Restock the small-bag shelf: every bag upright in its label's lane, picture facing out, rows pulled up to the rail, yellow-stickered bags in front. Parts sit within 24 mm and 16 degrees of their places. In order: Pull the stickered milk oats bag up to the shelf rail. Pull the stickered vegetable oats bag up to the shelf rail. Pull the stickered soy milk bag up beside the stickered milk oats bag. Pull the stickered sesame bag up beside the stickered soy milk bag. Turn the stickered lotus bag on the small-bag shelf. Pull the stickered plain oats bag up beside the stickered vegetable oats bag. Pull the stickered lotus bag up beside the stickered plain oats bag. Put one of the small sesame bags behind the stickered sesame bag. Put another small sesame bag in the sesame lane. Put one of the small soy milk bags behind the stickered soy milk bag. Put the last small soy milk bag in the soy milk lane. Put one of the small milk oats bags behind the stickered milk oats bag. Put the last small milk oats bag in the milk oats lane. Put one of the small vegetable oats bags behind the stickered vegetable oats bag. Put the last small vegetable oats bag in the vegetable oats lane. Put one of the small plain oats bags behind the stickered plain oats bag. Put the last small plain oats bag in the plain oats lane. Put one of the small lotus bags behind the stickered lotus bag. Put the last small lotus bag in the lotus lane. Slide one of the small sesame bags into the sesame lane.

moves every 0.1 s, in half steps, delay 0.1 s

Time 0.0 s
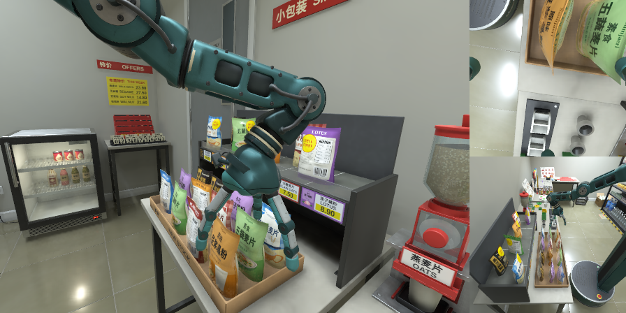C513 R506552334500600500597500525148t500416653i573542653m427542653e463469328

hold
R505510502501502493500
R513524503503504480500
R513528503504504469500
R507518501506506463500
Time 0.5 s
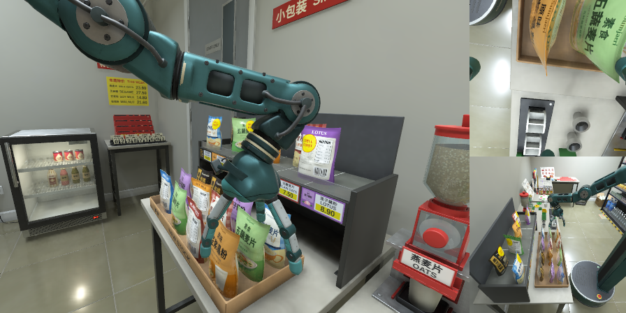C513 R508555335513599502596487523148t500416653i573542652m427542653e455479327

R498508501507504461500t500504500i497498500m503498500
R493490499506500459500t500509500i492495500m508495500
R486472498507498456500t500512500i490494500m510494500
R485446497506496454500t500510500i490494500m509495500
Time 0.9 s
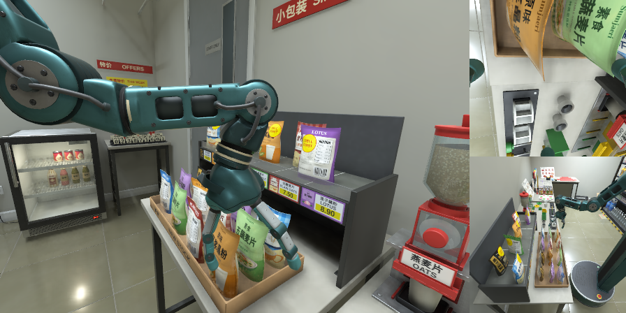C513 R508554335542591506588458521135t500424653i566538653m435538653e434496323

R484418495507492452500t500508500i490494500m509495500
R487406500511506456500t500505500i490494500m509495500
R488410504519528463500t500505500i490494500m509495500
R491424509527548475500t500506500i490494500m509495500
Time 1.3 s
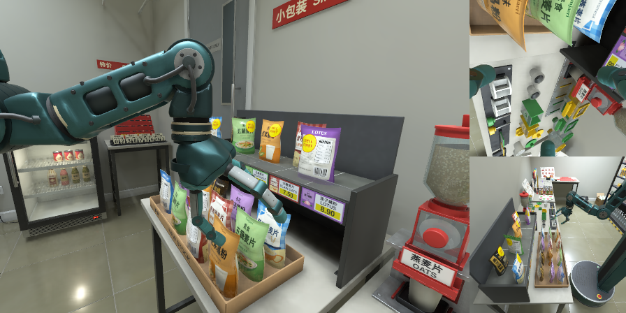C513 R505537334566575510573433515115t500432653i555532653m444533653e419502321

R491442514533558485500t500507500i490494500m509495500
R490456516533562494500t500508500i490494500m510494500
R488462515534562501500t500508500i490494500m510494500
R487466514536564504500t500508500i490494500m510494500
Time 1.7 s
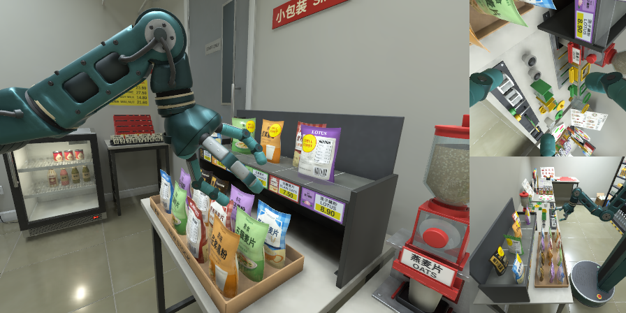C513 R502524337573568493561430463089t500442653i543525653m456526653e414504321

R484468513536564509500t500508500i490494500m510494500
R484470513535562511500t500508500i489494500m511494500
R487470514533562512500t500510500i495497500m510494500
R487472514532562515500t500512500i495497500m505497500
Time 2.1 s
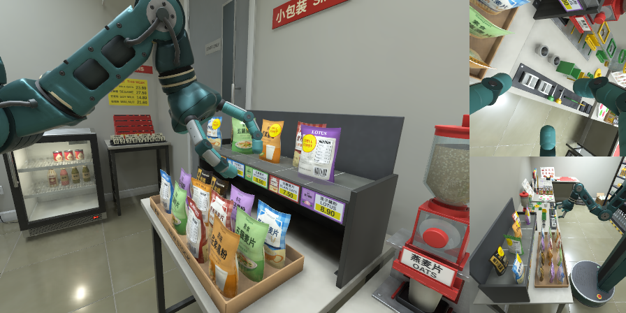C513 R499517340561576479537449423064t500452653i531518653m468519653e418502323

R486470512533562517500t500512500m504498500
R486470512532562519500t500502499i497498499m503498499
R485472510532564522500t500510497i486492495m515492495
R485472510531564520500t500504500i499500500m501500500
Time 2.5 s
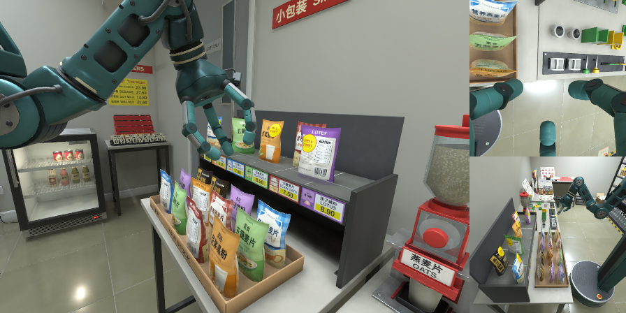C513 R495511342538589476501473404050t500461652i527515652m474515652e426499326

R485472510531562520500t500507499i494496498m506497498
R483472511531562520500t500501501i507504502m493504502
R483474511531562520500
R487474509528558519500
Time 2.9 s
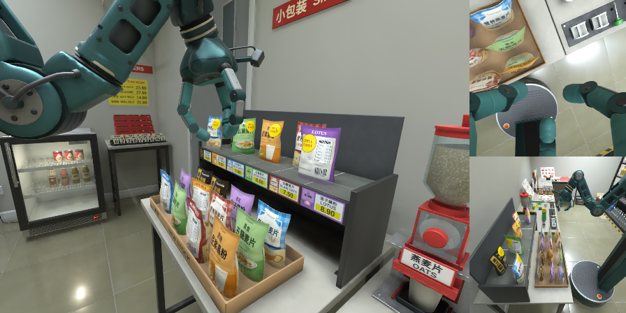C513 R491506345515598485459492409046t500467652i526515652m474515652e432496326

R488478506527554518500
R489482505521544514500
R491488505514532511500
R495492503510518506500
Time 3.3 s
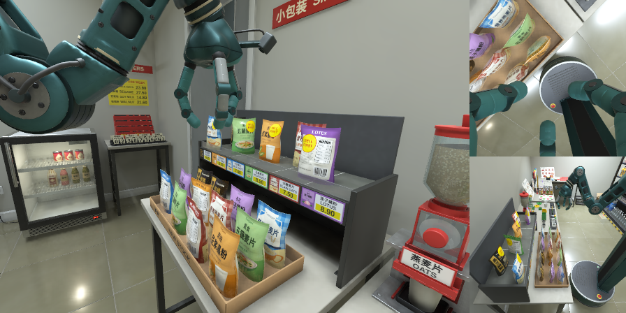C513 R488502346502600497434499425050t500467652i529517652m472516652e434495326

hold
hold
hold
B501500504
B505500512
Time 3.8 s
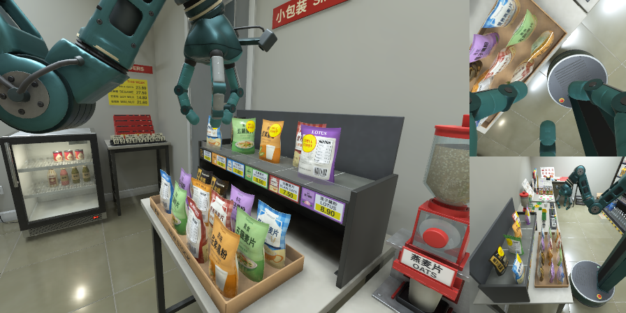C513 R488501347500600501430500429050t500467652i529517652m472516652e435495325

B509500524
R502502504 B514500535
B518501545
B521501554
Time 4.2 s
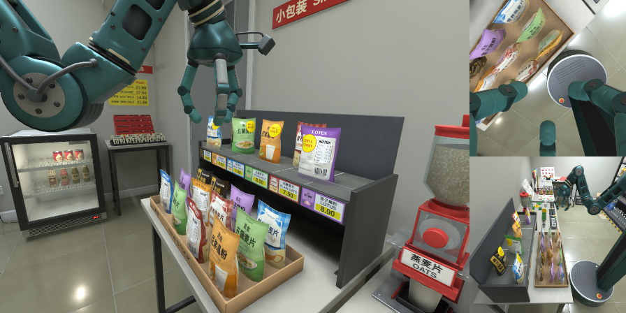C513 R489501357500600501436500423050t500467652i529517652m472516652e438495333

R502500504 B524501561
R499500503 B527502568
B529502574
B530502577
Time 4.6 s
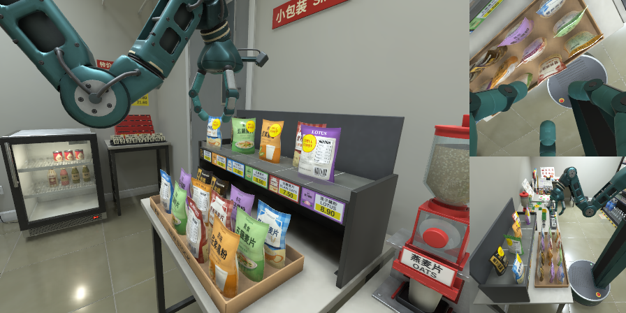C513 R488501382500600501452500412050t500467652i529517652m472516652e443495350

B531502578
B531502579
B530502577
B529502574
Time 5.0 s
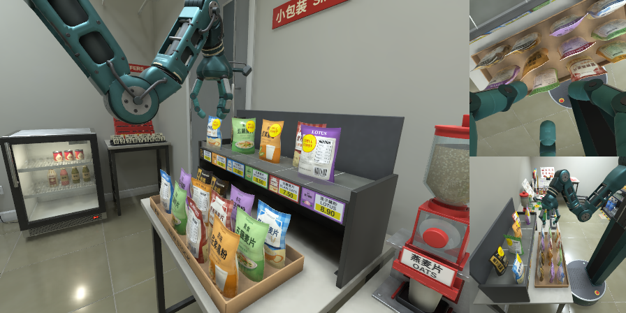C513 R481501413500600500474500404050t500467652i529517652m472516652e445495370

B528502569
B525502563
B522502555
B518501546
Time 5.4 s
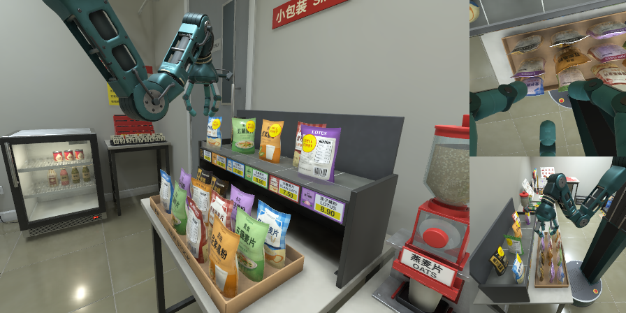C513 R468502437500600500494500400050t500467652i529517652m472516652e442495387

B515501536
R500498496 B511501527
B506501516
R503498496
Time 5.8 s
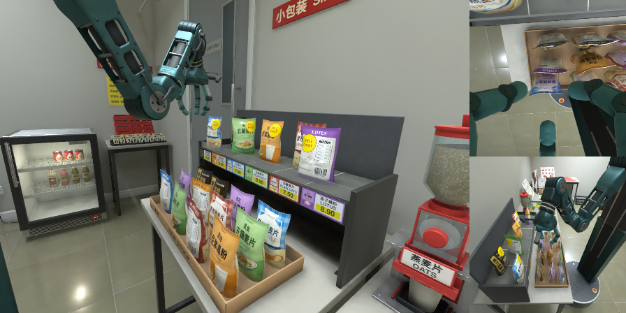C513 R461501447500600500504500400050t500467652i529517652m471516652e440495393

hold
R501498497
hold
hold
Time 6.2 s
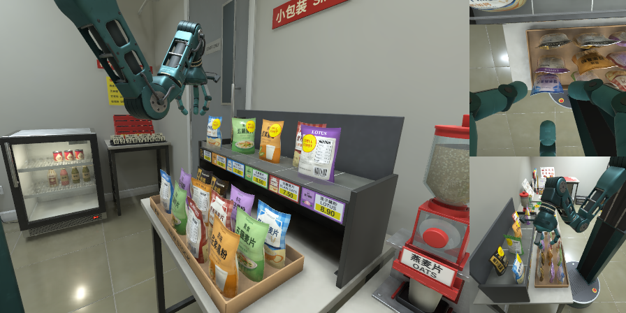C513 R461501447500600500505500400050t500467652i529517652m471516652e440495394

R506496520500498500500 B500500500
R514490540503496501500
R522484561503494501500
R528480576505494502500
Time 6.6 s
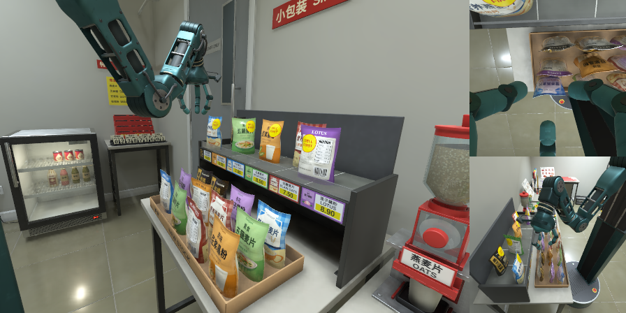C513 R463500453499600501507501400050t500467652i529517652m471516652e443491399

R530478590508492503500
R533480595508492503500
R530484590509492504500
R528490580510494506500
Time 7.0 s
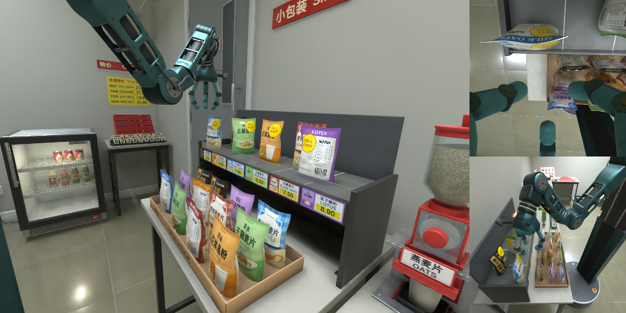C513 R470495472497600505512505401050t500467652i529517652m471516652e449481410

R523496562508496507500
R517500543508496507500
R509500522
R504500507
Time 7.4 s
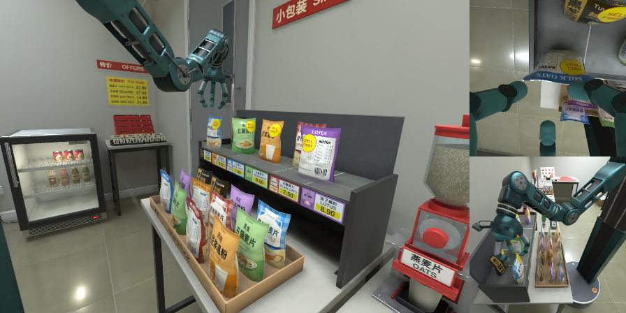C513 R474495485491599510515511402050t500467652i529517652m471516652e453475414

hold
hold
R507510492500506500500
R512524485500512500500
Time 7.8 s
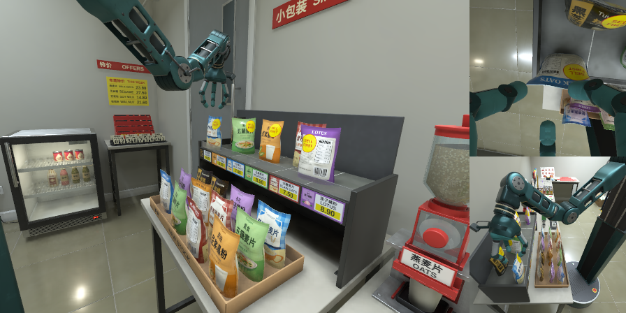C513 R474495485492599511515512402050t500467652i529517652m471516652e453475413

R511550487
R504574494t500502500i498499500m502499500
R499580498i497498499m503498499
R498570501t500505499i493496498m508496498
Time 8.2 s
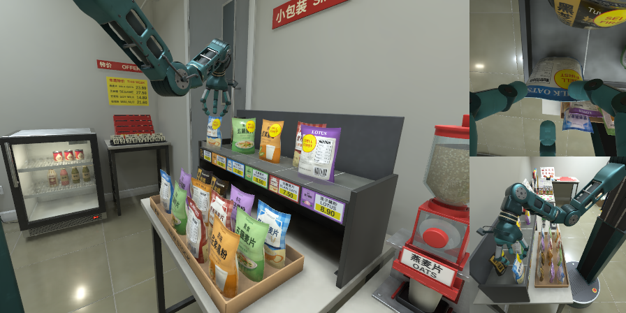C513 R476505483492599511510512401049t500467652i529517652m472516652e451480409

R498554501t500503500i497498500m503498500
R500540500t500504501i498499501m502499501
R500522500t500502500i499499500m501499500
Rt500501501i500500501m500500501
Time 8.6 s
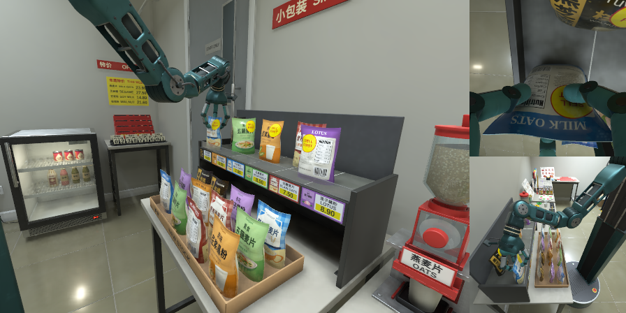C513 R476518483492599511510512401039t500472652i524514652m476514652e449484406

Rt500502499i497498499m503498499
R500500500t500506498i493496498m507496498
Rt500509497i489494496m512493496
Rm510494496
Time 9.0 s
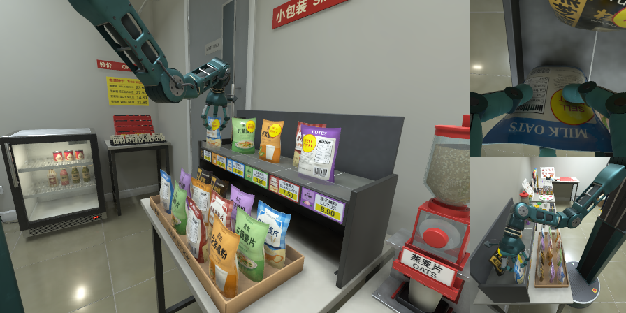C513 R476518483492599511510512401035t500474652i523513652m478513652e449484406

Rt500506498i492495497m509495496
Rt500505499i493496498m508496497
hold
Rt500504499i494497498
Rt500504499i494496498m507496498
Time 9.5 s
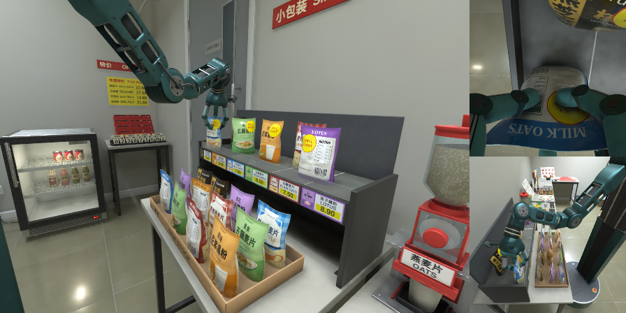C513 R476518483492599511510512401019t500482650i515509650m485509650e449484406

Rm507496497
Rt500504499i494496498
Rt500505499m507496497
Ri494496497
Rm507496497
Rt500505498i494496497m508496497
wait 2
Ri494497498
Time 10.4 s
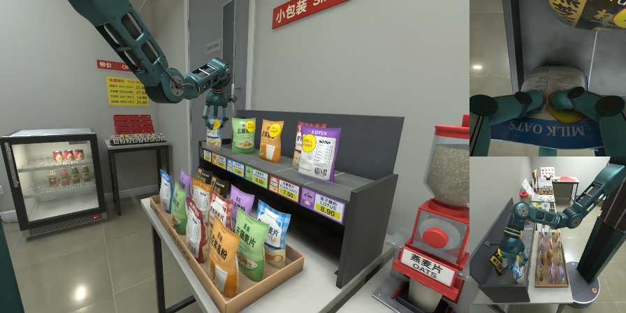C513 R476518483492599511510512401013t500485650i512507649m487507650e449484406

R500490500501502502500t500503499i496498499m506497498
R500472500i497498499m505497498
R502448499t500502499m504498498
R504424495502500499500t500502499i498499499
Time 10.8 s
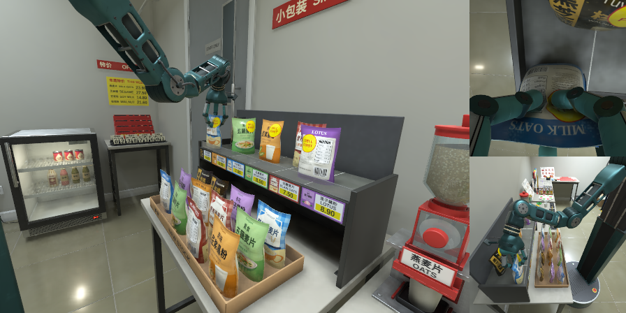C513 R476514483491599511509512401013t500485651i512507650m487507651e449483406

R511408490502498499500m504498498
R519398481502496499500t500502500
R530398471502494499500
R539402462502494499500i498499500m503498499
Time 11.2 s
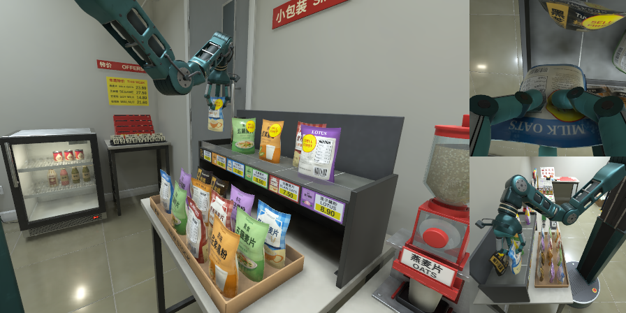C513 R480492479492599513512514402013t500484651i512507650m487508651e456476410

R547412451502496499500
R552424440502498499500m504498498
R558440430501502497500
R564460418499506498500m505497498
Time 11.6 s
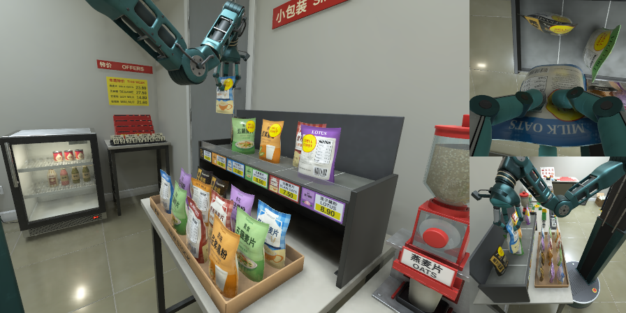C513 R491475467494599515513516402014t500485651i512507651m486508651e466470408

R563480413497508499500
R562494410497508499500
R557510414497510499500t500503499
R548526423497510499500
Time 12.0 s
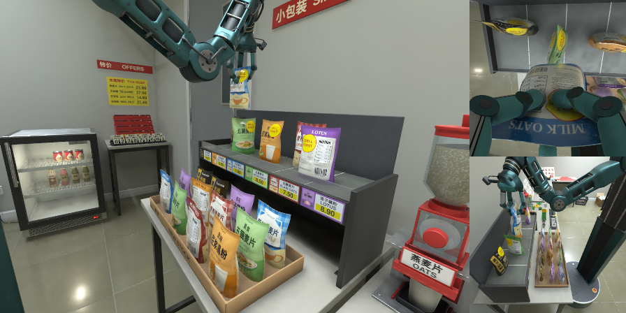C513 R505473448496599514507515401013t500485651i512507651m487508652e475470398

R534546440495506498500i497498499
R517568460496502500500
R504588478497502504500
R497600490498502505500
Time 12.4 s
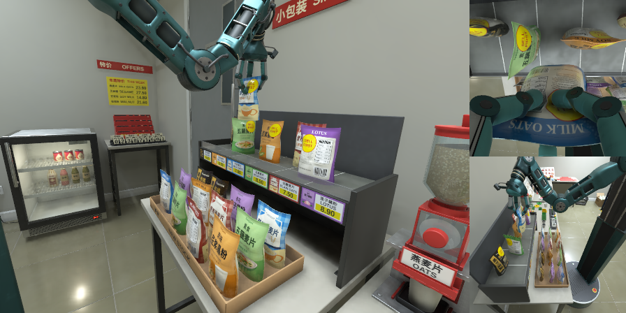C513 R510488438495599512503512401013t500485652i512507651m487508652e472479389

R495600498500502504500
R496592500
R496578497501500502500
R496564497
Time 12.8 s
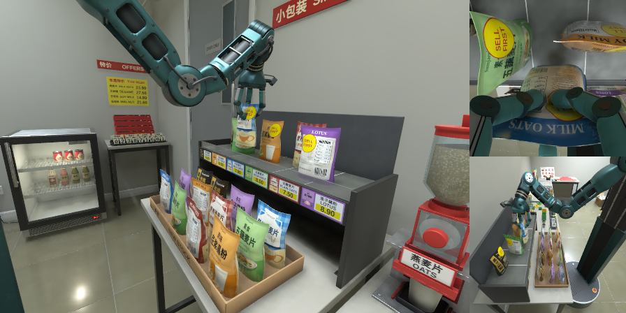C513 R509506437493599512502512401013t500485652i512507651m487508652e466486385

R497550499
R497536499
R497524499t500502499i498499499m504498498
Rt500495500i504502500m498501499
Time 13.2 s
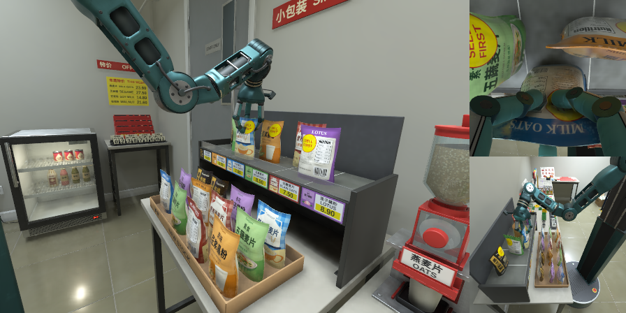C513 R508516437492599512502513401013t500485652i512507651m487508652e462490382

Rt500488501i511506501m490506500
Rt500486501i514508501m488507500
Rt500488501m488507501
Rt500494500m494504501
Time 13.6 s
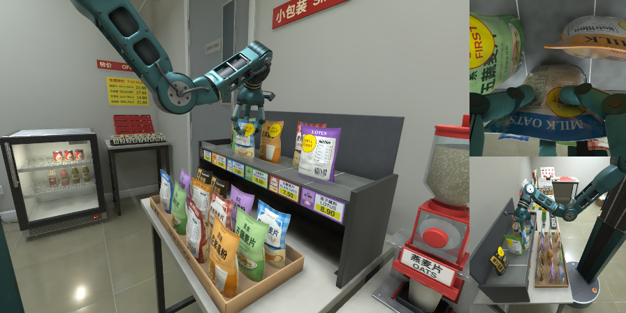C513 R508517437492599512502513401039t500471653i524514652m476514652e461490382

Rt500498500
hold
hold
hold
hold
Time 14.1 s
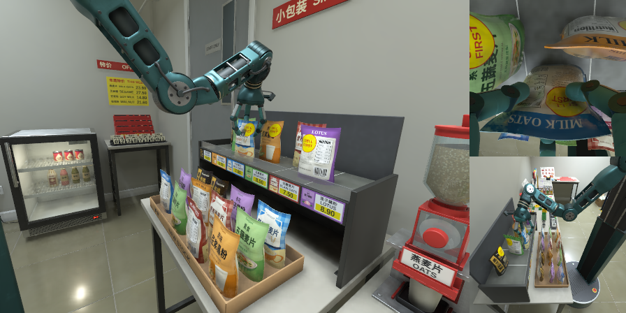C513 R508517437492599512502513401045t500469653i526515652m473515653e461490382

hold
R500484500
R500464500
R500444500
R500436500t500497500i502501500m498501500
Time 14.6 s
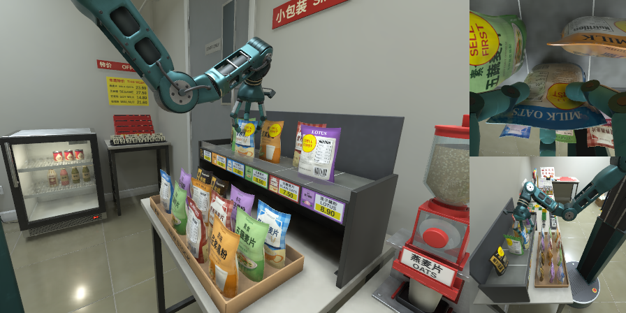C513 R508512437492599512502513401045t500469653i526515652m473515653e464488383

R499438512498494496500
R498450526496486493500i502501500
R494466541496480488500
R494482550494478485500
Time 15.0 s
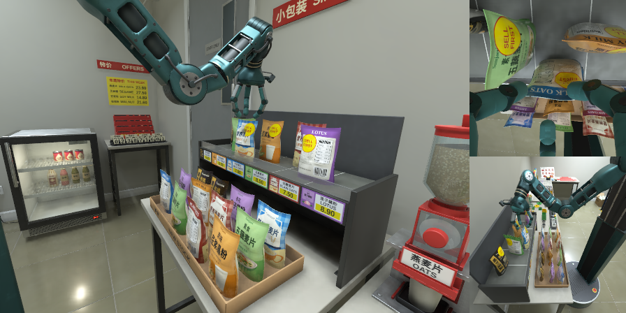C513 R508499440496599511510511401049t500467653i528516652m472516653e468483389

R493492553494474483500
R493498553495474482500
R495502547496476484500
R497504542495480487500
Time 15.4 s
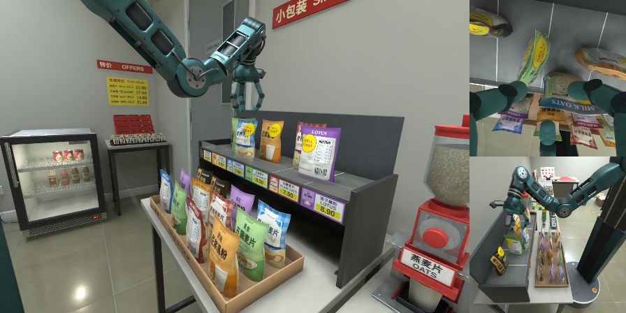C513 R507498452507600507529504404049t500466653i528516652m472516653e466479397

R499504532497484490500
R498502523499488494500
R499500512500494496500
R499500503
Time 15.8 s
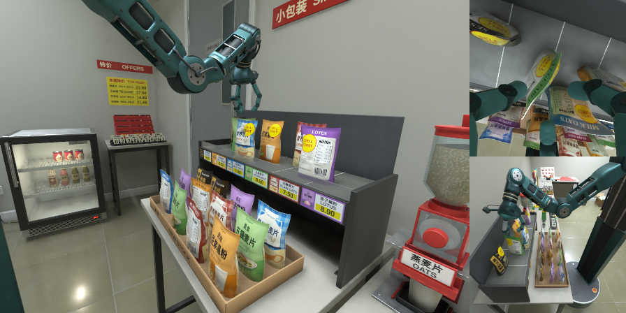C513 R507499458512599505539500408049t500466653i528516652m472516653e466477401

hold
hold
R500524500501506502500
R503548501501512502500t500502500i499499500m501499500
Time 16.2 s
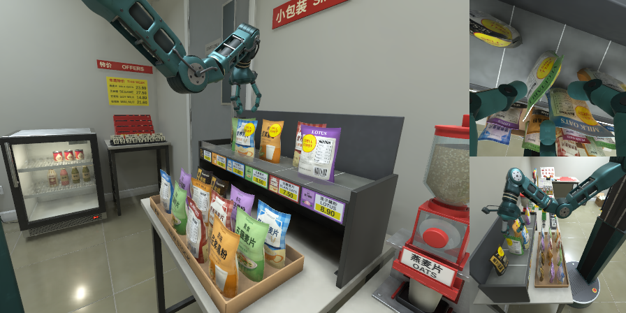C513 R507499458513599505539500408049t500466653i528516652m472516653e465477401

R502566499500510500500t500504499i496498499m505497499
R500572500t500502500i498499500m502499500
R498562501500502500500t500505500i496498500m504498500
R500546500t500503499i497498499m503498499
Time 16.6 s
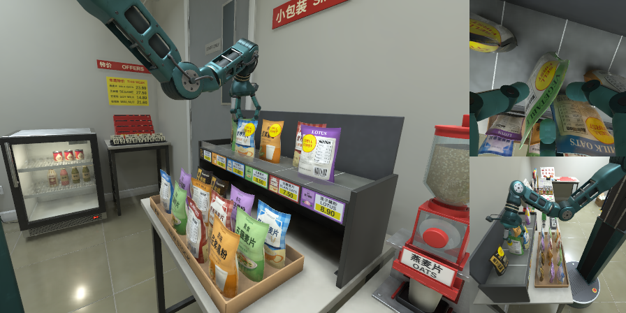C513 R507513458513599505534500406044t500469652i526515652m474515652e461483397

R500524500t500501500i499499500m502499500
Rt500501500i498499500m502499500
R500500500t500505499i495497498m506497498
Rt500509498i490494497m510494496
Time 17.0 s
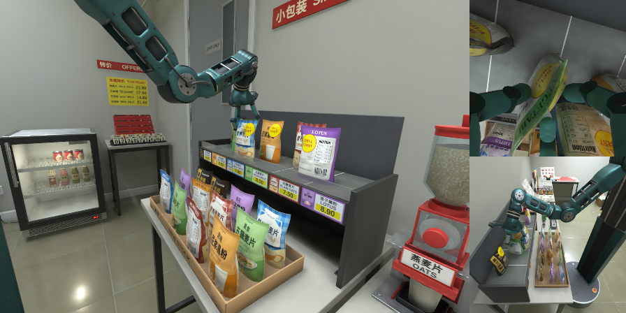C513 R507518458513599505533500406039t500472652i524514652m477514652e460484397

Rt500509497i490494496m511494495
Rm509495497
Rt500506498i494496498m507496498
hold
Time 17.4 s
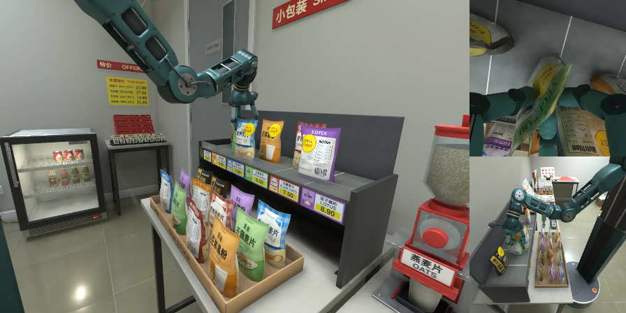C513 R507518458513599505533500406023t500478650i517510649m484509649e460484396

Rt500505499
Rt500505499i495497498m505497498
Ri495497498
Rt500505499i495497498m505497498
Ri495497498m505497498
Rt500505498i495497498m506497498
Rt500505498i494497498
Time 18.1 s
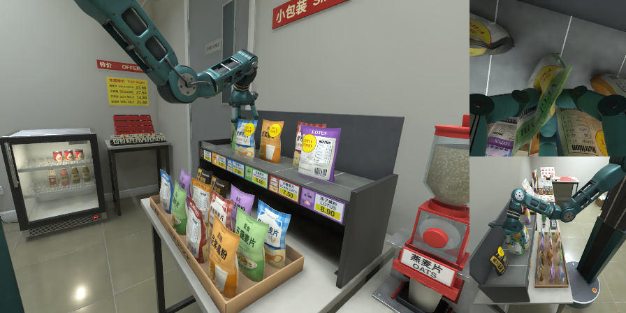C513 R507518458513599505533500406016t500482650i514508649m487508650e460484396

hold
Rm506497497
Rt500505499i495497498
hold
Ri495497498m505497498
R500494500i496498499m504498499
R500478500t500503499i497498499
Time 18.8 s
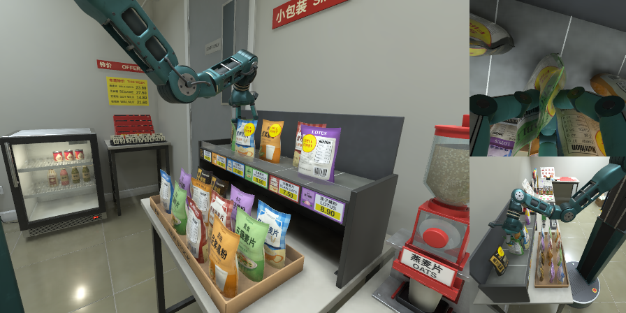C513 R507518458513599505533500406012t500484651i512507650m488507649e460484396

R501456502m503498499
R504432503502502499500
R508412503504508498500t500503499i498499499m502499499
R517400503504516498500
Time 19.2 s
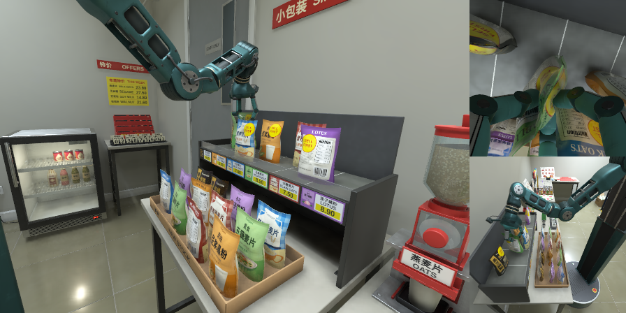C513 R507507459513599506532501405013t500484651i513507650m488507650e464480399

R528396497504524498500t500502499
R536398486504530498500
R536406475504534498500m502499499
R534422460500534500500i498499500m502499500
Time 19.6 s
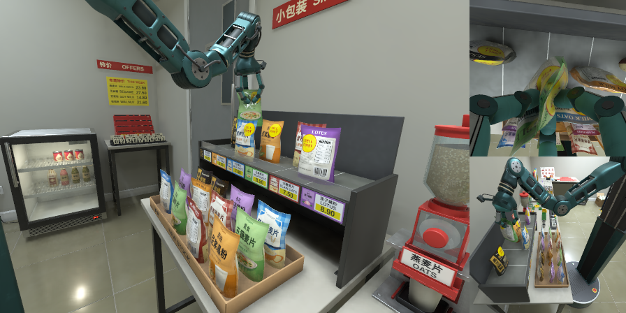C513 R514485457516599506513504401013t500483651i513507650m488507650e471471403

R530442449498536501500
R527460443496538502500
R524476441497536504500
R522484437496536502500
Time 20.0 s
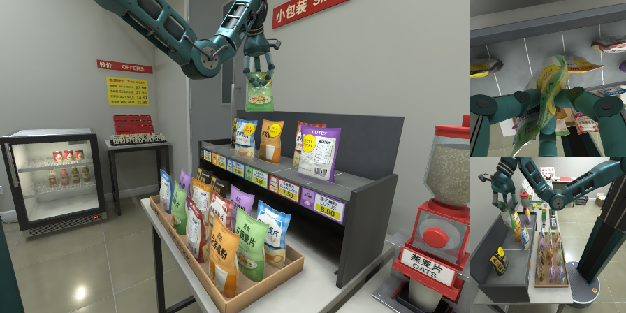C513 R520474448516599501489503401014t500483651i513507651m488507651e474467402

R518492435496538502500
R517498433496538502500
R517504433496538500500
R517510433496536497500
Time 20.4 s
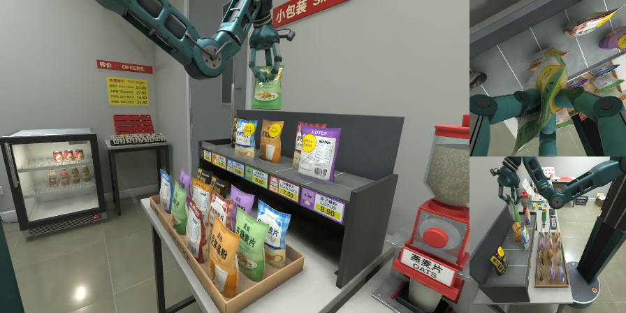C513 R524472431513599494459500409014t500483651i513507651m488507651e477469396

R514516435495536496500
R508526442493534495500
R503540449494532496500
R494564462499528498500
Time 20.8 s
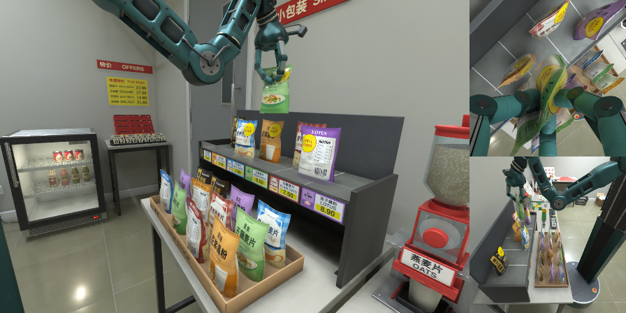C513 R527477418514598488436499423014t500483651i513507651m488507651e475475391

R488582477503524501500
R482594491506518504500
R482596500506512504500
R486590503504506503500
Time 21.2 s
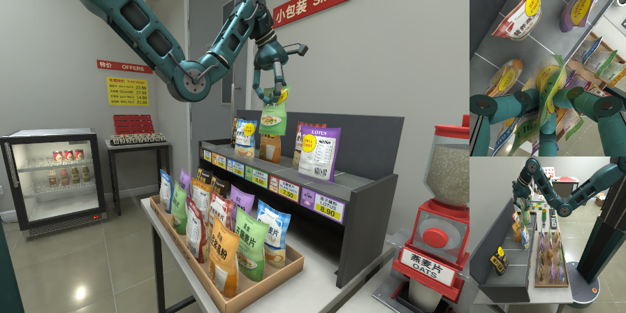C513 R525493413510599488425500434014t500483651i513507651m488507651e467485386

R492578502
R496564500
R497552499
R497538499
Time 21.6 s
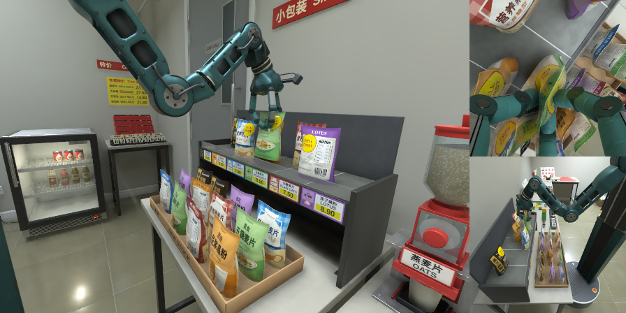C513 R523512414509599489423500436014t500483651i513507651m488507651e457493380

R497526499t500502500
R497512499t500498500i503502500m497502500
Rt500491501i509505501m490506501
Rt500487501i513507501m486508501
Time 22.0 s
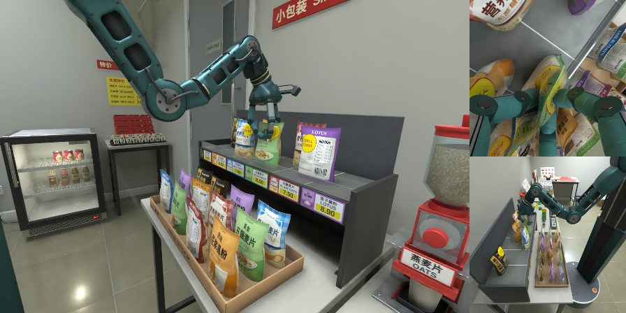C513 R522517413509599489423500436016t500482652i514508651m487508651e456495379

R500500500
Rm493504501
hold
hold
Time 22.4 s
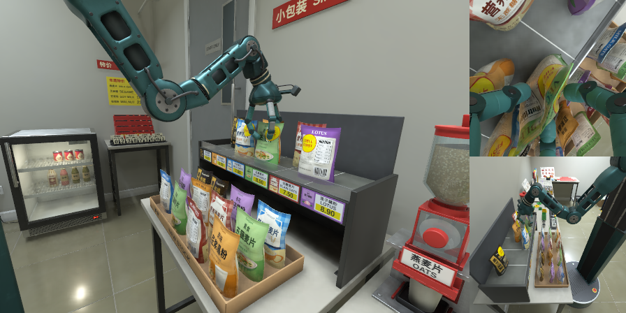C513 R522517413509599489423500436042t500470653i525515652m474515652e456495379

hold
hold
R500482500
R501464502
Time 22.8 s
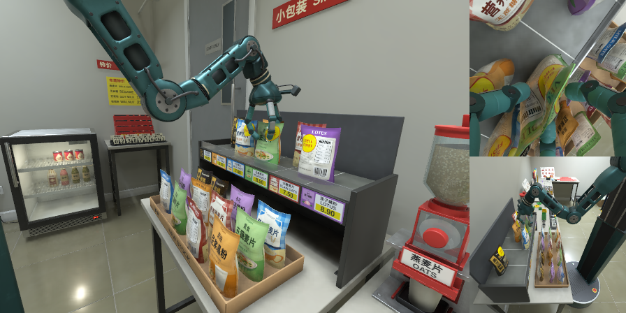C513 R522516413509599489423500436043t500470653i526515652m474515653e456494380

R500446500
R500434500t500497500i502501500m498501500
R505438511501486502500i503502500m497502500
R511450526501468506500
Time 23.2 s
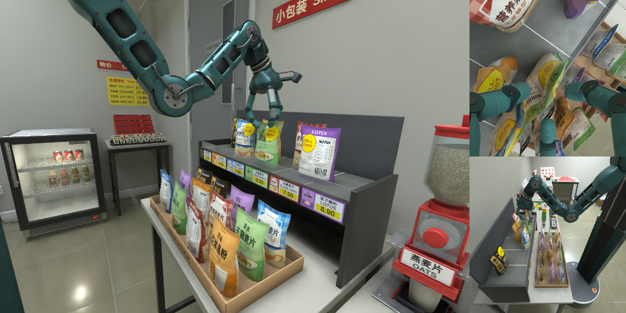C513 R522504414509599490424500435045t500469653i527515652m473515653e462490383

R516466539503452510500
R520480548503442510500
R523492553503438510500
R521498554505436511500
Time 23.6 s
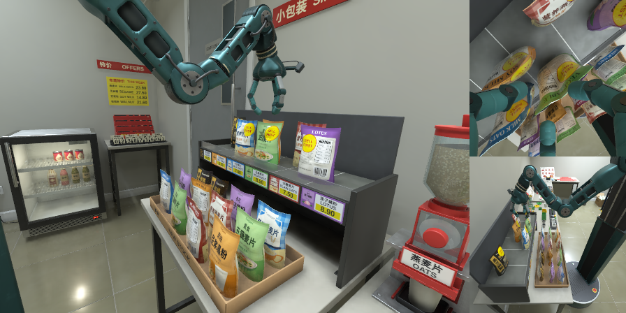C513 R525498421507600493448498414050t500467653i529517652m471517653e469483386

R519502551507442510500
R516502544506450508500
R513502534505460504500
R508502525504472503500
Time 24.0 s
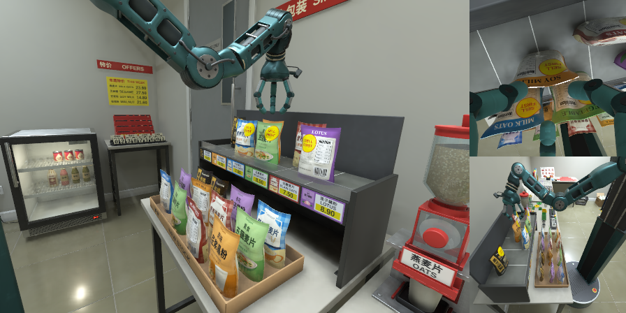C513 R529498432501600498489498401050t500467653i529517652m471517653e477474389

R504502512503486501500
hold
hold
R500500500
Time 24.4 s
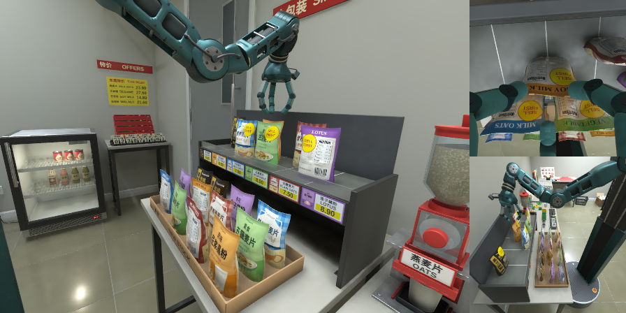C513 R531498436500600500503500400050t500467653i529517652m471517653e479471390

hold
R500504500
R498524496500504500500
R497548495501506502500t500502500i498499500m502499500
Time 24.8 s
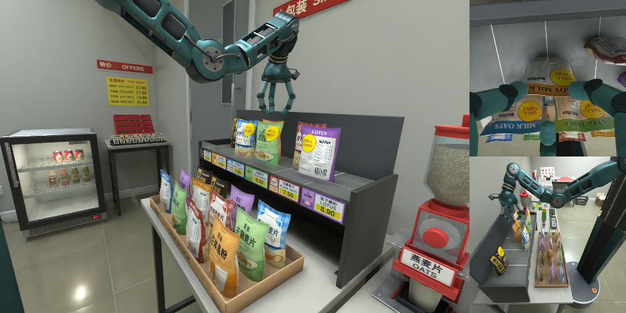C513 R531500435500600500502500400050t500467653i529517652m471517653e479472390

R497566495501506502500t500504499i496498499m505497499
R498574496t500502500i498499500m502499500
R499564498t500504500i496498500m504498500
R500546500t500503499i497498499m503498499
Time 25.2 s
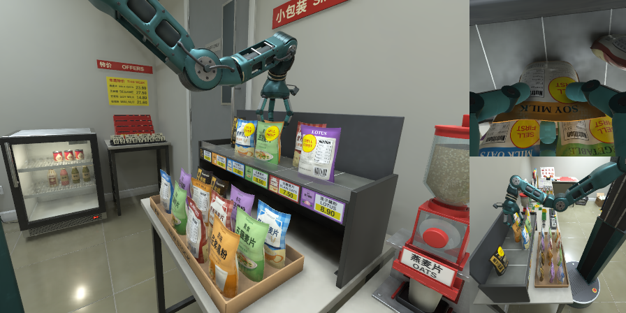C513 R530515435499600500499500400044t500470652i526515652m474515652e475477387

R498524501t500502500i499499500m502499500
Rt500502499i498499499m502499499
R500500500t500504499i495497498m506497498
Rt500508497i490494496m510494496
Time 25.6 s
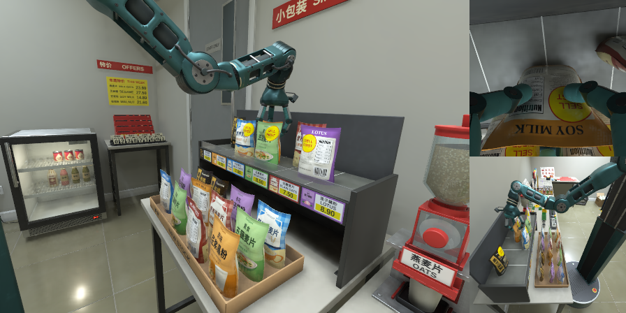C513 R530518435499600500499500400037t500473652i524514651m477514652e474478387

Rm510494496
Rt500506498i493496498m508495497
Rt500504499i495497499
Rt500504499i495497499m506497498
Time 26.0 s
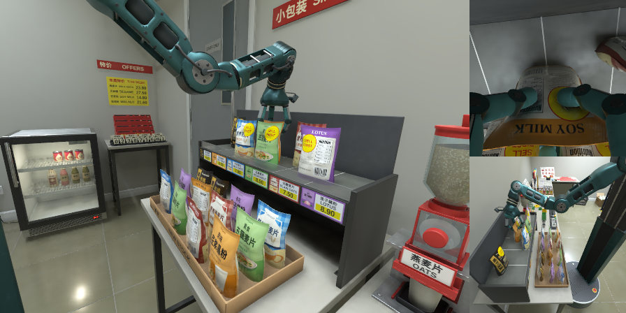C513 R530518435499600500499500400024t500479650i517510649m483510650e474478387

hold
Rt500504499i495497498m506497498
hold
Ri495497498m506497498
Rt500504499
Ri495497498m506497498
hold
Rt500504499i495497498m506496497
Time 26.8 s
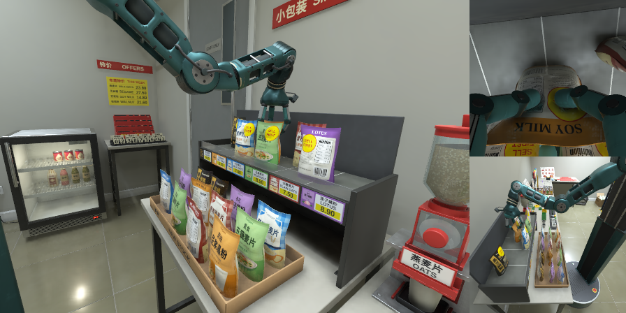C513 R530518435499600500499500400018t500482650i515509649m485509650e474478387

hold
Ri495497498
Rt500504499m507496497
Ri495497498
hold
Rt500504499i494497498
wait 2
Rt500504498m507496497
R500496500t500504499m506496498
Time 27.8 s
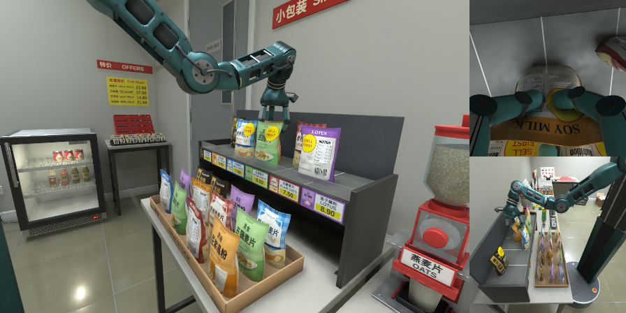C513 R530518435499600500499500400014t500484650i513507649m486508650e474478387

R498480501499500498500t500503499i497498499m505497498
R498458501t500502500m504498499
R496438506501498497500i498499500
R491428514499494498500
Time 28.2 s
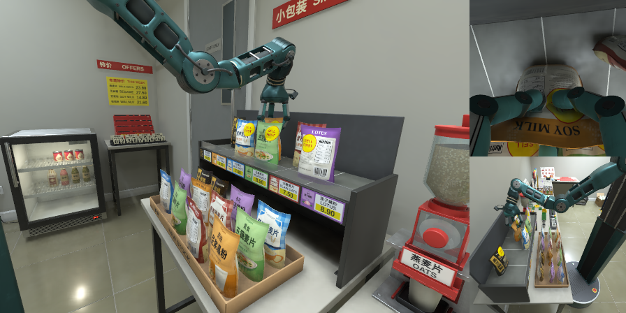C513 R530512435500600500499500400014t500484651i513507650m486508651e475477388

R474428536500488500500
R459434559502480499500
R444448571503476496500m504498499
R434460577504478498500
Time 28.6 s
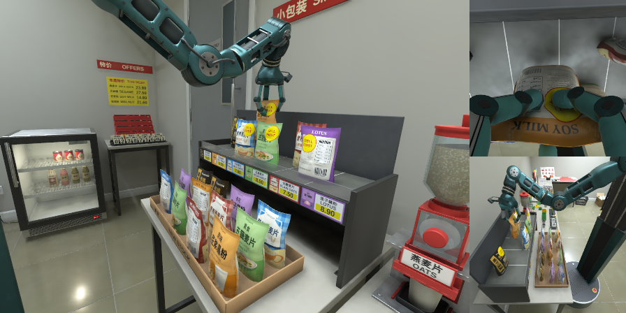C513 R524497444502600501510501401015t500484651i513507651m486508651e475472396

R422470576506482499500
R418480567510488502500
R417498549510502506500
R423512533508514507500
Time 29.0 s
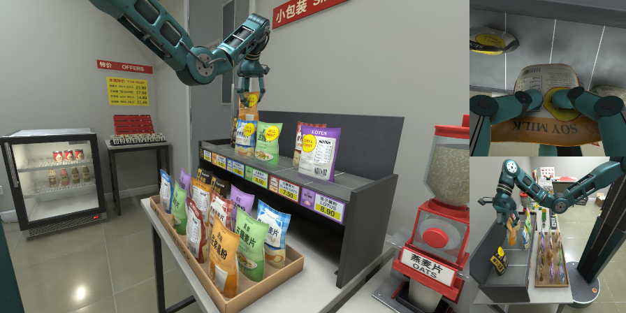C513 R507492460502600507521506403015t500484651i513507651m486508652e468474402

R432530512498522505500
R446544496490524503500
R467560488487518500500
R482570487488510499500
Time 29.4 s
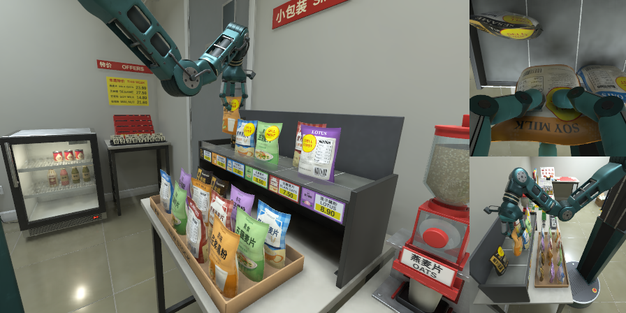C513 R493500462500600504506504400015t500484651i513507651m486508652e458482402

R494568492
R498558496500500500500
R499542498
R499530498
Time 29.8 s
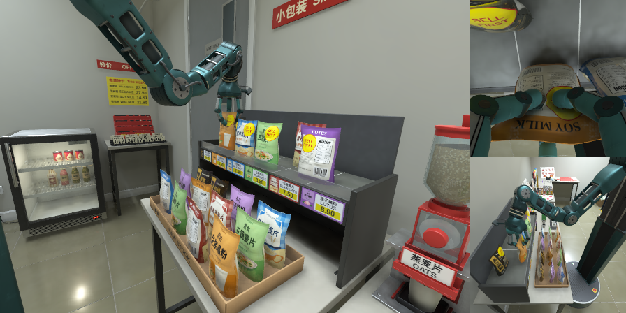C513 R492514460500600500503500400015t500484651i513507651m486508652e454487398

R497516499499500498500t500498500i502501500m500500499
Rt500491501i508505501m493504500
Rt500487501i513507502m489507501
Rt500488501i512507502m489507501
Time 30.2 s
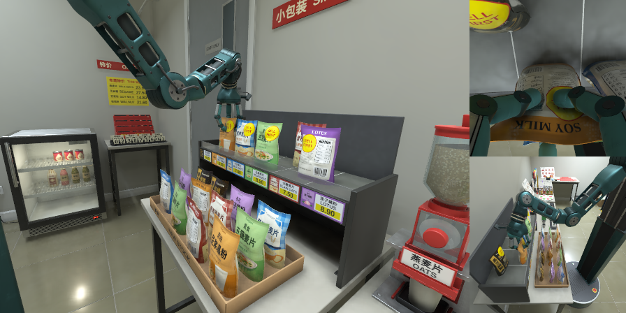C513 R491517460501600500503500400023t500479652i517510651m483510652e453488397

hold
Rm497502500
Ri501501500
hold
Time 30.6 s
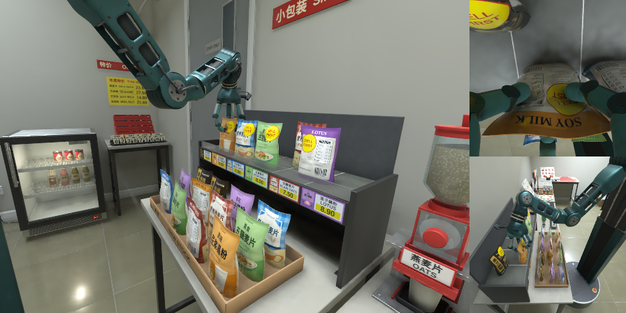C513 R492516460501600500503500400044t500469653i526515653m474515653e453488397

hold
R500480500
R500458500
R500440500
R502434504t500498500i502501500m498501500
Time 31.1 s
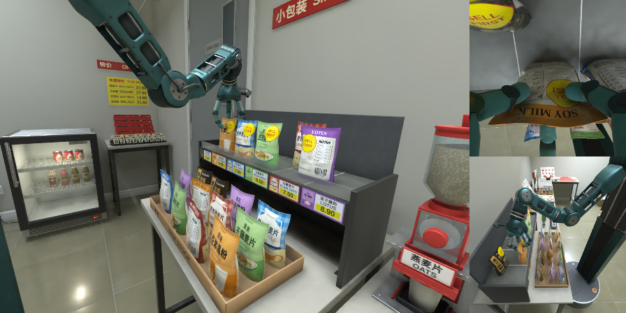C513 R492510460501600500503500400044t500469653i526515653m474515653e455485400

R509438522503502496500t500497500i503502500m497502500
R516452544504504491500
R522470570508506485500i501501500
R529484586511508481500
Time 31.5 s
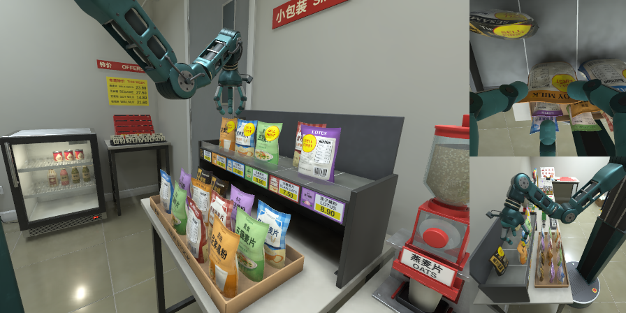C513 R494499467505600502501502400050t500467653i529517653m471517653e457478407

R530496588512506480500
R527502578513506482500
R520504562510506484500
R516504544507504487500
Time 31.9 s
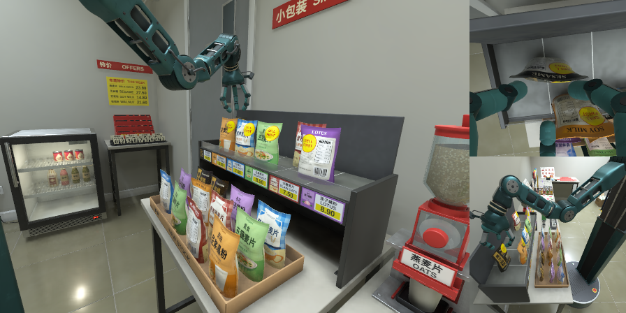C513 R500498485518598510497510401050t500466653i529517653m471517653e456473413

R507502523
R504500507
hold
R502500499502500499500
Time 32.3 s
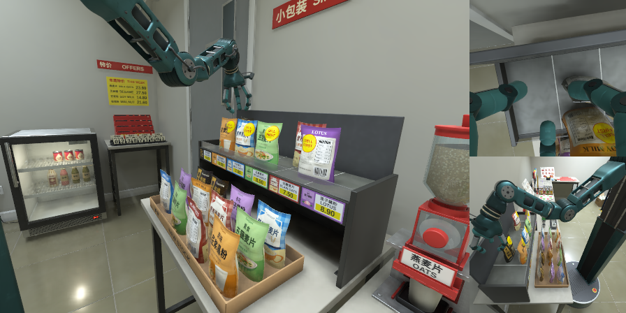C513 R502498489523597511496513401050t500466653i529517653m471517653e456472415

hold
R500500496
R506500481499500503500
R515502463497500504500
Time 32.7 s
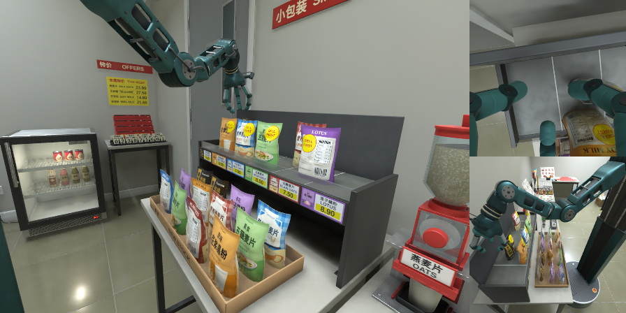C513 R502498488523597512496513401050t500466653i529517653m471517653e456473413

R523500443496500506500
R528502427496500506500
R529508425496498506500
R525518431496498506500
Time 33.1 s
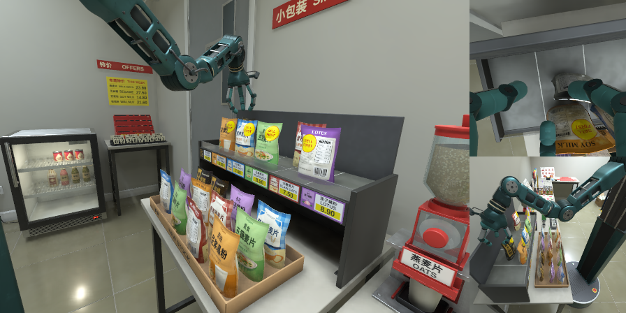C513 R507498475519598510496511401050t500466653i529517653m471517653e460477406

R516538453496500506500
R509560478t500503500i498499500m503499500
R502568495t500504499i495497499m505497499
R500560500t500503500i498499500m502499500
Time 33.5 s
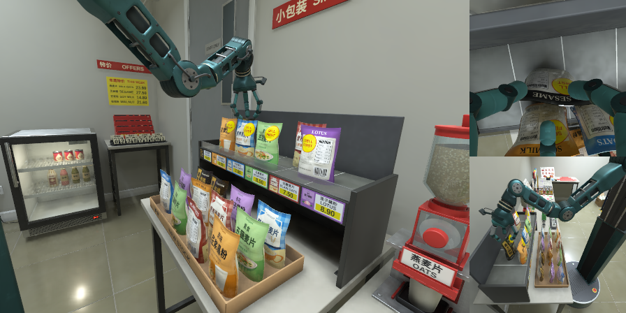C513 R510508467515598508496509400048t500468653i528516653m472516653e460482400

R500548500i499499500m501499500
R500534500t500504499i495497498m505497498
R500518500t500502500i498499500m502499500
R500506500t500502499i497499499m503498499
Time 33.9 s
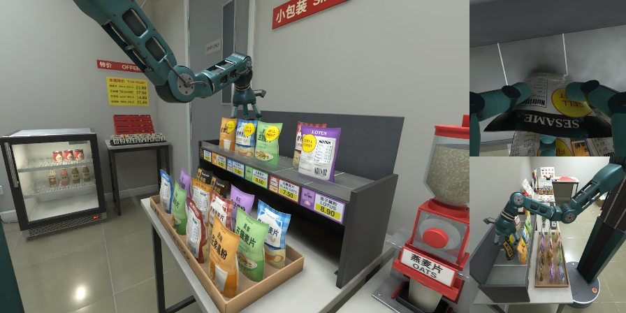C513 R510517467515598508496509400040t500471652i524514652m476514652e458484399

Rt500505499i495497499m505497499
Rt500509497i490494496m510494496
Rm510494496
Rt500507498i492495497m509495497
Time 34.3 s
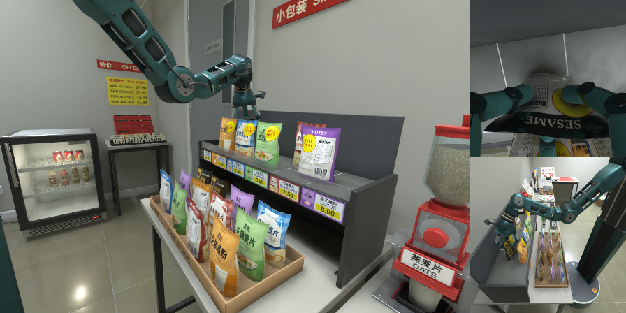C513 R510518467516598508496509400030t500476651i519511650m480512651e458484399

Rt500505499
Rt500505499i494497498m506496498
Rm506496498
Rt500505499i494497498m506496498
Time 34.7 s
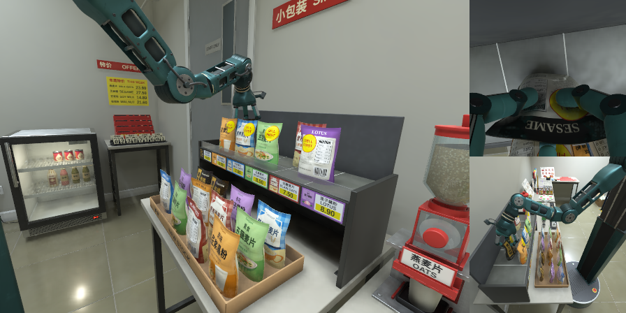C513 R510518467515598508496509400022t500480650i516509649m483510650e458484399

hold
Rm506496498
Rt500504499i494497499
Rt500504499i494497498m507496497
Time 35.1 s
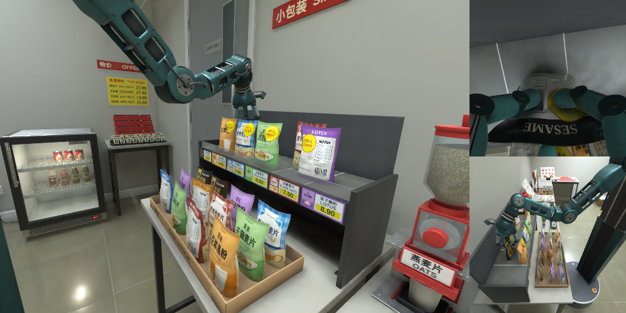C513 R510518467515598508496509400018t500482650i514508649m485509650e458484399

Rt500504499
Rt500504499i494497498m507496497
Rt500504499m507496497
hold
Rt500505498i494497497m507496497
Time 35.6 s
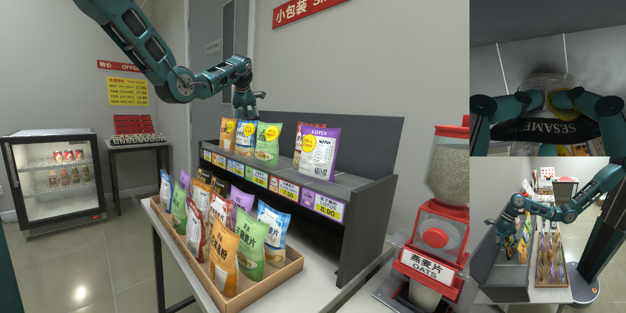C513 R510518467516598508496509400014t500484650i512507650m486508650e458484399

Rm507496497
R500494500t500504499i495497498
R500478500t500502500i496498499m505497498
R499460503i497498499
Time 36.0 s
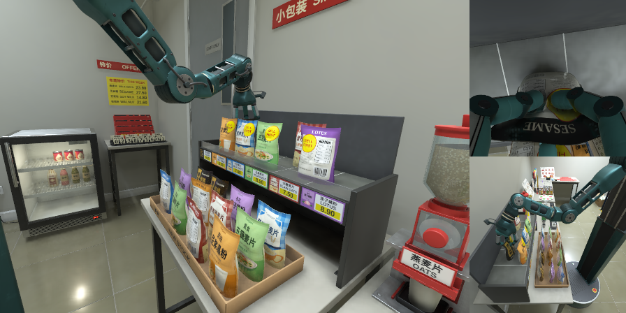C513 R510517467515598508496509400012t500486650i512507650m487508650e458484399

R497442504m505497498
R489430510498498501500i497498499m505497498
R473430527498494501500m504498498
R457438547500490500500i498499499
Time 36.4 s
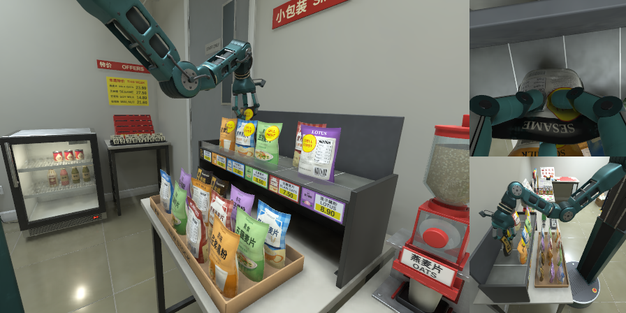C513 R509504469515598508497509400013t500485651i512507651m486508651e460480402

R441448560504488498500m504498498
R430458565505488497500
R423472560508488498500
R421484547509492500500
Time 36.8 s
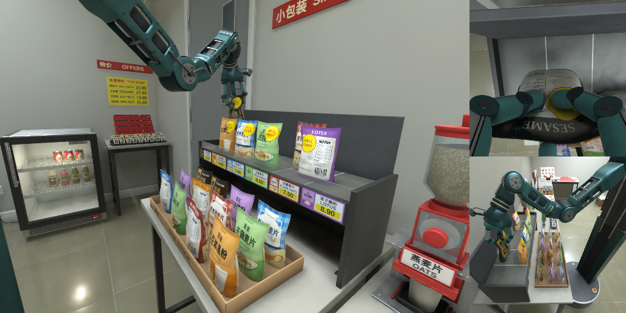C513 R494493483516598513507512401013t500485651i512507651m486508651e455475412

R423500526
R428512505499502503500
R442532487495506503500
R457548477492508502500t500501500m504498499
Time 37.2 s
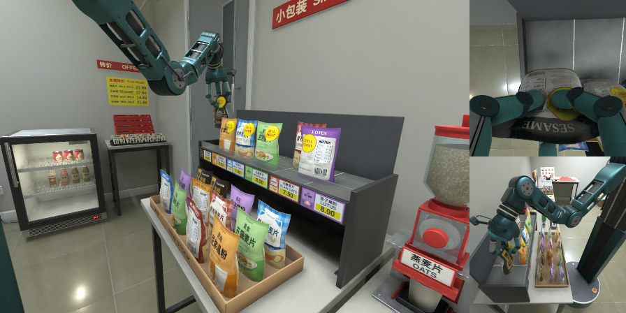C513 R478496485515598514506513401013t500485651i512507651m486508651e446480412

R474562480492506502500
R489566488494504501500
R497562495497502499500t500502499
R499550498m505497498
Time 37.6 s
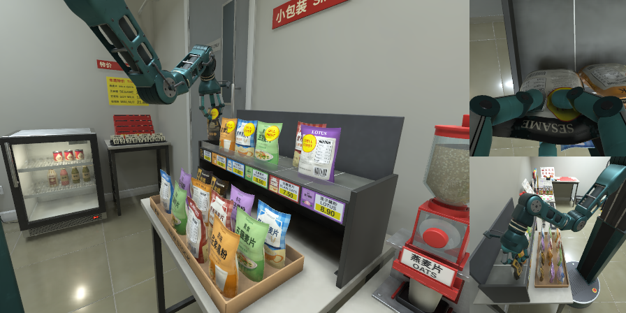C513 R475509482515599509503508400014t500485652i512507651m486508652e443485408

R497538499
R496526497
R499512498t500497500i502501500m500500499
Rt500490501i509505502m492504500
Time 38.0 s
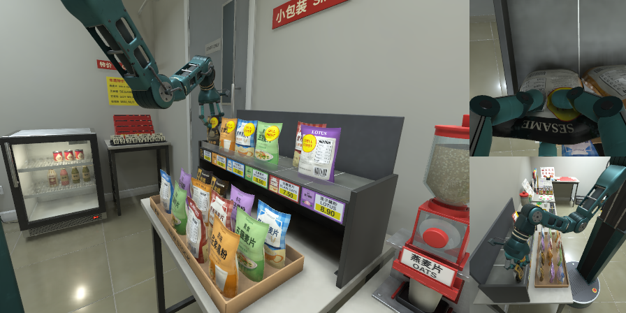C513 R474516482515598509503508400013t500485651i512507651m486508652e441488405

Rt500486501i513508502m488507500
Rt500487501i513507501m488507500
Rt500493500i508504500m492504500
Ri503502500
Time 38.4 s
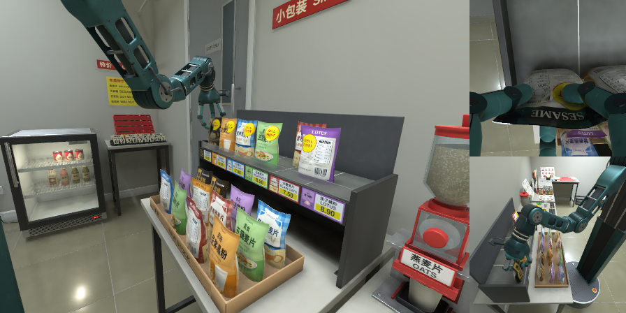C513 R474516482515598509503509400043t500470652i525515652m474515652e441488405

hold
hold
R499500498
Rm501500500
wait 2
R500480500
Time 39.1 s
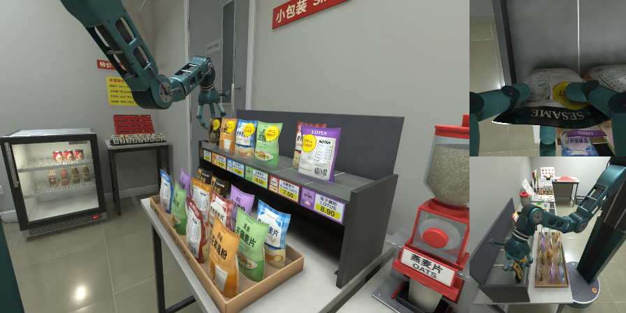C513 R474516482515598509503509400044t500470652i526515652m474515652e441488405

R500458500500498500500
R502434499499498498500
R504424495499494494500t500497500i503501500m497502500
R510432484496480479500
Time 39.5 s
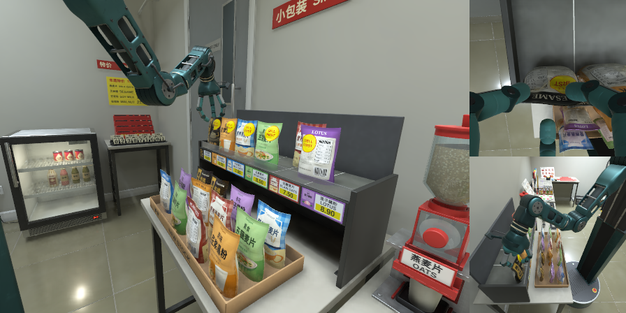C513 R475504481517598509506508401044t500469652i527515652m474515652e443485408

R518448470492464463500
R527464461490454454500
R531476455488450450500
R533484451488448450500
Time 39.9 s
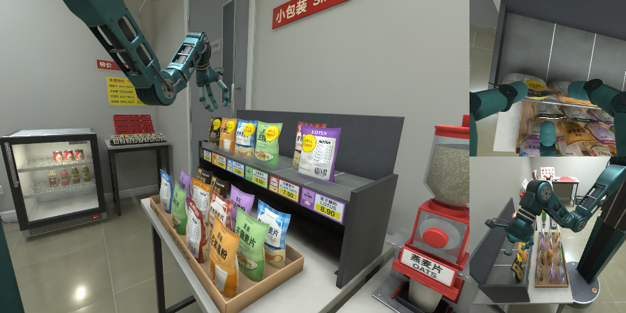C513 R481495474544589513537495407050t500467652i529517652m471517652e441487406

R535490450485448449500
R540492450485448449500
R540494450483448450500
R541496448481450449500
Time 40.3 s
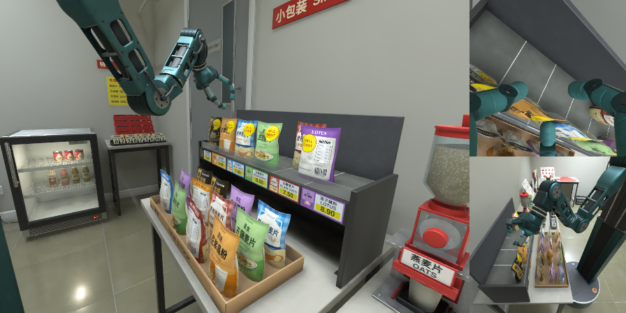C513 R488492465565572525561471426050t500467652i529517652m471517652e440492398

R540498446478450448500
R541498445476450449500
R544498446475450452500
R544498446474450453500
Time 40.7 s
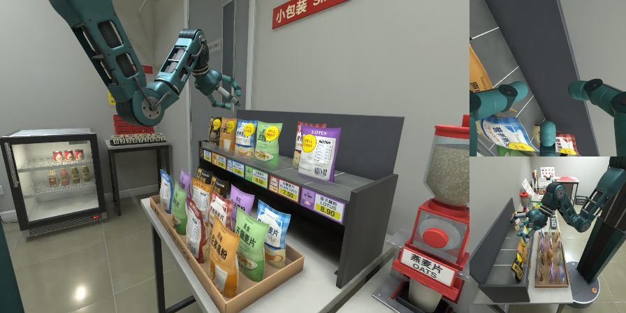C513 R499491452575548544565433463050t500467652i529517652m471517652e439499384

R546498445473450451500
R546498445471450452500
R545498443468450456500
R545498443466450457500
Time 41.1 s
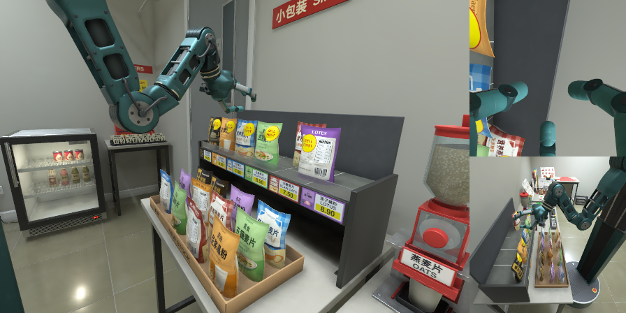C513 R507490441571535561547412497050t500467652i529517652m471517652e440501376

R548498444466450457500
R548498444465448457500
R547500442463448458500
R547502442462448461500
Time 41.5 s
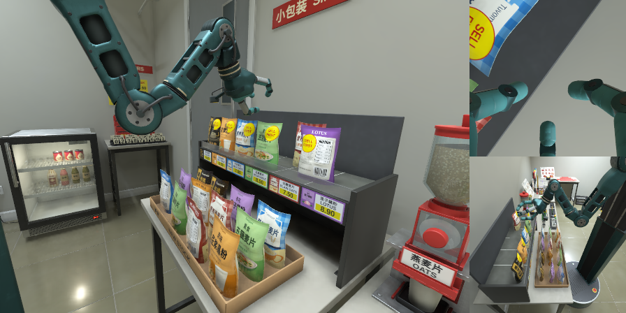C513 R519490427552534579506407536050t500467652i529517652m471517652e447501369

R549504441460448462500
R549506441461448464500
R549508441462446466500
R550508440460446466500
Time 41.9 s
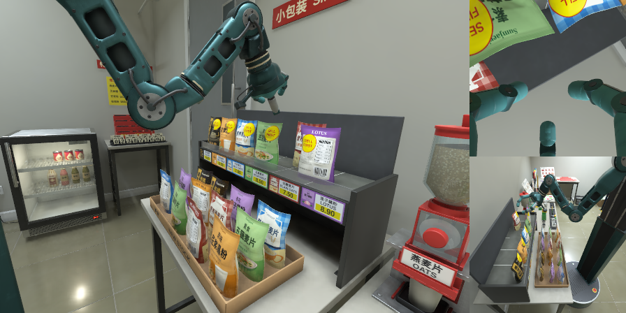C513 R527491416532544584469421553050t500467652i529517652m471517652e455498366

R549510439459446467500
R548510440459446469500
R549510441460444471500
R550512440459442472500
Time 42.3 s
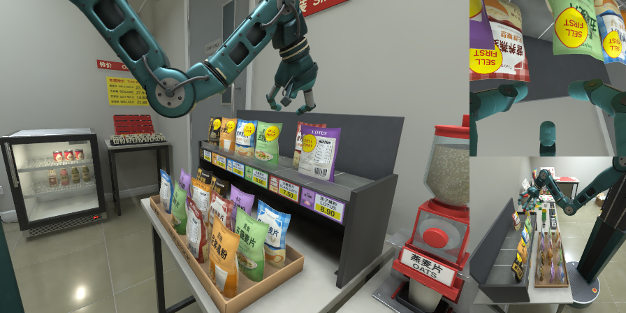C513 R539494401509565575427453549050t500467652i529517652m471517652e470489362

R549512441459444474500
R544510446463448476500
R539508453467454479500
R530508462474464484500
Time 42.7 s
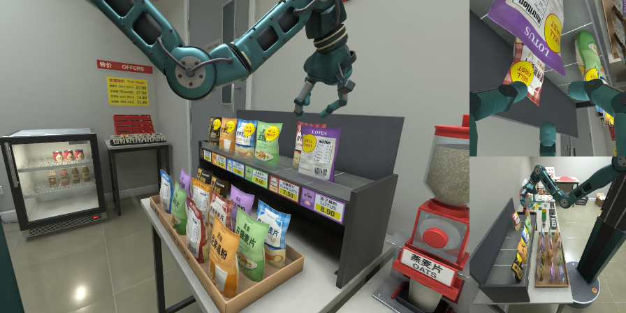C513 R549497389495583555406478525050t500467652i529517652m471517652e479481359

R520506474481474489500
R510502488489486492500
R503500496
hold
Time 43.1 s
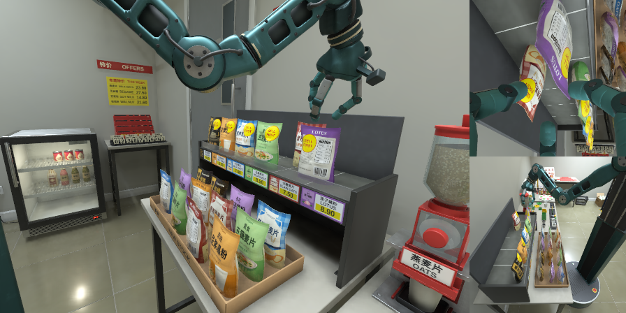C513 R552498385494588546402485515050t500467652i529517652m471517652e481479359

hold
hold
R499524498501494502500
R500552496501488502500t500502500i498499500m502499500
R501570497i497498499m503498499
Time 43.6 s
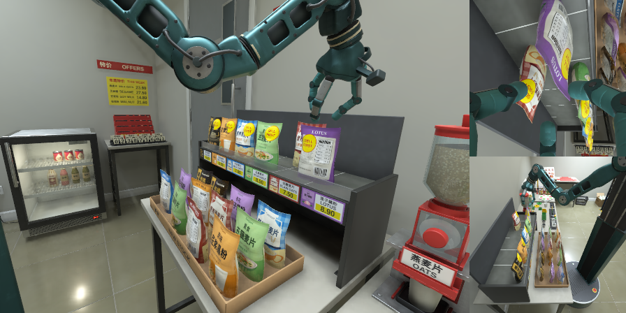C513 R551502385492588547402485512050t500467652i529517652m471517652e480480358

R501574497500496500500t500505499i492496498m507496498
R500564500t500503500i497498500m503498500
R500546500t500503500i498499501m502499501
R498524501t500500501i500500501m499501501
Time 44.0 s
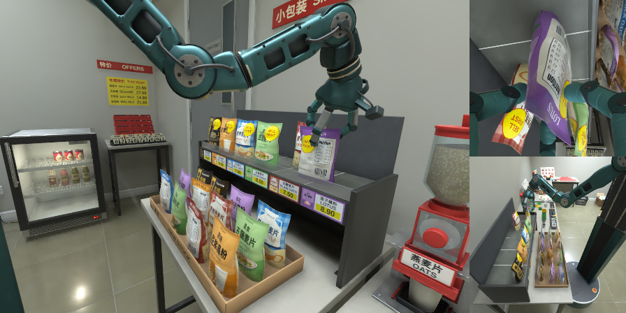C513 R552516384490588546402484509040t500471652i524514651m475514651e477483358

Rt500504499i495497499m505497499
Rt500499500i499500500m500500501
Rt500503499i496498499m504497499
Rt500506498i492495497m508496497
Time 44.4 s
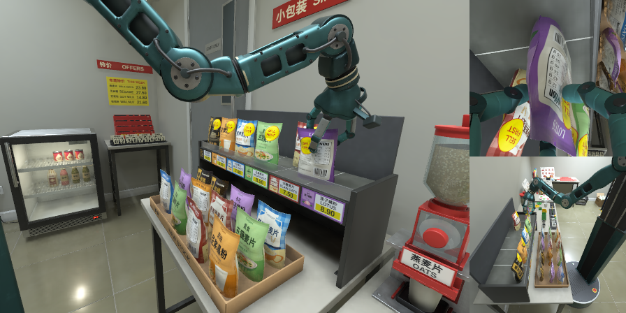C513 R551518384490588546402484509038t500472652i523513652m476514652e477484358

Rt500509498i490494496m511494496
Rt500508498
Ri492495497m507496497
Rt500506498i492496497m506496498
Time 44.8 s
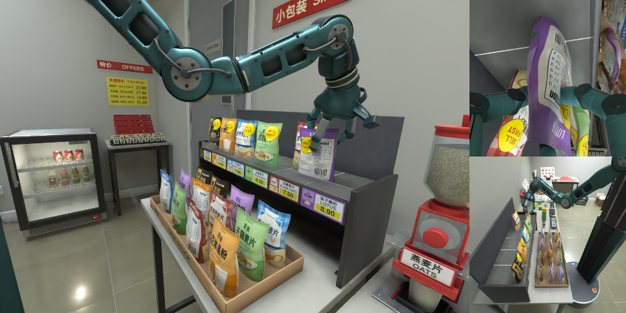C513 R551518384490588546402484509025t500478651i518510650m483510650e477484358

hold
hold
Rt500505499i494496498m505497498
hold
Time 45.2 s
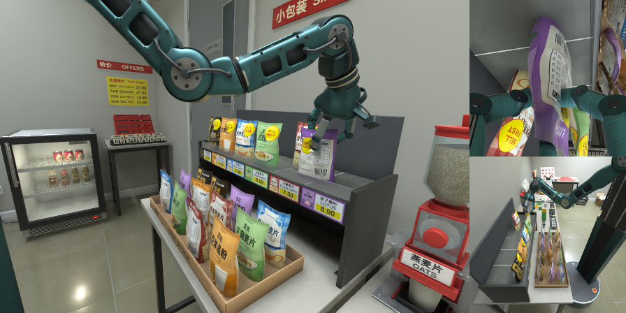C513 R551518384490588546402484509018t500481650i515508650m485508649e477484358

Rm505497498
Rt500505498i493496497m505497498
hold
R500496500t500504499i494497498
R502480499t500503499i496498498m503498499
R502460499t500502500i497498499m502499500
R504436498499506498500
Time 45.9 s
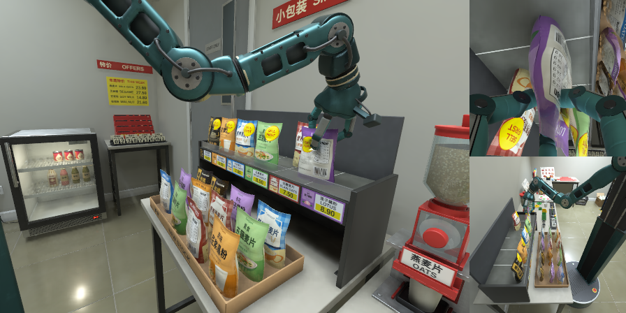C513 R552515384490588546402485509016t500483650i514508650m486508649e478482358

R503422496500516500500t500501500i497498499
R506428495500530500500
R510448493500544500500
R514464493500552500500m502499500
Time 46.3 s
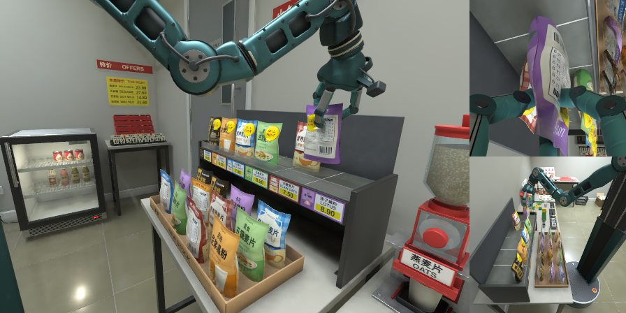C513 R553501383499588547404485525017t500483651i514508651m486508650e480480359

R514472493500556500500i497498499
R516478492498556501500
R517482494498558501500
R518486495500558500500t500502500
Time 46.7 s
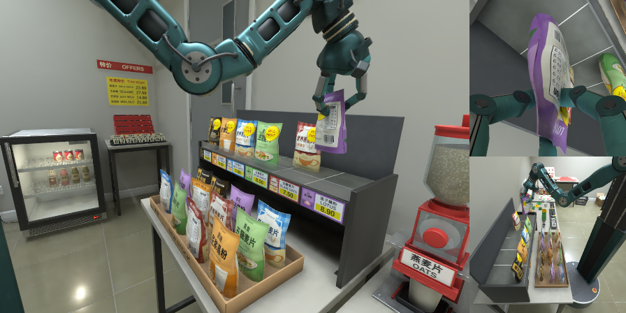C513 R557495381518588543423485562017t500483651i515508651m486508651e480480363

R516488496500556500500
R516488496500556500500
R517490498500558500500i496498498
R519492497500558500500t500502499m502499499
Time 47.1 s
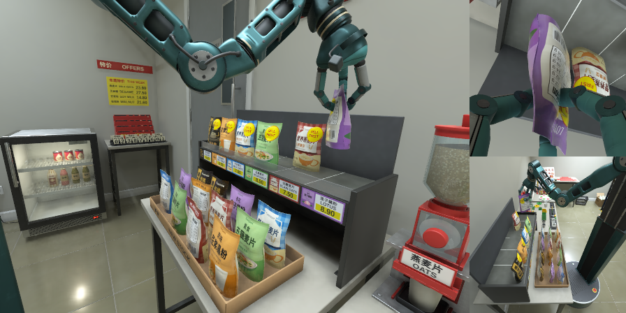C513 R561492380535588532456485589017t500483651i515508651m486508651e482477369

R520494499500558500500
R520498499500556500500
R521500501498556501500
R521506501498556501500
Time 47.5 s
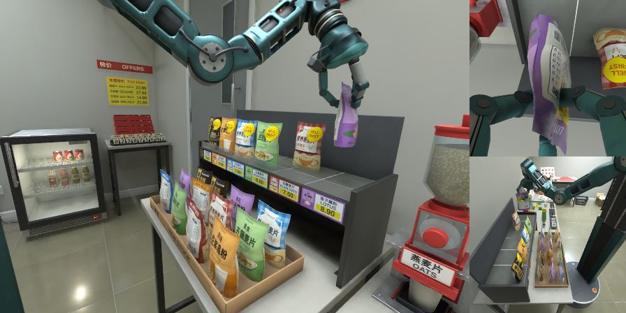C513 R566492379545588515497485599016t500483651i514508651m486508651e486471375

R521514502500556500500
R521528502500552500500
R520542503500544500500
R513560503500530500500
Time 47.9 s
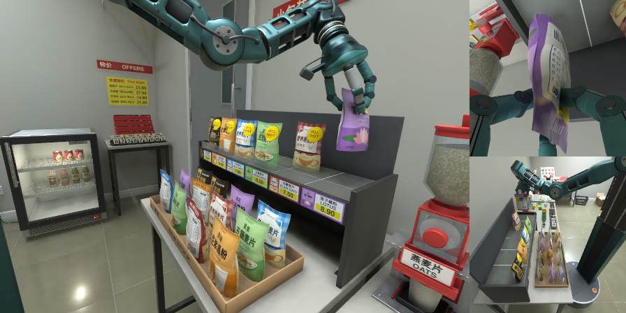C513 R571497379546588495536486592016t500483651i514508651m486508651e491461379

R505572502502516499500
R500568500
R496556497500500500500
R496540497
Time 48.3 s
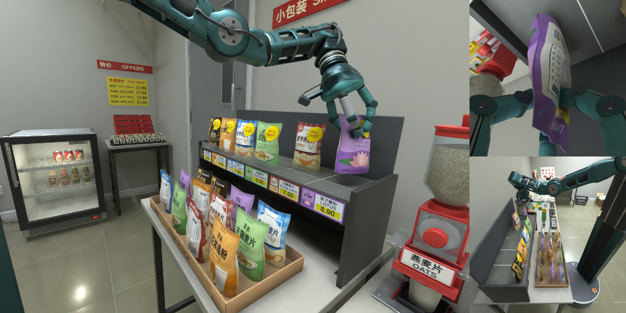C513 R572511379546588491546485588016t500483651i514508651m486508651e491460380

R497528499i496498499
R498514501t500498500i499500500m498501500
Rt500491501i507504501m492505501
R500500500t500487501i511507501m488507502
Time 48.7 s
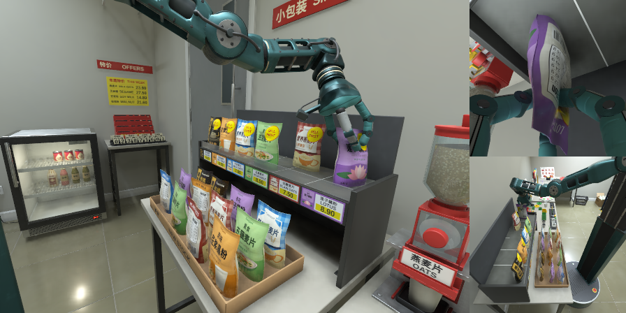C513 R572516379546588491546485588016t500483651i514508651m486508651e490461380

Ri511507501m489506502
Rm493504501
hold
hold
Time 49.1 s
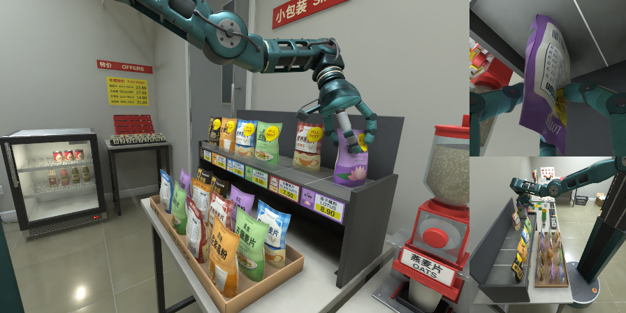C513 R572516379546588491546485588042t500470652i525515652m475514653e490461380

hold
hold
hold
R498480501
R499460503500498500500
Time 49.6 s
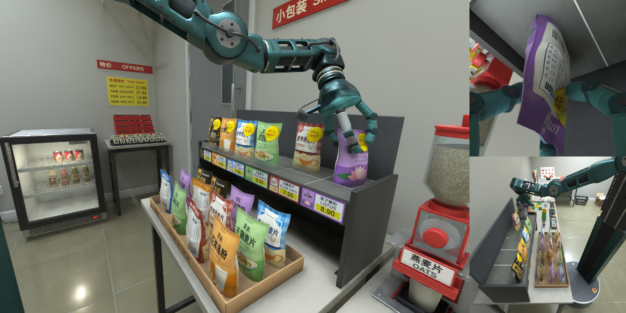C513 R572516379546588491546485588044t500470652i527515653m474515653e490461380

R500442500
R498434501500498500500t500497500i502501500m498501500
R495438512495482507500
R489454526490460516500i502501500m498501500
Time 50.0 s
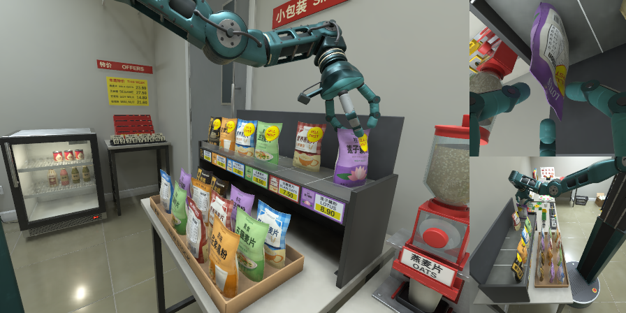C513 R571503379546589492543486589046t500469652i527516653m473516653e491460380

R484470540489444519500
R479482547489438522500
R476488550487436523500
R476492555489434522500
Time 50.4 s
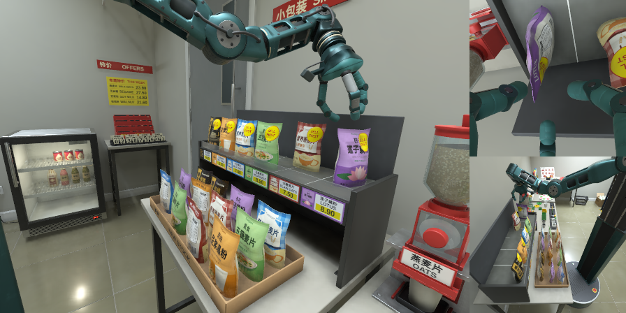C513 R567497388533594501504498600049t500467652i529516653m472516653e489460384

R475498556489432522500
R473500557488432520500
R473504557489434519500
R474504558489434519500
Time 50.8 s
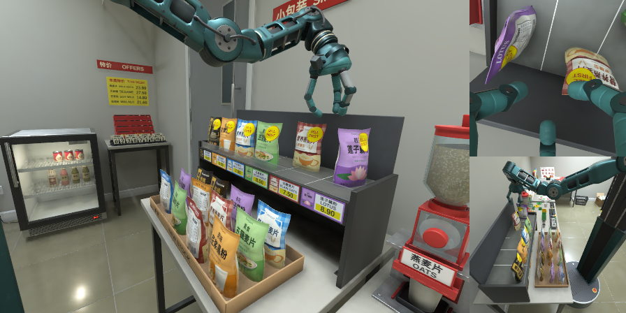C513 R562497399518598504461503592049t500467652i529517653m472516653e487461387

R477504552490440516500
R479504547492448515500
R483504533495458512500
R490502523496470506500
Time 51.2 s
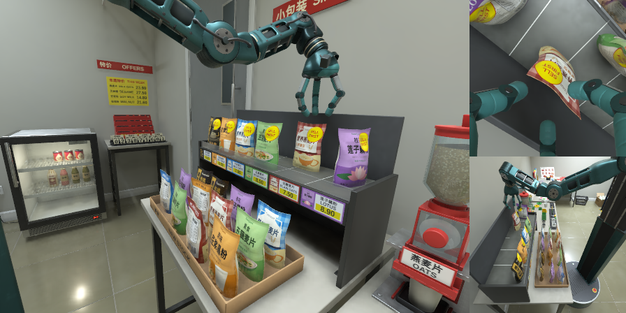C513 R556498411502600502422501562049t500467652i529517653m472516653e485461392

R495500512497484504500
hold
R500500500
hold
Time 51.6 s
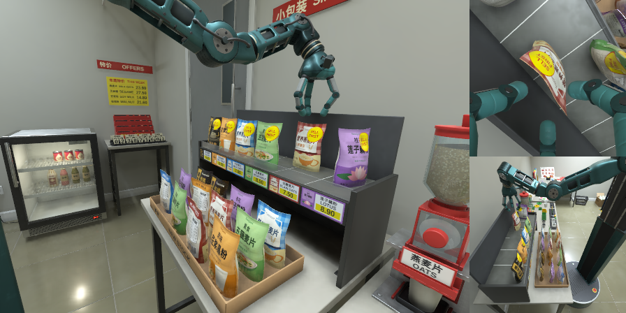C513 R555498414500600500416500554049t500467652i529517653m472516653e485460393

R500502500
R501512497500494500500
R500528496500490500500
R500548496502490499500
R501562497502490499500t500503500i498499500m502499500
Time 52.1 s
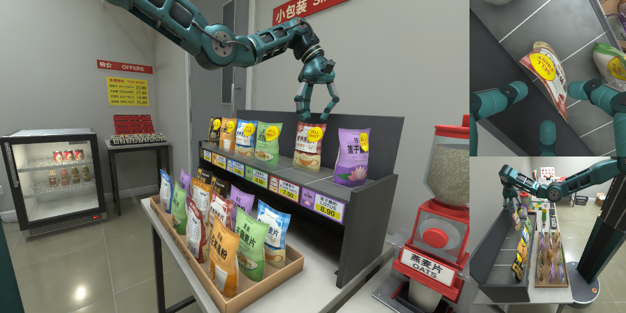C513 R555502413500600500413500550049t500467652i529517653m472516653e484462392

R502562499i496497499m504497499
R502554499t500502500i498499500m502499500
R500542500
R498530501t500504499i495497499m505497499
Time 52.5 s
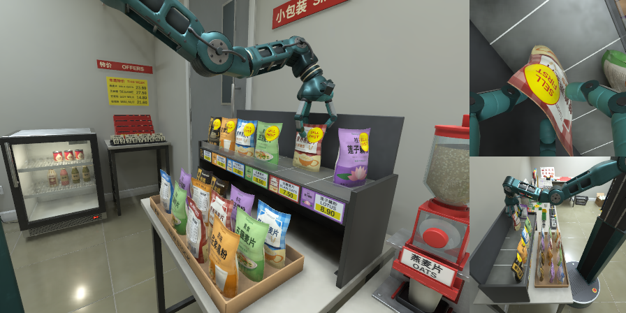C513 R556516413500600501412500547044t500470652i526515652m474515652e482467390

R498516501t500502500i498499500m502499500
Ri497498499m503498499
Rt500505499i494496498m506496498
Rt500508497i489494496m511494496
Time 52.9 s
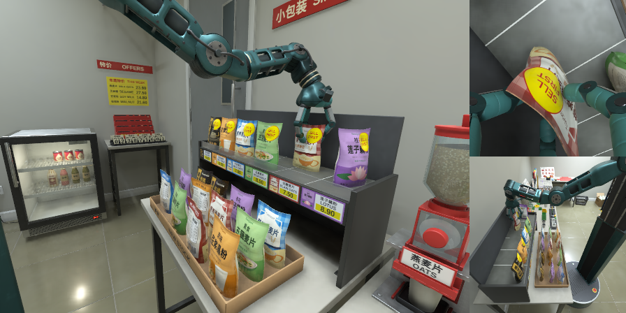C513 R555518413500600501412500547038t500472652i523514652m477513652e482468390

Rt500508497i489494496
Rt500507498m509495497
Ri493496497
Rt500504499i493496498m506497498
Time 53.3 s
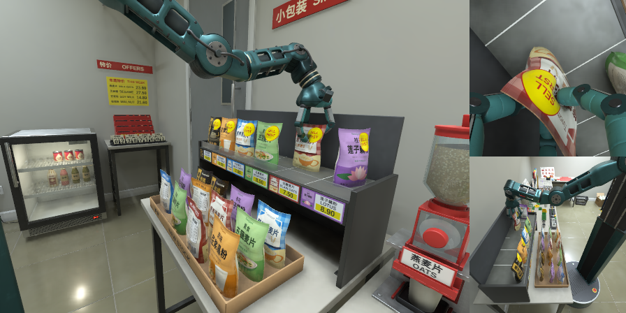C513 R555518413500600501412500547022t500479650i517510650m484509650e482468390

Rt500504499
Rt500504499i494496498m505497498
Rt500505499m505497498
Ri494496497
Rt500505499m506497498
Ri493496497
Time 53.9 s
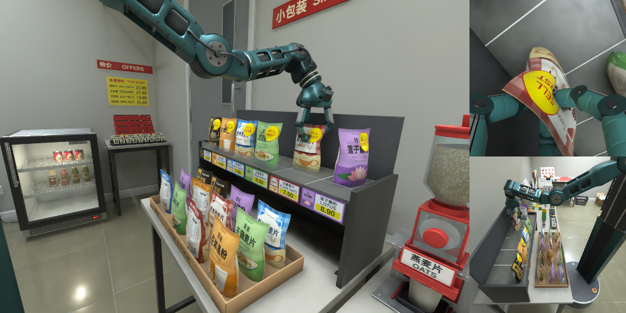C513 R555518413500600501412500547018t500481650i515508650m486508649e482468390

hold
Rt500505498m506497497
hold
Ri493496497
R500490500t500503499i495497499m504497499
R502474499498498501500i496498499m503498499
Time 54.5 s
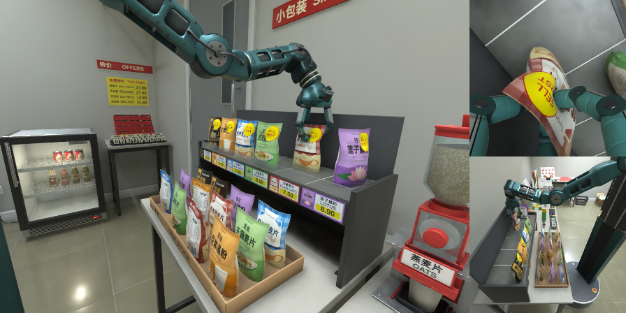C513 R555518413500600501412500547015t500483650i513508650m487507649e482468390

R502454499t500502500i497498499
R498438496m503498499
R489436483497500499500
R476444458496500497500i497498499
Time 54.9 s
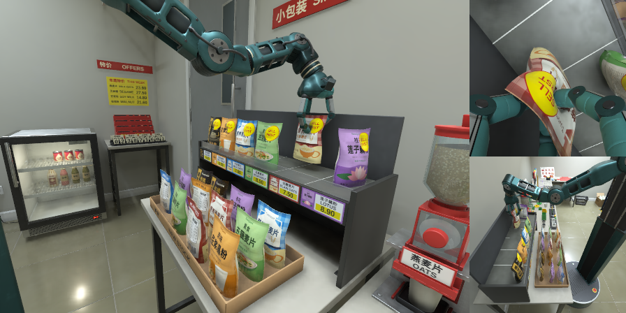C513 R555508412500600500411500546016t500482651i514508651m487508650e483466390

R463456440496502497500
R455468429496502497500
R453486430
R454508441502502504500
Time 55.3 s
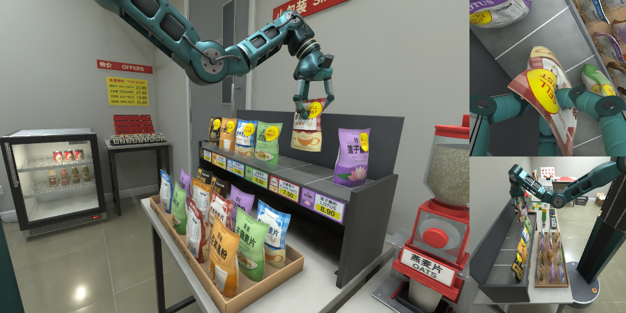C513 R547499399503600498412504547016t500482651i514508651m487508651e477477384

R463530458503502505500
R477548478503502505500
R491556491m502499499
R499554498
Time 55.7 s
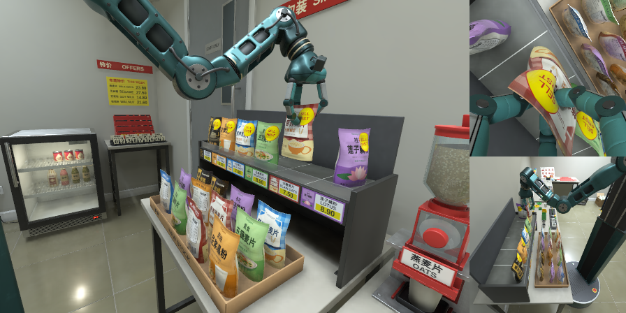C513 R541505392500600499412501548016t500482651i514508651m487508651e473483379

R501546502
R497534499
R495522498t500502500i497499499
Rt500496500i503502500m496502501
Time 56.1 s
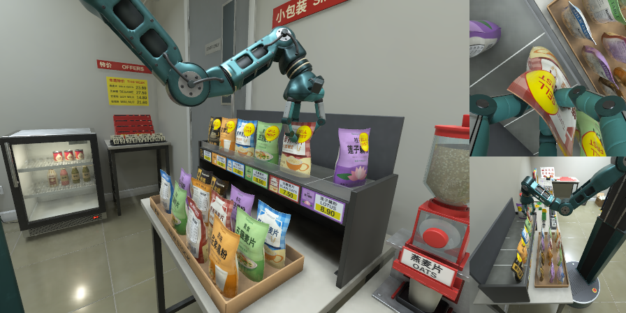C513 R540516391500600499412500548017t500482651i514508651m487508651e469487377

R500502500t500490501i509505501m490506502
Rt500488501i511506501m488507502
Ri510506501m490506501
Rt500496500i505503500
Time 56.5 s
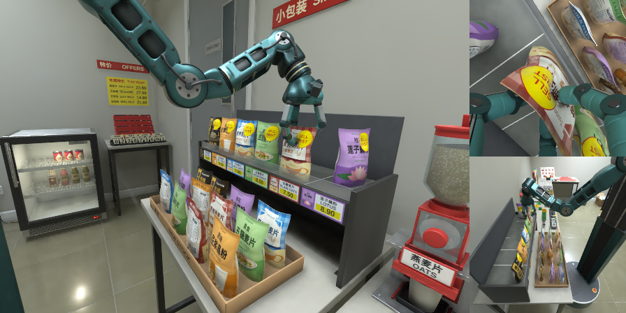C513 R540517391500600500412500548037t500472653i523513652m478513653e469487377

hold
hold
hold
hold
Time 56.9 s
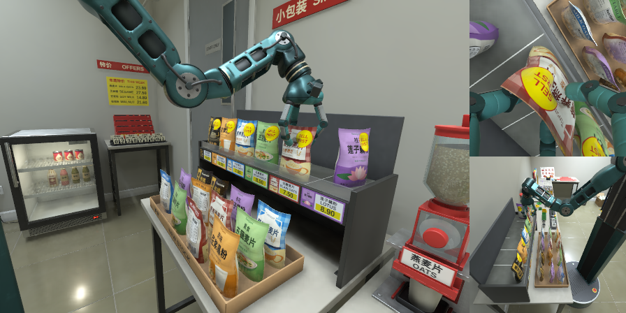C513 R540517391500600500412500548044t500470653i526515652m474515653e469487377

hold
hold
hold
hold
R500482500
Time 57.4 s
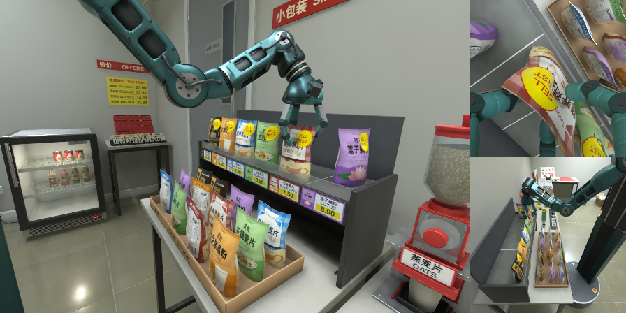C513 R540517391500600500412500548044t500470653i526515652m474515653e469487377

R502464499
R500446500
R498438501t500497500i503501500m498501500
R510442493500502500500
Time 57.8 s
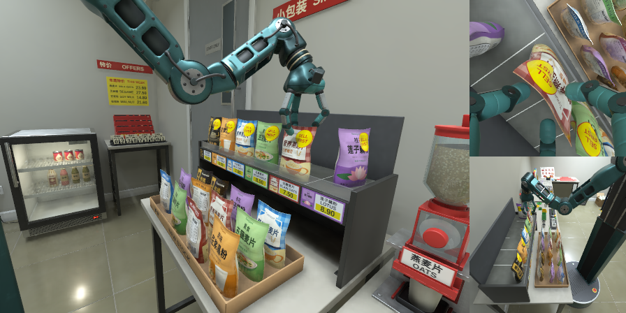C513 R540506391500600500412500548044t500470653i526515652m473515653e473483379

R527452482501506502500t500497500m498501500
R548466466501510502500
R567478455500514500500
R577488449500518500500
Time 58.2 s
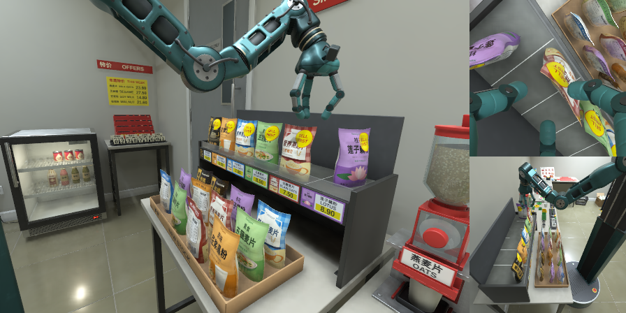C513 R547499386499600500415499553049t500467653i528516652m472516653e479478378

R576494447500518500500
R569500451499516498500
R559504458499512498500
R544504468501510497500
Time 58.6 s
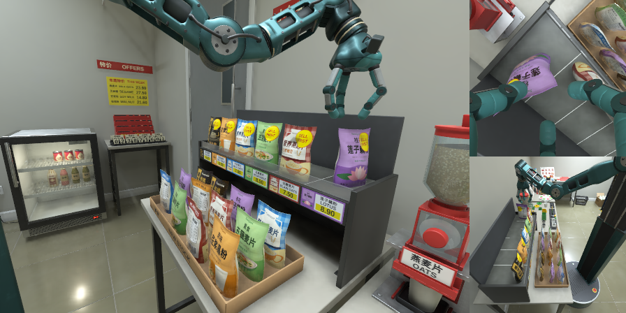C513 R565498374499600500423499564049t500467653i529516652m472516653e491463373

R534502478501508497500
R519500488
hold
hold
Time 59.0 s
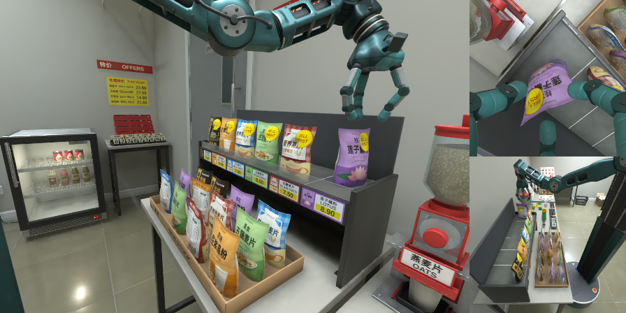C513 R570498371500600500425499566049t500467653i529516652m472516653e494458371

hold
hold
R500500504500492500500
R501500506500484500500
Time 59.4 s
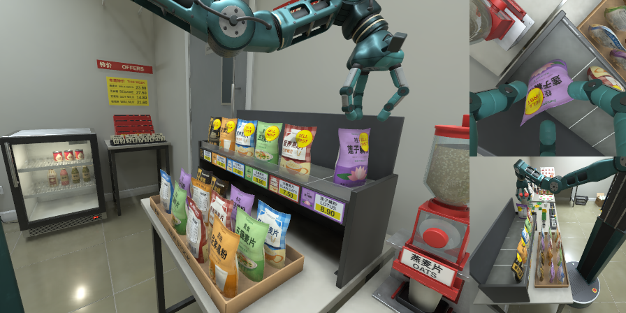C513 R569498371500600500425500566049t500467653i529516652m472516653e494459371

R503500510500474500500
R502500513500468500500
R503500514499466498500
R503500514499466498500
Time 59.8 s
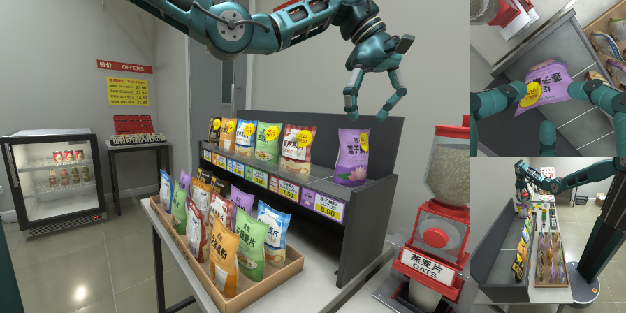C513 R570498374500600500411500546049t500467653i529516652m472516653e493461371

R503504514502464499500
R503512514502464499500
R503532510500470500500
R502550508500478500500t500502500i498499500m502499500
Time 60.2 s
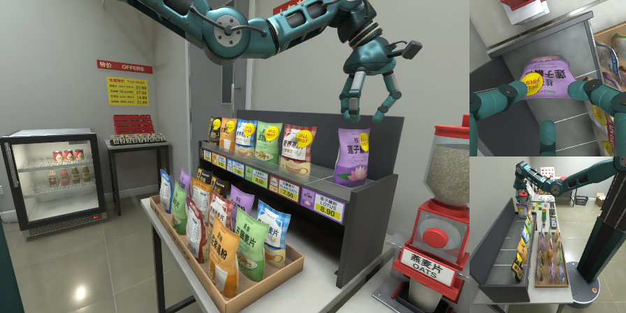C513 R571502377500600500403500522049t500467653i529516652m472516653e491464370

R500566504t500504499i496498499m505497499
R501568502500496500500t500502500i498499500m502499500
R500558500
R500542500t500503499i496498499m504498499
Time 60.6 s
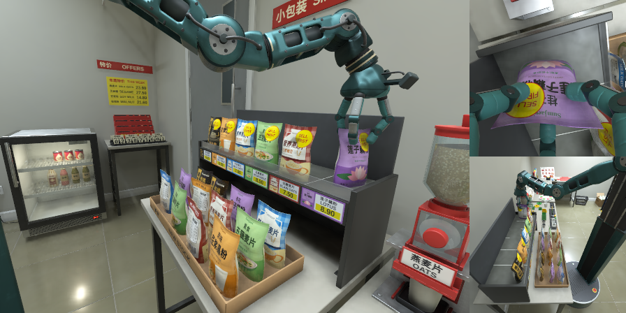C513 R571514378500600500401500517044t500469652i526515652m474515652e490467369

R500522500t500502500i499499500m502499500
Ri498499500
Rt500504499i495497498m505497498
Rt500503500i497498500m503499500
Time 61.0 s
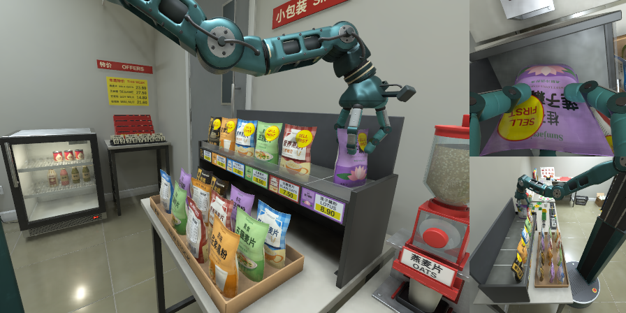C513 R571518377500600500401500517038t500472652i524514652m477513652e489468369

Rt500508501i493496501m503498501
Rt500508501i494497501m502499501
Rt500504501i497498501m503498501
Rt500504500i497498500m505497500
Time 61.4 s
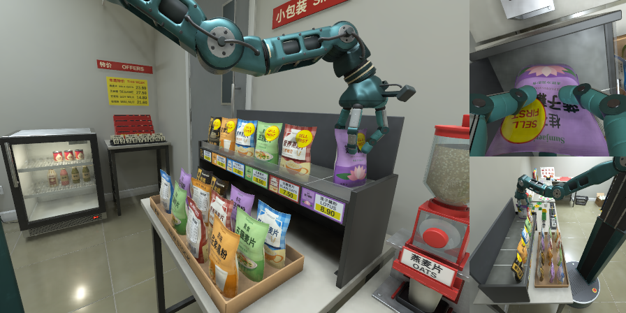C513 R571518378500600500401500517028t500478653i518511652m479512653e489468369

Rt500503499i498499499m502499499
Rt500507497i493496497m507496497
Rt500510496i489494495m511494495
Rt500511496i488493495m512493494
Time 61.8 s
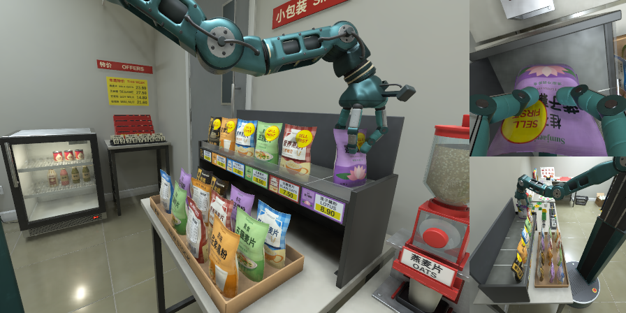C513 R571518378500600500401500517021t500482652i515509651m482510652e489468369

hold
Ri492496496
Rt500504499i496498498m506496498
Rt500502499i498499499m504498498
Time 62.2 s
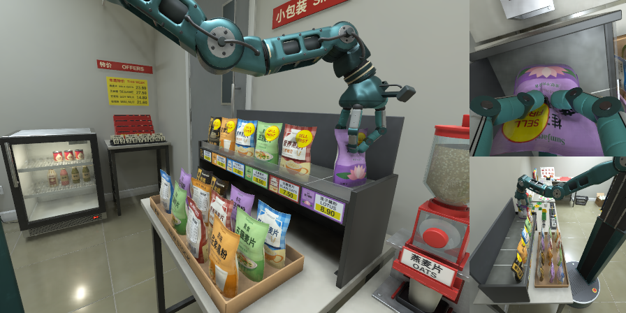C513 R571518378500600500401500517012t500487651i511506650m485509651e489468369

Rt500501500i499500500m503499500
Rt500501500i500500501m502499500
Rt500500501i501500501m501499500
hold
hold
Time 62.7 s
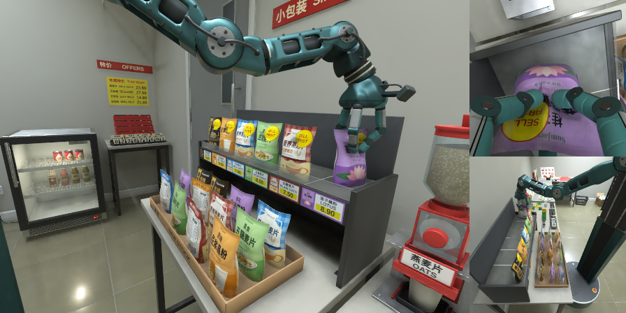C513 R571518378500600500401500517015t500485653i512507651m484509652e489468369

hold
R498482501t500504498i497498499m505497498
R497460499502502499500i496498498m506497498
R499436498502506499500t500504498
R497420495500512500500
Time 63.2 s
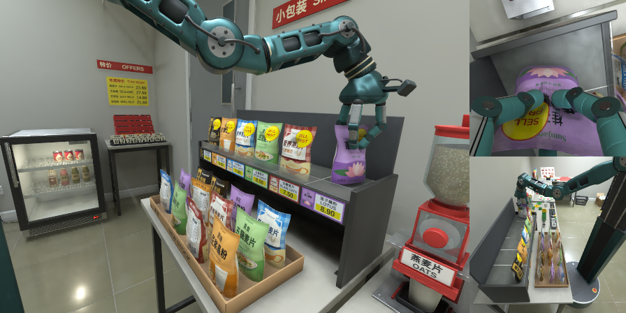C513 R571513377500600501402500518013t500487652i511507651m485509652e489467369

R491424491500528500500
R486440485501542502500
R484454481499552503500
R482466482498556501500
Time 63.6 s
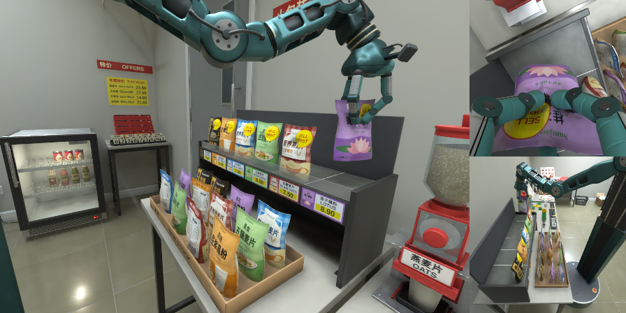C513 R569498375500600501409500541012t500487651i511506651m485509652e492463371

R480476483500556500500i497498499
R479482481500556500500
R479486481498556501500
R477492482498556501500m505497498
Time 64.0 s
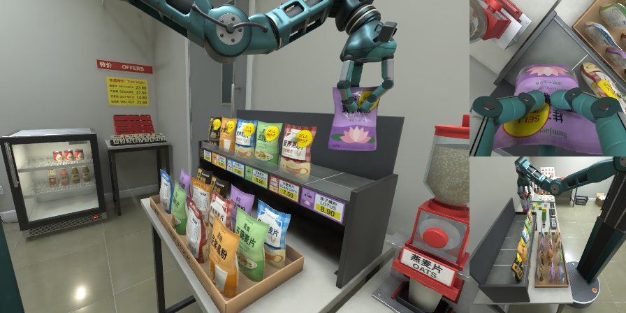C513 R564493371501600501434500575012t500487651i511506651m485509652e493461372

R477500485499554498500t500503499
R473510487499552498500
R469528491500546500500
R469548496501538502500i497498498
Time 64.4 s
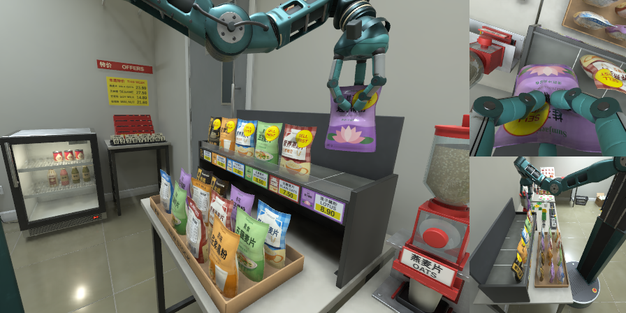C513 R559494368502600500469501595011t500488651i511506651m485509652e492462372

R477564498502524504500m506497497
R484570499500512504500
R493566499
R497556499
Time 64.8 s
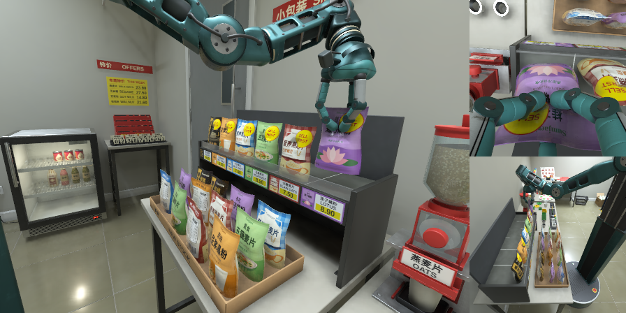C513 R555507367500600500484500599010t500488651i510506651m485508652e489466372

R499540498
R497528499m505497498
R497514499t500497500i501501500m501499499
Rt500488501i510506501m494504500
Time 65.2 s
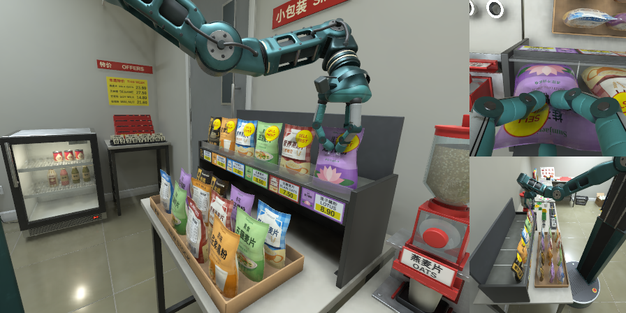C513 R554516367500600500485500599010t500488651i511506651m486508652e488469371

R500498500t500483501i515509501m489506500
Rt500484501i515509501m489507500
Ri509505501
Rt500497500
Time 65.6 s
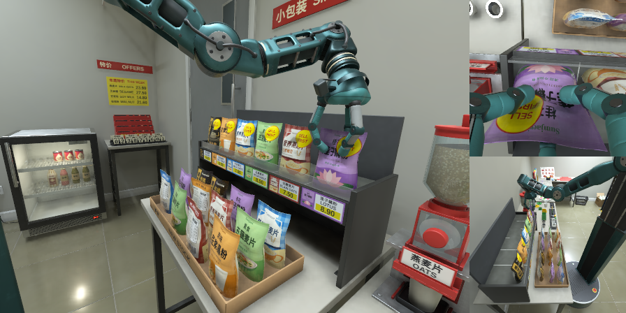C513 R554517367500600500484500599040t500471652i524514652m476514652e488469371

Rm499501500
hold
hold
hold
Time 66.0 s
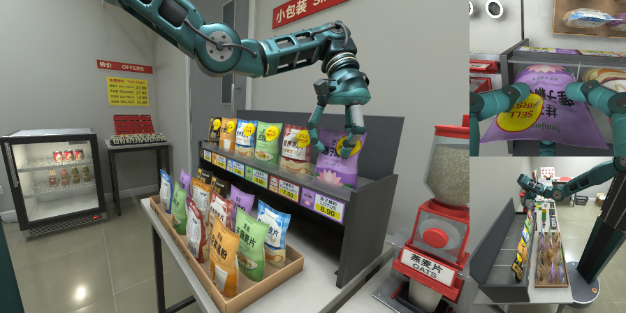C513 R554517367500600500484500599044t500470652i526515653m473515652e488469371

R498480501
R498456501
R498434501502498499500
R495426503501494497500t500497500i503502500m498501500
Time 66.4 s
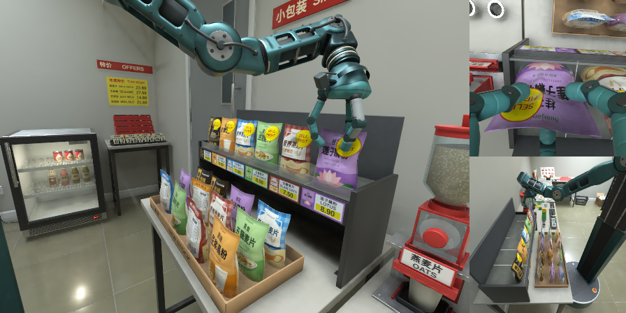C513 R554511367500600500484500599044t500470652i526515653m473515652e488468371

R476436510502480495500
R456456523503464492500
R433482532505448488500
R420502541504438487500
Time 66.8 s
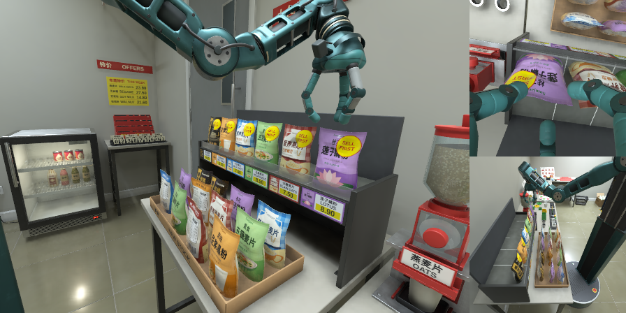C513 R548498370506600503465500594049t500467652i529517653m472516652e481477372

R411522546503432483500
R411534550501428484500
R413546554500430487500
R419552557498434487500
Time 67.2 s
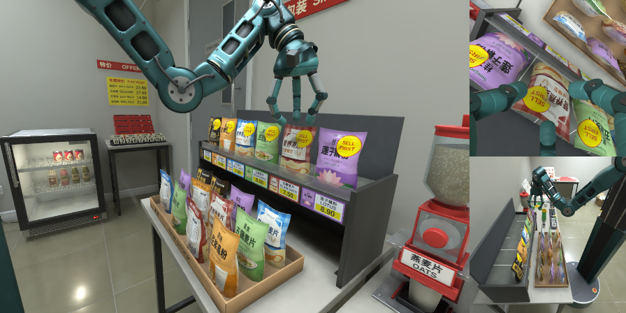C513 R531503379514599508428504569050t500467652i529517653m472516652e465491372

R425558559495436489500
R427562560494440492500
R429564559495442494500
R434566559495444494500
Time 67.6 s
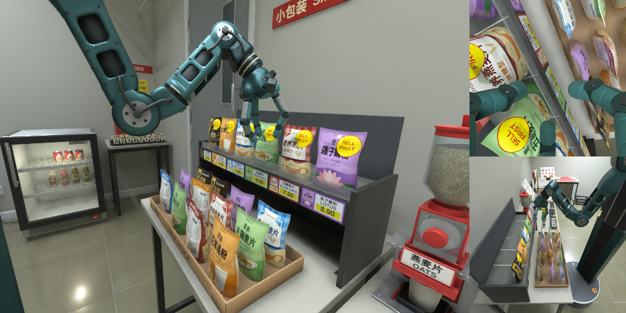C513 R513517394517598512403514522050t500467652i529517653m472516652e437504367

R434568561493446495500
R434568561493448495500
R434568561493448495500
R437568561491450496500
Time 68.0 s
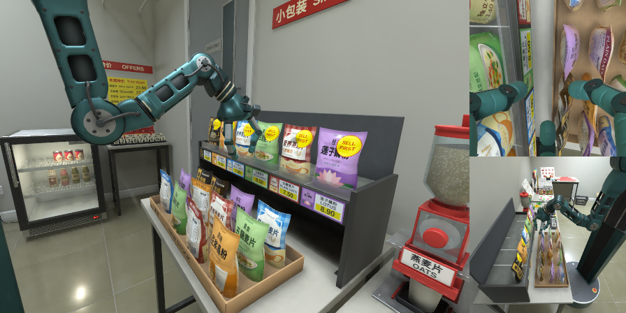C513 R500529405516598512403518486050t500467652i529517653m472516652e426506362

R442564559492454497500
R449558553493460499500
R461546542495468498500
R473532530496478500500
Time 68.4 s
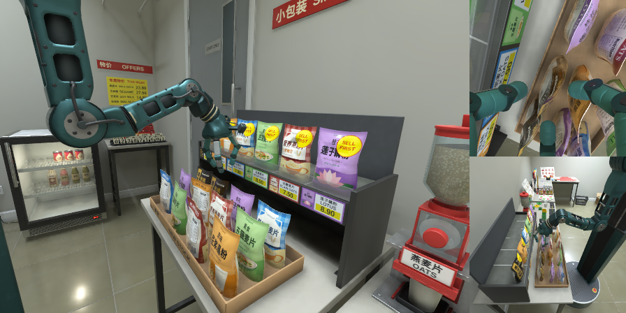C513 R487543418514598511414518452050t500467652i529517653m472516652e419506358

R483518515498488501500
hold
hold
R502500499
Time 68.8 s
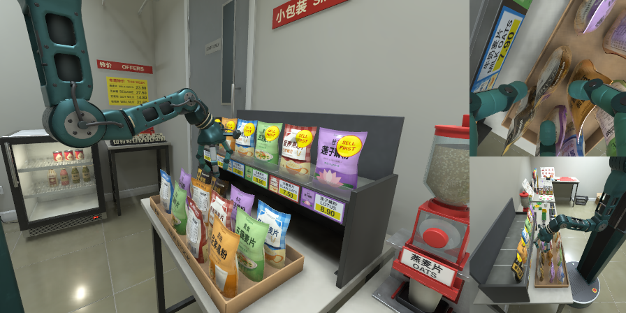C513 R483548422514599510420517443050t500467652i529517653m472516652e419506357

R501502502
R498522505500498500500
R497546508499496498500t500502500i498499500m501499500
R496566505t500503499i496497499m503498499
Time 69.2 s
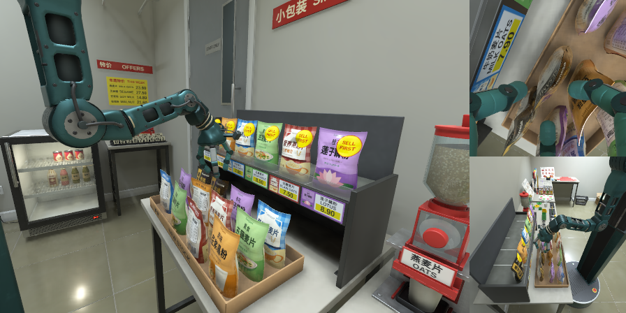C513 R483551423514599510420517442050t500467652i529517653m472516652e418506357

R496572502t500501500i498499500m501500500
R500564500t500505500i496498500m503498500
R500546500m503498501
R500524500t500499500i499500500m500500501
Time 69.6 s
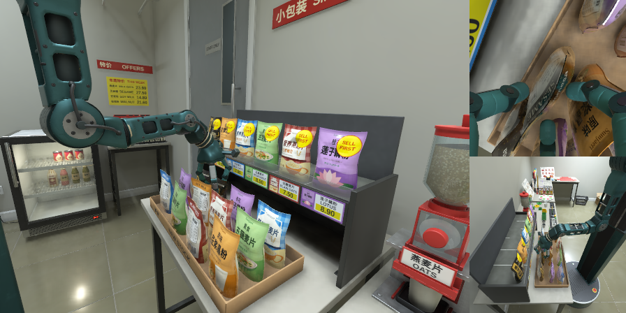C513 R483565423514599510421517441043t500470652i526515652m474515652e418506357

Rt500503499i494497498m505497499
R500502500t500507497i490494496m509495496
Rt500510497i488493495m512493495
hold
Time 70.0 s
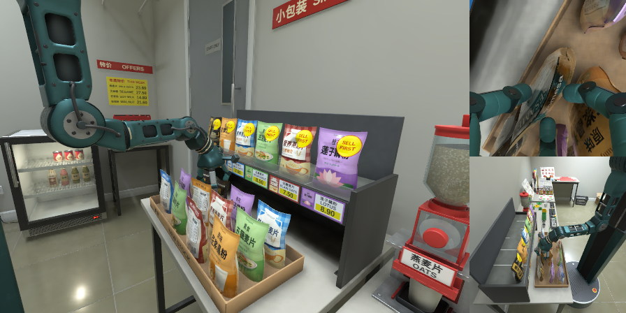C513 R482567423514599510421517442032t500475651i520512651m479512651e418506357

Rt500506499
Ri494496498
Rt500505499m505497499
Ri494496499
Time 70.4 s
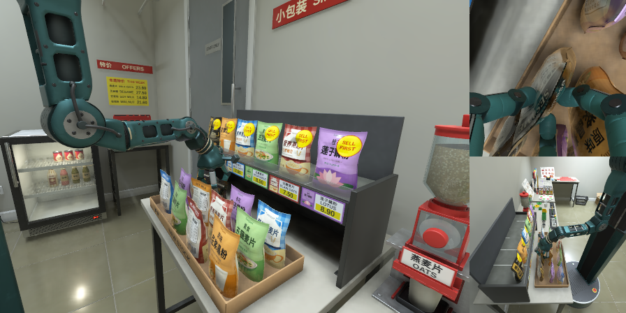C513 R483567423514598510421517442023t500478651i516509649m483510649e418506357

Rt500505498i494496498
Rt500505498m505497498
Rt500506499i494496498m505497498
hold
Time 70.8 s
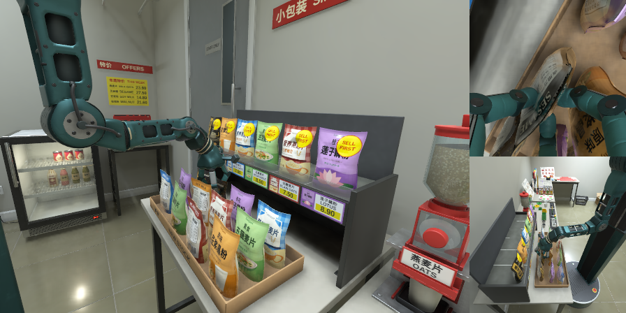C513 R483567423514598510421517442020t500480650i515508650m485509650e418506357

Rm505497498
Rt500506498i493496497m506497498
Ri493496497
Rt500506498m506497498
Ri493496497
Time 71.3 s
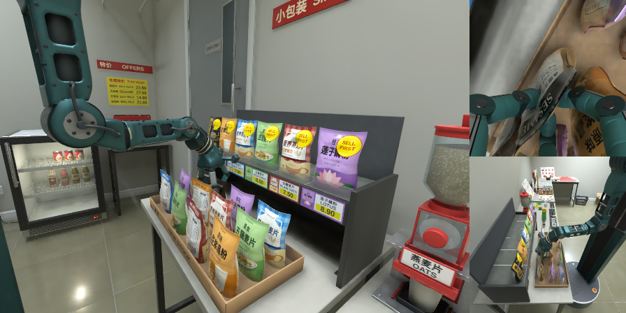C513 R483567423514598510421517442015t500482651i513507650m487508650e418506357

Rm506497498
Rt500505498i493496497
R500498500
R500482500t500504499i495497498m504498498
R500462500i496498498
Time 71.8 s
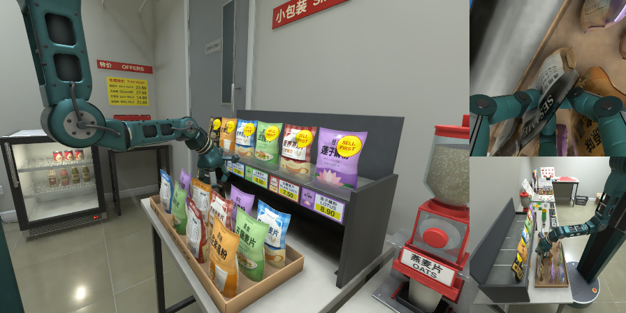C513 R483567423514599510421517442013t500483651i512507650m488507650e418506357

R502440499502498499500t500503499i497498499m502499499
R504420498503498496500
R508404498503496492500t500503499
R509396500504496491500
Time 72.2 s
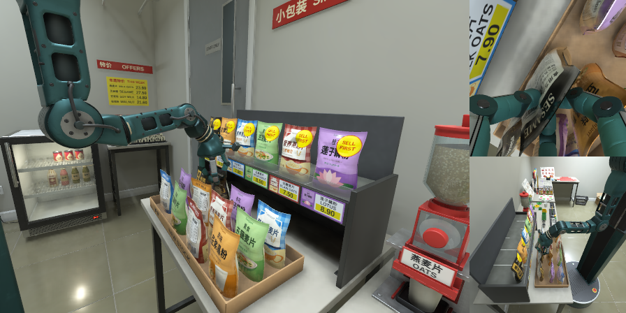C513 R483552423516598512422520441013t500483651i512507651m487507650e418506356

R505392502502498495500i497499499
R499390503496502502500
R492392511495504507500m502499500
R489394519496504509500
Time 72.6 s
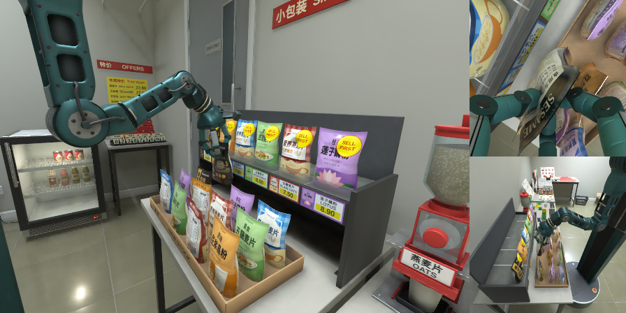C513 R484529423518598512423522441014t500483652i512507651m487507650e423506363

R489396526499504507500
R487396531501504506500
R487400540502502504500
R490404550504500500500
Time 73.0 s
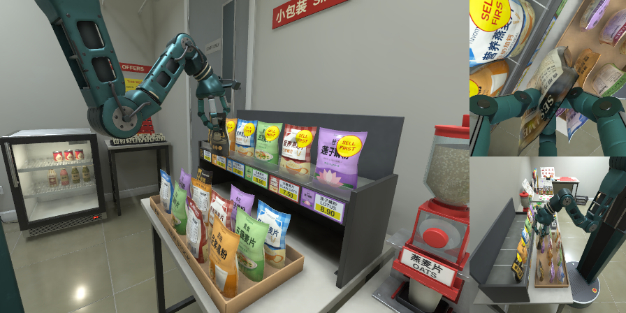C513 R481509428514598511420518443014t500483652i512507651m487507651e432503375

R492408558504500498500
R494412564502502499500
R501416572501500502500
R508422577500496504500
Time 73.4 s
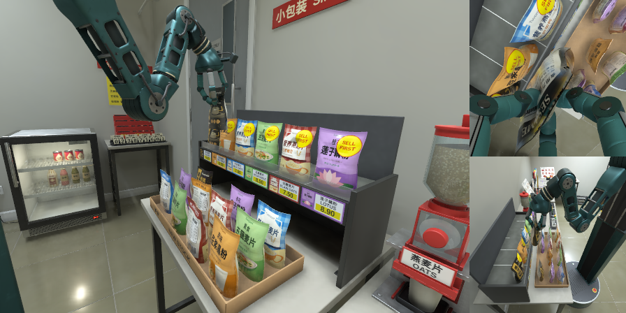C513 R480489440515598514420520444014t500483652i512507651m487508651e441494395

R514436585499494503500
R520452591497492499500
R527472596498492496500
R529494600502492495500
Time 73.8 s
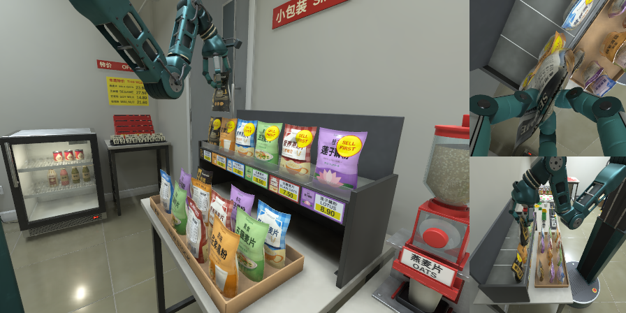C513 R482475459513598513422518440014t500483652i512507651m487507651e447479412

R523518594504494495500
R515540582506498495500
R500564565503500496500t500503499
R485584550498500501500
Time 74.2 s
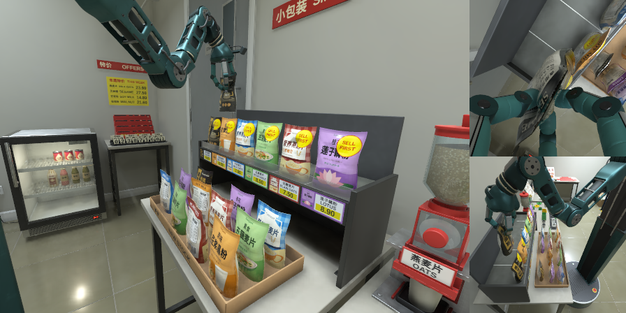C513 R487480481515598514425520437014t500483652i512507651m487507651e445473419

R479596533
R479600520498502501500m503498499
R485594510498502501500
R491582505t500503499
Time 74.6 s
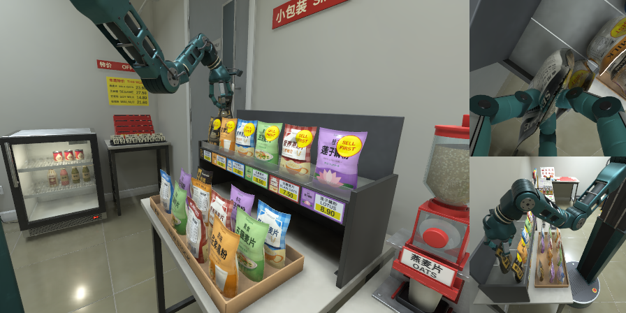C513 R483500487514598511424517437013t500484652i512507651m487507651e441479416

R496568497
R498556496
R498542496t500503499i496498498
R496530497
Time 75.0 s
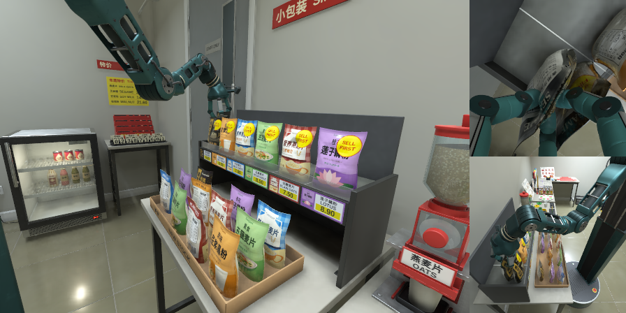C513 R482513487514598511424518438013t500484652i512507651m488507651e439483412

R497516499t500500499i500500499m499500499
Rt500492501i508505501m492504501
Rt500487501i513508501m487507501
Rt500487501i514508501m487507501
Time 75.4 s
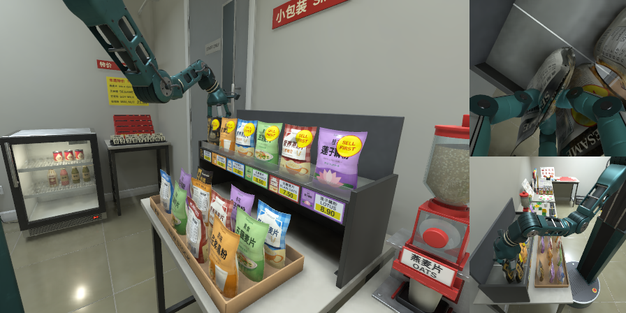C513 R482517487514598511424518438020t500480652i515509651m484509652e439484411

Ri509505501
hold
hold
hold
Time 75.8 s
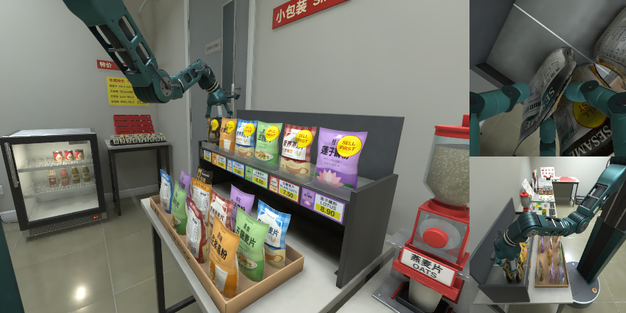C513 R482517487514598511424518438043t500470653i526515652m474515652e439484411

hold
hold
R499480498
R499460498
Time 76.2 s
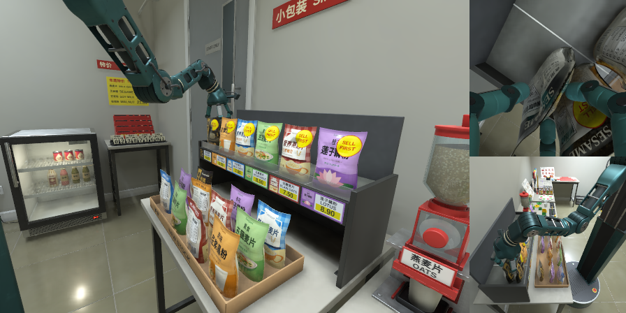C513 R482517487514598511424518438044t500469653i526515653m474515652e439484411

R500438500
R498428496t500497500i503502500m498501500
R492434484506500495500
R483452466513500491500m498501500
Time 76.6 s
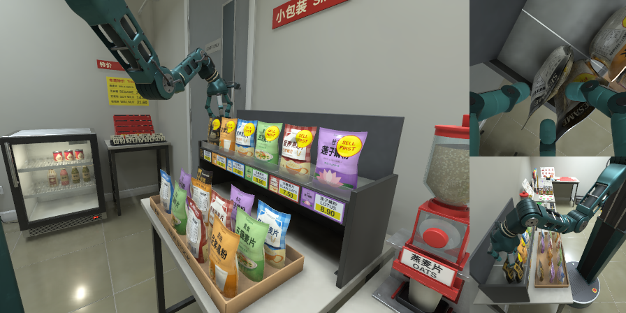C513 R482503487514598512424519438046t500468653i527516653m473516652e439482413

R471478443519502488500
R461498428525502487500
R456524419524502490500
R458546418520504494500
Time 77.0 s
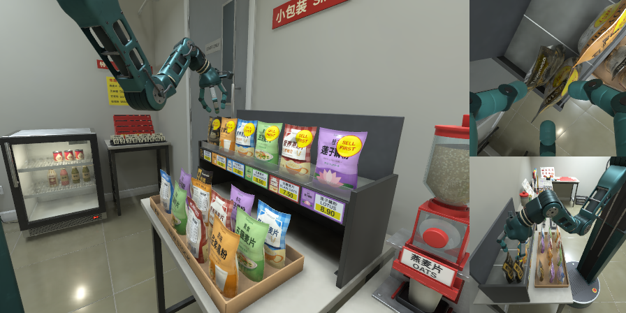C513 R475499474523593528426535443050t500466653i529517653m471516652e431495397

R464568426512504501500
R472580440
R480590452494502505500
R486596460487502509500
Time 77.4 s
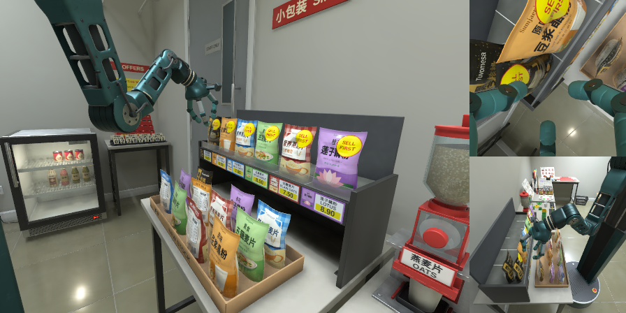C513 R468514459524591534425539447050t500466653i529517653m471516652e424504376

R491598464483504511500
R493598470480504510500
R493592474478502509500
R496580479480502508500
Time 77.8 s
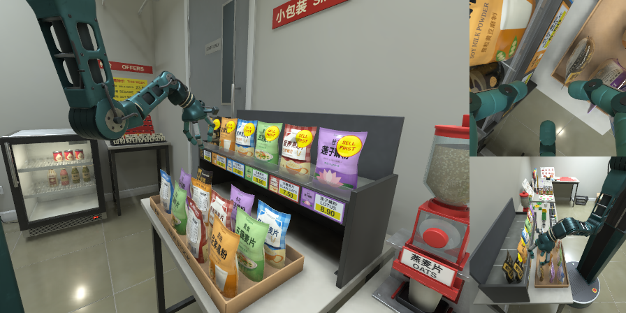C513 R466533452518596523421528445050t500466653i529517653m471516652e423505370

R496562484485502506500
R499544489488502504500
R499522494
hold
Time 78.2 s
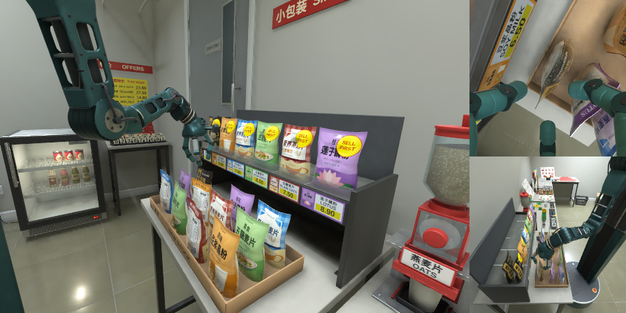C513 R465548448514599510419517443050t500466653i529517653m471516652e423505371

hold
R500500500
R500502500500498500500
R501514502500494500500
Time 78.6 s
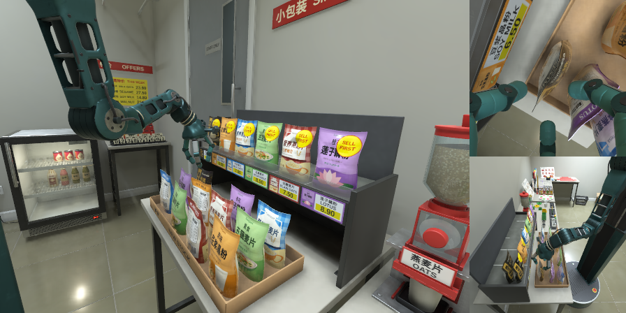C513 R465548448514599510420517443050t500466653i529517653m471516652e423505370

R504530503500490500500
R504548503500490500500
R503560501500492500500t500503500i497498500m502499500
R503558501t500503499i496498499m503498499
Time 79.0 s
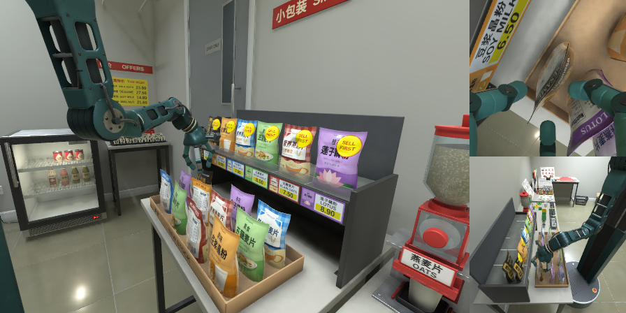C513 R465558449513599511424517438049t500467653i529517653m472516652e423505369

R500552500t500507498i492495497m508496497
R498540501t500504500i497498500m503498500
R500528500t500501500i498499500m501499500
R500514500t500503499i495497499m504498499
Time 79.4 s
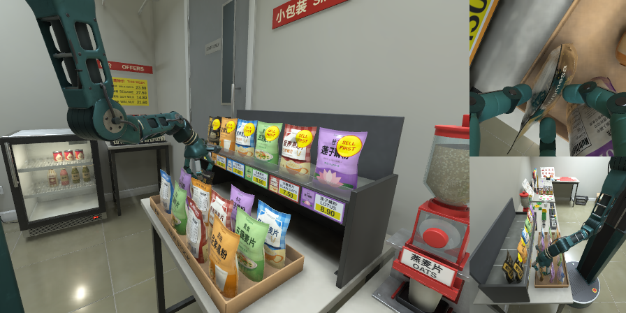C513 R466567449513599511424517437039t500472652i524514652m476514651e423505370

R500506500t500508497i490494496m510494496
hold
Rm507496498
Rt500505499i495497498m505497498
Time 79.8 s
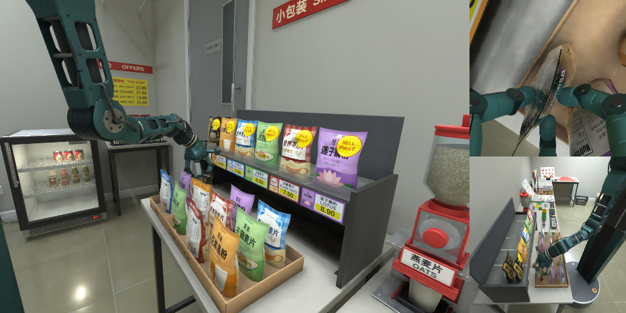C513 R466567449513599511424517437026t500477650i517510649m482510649e423505370

Ri495497499m505497499
Rt500504500
Rt500504499
Rt500505499i494497498m505497498
Rt500505499m506497498
Ri494497498
Rt500505499i494497498m506497498
Rm506496498
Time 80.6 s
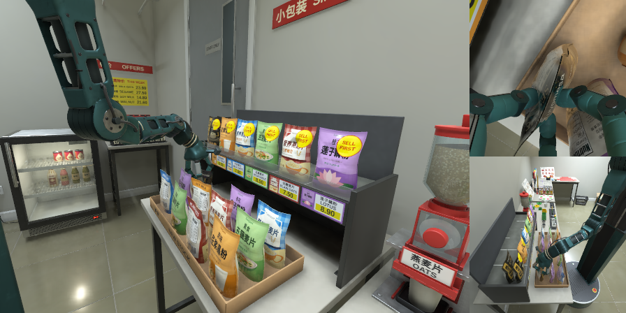C513 R466567449513599511424517437019t500481650i514508650m485509650e423505370

Rt500505499i494496498
Rm507496497
Rt500505498i493496497
Rt500505498m507496497
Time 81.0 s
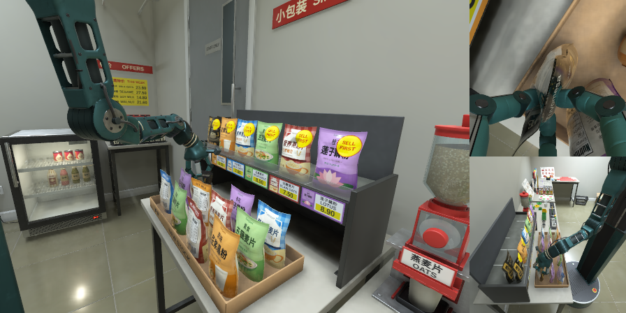C513 R466567449513599511424517437015t500483651i513507650m486508650e423505370

Rt500505498
hold
Ri494496497
R500494500t500503499i495497498m504497498
R500478500i496498499m503498499
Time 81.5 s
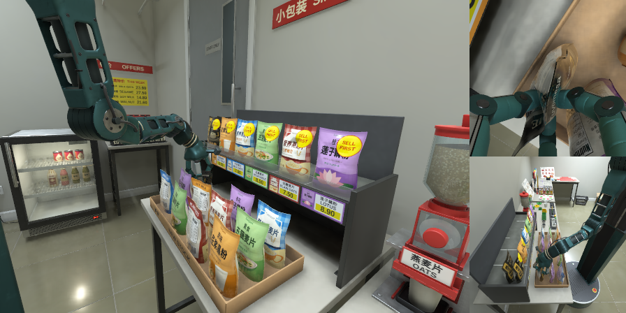C513 R466567449513599511424517437012t500484650i512507650m488507650e423505370

R500456500t500502500i497498499
R501432502m502499499
R501414502500498500500
R499400503500494500500
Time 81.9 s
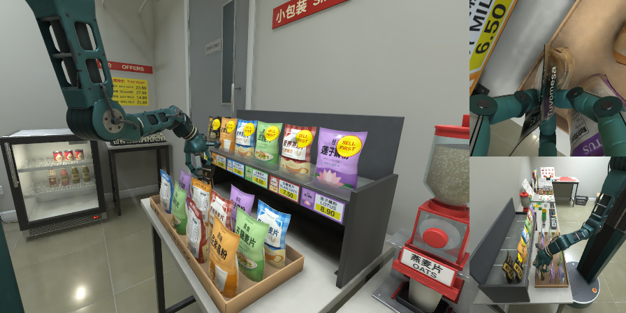C513 R466559449513599511424517437013t500483651i512507651m487507650e423505369

R499394503500492500500i498499499m502499499
R500390504500490500500
R501390506498490501500
R502392508498490501500
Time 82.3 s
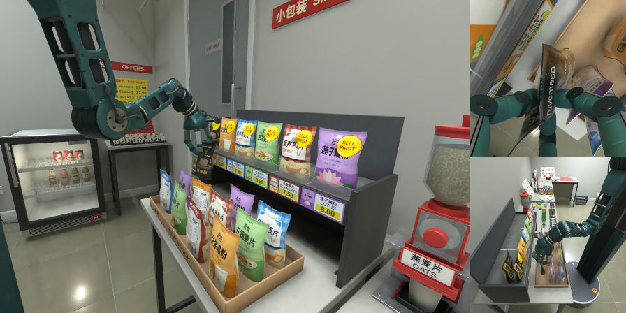C513 R465533450513598512428518433013t500484651i512507651m487507650e425504375

R504392512498492501500
R507392514500494500500t500502499
R508394516500496500500
R511394521
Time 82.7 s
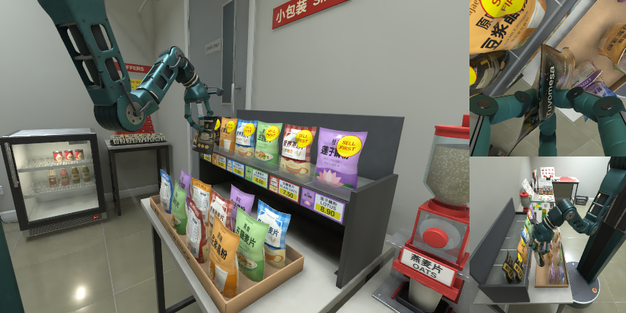C513 R466510452512598513432517429014t500484651i512507651m487507650e431499389

R514394527500502500500
R518396531501508502500
R524402537499510503500
R533412546496512502500
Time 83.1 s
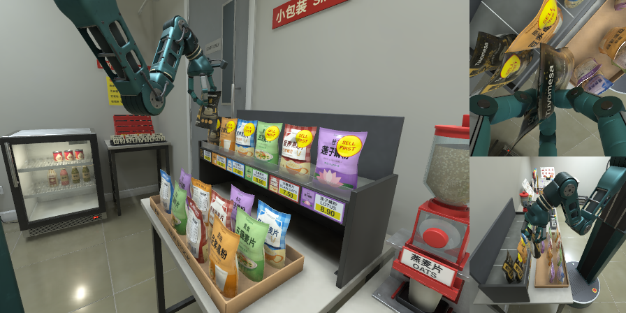C513 R470487458511599513430517431014t500483651i512507651m487507650e439487408

R542426555496510500500
R553446567501508497500
R559468575504506495500
R563490580508506494500
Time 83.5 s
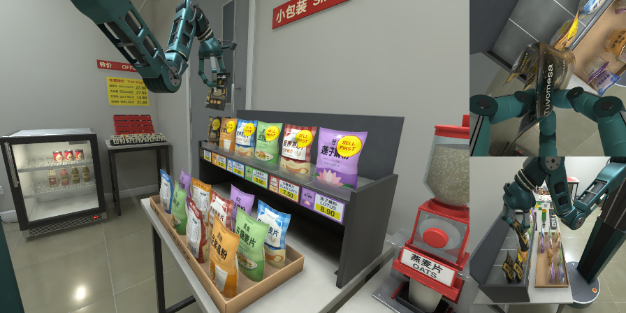C513 R480473471512599510425516436014t500483651i512507651m487507650e445472420

R562508581510506493500
R550530571508504494500
R536552560506502495500
R519574546501500497500
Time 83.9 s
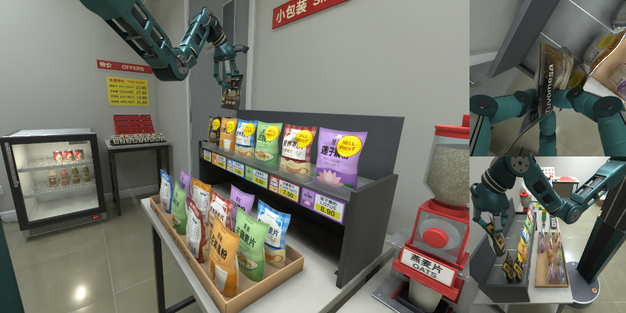C513 R492477487516598514424521439014t500483651i512507651m487507650e448467423

R504592534496498502500
R496602522496498505500
R493602513497498504500
R494592505
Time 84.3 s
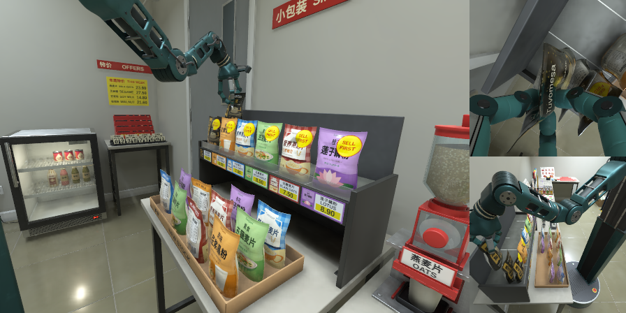C513 R493493494515598511424518438014t500483651i512507651m487507650e447468422

R494580501501500502500
R495566498
R498552496
R498538496
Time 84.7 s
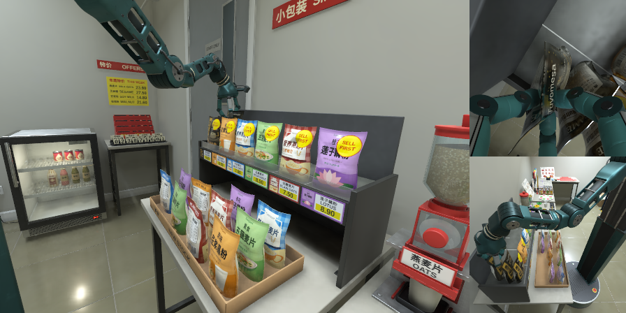C513 R492512495513599511424517438014t500483651i512507651m487507650e445474418

R499524498m501499500
R497512499t500497500i503502500m497502501
Rt500490501i510506502m491505502
Rt500487501i513508502m488507502
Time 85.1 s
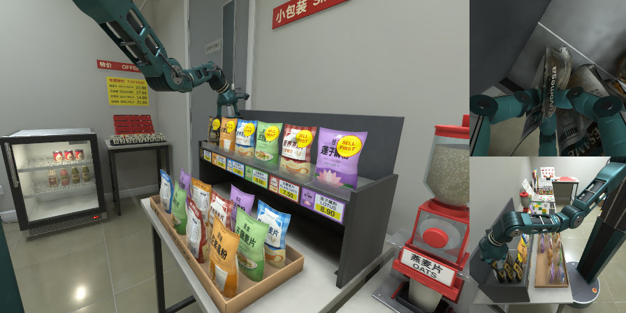C513 R492517494513599511424517438017t500482651i513508651m486508651e445475417

Rm489506501
hold
hold
hold
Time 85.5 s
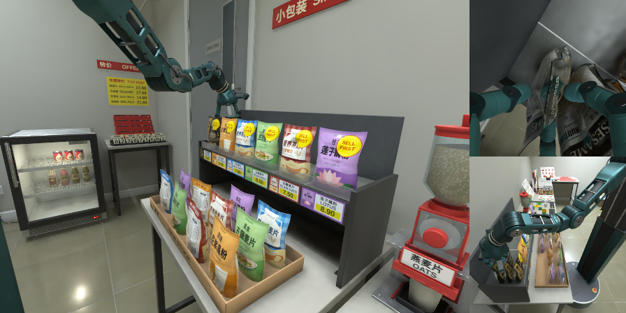C513 R492517494513599511424517438042t500470652i525515653m474515652e445475417

hold
hold
hold
R500498500
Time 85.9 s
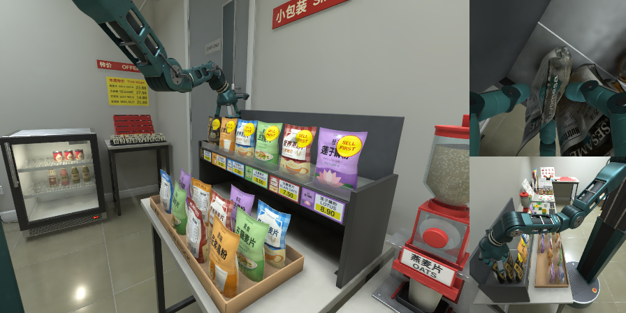C513 R492517494513599511424517438043t500470652i526515653m474515652e445475417

R500482500
R500460500
R499438498
R497426495500502500500t500497500i503502500m498501500
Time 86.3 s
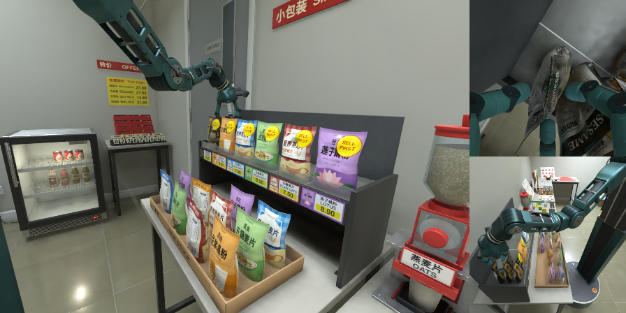C513 R492511494513599511424517438043t500470652i526515653m473515652e445474419

R493430481502506499500
R483446462503512501500t500497500m498501500
R471468439503520501500
R462482421504526498500
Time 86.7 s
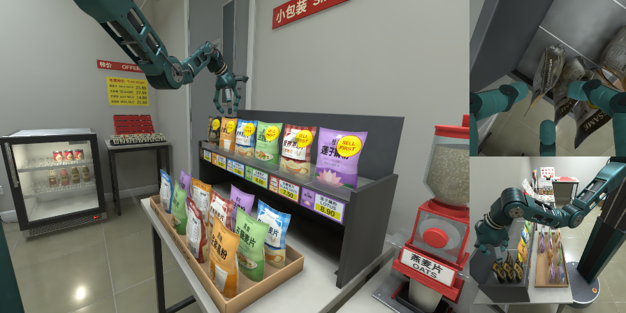C513 R489498488514598512420519443049t500467652i528516653m472516652e443477417

R458500409504530498500
R458514405501532497500
R460526404499532498500
R463538406499532498500
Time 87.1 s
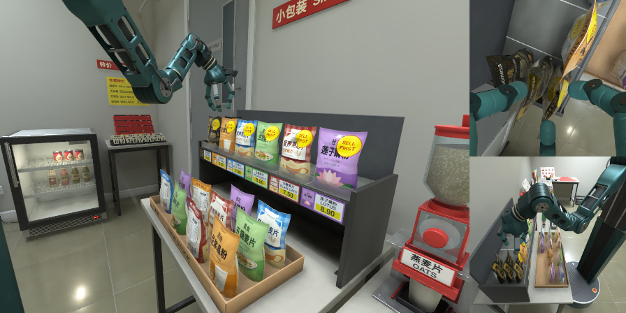C513 R480498469519598511410522463050t500467652i529517653m471516652e435489406

R470550412496534500500
R477560415492534502500
R484568421490534503500
R488572425487534502500
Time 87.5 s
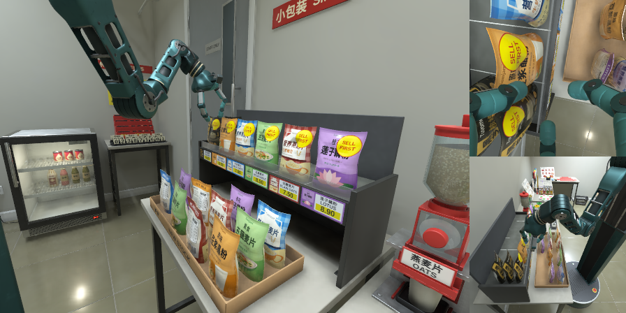C513 R474509450520598504403521485050t500467652i529517653m471517652e429498393

R494574431485534501500
R494576436482532500500
R496574439481532498500
R497570441481530498500
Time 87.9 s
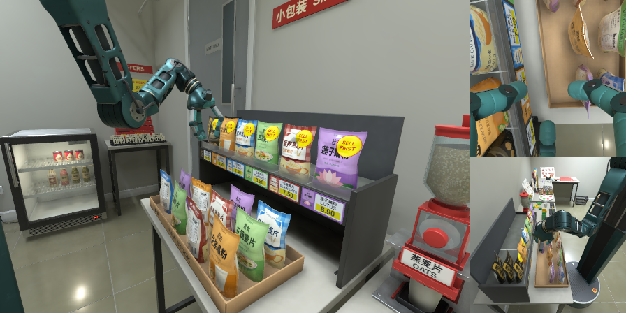C513 R473523436519598491402520505050t500467652i529517653m471517652e427501386

R498570443480530497500
R498566447479528495500
R499560454479526495500
R498550461482522496500
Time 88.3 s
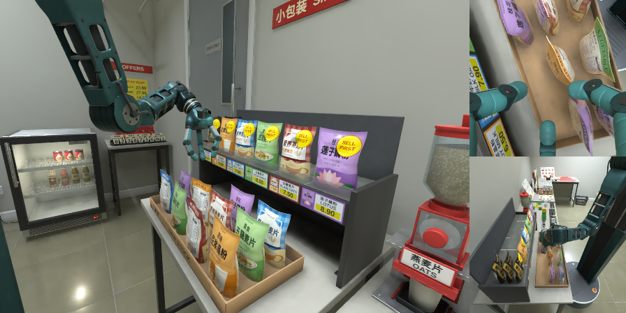C513 R472539423518594472406525524050t500467652i529517653m471517652e426502382

R498538470485516497500
R500528478489512497500
R499516489
hold
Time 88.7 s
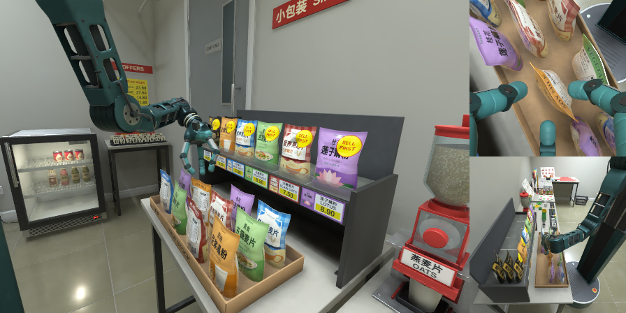C513 R472548415516590459411531533050t500467652i529517653m471517652e426502382

R500500500
hold
R500502500
R502522499500494500500
R505546497501488502500t500502500i498499500m502499500
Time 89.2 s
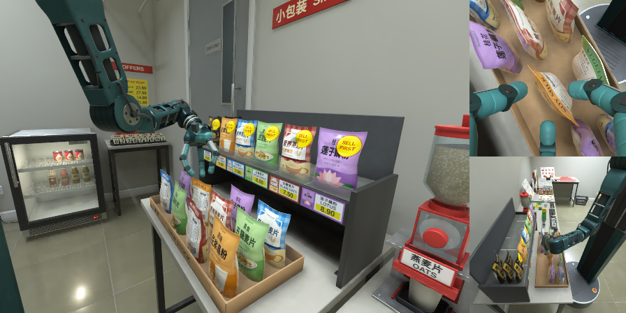C513 R472549415516590459411531533050t500467652i529517653m471517652e426502381

R504566498501490502500t500503499i495497498m504497498
R501572497500494500500t500502500i498499500m502499500
R500564500t500504500i496498500m504498500
R501546502t500502500i498499500m502499500
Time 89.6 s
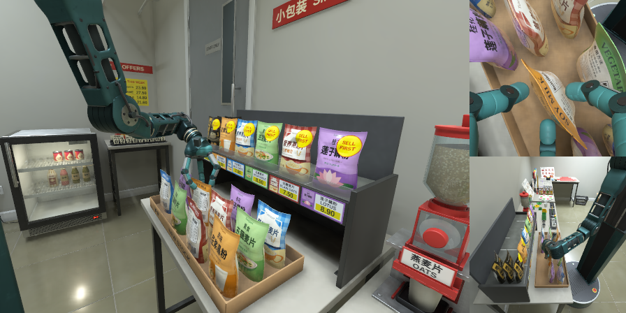C513 R472563414518590460409530527044t500469652i526515652m474515652e426502381

R501524502t500501500i499499500m501500500
Rt500501500i498499499m501499500
Rt500504499i494496498m505497499
Rt500508498i490494496m509495497
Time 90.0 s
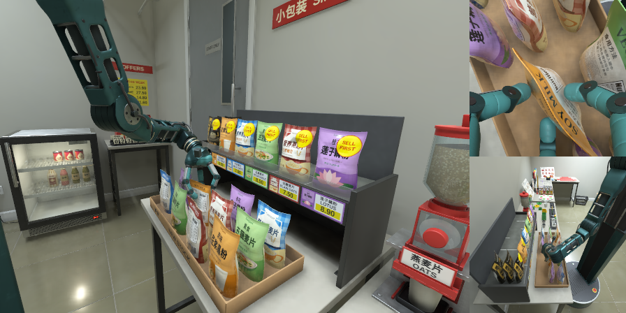C513 R473567415518590460409530527040t500471652i524514652m476514652e427502382

Rt500508497i489494496m510494496
Rt500507498i490495497m509495497
Rt500505498
Rt500505499m506496498
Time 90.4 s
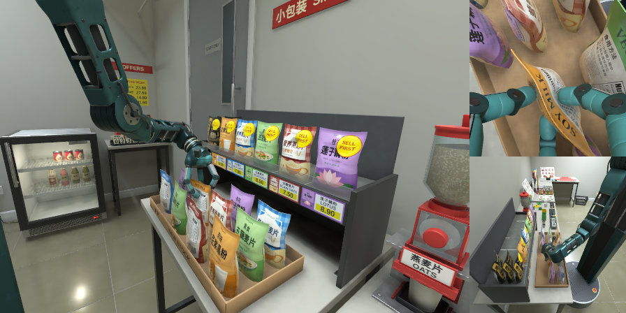C513 R473567415518590460409530527025t500478650i517510650m482510650e426502382

Rt500505499i494496498m506496498
hold
Rt500505499i494496498m506496498
Ri493496498
Ri493496497m507496497
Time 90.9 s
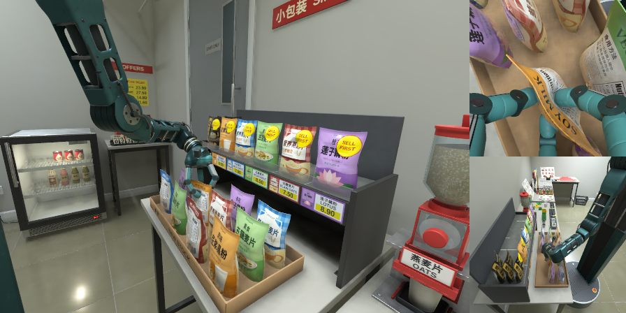C513 R473567415518590460409530527019t500481650i515508650m484509650e426502382

Rt500505498m507496497
Rm507496497
hold
Ri494496497
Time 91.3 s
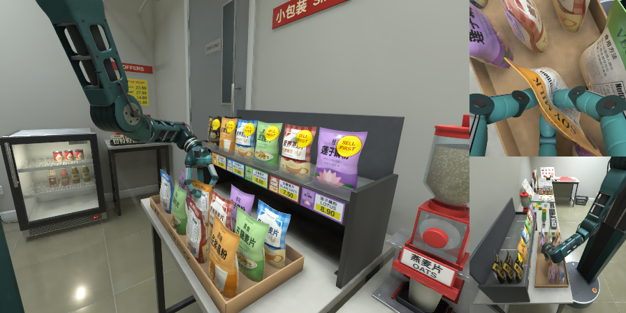C513 R473567415518590460409530527017t500482650i514508650m486508650e426502382

Rt500504499
R500492500t500503499i495497498m505497498
R500476500t500502500i497498499m504498499
R499456498
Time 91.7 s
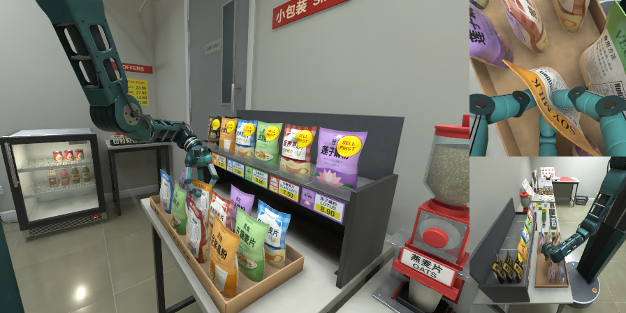C513 R473566415518590460409530527016t500482650i513508650m486508650e426502382

R500434500502492499500i497498499m503498499
R503426501502480499500
R504436500499466498500i497498499
R506450499499452498500
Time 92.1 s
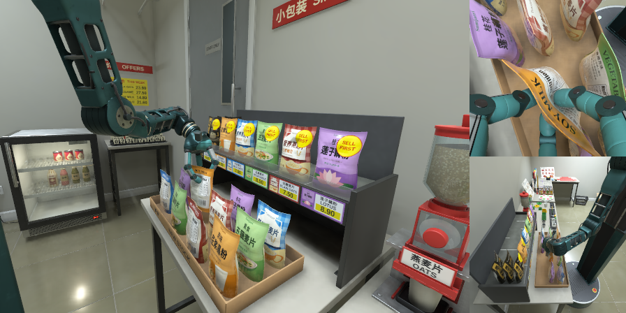C513 R473551415524590464406531514018t500482651i514508651m485509651e424504375

R505462497498446501500t500502500
R504470495498444501500
R505476497498444501500
R505480497501444502500
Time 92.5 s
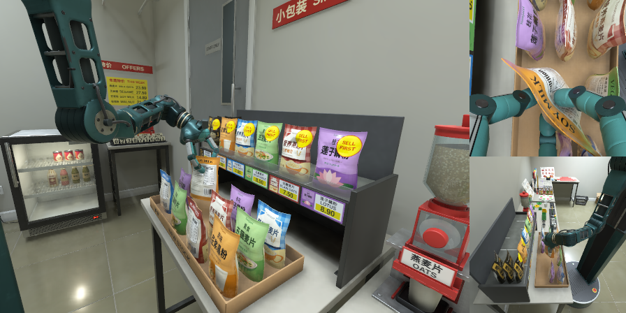C513 R475545415535590474407530479018t500482652i514508651m485509651e421506365

R506480495501444502500t500503499
R506482495501446502500
R504486498501450502500
R502486499500454500500
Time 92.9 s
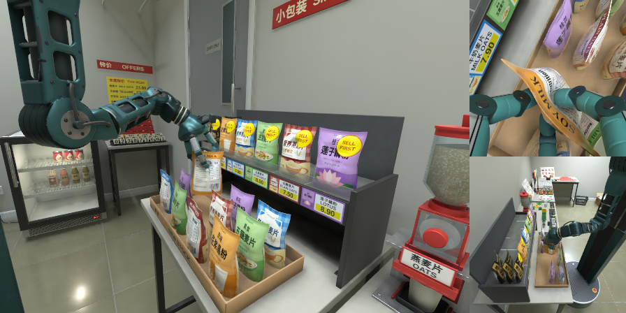C513 R476541414541591490423529444018t500482652i514508651m485509651e416506351

R501486502501458497500
R499492512503466496500
R501506529503476496500
R504526538503486496500
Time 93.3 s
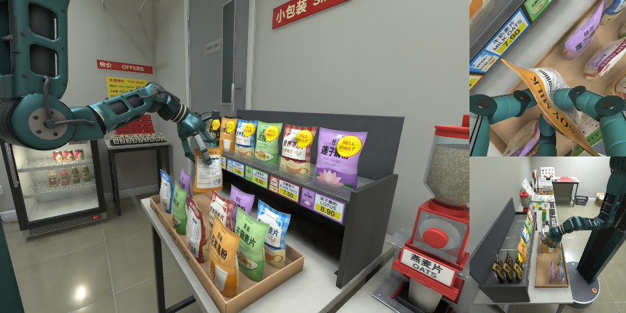C513 R476539417543590503442531425018t500482652i514508651m485509651e412505344

R506554533500490500500
R504572521498494501500
R502576508
R498572501500498500500
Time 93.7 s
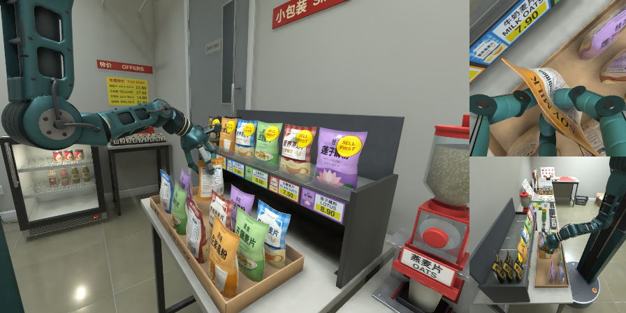C513 R477553423543590506447531421018t500482652i514508651m485509651e413506347

R496562497
R496548497
R497534499
R497524499t500502499i497498499m503498499
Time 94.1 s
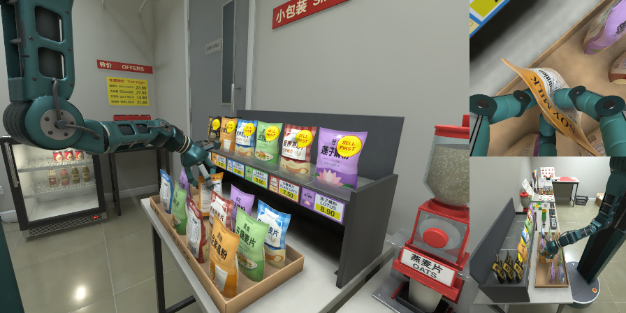C513 R477565422543590506447531421018t500482652i514508651m485509651e413506347

R499512498t500497500i502501500m498501500
Rt500491501i509505501m492505501
Rt500489501i511507501m489506501
Rt500491501i510506501m490506501
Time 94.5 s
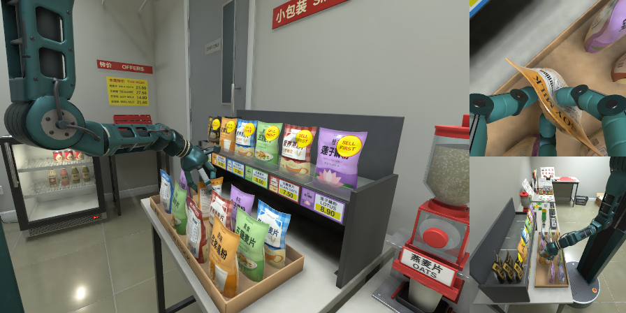C513 R477566422543590506448531421027t500477652i518511652m481511652e413506347

Rt500495500m494503501
hold
hold
hold
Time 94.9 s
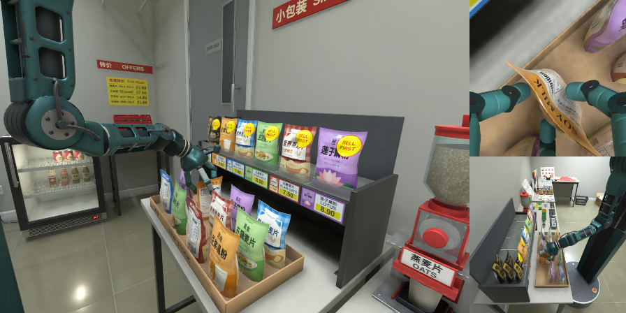C513 R477566422543590506447531421044t500470653i526515653m474515653e413506347

hold
hold
R500496500
R500482500500502500500
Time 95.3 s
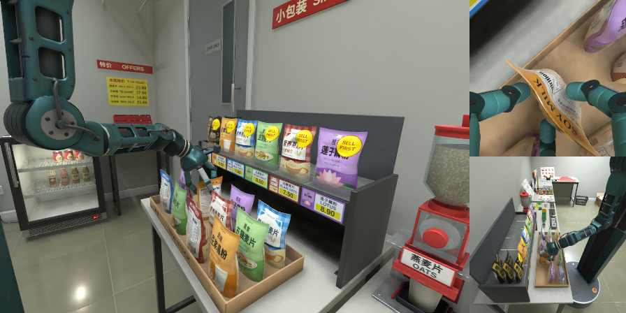C513 R477566422543590506447531421044t500470653i526515653m474515653e413506347

R500462500501502502500
R501440502501502502500
R500428500503506501500t500497500i502501500m498501500
R500438500509522509500m497502500
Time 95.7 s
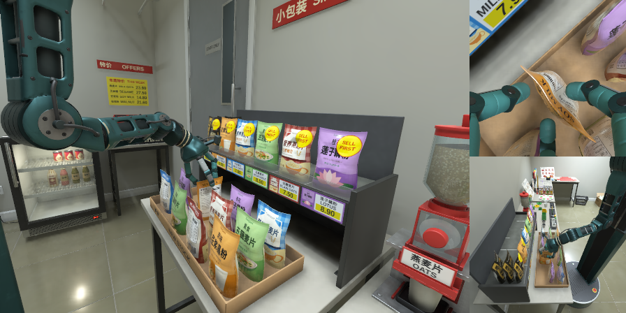C513 R477554422543590506445531422045t500469653i527515653m474515653e413506346

R503456501517540516500i502501500
R504470503523554519500
R501480502525560519500
R503484501525562519500
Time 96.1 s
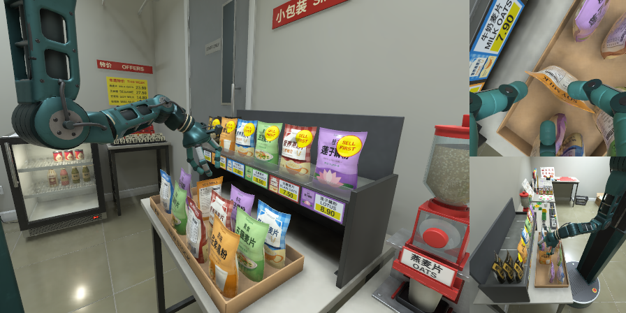C513 R477547422533594507418532453050t500467653i528516653m471517653e415506351

R502488499527564518500
R500492500528564515500
R500494500525564514500
R500498500525564514500
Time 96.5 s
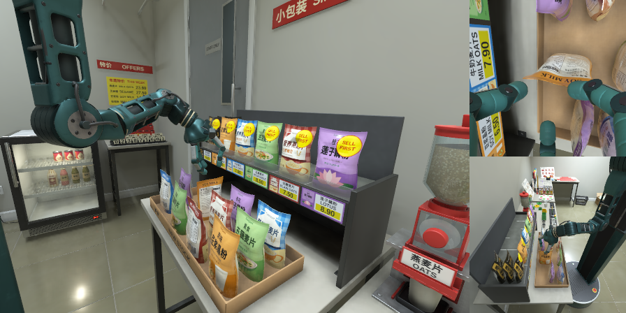C513 R477545422526596513403526503050t500467653i529516653m471517653e418506356

R500500500526564511500
R500502500525564510500
R500504500527564509500
R499506498527564509500
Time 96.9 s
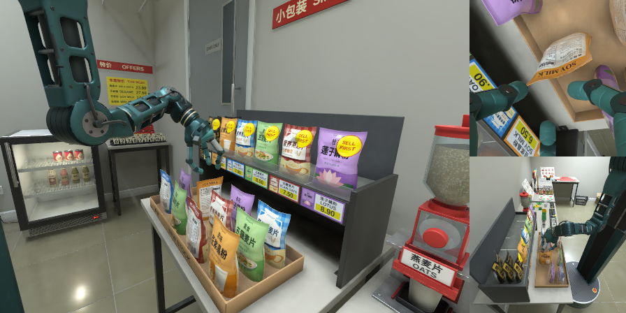C513 R477545422526594520416512552050t500467653i529516653m471517653e420506361

R499506498525564510500
R500508500522558509500
R502508499521550505500
R500506500515540503500
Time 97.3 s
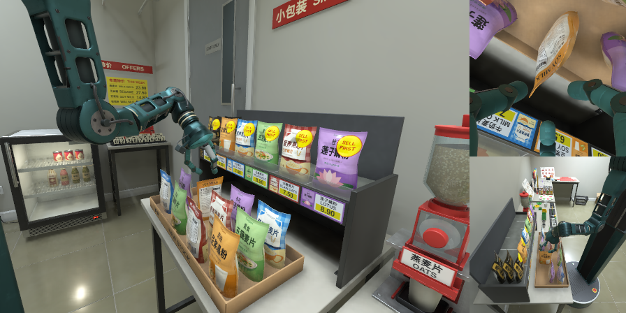C513 R477547422530592524442498581050t500467653i529516653m471517653e422506364

R499506498510528502500
R499504498505514502500
hold
hold
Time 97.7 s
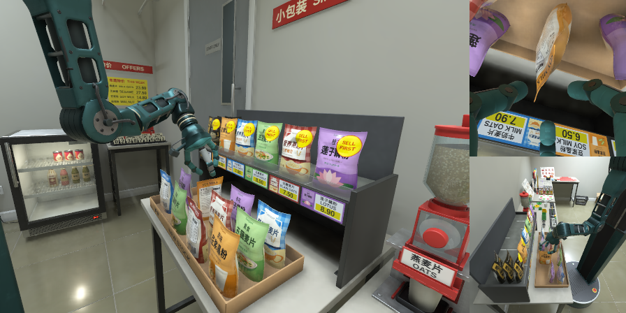C513 R477548422533591525458491590050t500467653i529516653m471517653e422506365

R501500502500500500500
hold
hold
R499506498496494497500
R499516498494488496500
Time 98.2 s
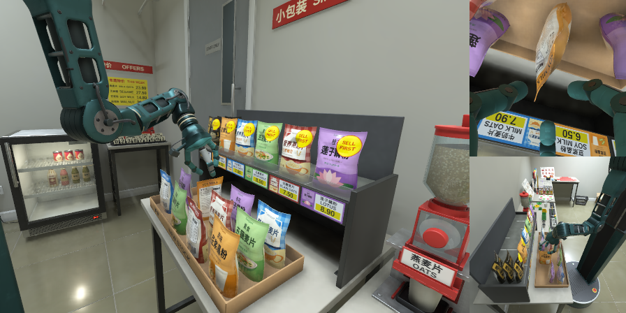C513 R477548422533591525457491590050t500467653i529516653m471517653e422506365

R498536496490482494500
R500554496490480494500t500502500i498499500m503499500
R500562496494486496500t500504499i495497498m505497498
R499562498t500502500i498499500m503498500
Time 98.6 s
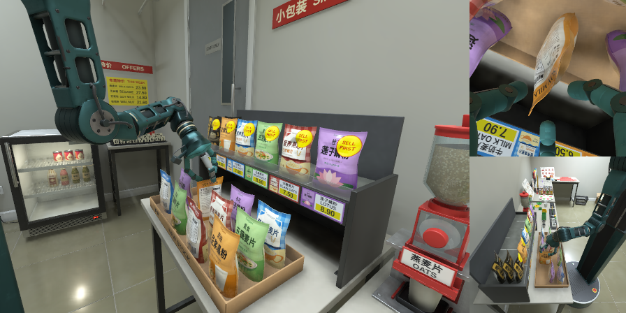C513 R477555421534591523447499585049t500467653i528516653m471517653e421506363

R500554500i499499500m502499500
R500538500t500503499i496498499m505497499
R500520500t500502500i499499500m502499500
Ri498499499m502499499
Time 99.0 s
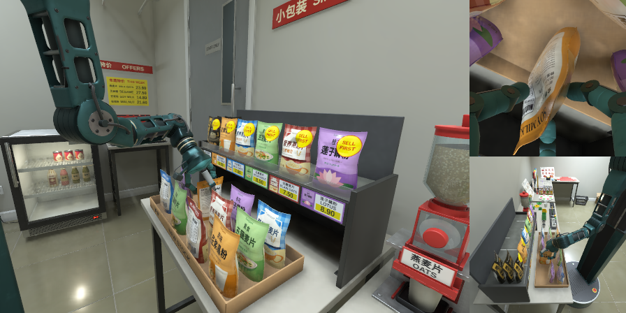C513 R477567421534591523445500584040t500471652i524514652m476514652e421506363

Rt500504499i495497498m505497498
Rt500503501i497498501m502499501
Rt500508500i493496501m502499501
Rt500505501i497498502m501499502
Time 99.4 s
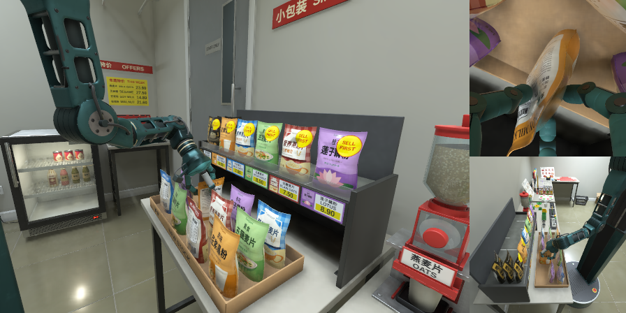C513 R477567421534591523445499584033t500474652i521512651m479512652e421506363

Rt500505500i497498500m504498500
Rt500504500i496498500m504497500
Rt500503499i496498499m503498499
Rt500506498i492495497m507496497
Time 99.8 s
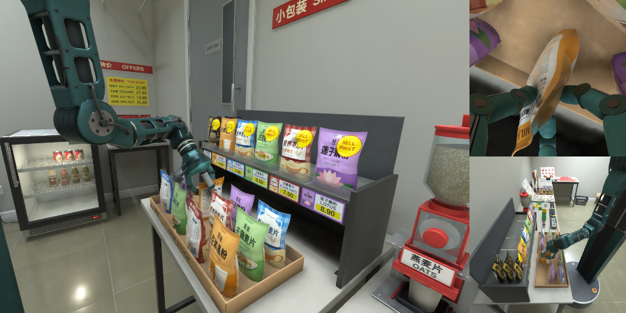C513 R477567421534591523445499584026t500479653i519511653m481511653e421506363

Rt500510496i487493494m511494495
Rt500510496m511493495
Ri490494495
Rt500508497
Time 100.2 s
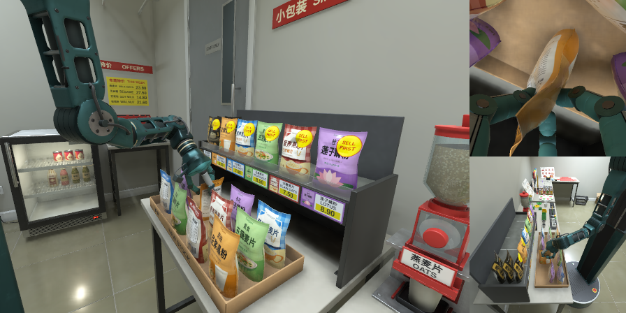C513 R477567421534591523445500584015t500483652i513507651m487507650e421506363

Rt500506498i493496497m505497498
Ri495497498m503498499
Rt500503499i497498499m501499500
Ri498499499m501500500
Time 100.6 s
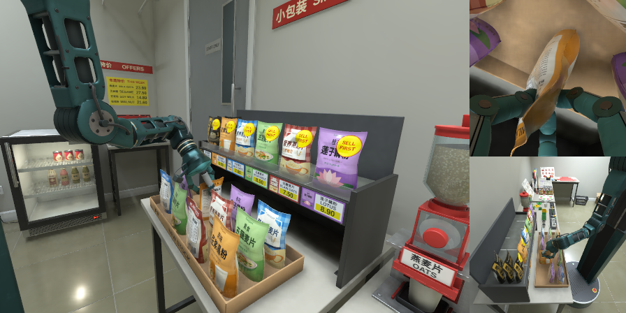C513 R477567421534591523445500584013t500484652i512507651m488507651e421506363

Rt500502500i499499500m499500500
hold
Rt500501500i499499500
hold
R500496500t500503499i497498499m502499500
R500482500t500505498i495497498m504498499
R500462500497500499500i495497497
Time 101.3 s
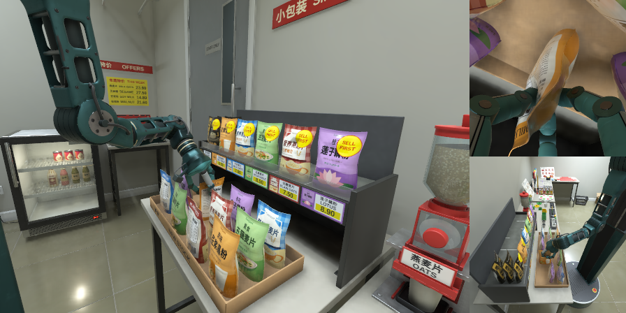C513 R477566421534591523445500584016t500483653i513508652m486508652e421506363

R500440500497496499500t500505498i495497497m504498498
R499418503500492500500
R499404507500478500500t500505498
R499398512500464500500
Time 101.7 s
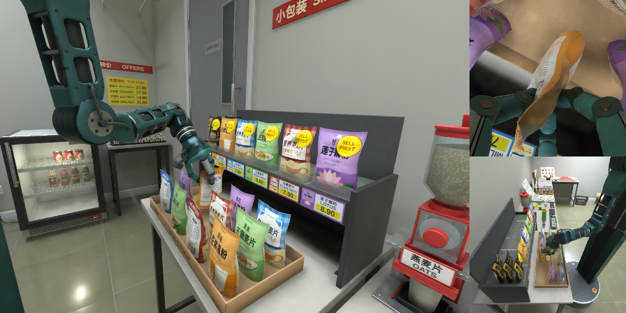C513 R477555422533591523443500582013t500483652i512507652m487507651e421506362

R498394514500454500500
R498394519500448500500
R500398522500444500500
R503404523498444501500
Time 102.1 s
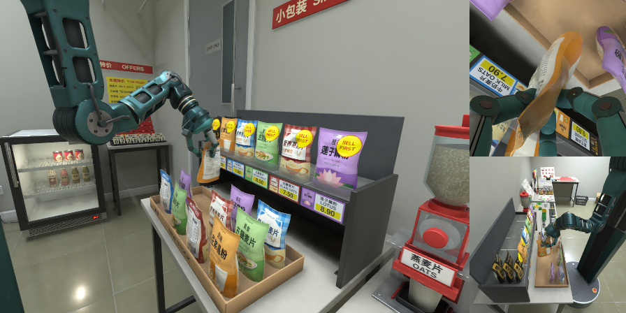C513 R476529426522592534417500555013t500484652i512507652m488507651e422506364

R507406526500444500500
R509406527500444500500
R512408528502442499500
R514412531502442499500
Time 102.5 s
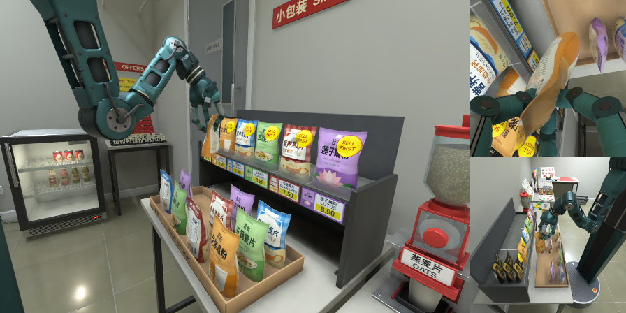C513 R477509431506592540401500516013t500484652i512507651m488507651e432503376

R517412534504444498500
R520412535505444497500
R525414536508444498500
R533416542511448499500
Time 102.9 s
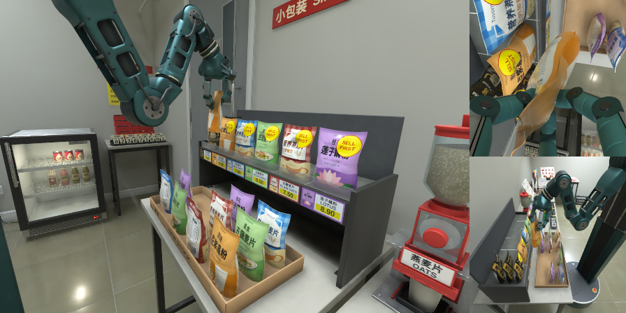C513 R480492438492591541402501479013t500484652i512507651m488507651e445497386

R541424549504456500500
R551436555498466501500
R561462561496478497500
R564488564496486493500
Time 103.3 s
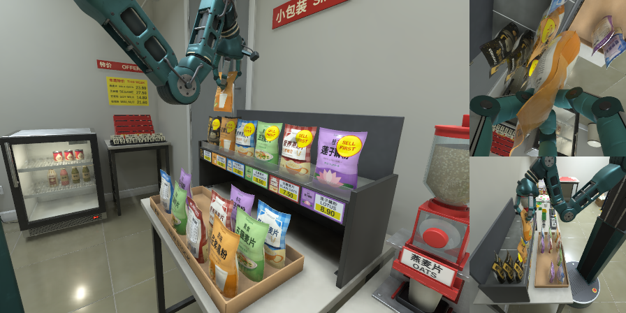C513 R490475450478590538416502446013t500484652i512507651m488507651e465479398

R554514558498492492500
R543538548501496493500
R525568536499496498500
R512590528496496502500
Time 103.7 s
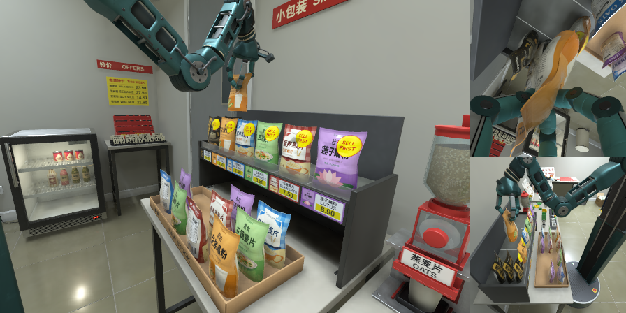C513 R501479461479592534420504440012t500484652i512507651m488507651e466477401

R501600520497496504500
R494602514500496504500
R490594507501496502500
R492580502500498500500
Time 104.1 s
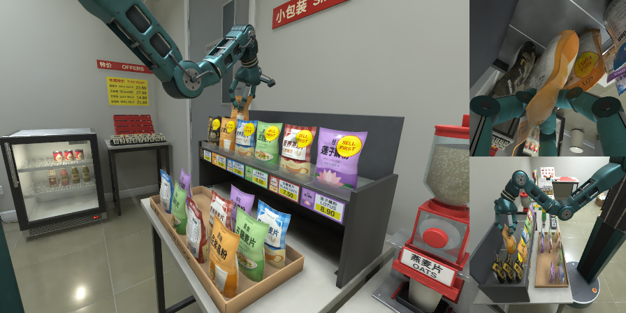C513 R502498465475592532422500437012t500484652i512507651m488507651e462482398

R495566498
R496554497
R498540496
R496530497
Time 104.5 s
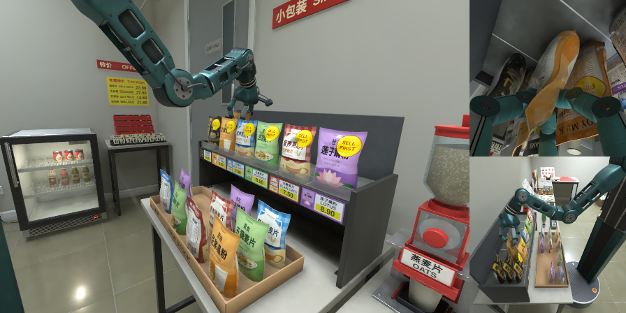C513 R500514465475592531423500437012t500484652i512507651m488507651e457487394

R497514499t500500499i500500499m499501500
Rt500492500i508505501m491505501
R500498500t500487500i514508501m487508501
Rt500487500i514508501m487507501
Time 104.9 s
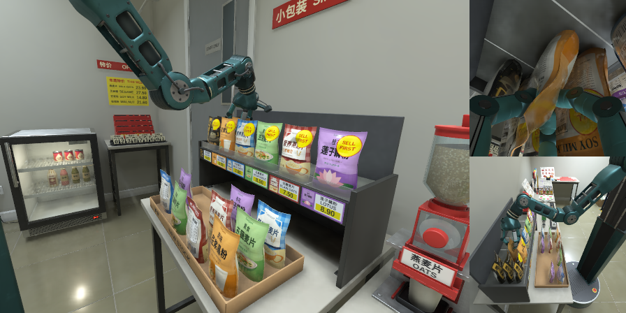C513 R500517465475592531423500437020t500480652i515509651m484509651e456488393

Rt500492500i509505501
hold
hold
hold
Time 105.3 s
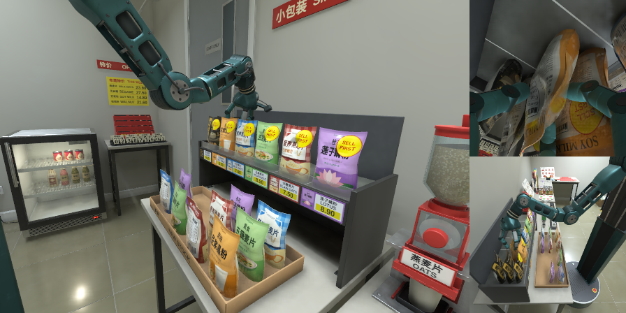C513 R500517465475592531423501437044t500470652i526515653m474515652e457488393

hold
hold
R500480500
R500456500
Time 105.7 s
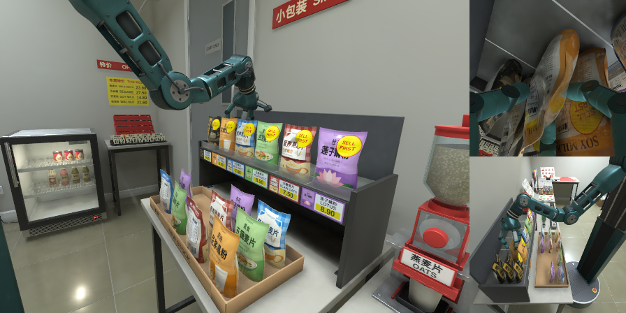C513 R500517465475592531423500437044t500470652i526515653m474515652e457488394

R501434497
R501422493499500498500t500497500i503502500m498501500
R498430479495504494500
R494446458490508489500
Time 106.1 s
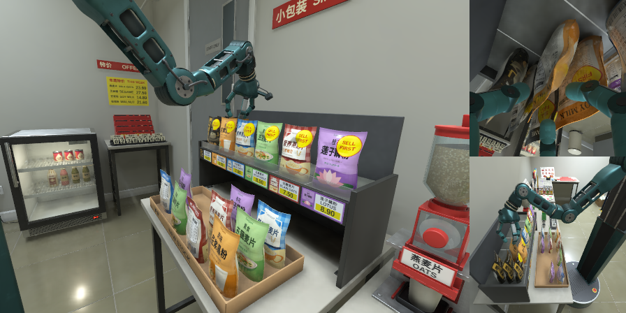C513 R500502464477592531422502437046t500468652i527516653m473516652e460484396

R487470430488512486500m499501500
R481492411487518484500
R479508398487522484500
R479520394490524485500
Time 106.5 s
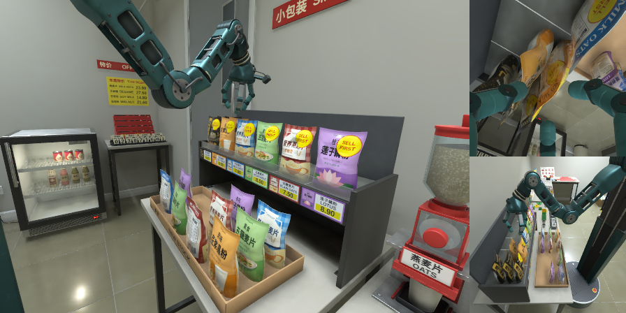C513 R498497448490596526416506446050t500467652i529517653m471516652e454491391

R481530393492526488500
R485538396493526490500
R488544398492526493500
R491548399493526495500
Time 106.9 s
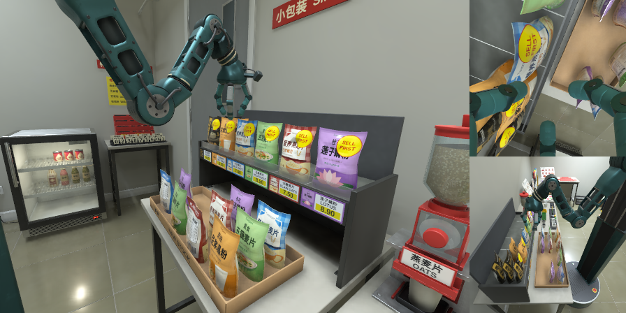C513 R494504425504598521408511463050t500467652i529517653m471517652e442501377

R494550400495526498500
R494552402496528500500
R496554405496528500500
R499556406496528500500
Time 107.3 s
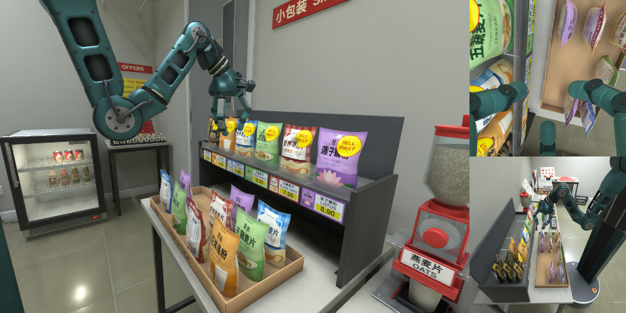C513 R493514403509598517402512482050t500467652i529517653m471517652e429506363

R499558406495530503500
R500560408495532503500
R503560409495532503500
R503560409496530505500
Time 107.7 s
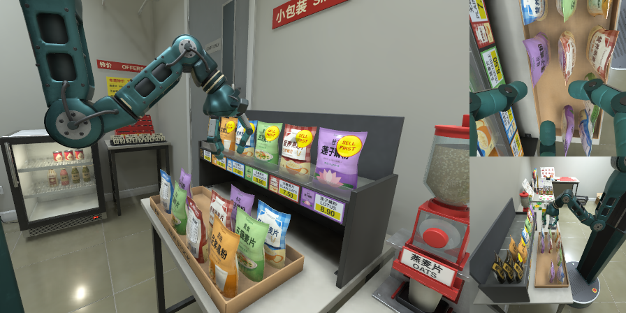C513 R493527383510599512401510505050t500467652i529517653m471517652e416506356

R502560407496532506500
R503558409496532505500
R502554416496530505500
R500548426497528504500
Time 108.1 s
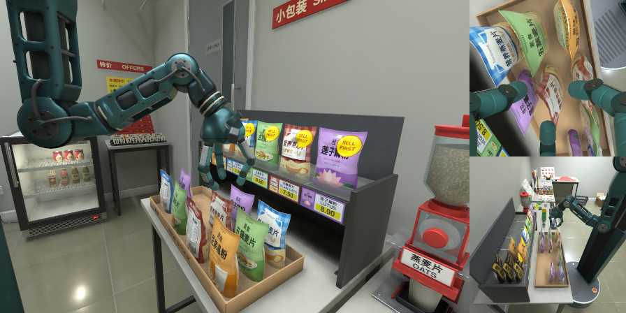C513 R494540363508599508404506528050t500467652i529517653m471517652e410506356

R501536441498522501500
R501526459498516501500
R500514478
R501504493
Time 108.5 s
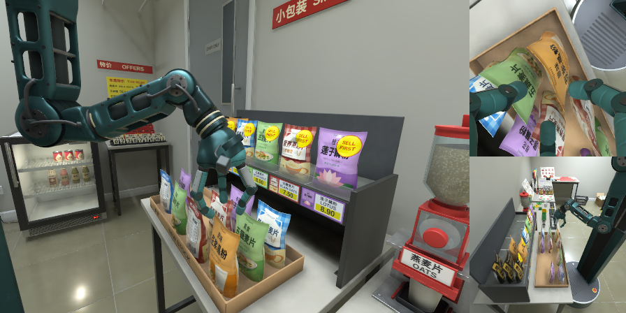C513 R494548351507600506409504542050t500467652i529517653m471517652e409506357

hold
hold
hold
R504524500498502501500
R507550501498504501500t500502500i498499500m502499500
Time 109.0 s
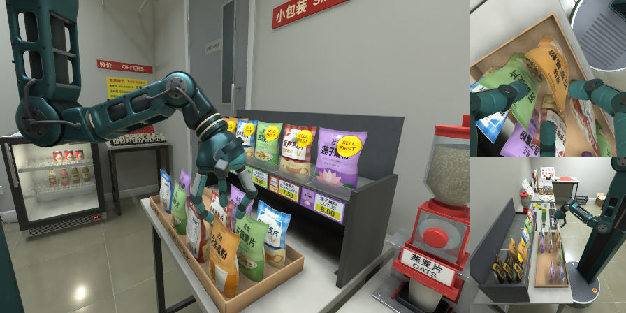C513 R494548351507600506409504542050t500467652i529517653m471517652e409506357

R505566502t500503499i495497498m504498499
R503572501t500502500i498499500m501499500
R500562500t500504500i496498500m504498500
R500544500
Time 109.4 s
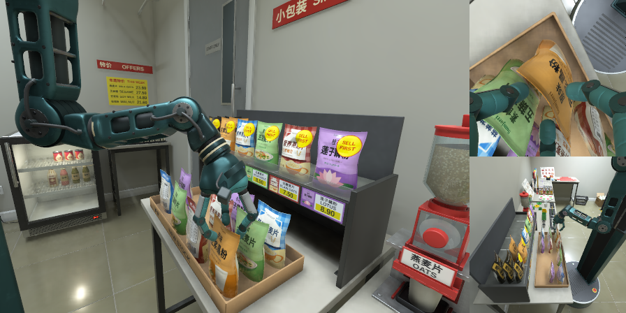C513 R495563351507600505410504543045t500469652i526515652m474515652e409506357

R500524500t500501500i498499500m502499500
Rt500505499i493496498m506496498
Rt500501500i498499500m501499500
Rt500504499i495497498m505497498
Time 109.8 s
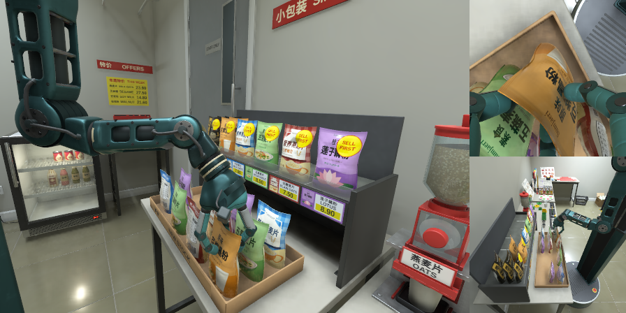C513 R495567351507600505410504543037t500473652i523513652m477513652e409506357

Rt500506498i491495497m508495497
Rt500508497i489494495m510494496
Ri491495496
Rt500505499i492496497m507496498
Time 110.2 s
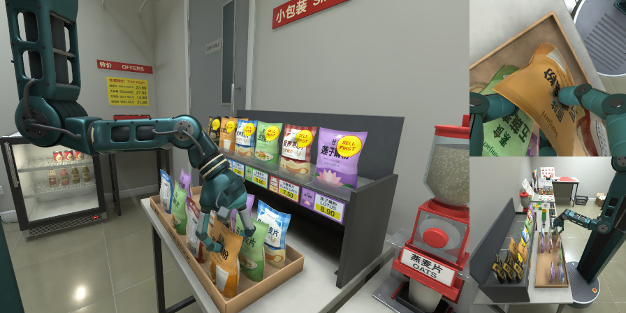C513 R495567351507600505410504543024t500479650i517510650m483510649e409506357

R500500500
Rt500504499
Rt500504499i494497498m505497498
Rt500505499m505497498
Ri494496498
Rm505497498
Rt500504498i493496497m505497498
Rm506497498
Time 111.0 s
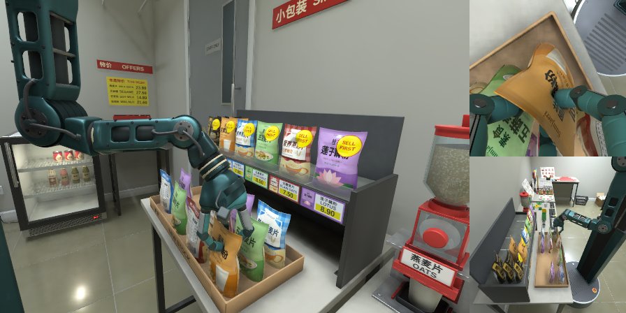C513 R495567351507600505410504543016t500482650i514508650m487508649e409506357

R500496500t500504499i494497498m505497499
R500482500t500502500i496498499m503498500
R500462500m502499499
R499438498497500499500m502499499
R501418497496502500500
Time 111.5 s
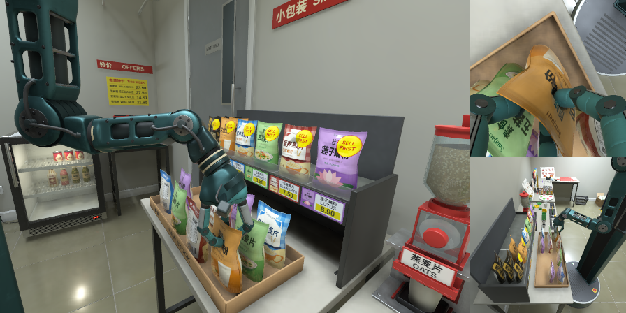C513 R495561351507600505410504543017t500482651i515508651m487508650e409506357

R503404501496504500500i496498499
R504396507497502499500t500502500
R505394518501498497500m502499500
R504396529504494498500
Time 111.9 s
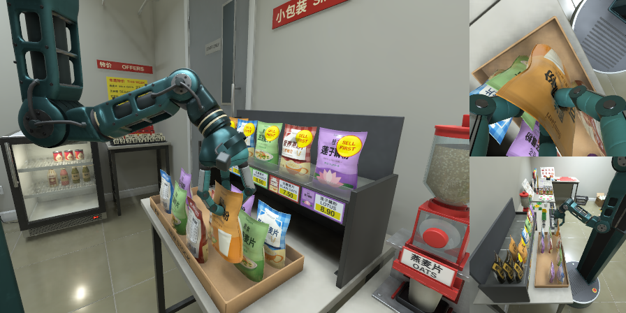C513 R495540352509600502411507544017t500483651i515509652m486508650e413506357

R505400540504486500500
R507404548503480501500t500503499m503498499
R511410557501476502500
R518414565501476502500
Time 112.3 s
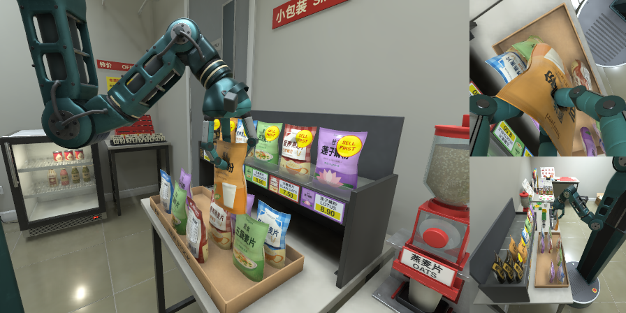C513 R496519361509599505406507534017t500483651i515509652m486508651e428506358

R524418569502478499500i495497498
R529424570501482497500
R533426573502486490500
R536428574503490485500
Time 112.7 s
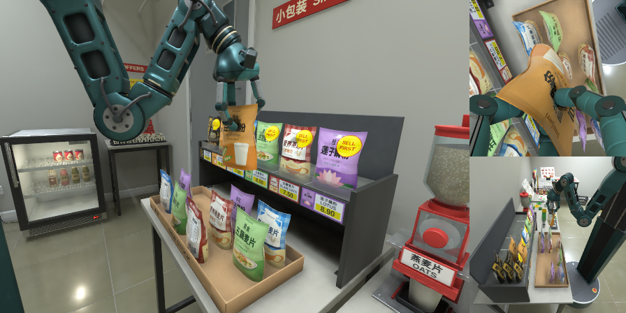C513 R502502376510599506402509520016t500483651i515508652m487508651e447501366

R535428572503494480500
R535428572503496480500
R533428573505496484500
R532430576506496486500
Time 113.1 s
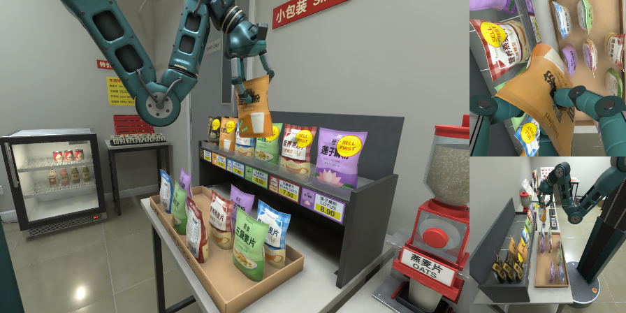C513 R509488390522597509403521516016t500483651i515508652m487508651e455496375

R535442581505496493500
R536454587504496503500
R533468595499498512500
R532480603497500520500
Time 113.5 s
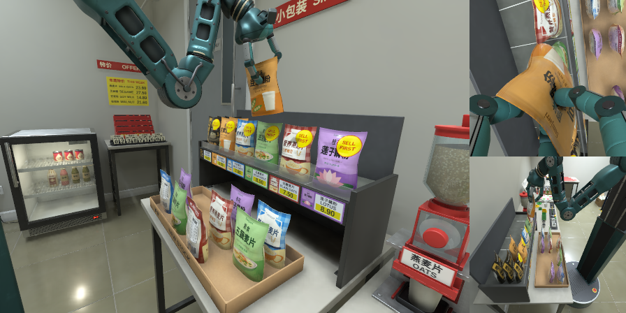C513 R517474410525596513404523513016t500483651i515508652m487508651e466482392

R528490607494502523500
R523494607492506524500
R514496605494508519500
R507498606496510513500
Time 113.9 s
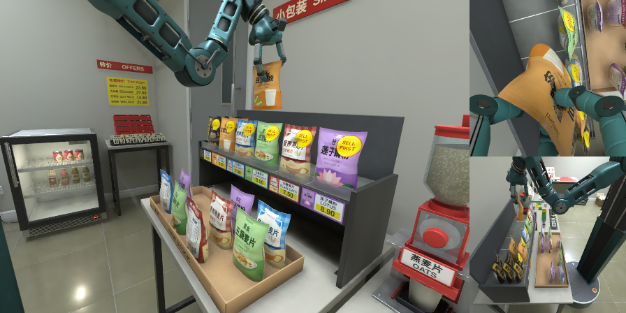C513 R522473431510599507401508515016t500483651i515508652m487508651e471470403

R498506606498514505500
R490516604504516498500
R480532598507520492500
R471548589510524488500
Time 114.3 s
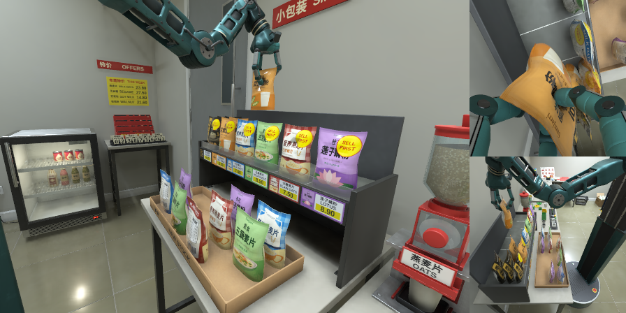C513 R522475456505600506403503526016t500483651i515508652m487508651e467457418

R465568572507524492500
R463582555502522499500
R467590541497520504500
R474590529496518505500
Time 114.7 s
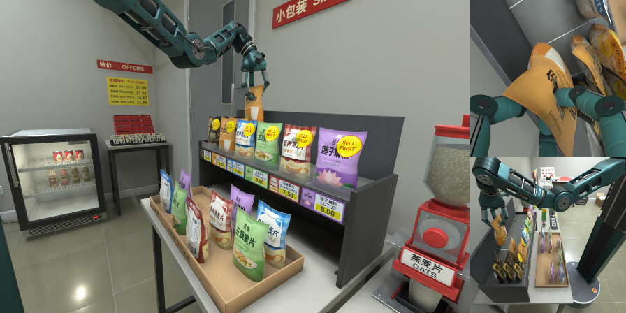C513 R514490471510599507409506542016t500483651i515509652m487508651e459457423

R486586516497512504500
R492576506
R496564500
R498554496
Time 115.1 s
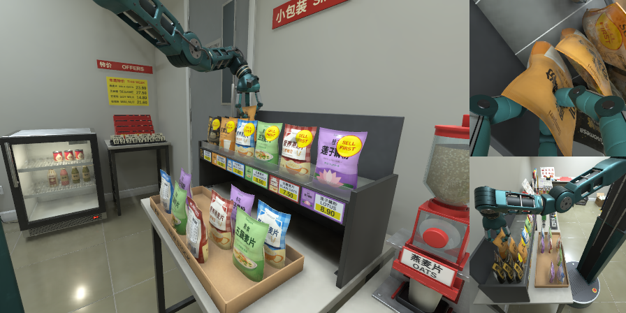C513 R511509474508600504413505548016t500483651i515509652m487508651e458458423

R498538496
R496526497
R497514499t500498500i499499499m499501500
Rt500491501i506504500m492504501
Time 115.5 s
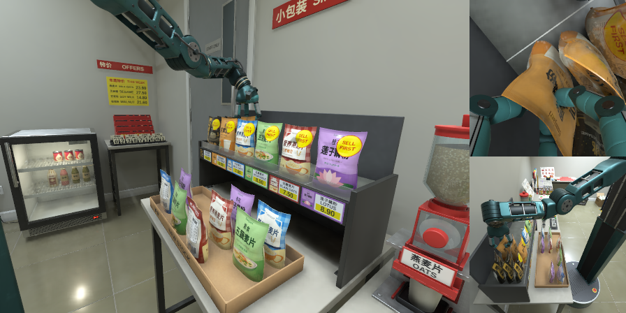C513 R511517473508600504412505548016t500483651i515509652m487508651e457459423

Rt500487501i511506500m488507501
Rt500488501i511506500m488507501
R500500500
Rt500498500
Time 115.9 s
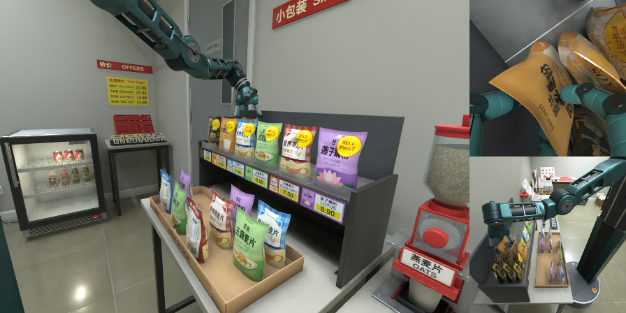C513 R511517473508600504412505548040t500471653i524514652m476514652e457459423

Rm499501500
hold
hold
hold
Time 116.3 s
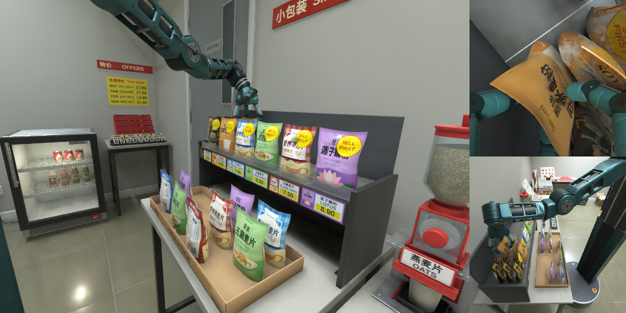C513 R511517474508600504412505548044t500470652i526515652m474515652e457459423

hold
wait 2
R500480500
R499456498
R499434498
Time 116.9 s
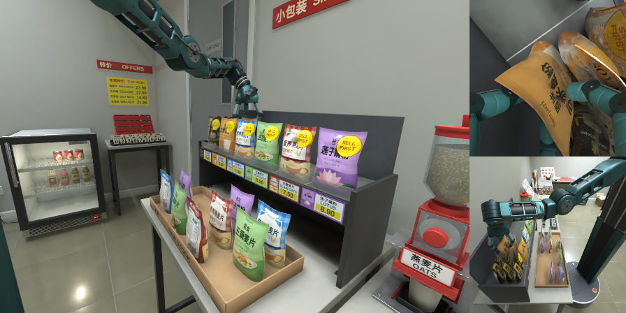C513 R511512474508600504412505548044t500470652i527515652m474515652e457459423

R495426496500498500500t500497500i502501500m498501500
R481436485504490498500
R464454474505482497500m498501500
R450474463509476495500
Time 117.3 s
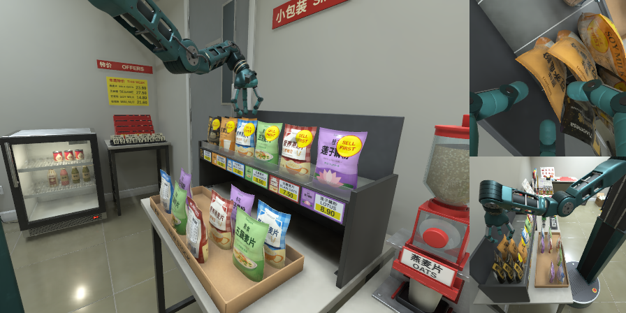C513 R508500471509599507410505544048t500467652i528516652m472516652e456462422

R444488457512472494500
R439500451513470491500
R435508448515468490500
R436516450515468490500
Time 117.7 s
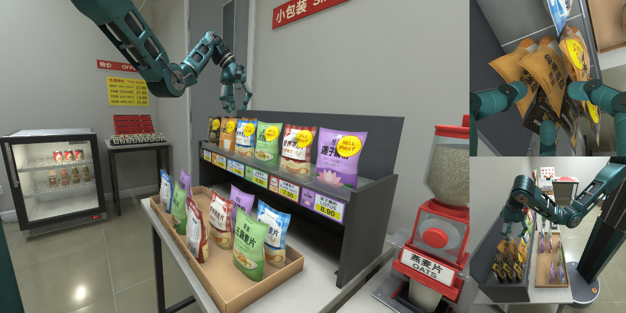C513 R494498461513597520403508522049t500467652i528516652m472516652e445484407

R437520451514468488500
R437524451514468488500
R435528452517466489500
R437534456518466491500
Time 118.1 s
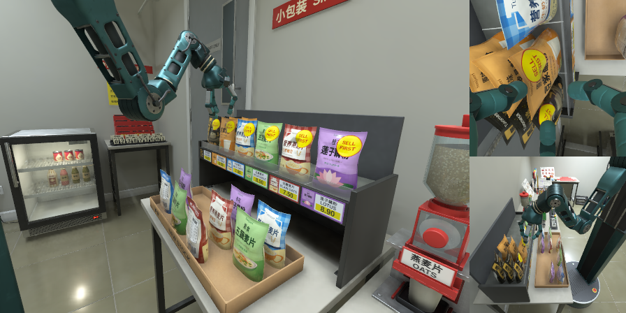C513 R482502452515593533401515502049t500467652i528516652m472516652e437496394

R437540456516468492500
R433548458514466493500
R430554460513464495500
R428562461509466500500
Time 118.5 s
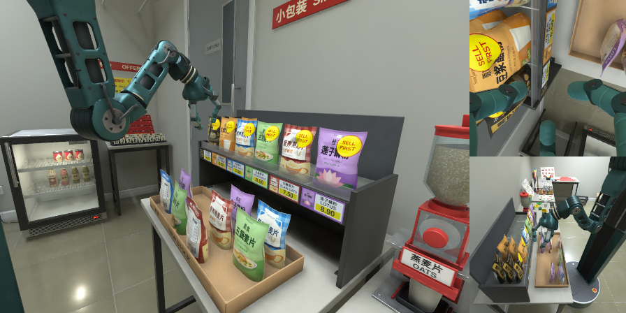C513 R468511443510588546405522478049t500467652i528516652m472516652e424505369

R427570463502466504500
R429574471494466510500
R434574480488468515500
R440572488485470519500
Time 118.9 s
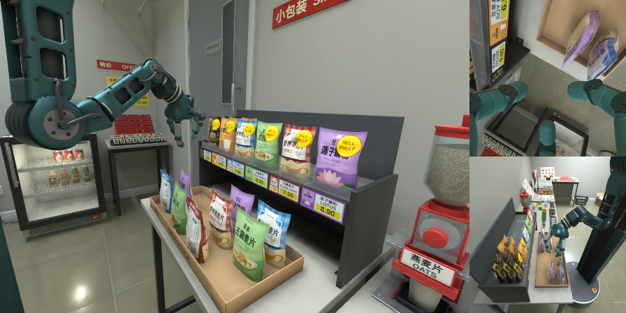C513 R451526435494588547413518455049t500467652i528516652m472516652e414506348

R444570493481474521500
R450564494481476521500
R457558495483478520500
R464546496487482518500
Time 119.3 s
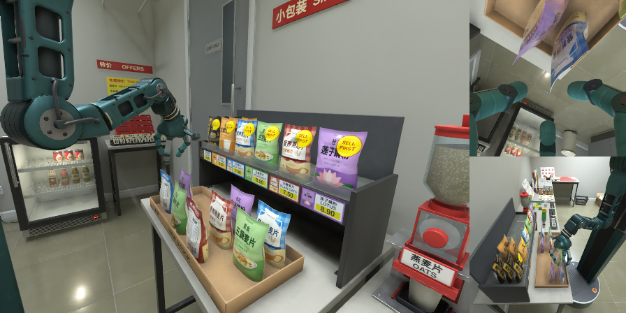C513 R438543433471591530423496436049t500467652i528516652m472516652e414506347

R474534498491488514500
R486522498495494507500
R496508500497498504500
hold
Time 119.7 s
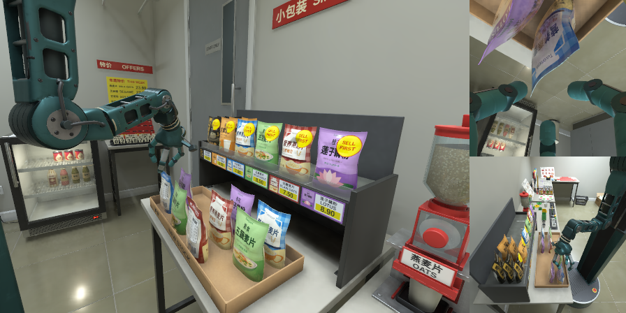C513 R434548433463590523428488432049t500467652i528516652m472516652e414506349

hold
R502502499
R512508496502498499500
R521520494502496499500
R516542496
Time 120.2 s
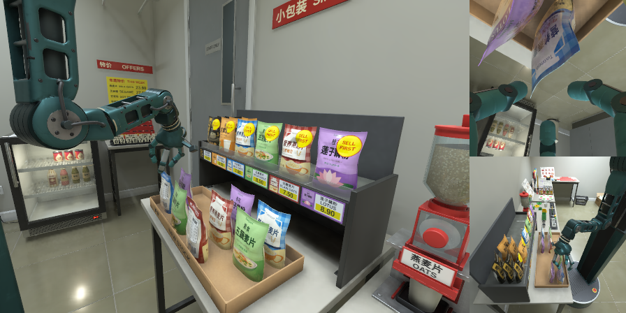C513 R436549432463590524428489431049t500467652i528516652m472516652e414506349

R506560499500498500500t500503500i498499500m502499500
R502566499t500503499i497498499m503498499
R502558499t500506498i493496498m508496498
R500544500t500504500i497498500m503498500
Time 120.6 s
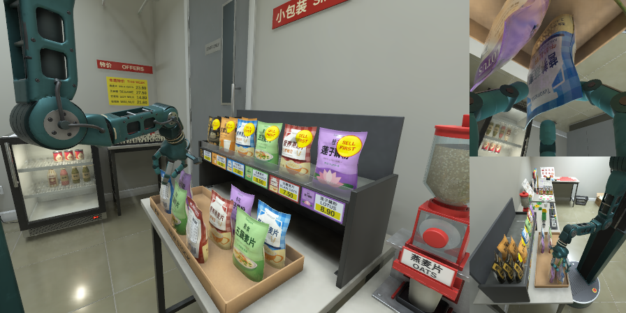C513 R437561432462590523429488430045t500469652i527515652m473515652e414506349

R500532500t500501500i499500500
R499518498t500504499i496498499m504498499
Rt500508498i491495497m509495497
Rt500508498i491495497m510494496
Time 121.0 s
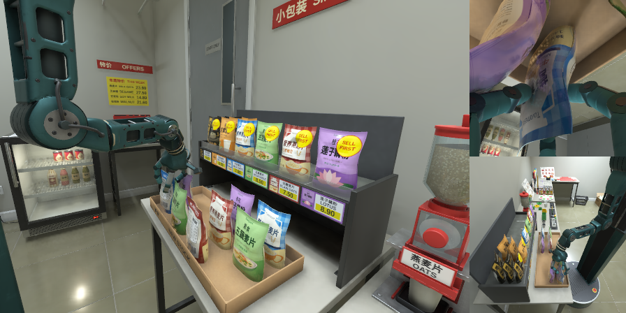C513 R437567432463590523429489430036t500473651i523513651m478513651e414506349

hold
Rt500505499i494496498m506497498
Rt500505499
Rt500505499i495497499
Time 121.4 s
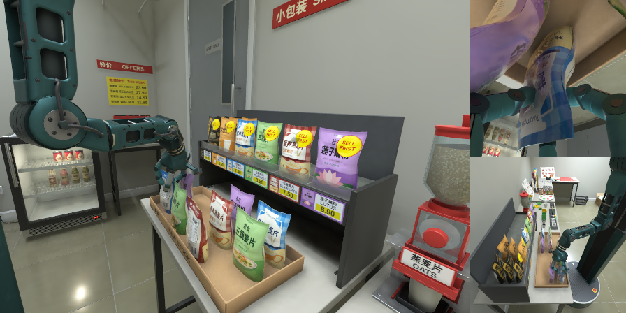C513 R437567432463590523429489430024t500478650i517510649m484509649e414506349

Rt500505499i495497499m504498499
Rt500505499
Rt500506498i495497498m504497499
Ri495497498m505497499
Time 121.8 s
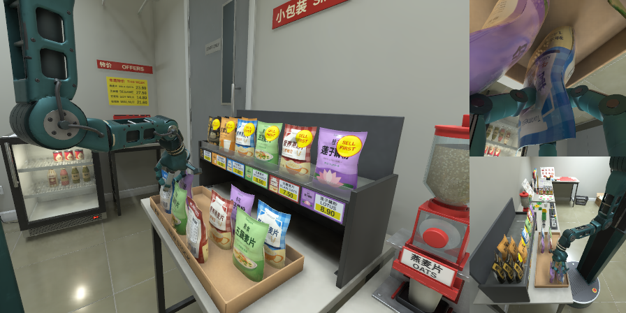C513 R437567432463590523429489430018t500480651i515509650m486508649e414506349

Rt500506498i494497498
hold
Rm504498498
Rt500505499i494497498m504497498
hold
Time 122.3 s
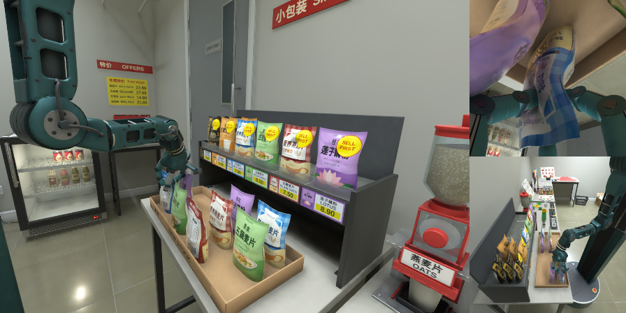C513 R437567432463590523429489430014t500483651i513508650m489506649e414506349

Rt500505498
Rt500506498i494496497m504497498
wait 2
R501482502
R501460502i496498498m503498499
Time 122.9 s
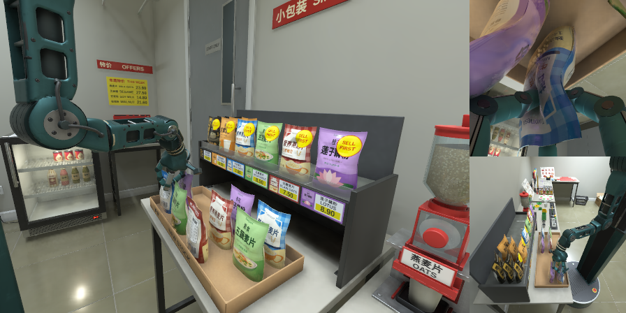C513 R437566432463590523429489430011t500484651i512507649m490506649e414506349

R497436499498504501500t500504499i497498499m502499500
R495416496498508501500t500503499i498499499m501499500
R495400491498524501500i498499500
R497396486498540501500m501499500
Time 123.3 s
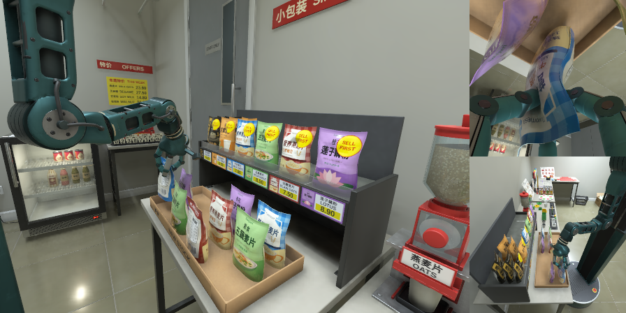C513 R437551431464590524426488434011t500484651i512507650m489506650e414506348

R503402483500550500500t500503499
R511412486500554500500
R527424486500556500500
R545438483498554501500
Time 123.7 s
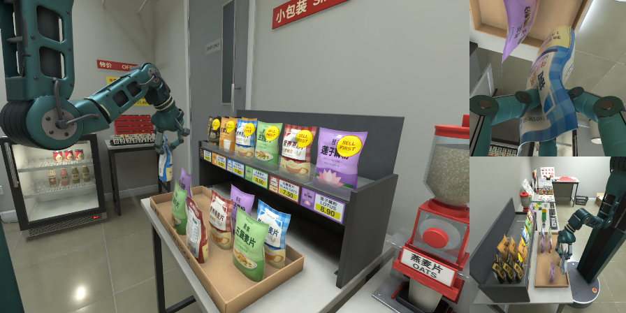C513 R440529428478590538405488472012t500484651i512507651m489506650e414506347

R570458482498554501500
R588476484498556501500
R589494486497558499500
R581510488497558499500
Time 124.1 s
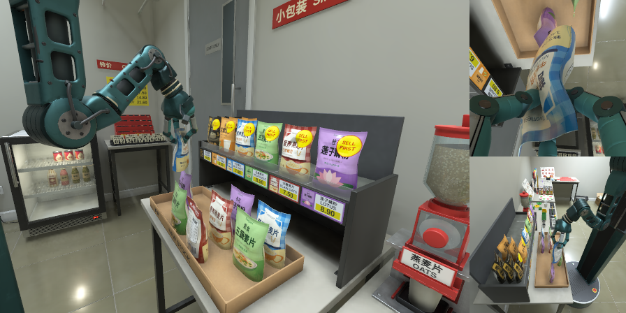C513 R457523424494590543402488513012t500484651i512507651m489506650e417506354

R565522491499558498500
R554530495499558498500
R540536500499558498500
R534540501500558500500
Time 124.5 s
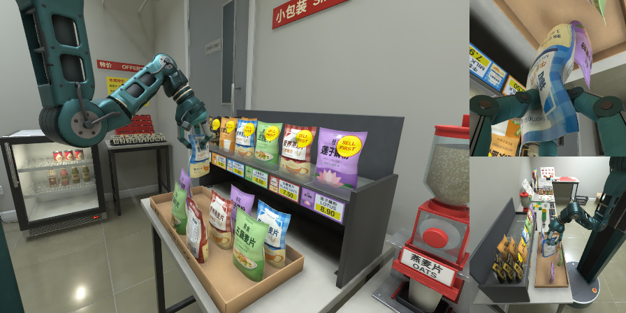C513 R470529423513590541417488554011t500484651i512507651m489506650e419506358

R528546501500558500500
R525554501499558498500
R521568501499554498500
R517580503499548498500
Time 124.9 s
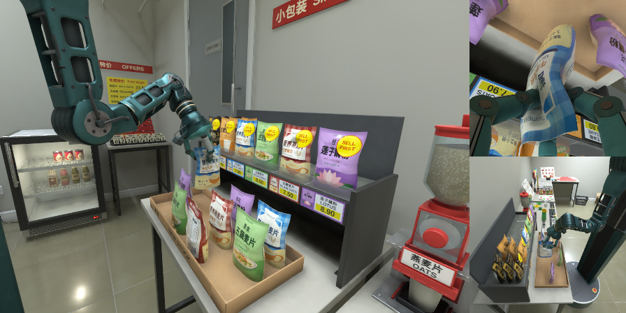C513 R476542423529590532446488583011t500484651i512507651m489506650e421506363

R509584500500534500500
R502578499502518499500
R499568498
R496556497500500500500
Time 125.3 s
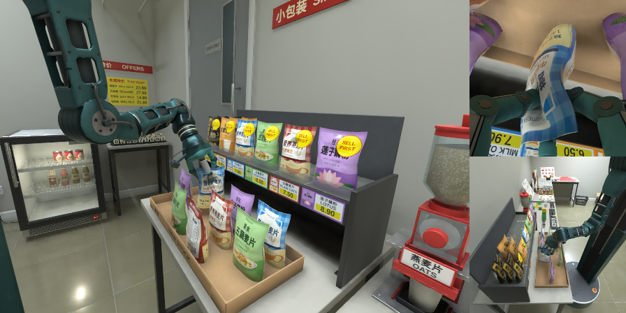C513 R477559423535590526461489591011t500484651i512507651m489506650e422506364

R496542497
R497530499
R499514498t500498500i502501500m497502500
R500504500t500491501i509505502m490506502
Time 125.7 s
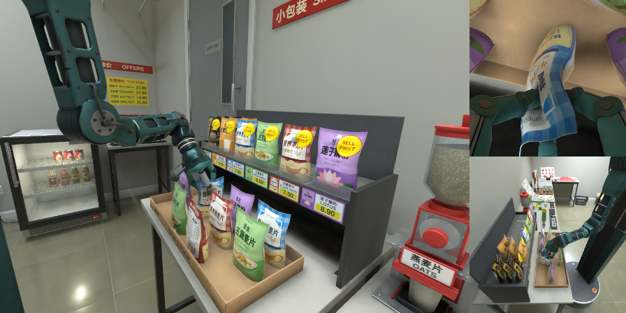C513 R477566422535590526460489591011t500485651i512507650m489506650e422506364

Rt500486501i514508502m486508502
Rt500488501i514508502m487507502
Ri509505501
Ri504502500
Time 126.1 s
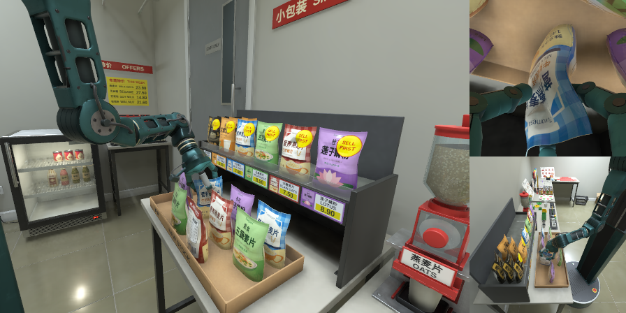C513 R477566422535590526460489591042t500471653i526515653m475514653e422506364

Rt500499500
hold
hold
hold
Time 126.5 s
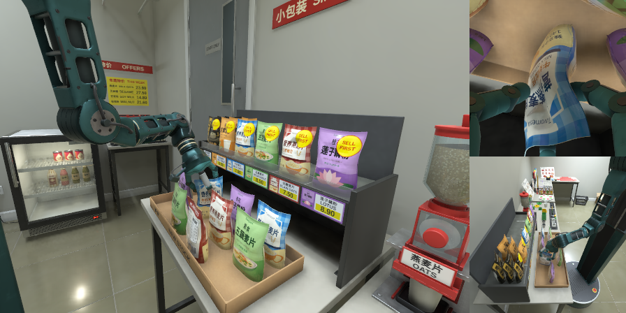C513 R477566422535590526460489591044t500470653i527515652m474515653e422506364

R500480500500498500500
R500460500
R500438500500498500500
R500426500497494499500t500497500i502501500m498501500
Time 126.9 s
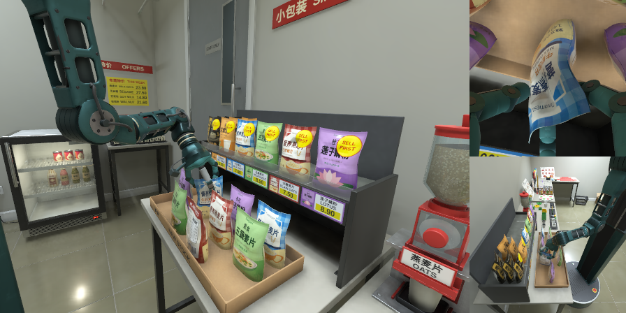C513 R477560422534590527459489591044t500470653i527515652m474515653e421506363

R500436504490476498500m497502500
R499454507483456497500i502501500
R499468507478444496500
R500478504474438493500
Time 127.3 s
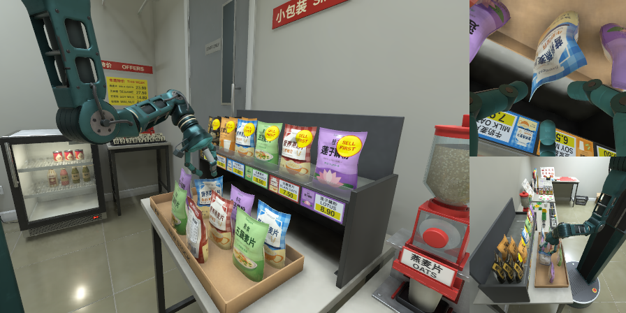C513 R476547424528592525435499576049t500467653i528516652m471517653e421506363

R499486503472436490500
R498490501474434489500
R500496500474434489500
R502500499474436489500
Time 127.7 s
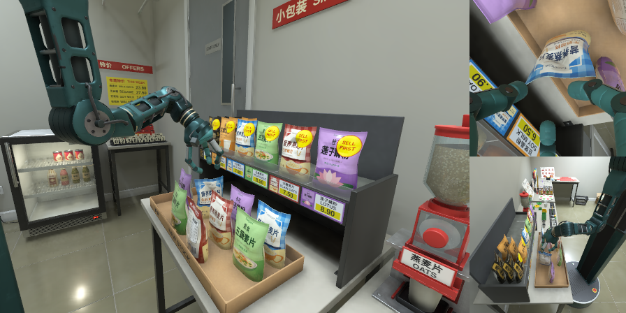C513 R476545424525595519408517535050t500467653i529517652m471517653e420506360

R501502497473436487500
R499502498473436487500
R499504498475438486500
R501506497474438484500
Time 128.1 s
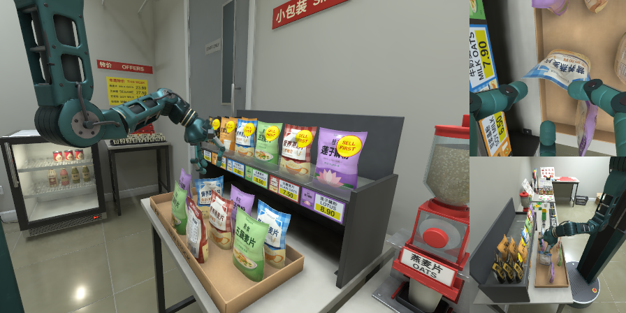C513 R476545423527596512405528484050t500467653i529517652m471517653e417506355

R499508498473438482500
R499508498473438482500
R499508498476444483500
R499506498480452483500
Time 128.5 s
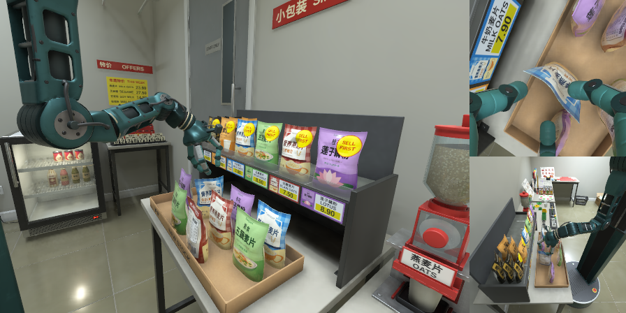C513 R477547423535593506427531439050t500467653i529517652m471517653e415506350

R499504498484462486500
R501504497488474490500
R501502497495486496500
hold
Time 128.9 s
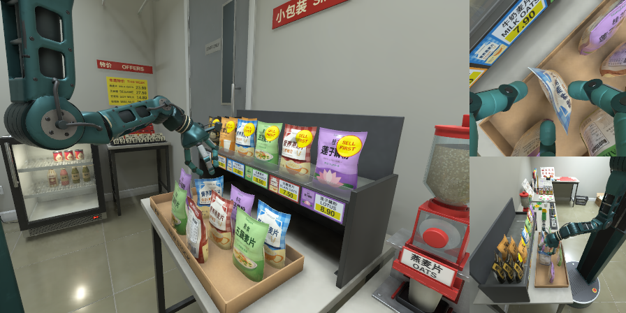C513 R477548422541591506444530423050t500467653i529517652m471517653e413506347

hold
hold
R496516505500502500500
R492534506499504498500
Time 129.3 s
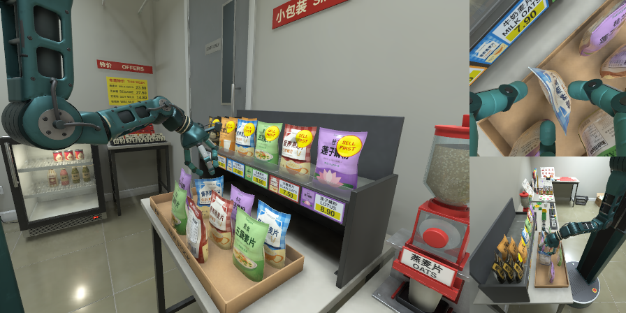C513 R476549423541591506444531423050t500467653i529517652m471517653e413506347

R492550506500504500500
R496560505500504500500t500503500i498499500m503498500
R496560502t500503499i496498499m505497499
R498552501t500502500i498499500m502499500
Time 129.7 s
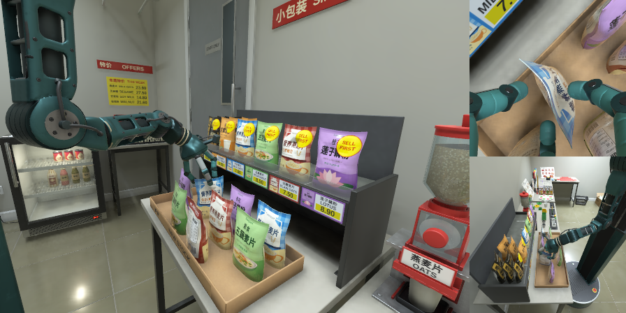C513 R475559424541591505442531425048t500468653i528516652m472516653e414506347

R500540500m501499500
R500528500t500504499i496498499m504498498
R500514500t500502500i499499500m502499500
R500504500i498499500m502499500
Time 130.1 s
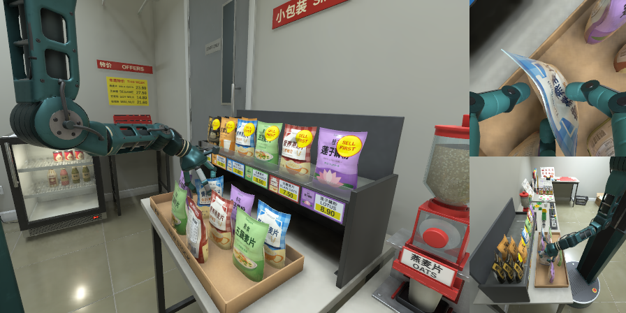C513 R475567424541591505442531425039t500472652i525514652m476514651e415506349

Rt500504499i495497498m505497498
Rt500504500i497498500m503498500
Rt500509501i493496501m503498501
Rt500503501i494496501
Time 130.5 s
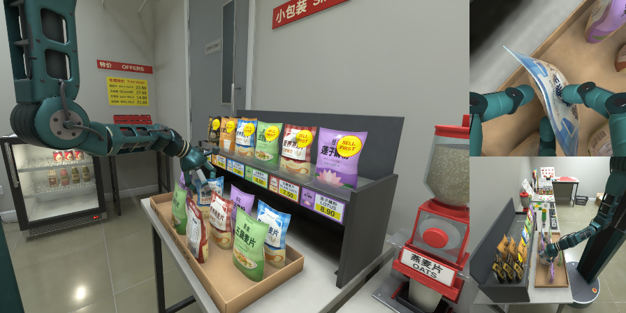C513 R475567424541591505442531425033t500476652i522513652m478512652e415506349

Rt500504501i497498501m503498501
Rt500503500i496498500m505497500
Rt500502499i498499499m503499499
Rt500505498i492496497m507496497
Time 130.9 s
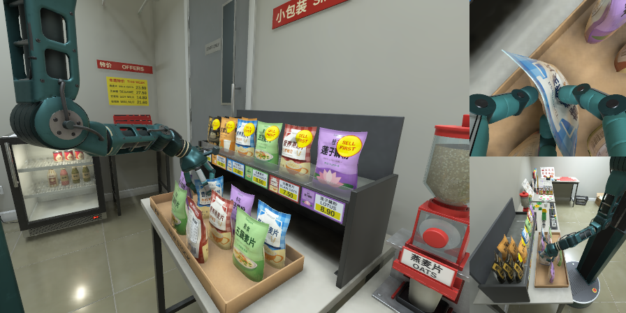C513 R475567424541591505442531425025t500480653i518511653m481511653e415506349

Rt500508497i488493495m510494495
Rt500509496i487493494m511493494
hold
Rt500505498m507496497
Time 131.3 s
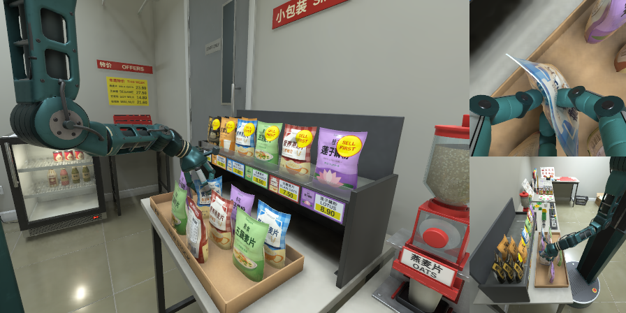C513 R475567424541591505442531425014t500486650i513508651m486508650e415506349

R500500500i493496497m505497498
Rt500502500
Rt500501500i495497498m504498499
Rt500500501i496498498m502499499
Rt500499501i498499499m501499500
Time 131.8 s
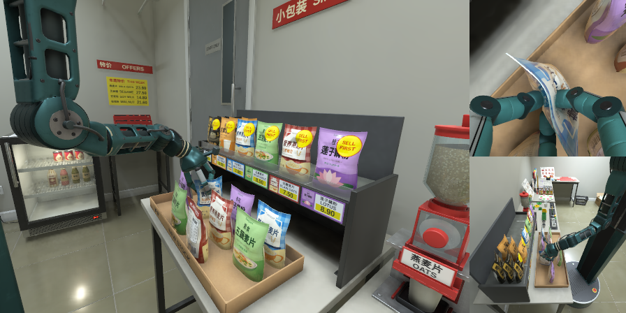C513 R475567424541591505442531425012t500487651i512507651m487508651e415506349

Ri498499500m501500500
Rt500499500i499499500m500500501
hold
Rt500499500i499499500
Ri499500500
Rt500499501m499500500
hold
R500496500t500501500i497498499m502499499
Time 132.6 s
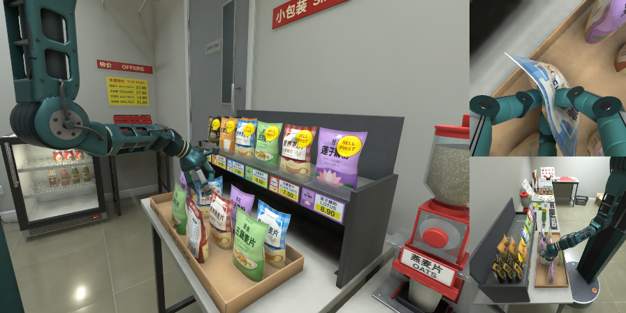C513 R475567424541591505442531425015t500485652i513508652m486508652e415506349

R502478499t500503499i495497498m504498498
R502458499501500502500t500504498i495497497
R502432499i495497497m505497498
R502412495
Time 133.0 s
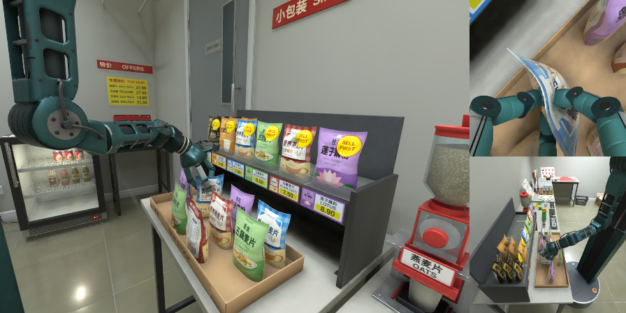C513 R475561424541591505441530425013t500486651i512507652m486508651e414506347

R503398489501500497500
R508392485503502496500
R511390483505506497500t500502500
R517390485505514497500
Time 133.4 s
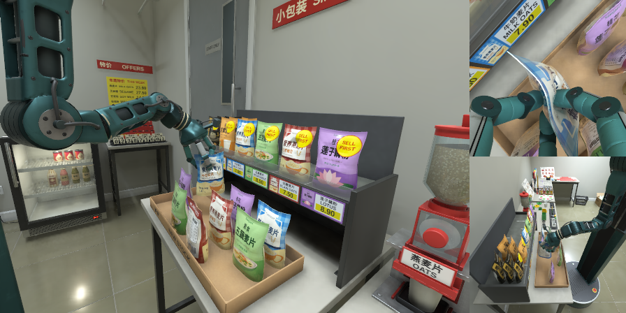C513 R477539421542591507441533426012t500487651i512507652m487508651e413506346

R522390491504524498500
R528390497502532499500i495497498
R531392504500540500500t500502499
R535394511499548503500
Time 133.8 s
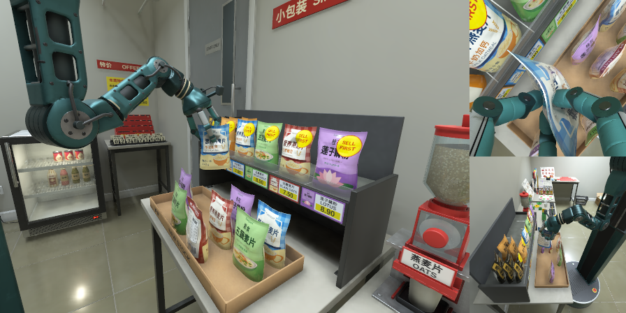C513 R481518419544590503431535437012t500487652i512507652m487508652e418506356

R537396519499554503500
R540400522499558503500
R544402525495560503500t500502499
R549404529493560504500
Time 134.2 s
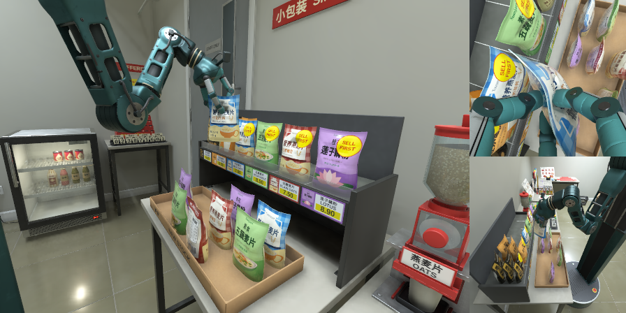C513 R490493422538591484410533473011t500487651i512507652m487508651e436496393

R557412536493556504500
R567424542497554504500
R577448548504550498500
R580474551508544494500
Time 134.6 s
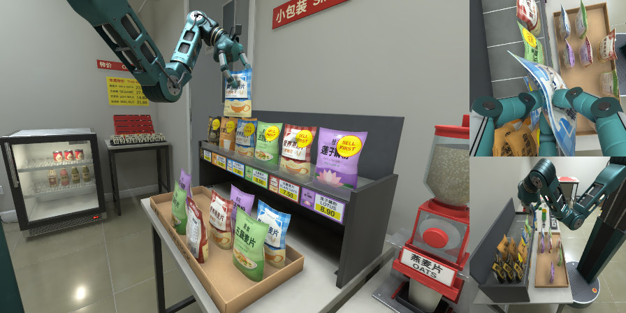C513 R502476430525591468405530512011t500487651i512507652m487508651e451476414

R573504550509536491500
R560532546508528489500
R538564539502518495500
R520586530496512502500
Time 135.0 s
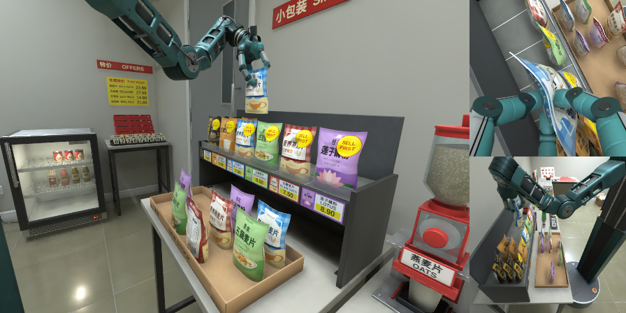C513 R517479440521591465413534537011t500488651i512507652m487508651e458465419

R507602523496506506500
R499606516497504508500
R497598511498502505500
R496582505
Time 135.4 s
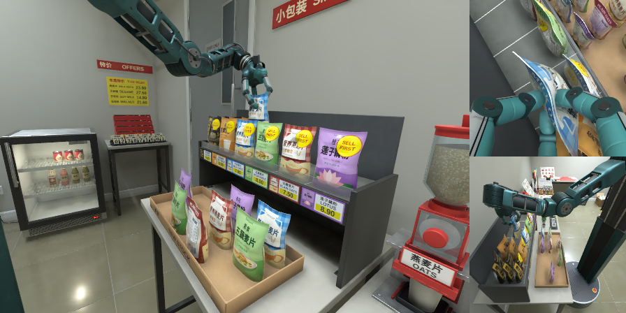C513 R518500444515591461414531540011t500488651i512507652m487507651e459464419

R496568500
R495556498
R497540499
R497528499
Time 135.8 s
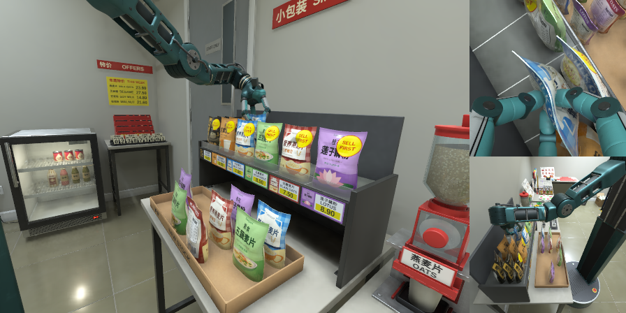C513 R518513444515591461414531540011t500488651i512507652m487507651e458465418

R499514498t500496500i500500498m499501499
Rt500488501i508505500m492505501
R500498500t500483501i513508500m487507501
Ri514508501m487507501
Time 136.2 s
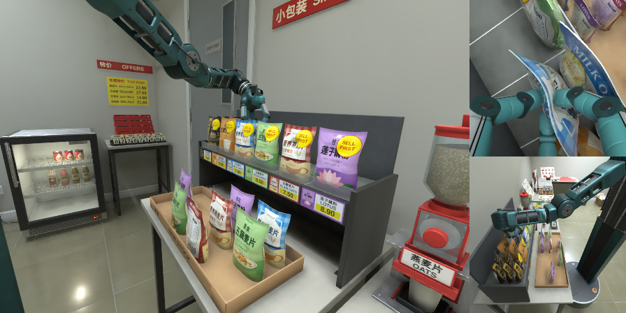C513 R517517444515591461414531540016t500484651i514508652m485509651e458466418

Ri509505501
Rm496502500
hold
hold
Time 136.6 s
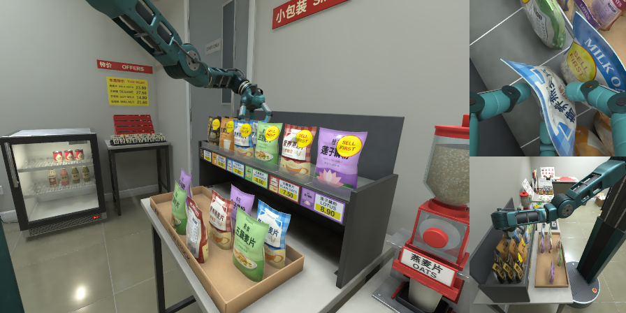C513 R517517444515591461414531540044t500470652i526515653m473515652e458466418

hold
R500480500
R500456500
R499434498503500501500
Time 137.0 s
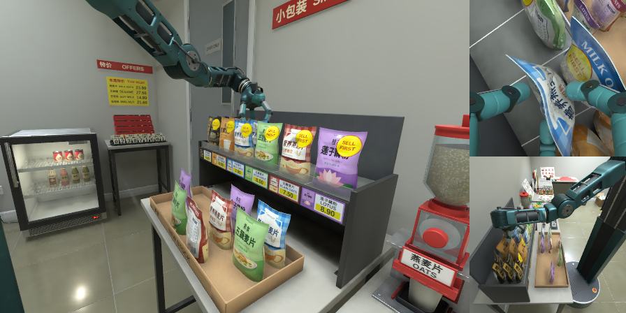C513 R517513444515591462414531540044t500470652i526515653m473515652e458466418

R500424496504500500500t500497500i503501500m498501500
R500430482513498498500
R497446468521496496500t500497500
R492468450526492493500
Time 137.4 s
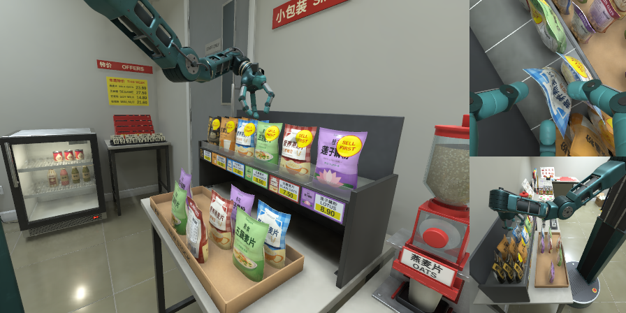C513 R517498441517594471414528542049t500467652i529516653m472516652e457471414

R486484438528488493500
R483498423529486492500
R479508412529484492500
R480524405528486493500
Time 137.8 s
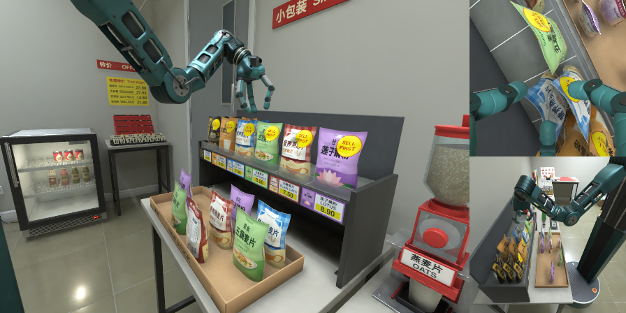C513 R514498426524597494411525538050t500467652i529517653m472516652e452489397

R486536402524486494500
R492550405518488500500
R500560412511492503500
R508570419504496507500
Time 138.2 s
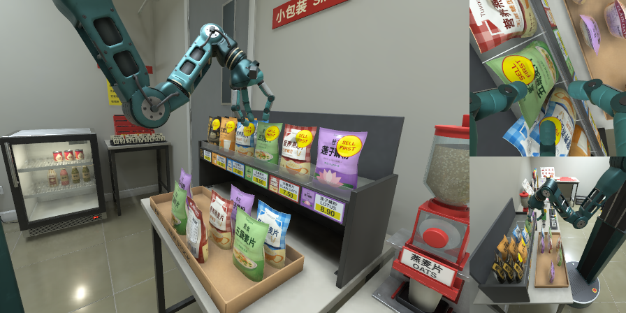C513 R512508406525596510408520533050t500467652i529517653m471516652e443501376

R514576426500498509500
R518578430497500513500
R521580431496502513500
R524580434494504514500
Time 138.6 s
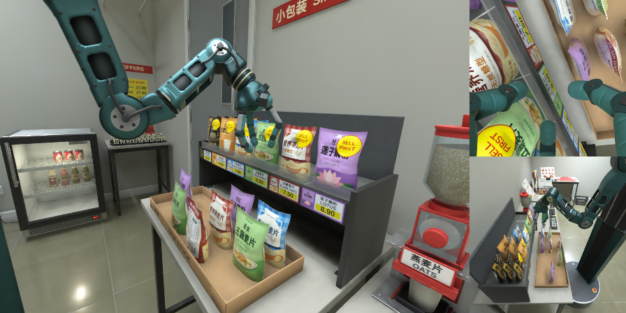C513 R515525390516598510406512533050t500467652i529517653m471516652e438504366

R524582434490506516500
R523576439490506516500
R522570446492506515500
R518556457492506511500
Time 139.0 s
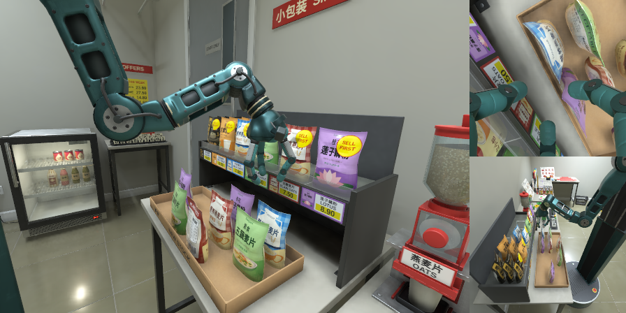C513 R520542376503600503407502536050t500467652i529517653m471516652e441503363

R513540469493506508500
R506522481
R502508495
hold
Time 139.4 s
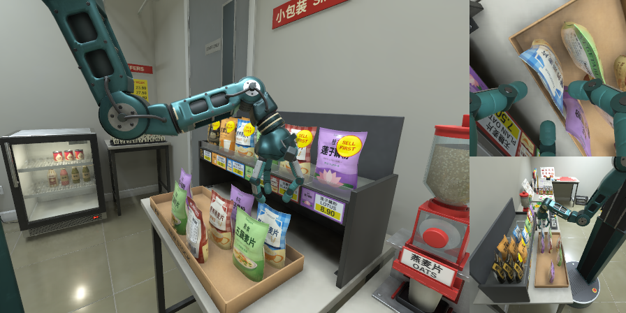C513 R522548372500600500408500539050t500467652i529517653m471516652e443503363

hold
R504524498500498500500
R507550496t500502500i498499500m501499500
R505568497500498500500t500503499i495497498m503498499
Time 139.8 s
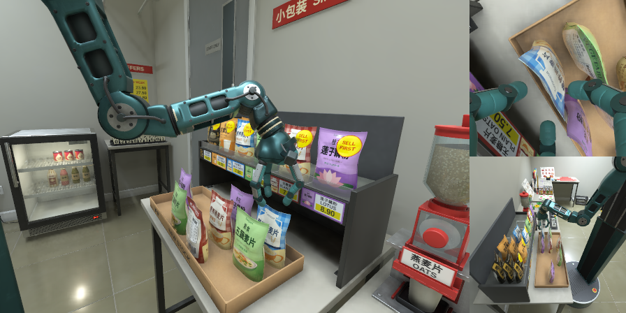C513 R522553371499600500407499538049t500467652i529517653m472516652e443503363

R502572499t500502500i498499500m501499500
R500562500t500504500i496498500m504498500
R498544501
R500522500t500501500i498499500m501499500
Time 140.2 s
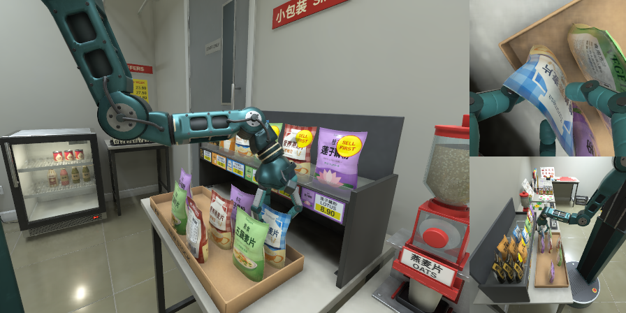C513 R523566371500600500407500537041t500471652i525514653m475515652e442503363

R500508500t500504499i493496498m506497498
Rt500501500i499499500m501500500
Rt500504499i495497498m505497499
Rt500506498i492495496m508495497
Rt500508497i489494495m510494496
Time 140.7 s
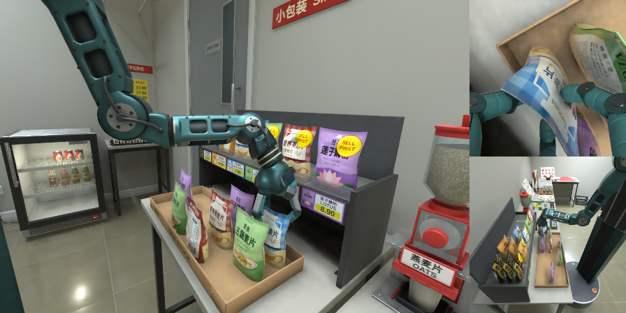C513 R523567371500600500407500537035t500473652i522513652m477513652e442503363

Rt500507498
Ri493496498m507496498
Rt500504499i494496498
Rt500504499m505497499
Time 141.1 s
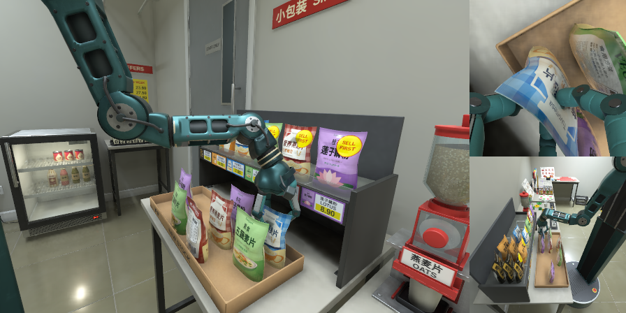C513 R523567371500600500407500537022t500479650i516509650m484509649e442503362

Rt500505499i494496498
Rm505497498
Rt500505499i493496498
Rt500505498m505497498
Rt500505498i493496497m505497498
Rt500506498
R500496500t500505499
R500480500t500503499i496497498m503498499
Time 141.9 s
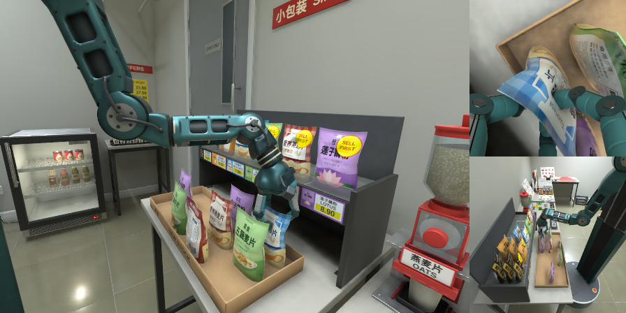C513 R523567371500600500407500537016t500482650i514508650m486508650e442503362

R498462501
R500440500499500498500t500502499i497498499m502499499
R502420499m502499499
R505404497499498498500m502499500
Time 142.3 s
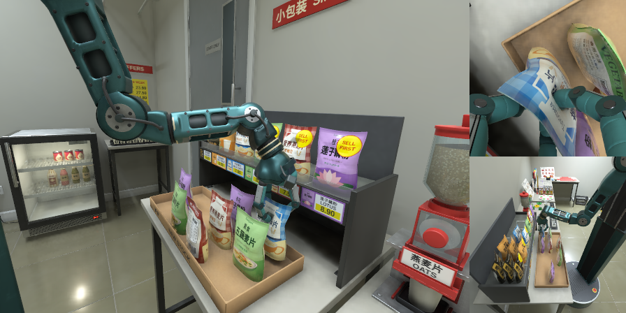C513 R523559371501600500407501537017t500481651i514508650m486508650e442503362

R506394499t500502500i497498499
R505392502499498503500
R507390505
R507392505499498503500t500503499
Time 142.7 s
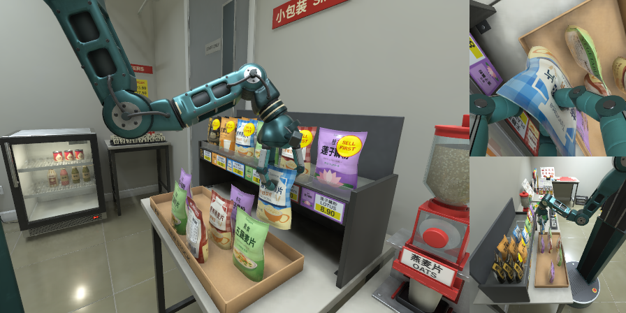C513 R524535371501600499407501536018t500481652i515508651m486508651e448501364

R506392508499498503500
R507392510499496503500
R508392512
R509394513497496499500
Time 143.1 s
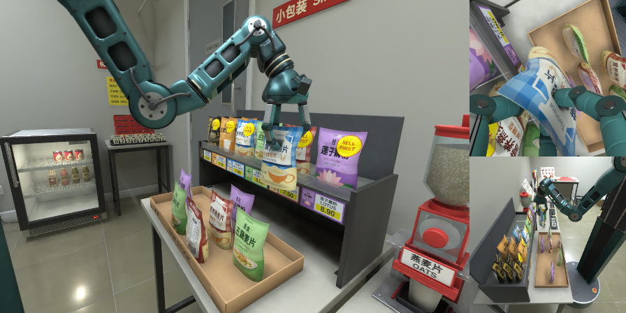C513 R525511373500600499406500534018t500481652i515508651m485508651e461494368

R511394517494494496500
R515396524489492492500
R516398532485492488500
R520410544486494489500
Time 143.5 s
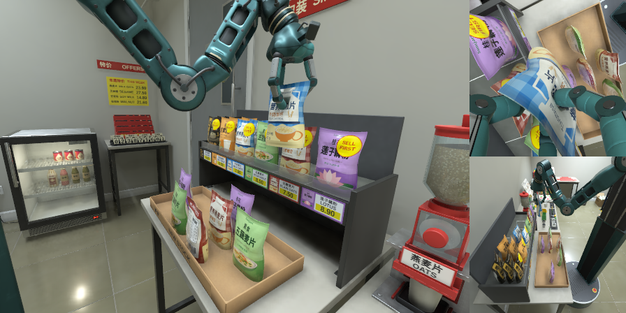C513 R528488377505600493405507529018t500482652i515508651m486508651e473484376

R524424555491494491500
R529446570501496497500
R535466585512500505500
R531484596516506510500
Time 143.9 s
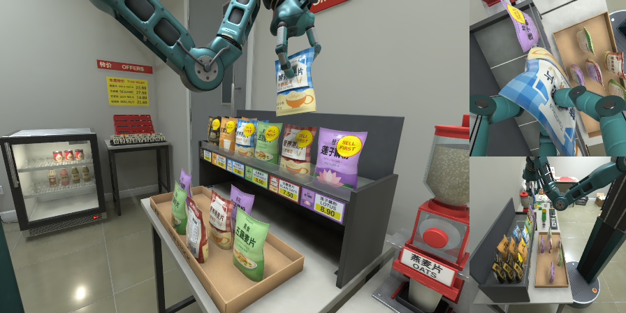C513 R534474391509599490404512526018t500482652i515508651m486508651e480472387

R525496602515510512500
R518506605512516510500
R510510607507518505500
R503516606504518500500
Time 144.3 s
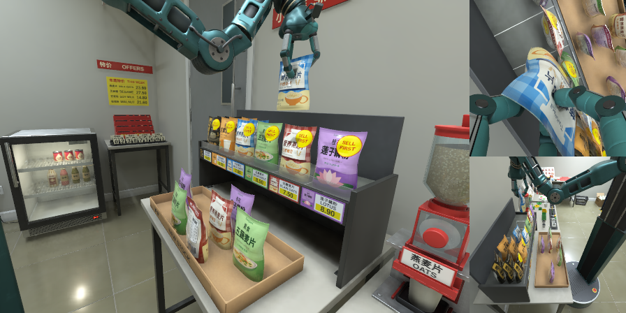C513 R539473410501600499406501534018t500482652i515508651m485508651e482464394

R498524605504518498500
R488534599503516496500
R479544590501512497500
R470558581502506499500
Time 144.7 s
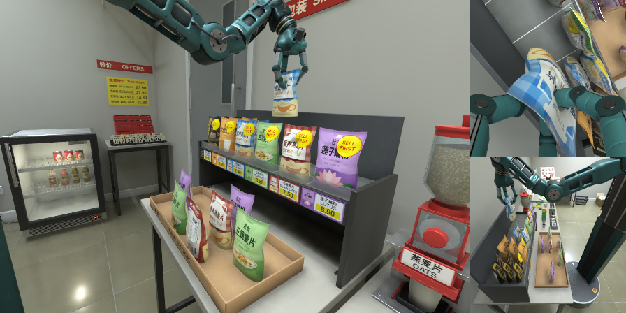C513 R538480435501600500412501547018t500482652i515508651m485508651e477456408

R464568570502504499500
R464578552500500500500i496498499
R469584536499498503500t500503499
R479582520
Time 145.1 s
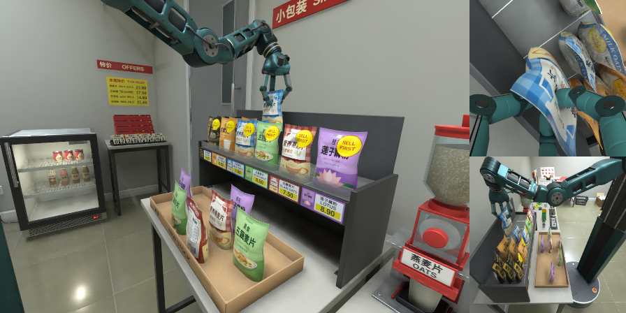C513 R530496449501600500412501548018t500482652i514508651m485508651e471460412

R490576507m503498499
R496564500500500500500
R498552496t500503499i496498498
R498538496
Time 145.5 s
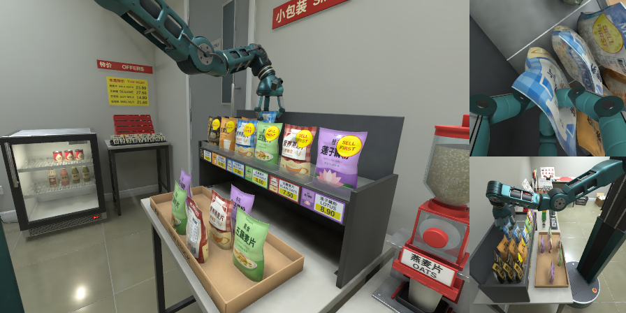C513 R528512451500600500412500548017t500482652i514508652m486508651e468464411

R496528497
R497514499t500499499i500500499m500500499
Rt500493500i507504500m493504500
Rt500488501i512507501m489506501
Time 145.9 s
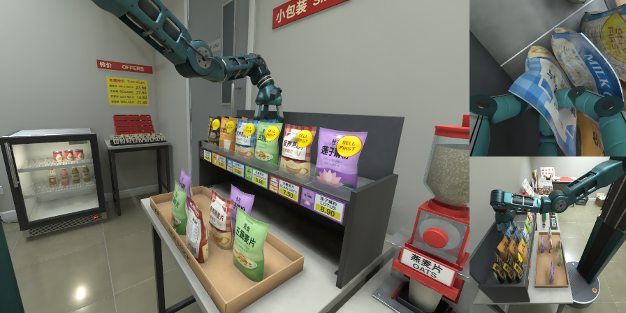C513 R528517451500600500412500548019t500481652i515508651m485509651e468465411

Rt500489501i512507501m489506501
Rt500493501i508504501
Rt500498500
hold
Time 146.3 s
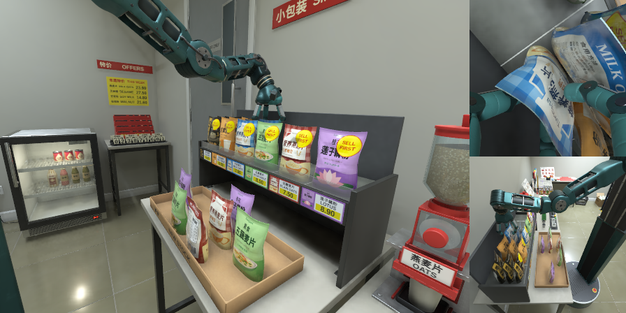C513 R528517451500600500412500548043t500469653i526515652m474515652e468465411

hold
hold
hold
R500480500
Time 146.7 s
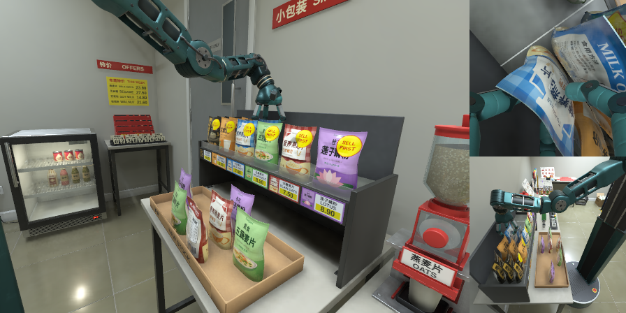C513 R528517451500600500412500548044t500470652i526515652m474515652e468465411

R500458500
R500438500
R497428495t500497500i503502500m498501500
R492430480501496497500
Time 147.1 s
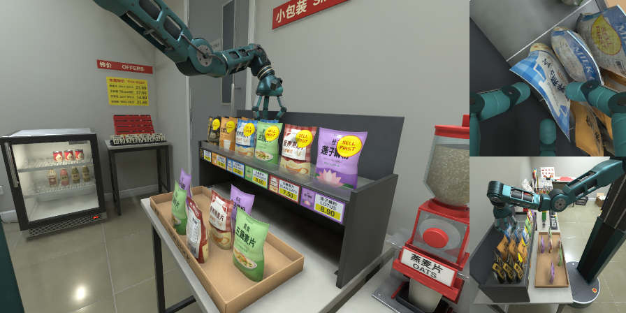C513 R528507450500600500412500548044t500470652i526515652m474515652e468464411

R483446459504494494500m498501500
R474468437506492490500
R466482421507492487500
R462496409508490485500
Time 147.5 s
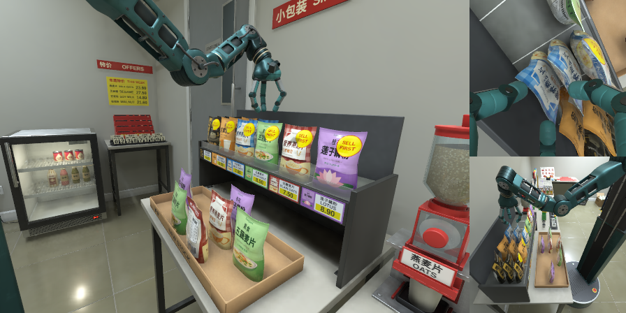C513 R523496438508600505410505543050t500467652i529517652m472516652e464476404

R461508403507490483500
R462520400506490486500
R465528401507490487500
R469540404504492491500
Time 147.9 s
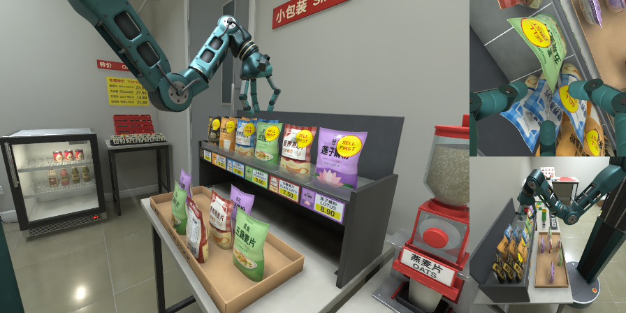C513 R515499417519597512408513537050t500467652i529517652m471516652e453493387

R475548407504492494500
R482558413501494497500
R487564417499494503500
R490568420496496506500
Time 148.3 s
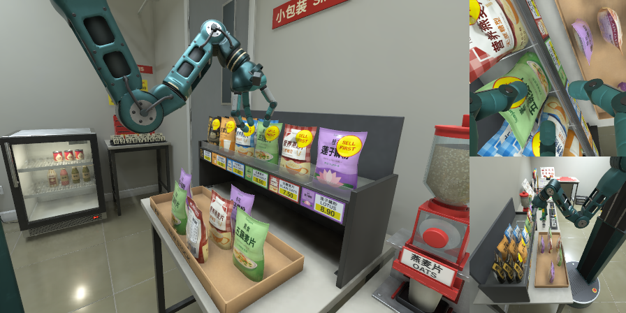C513 R511511398520597514406515532050t500467652i529517652m471516652e441502370

R494572422496500509500
R496574426493502513500
R496574426489504514500
R498574427488508515500
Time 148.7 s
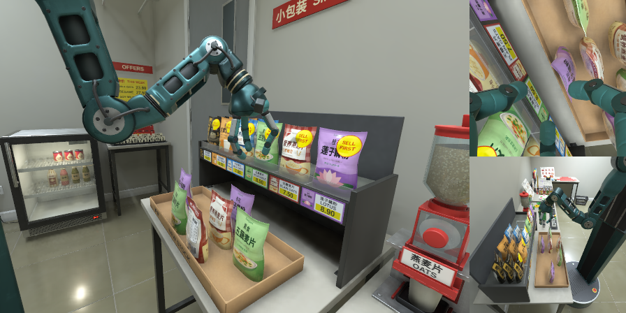C513 R509527381511599510406508533050t500467652i529517652m471516652e433505362

R499574428486510516500
R499570433485510519500
R498562440485510519500
R500550455489508513500
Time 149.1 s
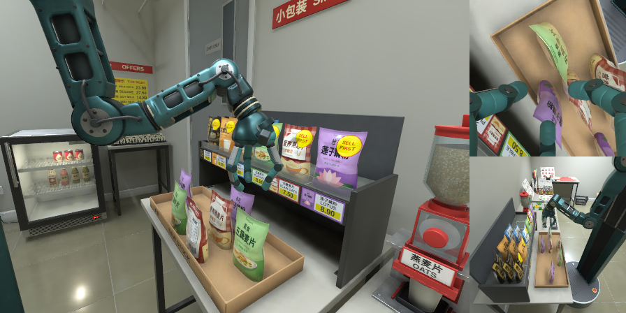C513 R508542366498600499408498539050t500467652i529517652m471516652e432505360

R499536467491506509500
R499520480494504505500
hold
hold
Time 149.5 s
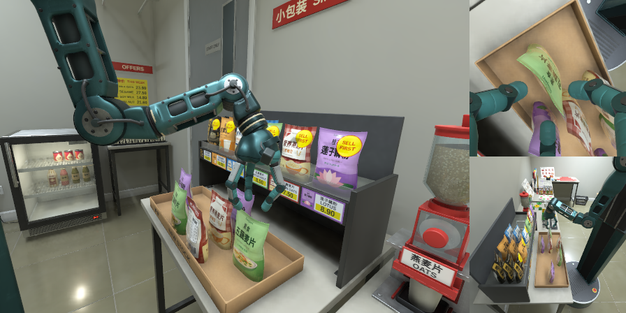C513 R508548361493600495409495542050t500467652i529517652m471516652e433505360

hold
R503512501500494500500
R504528500500488500500
R504548500500488500500
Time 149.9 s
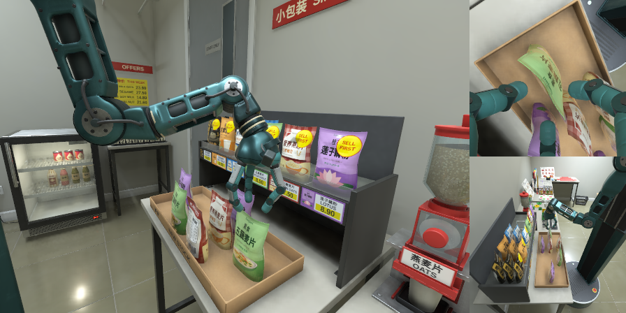C513 R509550361493600495408496539050t500467652i529517652m471516652e433505360

R503560501500492500500t500503500i498499500m502499500
R500560500t500503499i497498499m503498499
R500552500502498499500t500506499i492495498m508496498
R500542500t500504500i497498500m503498500
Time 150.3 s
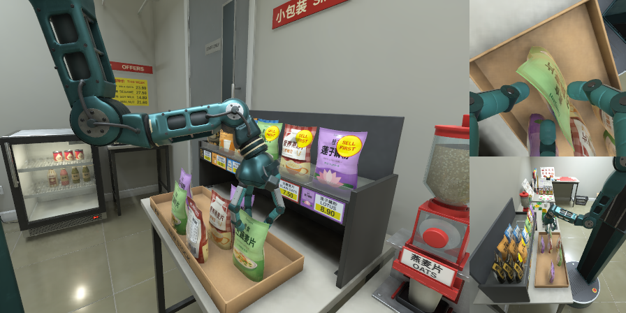C513 R509563361493600495406495534043t500470652i526515652m474515652e432505359

R500530500t500499500i500500501m500500501
R500516500t500503499i497498499m503498499
Rt500501501i499500501m500500501
Rt500502500i497498499m502499499
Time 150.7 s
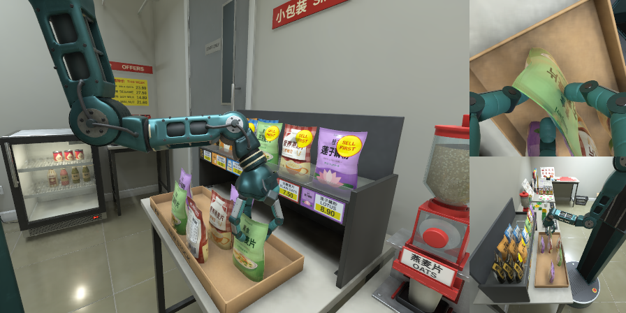C513 R509567361493600495406495534038t500473652i524514652m476514652e432505359

Rt500504499i494497498m506497498
Rt500509497i489493496m512493496
hold
hold
Rt500505499i493496498m506496498
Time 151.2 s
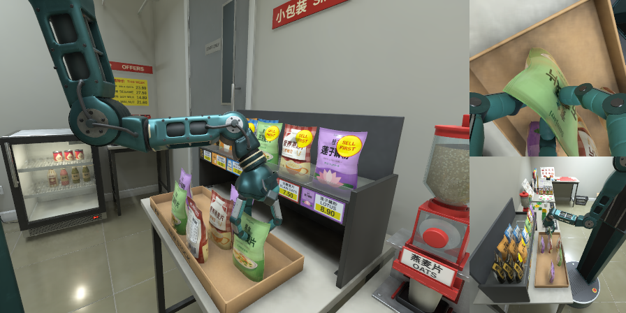C513 R509567362493600495406495534025t500478651i518511650m483510650e432505359

Rt500505499i493496498
Rm505497498
Rt500505499i493496498m506497498
Rt500505498i493496497
Rt500506498m506497498
Ri493496497m506496498
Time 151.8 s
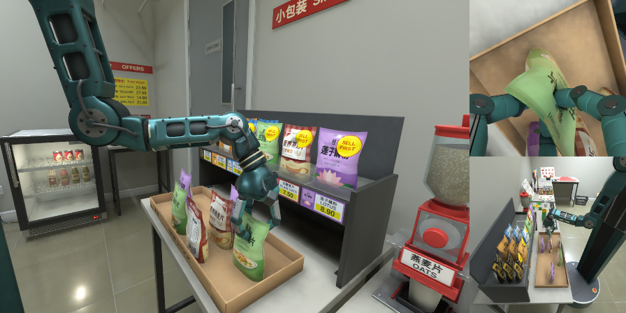C513 R509567361493600495406495534016t500482650i514508650m487508650e432505359

hold
Rt500505498
Rm506496497
Rt500505498
R499490498t500504499i495497498m505497498
R497472499497502499500t500503500i496498499m503498499
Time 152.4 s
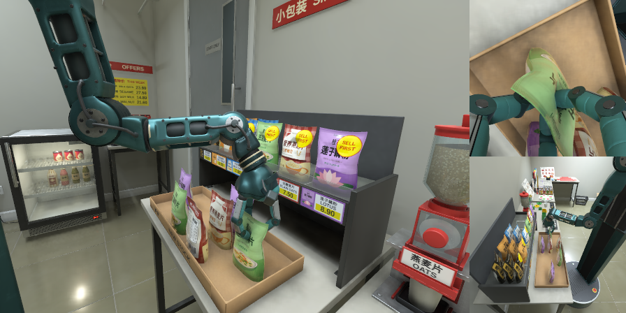C513 R509566361493600495406495534014t500484650i513508650m488507650e431505359

R500448500t500502500
R503424501500500500500
R511408503t500503499
R519398506m503498499
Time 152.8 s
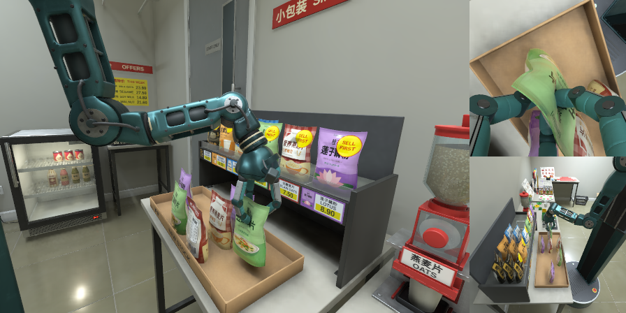C513 R510552362494600494406496535015t500483651i514508651m487507651e433505359

R525394510i496498499
R531394511
R533394512
R536394513
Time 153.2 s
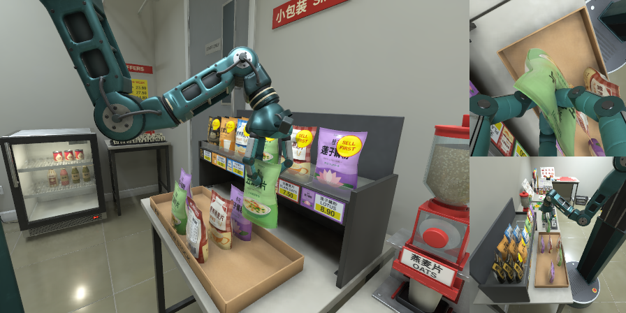C513 R516529364494600494406496535015t500483652i514508652m487507651e446502362

R537396515
R537396515500502500500
R536396518
R537398519497500499500
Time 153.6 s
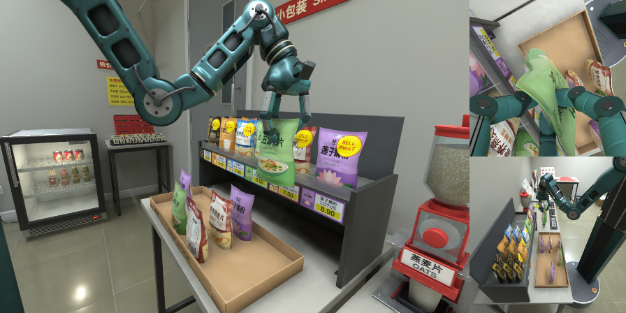C513 R524506367494600494407496535015t500483652i514508652m487507651e464493367

R537400524493500495500
R535400529486500491500
R534404539483498489500
R531410552484496490500
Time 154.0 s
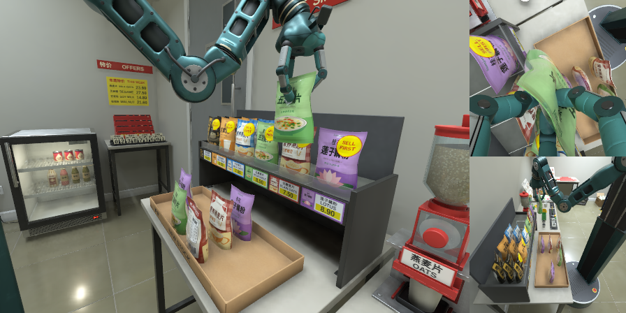C513 R532485373500599486406505535015t500483652i514508652m487507651e477481375

R530428568491494496500
R531450583504494500500
R530474593513496504500
R524494600520500508500
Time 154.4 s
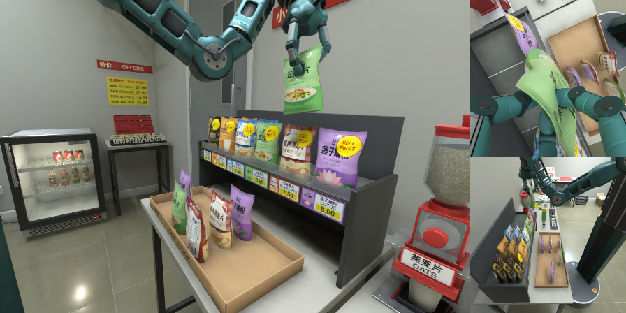C513 R539473390501599486405505531015t500483652i514508652m487507651e483468386

R514514601520506508500
R504532599515512503500
R492554590508514503500
R481574573502516504500
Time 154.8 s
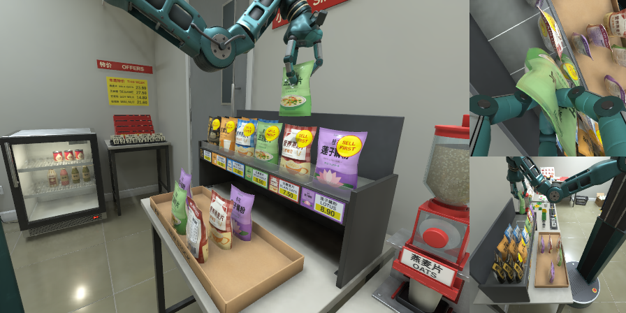C513 R540480412495600497408497538015t500483652i514508652m487507651e482464394

R477588552497516504500
R477592534496514502500
R481592521498510501500
R487586509t500503499
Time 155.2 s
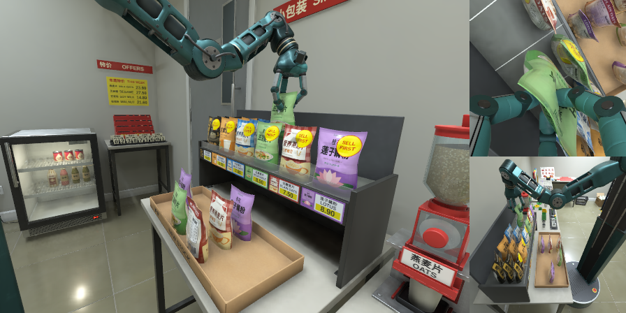C513 R535500421493600495412496547015t500483652i514508652m488507651e475470397

R492574502500502500500
R497560499
R499548498
R498534496
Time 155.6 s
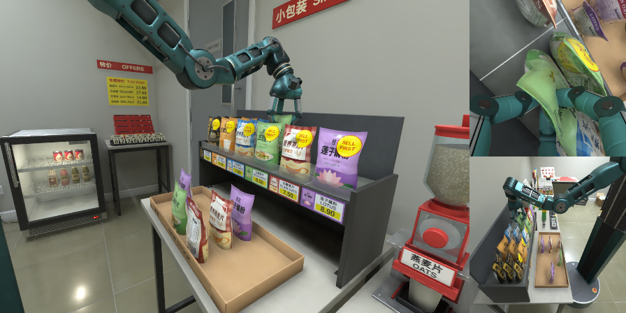C513 R534514421493600495413496548015t500484652i514508652m488507651e472476395

R496522497t500502499i497498498m501499499
Rt500495500i503502499m495503500
Rt500489500i510506500m489507501
Rt500487501i511507501m487508502
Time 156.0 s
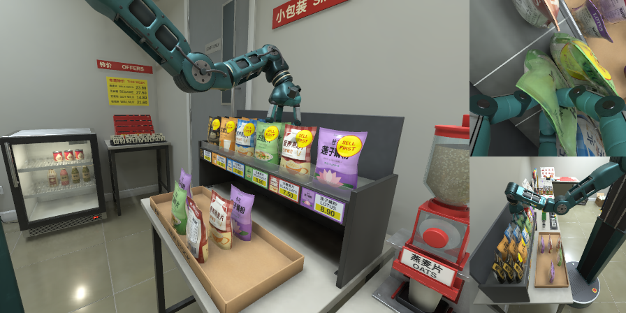C513 R534517420493600495412496548022t500479652i517510651m484509651e471477395

Rt500490501i510506501
hold
Ri502501500m498501500
hold
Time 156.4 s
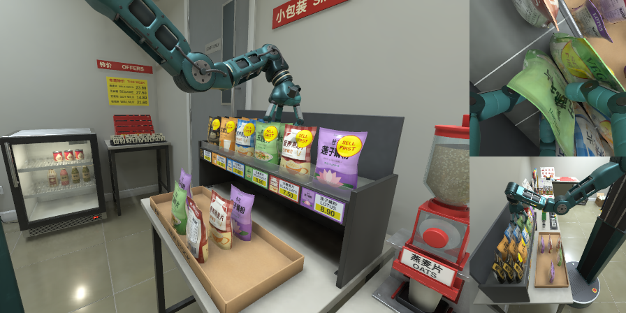C513 R534517420493600495412496548043t500470653i526515652m474515653e471477395

R500500500
hold
hold
R500480500
R500458500
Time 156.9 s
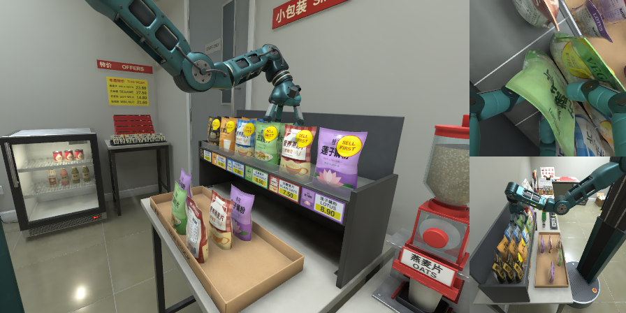C513 R534517420493600495412496548044t500469653i526515652m474515653e471477395

R500438500
R495428498t500498500i502501500m497501500
R481434494503498496500t500497500i503502500
R463448490507496492500
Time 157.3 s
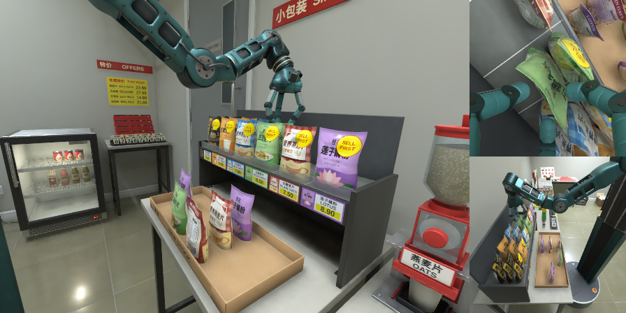C513 R533505420493600495413496548044t500469653i526515652m474515653e473474396

R438472480510496488500
R419494474511494486500
R409516472511492486500
R405534472510492488500
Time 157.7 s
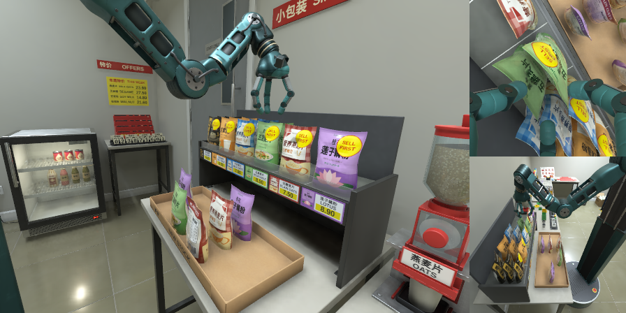C513 R519498416504600504410502544050t500466653i529517652m472516653e461487390

R408548475508492494500
R413558479508492498500
R418564481507494501500
R419568483504496503500
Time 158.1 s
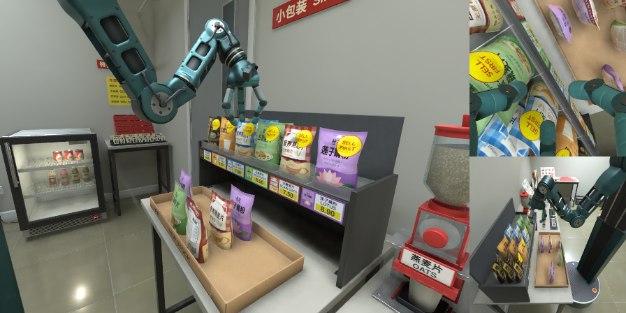C513 R500509411509599511408504539050t500466653i529517652m472516653e442500379

R422568484500496504500
R423568486496498506500
R424570487495500507500
R424572487493500508500
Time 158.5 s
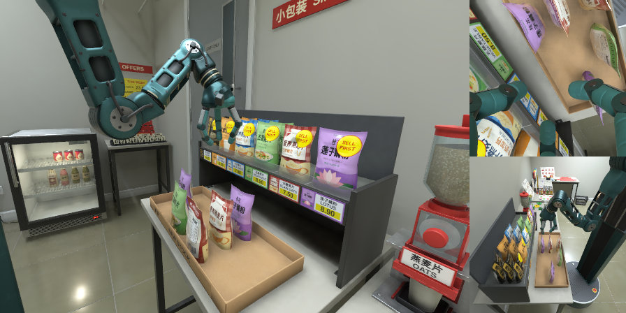C513 R483524408506599510407501538050t500466653i529517652m472516653e427505367

R424572487489502510500
R427568488486504512500
R432564490486504512500
R442556492488504511500
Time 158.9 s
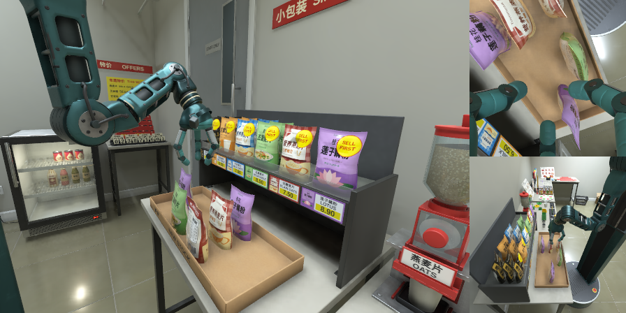C513 R466539405499600502408498539050t500466653i529517652m472516653e419506358

R454544494491504509500
R467532497492502506500
R483516497
hold
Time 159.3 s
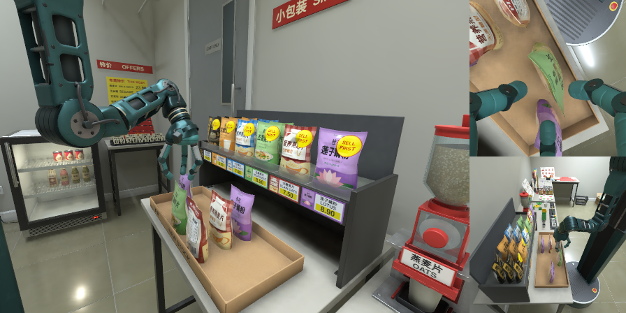C513 R457548403493600495409496541050t500466653i529517652m472516653e418506356

hold
hold
hold
R503524501501504502500
R503550501501506502500t500502500i498499500m501499500
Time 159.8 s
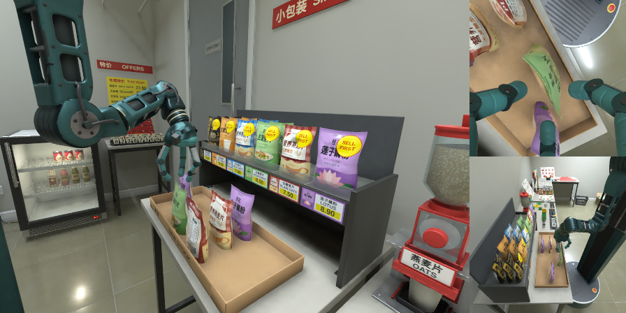C513 R457548403493600495409496542050t500466653i529517652m472516653e418506356

R502568499t500504499i496498499m504498499
R502572499t500503500i498499500m502499500
R502562499t500505500i496498500m504498500
R500546500t500502500i498499500m502499500
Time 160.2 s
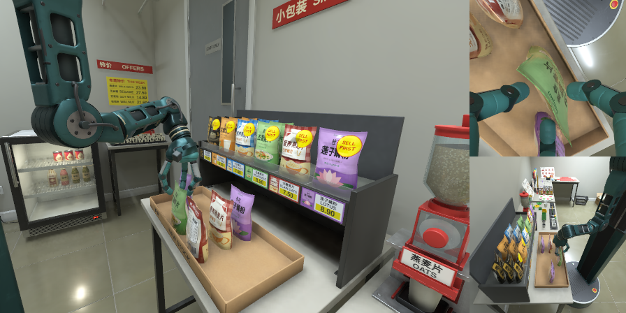C513 R458563403492600495410495544044t500470652i527515652m474515652e417506355

R498524501t500506498i493496498m507496498
Rt500501500i500500501m501500500
Rt500503499i496498499m504498499
Rt500506499i493496498m507496498
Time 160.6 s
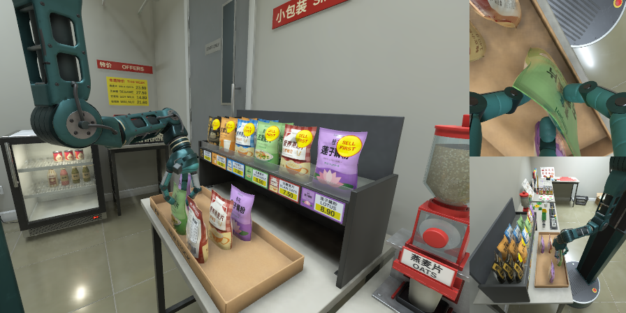C513 R457567404492600495410495544037t500474652i524514652m477513652e417506355

Rt500509497i489494495m511494496
hold
Rt500506498i492495497m508495497
hold
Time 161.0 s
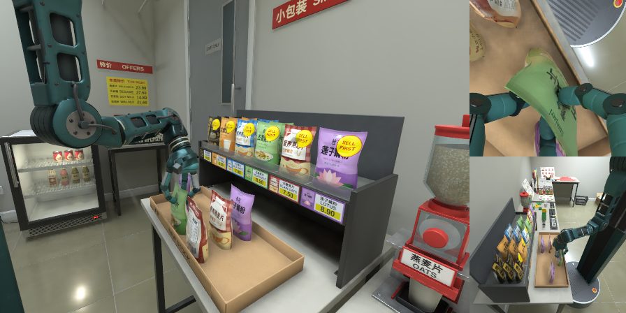C513 R457567404492600495410495544024t500479650i519511650m483510650e417506355

Rt500504499
Rt500504499i494496498m505497498
Rt500504499
hold
Rt500504499i494497498m505497498
hold
Rt500504499i494496498
Rt500504499m505497498
R502496499m504498499
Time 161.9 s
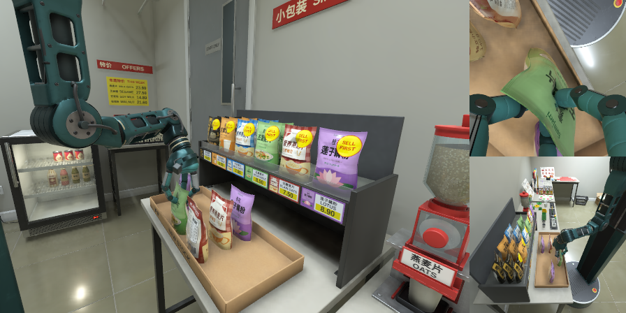C513 R457567403492600495410495544016t500484650i515509650m487508649e417506355

R502482499t500503499i496498498
R501462497499500498500t500502500i496498499m503498500
R499436498499498498500i497498499m503498499
R500414500502494499500m502499499
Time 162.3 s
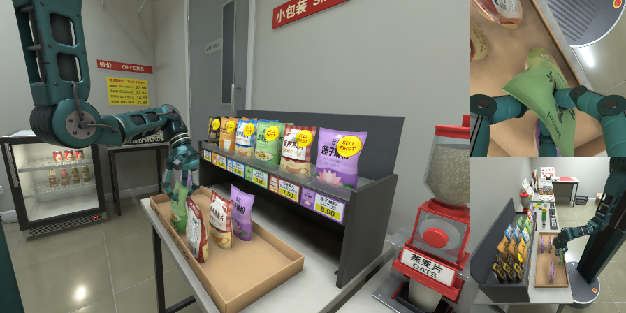C513 R458563403493600495410496544016t500484650i515509650m487508650e417506354

R503400501501486497500m503498499
R509394500503478496500
R520392499503472496500
R532396497500468496500
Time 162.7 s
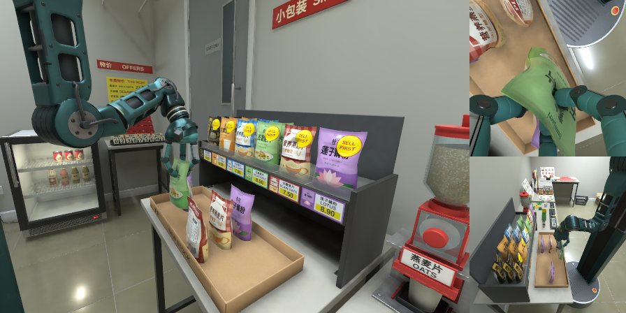C513 R459542403496600496406497535016t500484651i515509651m487508651e418506355

R546402497499466494500m502499499
R560408498498468492500
R568414501497470490500i497498499
R574418505496474488500
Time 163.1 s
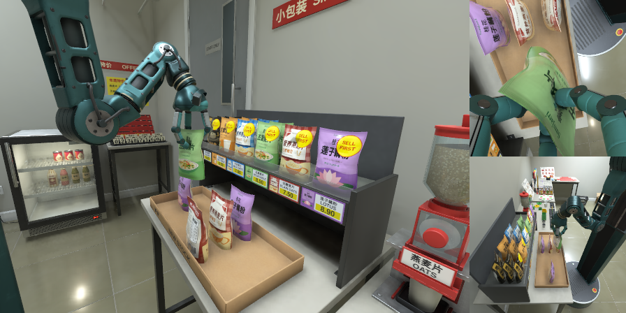C513 R470518403502600496400502509016t500484651i515509651m487508651e426505368

R575420506497480486500
R574420509495488482500
R573420512496496479500
R572420513497504481500
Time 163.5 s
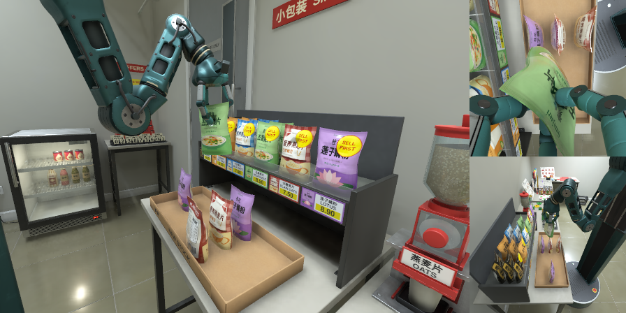C513 R485503404512599495401512496016t500484651i516509651m487508651e436502377

R570418514498510483500
R572418517499514485500
R575422520502514490500
R582430523501510497500
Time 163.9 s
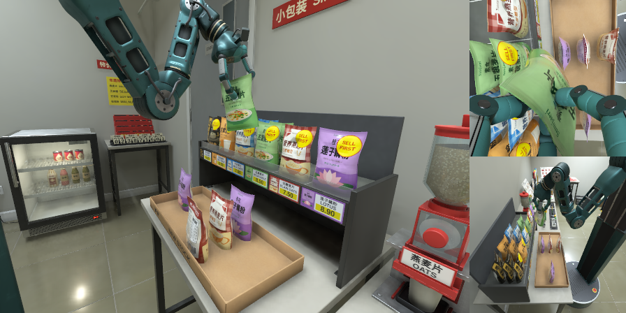C513 R503483408524597492403525503016t500484651i516509651m487508651e454490393

R591444528501506506500
R595460532500502518500
R595476532503504528500
R592488534505510531500
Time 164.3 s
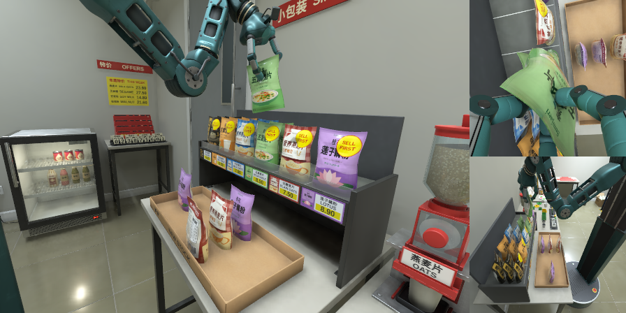C513 R522473414515598491402516507016t500484651i516509652m487508651e472472399

R587502534507520526500
R581512535508528516500
R566526532507532505500
R549540529505532497500
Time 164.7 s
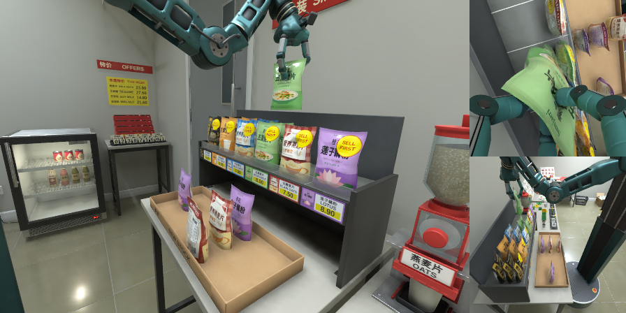C513 R540473421496600494403498524016t500484651i516509652m487508651e483456400

R529566526503530496500
R513586525500526500500
R498600519497520504500
R492602515499514503500
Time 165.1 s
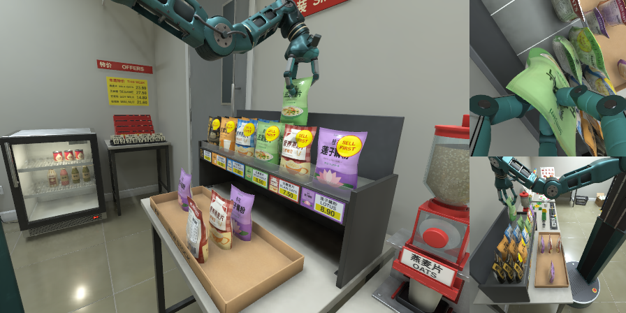C513 R546486426495600496409498542016t500484651i516509652m487508651e483455401

R491594509499508503500
R491582505501504502500
R493568499
R496556497
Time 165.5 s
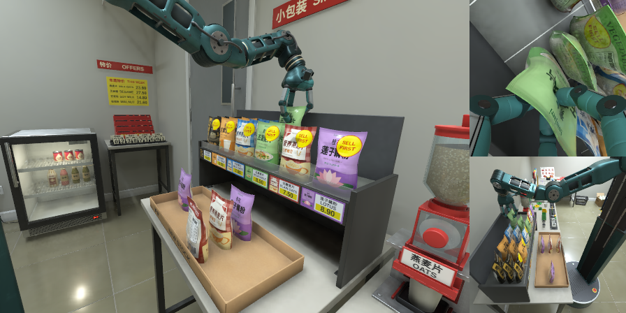C513 R544506428493600495413496548016t500484651i516509652m487508651e480460401

R498540496
R499528498
R497516499t500498500i499500499m499501500
Rt500491501i506503500m492505501
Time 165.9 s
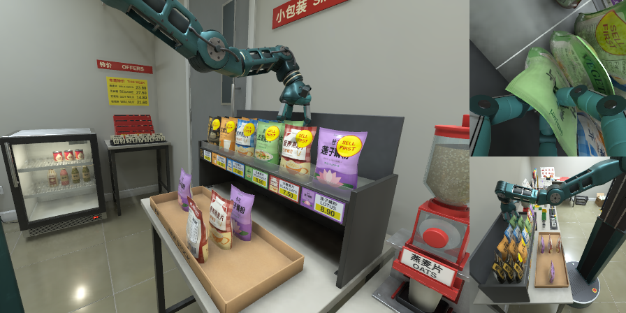C513 R544517428493600496413496548016t500485651i516509652m487508651e479463400

Rt500486502i510506501m488507502
R500498500i510506501m488507502
Rt500493501i507504501
Rt500497500
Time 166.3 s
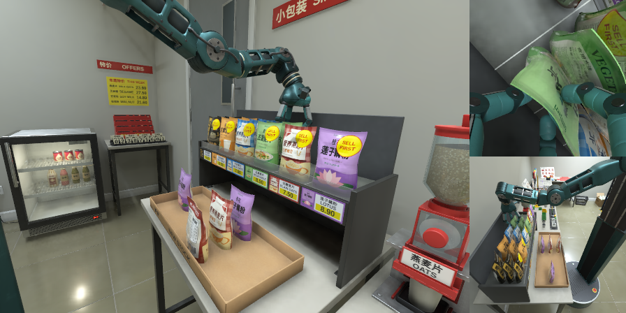C513 R544517428493600496413496548040t500472653i525514652m476514653e479463400

Ri501500500m499501500
hold
hold
hold
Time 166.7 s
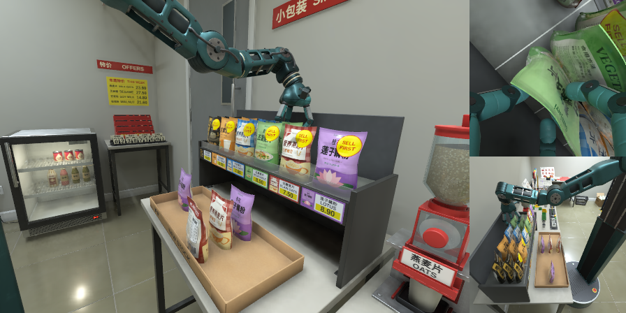C513 R544517428493600496413496548044t500470653i526515653m474515653e479463400

hold
hold
hold
R500478500
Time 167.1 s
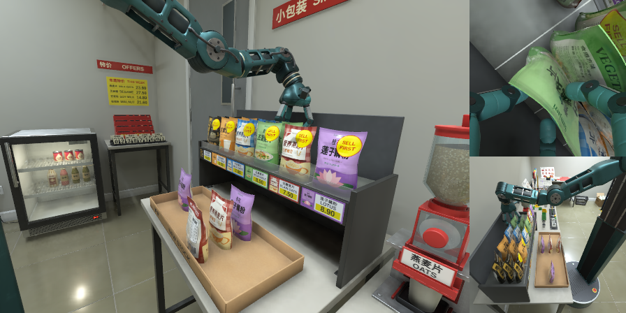C513 R544517428493600496413496548044t500470653i526515653m474515653e479463400

R500456500
R497434499
R493424495t500498500i502501500m498501500
R481432485504498494500t500497500i503502500m497502500
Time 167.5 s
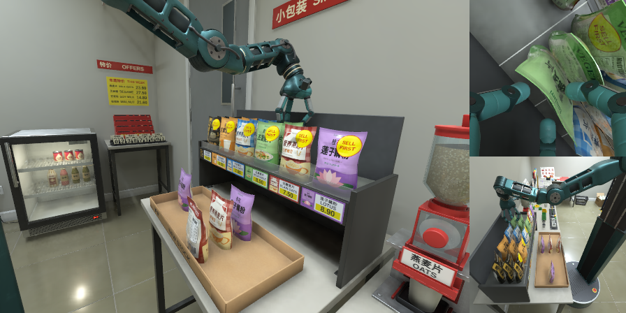C513 R543506427493600496413496548044t500470653i526515653m474515653e479462401

R466450473507494487500
R450470460510492484500
R440486452513492482500
R432500447514492479500
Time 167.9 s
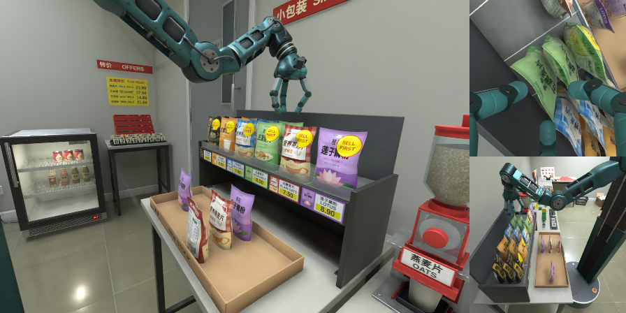C513 R536496421504600502410502545050t500467653i529517653m471517653e471477394

R424516440514490479500
R416530433516490478500
R416542433516490483500
R418552436515492490500
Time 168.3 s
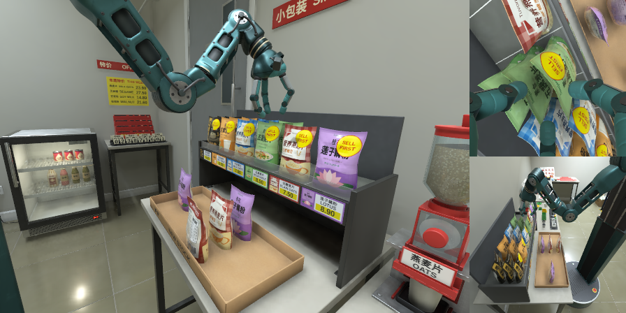C513 R520500408520597515409512539050t500467653i529517653m471517653e452497379

R424560440513494495500
R429566444511496499500
R432570447509498504500
R435574448507502510500
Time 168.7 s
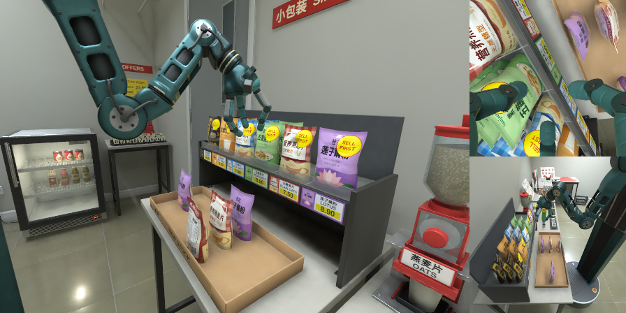C513 R503513396522594525408512536050t500467653i529517653m471517653e429506362

R436576450506504512500
R435574452505506513500
R435574452504508516500
R438576453505508518500
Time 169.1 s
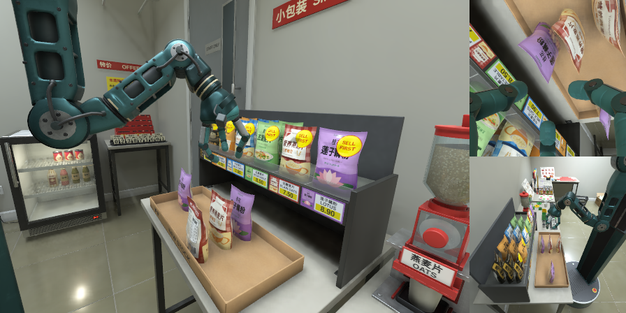C513 R489530385514595529408501540050t500467653i529517653m471517653e408506353

R443572455505510518500
R450562460504510516500
R462548470503508514500
R474534480501506511500
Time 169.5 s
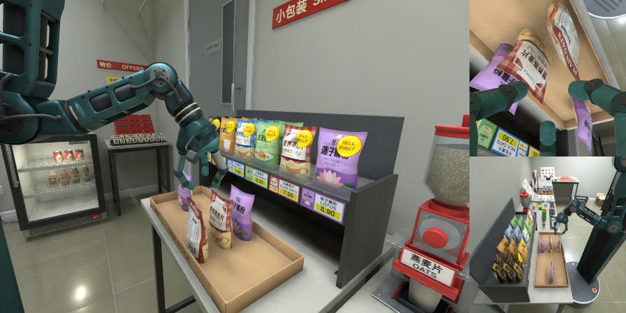C513 R477544376504595532412488546050t500467653i529517653m471517653e396503352

R486518491
hold
hold
R502502499
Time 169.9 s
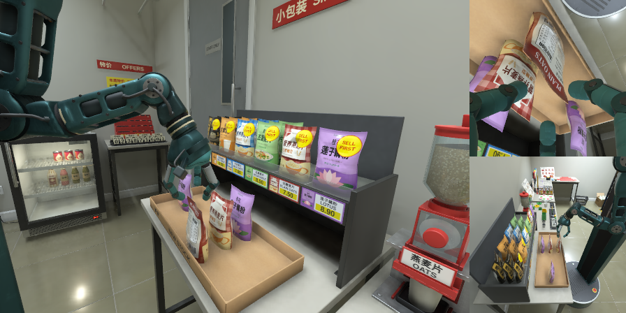C513 R474548374502595532413485548050t500467653i529517653m471517653e394503352

R504524495500498500500
R507548492t500502500i498499500m502499500
R506566495500498500500t500504499i495497499m505497499
R502572499t500502500i498499500m502499500
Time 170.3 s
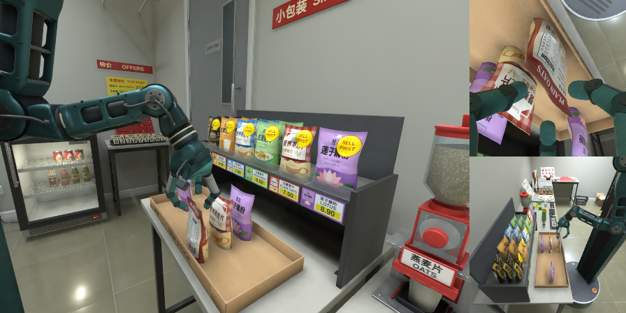C513 R475557373501595532413485546047t500468652i528516652m472516653e394503353

R500562500
R499546498t500504499i496498498m505497498
R500524500t500502500i498499500m502499500
R500506500i498499499m503499499
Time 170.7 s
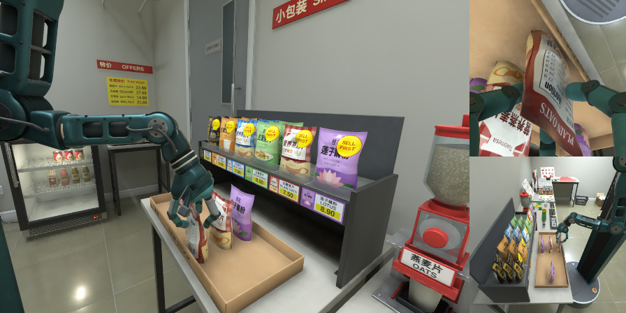C513 R475567373501595532413485546040t500471652i525514651m476514652e394503353

Rt500504499i494497499m505497499
Rt500508497i490494496m510494496
Rt500508497i489494496m510494496
Rt500507498m509495497
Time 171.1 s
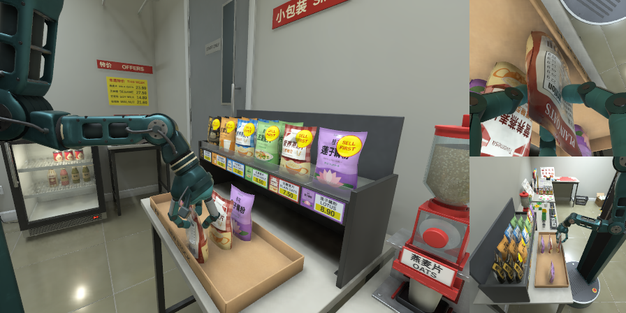C513 R475567373501595532413485546032t500475651i521512651m480512651e394503353

Ri492496498
Rt500504499
Rt500504499i494496498m505497498
Rt500505499i494496498m505497498
hold
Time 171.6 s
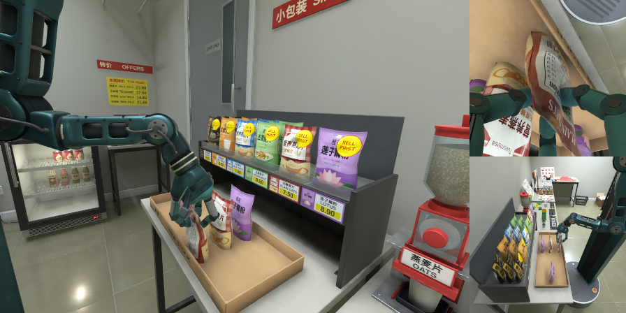C513 R475567373501595532413485546021t500480650i516509650m485509649e394503353

Ri494496498m505497498
Rt500505499
Ri494496497m506497498
hold
Rt500505498i493496497m506496498
R500498500t500504499i494497498
R500482500t500503499i495497499m504498499
R500462500i496498499m503498499
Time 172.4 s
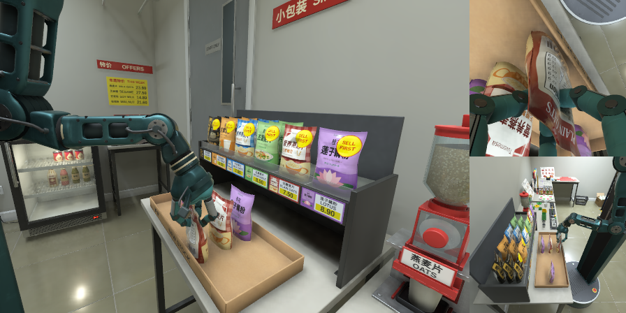C513 R475566373501595532413485546017t500482651i515508650m487508650e394503353

R502440499500498500500
R507420496500496500500t500502499m502499499
R520406492501494502500t500502500i496498499
R533402485501490502500i497498499m502499500
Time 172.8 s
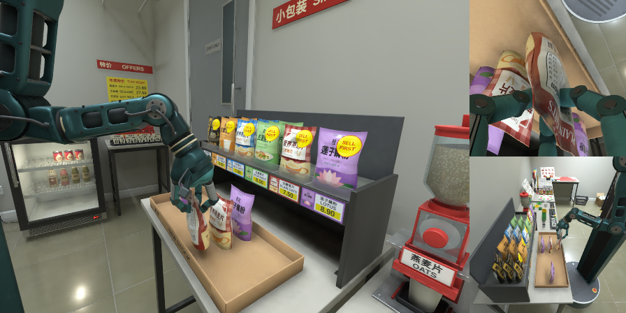C513 R476552373501595532412486545017t500482651i515509651m486508650e397504354

R546404481499484503500
R556408478497482504500i496498498
R564412481499484503500t500503499m503498499
R570416482500486500500
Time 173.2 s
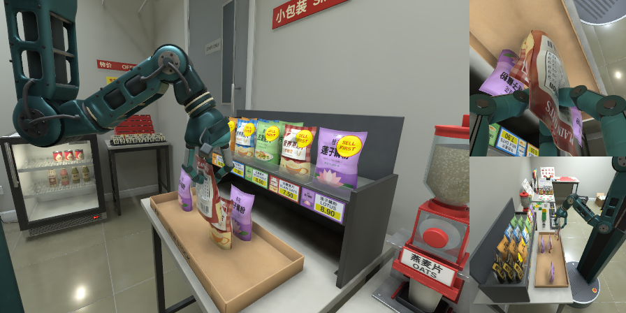C513 R487531369496595531408485535018t500482652i515509652m486508651e419506357

R573420485502488499500
R578426489502490499500
R580428490502492499500
R582428494502494499500
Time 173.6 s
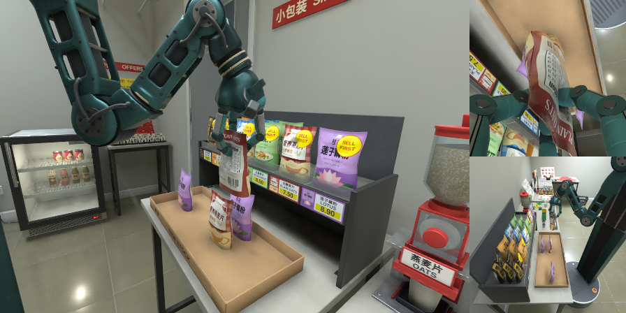C513 R503515366494595532405485527017t500482651i515509651m486508651e445502355

R582428494500494500500
R582428494501496497500
R580428495500498496500
R580428497502500495500
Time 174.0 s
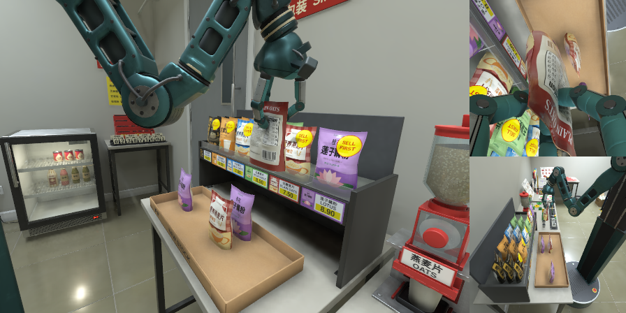C513 R521499364493594532404485523017t500482651i515509651m486508651e467491353

R579424500502504495500
R576422504500510496500
R573424510498520496500
R572430517497530499500
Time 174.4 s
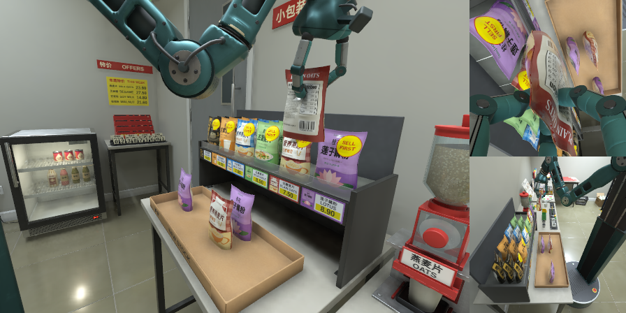C513 R538483364497595532405488528017t500483651i515509651m486508651e484476354

R566448527499542503500
R559468535502550504500
R553486538501554502500
R550496540500556500500
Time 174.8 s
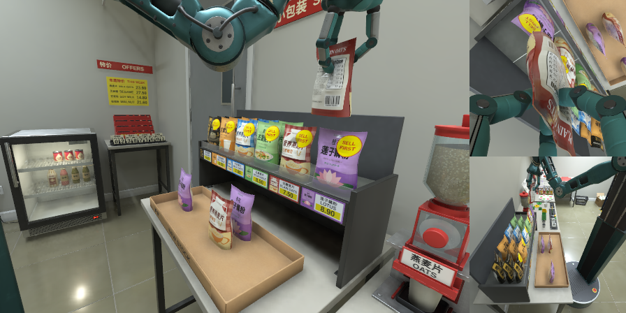C513 R551474370504595532416486552017t500483651i515509651m486508651e490467359

R545506540502556499500
R540512538502556499500
R536520535502556499500
R530528532502556499500
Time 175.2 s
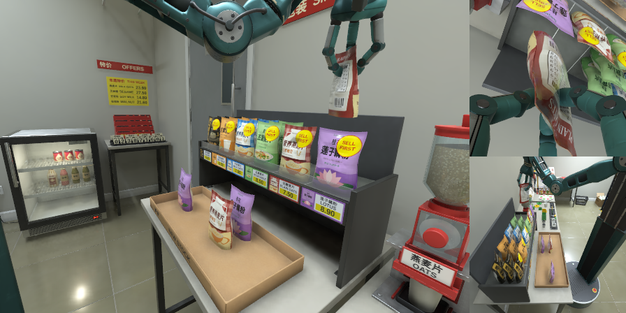C513 R561475378517594529445485582017t500483651i515509651m486508651e493461368

R525536527502556499500
R519542524503558501500
R514552518501558502500
R512560514502556504500
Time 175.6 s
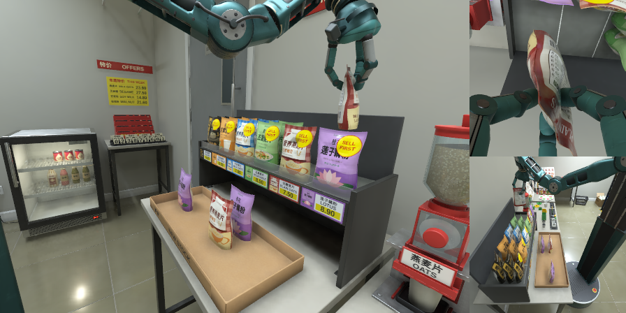C513 R568484384528594519489483598017t500483651i515509651m486508651e493458377

R513570511499554503500
R514580509496550502500
R509582504497534499500
R503576501497518499500
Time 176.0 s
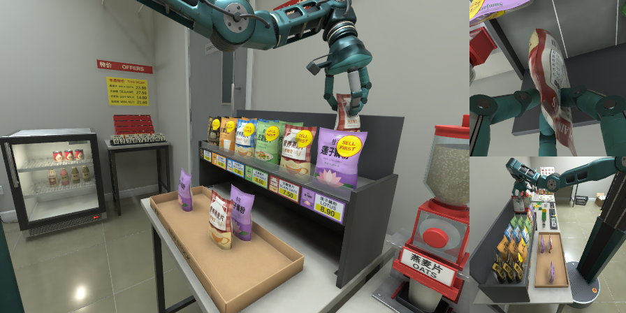C513 R571500386531595507527485595017t500483651i515509651m486508651e495452380

R496566497499506498500
R496552497
R496540497
R497526499
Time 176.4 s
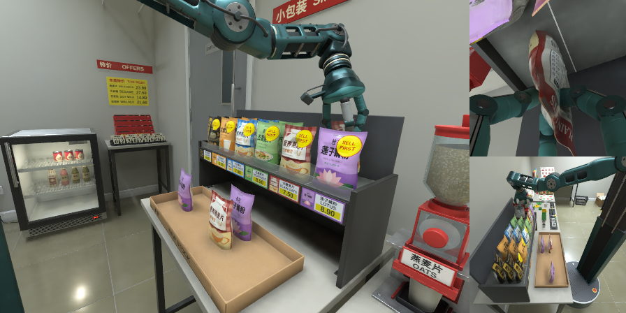C513 R570514386532595505531485594017t500483651i515509651m486508651e494453380

R497514499t500498500i500500499m499500500
Rt500492501i506504501m493504501
Rt500487501i511506501m488507501
Ri510506501m488507501
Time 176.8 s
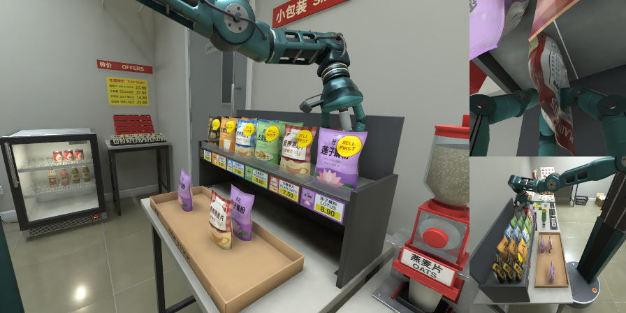C513 R570517386532594505531485594024t500479652i518510651m483510652e494454380

Rm492504501
Rm497502500
hold
hold
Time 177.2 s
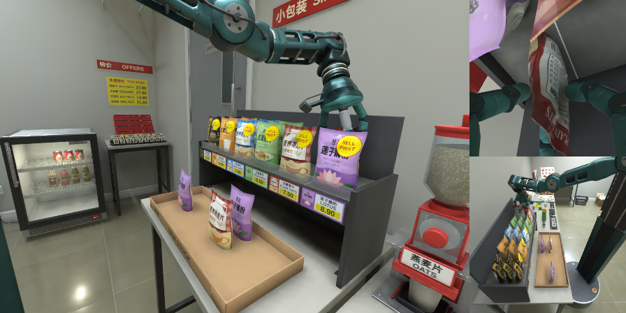C513 R570517386532594505531485594044t500470652i526515652m474515653e494454380

hold
hold
R500482500
R500460500500502500500
R500438500
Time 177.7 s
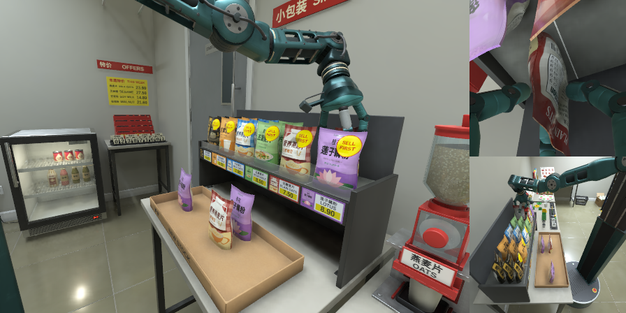C513 R570514386533594505531485594044t500470652i526515652m474515652e494454380

R502424499503506501500t500497500i502501500m497502500
R504432500512524501500
R510452502520542499500t500497500i502501500
R512470501526556498500
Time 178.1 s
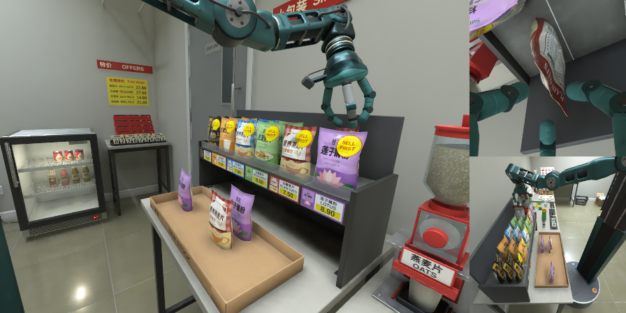C513 R571501386533594506538481590047t500468652i528516652m472516652e496450380

R510480502529562499500
R508488503529566499500
R505492502527566500500
R504496500525566501500
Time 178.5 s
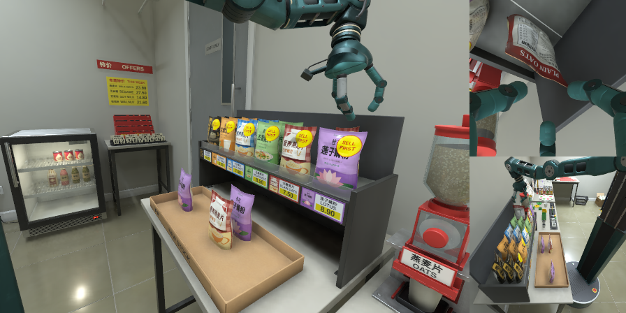C513 R573496387538592508572465559050t500467652i528516652m471517652e500438377

R503498501525566501500
R500502500524568503500
R497504499525568505500
R497504499523566506500
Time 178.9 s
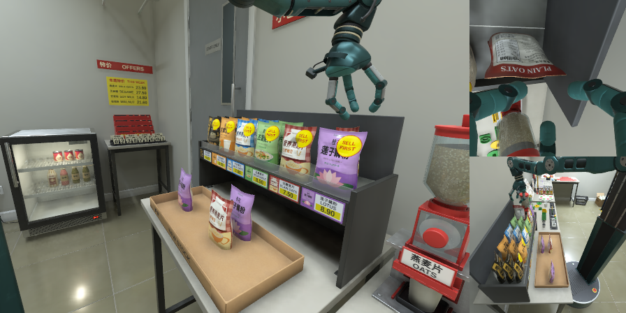C513 R574496387540591505591460503050t500467652i529516652m471517652e502435372

R495508498524566508500
R493506499524566508500
R489506497525566510500
R488506495522560509500
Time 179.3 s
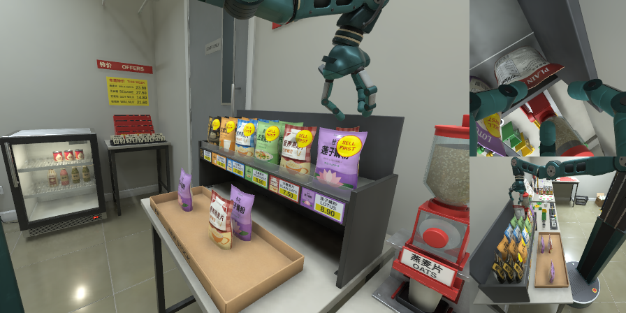C513 R572497387537593502582469452050t500467652i529516652m471517652e500445367

R489506497520552508500
R492506497516542505500
R495504498511530503500
R496502500506514504500
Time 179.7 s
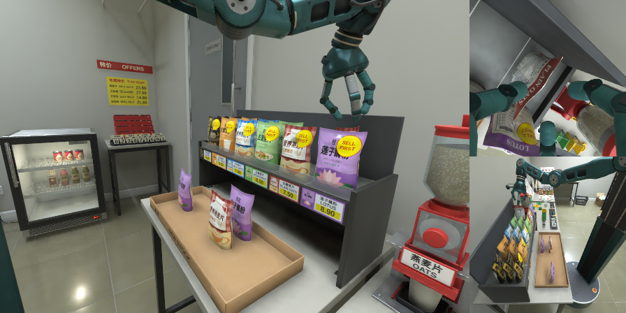C513 R570499386533594502560481422050t500467652i529516652m471517652e497454364

R500500500503504501500
hold
R500500500
R500502500
R498524501499504498500
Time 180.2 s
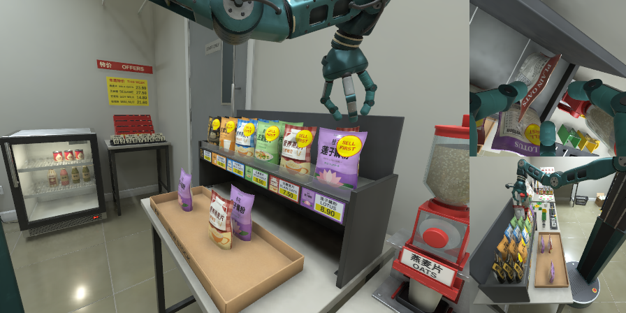C513 R570499386532595503557483420050t500467652i529516652m471517652e497454364

R498548501497510499500t500502500i499499500m502499500
R499568503t500503499i496498499m504498499
R501572502500502500500t500502500i498499500m502499500
R500562500t500504500i496498500m504498500
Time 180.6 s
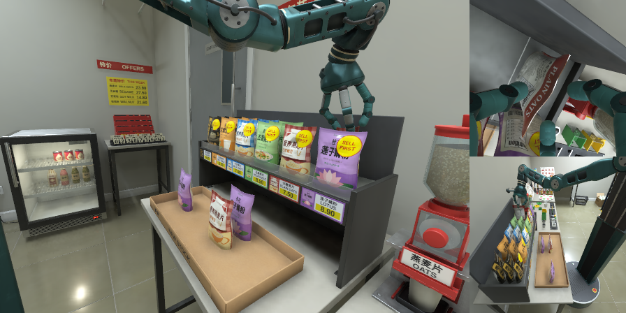C513 R570510386532595500553482417046t500469652i527515652m473516652e495458364

R500544500
R500522500t500501500
Rt500504499i493496498m507496498
Rt500501500i499499500m501499500
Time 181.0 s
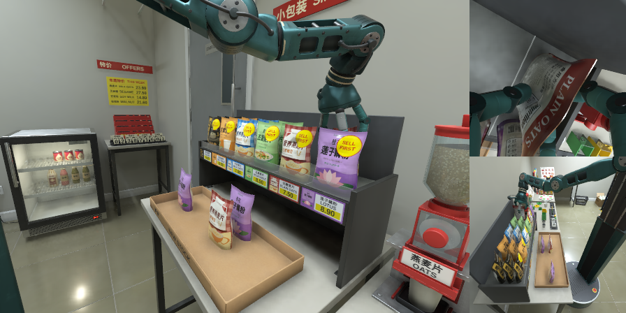C513 R570518386532595501553482417040t500471652i524514652m476514652e495458364

R500500500t500504499i495497498m505497498
Rt500502501i498499501m502499501
Rt500508501
Rt500503501i498499501m502499501
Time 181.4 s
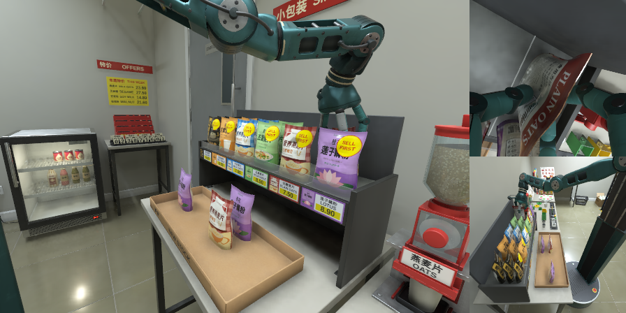C513 R570518386532595501553482417032t500475652i520512652m479512652e495458364

Rt500505500i497498500m504498500
Rt500504499i496498500m505497500
Rt500503499i499499499m502499499
Rt500506498i494497498m506496497
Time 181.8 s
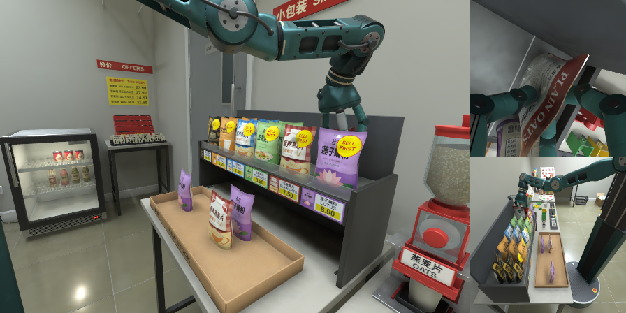C513 R570518386532595501553482417027t500479653i519511653m481511653e495458364

Rt500509496i490494495m510494495
Rt500511496i488493495m512493495
hold
hold
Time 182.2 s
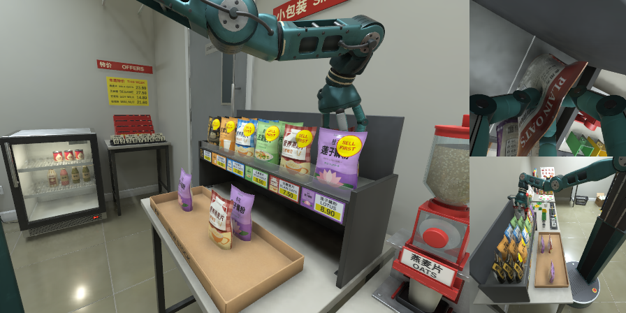C513 R570518386532595501553482417017t500483651i514508651m486508651e495458364

hold
hold
Rt500504499i496498498m503498498
Rt500502499i498499499m502499499
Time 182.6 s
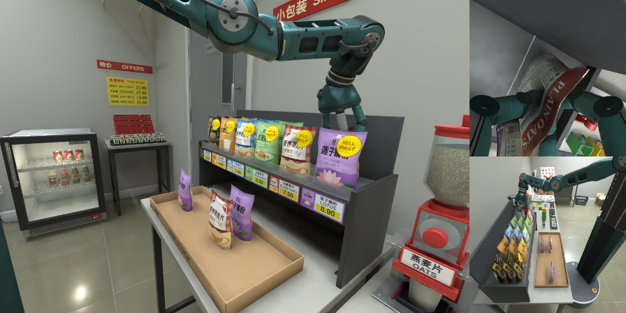C513 R570518386532595501553482417011t500486651i512507650m488507650e495458364

Rt500501500i499499500m501500500
Ri500500501m500500501
Rt500500501i500500501m499501501
hold
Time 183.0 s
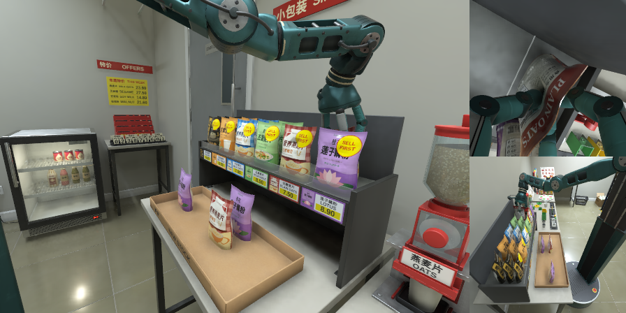C513 R570518386532595501553482417014t500485651i513508651m487508651e495458364

Ri501500500
hold
hold
Rm499500501
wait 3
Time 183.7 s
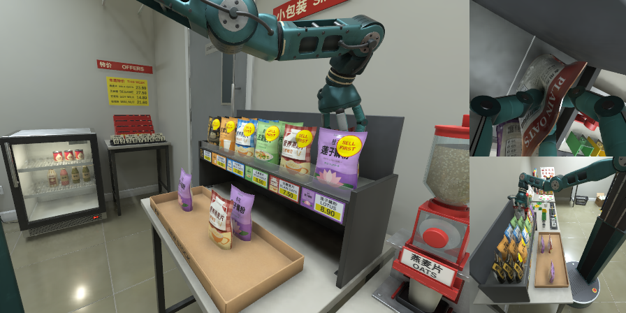C513 R570518386532595501553482417016t500485652i514508652m486508652e495458364

hold
R500498500
R500482500500502500500t500503499i496498499m503498498
R498464501t500504498i495497498m504498497
R495446503504506503500
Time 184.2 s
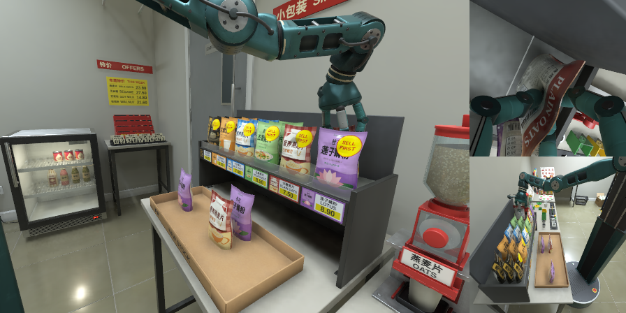C513 R570514386532595500553482417014t500485652i513508652m487508651e495459364

R491432505506514504500m504498498
R482430509506532504500m503498499
R471436513504546503500
R471444517497552499500
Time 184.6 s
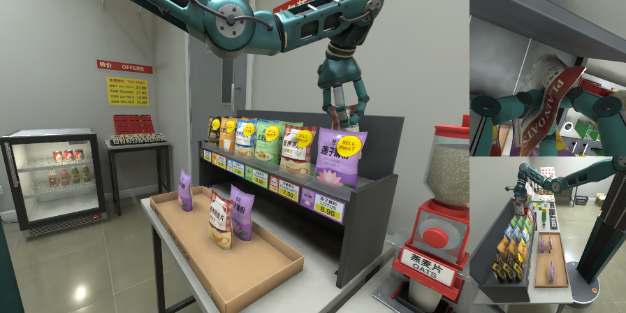C513 R566500387530595497534487407013t500485652i513507651m487507651e492463365

R475452517494554496500
R479464520495556498500
R479474520496558500500
R480482517498558501500
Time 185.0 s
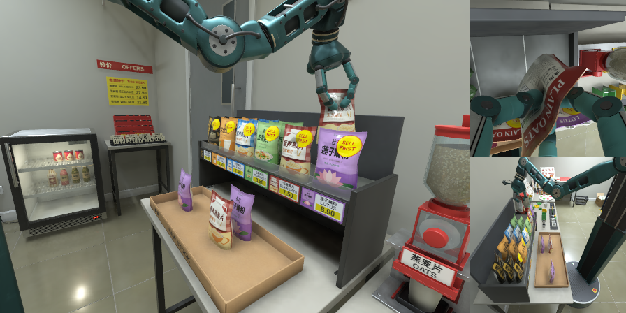C513 R561492391527595481493483402012t500485652i513507651m487507651e489467372

R479486515500556500500
R477492516500556500500
R475498517502556499500
R475508517501554497500
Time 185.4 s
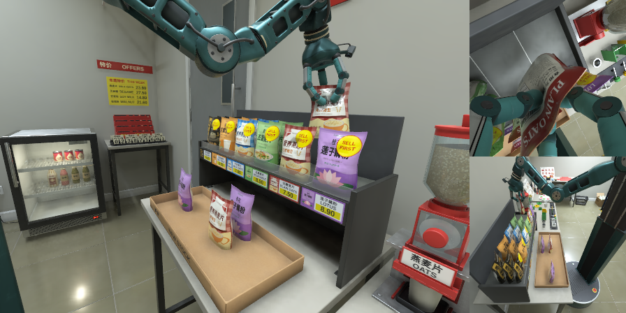C513 R557490394518595473458483411012t500485652i513507651m487507651e487469377

R474518515499550498500
R472538515497546499500
R472558512498538501500
R480572508501524502500
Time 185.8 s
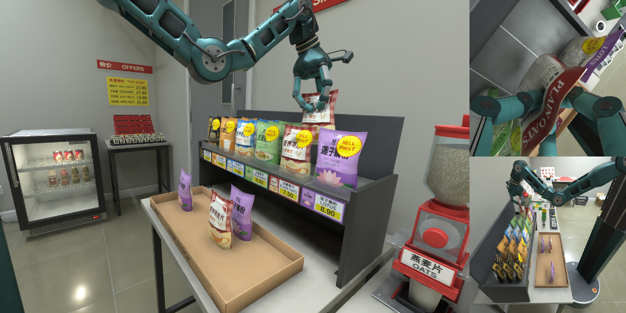C513 R550498397507594468426483434012t500485652i513507651m487507651e480474382

R487574505501510502500
R493566499
R497554499
R499538498
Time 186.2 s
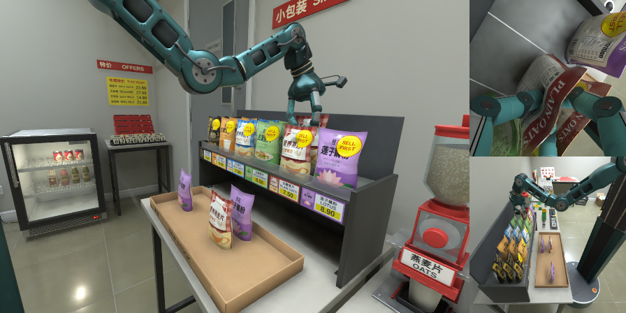C513 R548512398504595468424482438012t500485652i513507651m487507651e476479382

R497528499t500503499
R497514499t500499500i501500500m499501500
Rt500490501i508505501m492505501
Rt500485500i513507501m487507501
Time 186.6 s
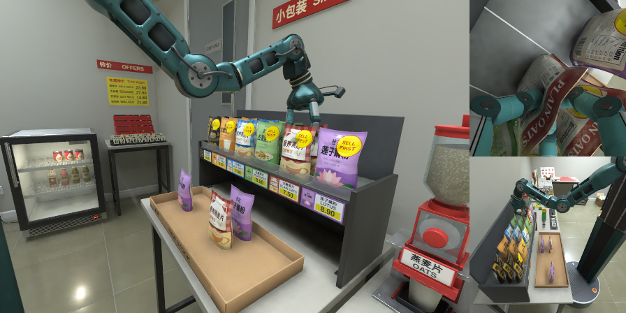C513 R548517397505595468424483438017t500483652i514508652m485508651e474481381

Rt500486500i512507501m488507501
R500500500t500492500
hold
hold
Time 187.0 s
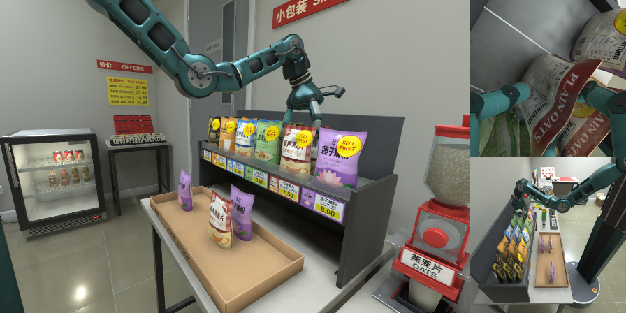C513 R548517397505595468424483438043t500470652i526515653m474515652e474481381

hold
hold
R500480500
R500458500
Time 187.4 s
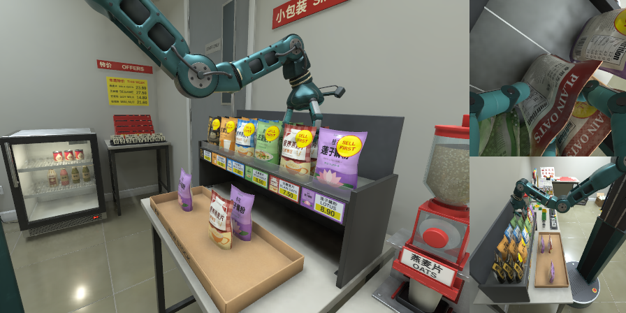C513 R548515397505595468424483438044t500469652i526515653m474515653e475481381

R500436500502502499500
R495424498t500497500i503502500m498501500
R479430495509500495500
R462446492517502489500m498501500
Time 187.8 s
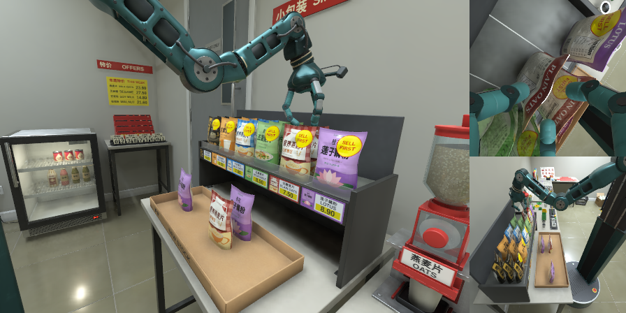C513 R546501397507596471423486437048t500467652i528516653m472516653e477478381

R443472485520502483500
R427492481523502479500
R415514479525500478500
R407532476524500481500
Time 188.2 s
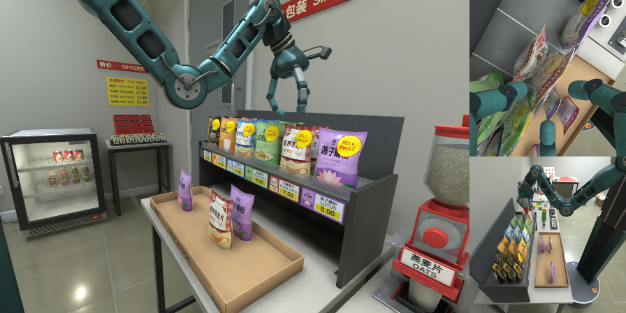C513 R532498394521597488422509438050t500466652i529517653m472516653e464491374

R408550478520502485500
R414564481516502492500
R423574486513500498500
R428578487507500505500
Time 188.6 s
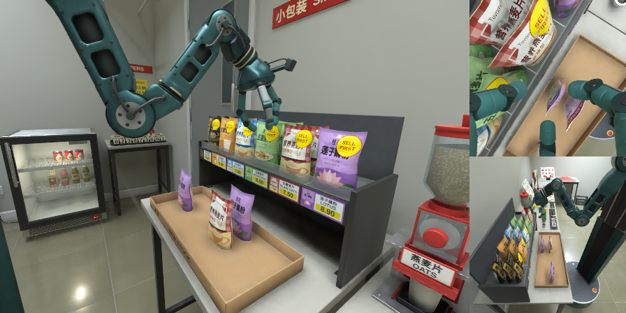C513 R514511390528596500423523440050t500466652i529517653m471516653e438504363

R433582487504500512500
R436586490502500517500
R439588491499500521500
R443586493498500523500
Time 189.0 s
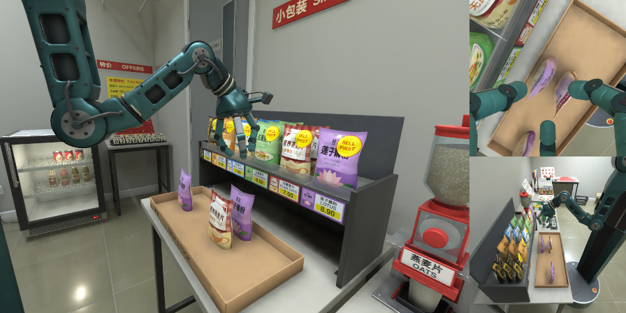C513 R499529388518598502421515441050t500466652i529517653m471516653e420506357

R449582492498500523500
R456572493499498521500
R466556495499498516500
R476540497497500513500
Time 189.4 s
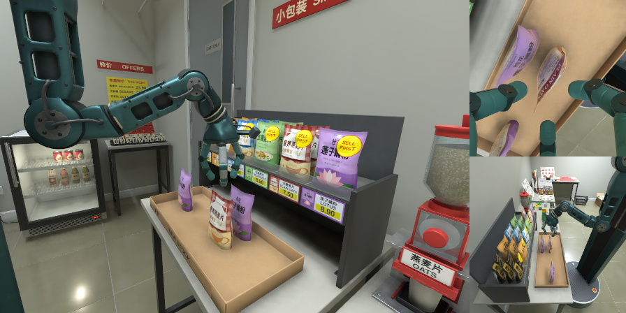C513 R489545386502600501420503440050t500466652i529517653m471516653e413506355

R487522500
hold
R500500500
hold
R502504499
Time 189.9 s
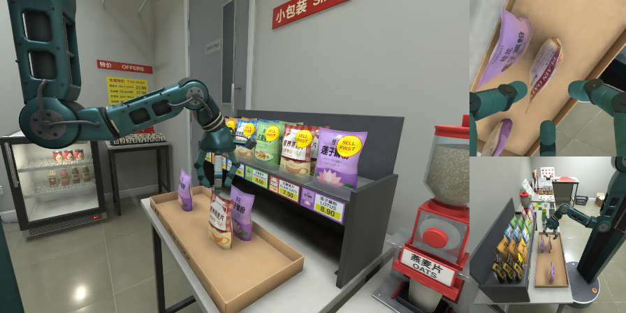C513 R487548386500600500420500440050t500466652i529517653m471516653e413506355

R504524500500498500500
R507546501500496500500t500502500i498499500m501499500
R507566501499496498500t500503500i496497499m504498499
R503574501t500502500i498499500m502499500
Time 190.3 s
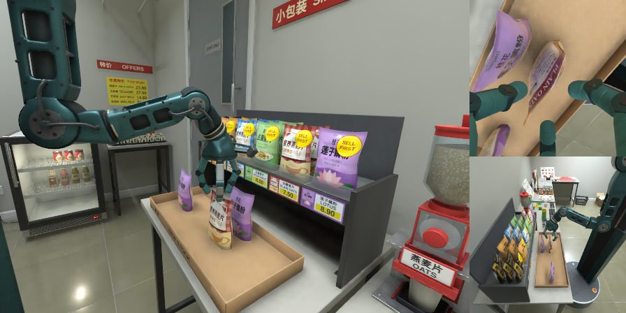C513 R488557386500600500421500438047t500468652i528516653m472516652e412506355

R500562500t500505500i496498500m504498500
R500544500502500499500t500503499i496498499m504498499
R500524500t500501500i498499500m501499500
Rt500501499i497499499m502499499
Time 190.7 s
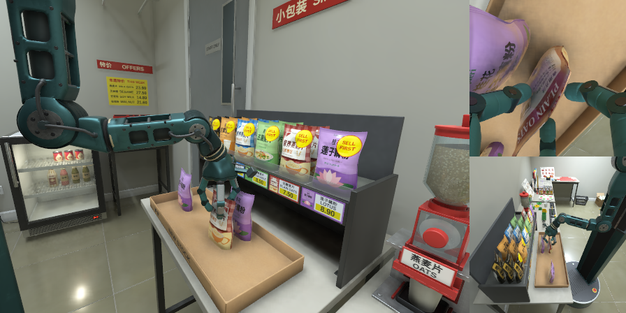C513 R488567387500600500421500438039t500472652i524514652m476514652e412506355

Rt500505499i494497498m506497498
Rt500508497i490494496m510494496
Rt500508497i490494496
Rt500507498m508495497
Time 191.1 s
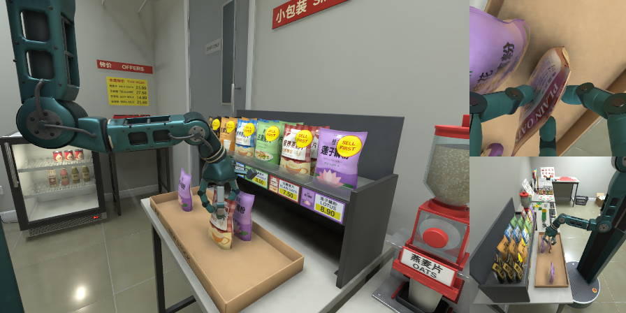C513 R488567386500600500421500438027t500476650i518510650m482510650e412506355

Ri494497498
hold
Rt500505499i495497498m504498499
hold
Rt500505499i495497498m504497499
Rm505497499
Rt500505499i494497499
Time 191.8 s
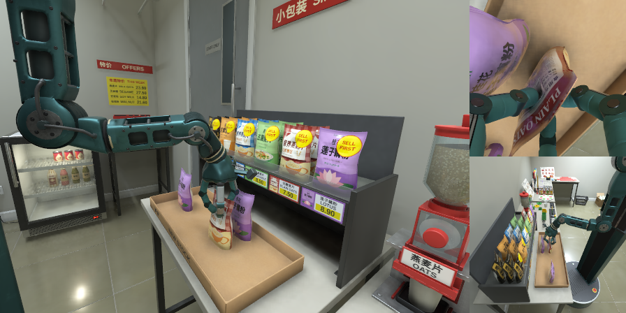C513 R488567386500600500421500438019t500480650i515509649m486508649e412506355

Ri494497498m505497498
Rt500505498
Rt500506498i493496497m505497497
R500496500t500505498i494497498m505497498
R498482501t500503499i496498499m503498499
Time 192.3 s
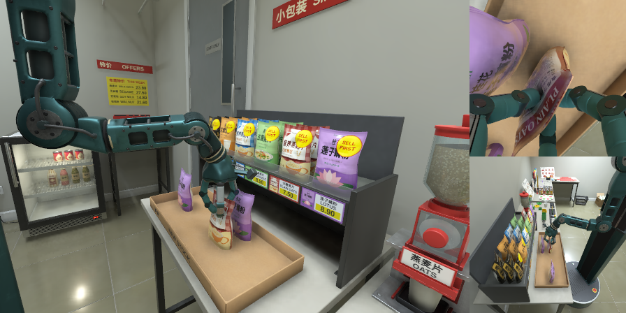C513 R488567386500600500421500438016t500482650i514508650m487508649e412506355

R498462501498500501500m502499500
R500438500t500502500i497498499
R504416498499500503500i497498499
R508402494499504503500
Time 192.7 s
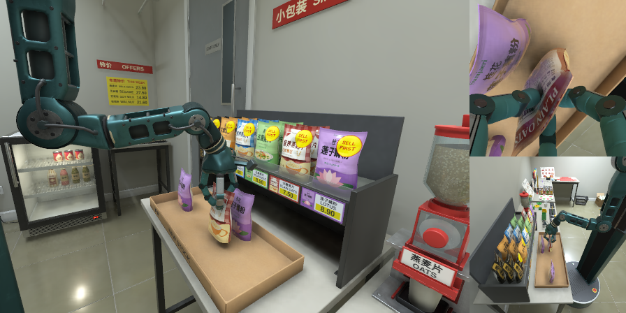C513 R488557387500600500421500438017t500481651i514508651m487508650e413506355

R516396492498508501500
R523394493500510500500
R531394491499510498500
R537396490499510498500
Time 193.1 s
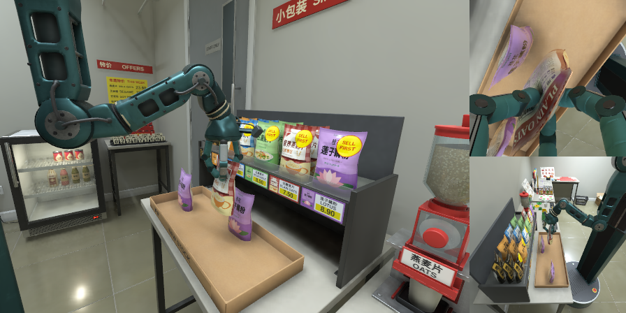C513 R492534385500600500418500443017t500481652i514508651m487508650e423506358

R540400491500508500500i497498499
R544400493499506498500m502499500
R547402491500502496500
R550404492503500492500
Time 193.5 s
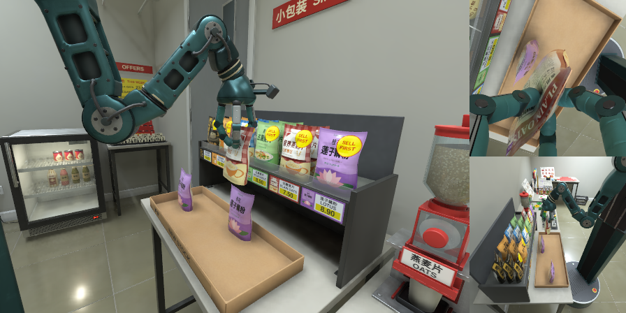C513 R501512383502600499415501447017t500481652i514508651m486508651e444502363

R553406493503498489500
R554406495507496483500
R556408496510494479500t500504499
R562412502508492480500
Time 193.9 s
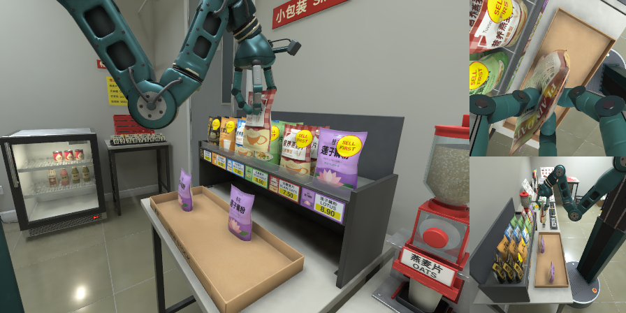C513 R513492382512599504417512446017t500481652i514508651m486508651e462494364

R567418508506494486500
R577432519502496499500m503498499
R587448529496498513500
R594466539491502522500
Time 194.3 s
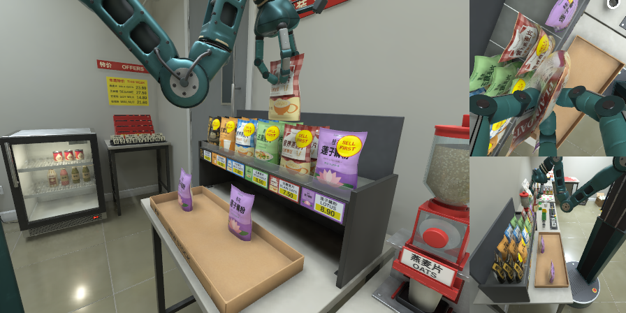C513 R526477384518598508420519443017t500482652i514508651m486508651e475484365

R595480546490504525500
R593496549492504515500
R586508550
R571526542500500496500
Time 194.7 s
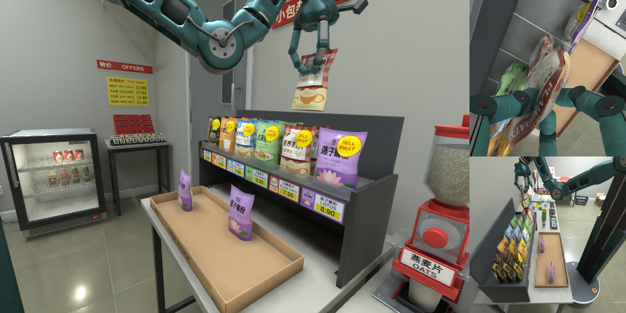C513 R549473394502600501417502444016t500482652i514508651m487508651e491463374

R554544535500498491500i496498499
R534568527500494496500
R516588523498490501500t500504499
R502600517497488504500i496498498
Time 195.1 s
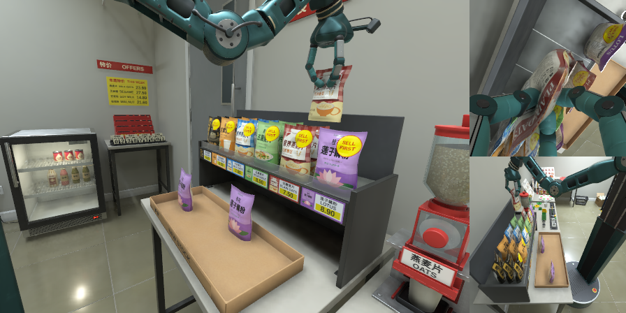C513 R559481400504600500418503442016t500482652i514508652m487508651e491463376

R493602513498490505500
R490592507502494504500i495497498m504498499
R492580502t500504498m504498498
R495568498
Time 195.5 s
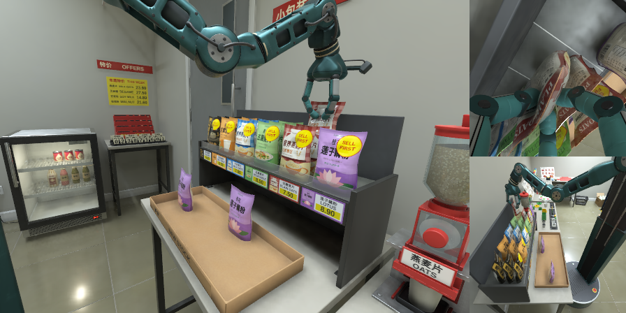C513 R559502403500600500423500437016t500483652i514508652m487508651e486470376

R496554497
R498540496
R497530499t500504499i496498498
R498514501t500500499i500500499m499501500
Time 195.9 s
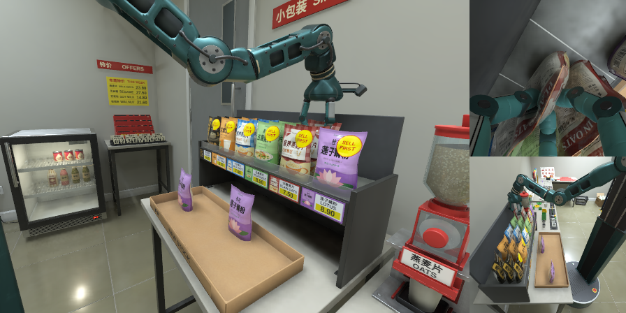C513 R558515403500600500423500437014t500483652i513508652m488507651e483474375

Rt500492500i508504500m492505501
Rt500487500i512507500m487508501
R499500498t500488501i513507501m488507501
Ri508505501
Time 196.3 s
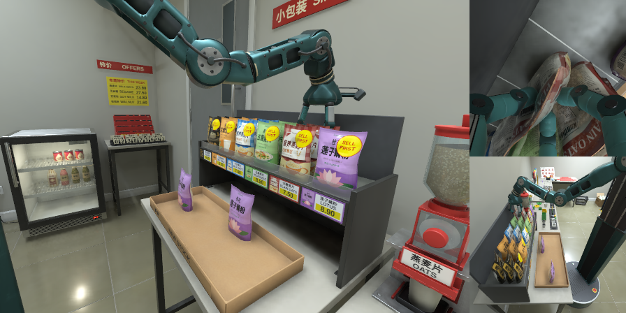C513 R558517403500600500423500437027t500477652i518511652m482510652e482475375

hold
hold
Ri502501500
hold
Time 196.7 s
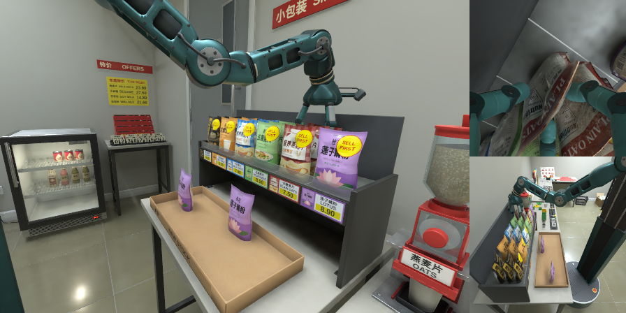C513 R558517403500600500423500437044t500469653i526515652m474515652e482475374

hold
R500480500i502501501
R500458500
R500436500i500500501
R495428498501500497500t500497500i502501500m497502500
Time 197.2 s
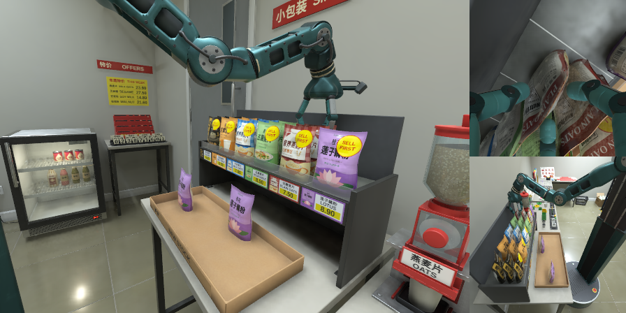C513 R558509403500600500423500437045t500469653i528516653m474515652e484473375

R478434493503500489500
R457450486506502481500
R436470481509504473500
R420486476510504468500
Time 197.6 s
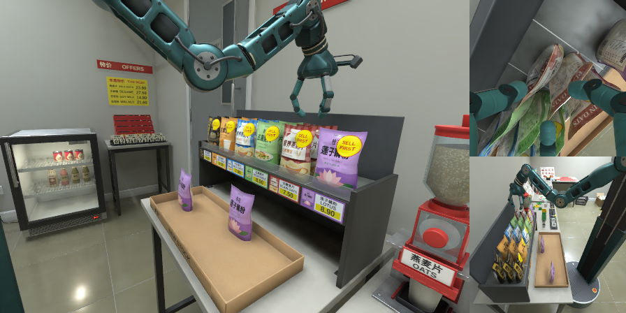C513 R550497400514599505423514438050t500466653i529517653m471517652e476482373

R407504471510506468500
R400516471510506470500
R400534475509506478500
R406548479506506486500
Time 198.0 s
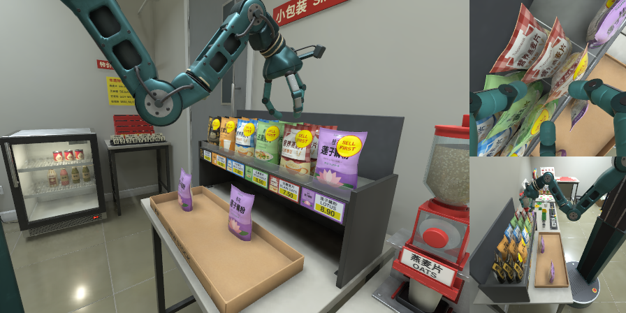C513 R530500395536593511426536443051t500466653i529517653m471517652e451499366

R418566484504506494500
R429580494502504504500
R442590501499500512500
R451596505498498514500
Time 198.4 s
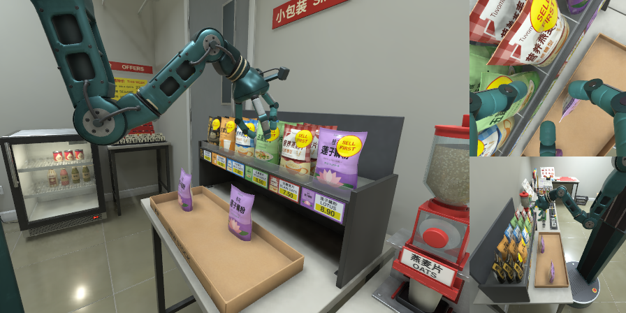C513 R514516393536593511424536446051t500466653i529517653m471517652e428506360

R457600509498498519500
R463598512499496521500
R468590512499496521500
R473580509498498519500
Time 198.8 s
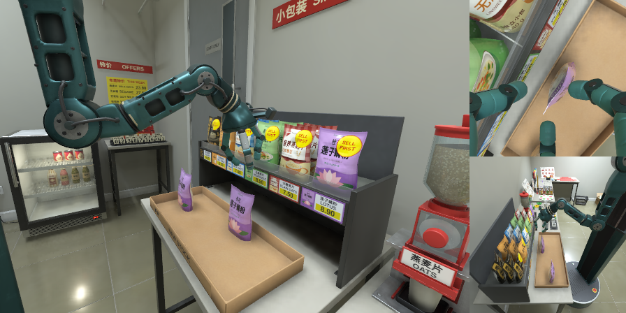C513 R505537395522597511421524444051t500466653i529517653m471517652e420506357

R481562507498498514500
R485546506498498510500
R493524504
R498508501499500503500
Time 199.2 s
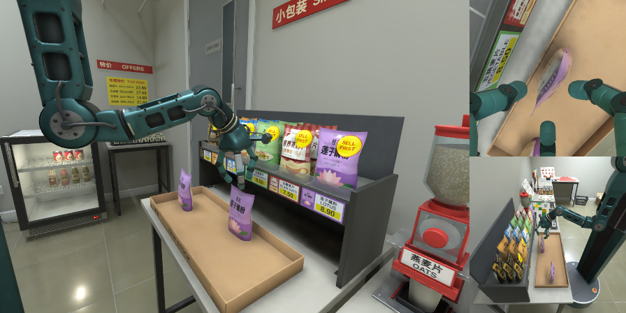C513 R502548396514598510420517443051t500466653i529517653m471517652e419506357

hold
R500498500
hold
hold
R499524503502498499500
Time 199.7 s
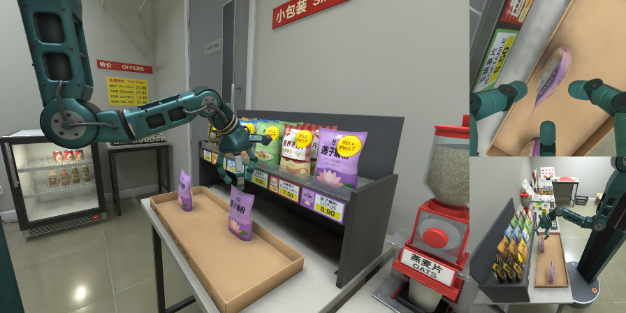C513 R502548396514599510420517443051t500466653i529517653m471517652e419506357

R499550503502496499500t500502500i498499500m502499500
R501568502t500504499i495497499m504497499
R501572502t500503500i497499500m502499500
R500562500t500505500i496498500m504498500
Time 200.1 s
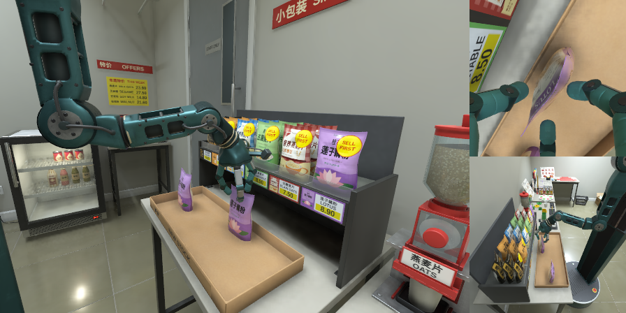C513 R502561397514598511421517441044t500469652i526515652m474515652e418506357

R500546500t500503499i496498499m503498499
R500524500t500502500i498499500m501499500
Rt500502499i497498499m502499499
Rt500505499i494497498m505497499
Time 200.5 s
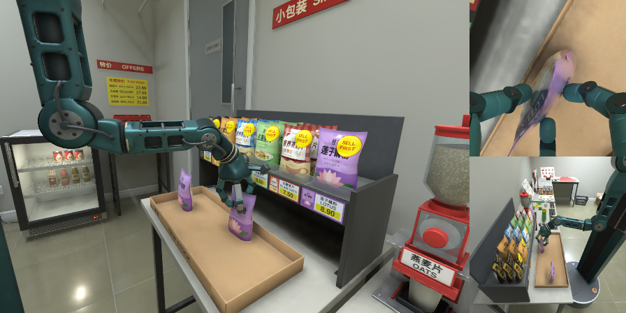C513 R502567397514598511421518441039t500472652i524514652m476514652e419506357

Rt500508497i490494496m510494496
Rt500508497i490494496
Rt500507498m509495497
Ri493496497
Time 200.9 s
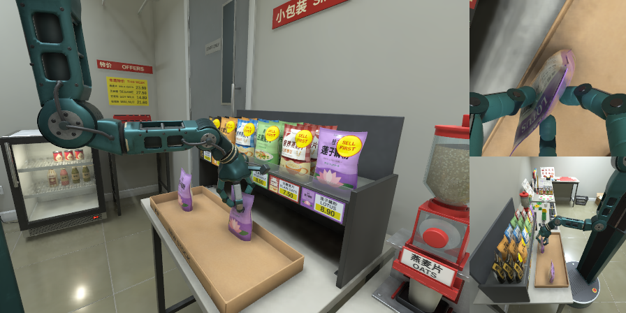C513 R502567397514598511421517441026t500478650i518510650m482510650e419506357

Rt500505499
Rt500505499i493496498m505497499
hold
Rt500505499m505497498
Rt500506498i493496497m506497497
hold
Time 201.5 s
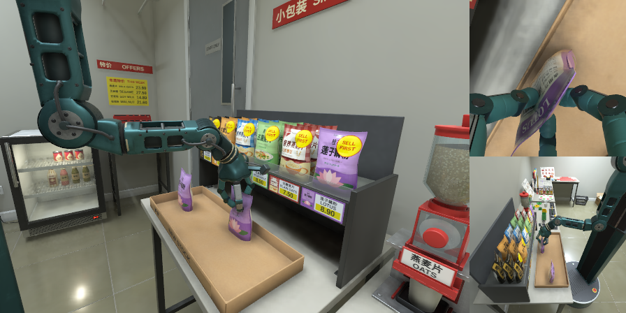C513 R502567397514598511421517441020t500481651i515509650m485509650e419506357

Ri493496497m506497498
Rt500505498
hold
Rt500505498i494496497m505497498
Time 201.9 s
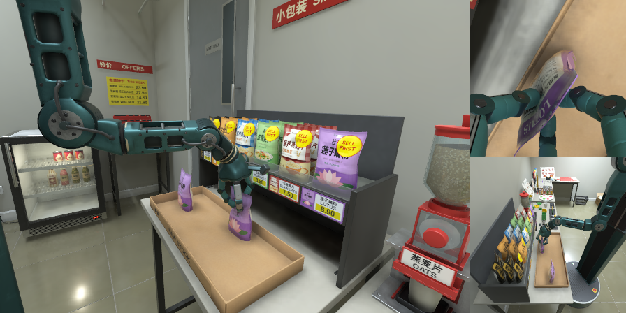C513 R502567397514598511421517441017t500482650i514508650m486508650e419506357

R500496500t500504499i494497498
R500482500i496498499m503498499
R500462500t500503499i497498499m502499499
R501436497m502499500
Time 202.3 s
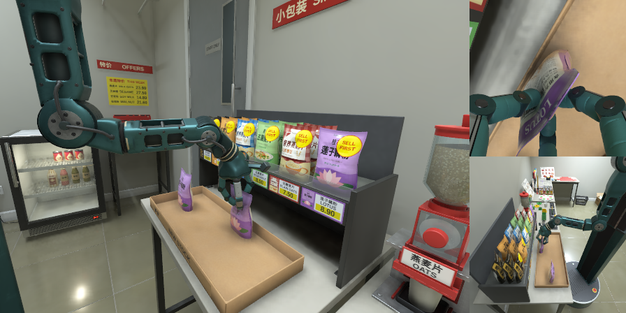C513 R502563397514598511421518441016t500483651i514508651m487508650e418506357

R505416493t500503500
R514402484m501499500
R521398476i497498499
R528398467m502499499
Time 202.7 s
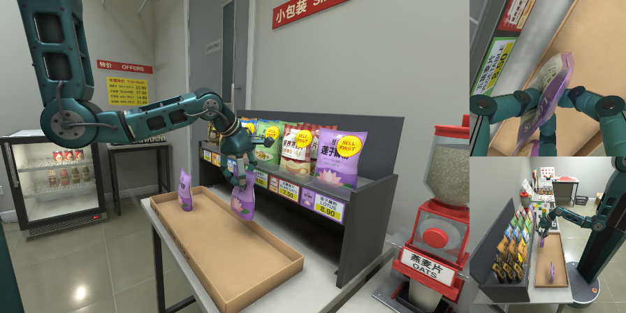C513 R504546394514598511421518442016t500482652i514508651m486508651e420506357

R533400463
R536400461498498501500m503498499
R539402462
R543404460498498501500
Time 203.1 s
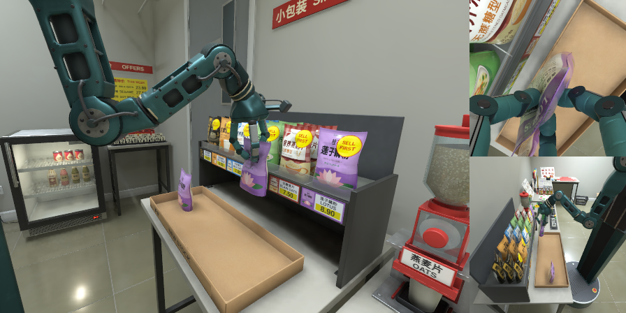C513 R512522385514598511421518441016t500483652i514508651m486508651e436505360

R545406461500496500500t500504499
R546406463500496500500
R546406463500496500500
R549408464498496501500i496498498
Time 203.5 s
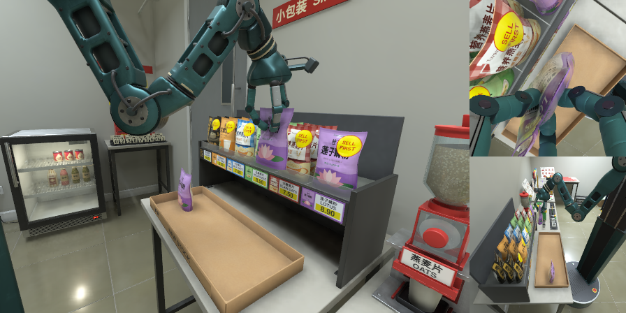C513 R522501377514598511423518439016t500483652i514508651m486508651e457497358

R554410465498496501500
R560410467499496503500
R564414472499496503500
R575426480
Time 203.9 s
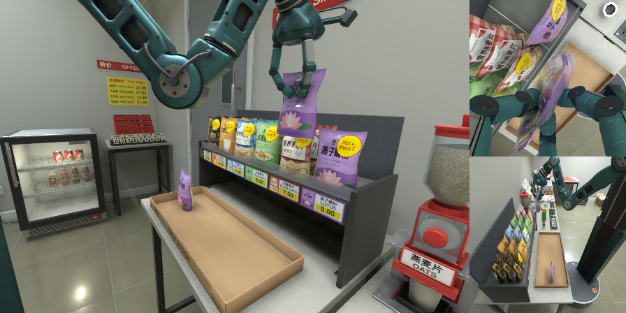C513 R535482370512599510425516436016t500483652i514508651m486508651e478483354

R588440488502502499500
R596462498502508495500m503498499
R595484505503510492500
R582512510502508490500
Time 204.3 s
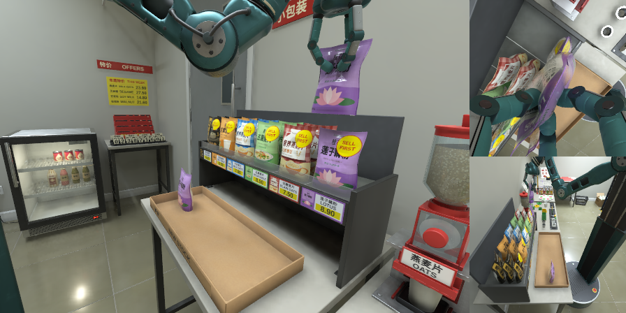C513 R555473369514598511423518439015t500483652i514508651m486508651e489469353

R565536509499504489500
R541566510496500493500
R522588511496498497500
R505600513499496503500
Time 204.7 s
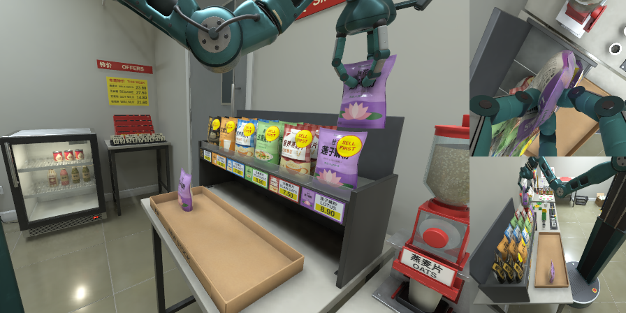C513 R565486371517598510423520440015t500484652i514508651m487508651e488471355

R495602512500494504500
R491596509502496504500
R491584505
R494568501
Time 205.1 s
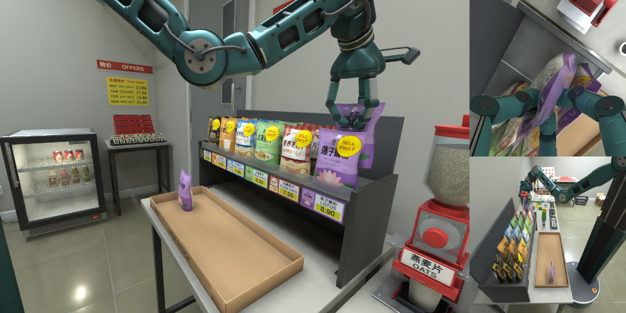C513 R564507373514598511424518438015t500484652i514508651m487508651e482479356

R496554497
R498540496i496498499
R497530499500500500500
R497516499t500499499i500500499m499501500
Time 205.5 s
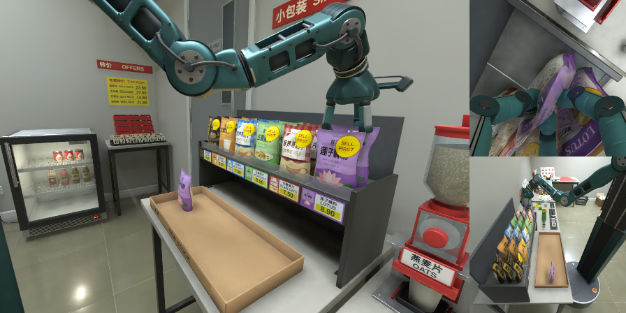C513 R563516372514598511424518438015t500484652i513508652m487508651e479482356

Rt500492500i507504501m492504501
Rt500487500i512507501m488507501
Rt500488501i512507501m488507501
Rm492504501
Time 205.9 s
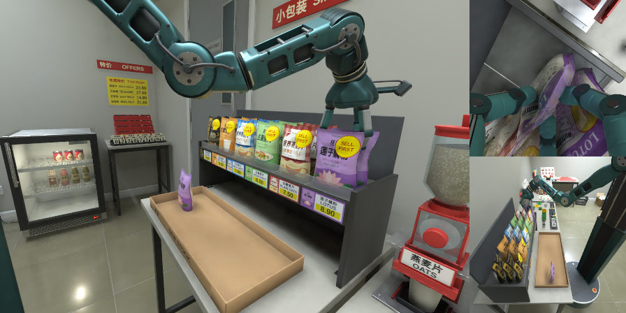C513 R563517372514598511424518438036t500472652i522513652m477513652e478482356

hold
hold
hold
hold
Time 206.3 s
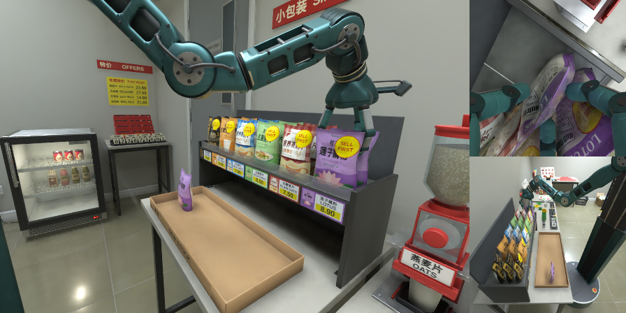C513 R563517372514598511424518438044t500470653i526515652m474515653e478482356

hold
hold
hold
hold
R500478500
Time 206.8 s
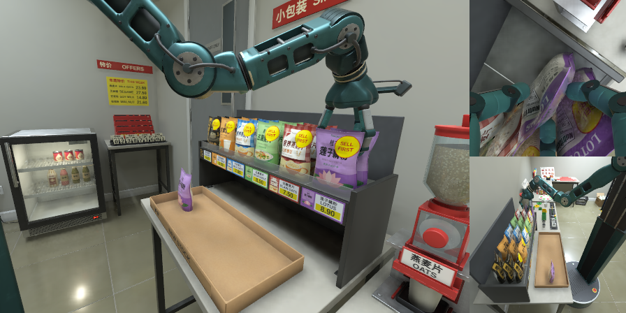C513 R563517372514598511424518438044t500470653i527515652m474515653e478482356

R498456501
R498434501
R493426504t500498500i502501500m498501500
R475430513498496501500t500497500m497502500
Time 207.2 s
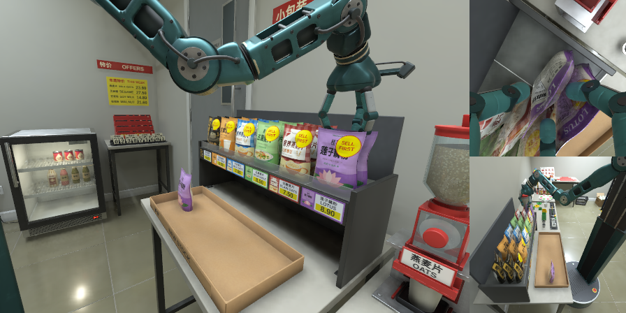C513 R563504372514598511424518438045t500469653i527515652m474515653e481479356

R453448522496494502500i502501500
R429470532496490500500
R409486542495488498500
R400502547495488498500
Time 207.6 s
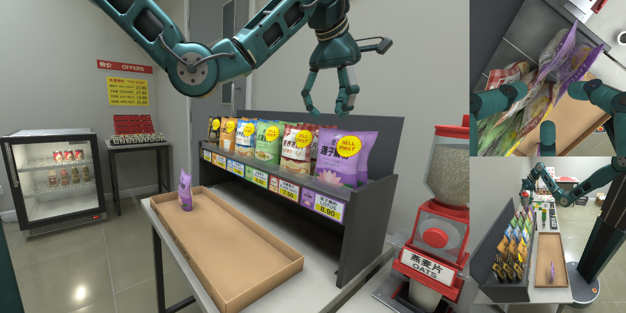C513 R549496379515599509428517432050t500467653i529517652m471517653e476484359

R399514548495486498500
R401522548496484497500
R404530549496484497500
R405536551496484497500
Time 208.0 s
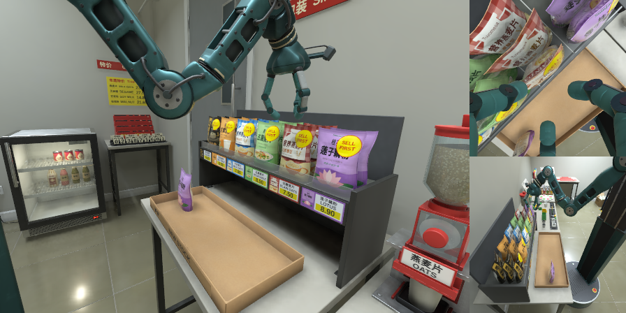C513 R527501389517598507437516424050t500467653i529517652m471517653e461494364

R408540554496484497500
R413544554495484498500
R416548555495482498500
R416550555495482498500
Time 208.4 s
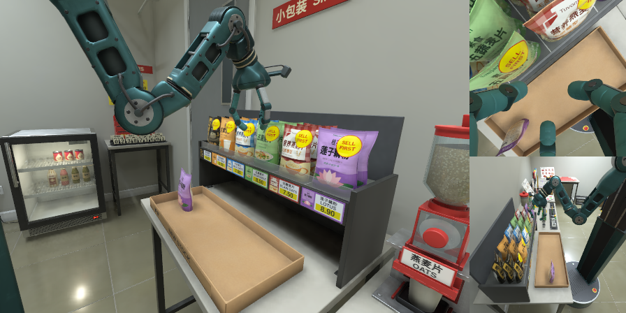C513 R510509399518598505445515418050t500467653i529517652m471517653e448501366

R417552554496480500500
R420554555496478500500
R421554556493478499500
R419554557493476499500
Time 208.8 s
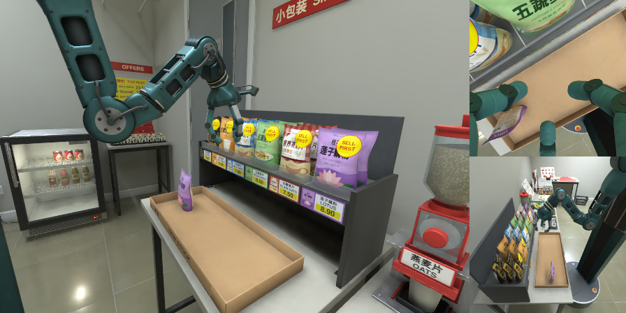C513 R490521413519598503461511409050t500467653i529517652m471517653e429506364

R419554557494474501500
R421554556494474501500
R423554555493472499500
R421554556493470499500
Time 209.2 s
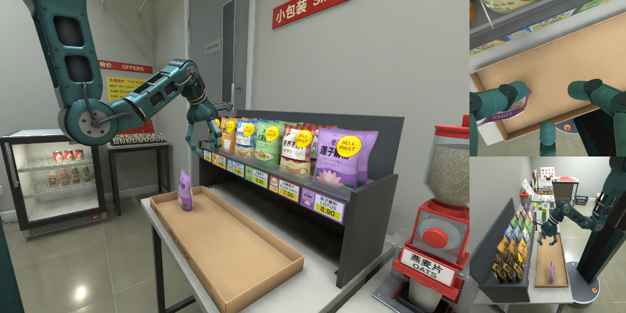C513 R473533425519598501480505402050t500467653i529517652m471517653e421506361

R421554556493470499500
R428550553492472497500
R436544546492474497500
R449532537495480498500
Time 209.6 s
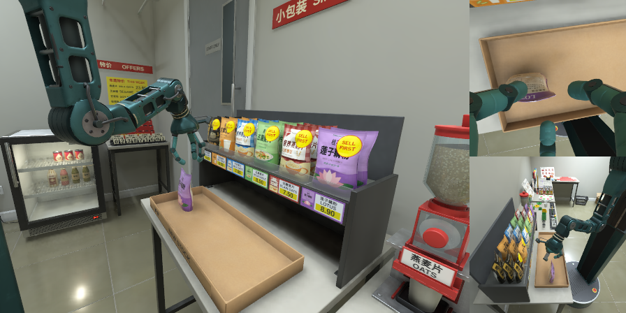C513 R459543435521598499499499400050t500467653i529517652m471517653e420506361

R465522527497486499500
R482512514500492500500
R495504503
hold
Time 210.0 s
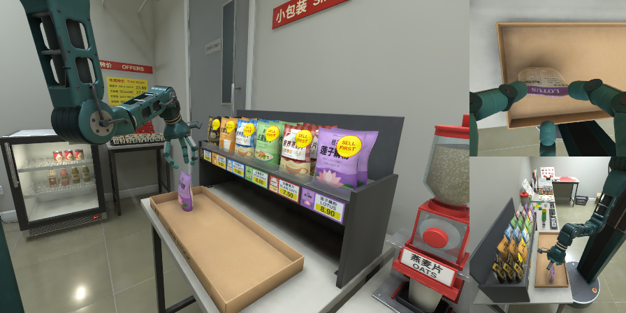C513 R452547440522598498508497400050t500467653i529517652m471517653e420506362

hold
R500512500500506500500
R498526501500512500500
R497546499500512500500
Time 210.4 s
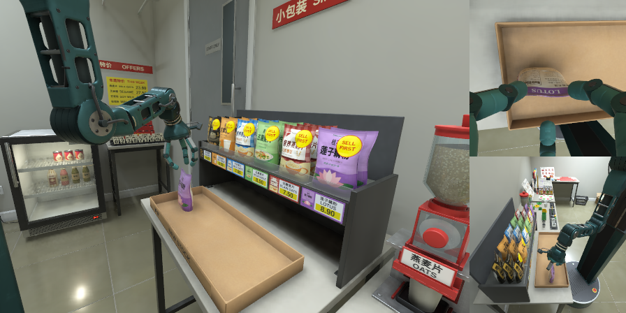C513 R452549440522598498505497400050t500467653i529517652m471517653e420506362

R498560501500510500500t500503500i498499500m503498500
R500562500500506500500t500504499i497498499m504498499
R500554500t500507498i492496498m509495497
R500542500t500504500i497498500m504498500
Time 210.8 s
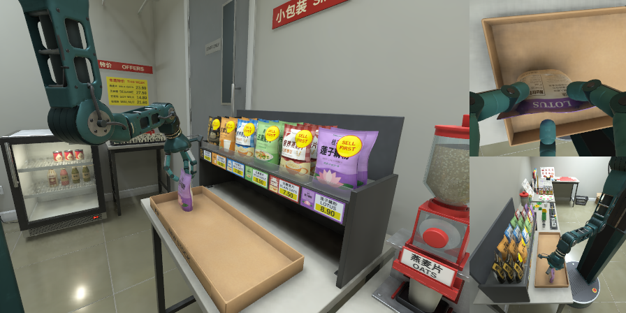C513 R452563440522598496499496400042t500471652i526515652m475515652e420506361

R500530500t500502500i498499500m502499500
R500516500t500504499i496497499m505497499
Rt500509497i490494496m511494496
hold
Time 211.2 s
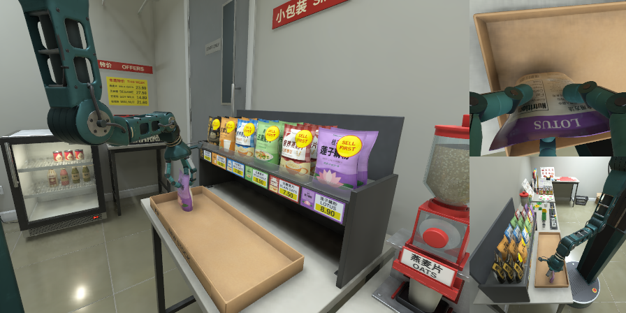C513 R452567440522598496499497400032t500475651i521512651m479512651e420506361

hold
R500500500t500505498i494497498m507496497
Rt500504499
Ri495497499m506496498
Rt500503500
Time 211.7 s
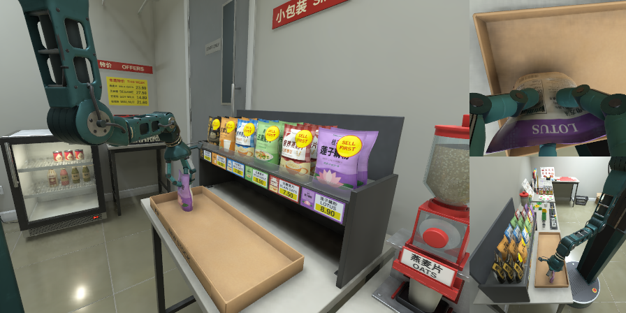C513 R452567440522598496499497400021t500481650i516509649m484509650e420506361

Rt500504500i495497499m506496498
Rt500504499i495497498
Rt500505499i495497498m507496497
Ri495497498
Ri495497498
Rt500504499i495497498m507496498
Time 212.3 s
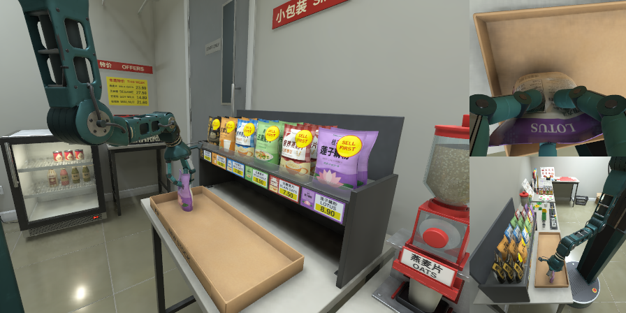C513 R452567440522598497499497400015t500484650i514508649m486508650e420506361

Ri495497498
Rt500504498i495497498m507496497
Rt500505498i494497498m507496497
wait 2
Rm507496497
R500496500
R500480500t500503500i497498499m505497498
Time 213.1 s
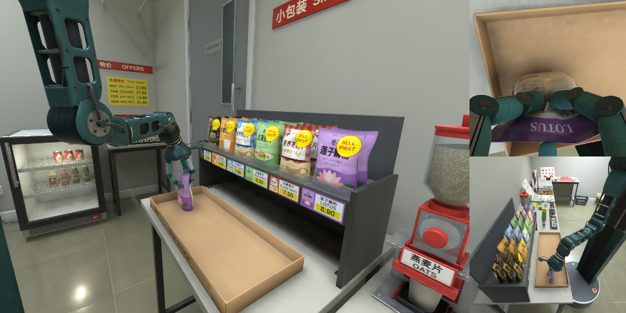C513 R452567440522598497499497400011t500486650i511507649m487507651e420506361

R500460500t500502500i498499500
R501436502500502500500m504498498
R504418503
R511400508500504500500
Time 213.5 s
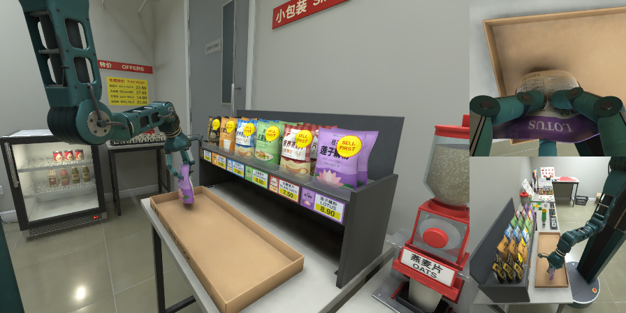C513 R452554440522598497498497400012t500486651i512507650m487507651e420506362

R517394511500506500500m504498498
R521392514499510498500
R524392517499512498500i499499500
R525392519498512501500
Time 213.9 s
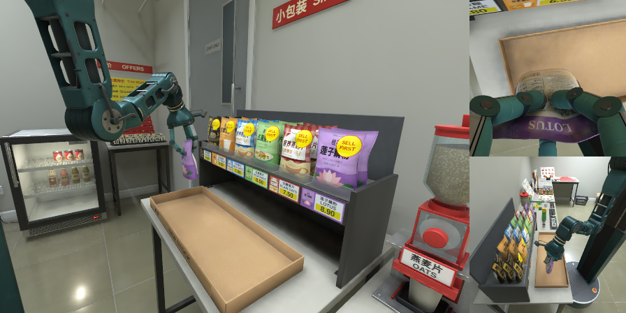C513 R456531443522597496492498400012t500486651i512507650m487508651e424505372

R527394518498512501500m504498499
R530394518500514500500
R531394520500516500500
R535394520502516499500
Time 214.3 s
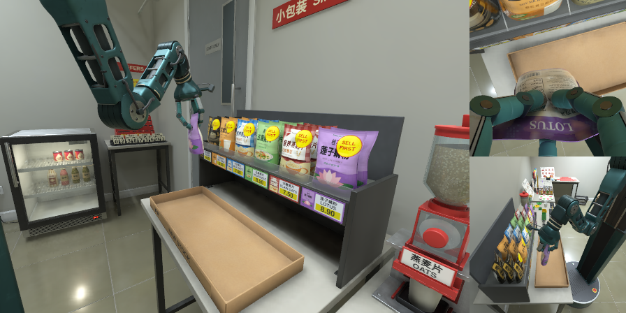C513 R463508447521598494481498402012t500486651i512507651m487508652e431499390

R537396519504518495500i498499499
R541400515510518493500
R550404510515520490500
R560414503517522489500
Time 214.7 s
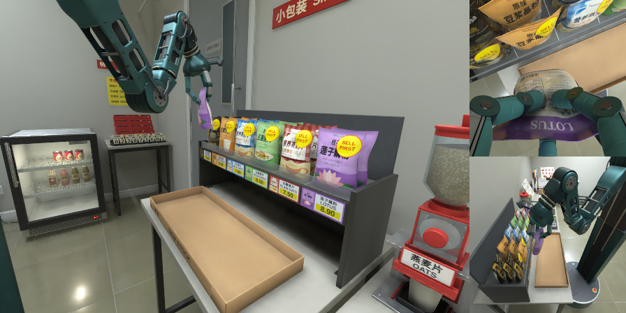C513 R472486450525597498468506406012t500486651i512507651m487508652e439489405

R571430497512522489500
R587452489502522495500
R600470480493520499500
R605484468490516503500
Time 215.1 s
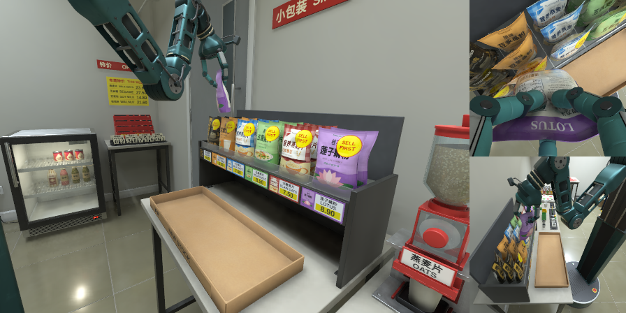C513 R490475448528596496453510412012t500486651i512507651m487508652e451480410

R602492459492512506500
R597494448493506508500
R593494441494502510500
R591494436496498509500
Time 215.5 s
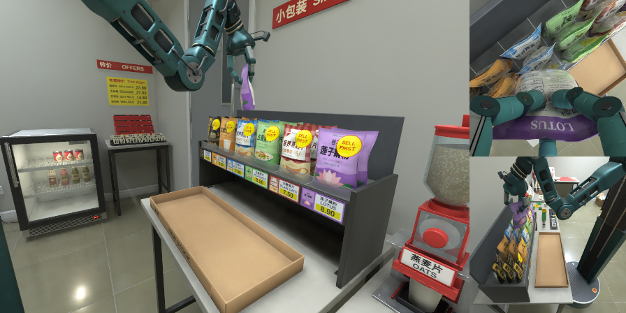C513 R512473438521597489448502415012t500486651i512507651m487508652e466474404

R589496432496494506500
R585494429497492504500
R584492428498492501500
R582492427498492501500
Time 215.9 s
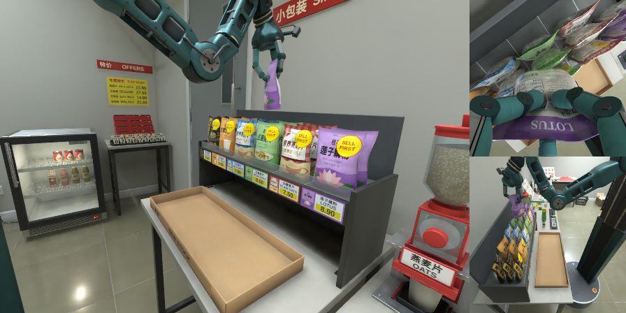C513 R529473424518598487452498412012t500486651i512507651m487508652e476470397

R580492428500492500500
R580492428500492500500
R581492425501492497500
R581494425500490496500
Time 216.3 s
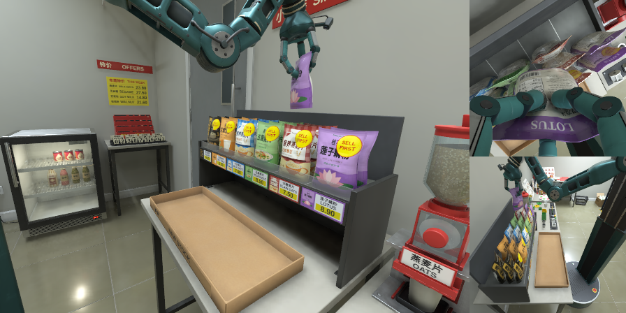C513 R546471408518598488457497410012t500486651i512507651m487508652e486465385

R581500425500488496500
R580504428499486494500
R578512429498484492500
R568526436496480488500
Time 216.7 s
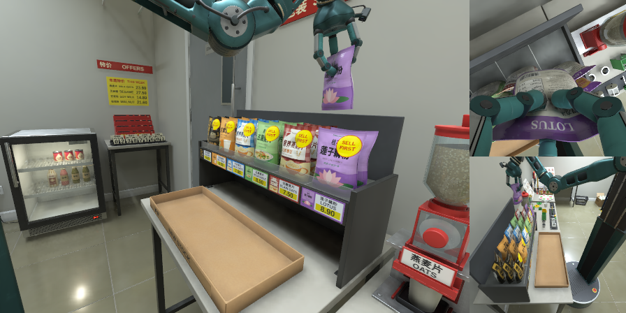C513 R567472390523597490467498406012t500486651i512507651m487508652e495456370

R554544448496474488500
R535564464497470495500
R519582477500468500500
R506594490502470508500
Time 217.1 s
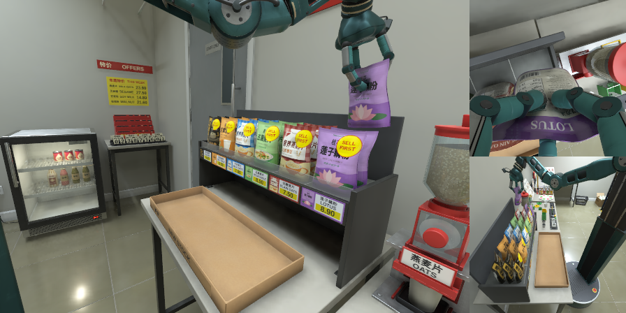C513 R575486381529596494488497401012t500486651i512507651m487508652e496456363

R500598500499476512500
R496592506498486510500
R496582505499494507500
R496568502
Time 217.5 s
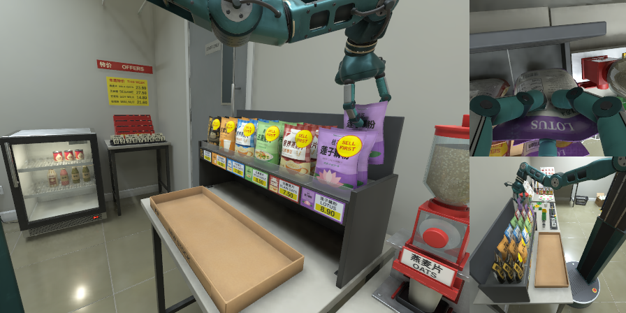C513 R575507382522598497500496400012t500486651i512507651m487508652e497455362

R496552497
R496540497
R497528499t500502500
R497516499t500498500i502501500m500500499
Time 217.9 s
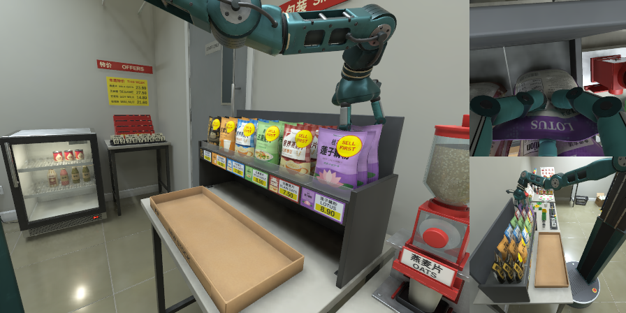C513 R575516381522598497500496400012t500486651i512507651m487508652e496456362

Rt500490501i509505501m493504500
Rt500485501i513508501m488507500
Rt500486501i512507501m488507500
Rm491505501
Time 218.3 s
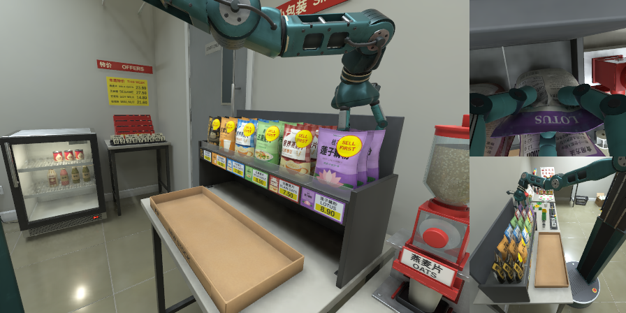C513 R574517381522598497500497400036t500473652i522513652m478513652e496457362

Rt500497500i504502501m496502501
hold
hold
hold
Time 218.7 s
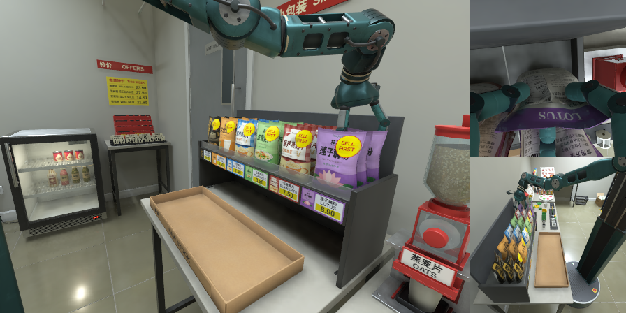C513 R574517381522598497500497400044t500470652i526515653m474515653e496457362

hold
hold
hold
Rm500500499
R500488500
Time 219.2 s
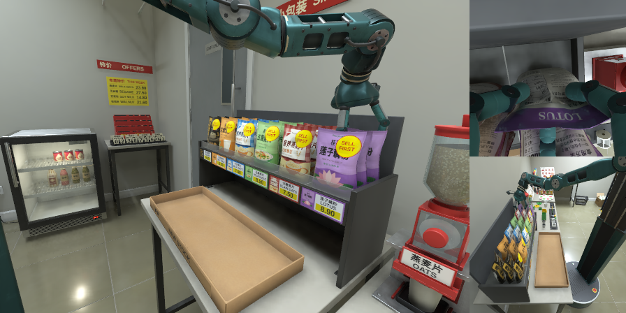C513 R574517381522598497500496400044t500470652i526515653m474515653e496457362

R500468500
R500444500
R497426499m499500501
R488424490501504497500t500497500i503502500m497502501
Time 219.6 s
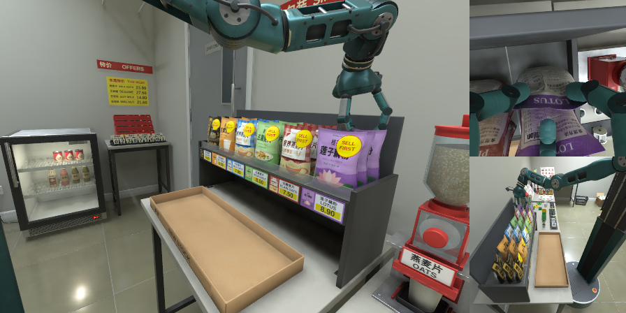C513 R574506381522598497500497400044t500470652i526515653m474515652e496456362

R471436479503510496500
R450462463504514495500i502501500
R432484447505518493500
R419502438505520493500
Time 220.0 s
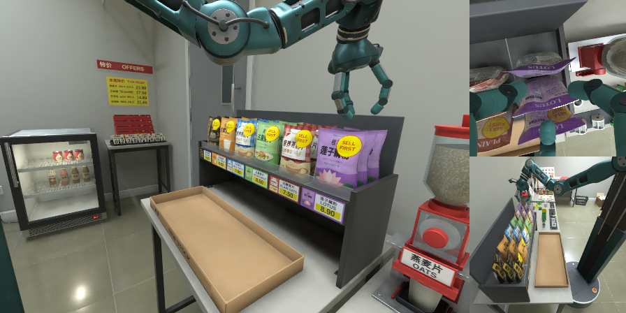C513 R567496376525597497492499400049t500467652i529517653m472516653e492465359

R414516434504522494500
R414528434503522496500
R418538432501524502500
R422546432500524504500
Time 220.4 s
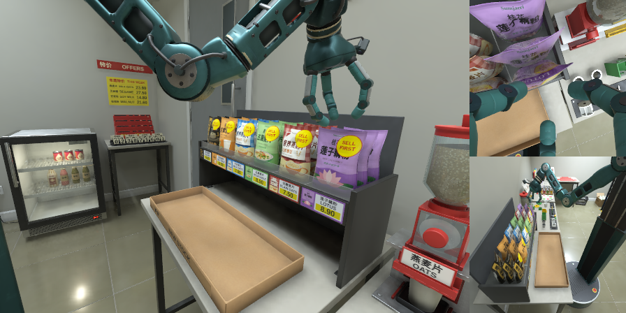C513 R546501359529596495474503403050t500467652i529517653m471517653e473487351

R426552435499522507500
R430554437497522508500
R437550443496520509500
R447544453496518509500
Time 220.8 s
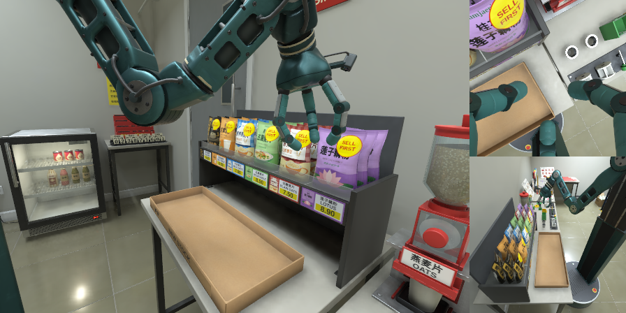C513 R533511347524597490460501408050t500467652i529517653m471517653e462494348

R459534465497514508500
R475522477498508505500
R490510489
hold
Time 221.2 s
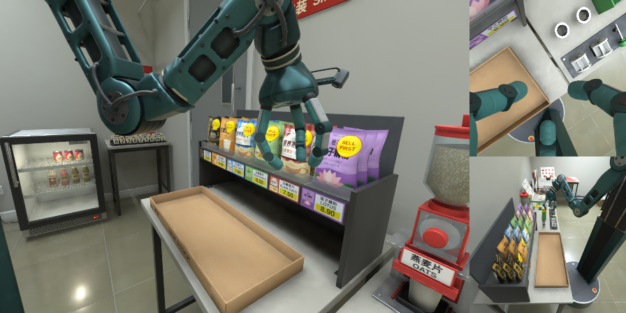C513 R525517340518597487453497412050t500467652i529517653m471517653e454498347

hold
hold
R501492520498490496500
R505484540494478492500
R507474562491464487500
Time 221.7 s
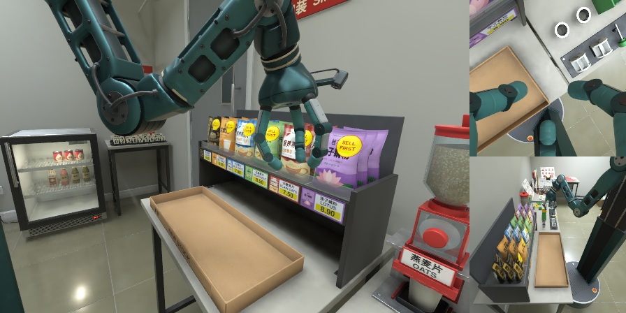C513 R525516343521597487457497410050t500467652i529517653m471517653e454498348

R509468579488454481500
R509464592485446479500
R510462598483444475500
R511460600483442471500
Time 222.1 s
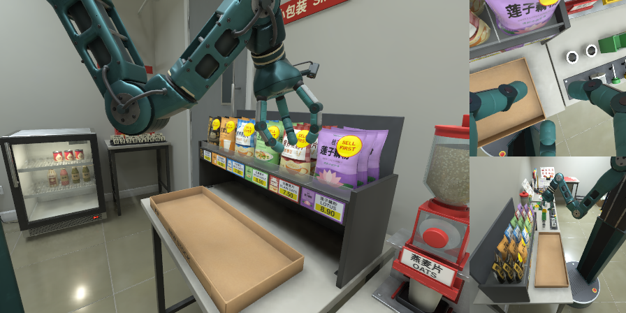C513 R528509360539591487491490401050t500467652i529517653m471517653e454499355

R510462598484442468500
R510464594483440466500
R509466592479440464500
R510470589476440463500
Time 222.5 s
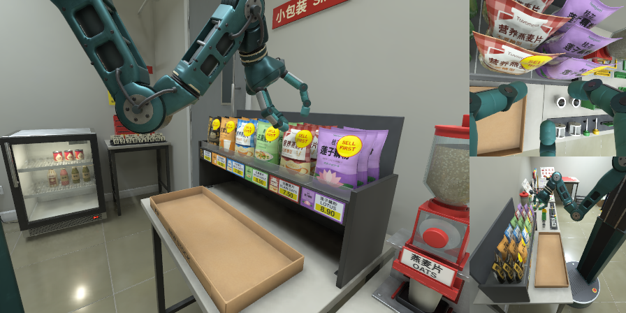C513 R531501382564577498529474408050t500467652i529517653m471517653e453499362

R511474587476442463500
R510480580475442464500
R510484576473442465500
R510486571474442462500
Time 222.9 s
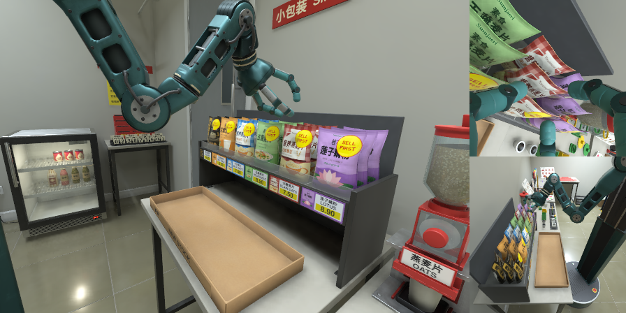C513 R533495399578561514552450431050t500467652i529517653m471517653e452499366

R509486570475442461500
R508490568475444459500
R507490566475444459500
R505490563476442458500
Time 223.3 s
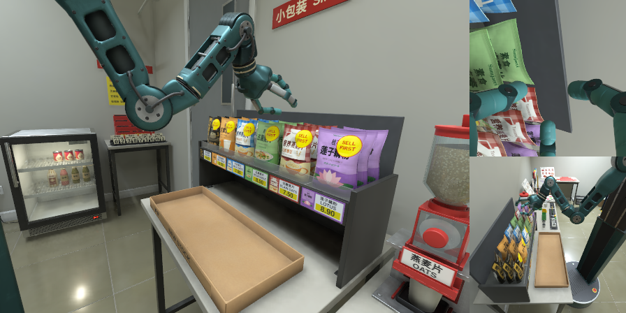C513 R535492417581540542554420472050t500467652i529517653m471517653e452499370

R506490560478442457500
R506490560478442457500
R503490559479442459500
R501492555479442459500
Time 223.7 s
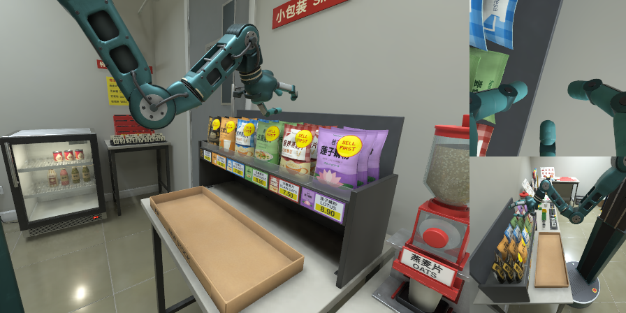C513 R536489431567526570530405506050t500467652i529517653m471517653e454497372

R501494555479442459500
R499494555477442460500
R498494553477442460500
R497494551479442459500
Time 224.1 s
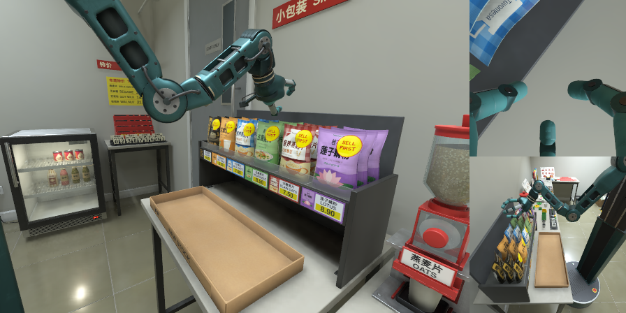C513 R535488443539522589493404527050t500467652i529517653m471517653e461492375

R492496551479442459500
R488496551475442461500
R485496550473444460500
R484498551473444460500
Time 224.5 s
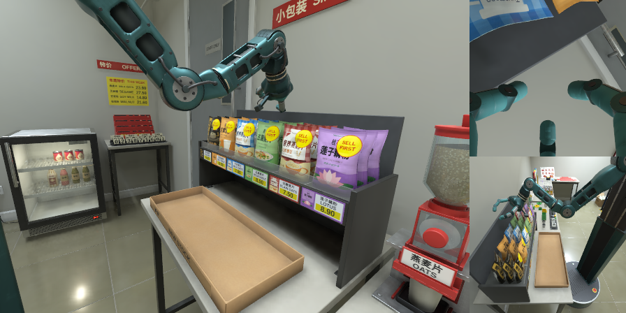C513 R533487455506532595453417530050t500467652i529517653m471517653e470485382

R479500551471446461500
R474500549468448460500
R467504550466448459500
R459506552465450457500
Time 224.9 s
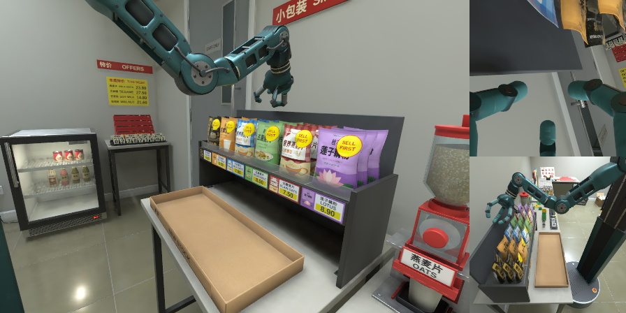C513 R528488464484551585424439522050t500467652i529517653m471517653e473478389

R454508551466452455500
R449510549466452457500
R444512549467450458500
R442512550470446459500
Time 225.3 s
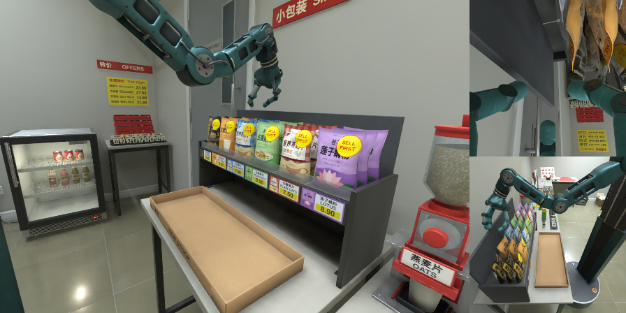C513 R517491476477579556404474497050t500467652i529517653m471517653e469471405

R440516549473444460500
R438518550476442463500
R440518549480440465500
R444518544484444468500
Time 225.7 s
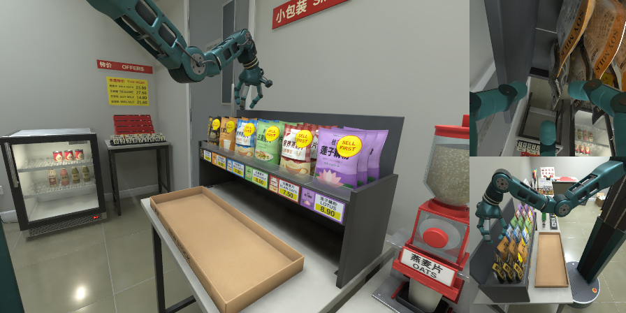C513 R504495486484594530409498459050t500467652i529517653m471517653e460468414

R450518539486450473500
R459514530490460480500
R471508522493470486500
R486506512498484492500
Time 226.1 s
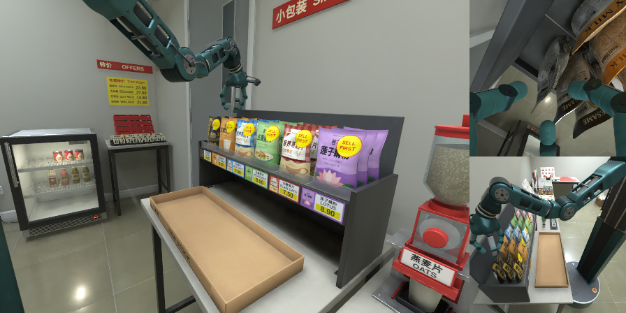C513 R494498493494598517429508430050t500467652i529517653m471517653e454468419

hold
hold
hold
R498524501498498501500
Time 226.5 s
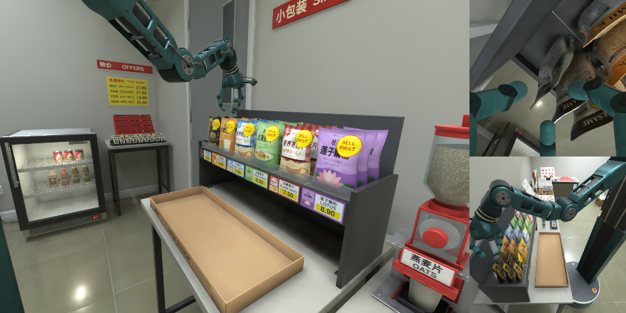C513 R493499494495599516432509427050t500467652i529517653m471517653e454468419

R497550504t500502500i498499500m502499500
R496570502500498500500t500503499i495497498m505497498
R500572500t500502500i498499500m502499500
R502562499t500502500
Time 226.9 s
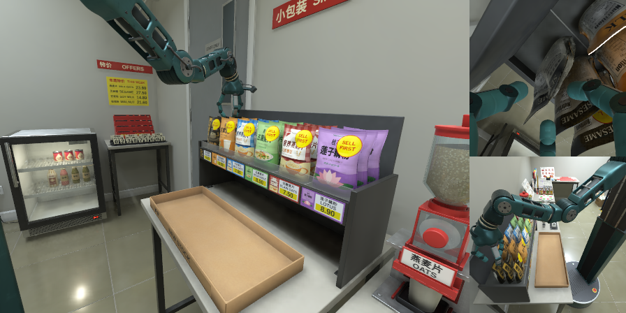C513 R493510494495599515434508426044t500469652i526515652m474515652e452472417

R502546499t500503499i497498499m503498499
R499524498t500501500i499499500m502499500
Rt500501500i498499500
Rt500503500i495497499m505497499
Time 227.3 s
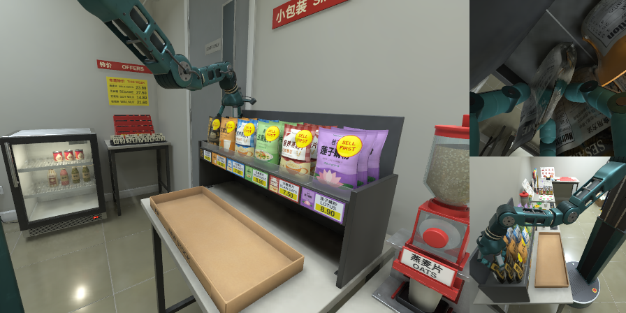C513 R493518494495599516433508426040t500471652i524514652m476514652e452473416

Rt500503501i497498501m503498501
Rt500508500i493496500m504498500
Rt500509501i497498501m503498501
Rt500505500i495497500m504498500
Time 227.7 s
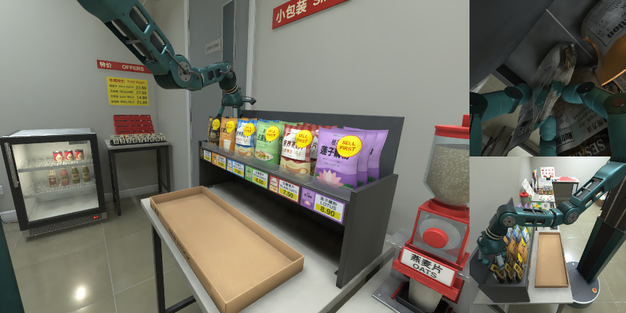C513 R493518494495599516433508426033t500475653i521512653m479512652e452473415

Rt500505500i495497500m504497500
Rt500504498i495497498m504498498
Rt500508497i492495496m507496497
R501502502t500511496i488493494m512493495
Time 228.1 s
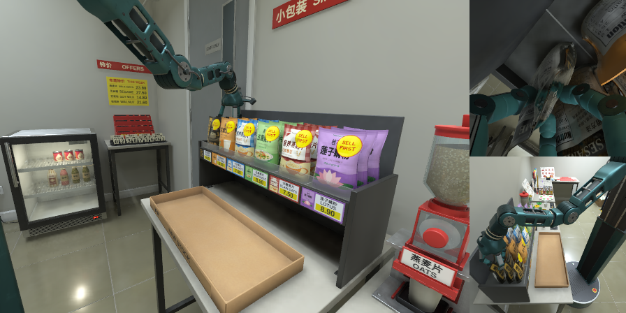C513 R493518494495599516433508426025t500479653i518511653m482511652e452473415

Rt500511496i488493494m511493495
R500500500i491495496
Ri493496497
Rt500504499i496498499m503498499
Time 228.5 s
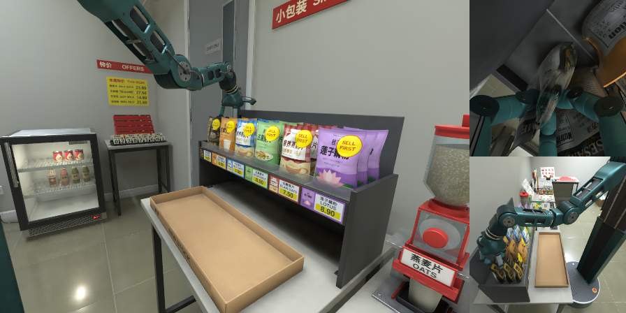C513 R493518494495599516433508426011t500485651i511507650m488507650e452473416

Rt500503499i499499500m501499500
Rt500501500i500500501m500500501
Ri501500501m500500501
Rm499500501
Ri501500500
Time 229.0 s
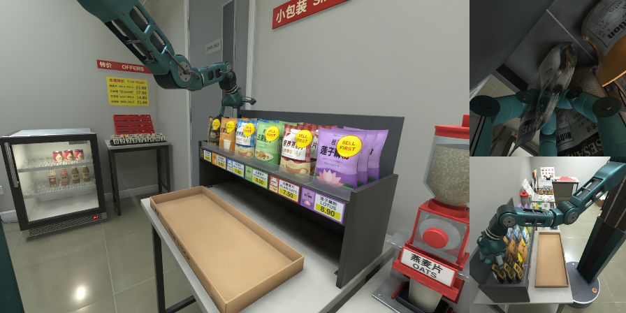C513 R493518494495599516433509426014t500484652i512507651m487508652e452473416

hold
Rt500501500m499500500
R500498500t500502499i499499500m501499499
R501488502t500504498i497498499m503498498
R499478503499504498500t500505498m504498498
R496478502499512498500
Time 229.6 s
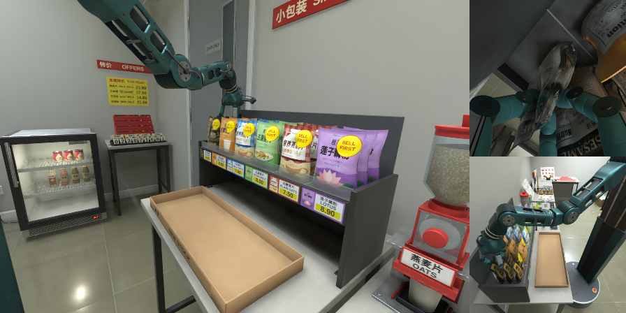C513 R493517495495599516433509426013t500485652i512507651m487508651e452473416

R495484503500518500500
R496490502500520500500
R496494500500520500500i497498499
R496500500500518500500
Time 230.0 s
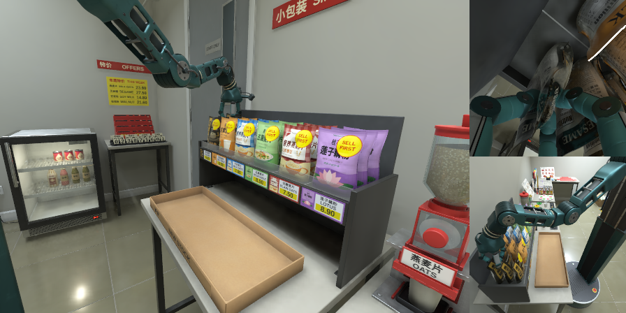C513 R492514495498599516424509435012t500485652i512507651m488507651e450472417

R498508501500514500500
R498516501500508500500
R497518499
R499512498t500499500i502501500m499501500
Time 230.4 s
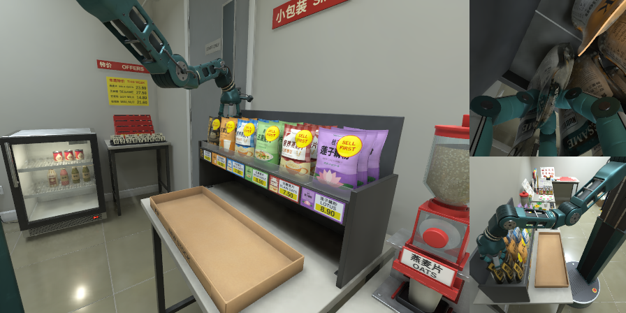C513 R492517495499599516419508442011t500485652i511506651m488507651e449473417

Rt500491500i509505501m492505501
Rt500486500i514508501m487508501
Rt500487500i513508501m488507501
hold
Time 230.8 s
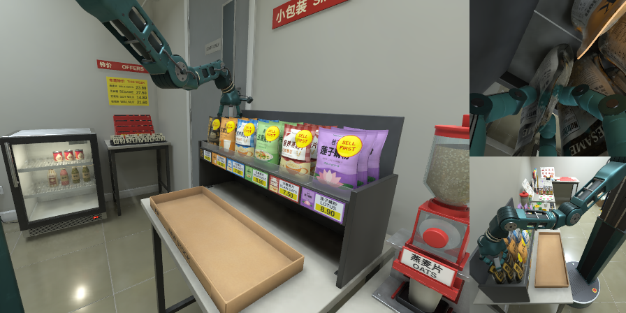C513 R492517495499599516419509442031t500475652i520512652m479512652e449473417

hold
hold
hold
hold
hold
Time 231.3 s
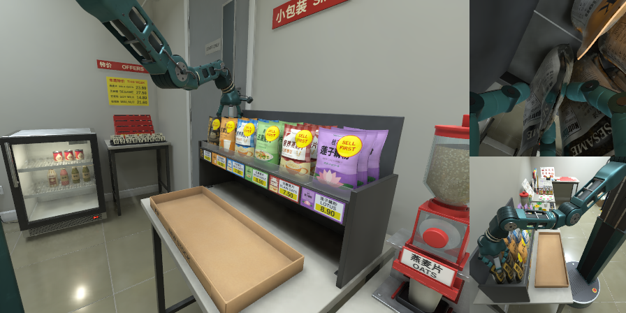C513 R492517495499599516419509442043t500470652i526515652m474515652e449473417

R500480500
R500456500
R498432501
R494422496t500497500i503502500m497502500
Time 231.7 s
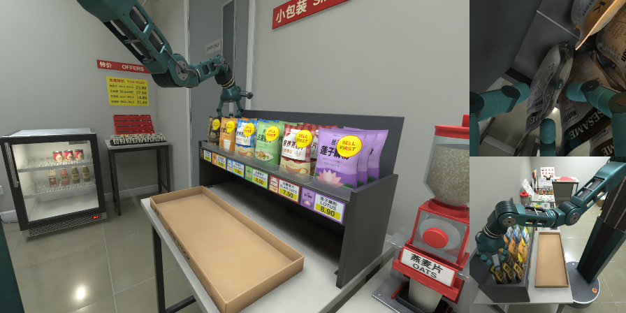C513 R492509495499599516419509442044t500470652i526515652m474515652e449471419

R480428488497498499500
R461448477493498499500
R439470464492498497500
R422488453493498499500
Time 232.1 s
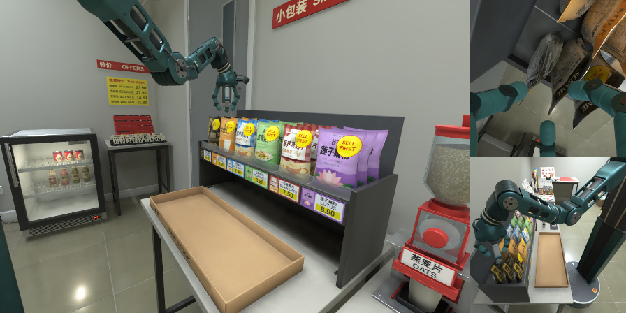C513 R486497491500599514419508441050t500467652i529517652m471517652e448471420

R409504446496500500500
R407514442496502500500
R407520442
R408524444
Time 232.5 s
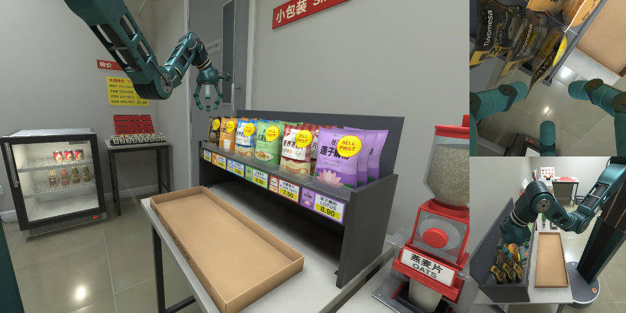C513 R464499478501599511419507441050t500467652i529517652m471517652e435484412

R408526444501500502500
R409528441
R409528441501502502500
R410528443503502501500
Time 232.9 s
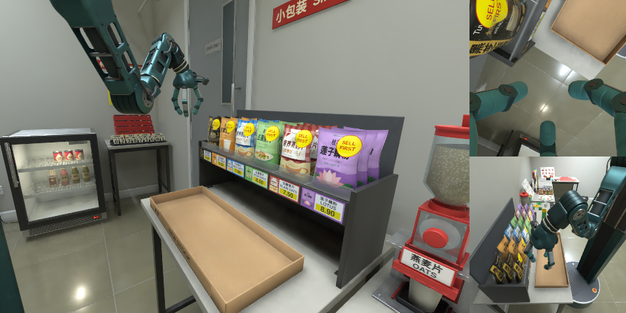C513 R444504465500599512419508442050t500467652i529517652m471517652e424494401

R417526448504500503500
R426524452504500503500
R443520464
R460514475501500502500
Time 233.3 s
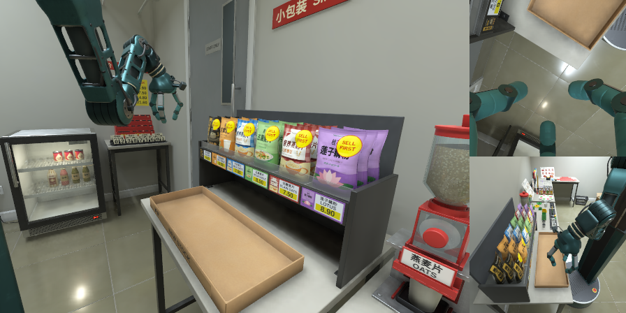C513 R428509455500599516419509443050t500467652i529517652m471517652e417500389

R480508488
R494502496
hold
hold
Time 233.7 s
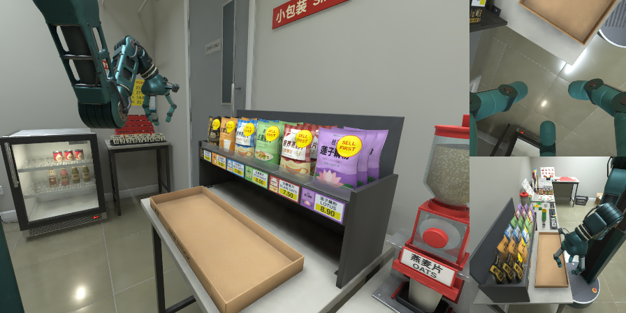C513 R426510454499599516419509443050t500467652i529517652m471517652e416501387

hold
hold
hold
hold
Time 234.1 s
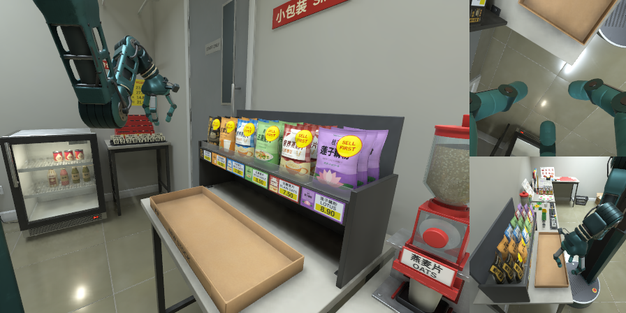C513 R426510454499599516419508442050t500467652i529517652m471517652e416501387

hold
hold
hold
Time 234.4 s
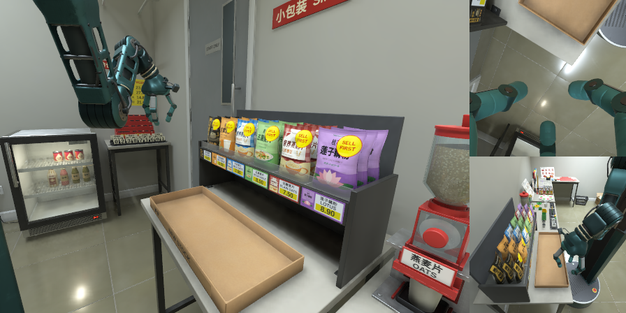C513 R426510454499599516419508442050t500467652i529517652m471517652e416501388

hold
hold
hold
hold
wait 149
done
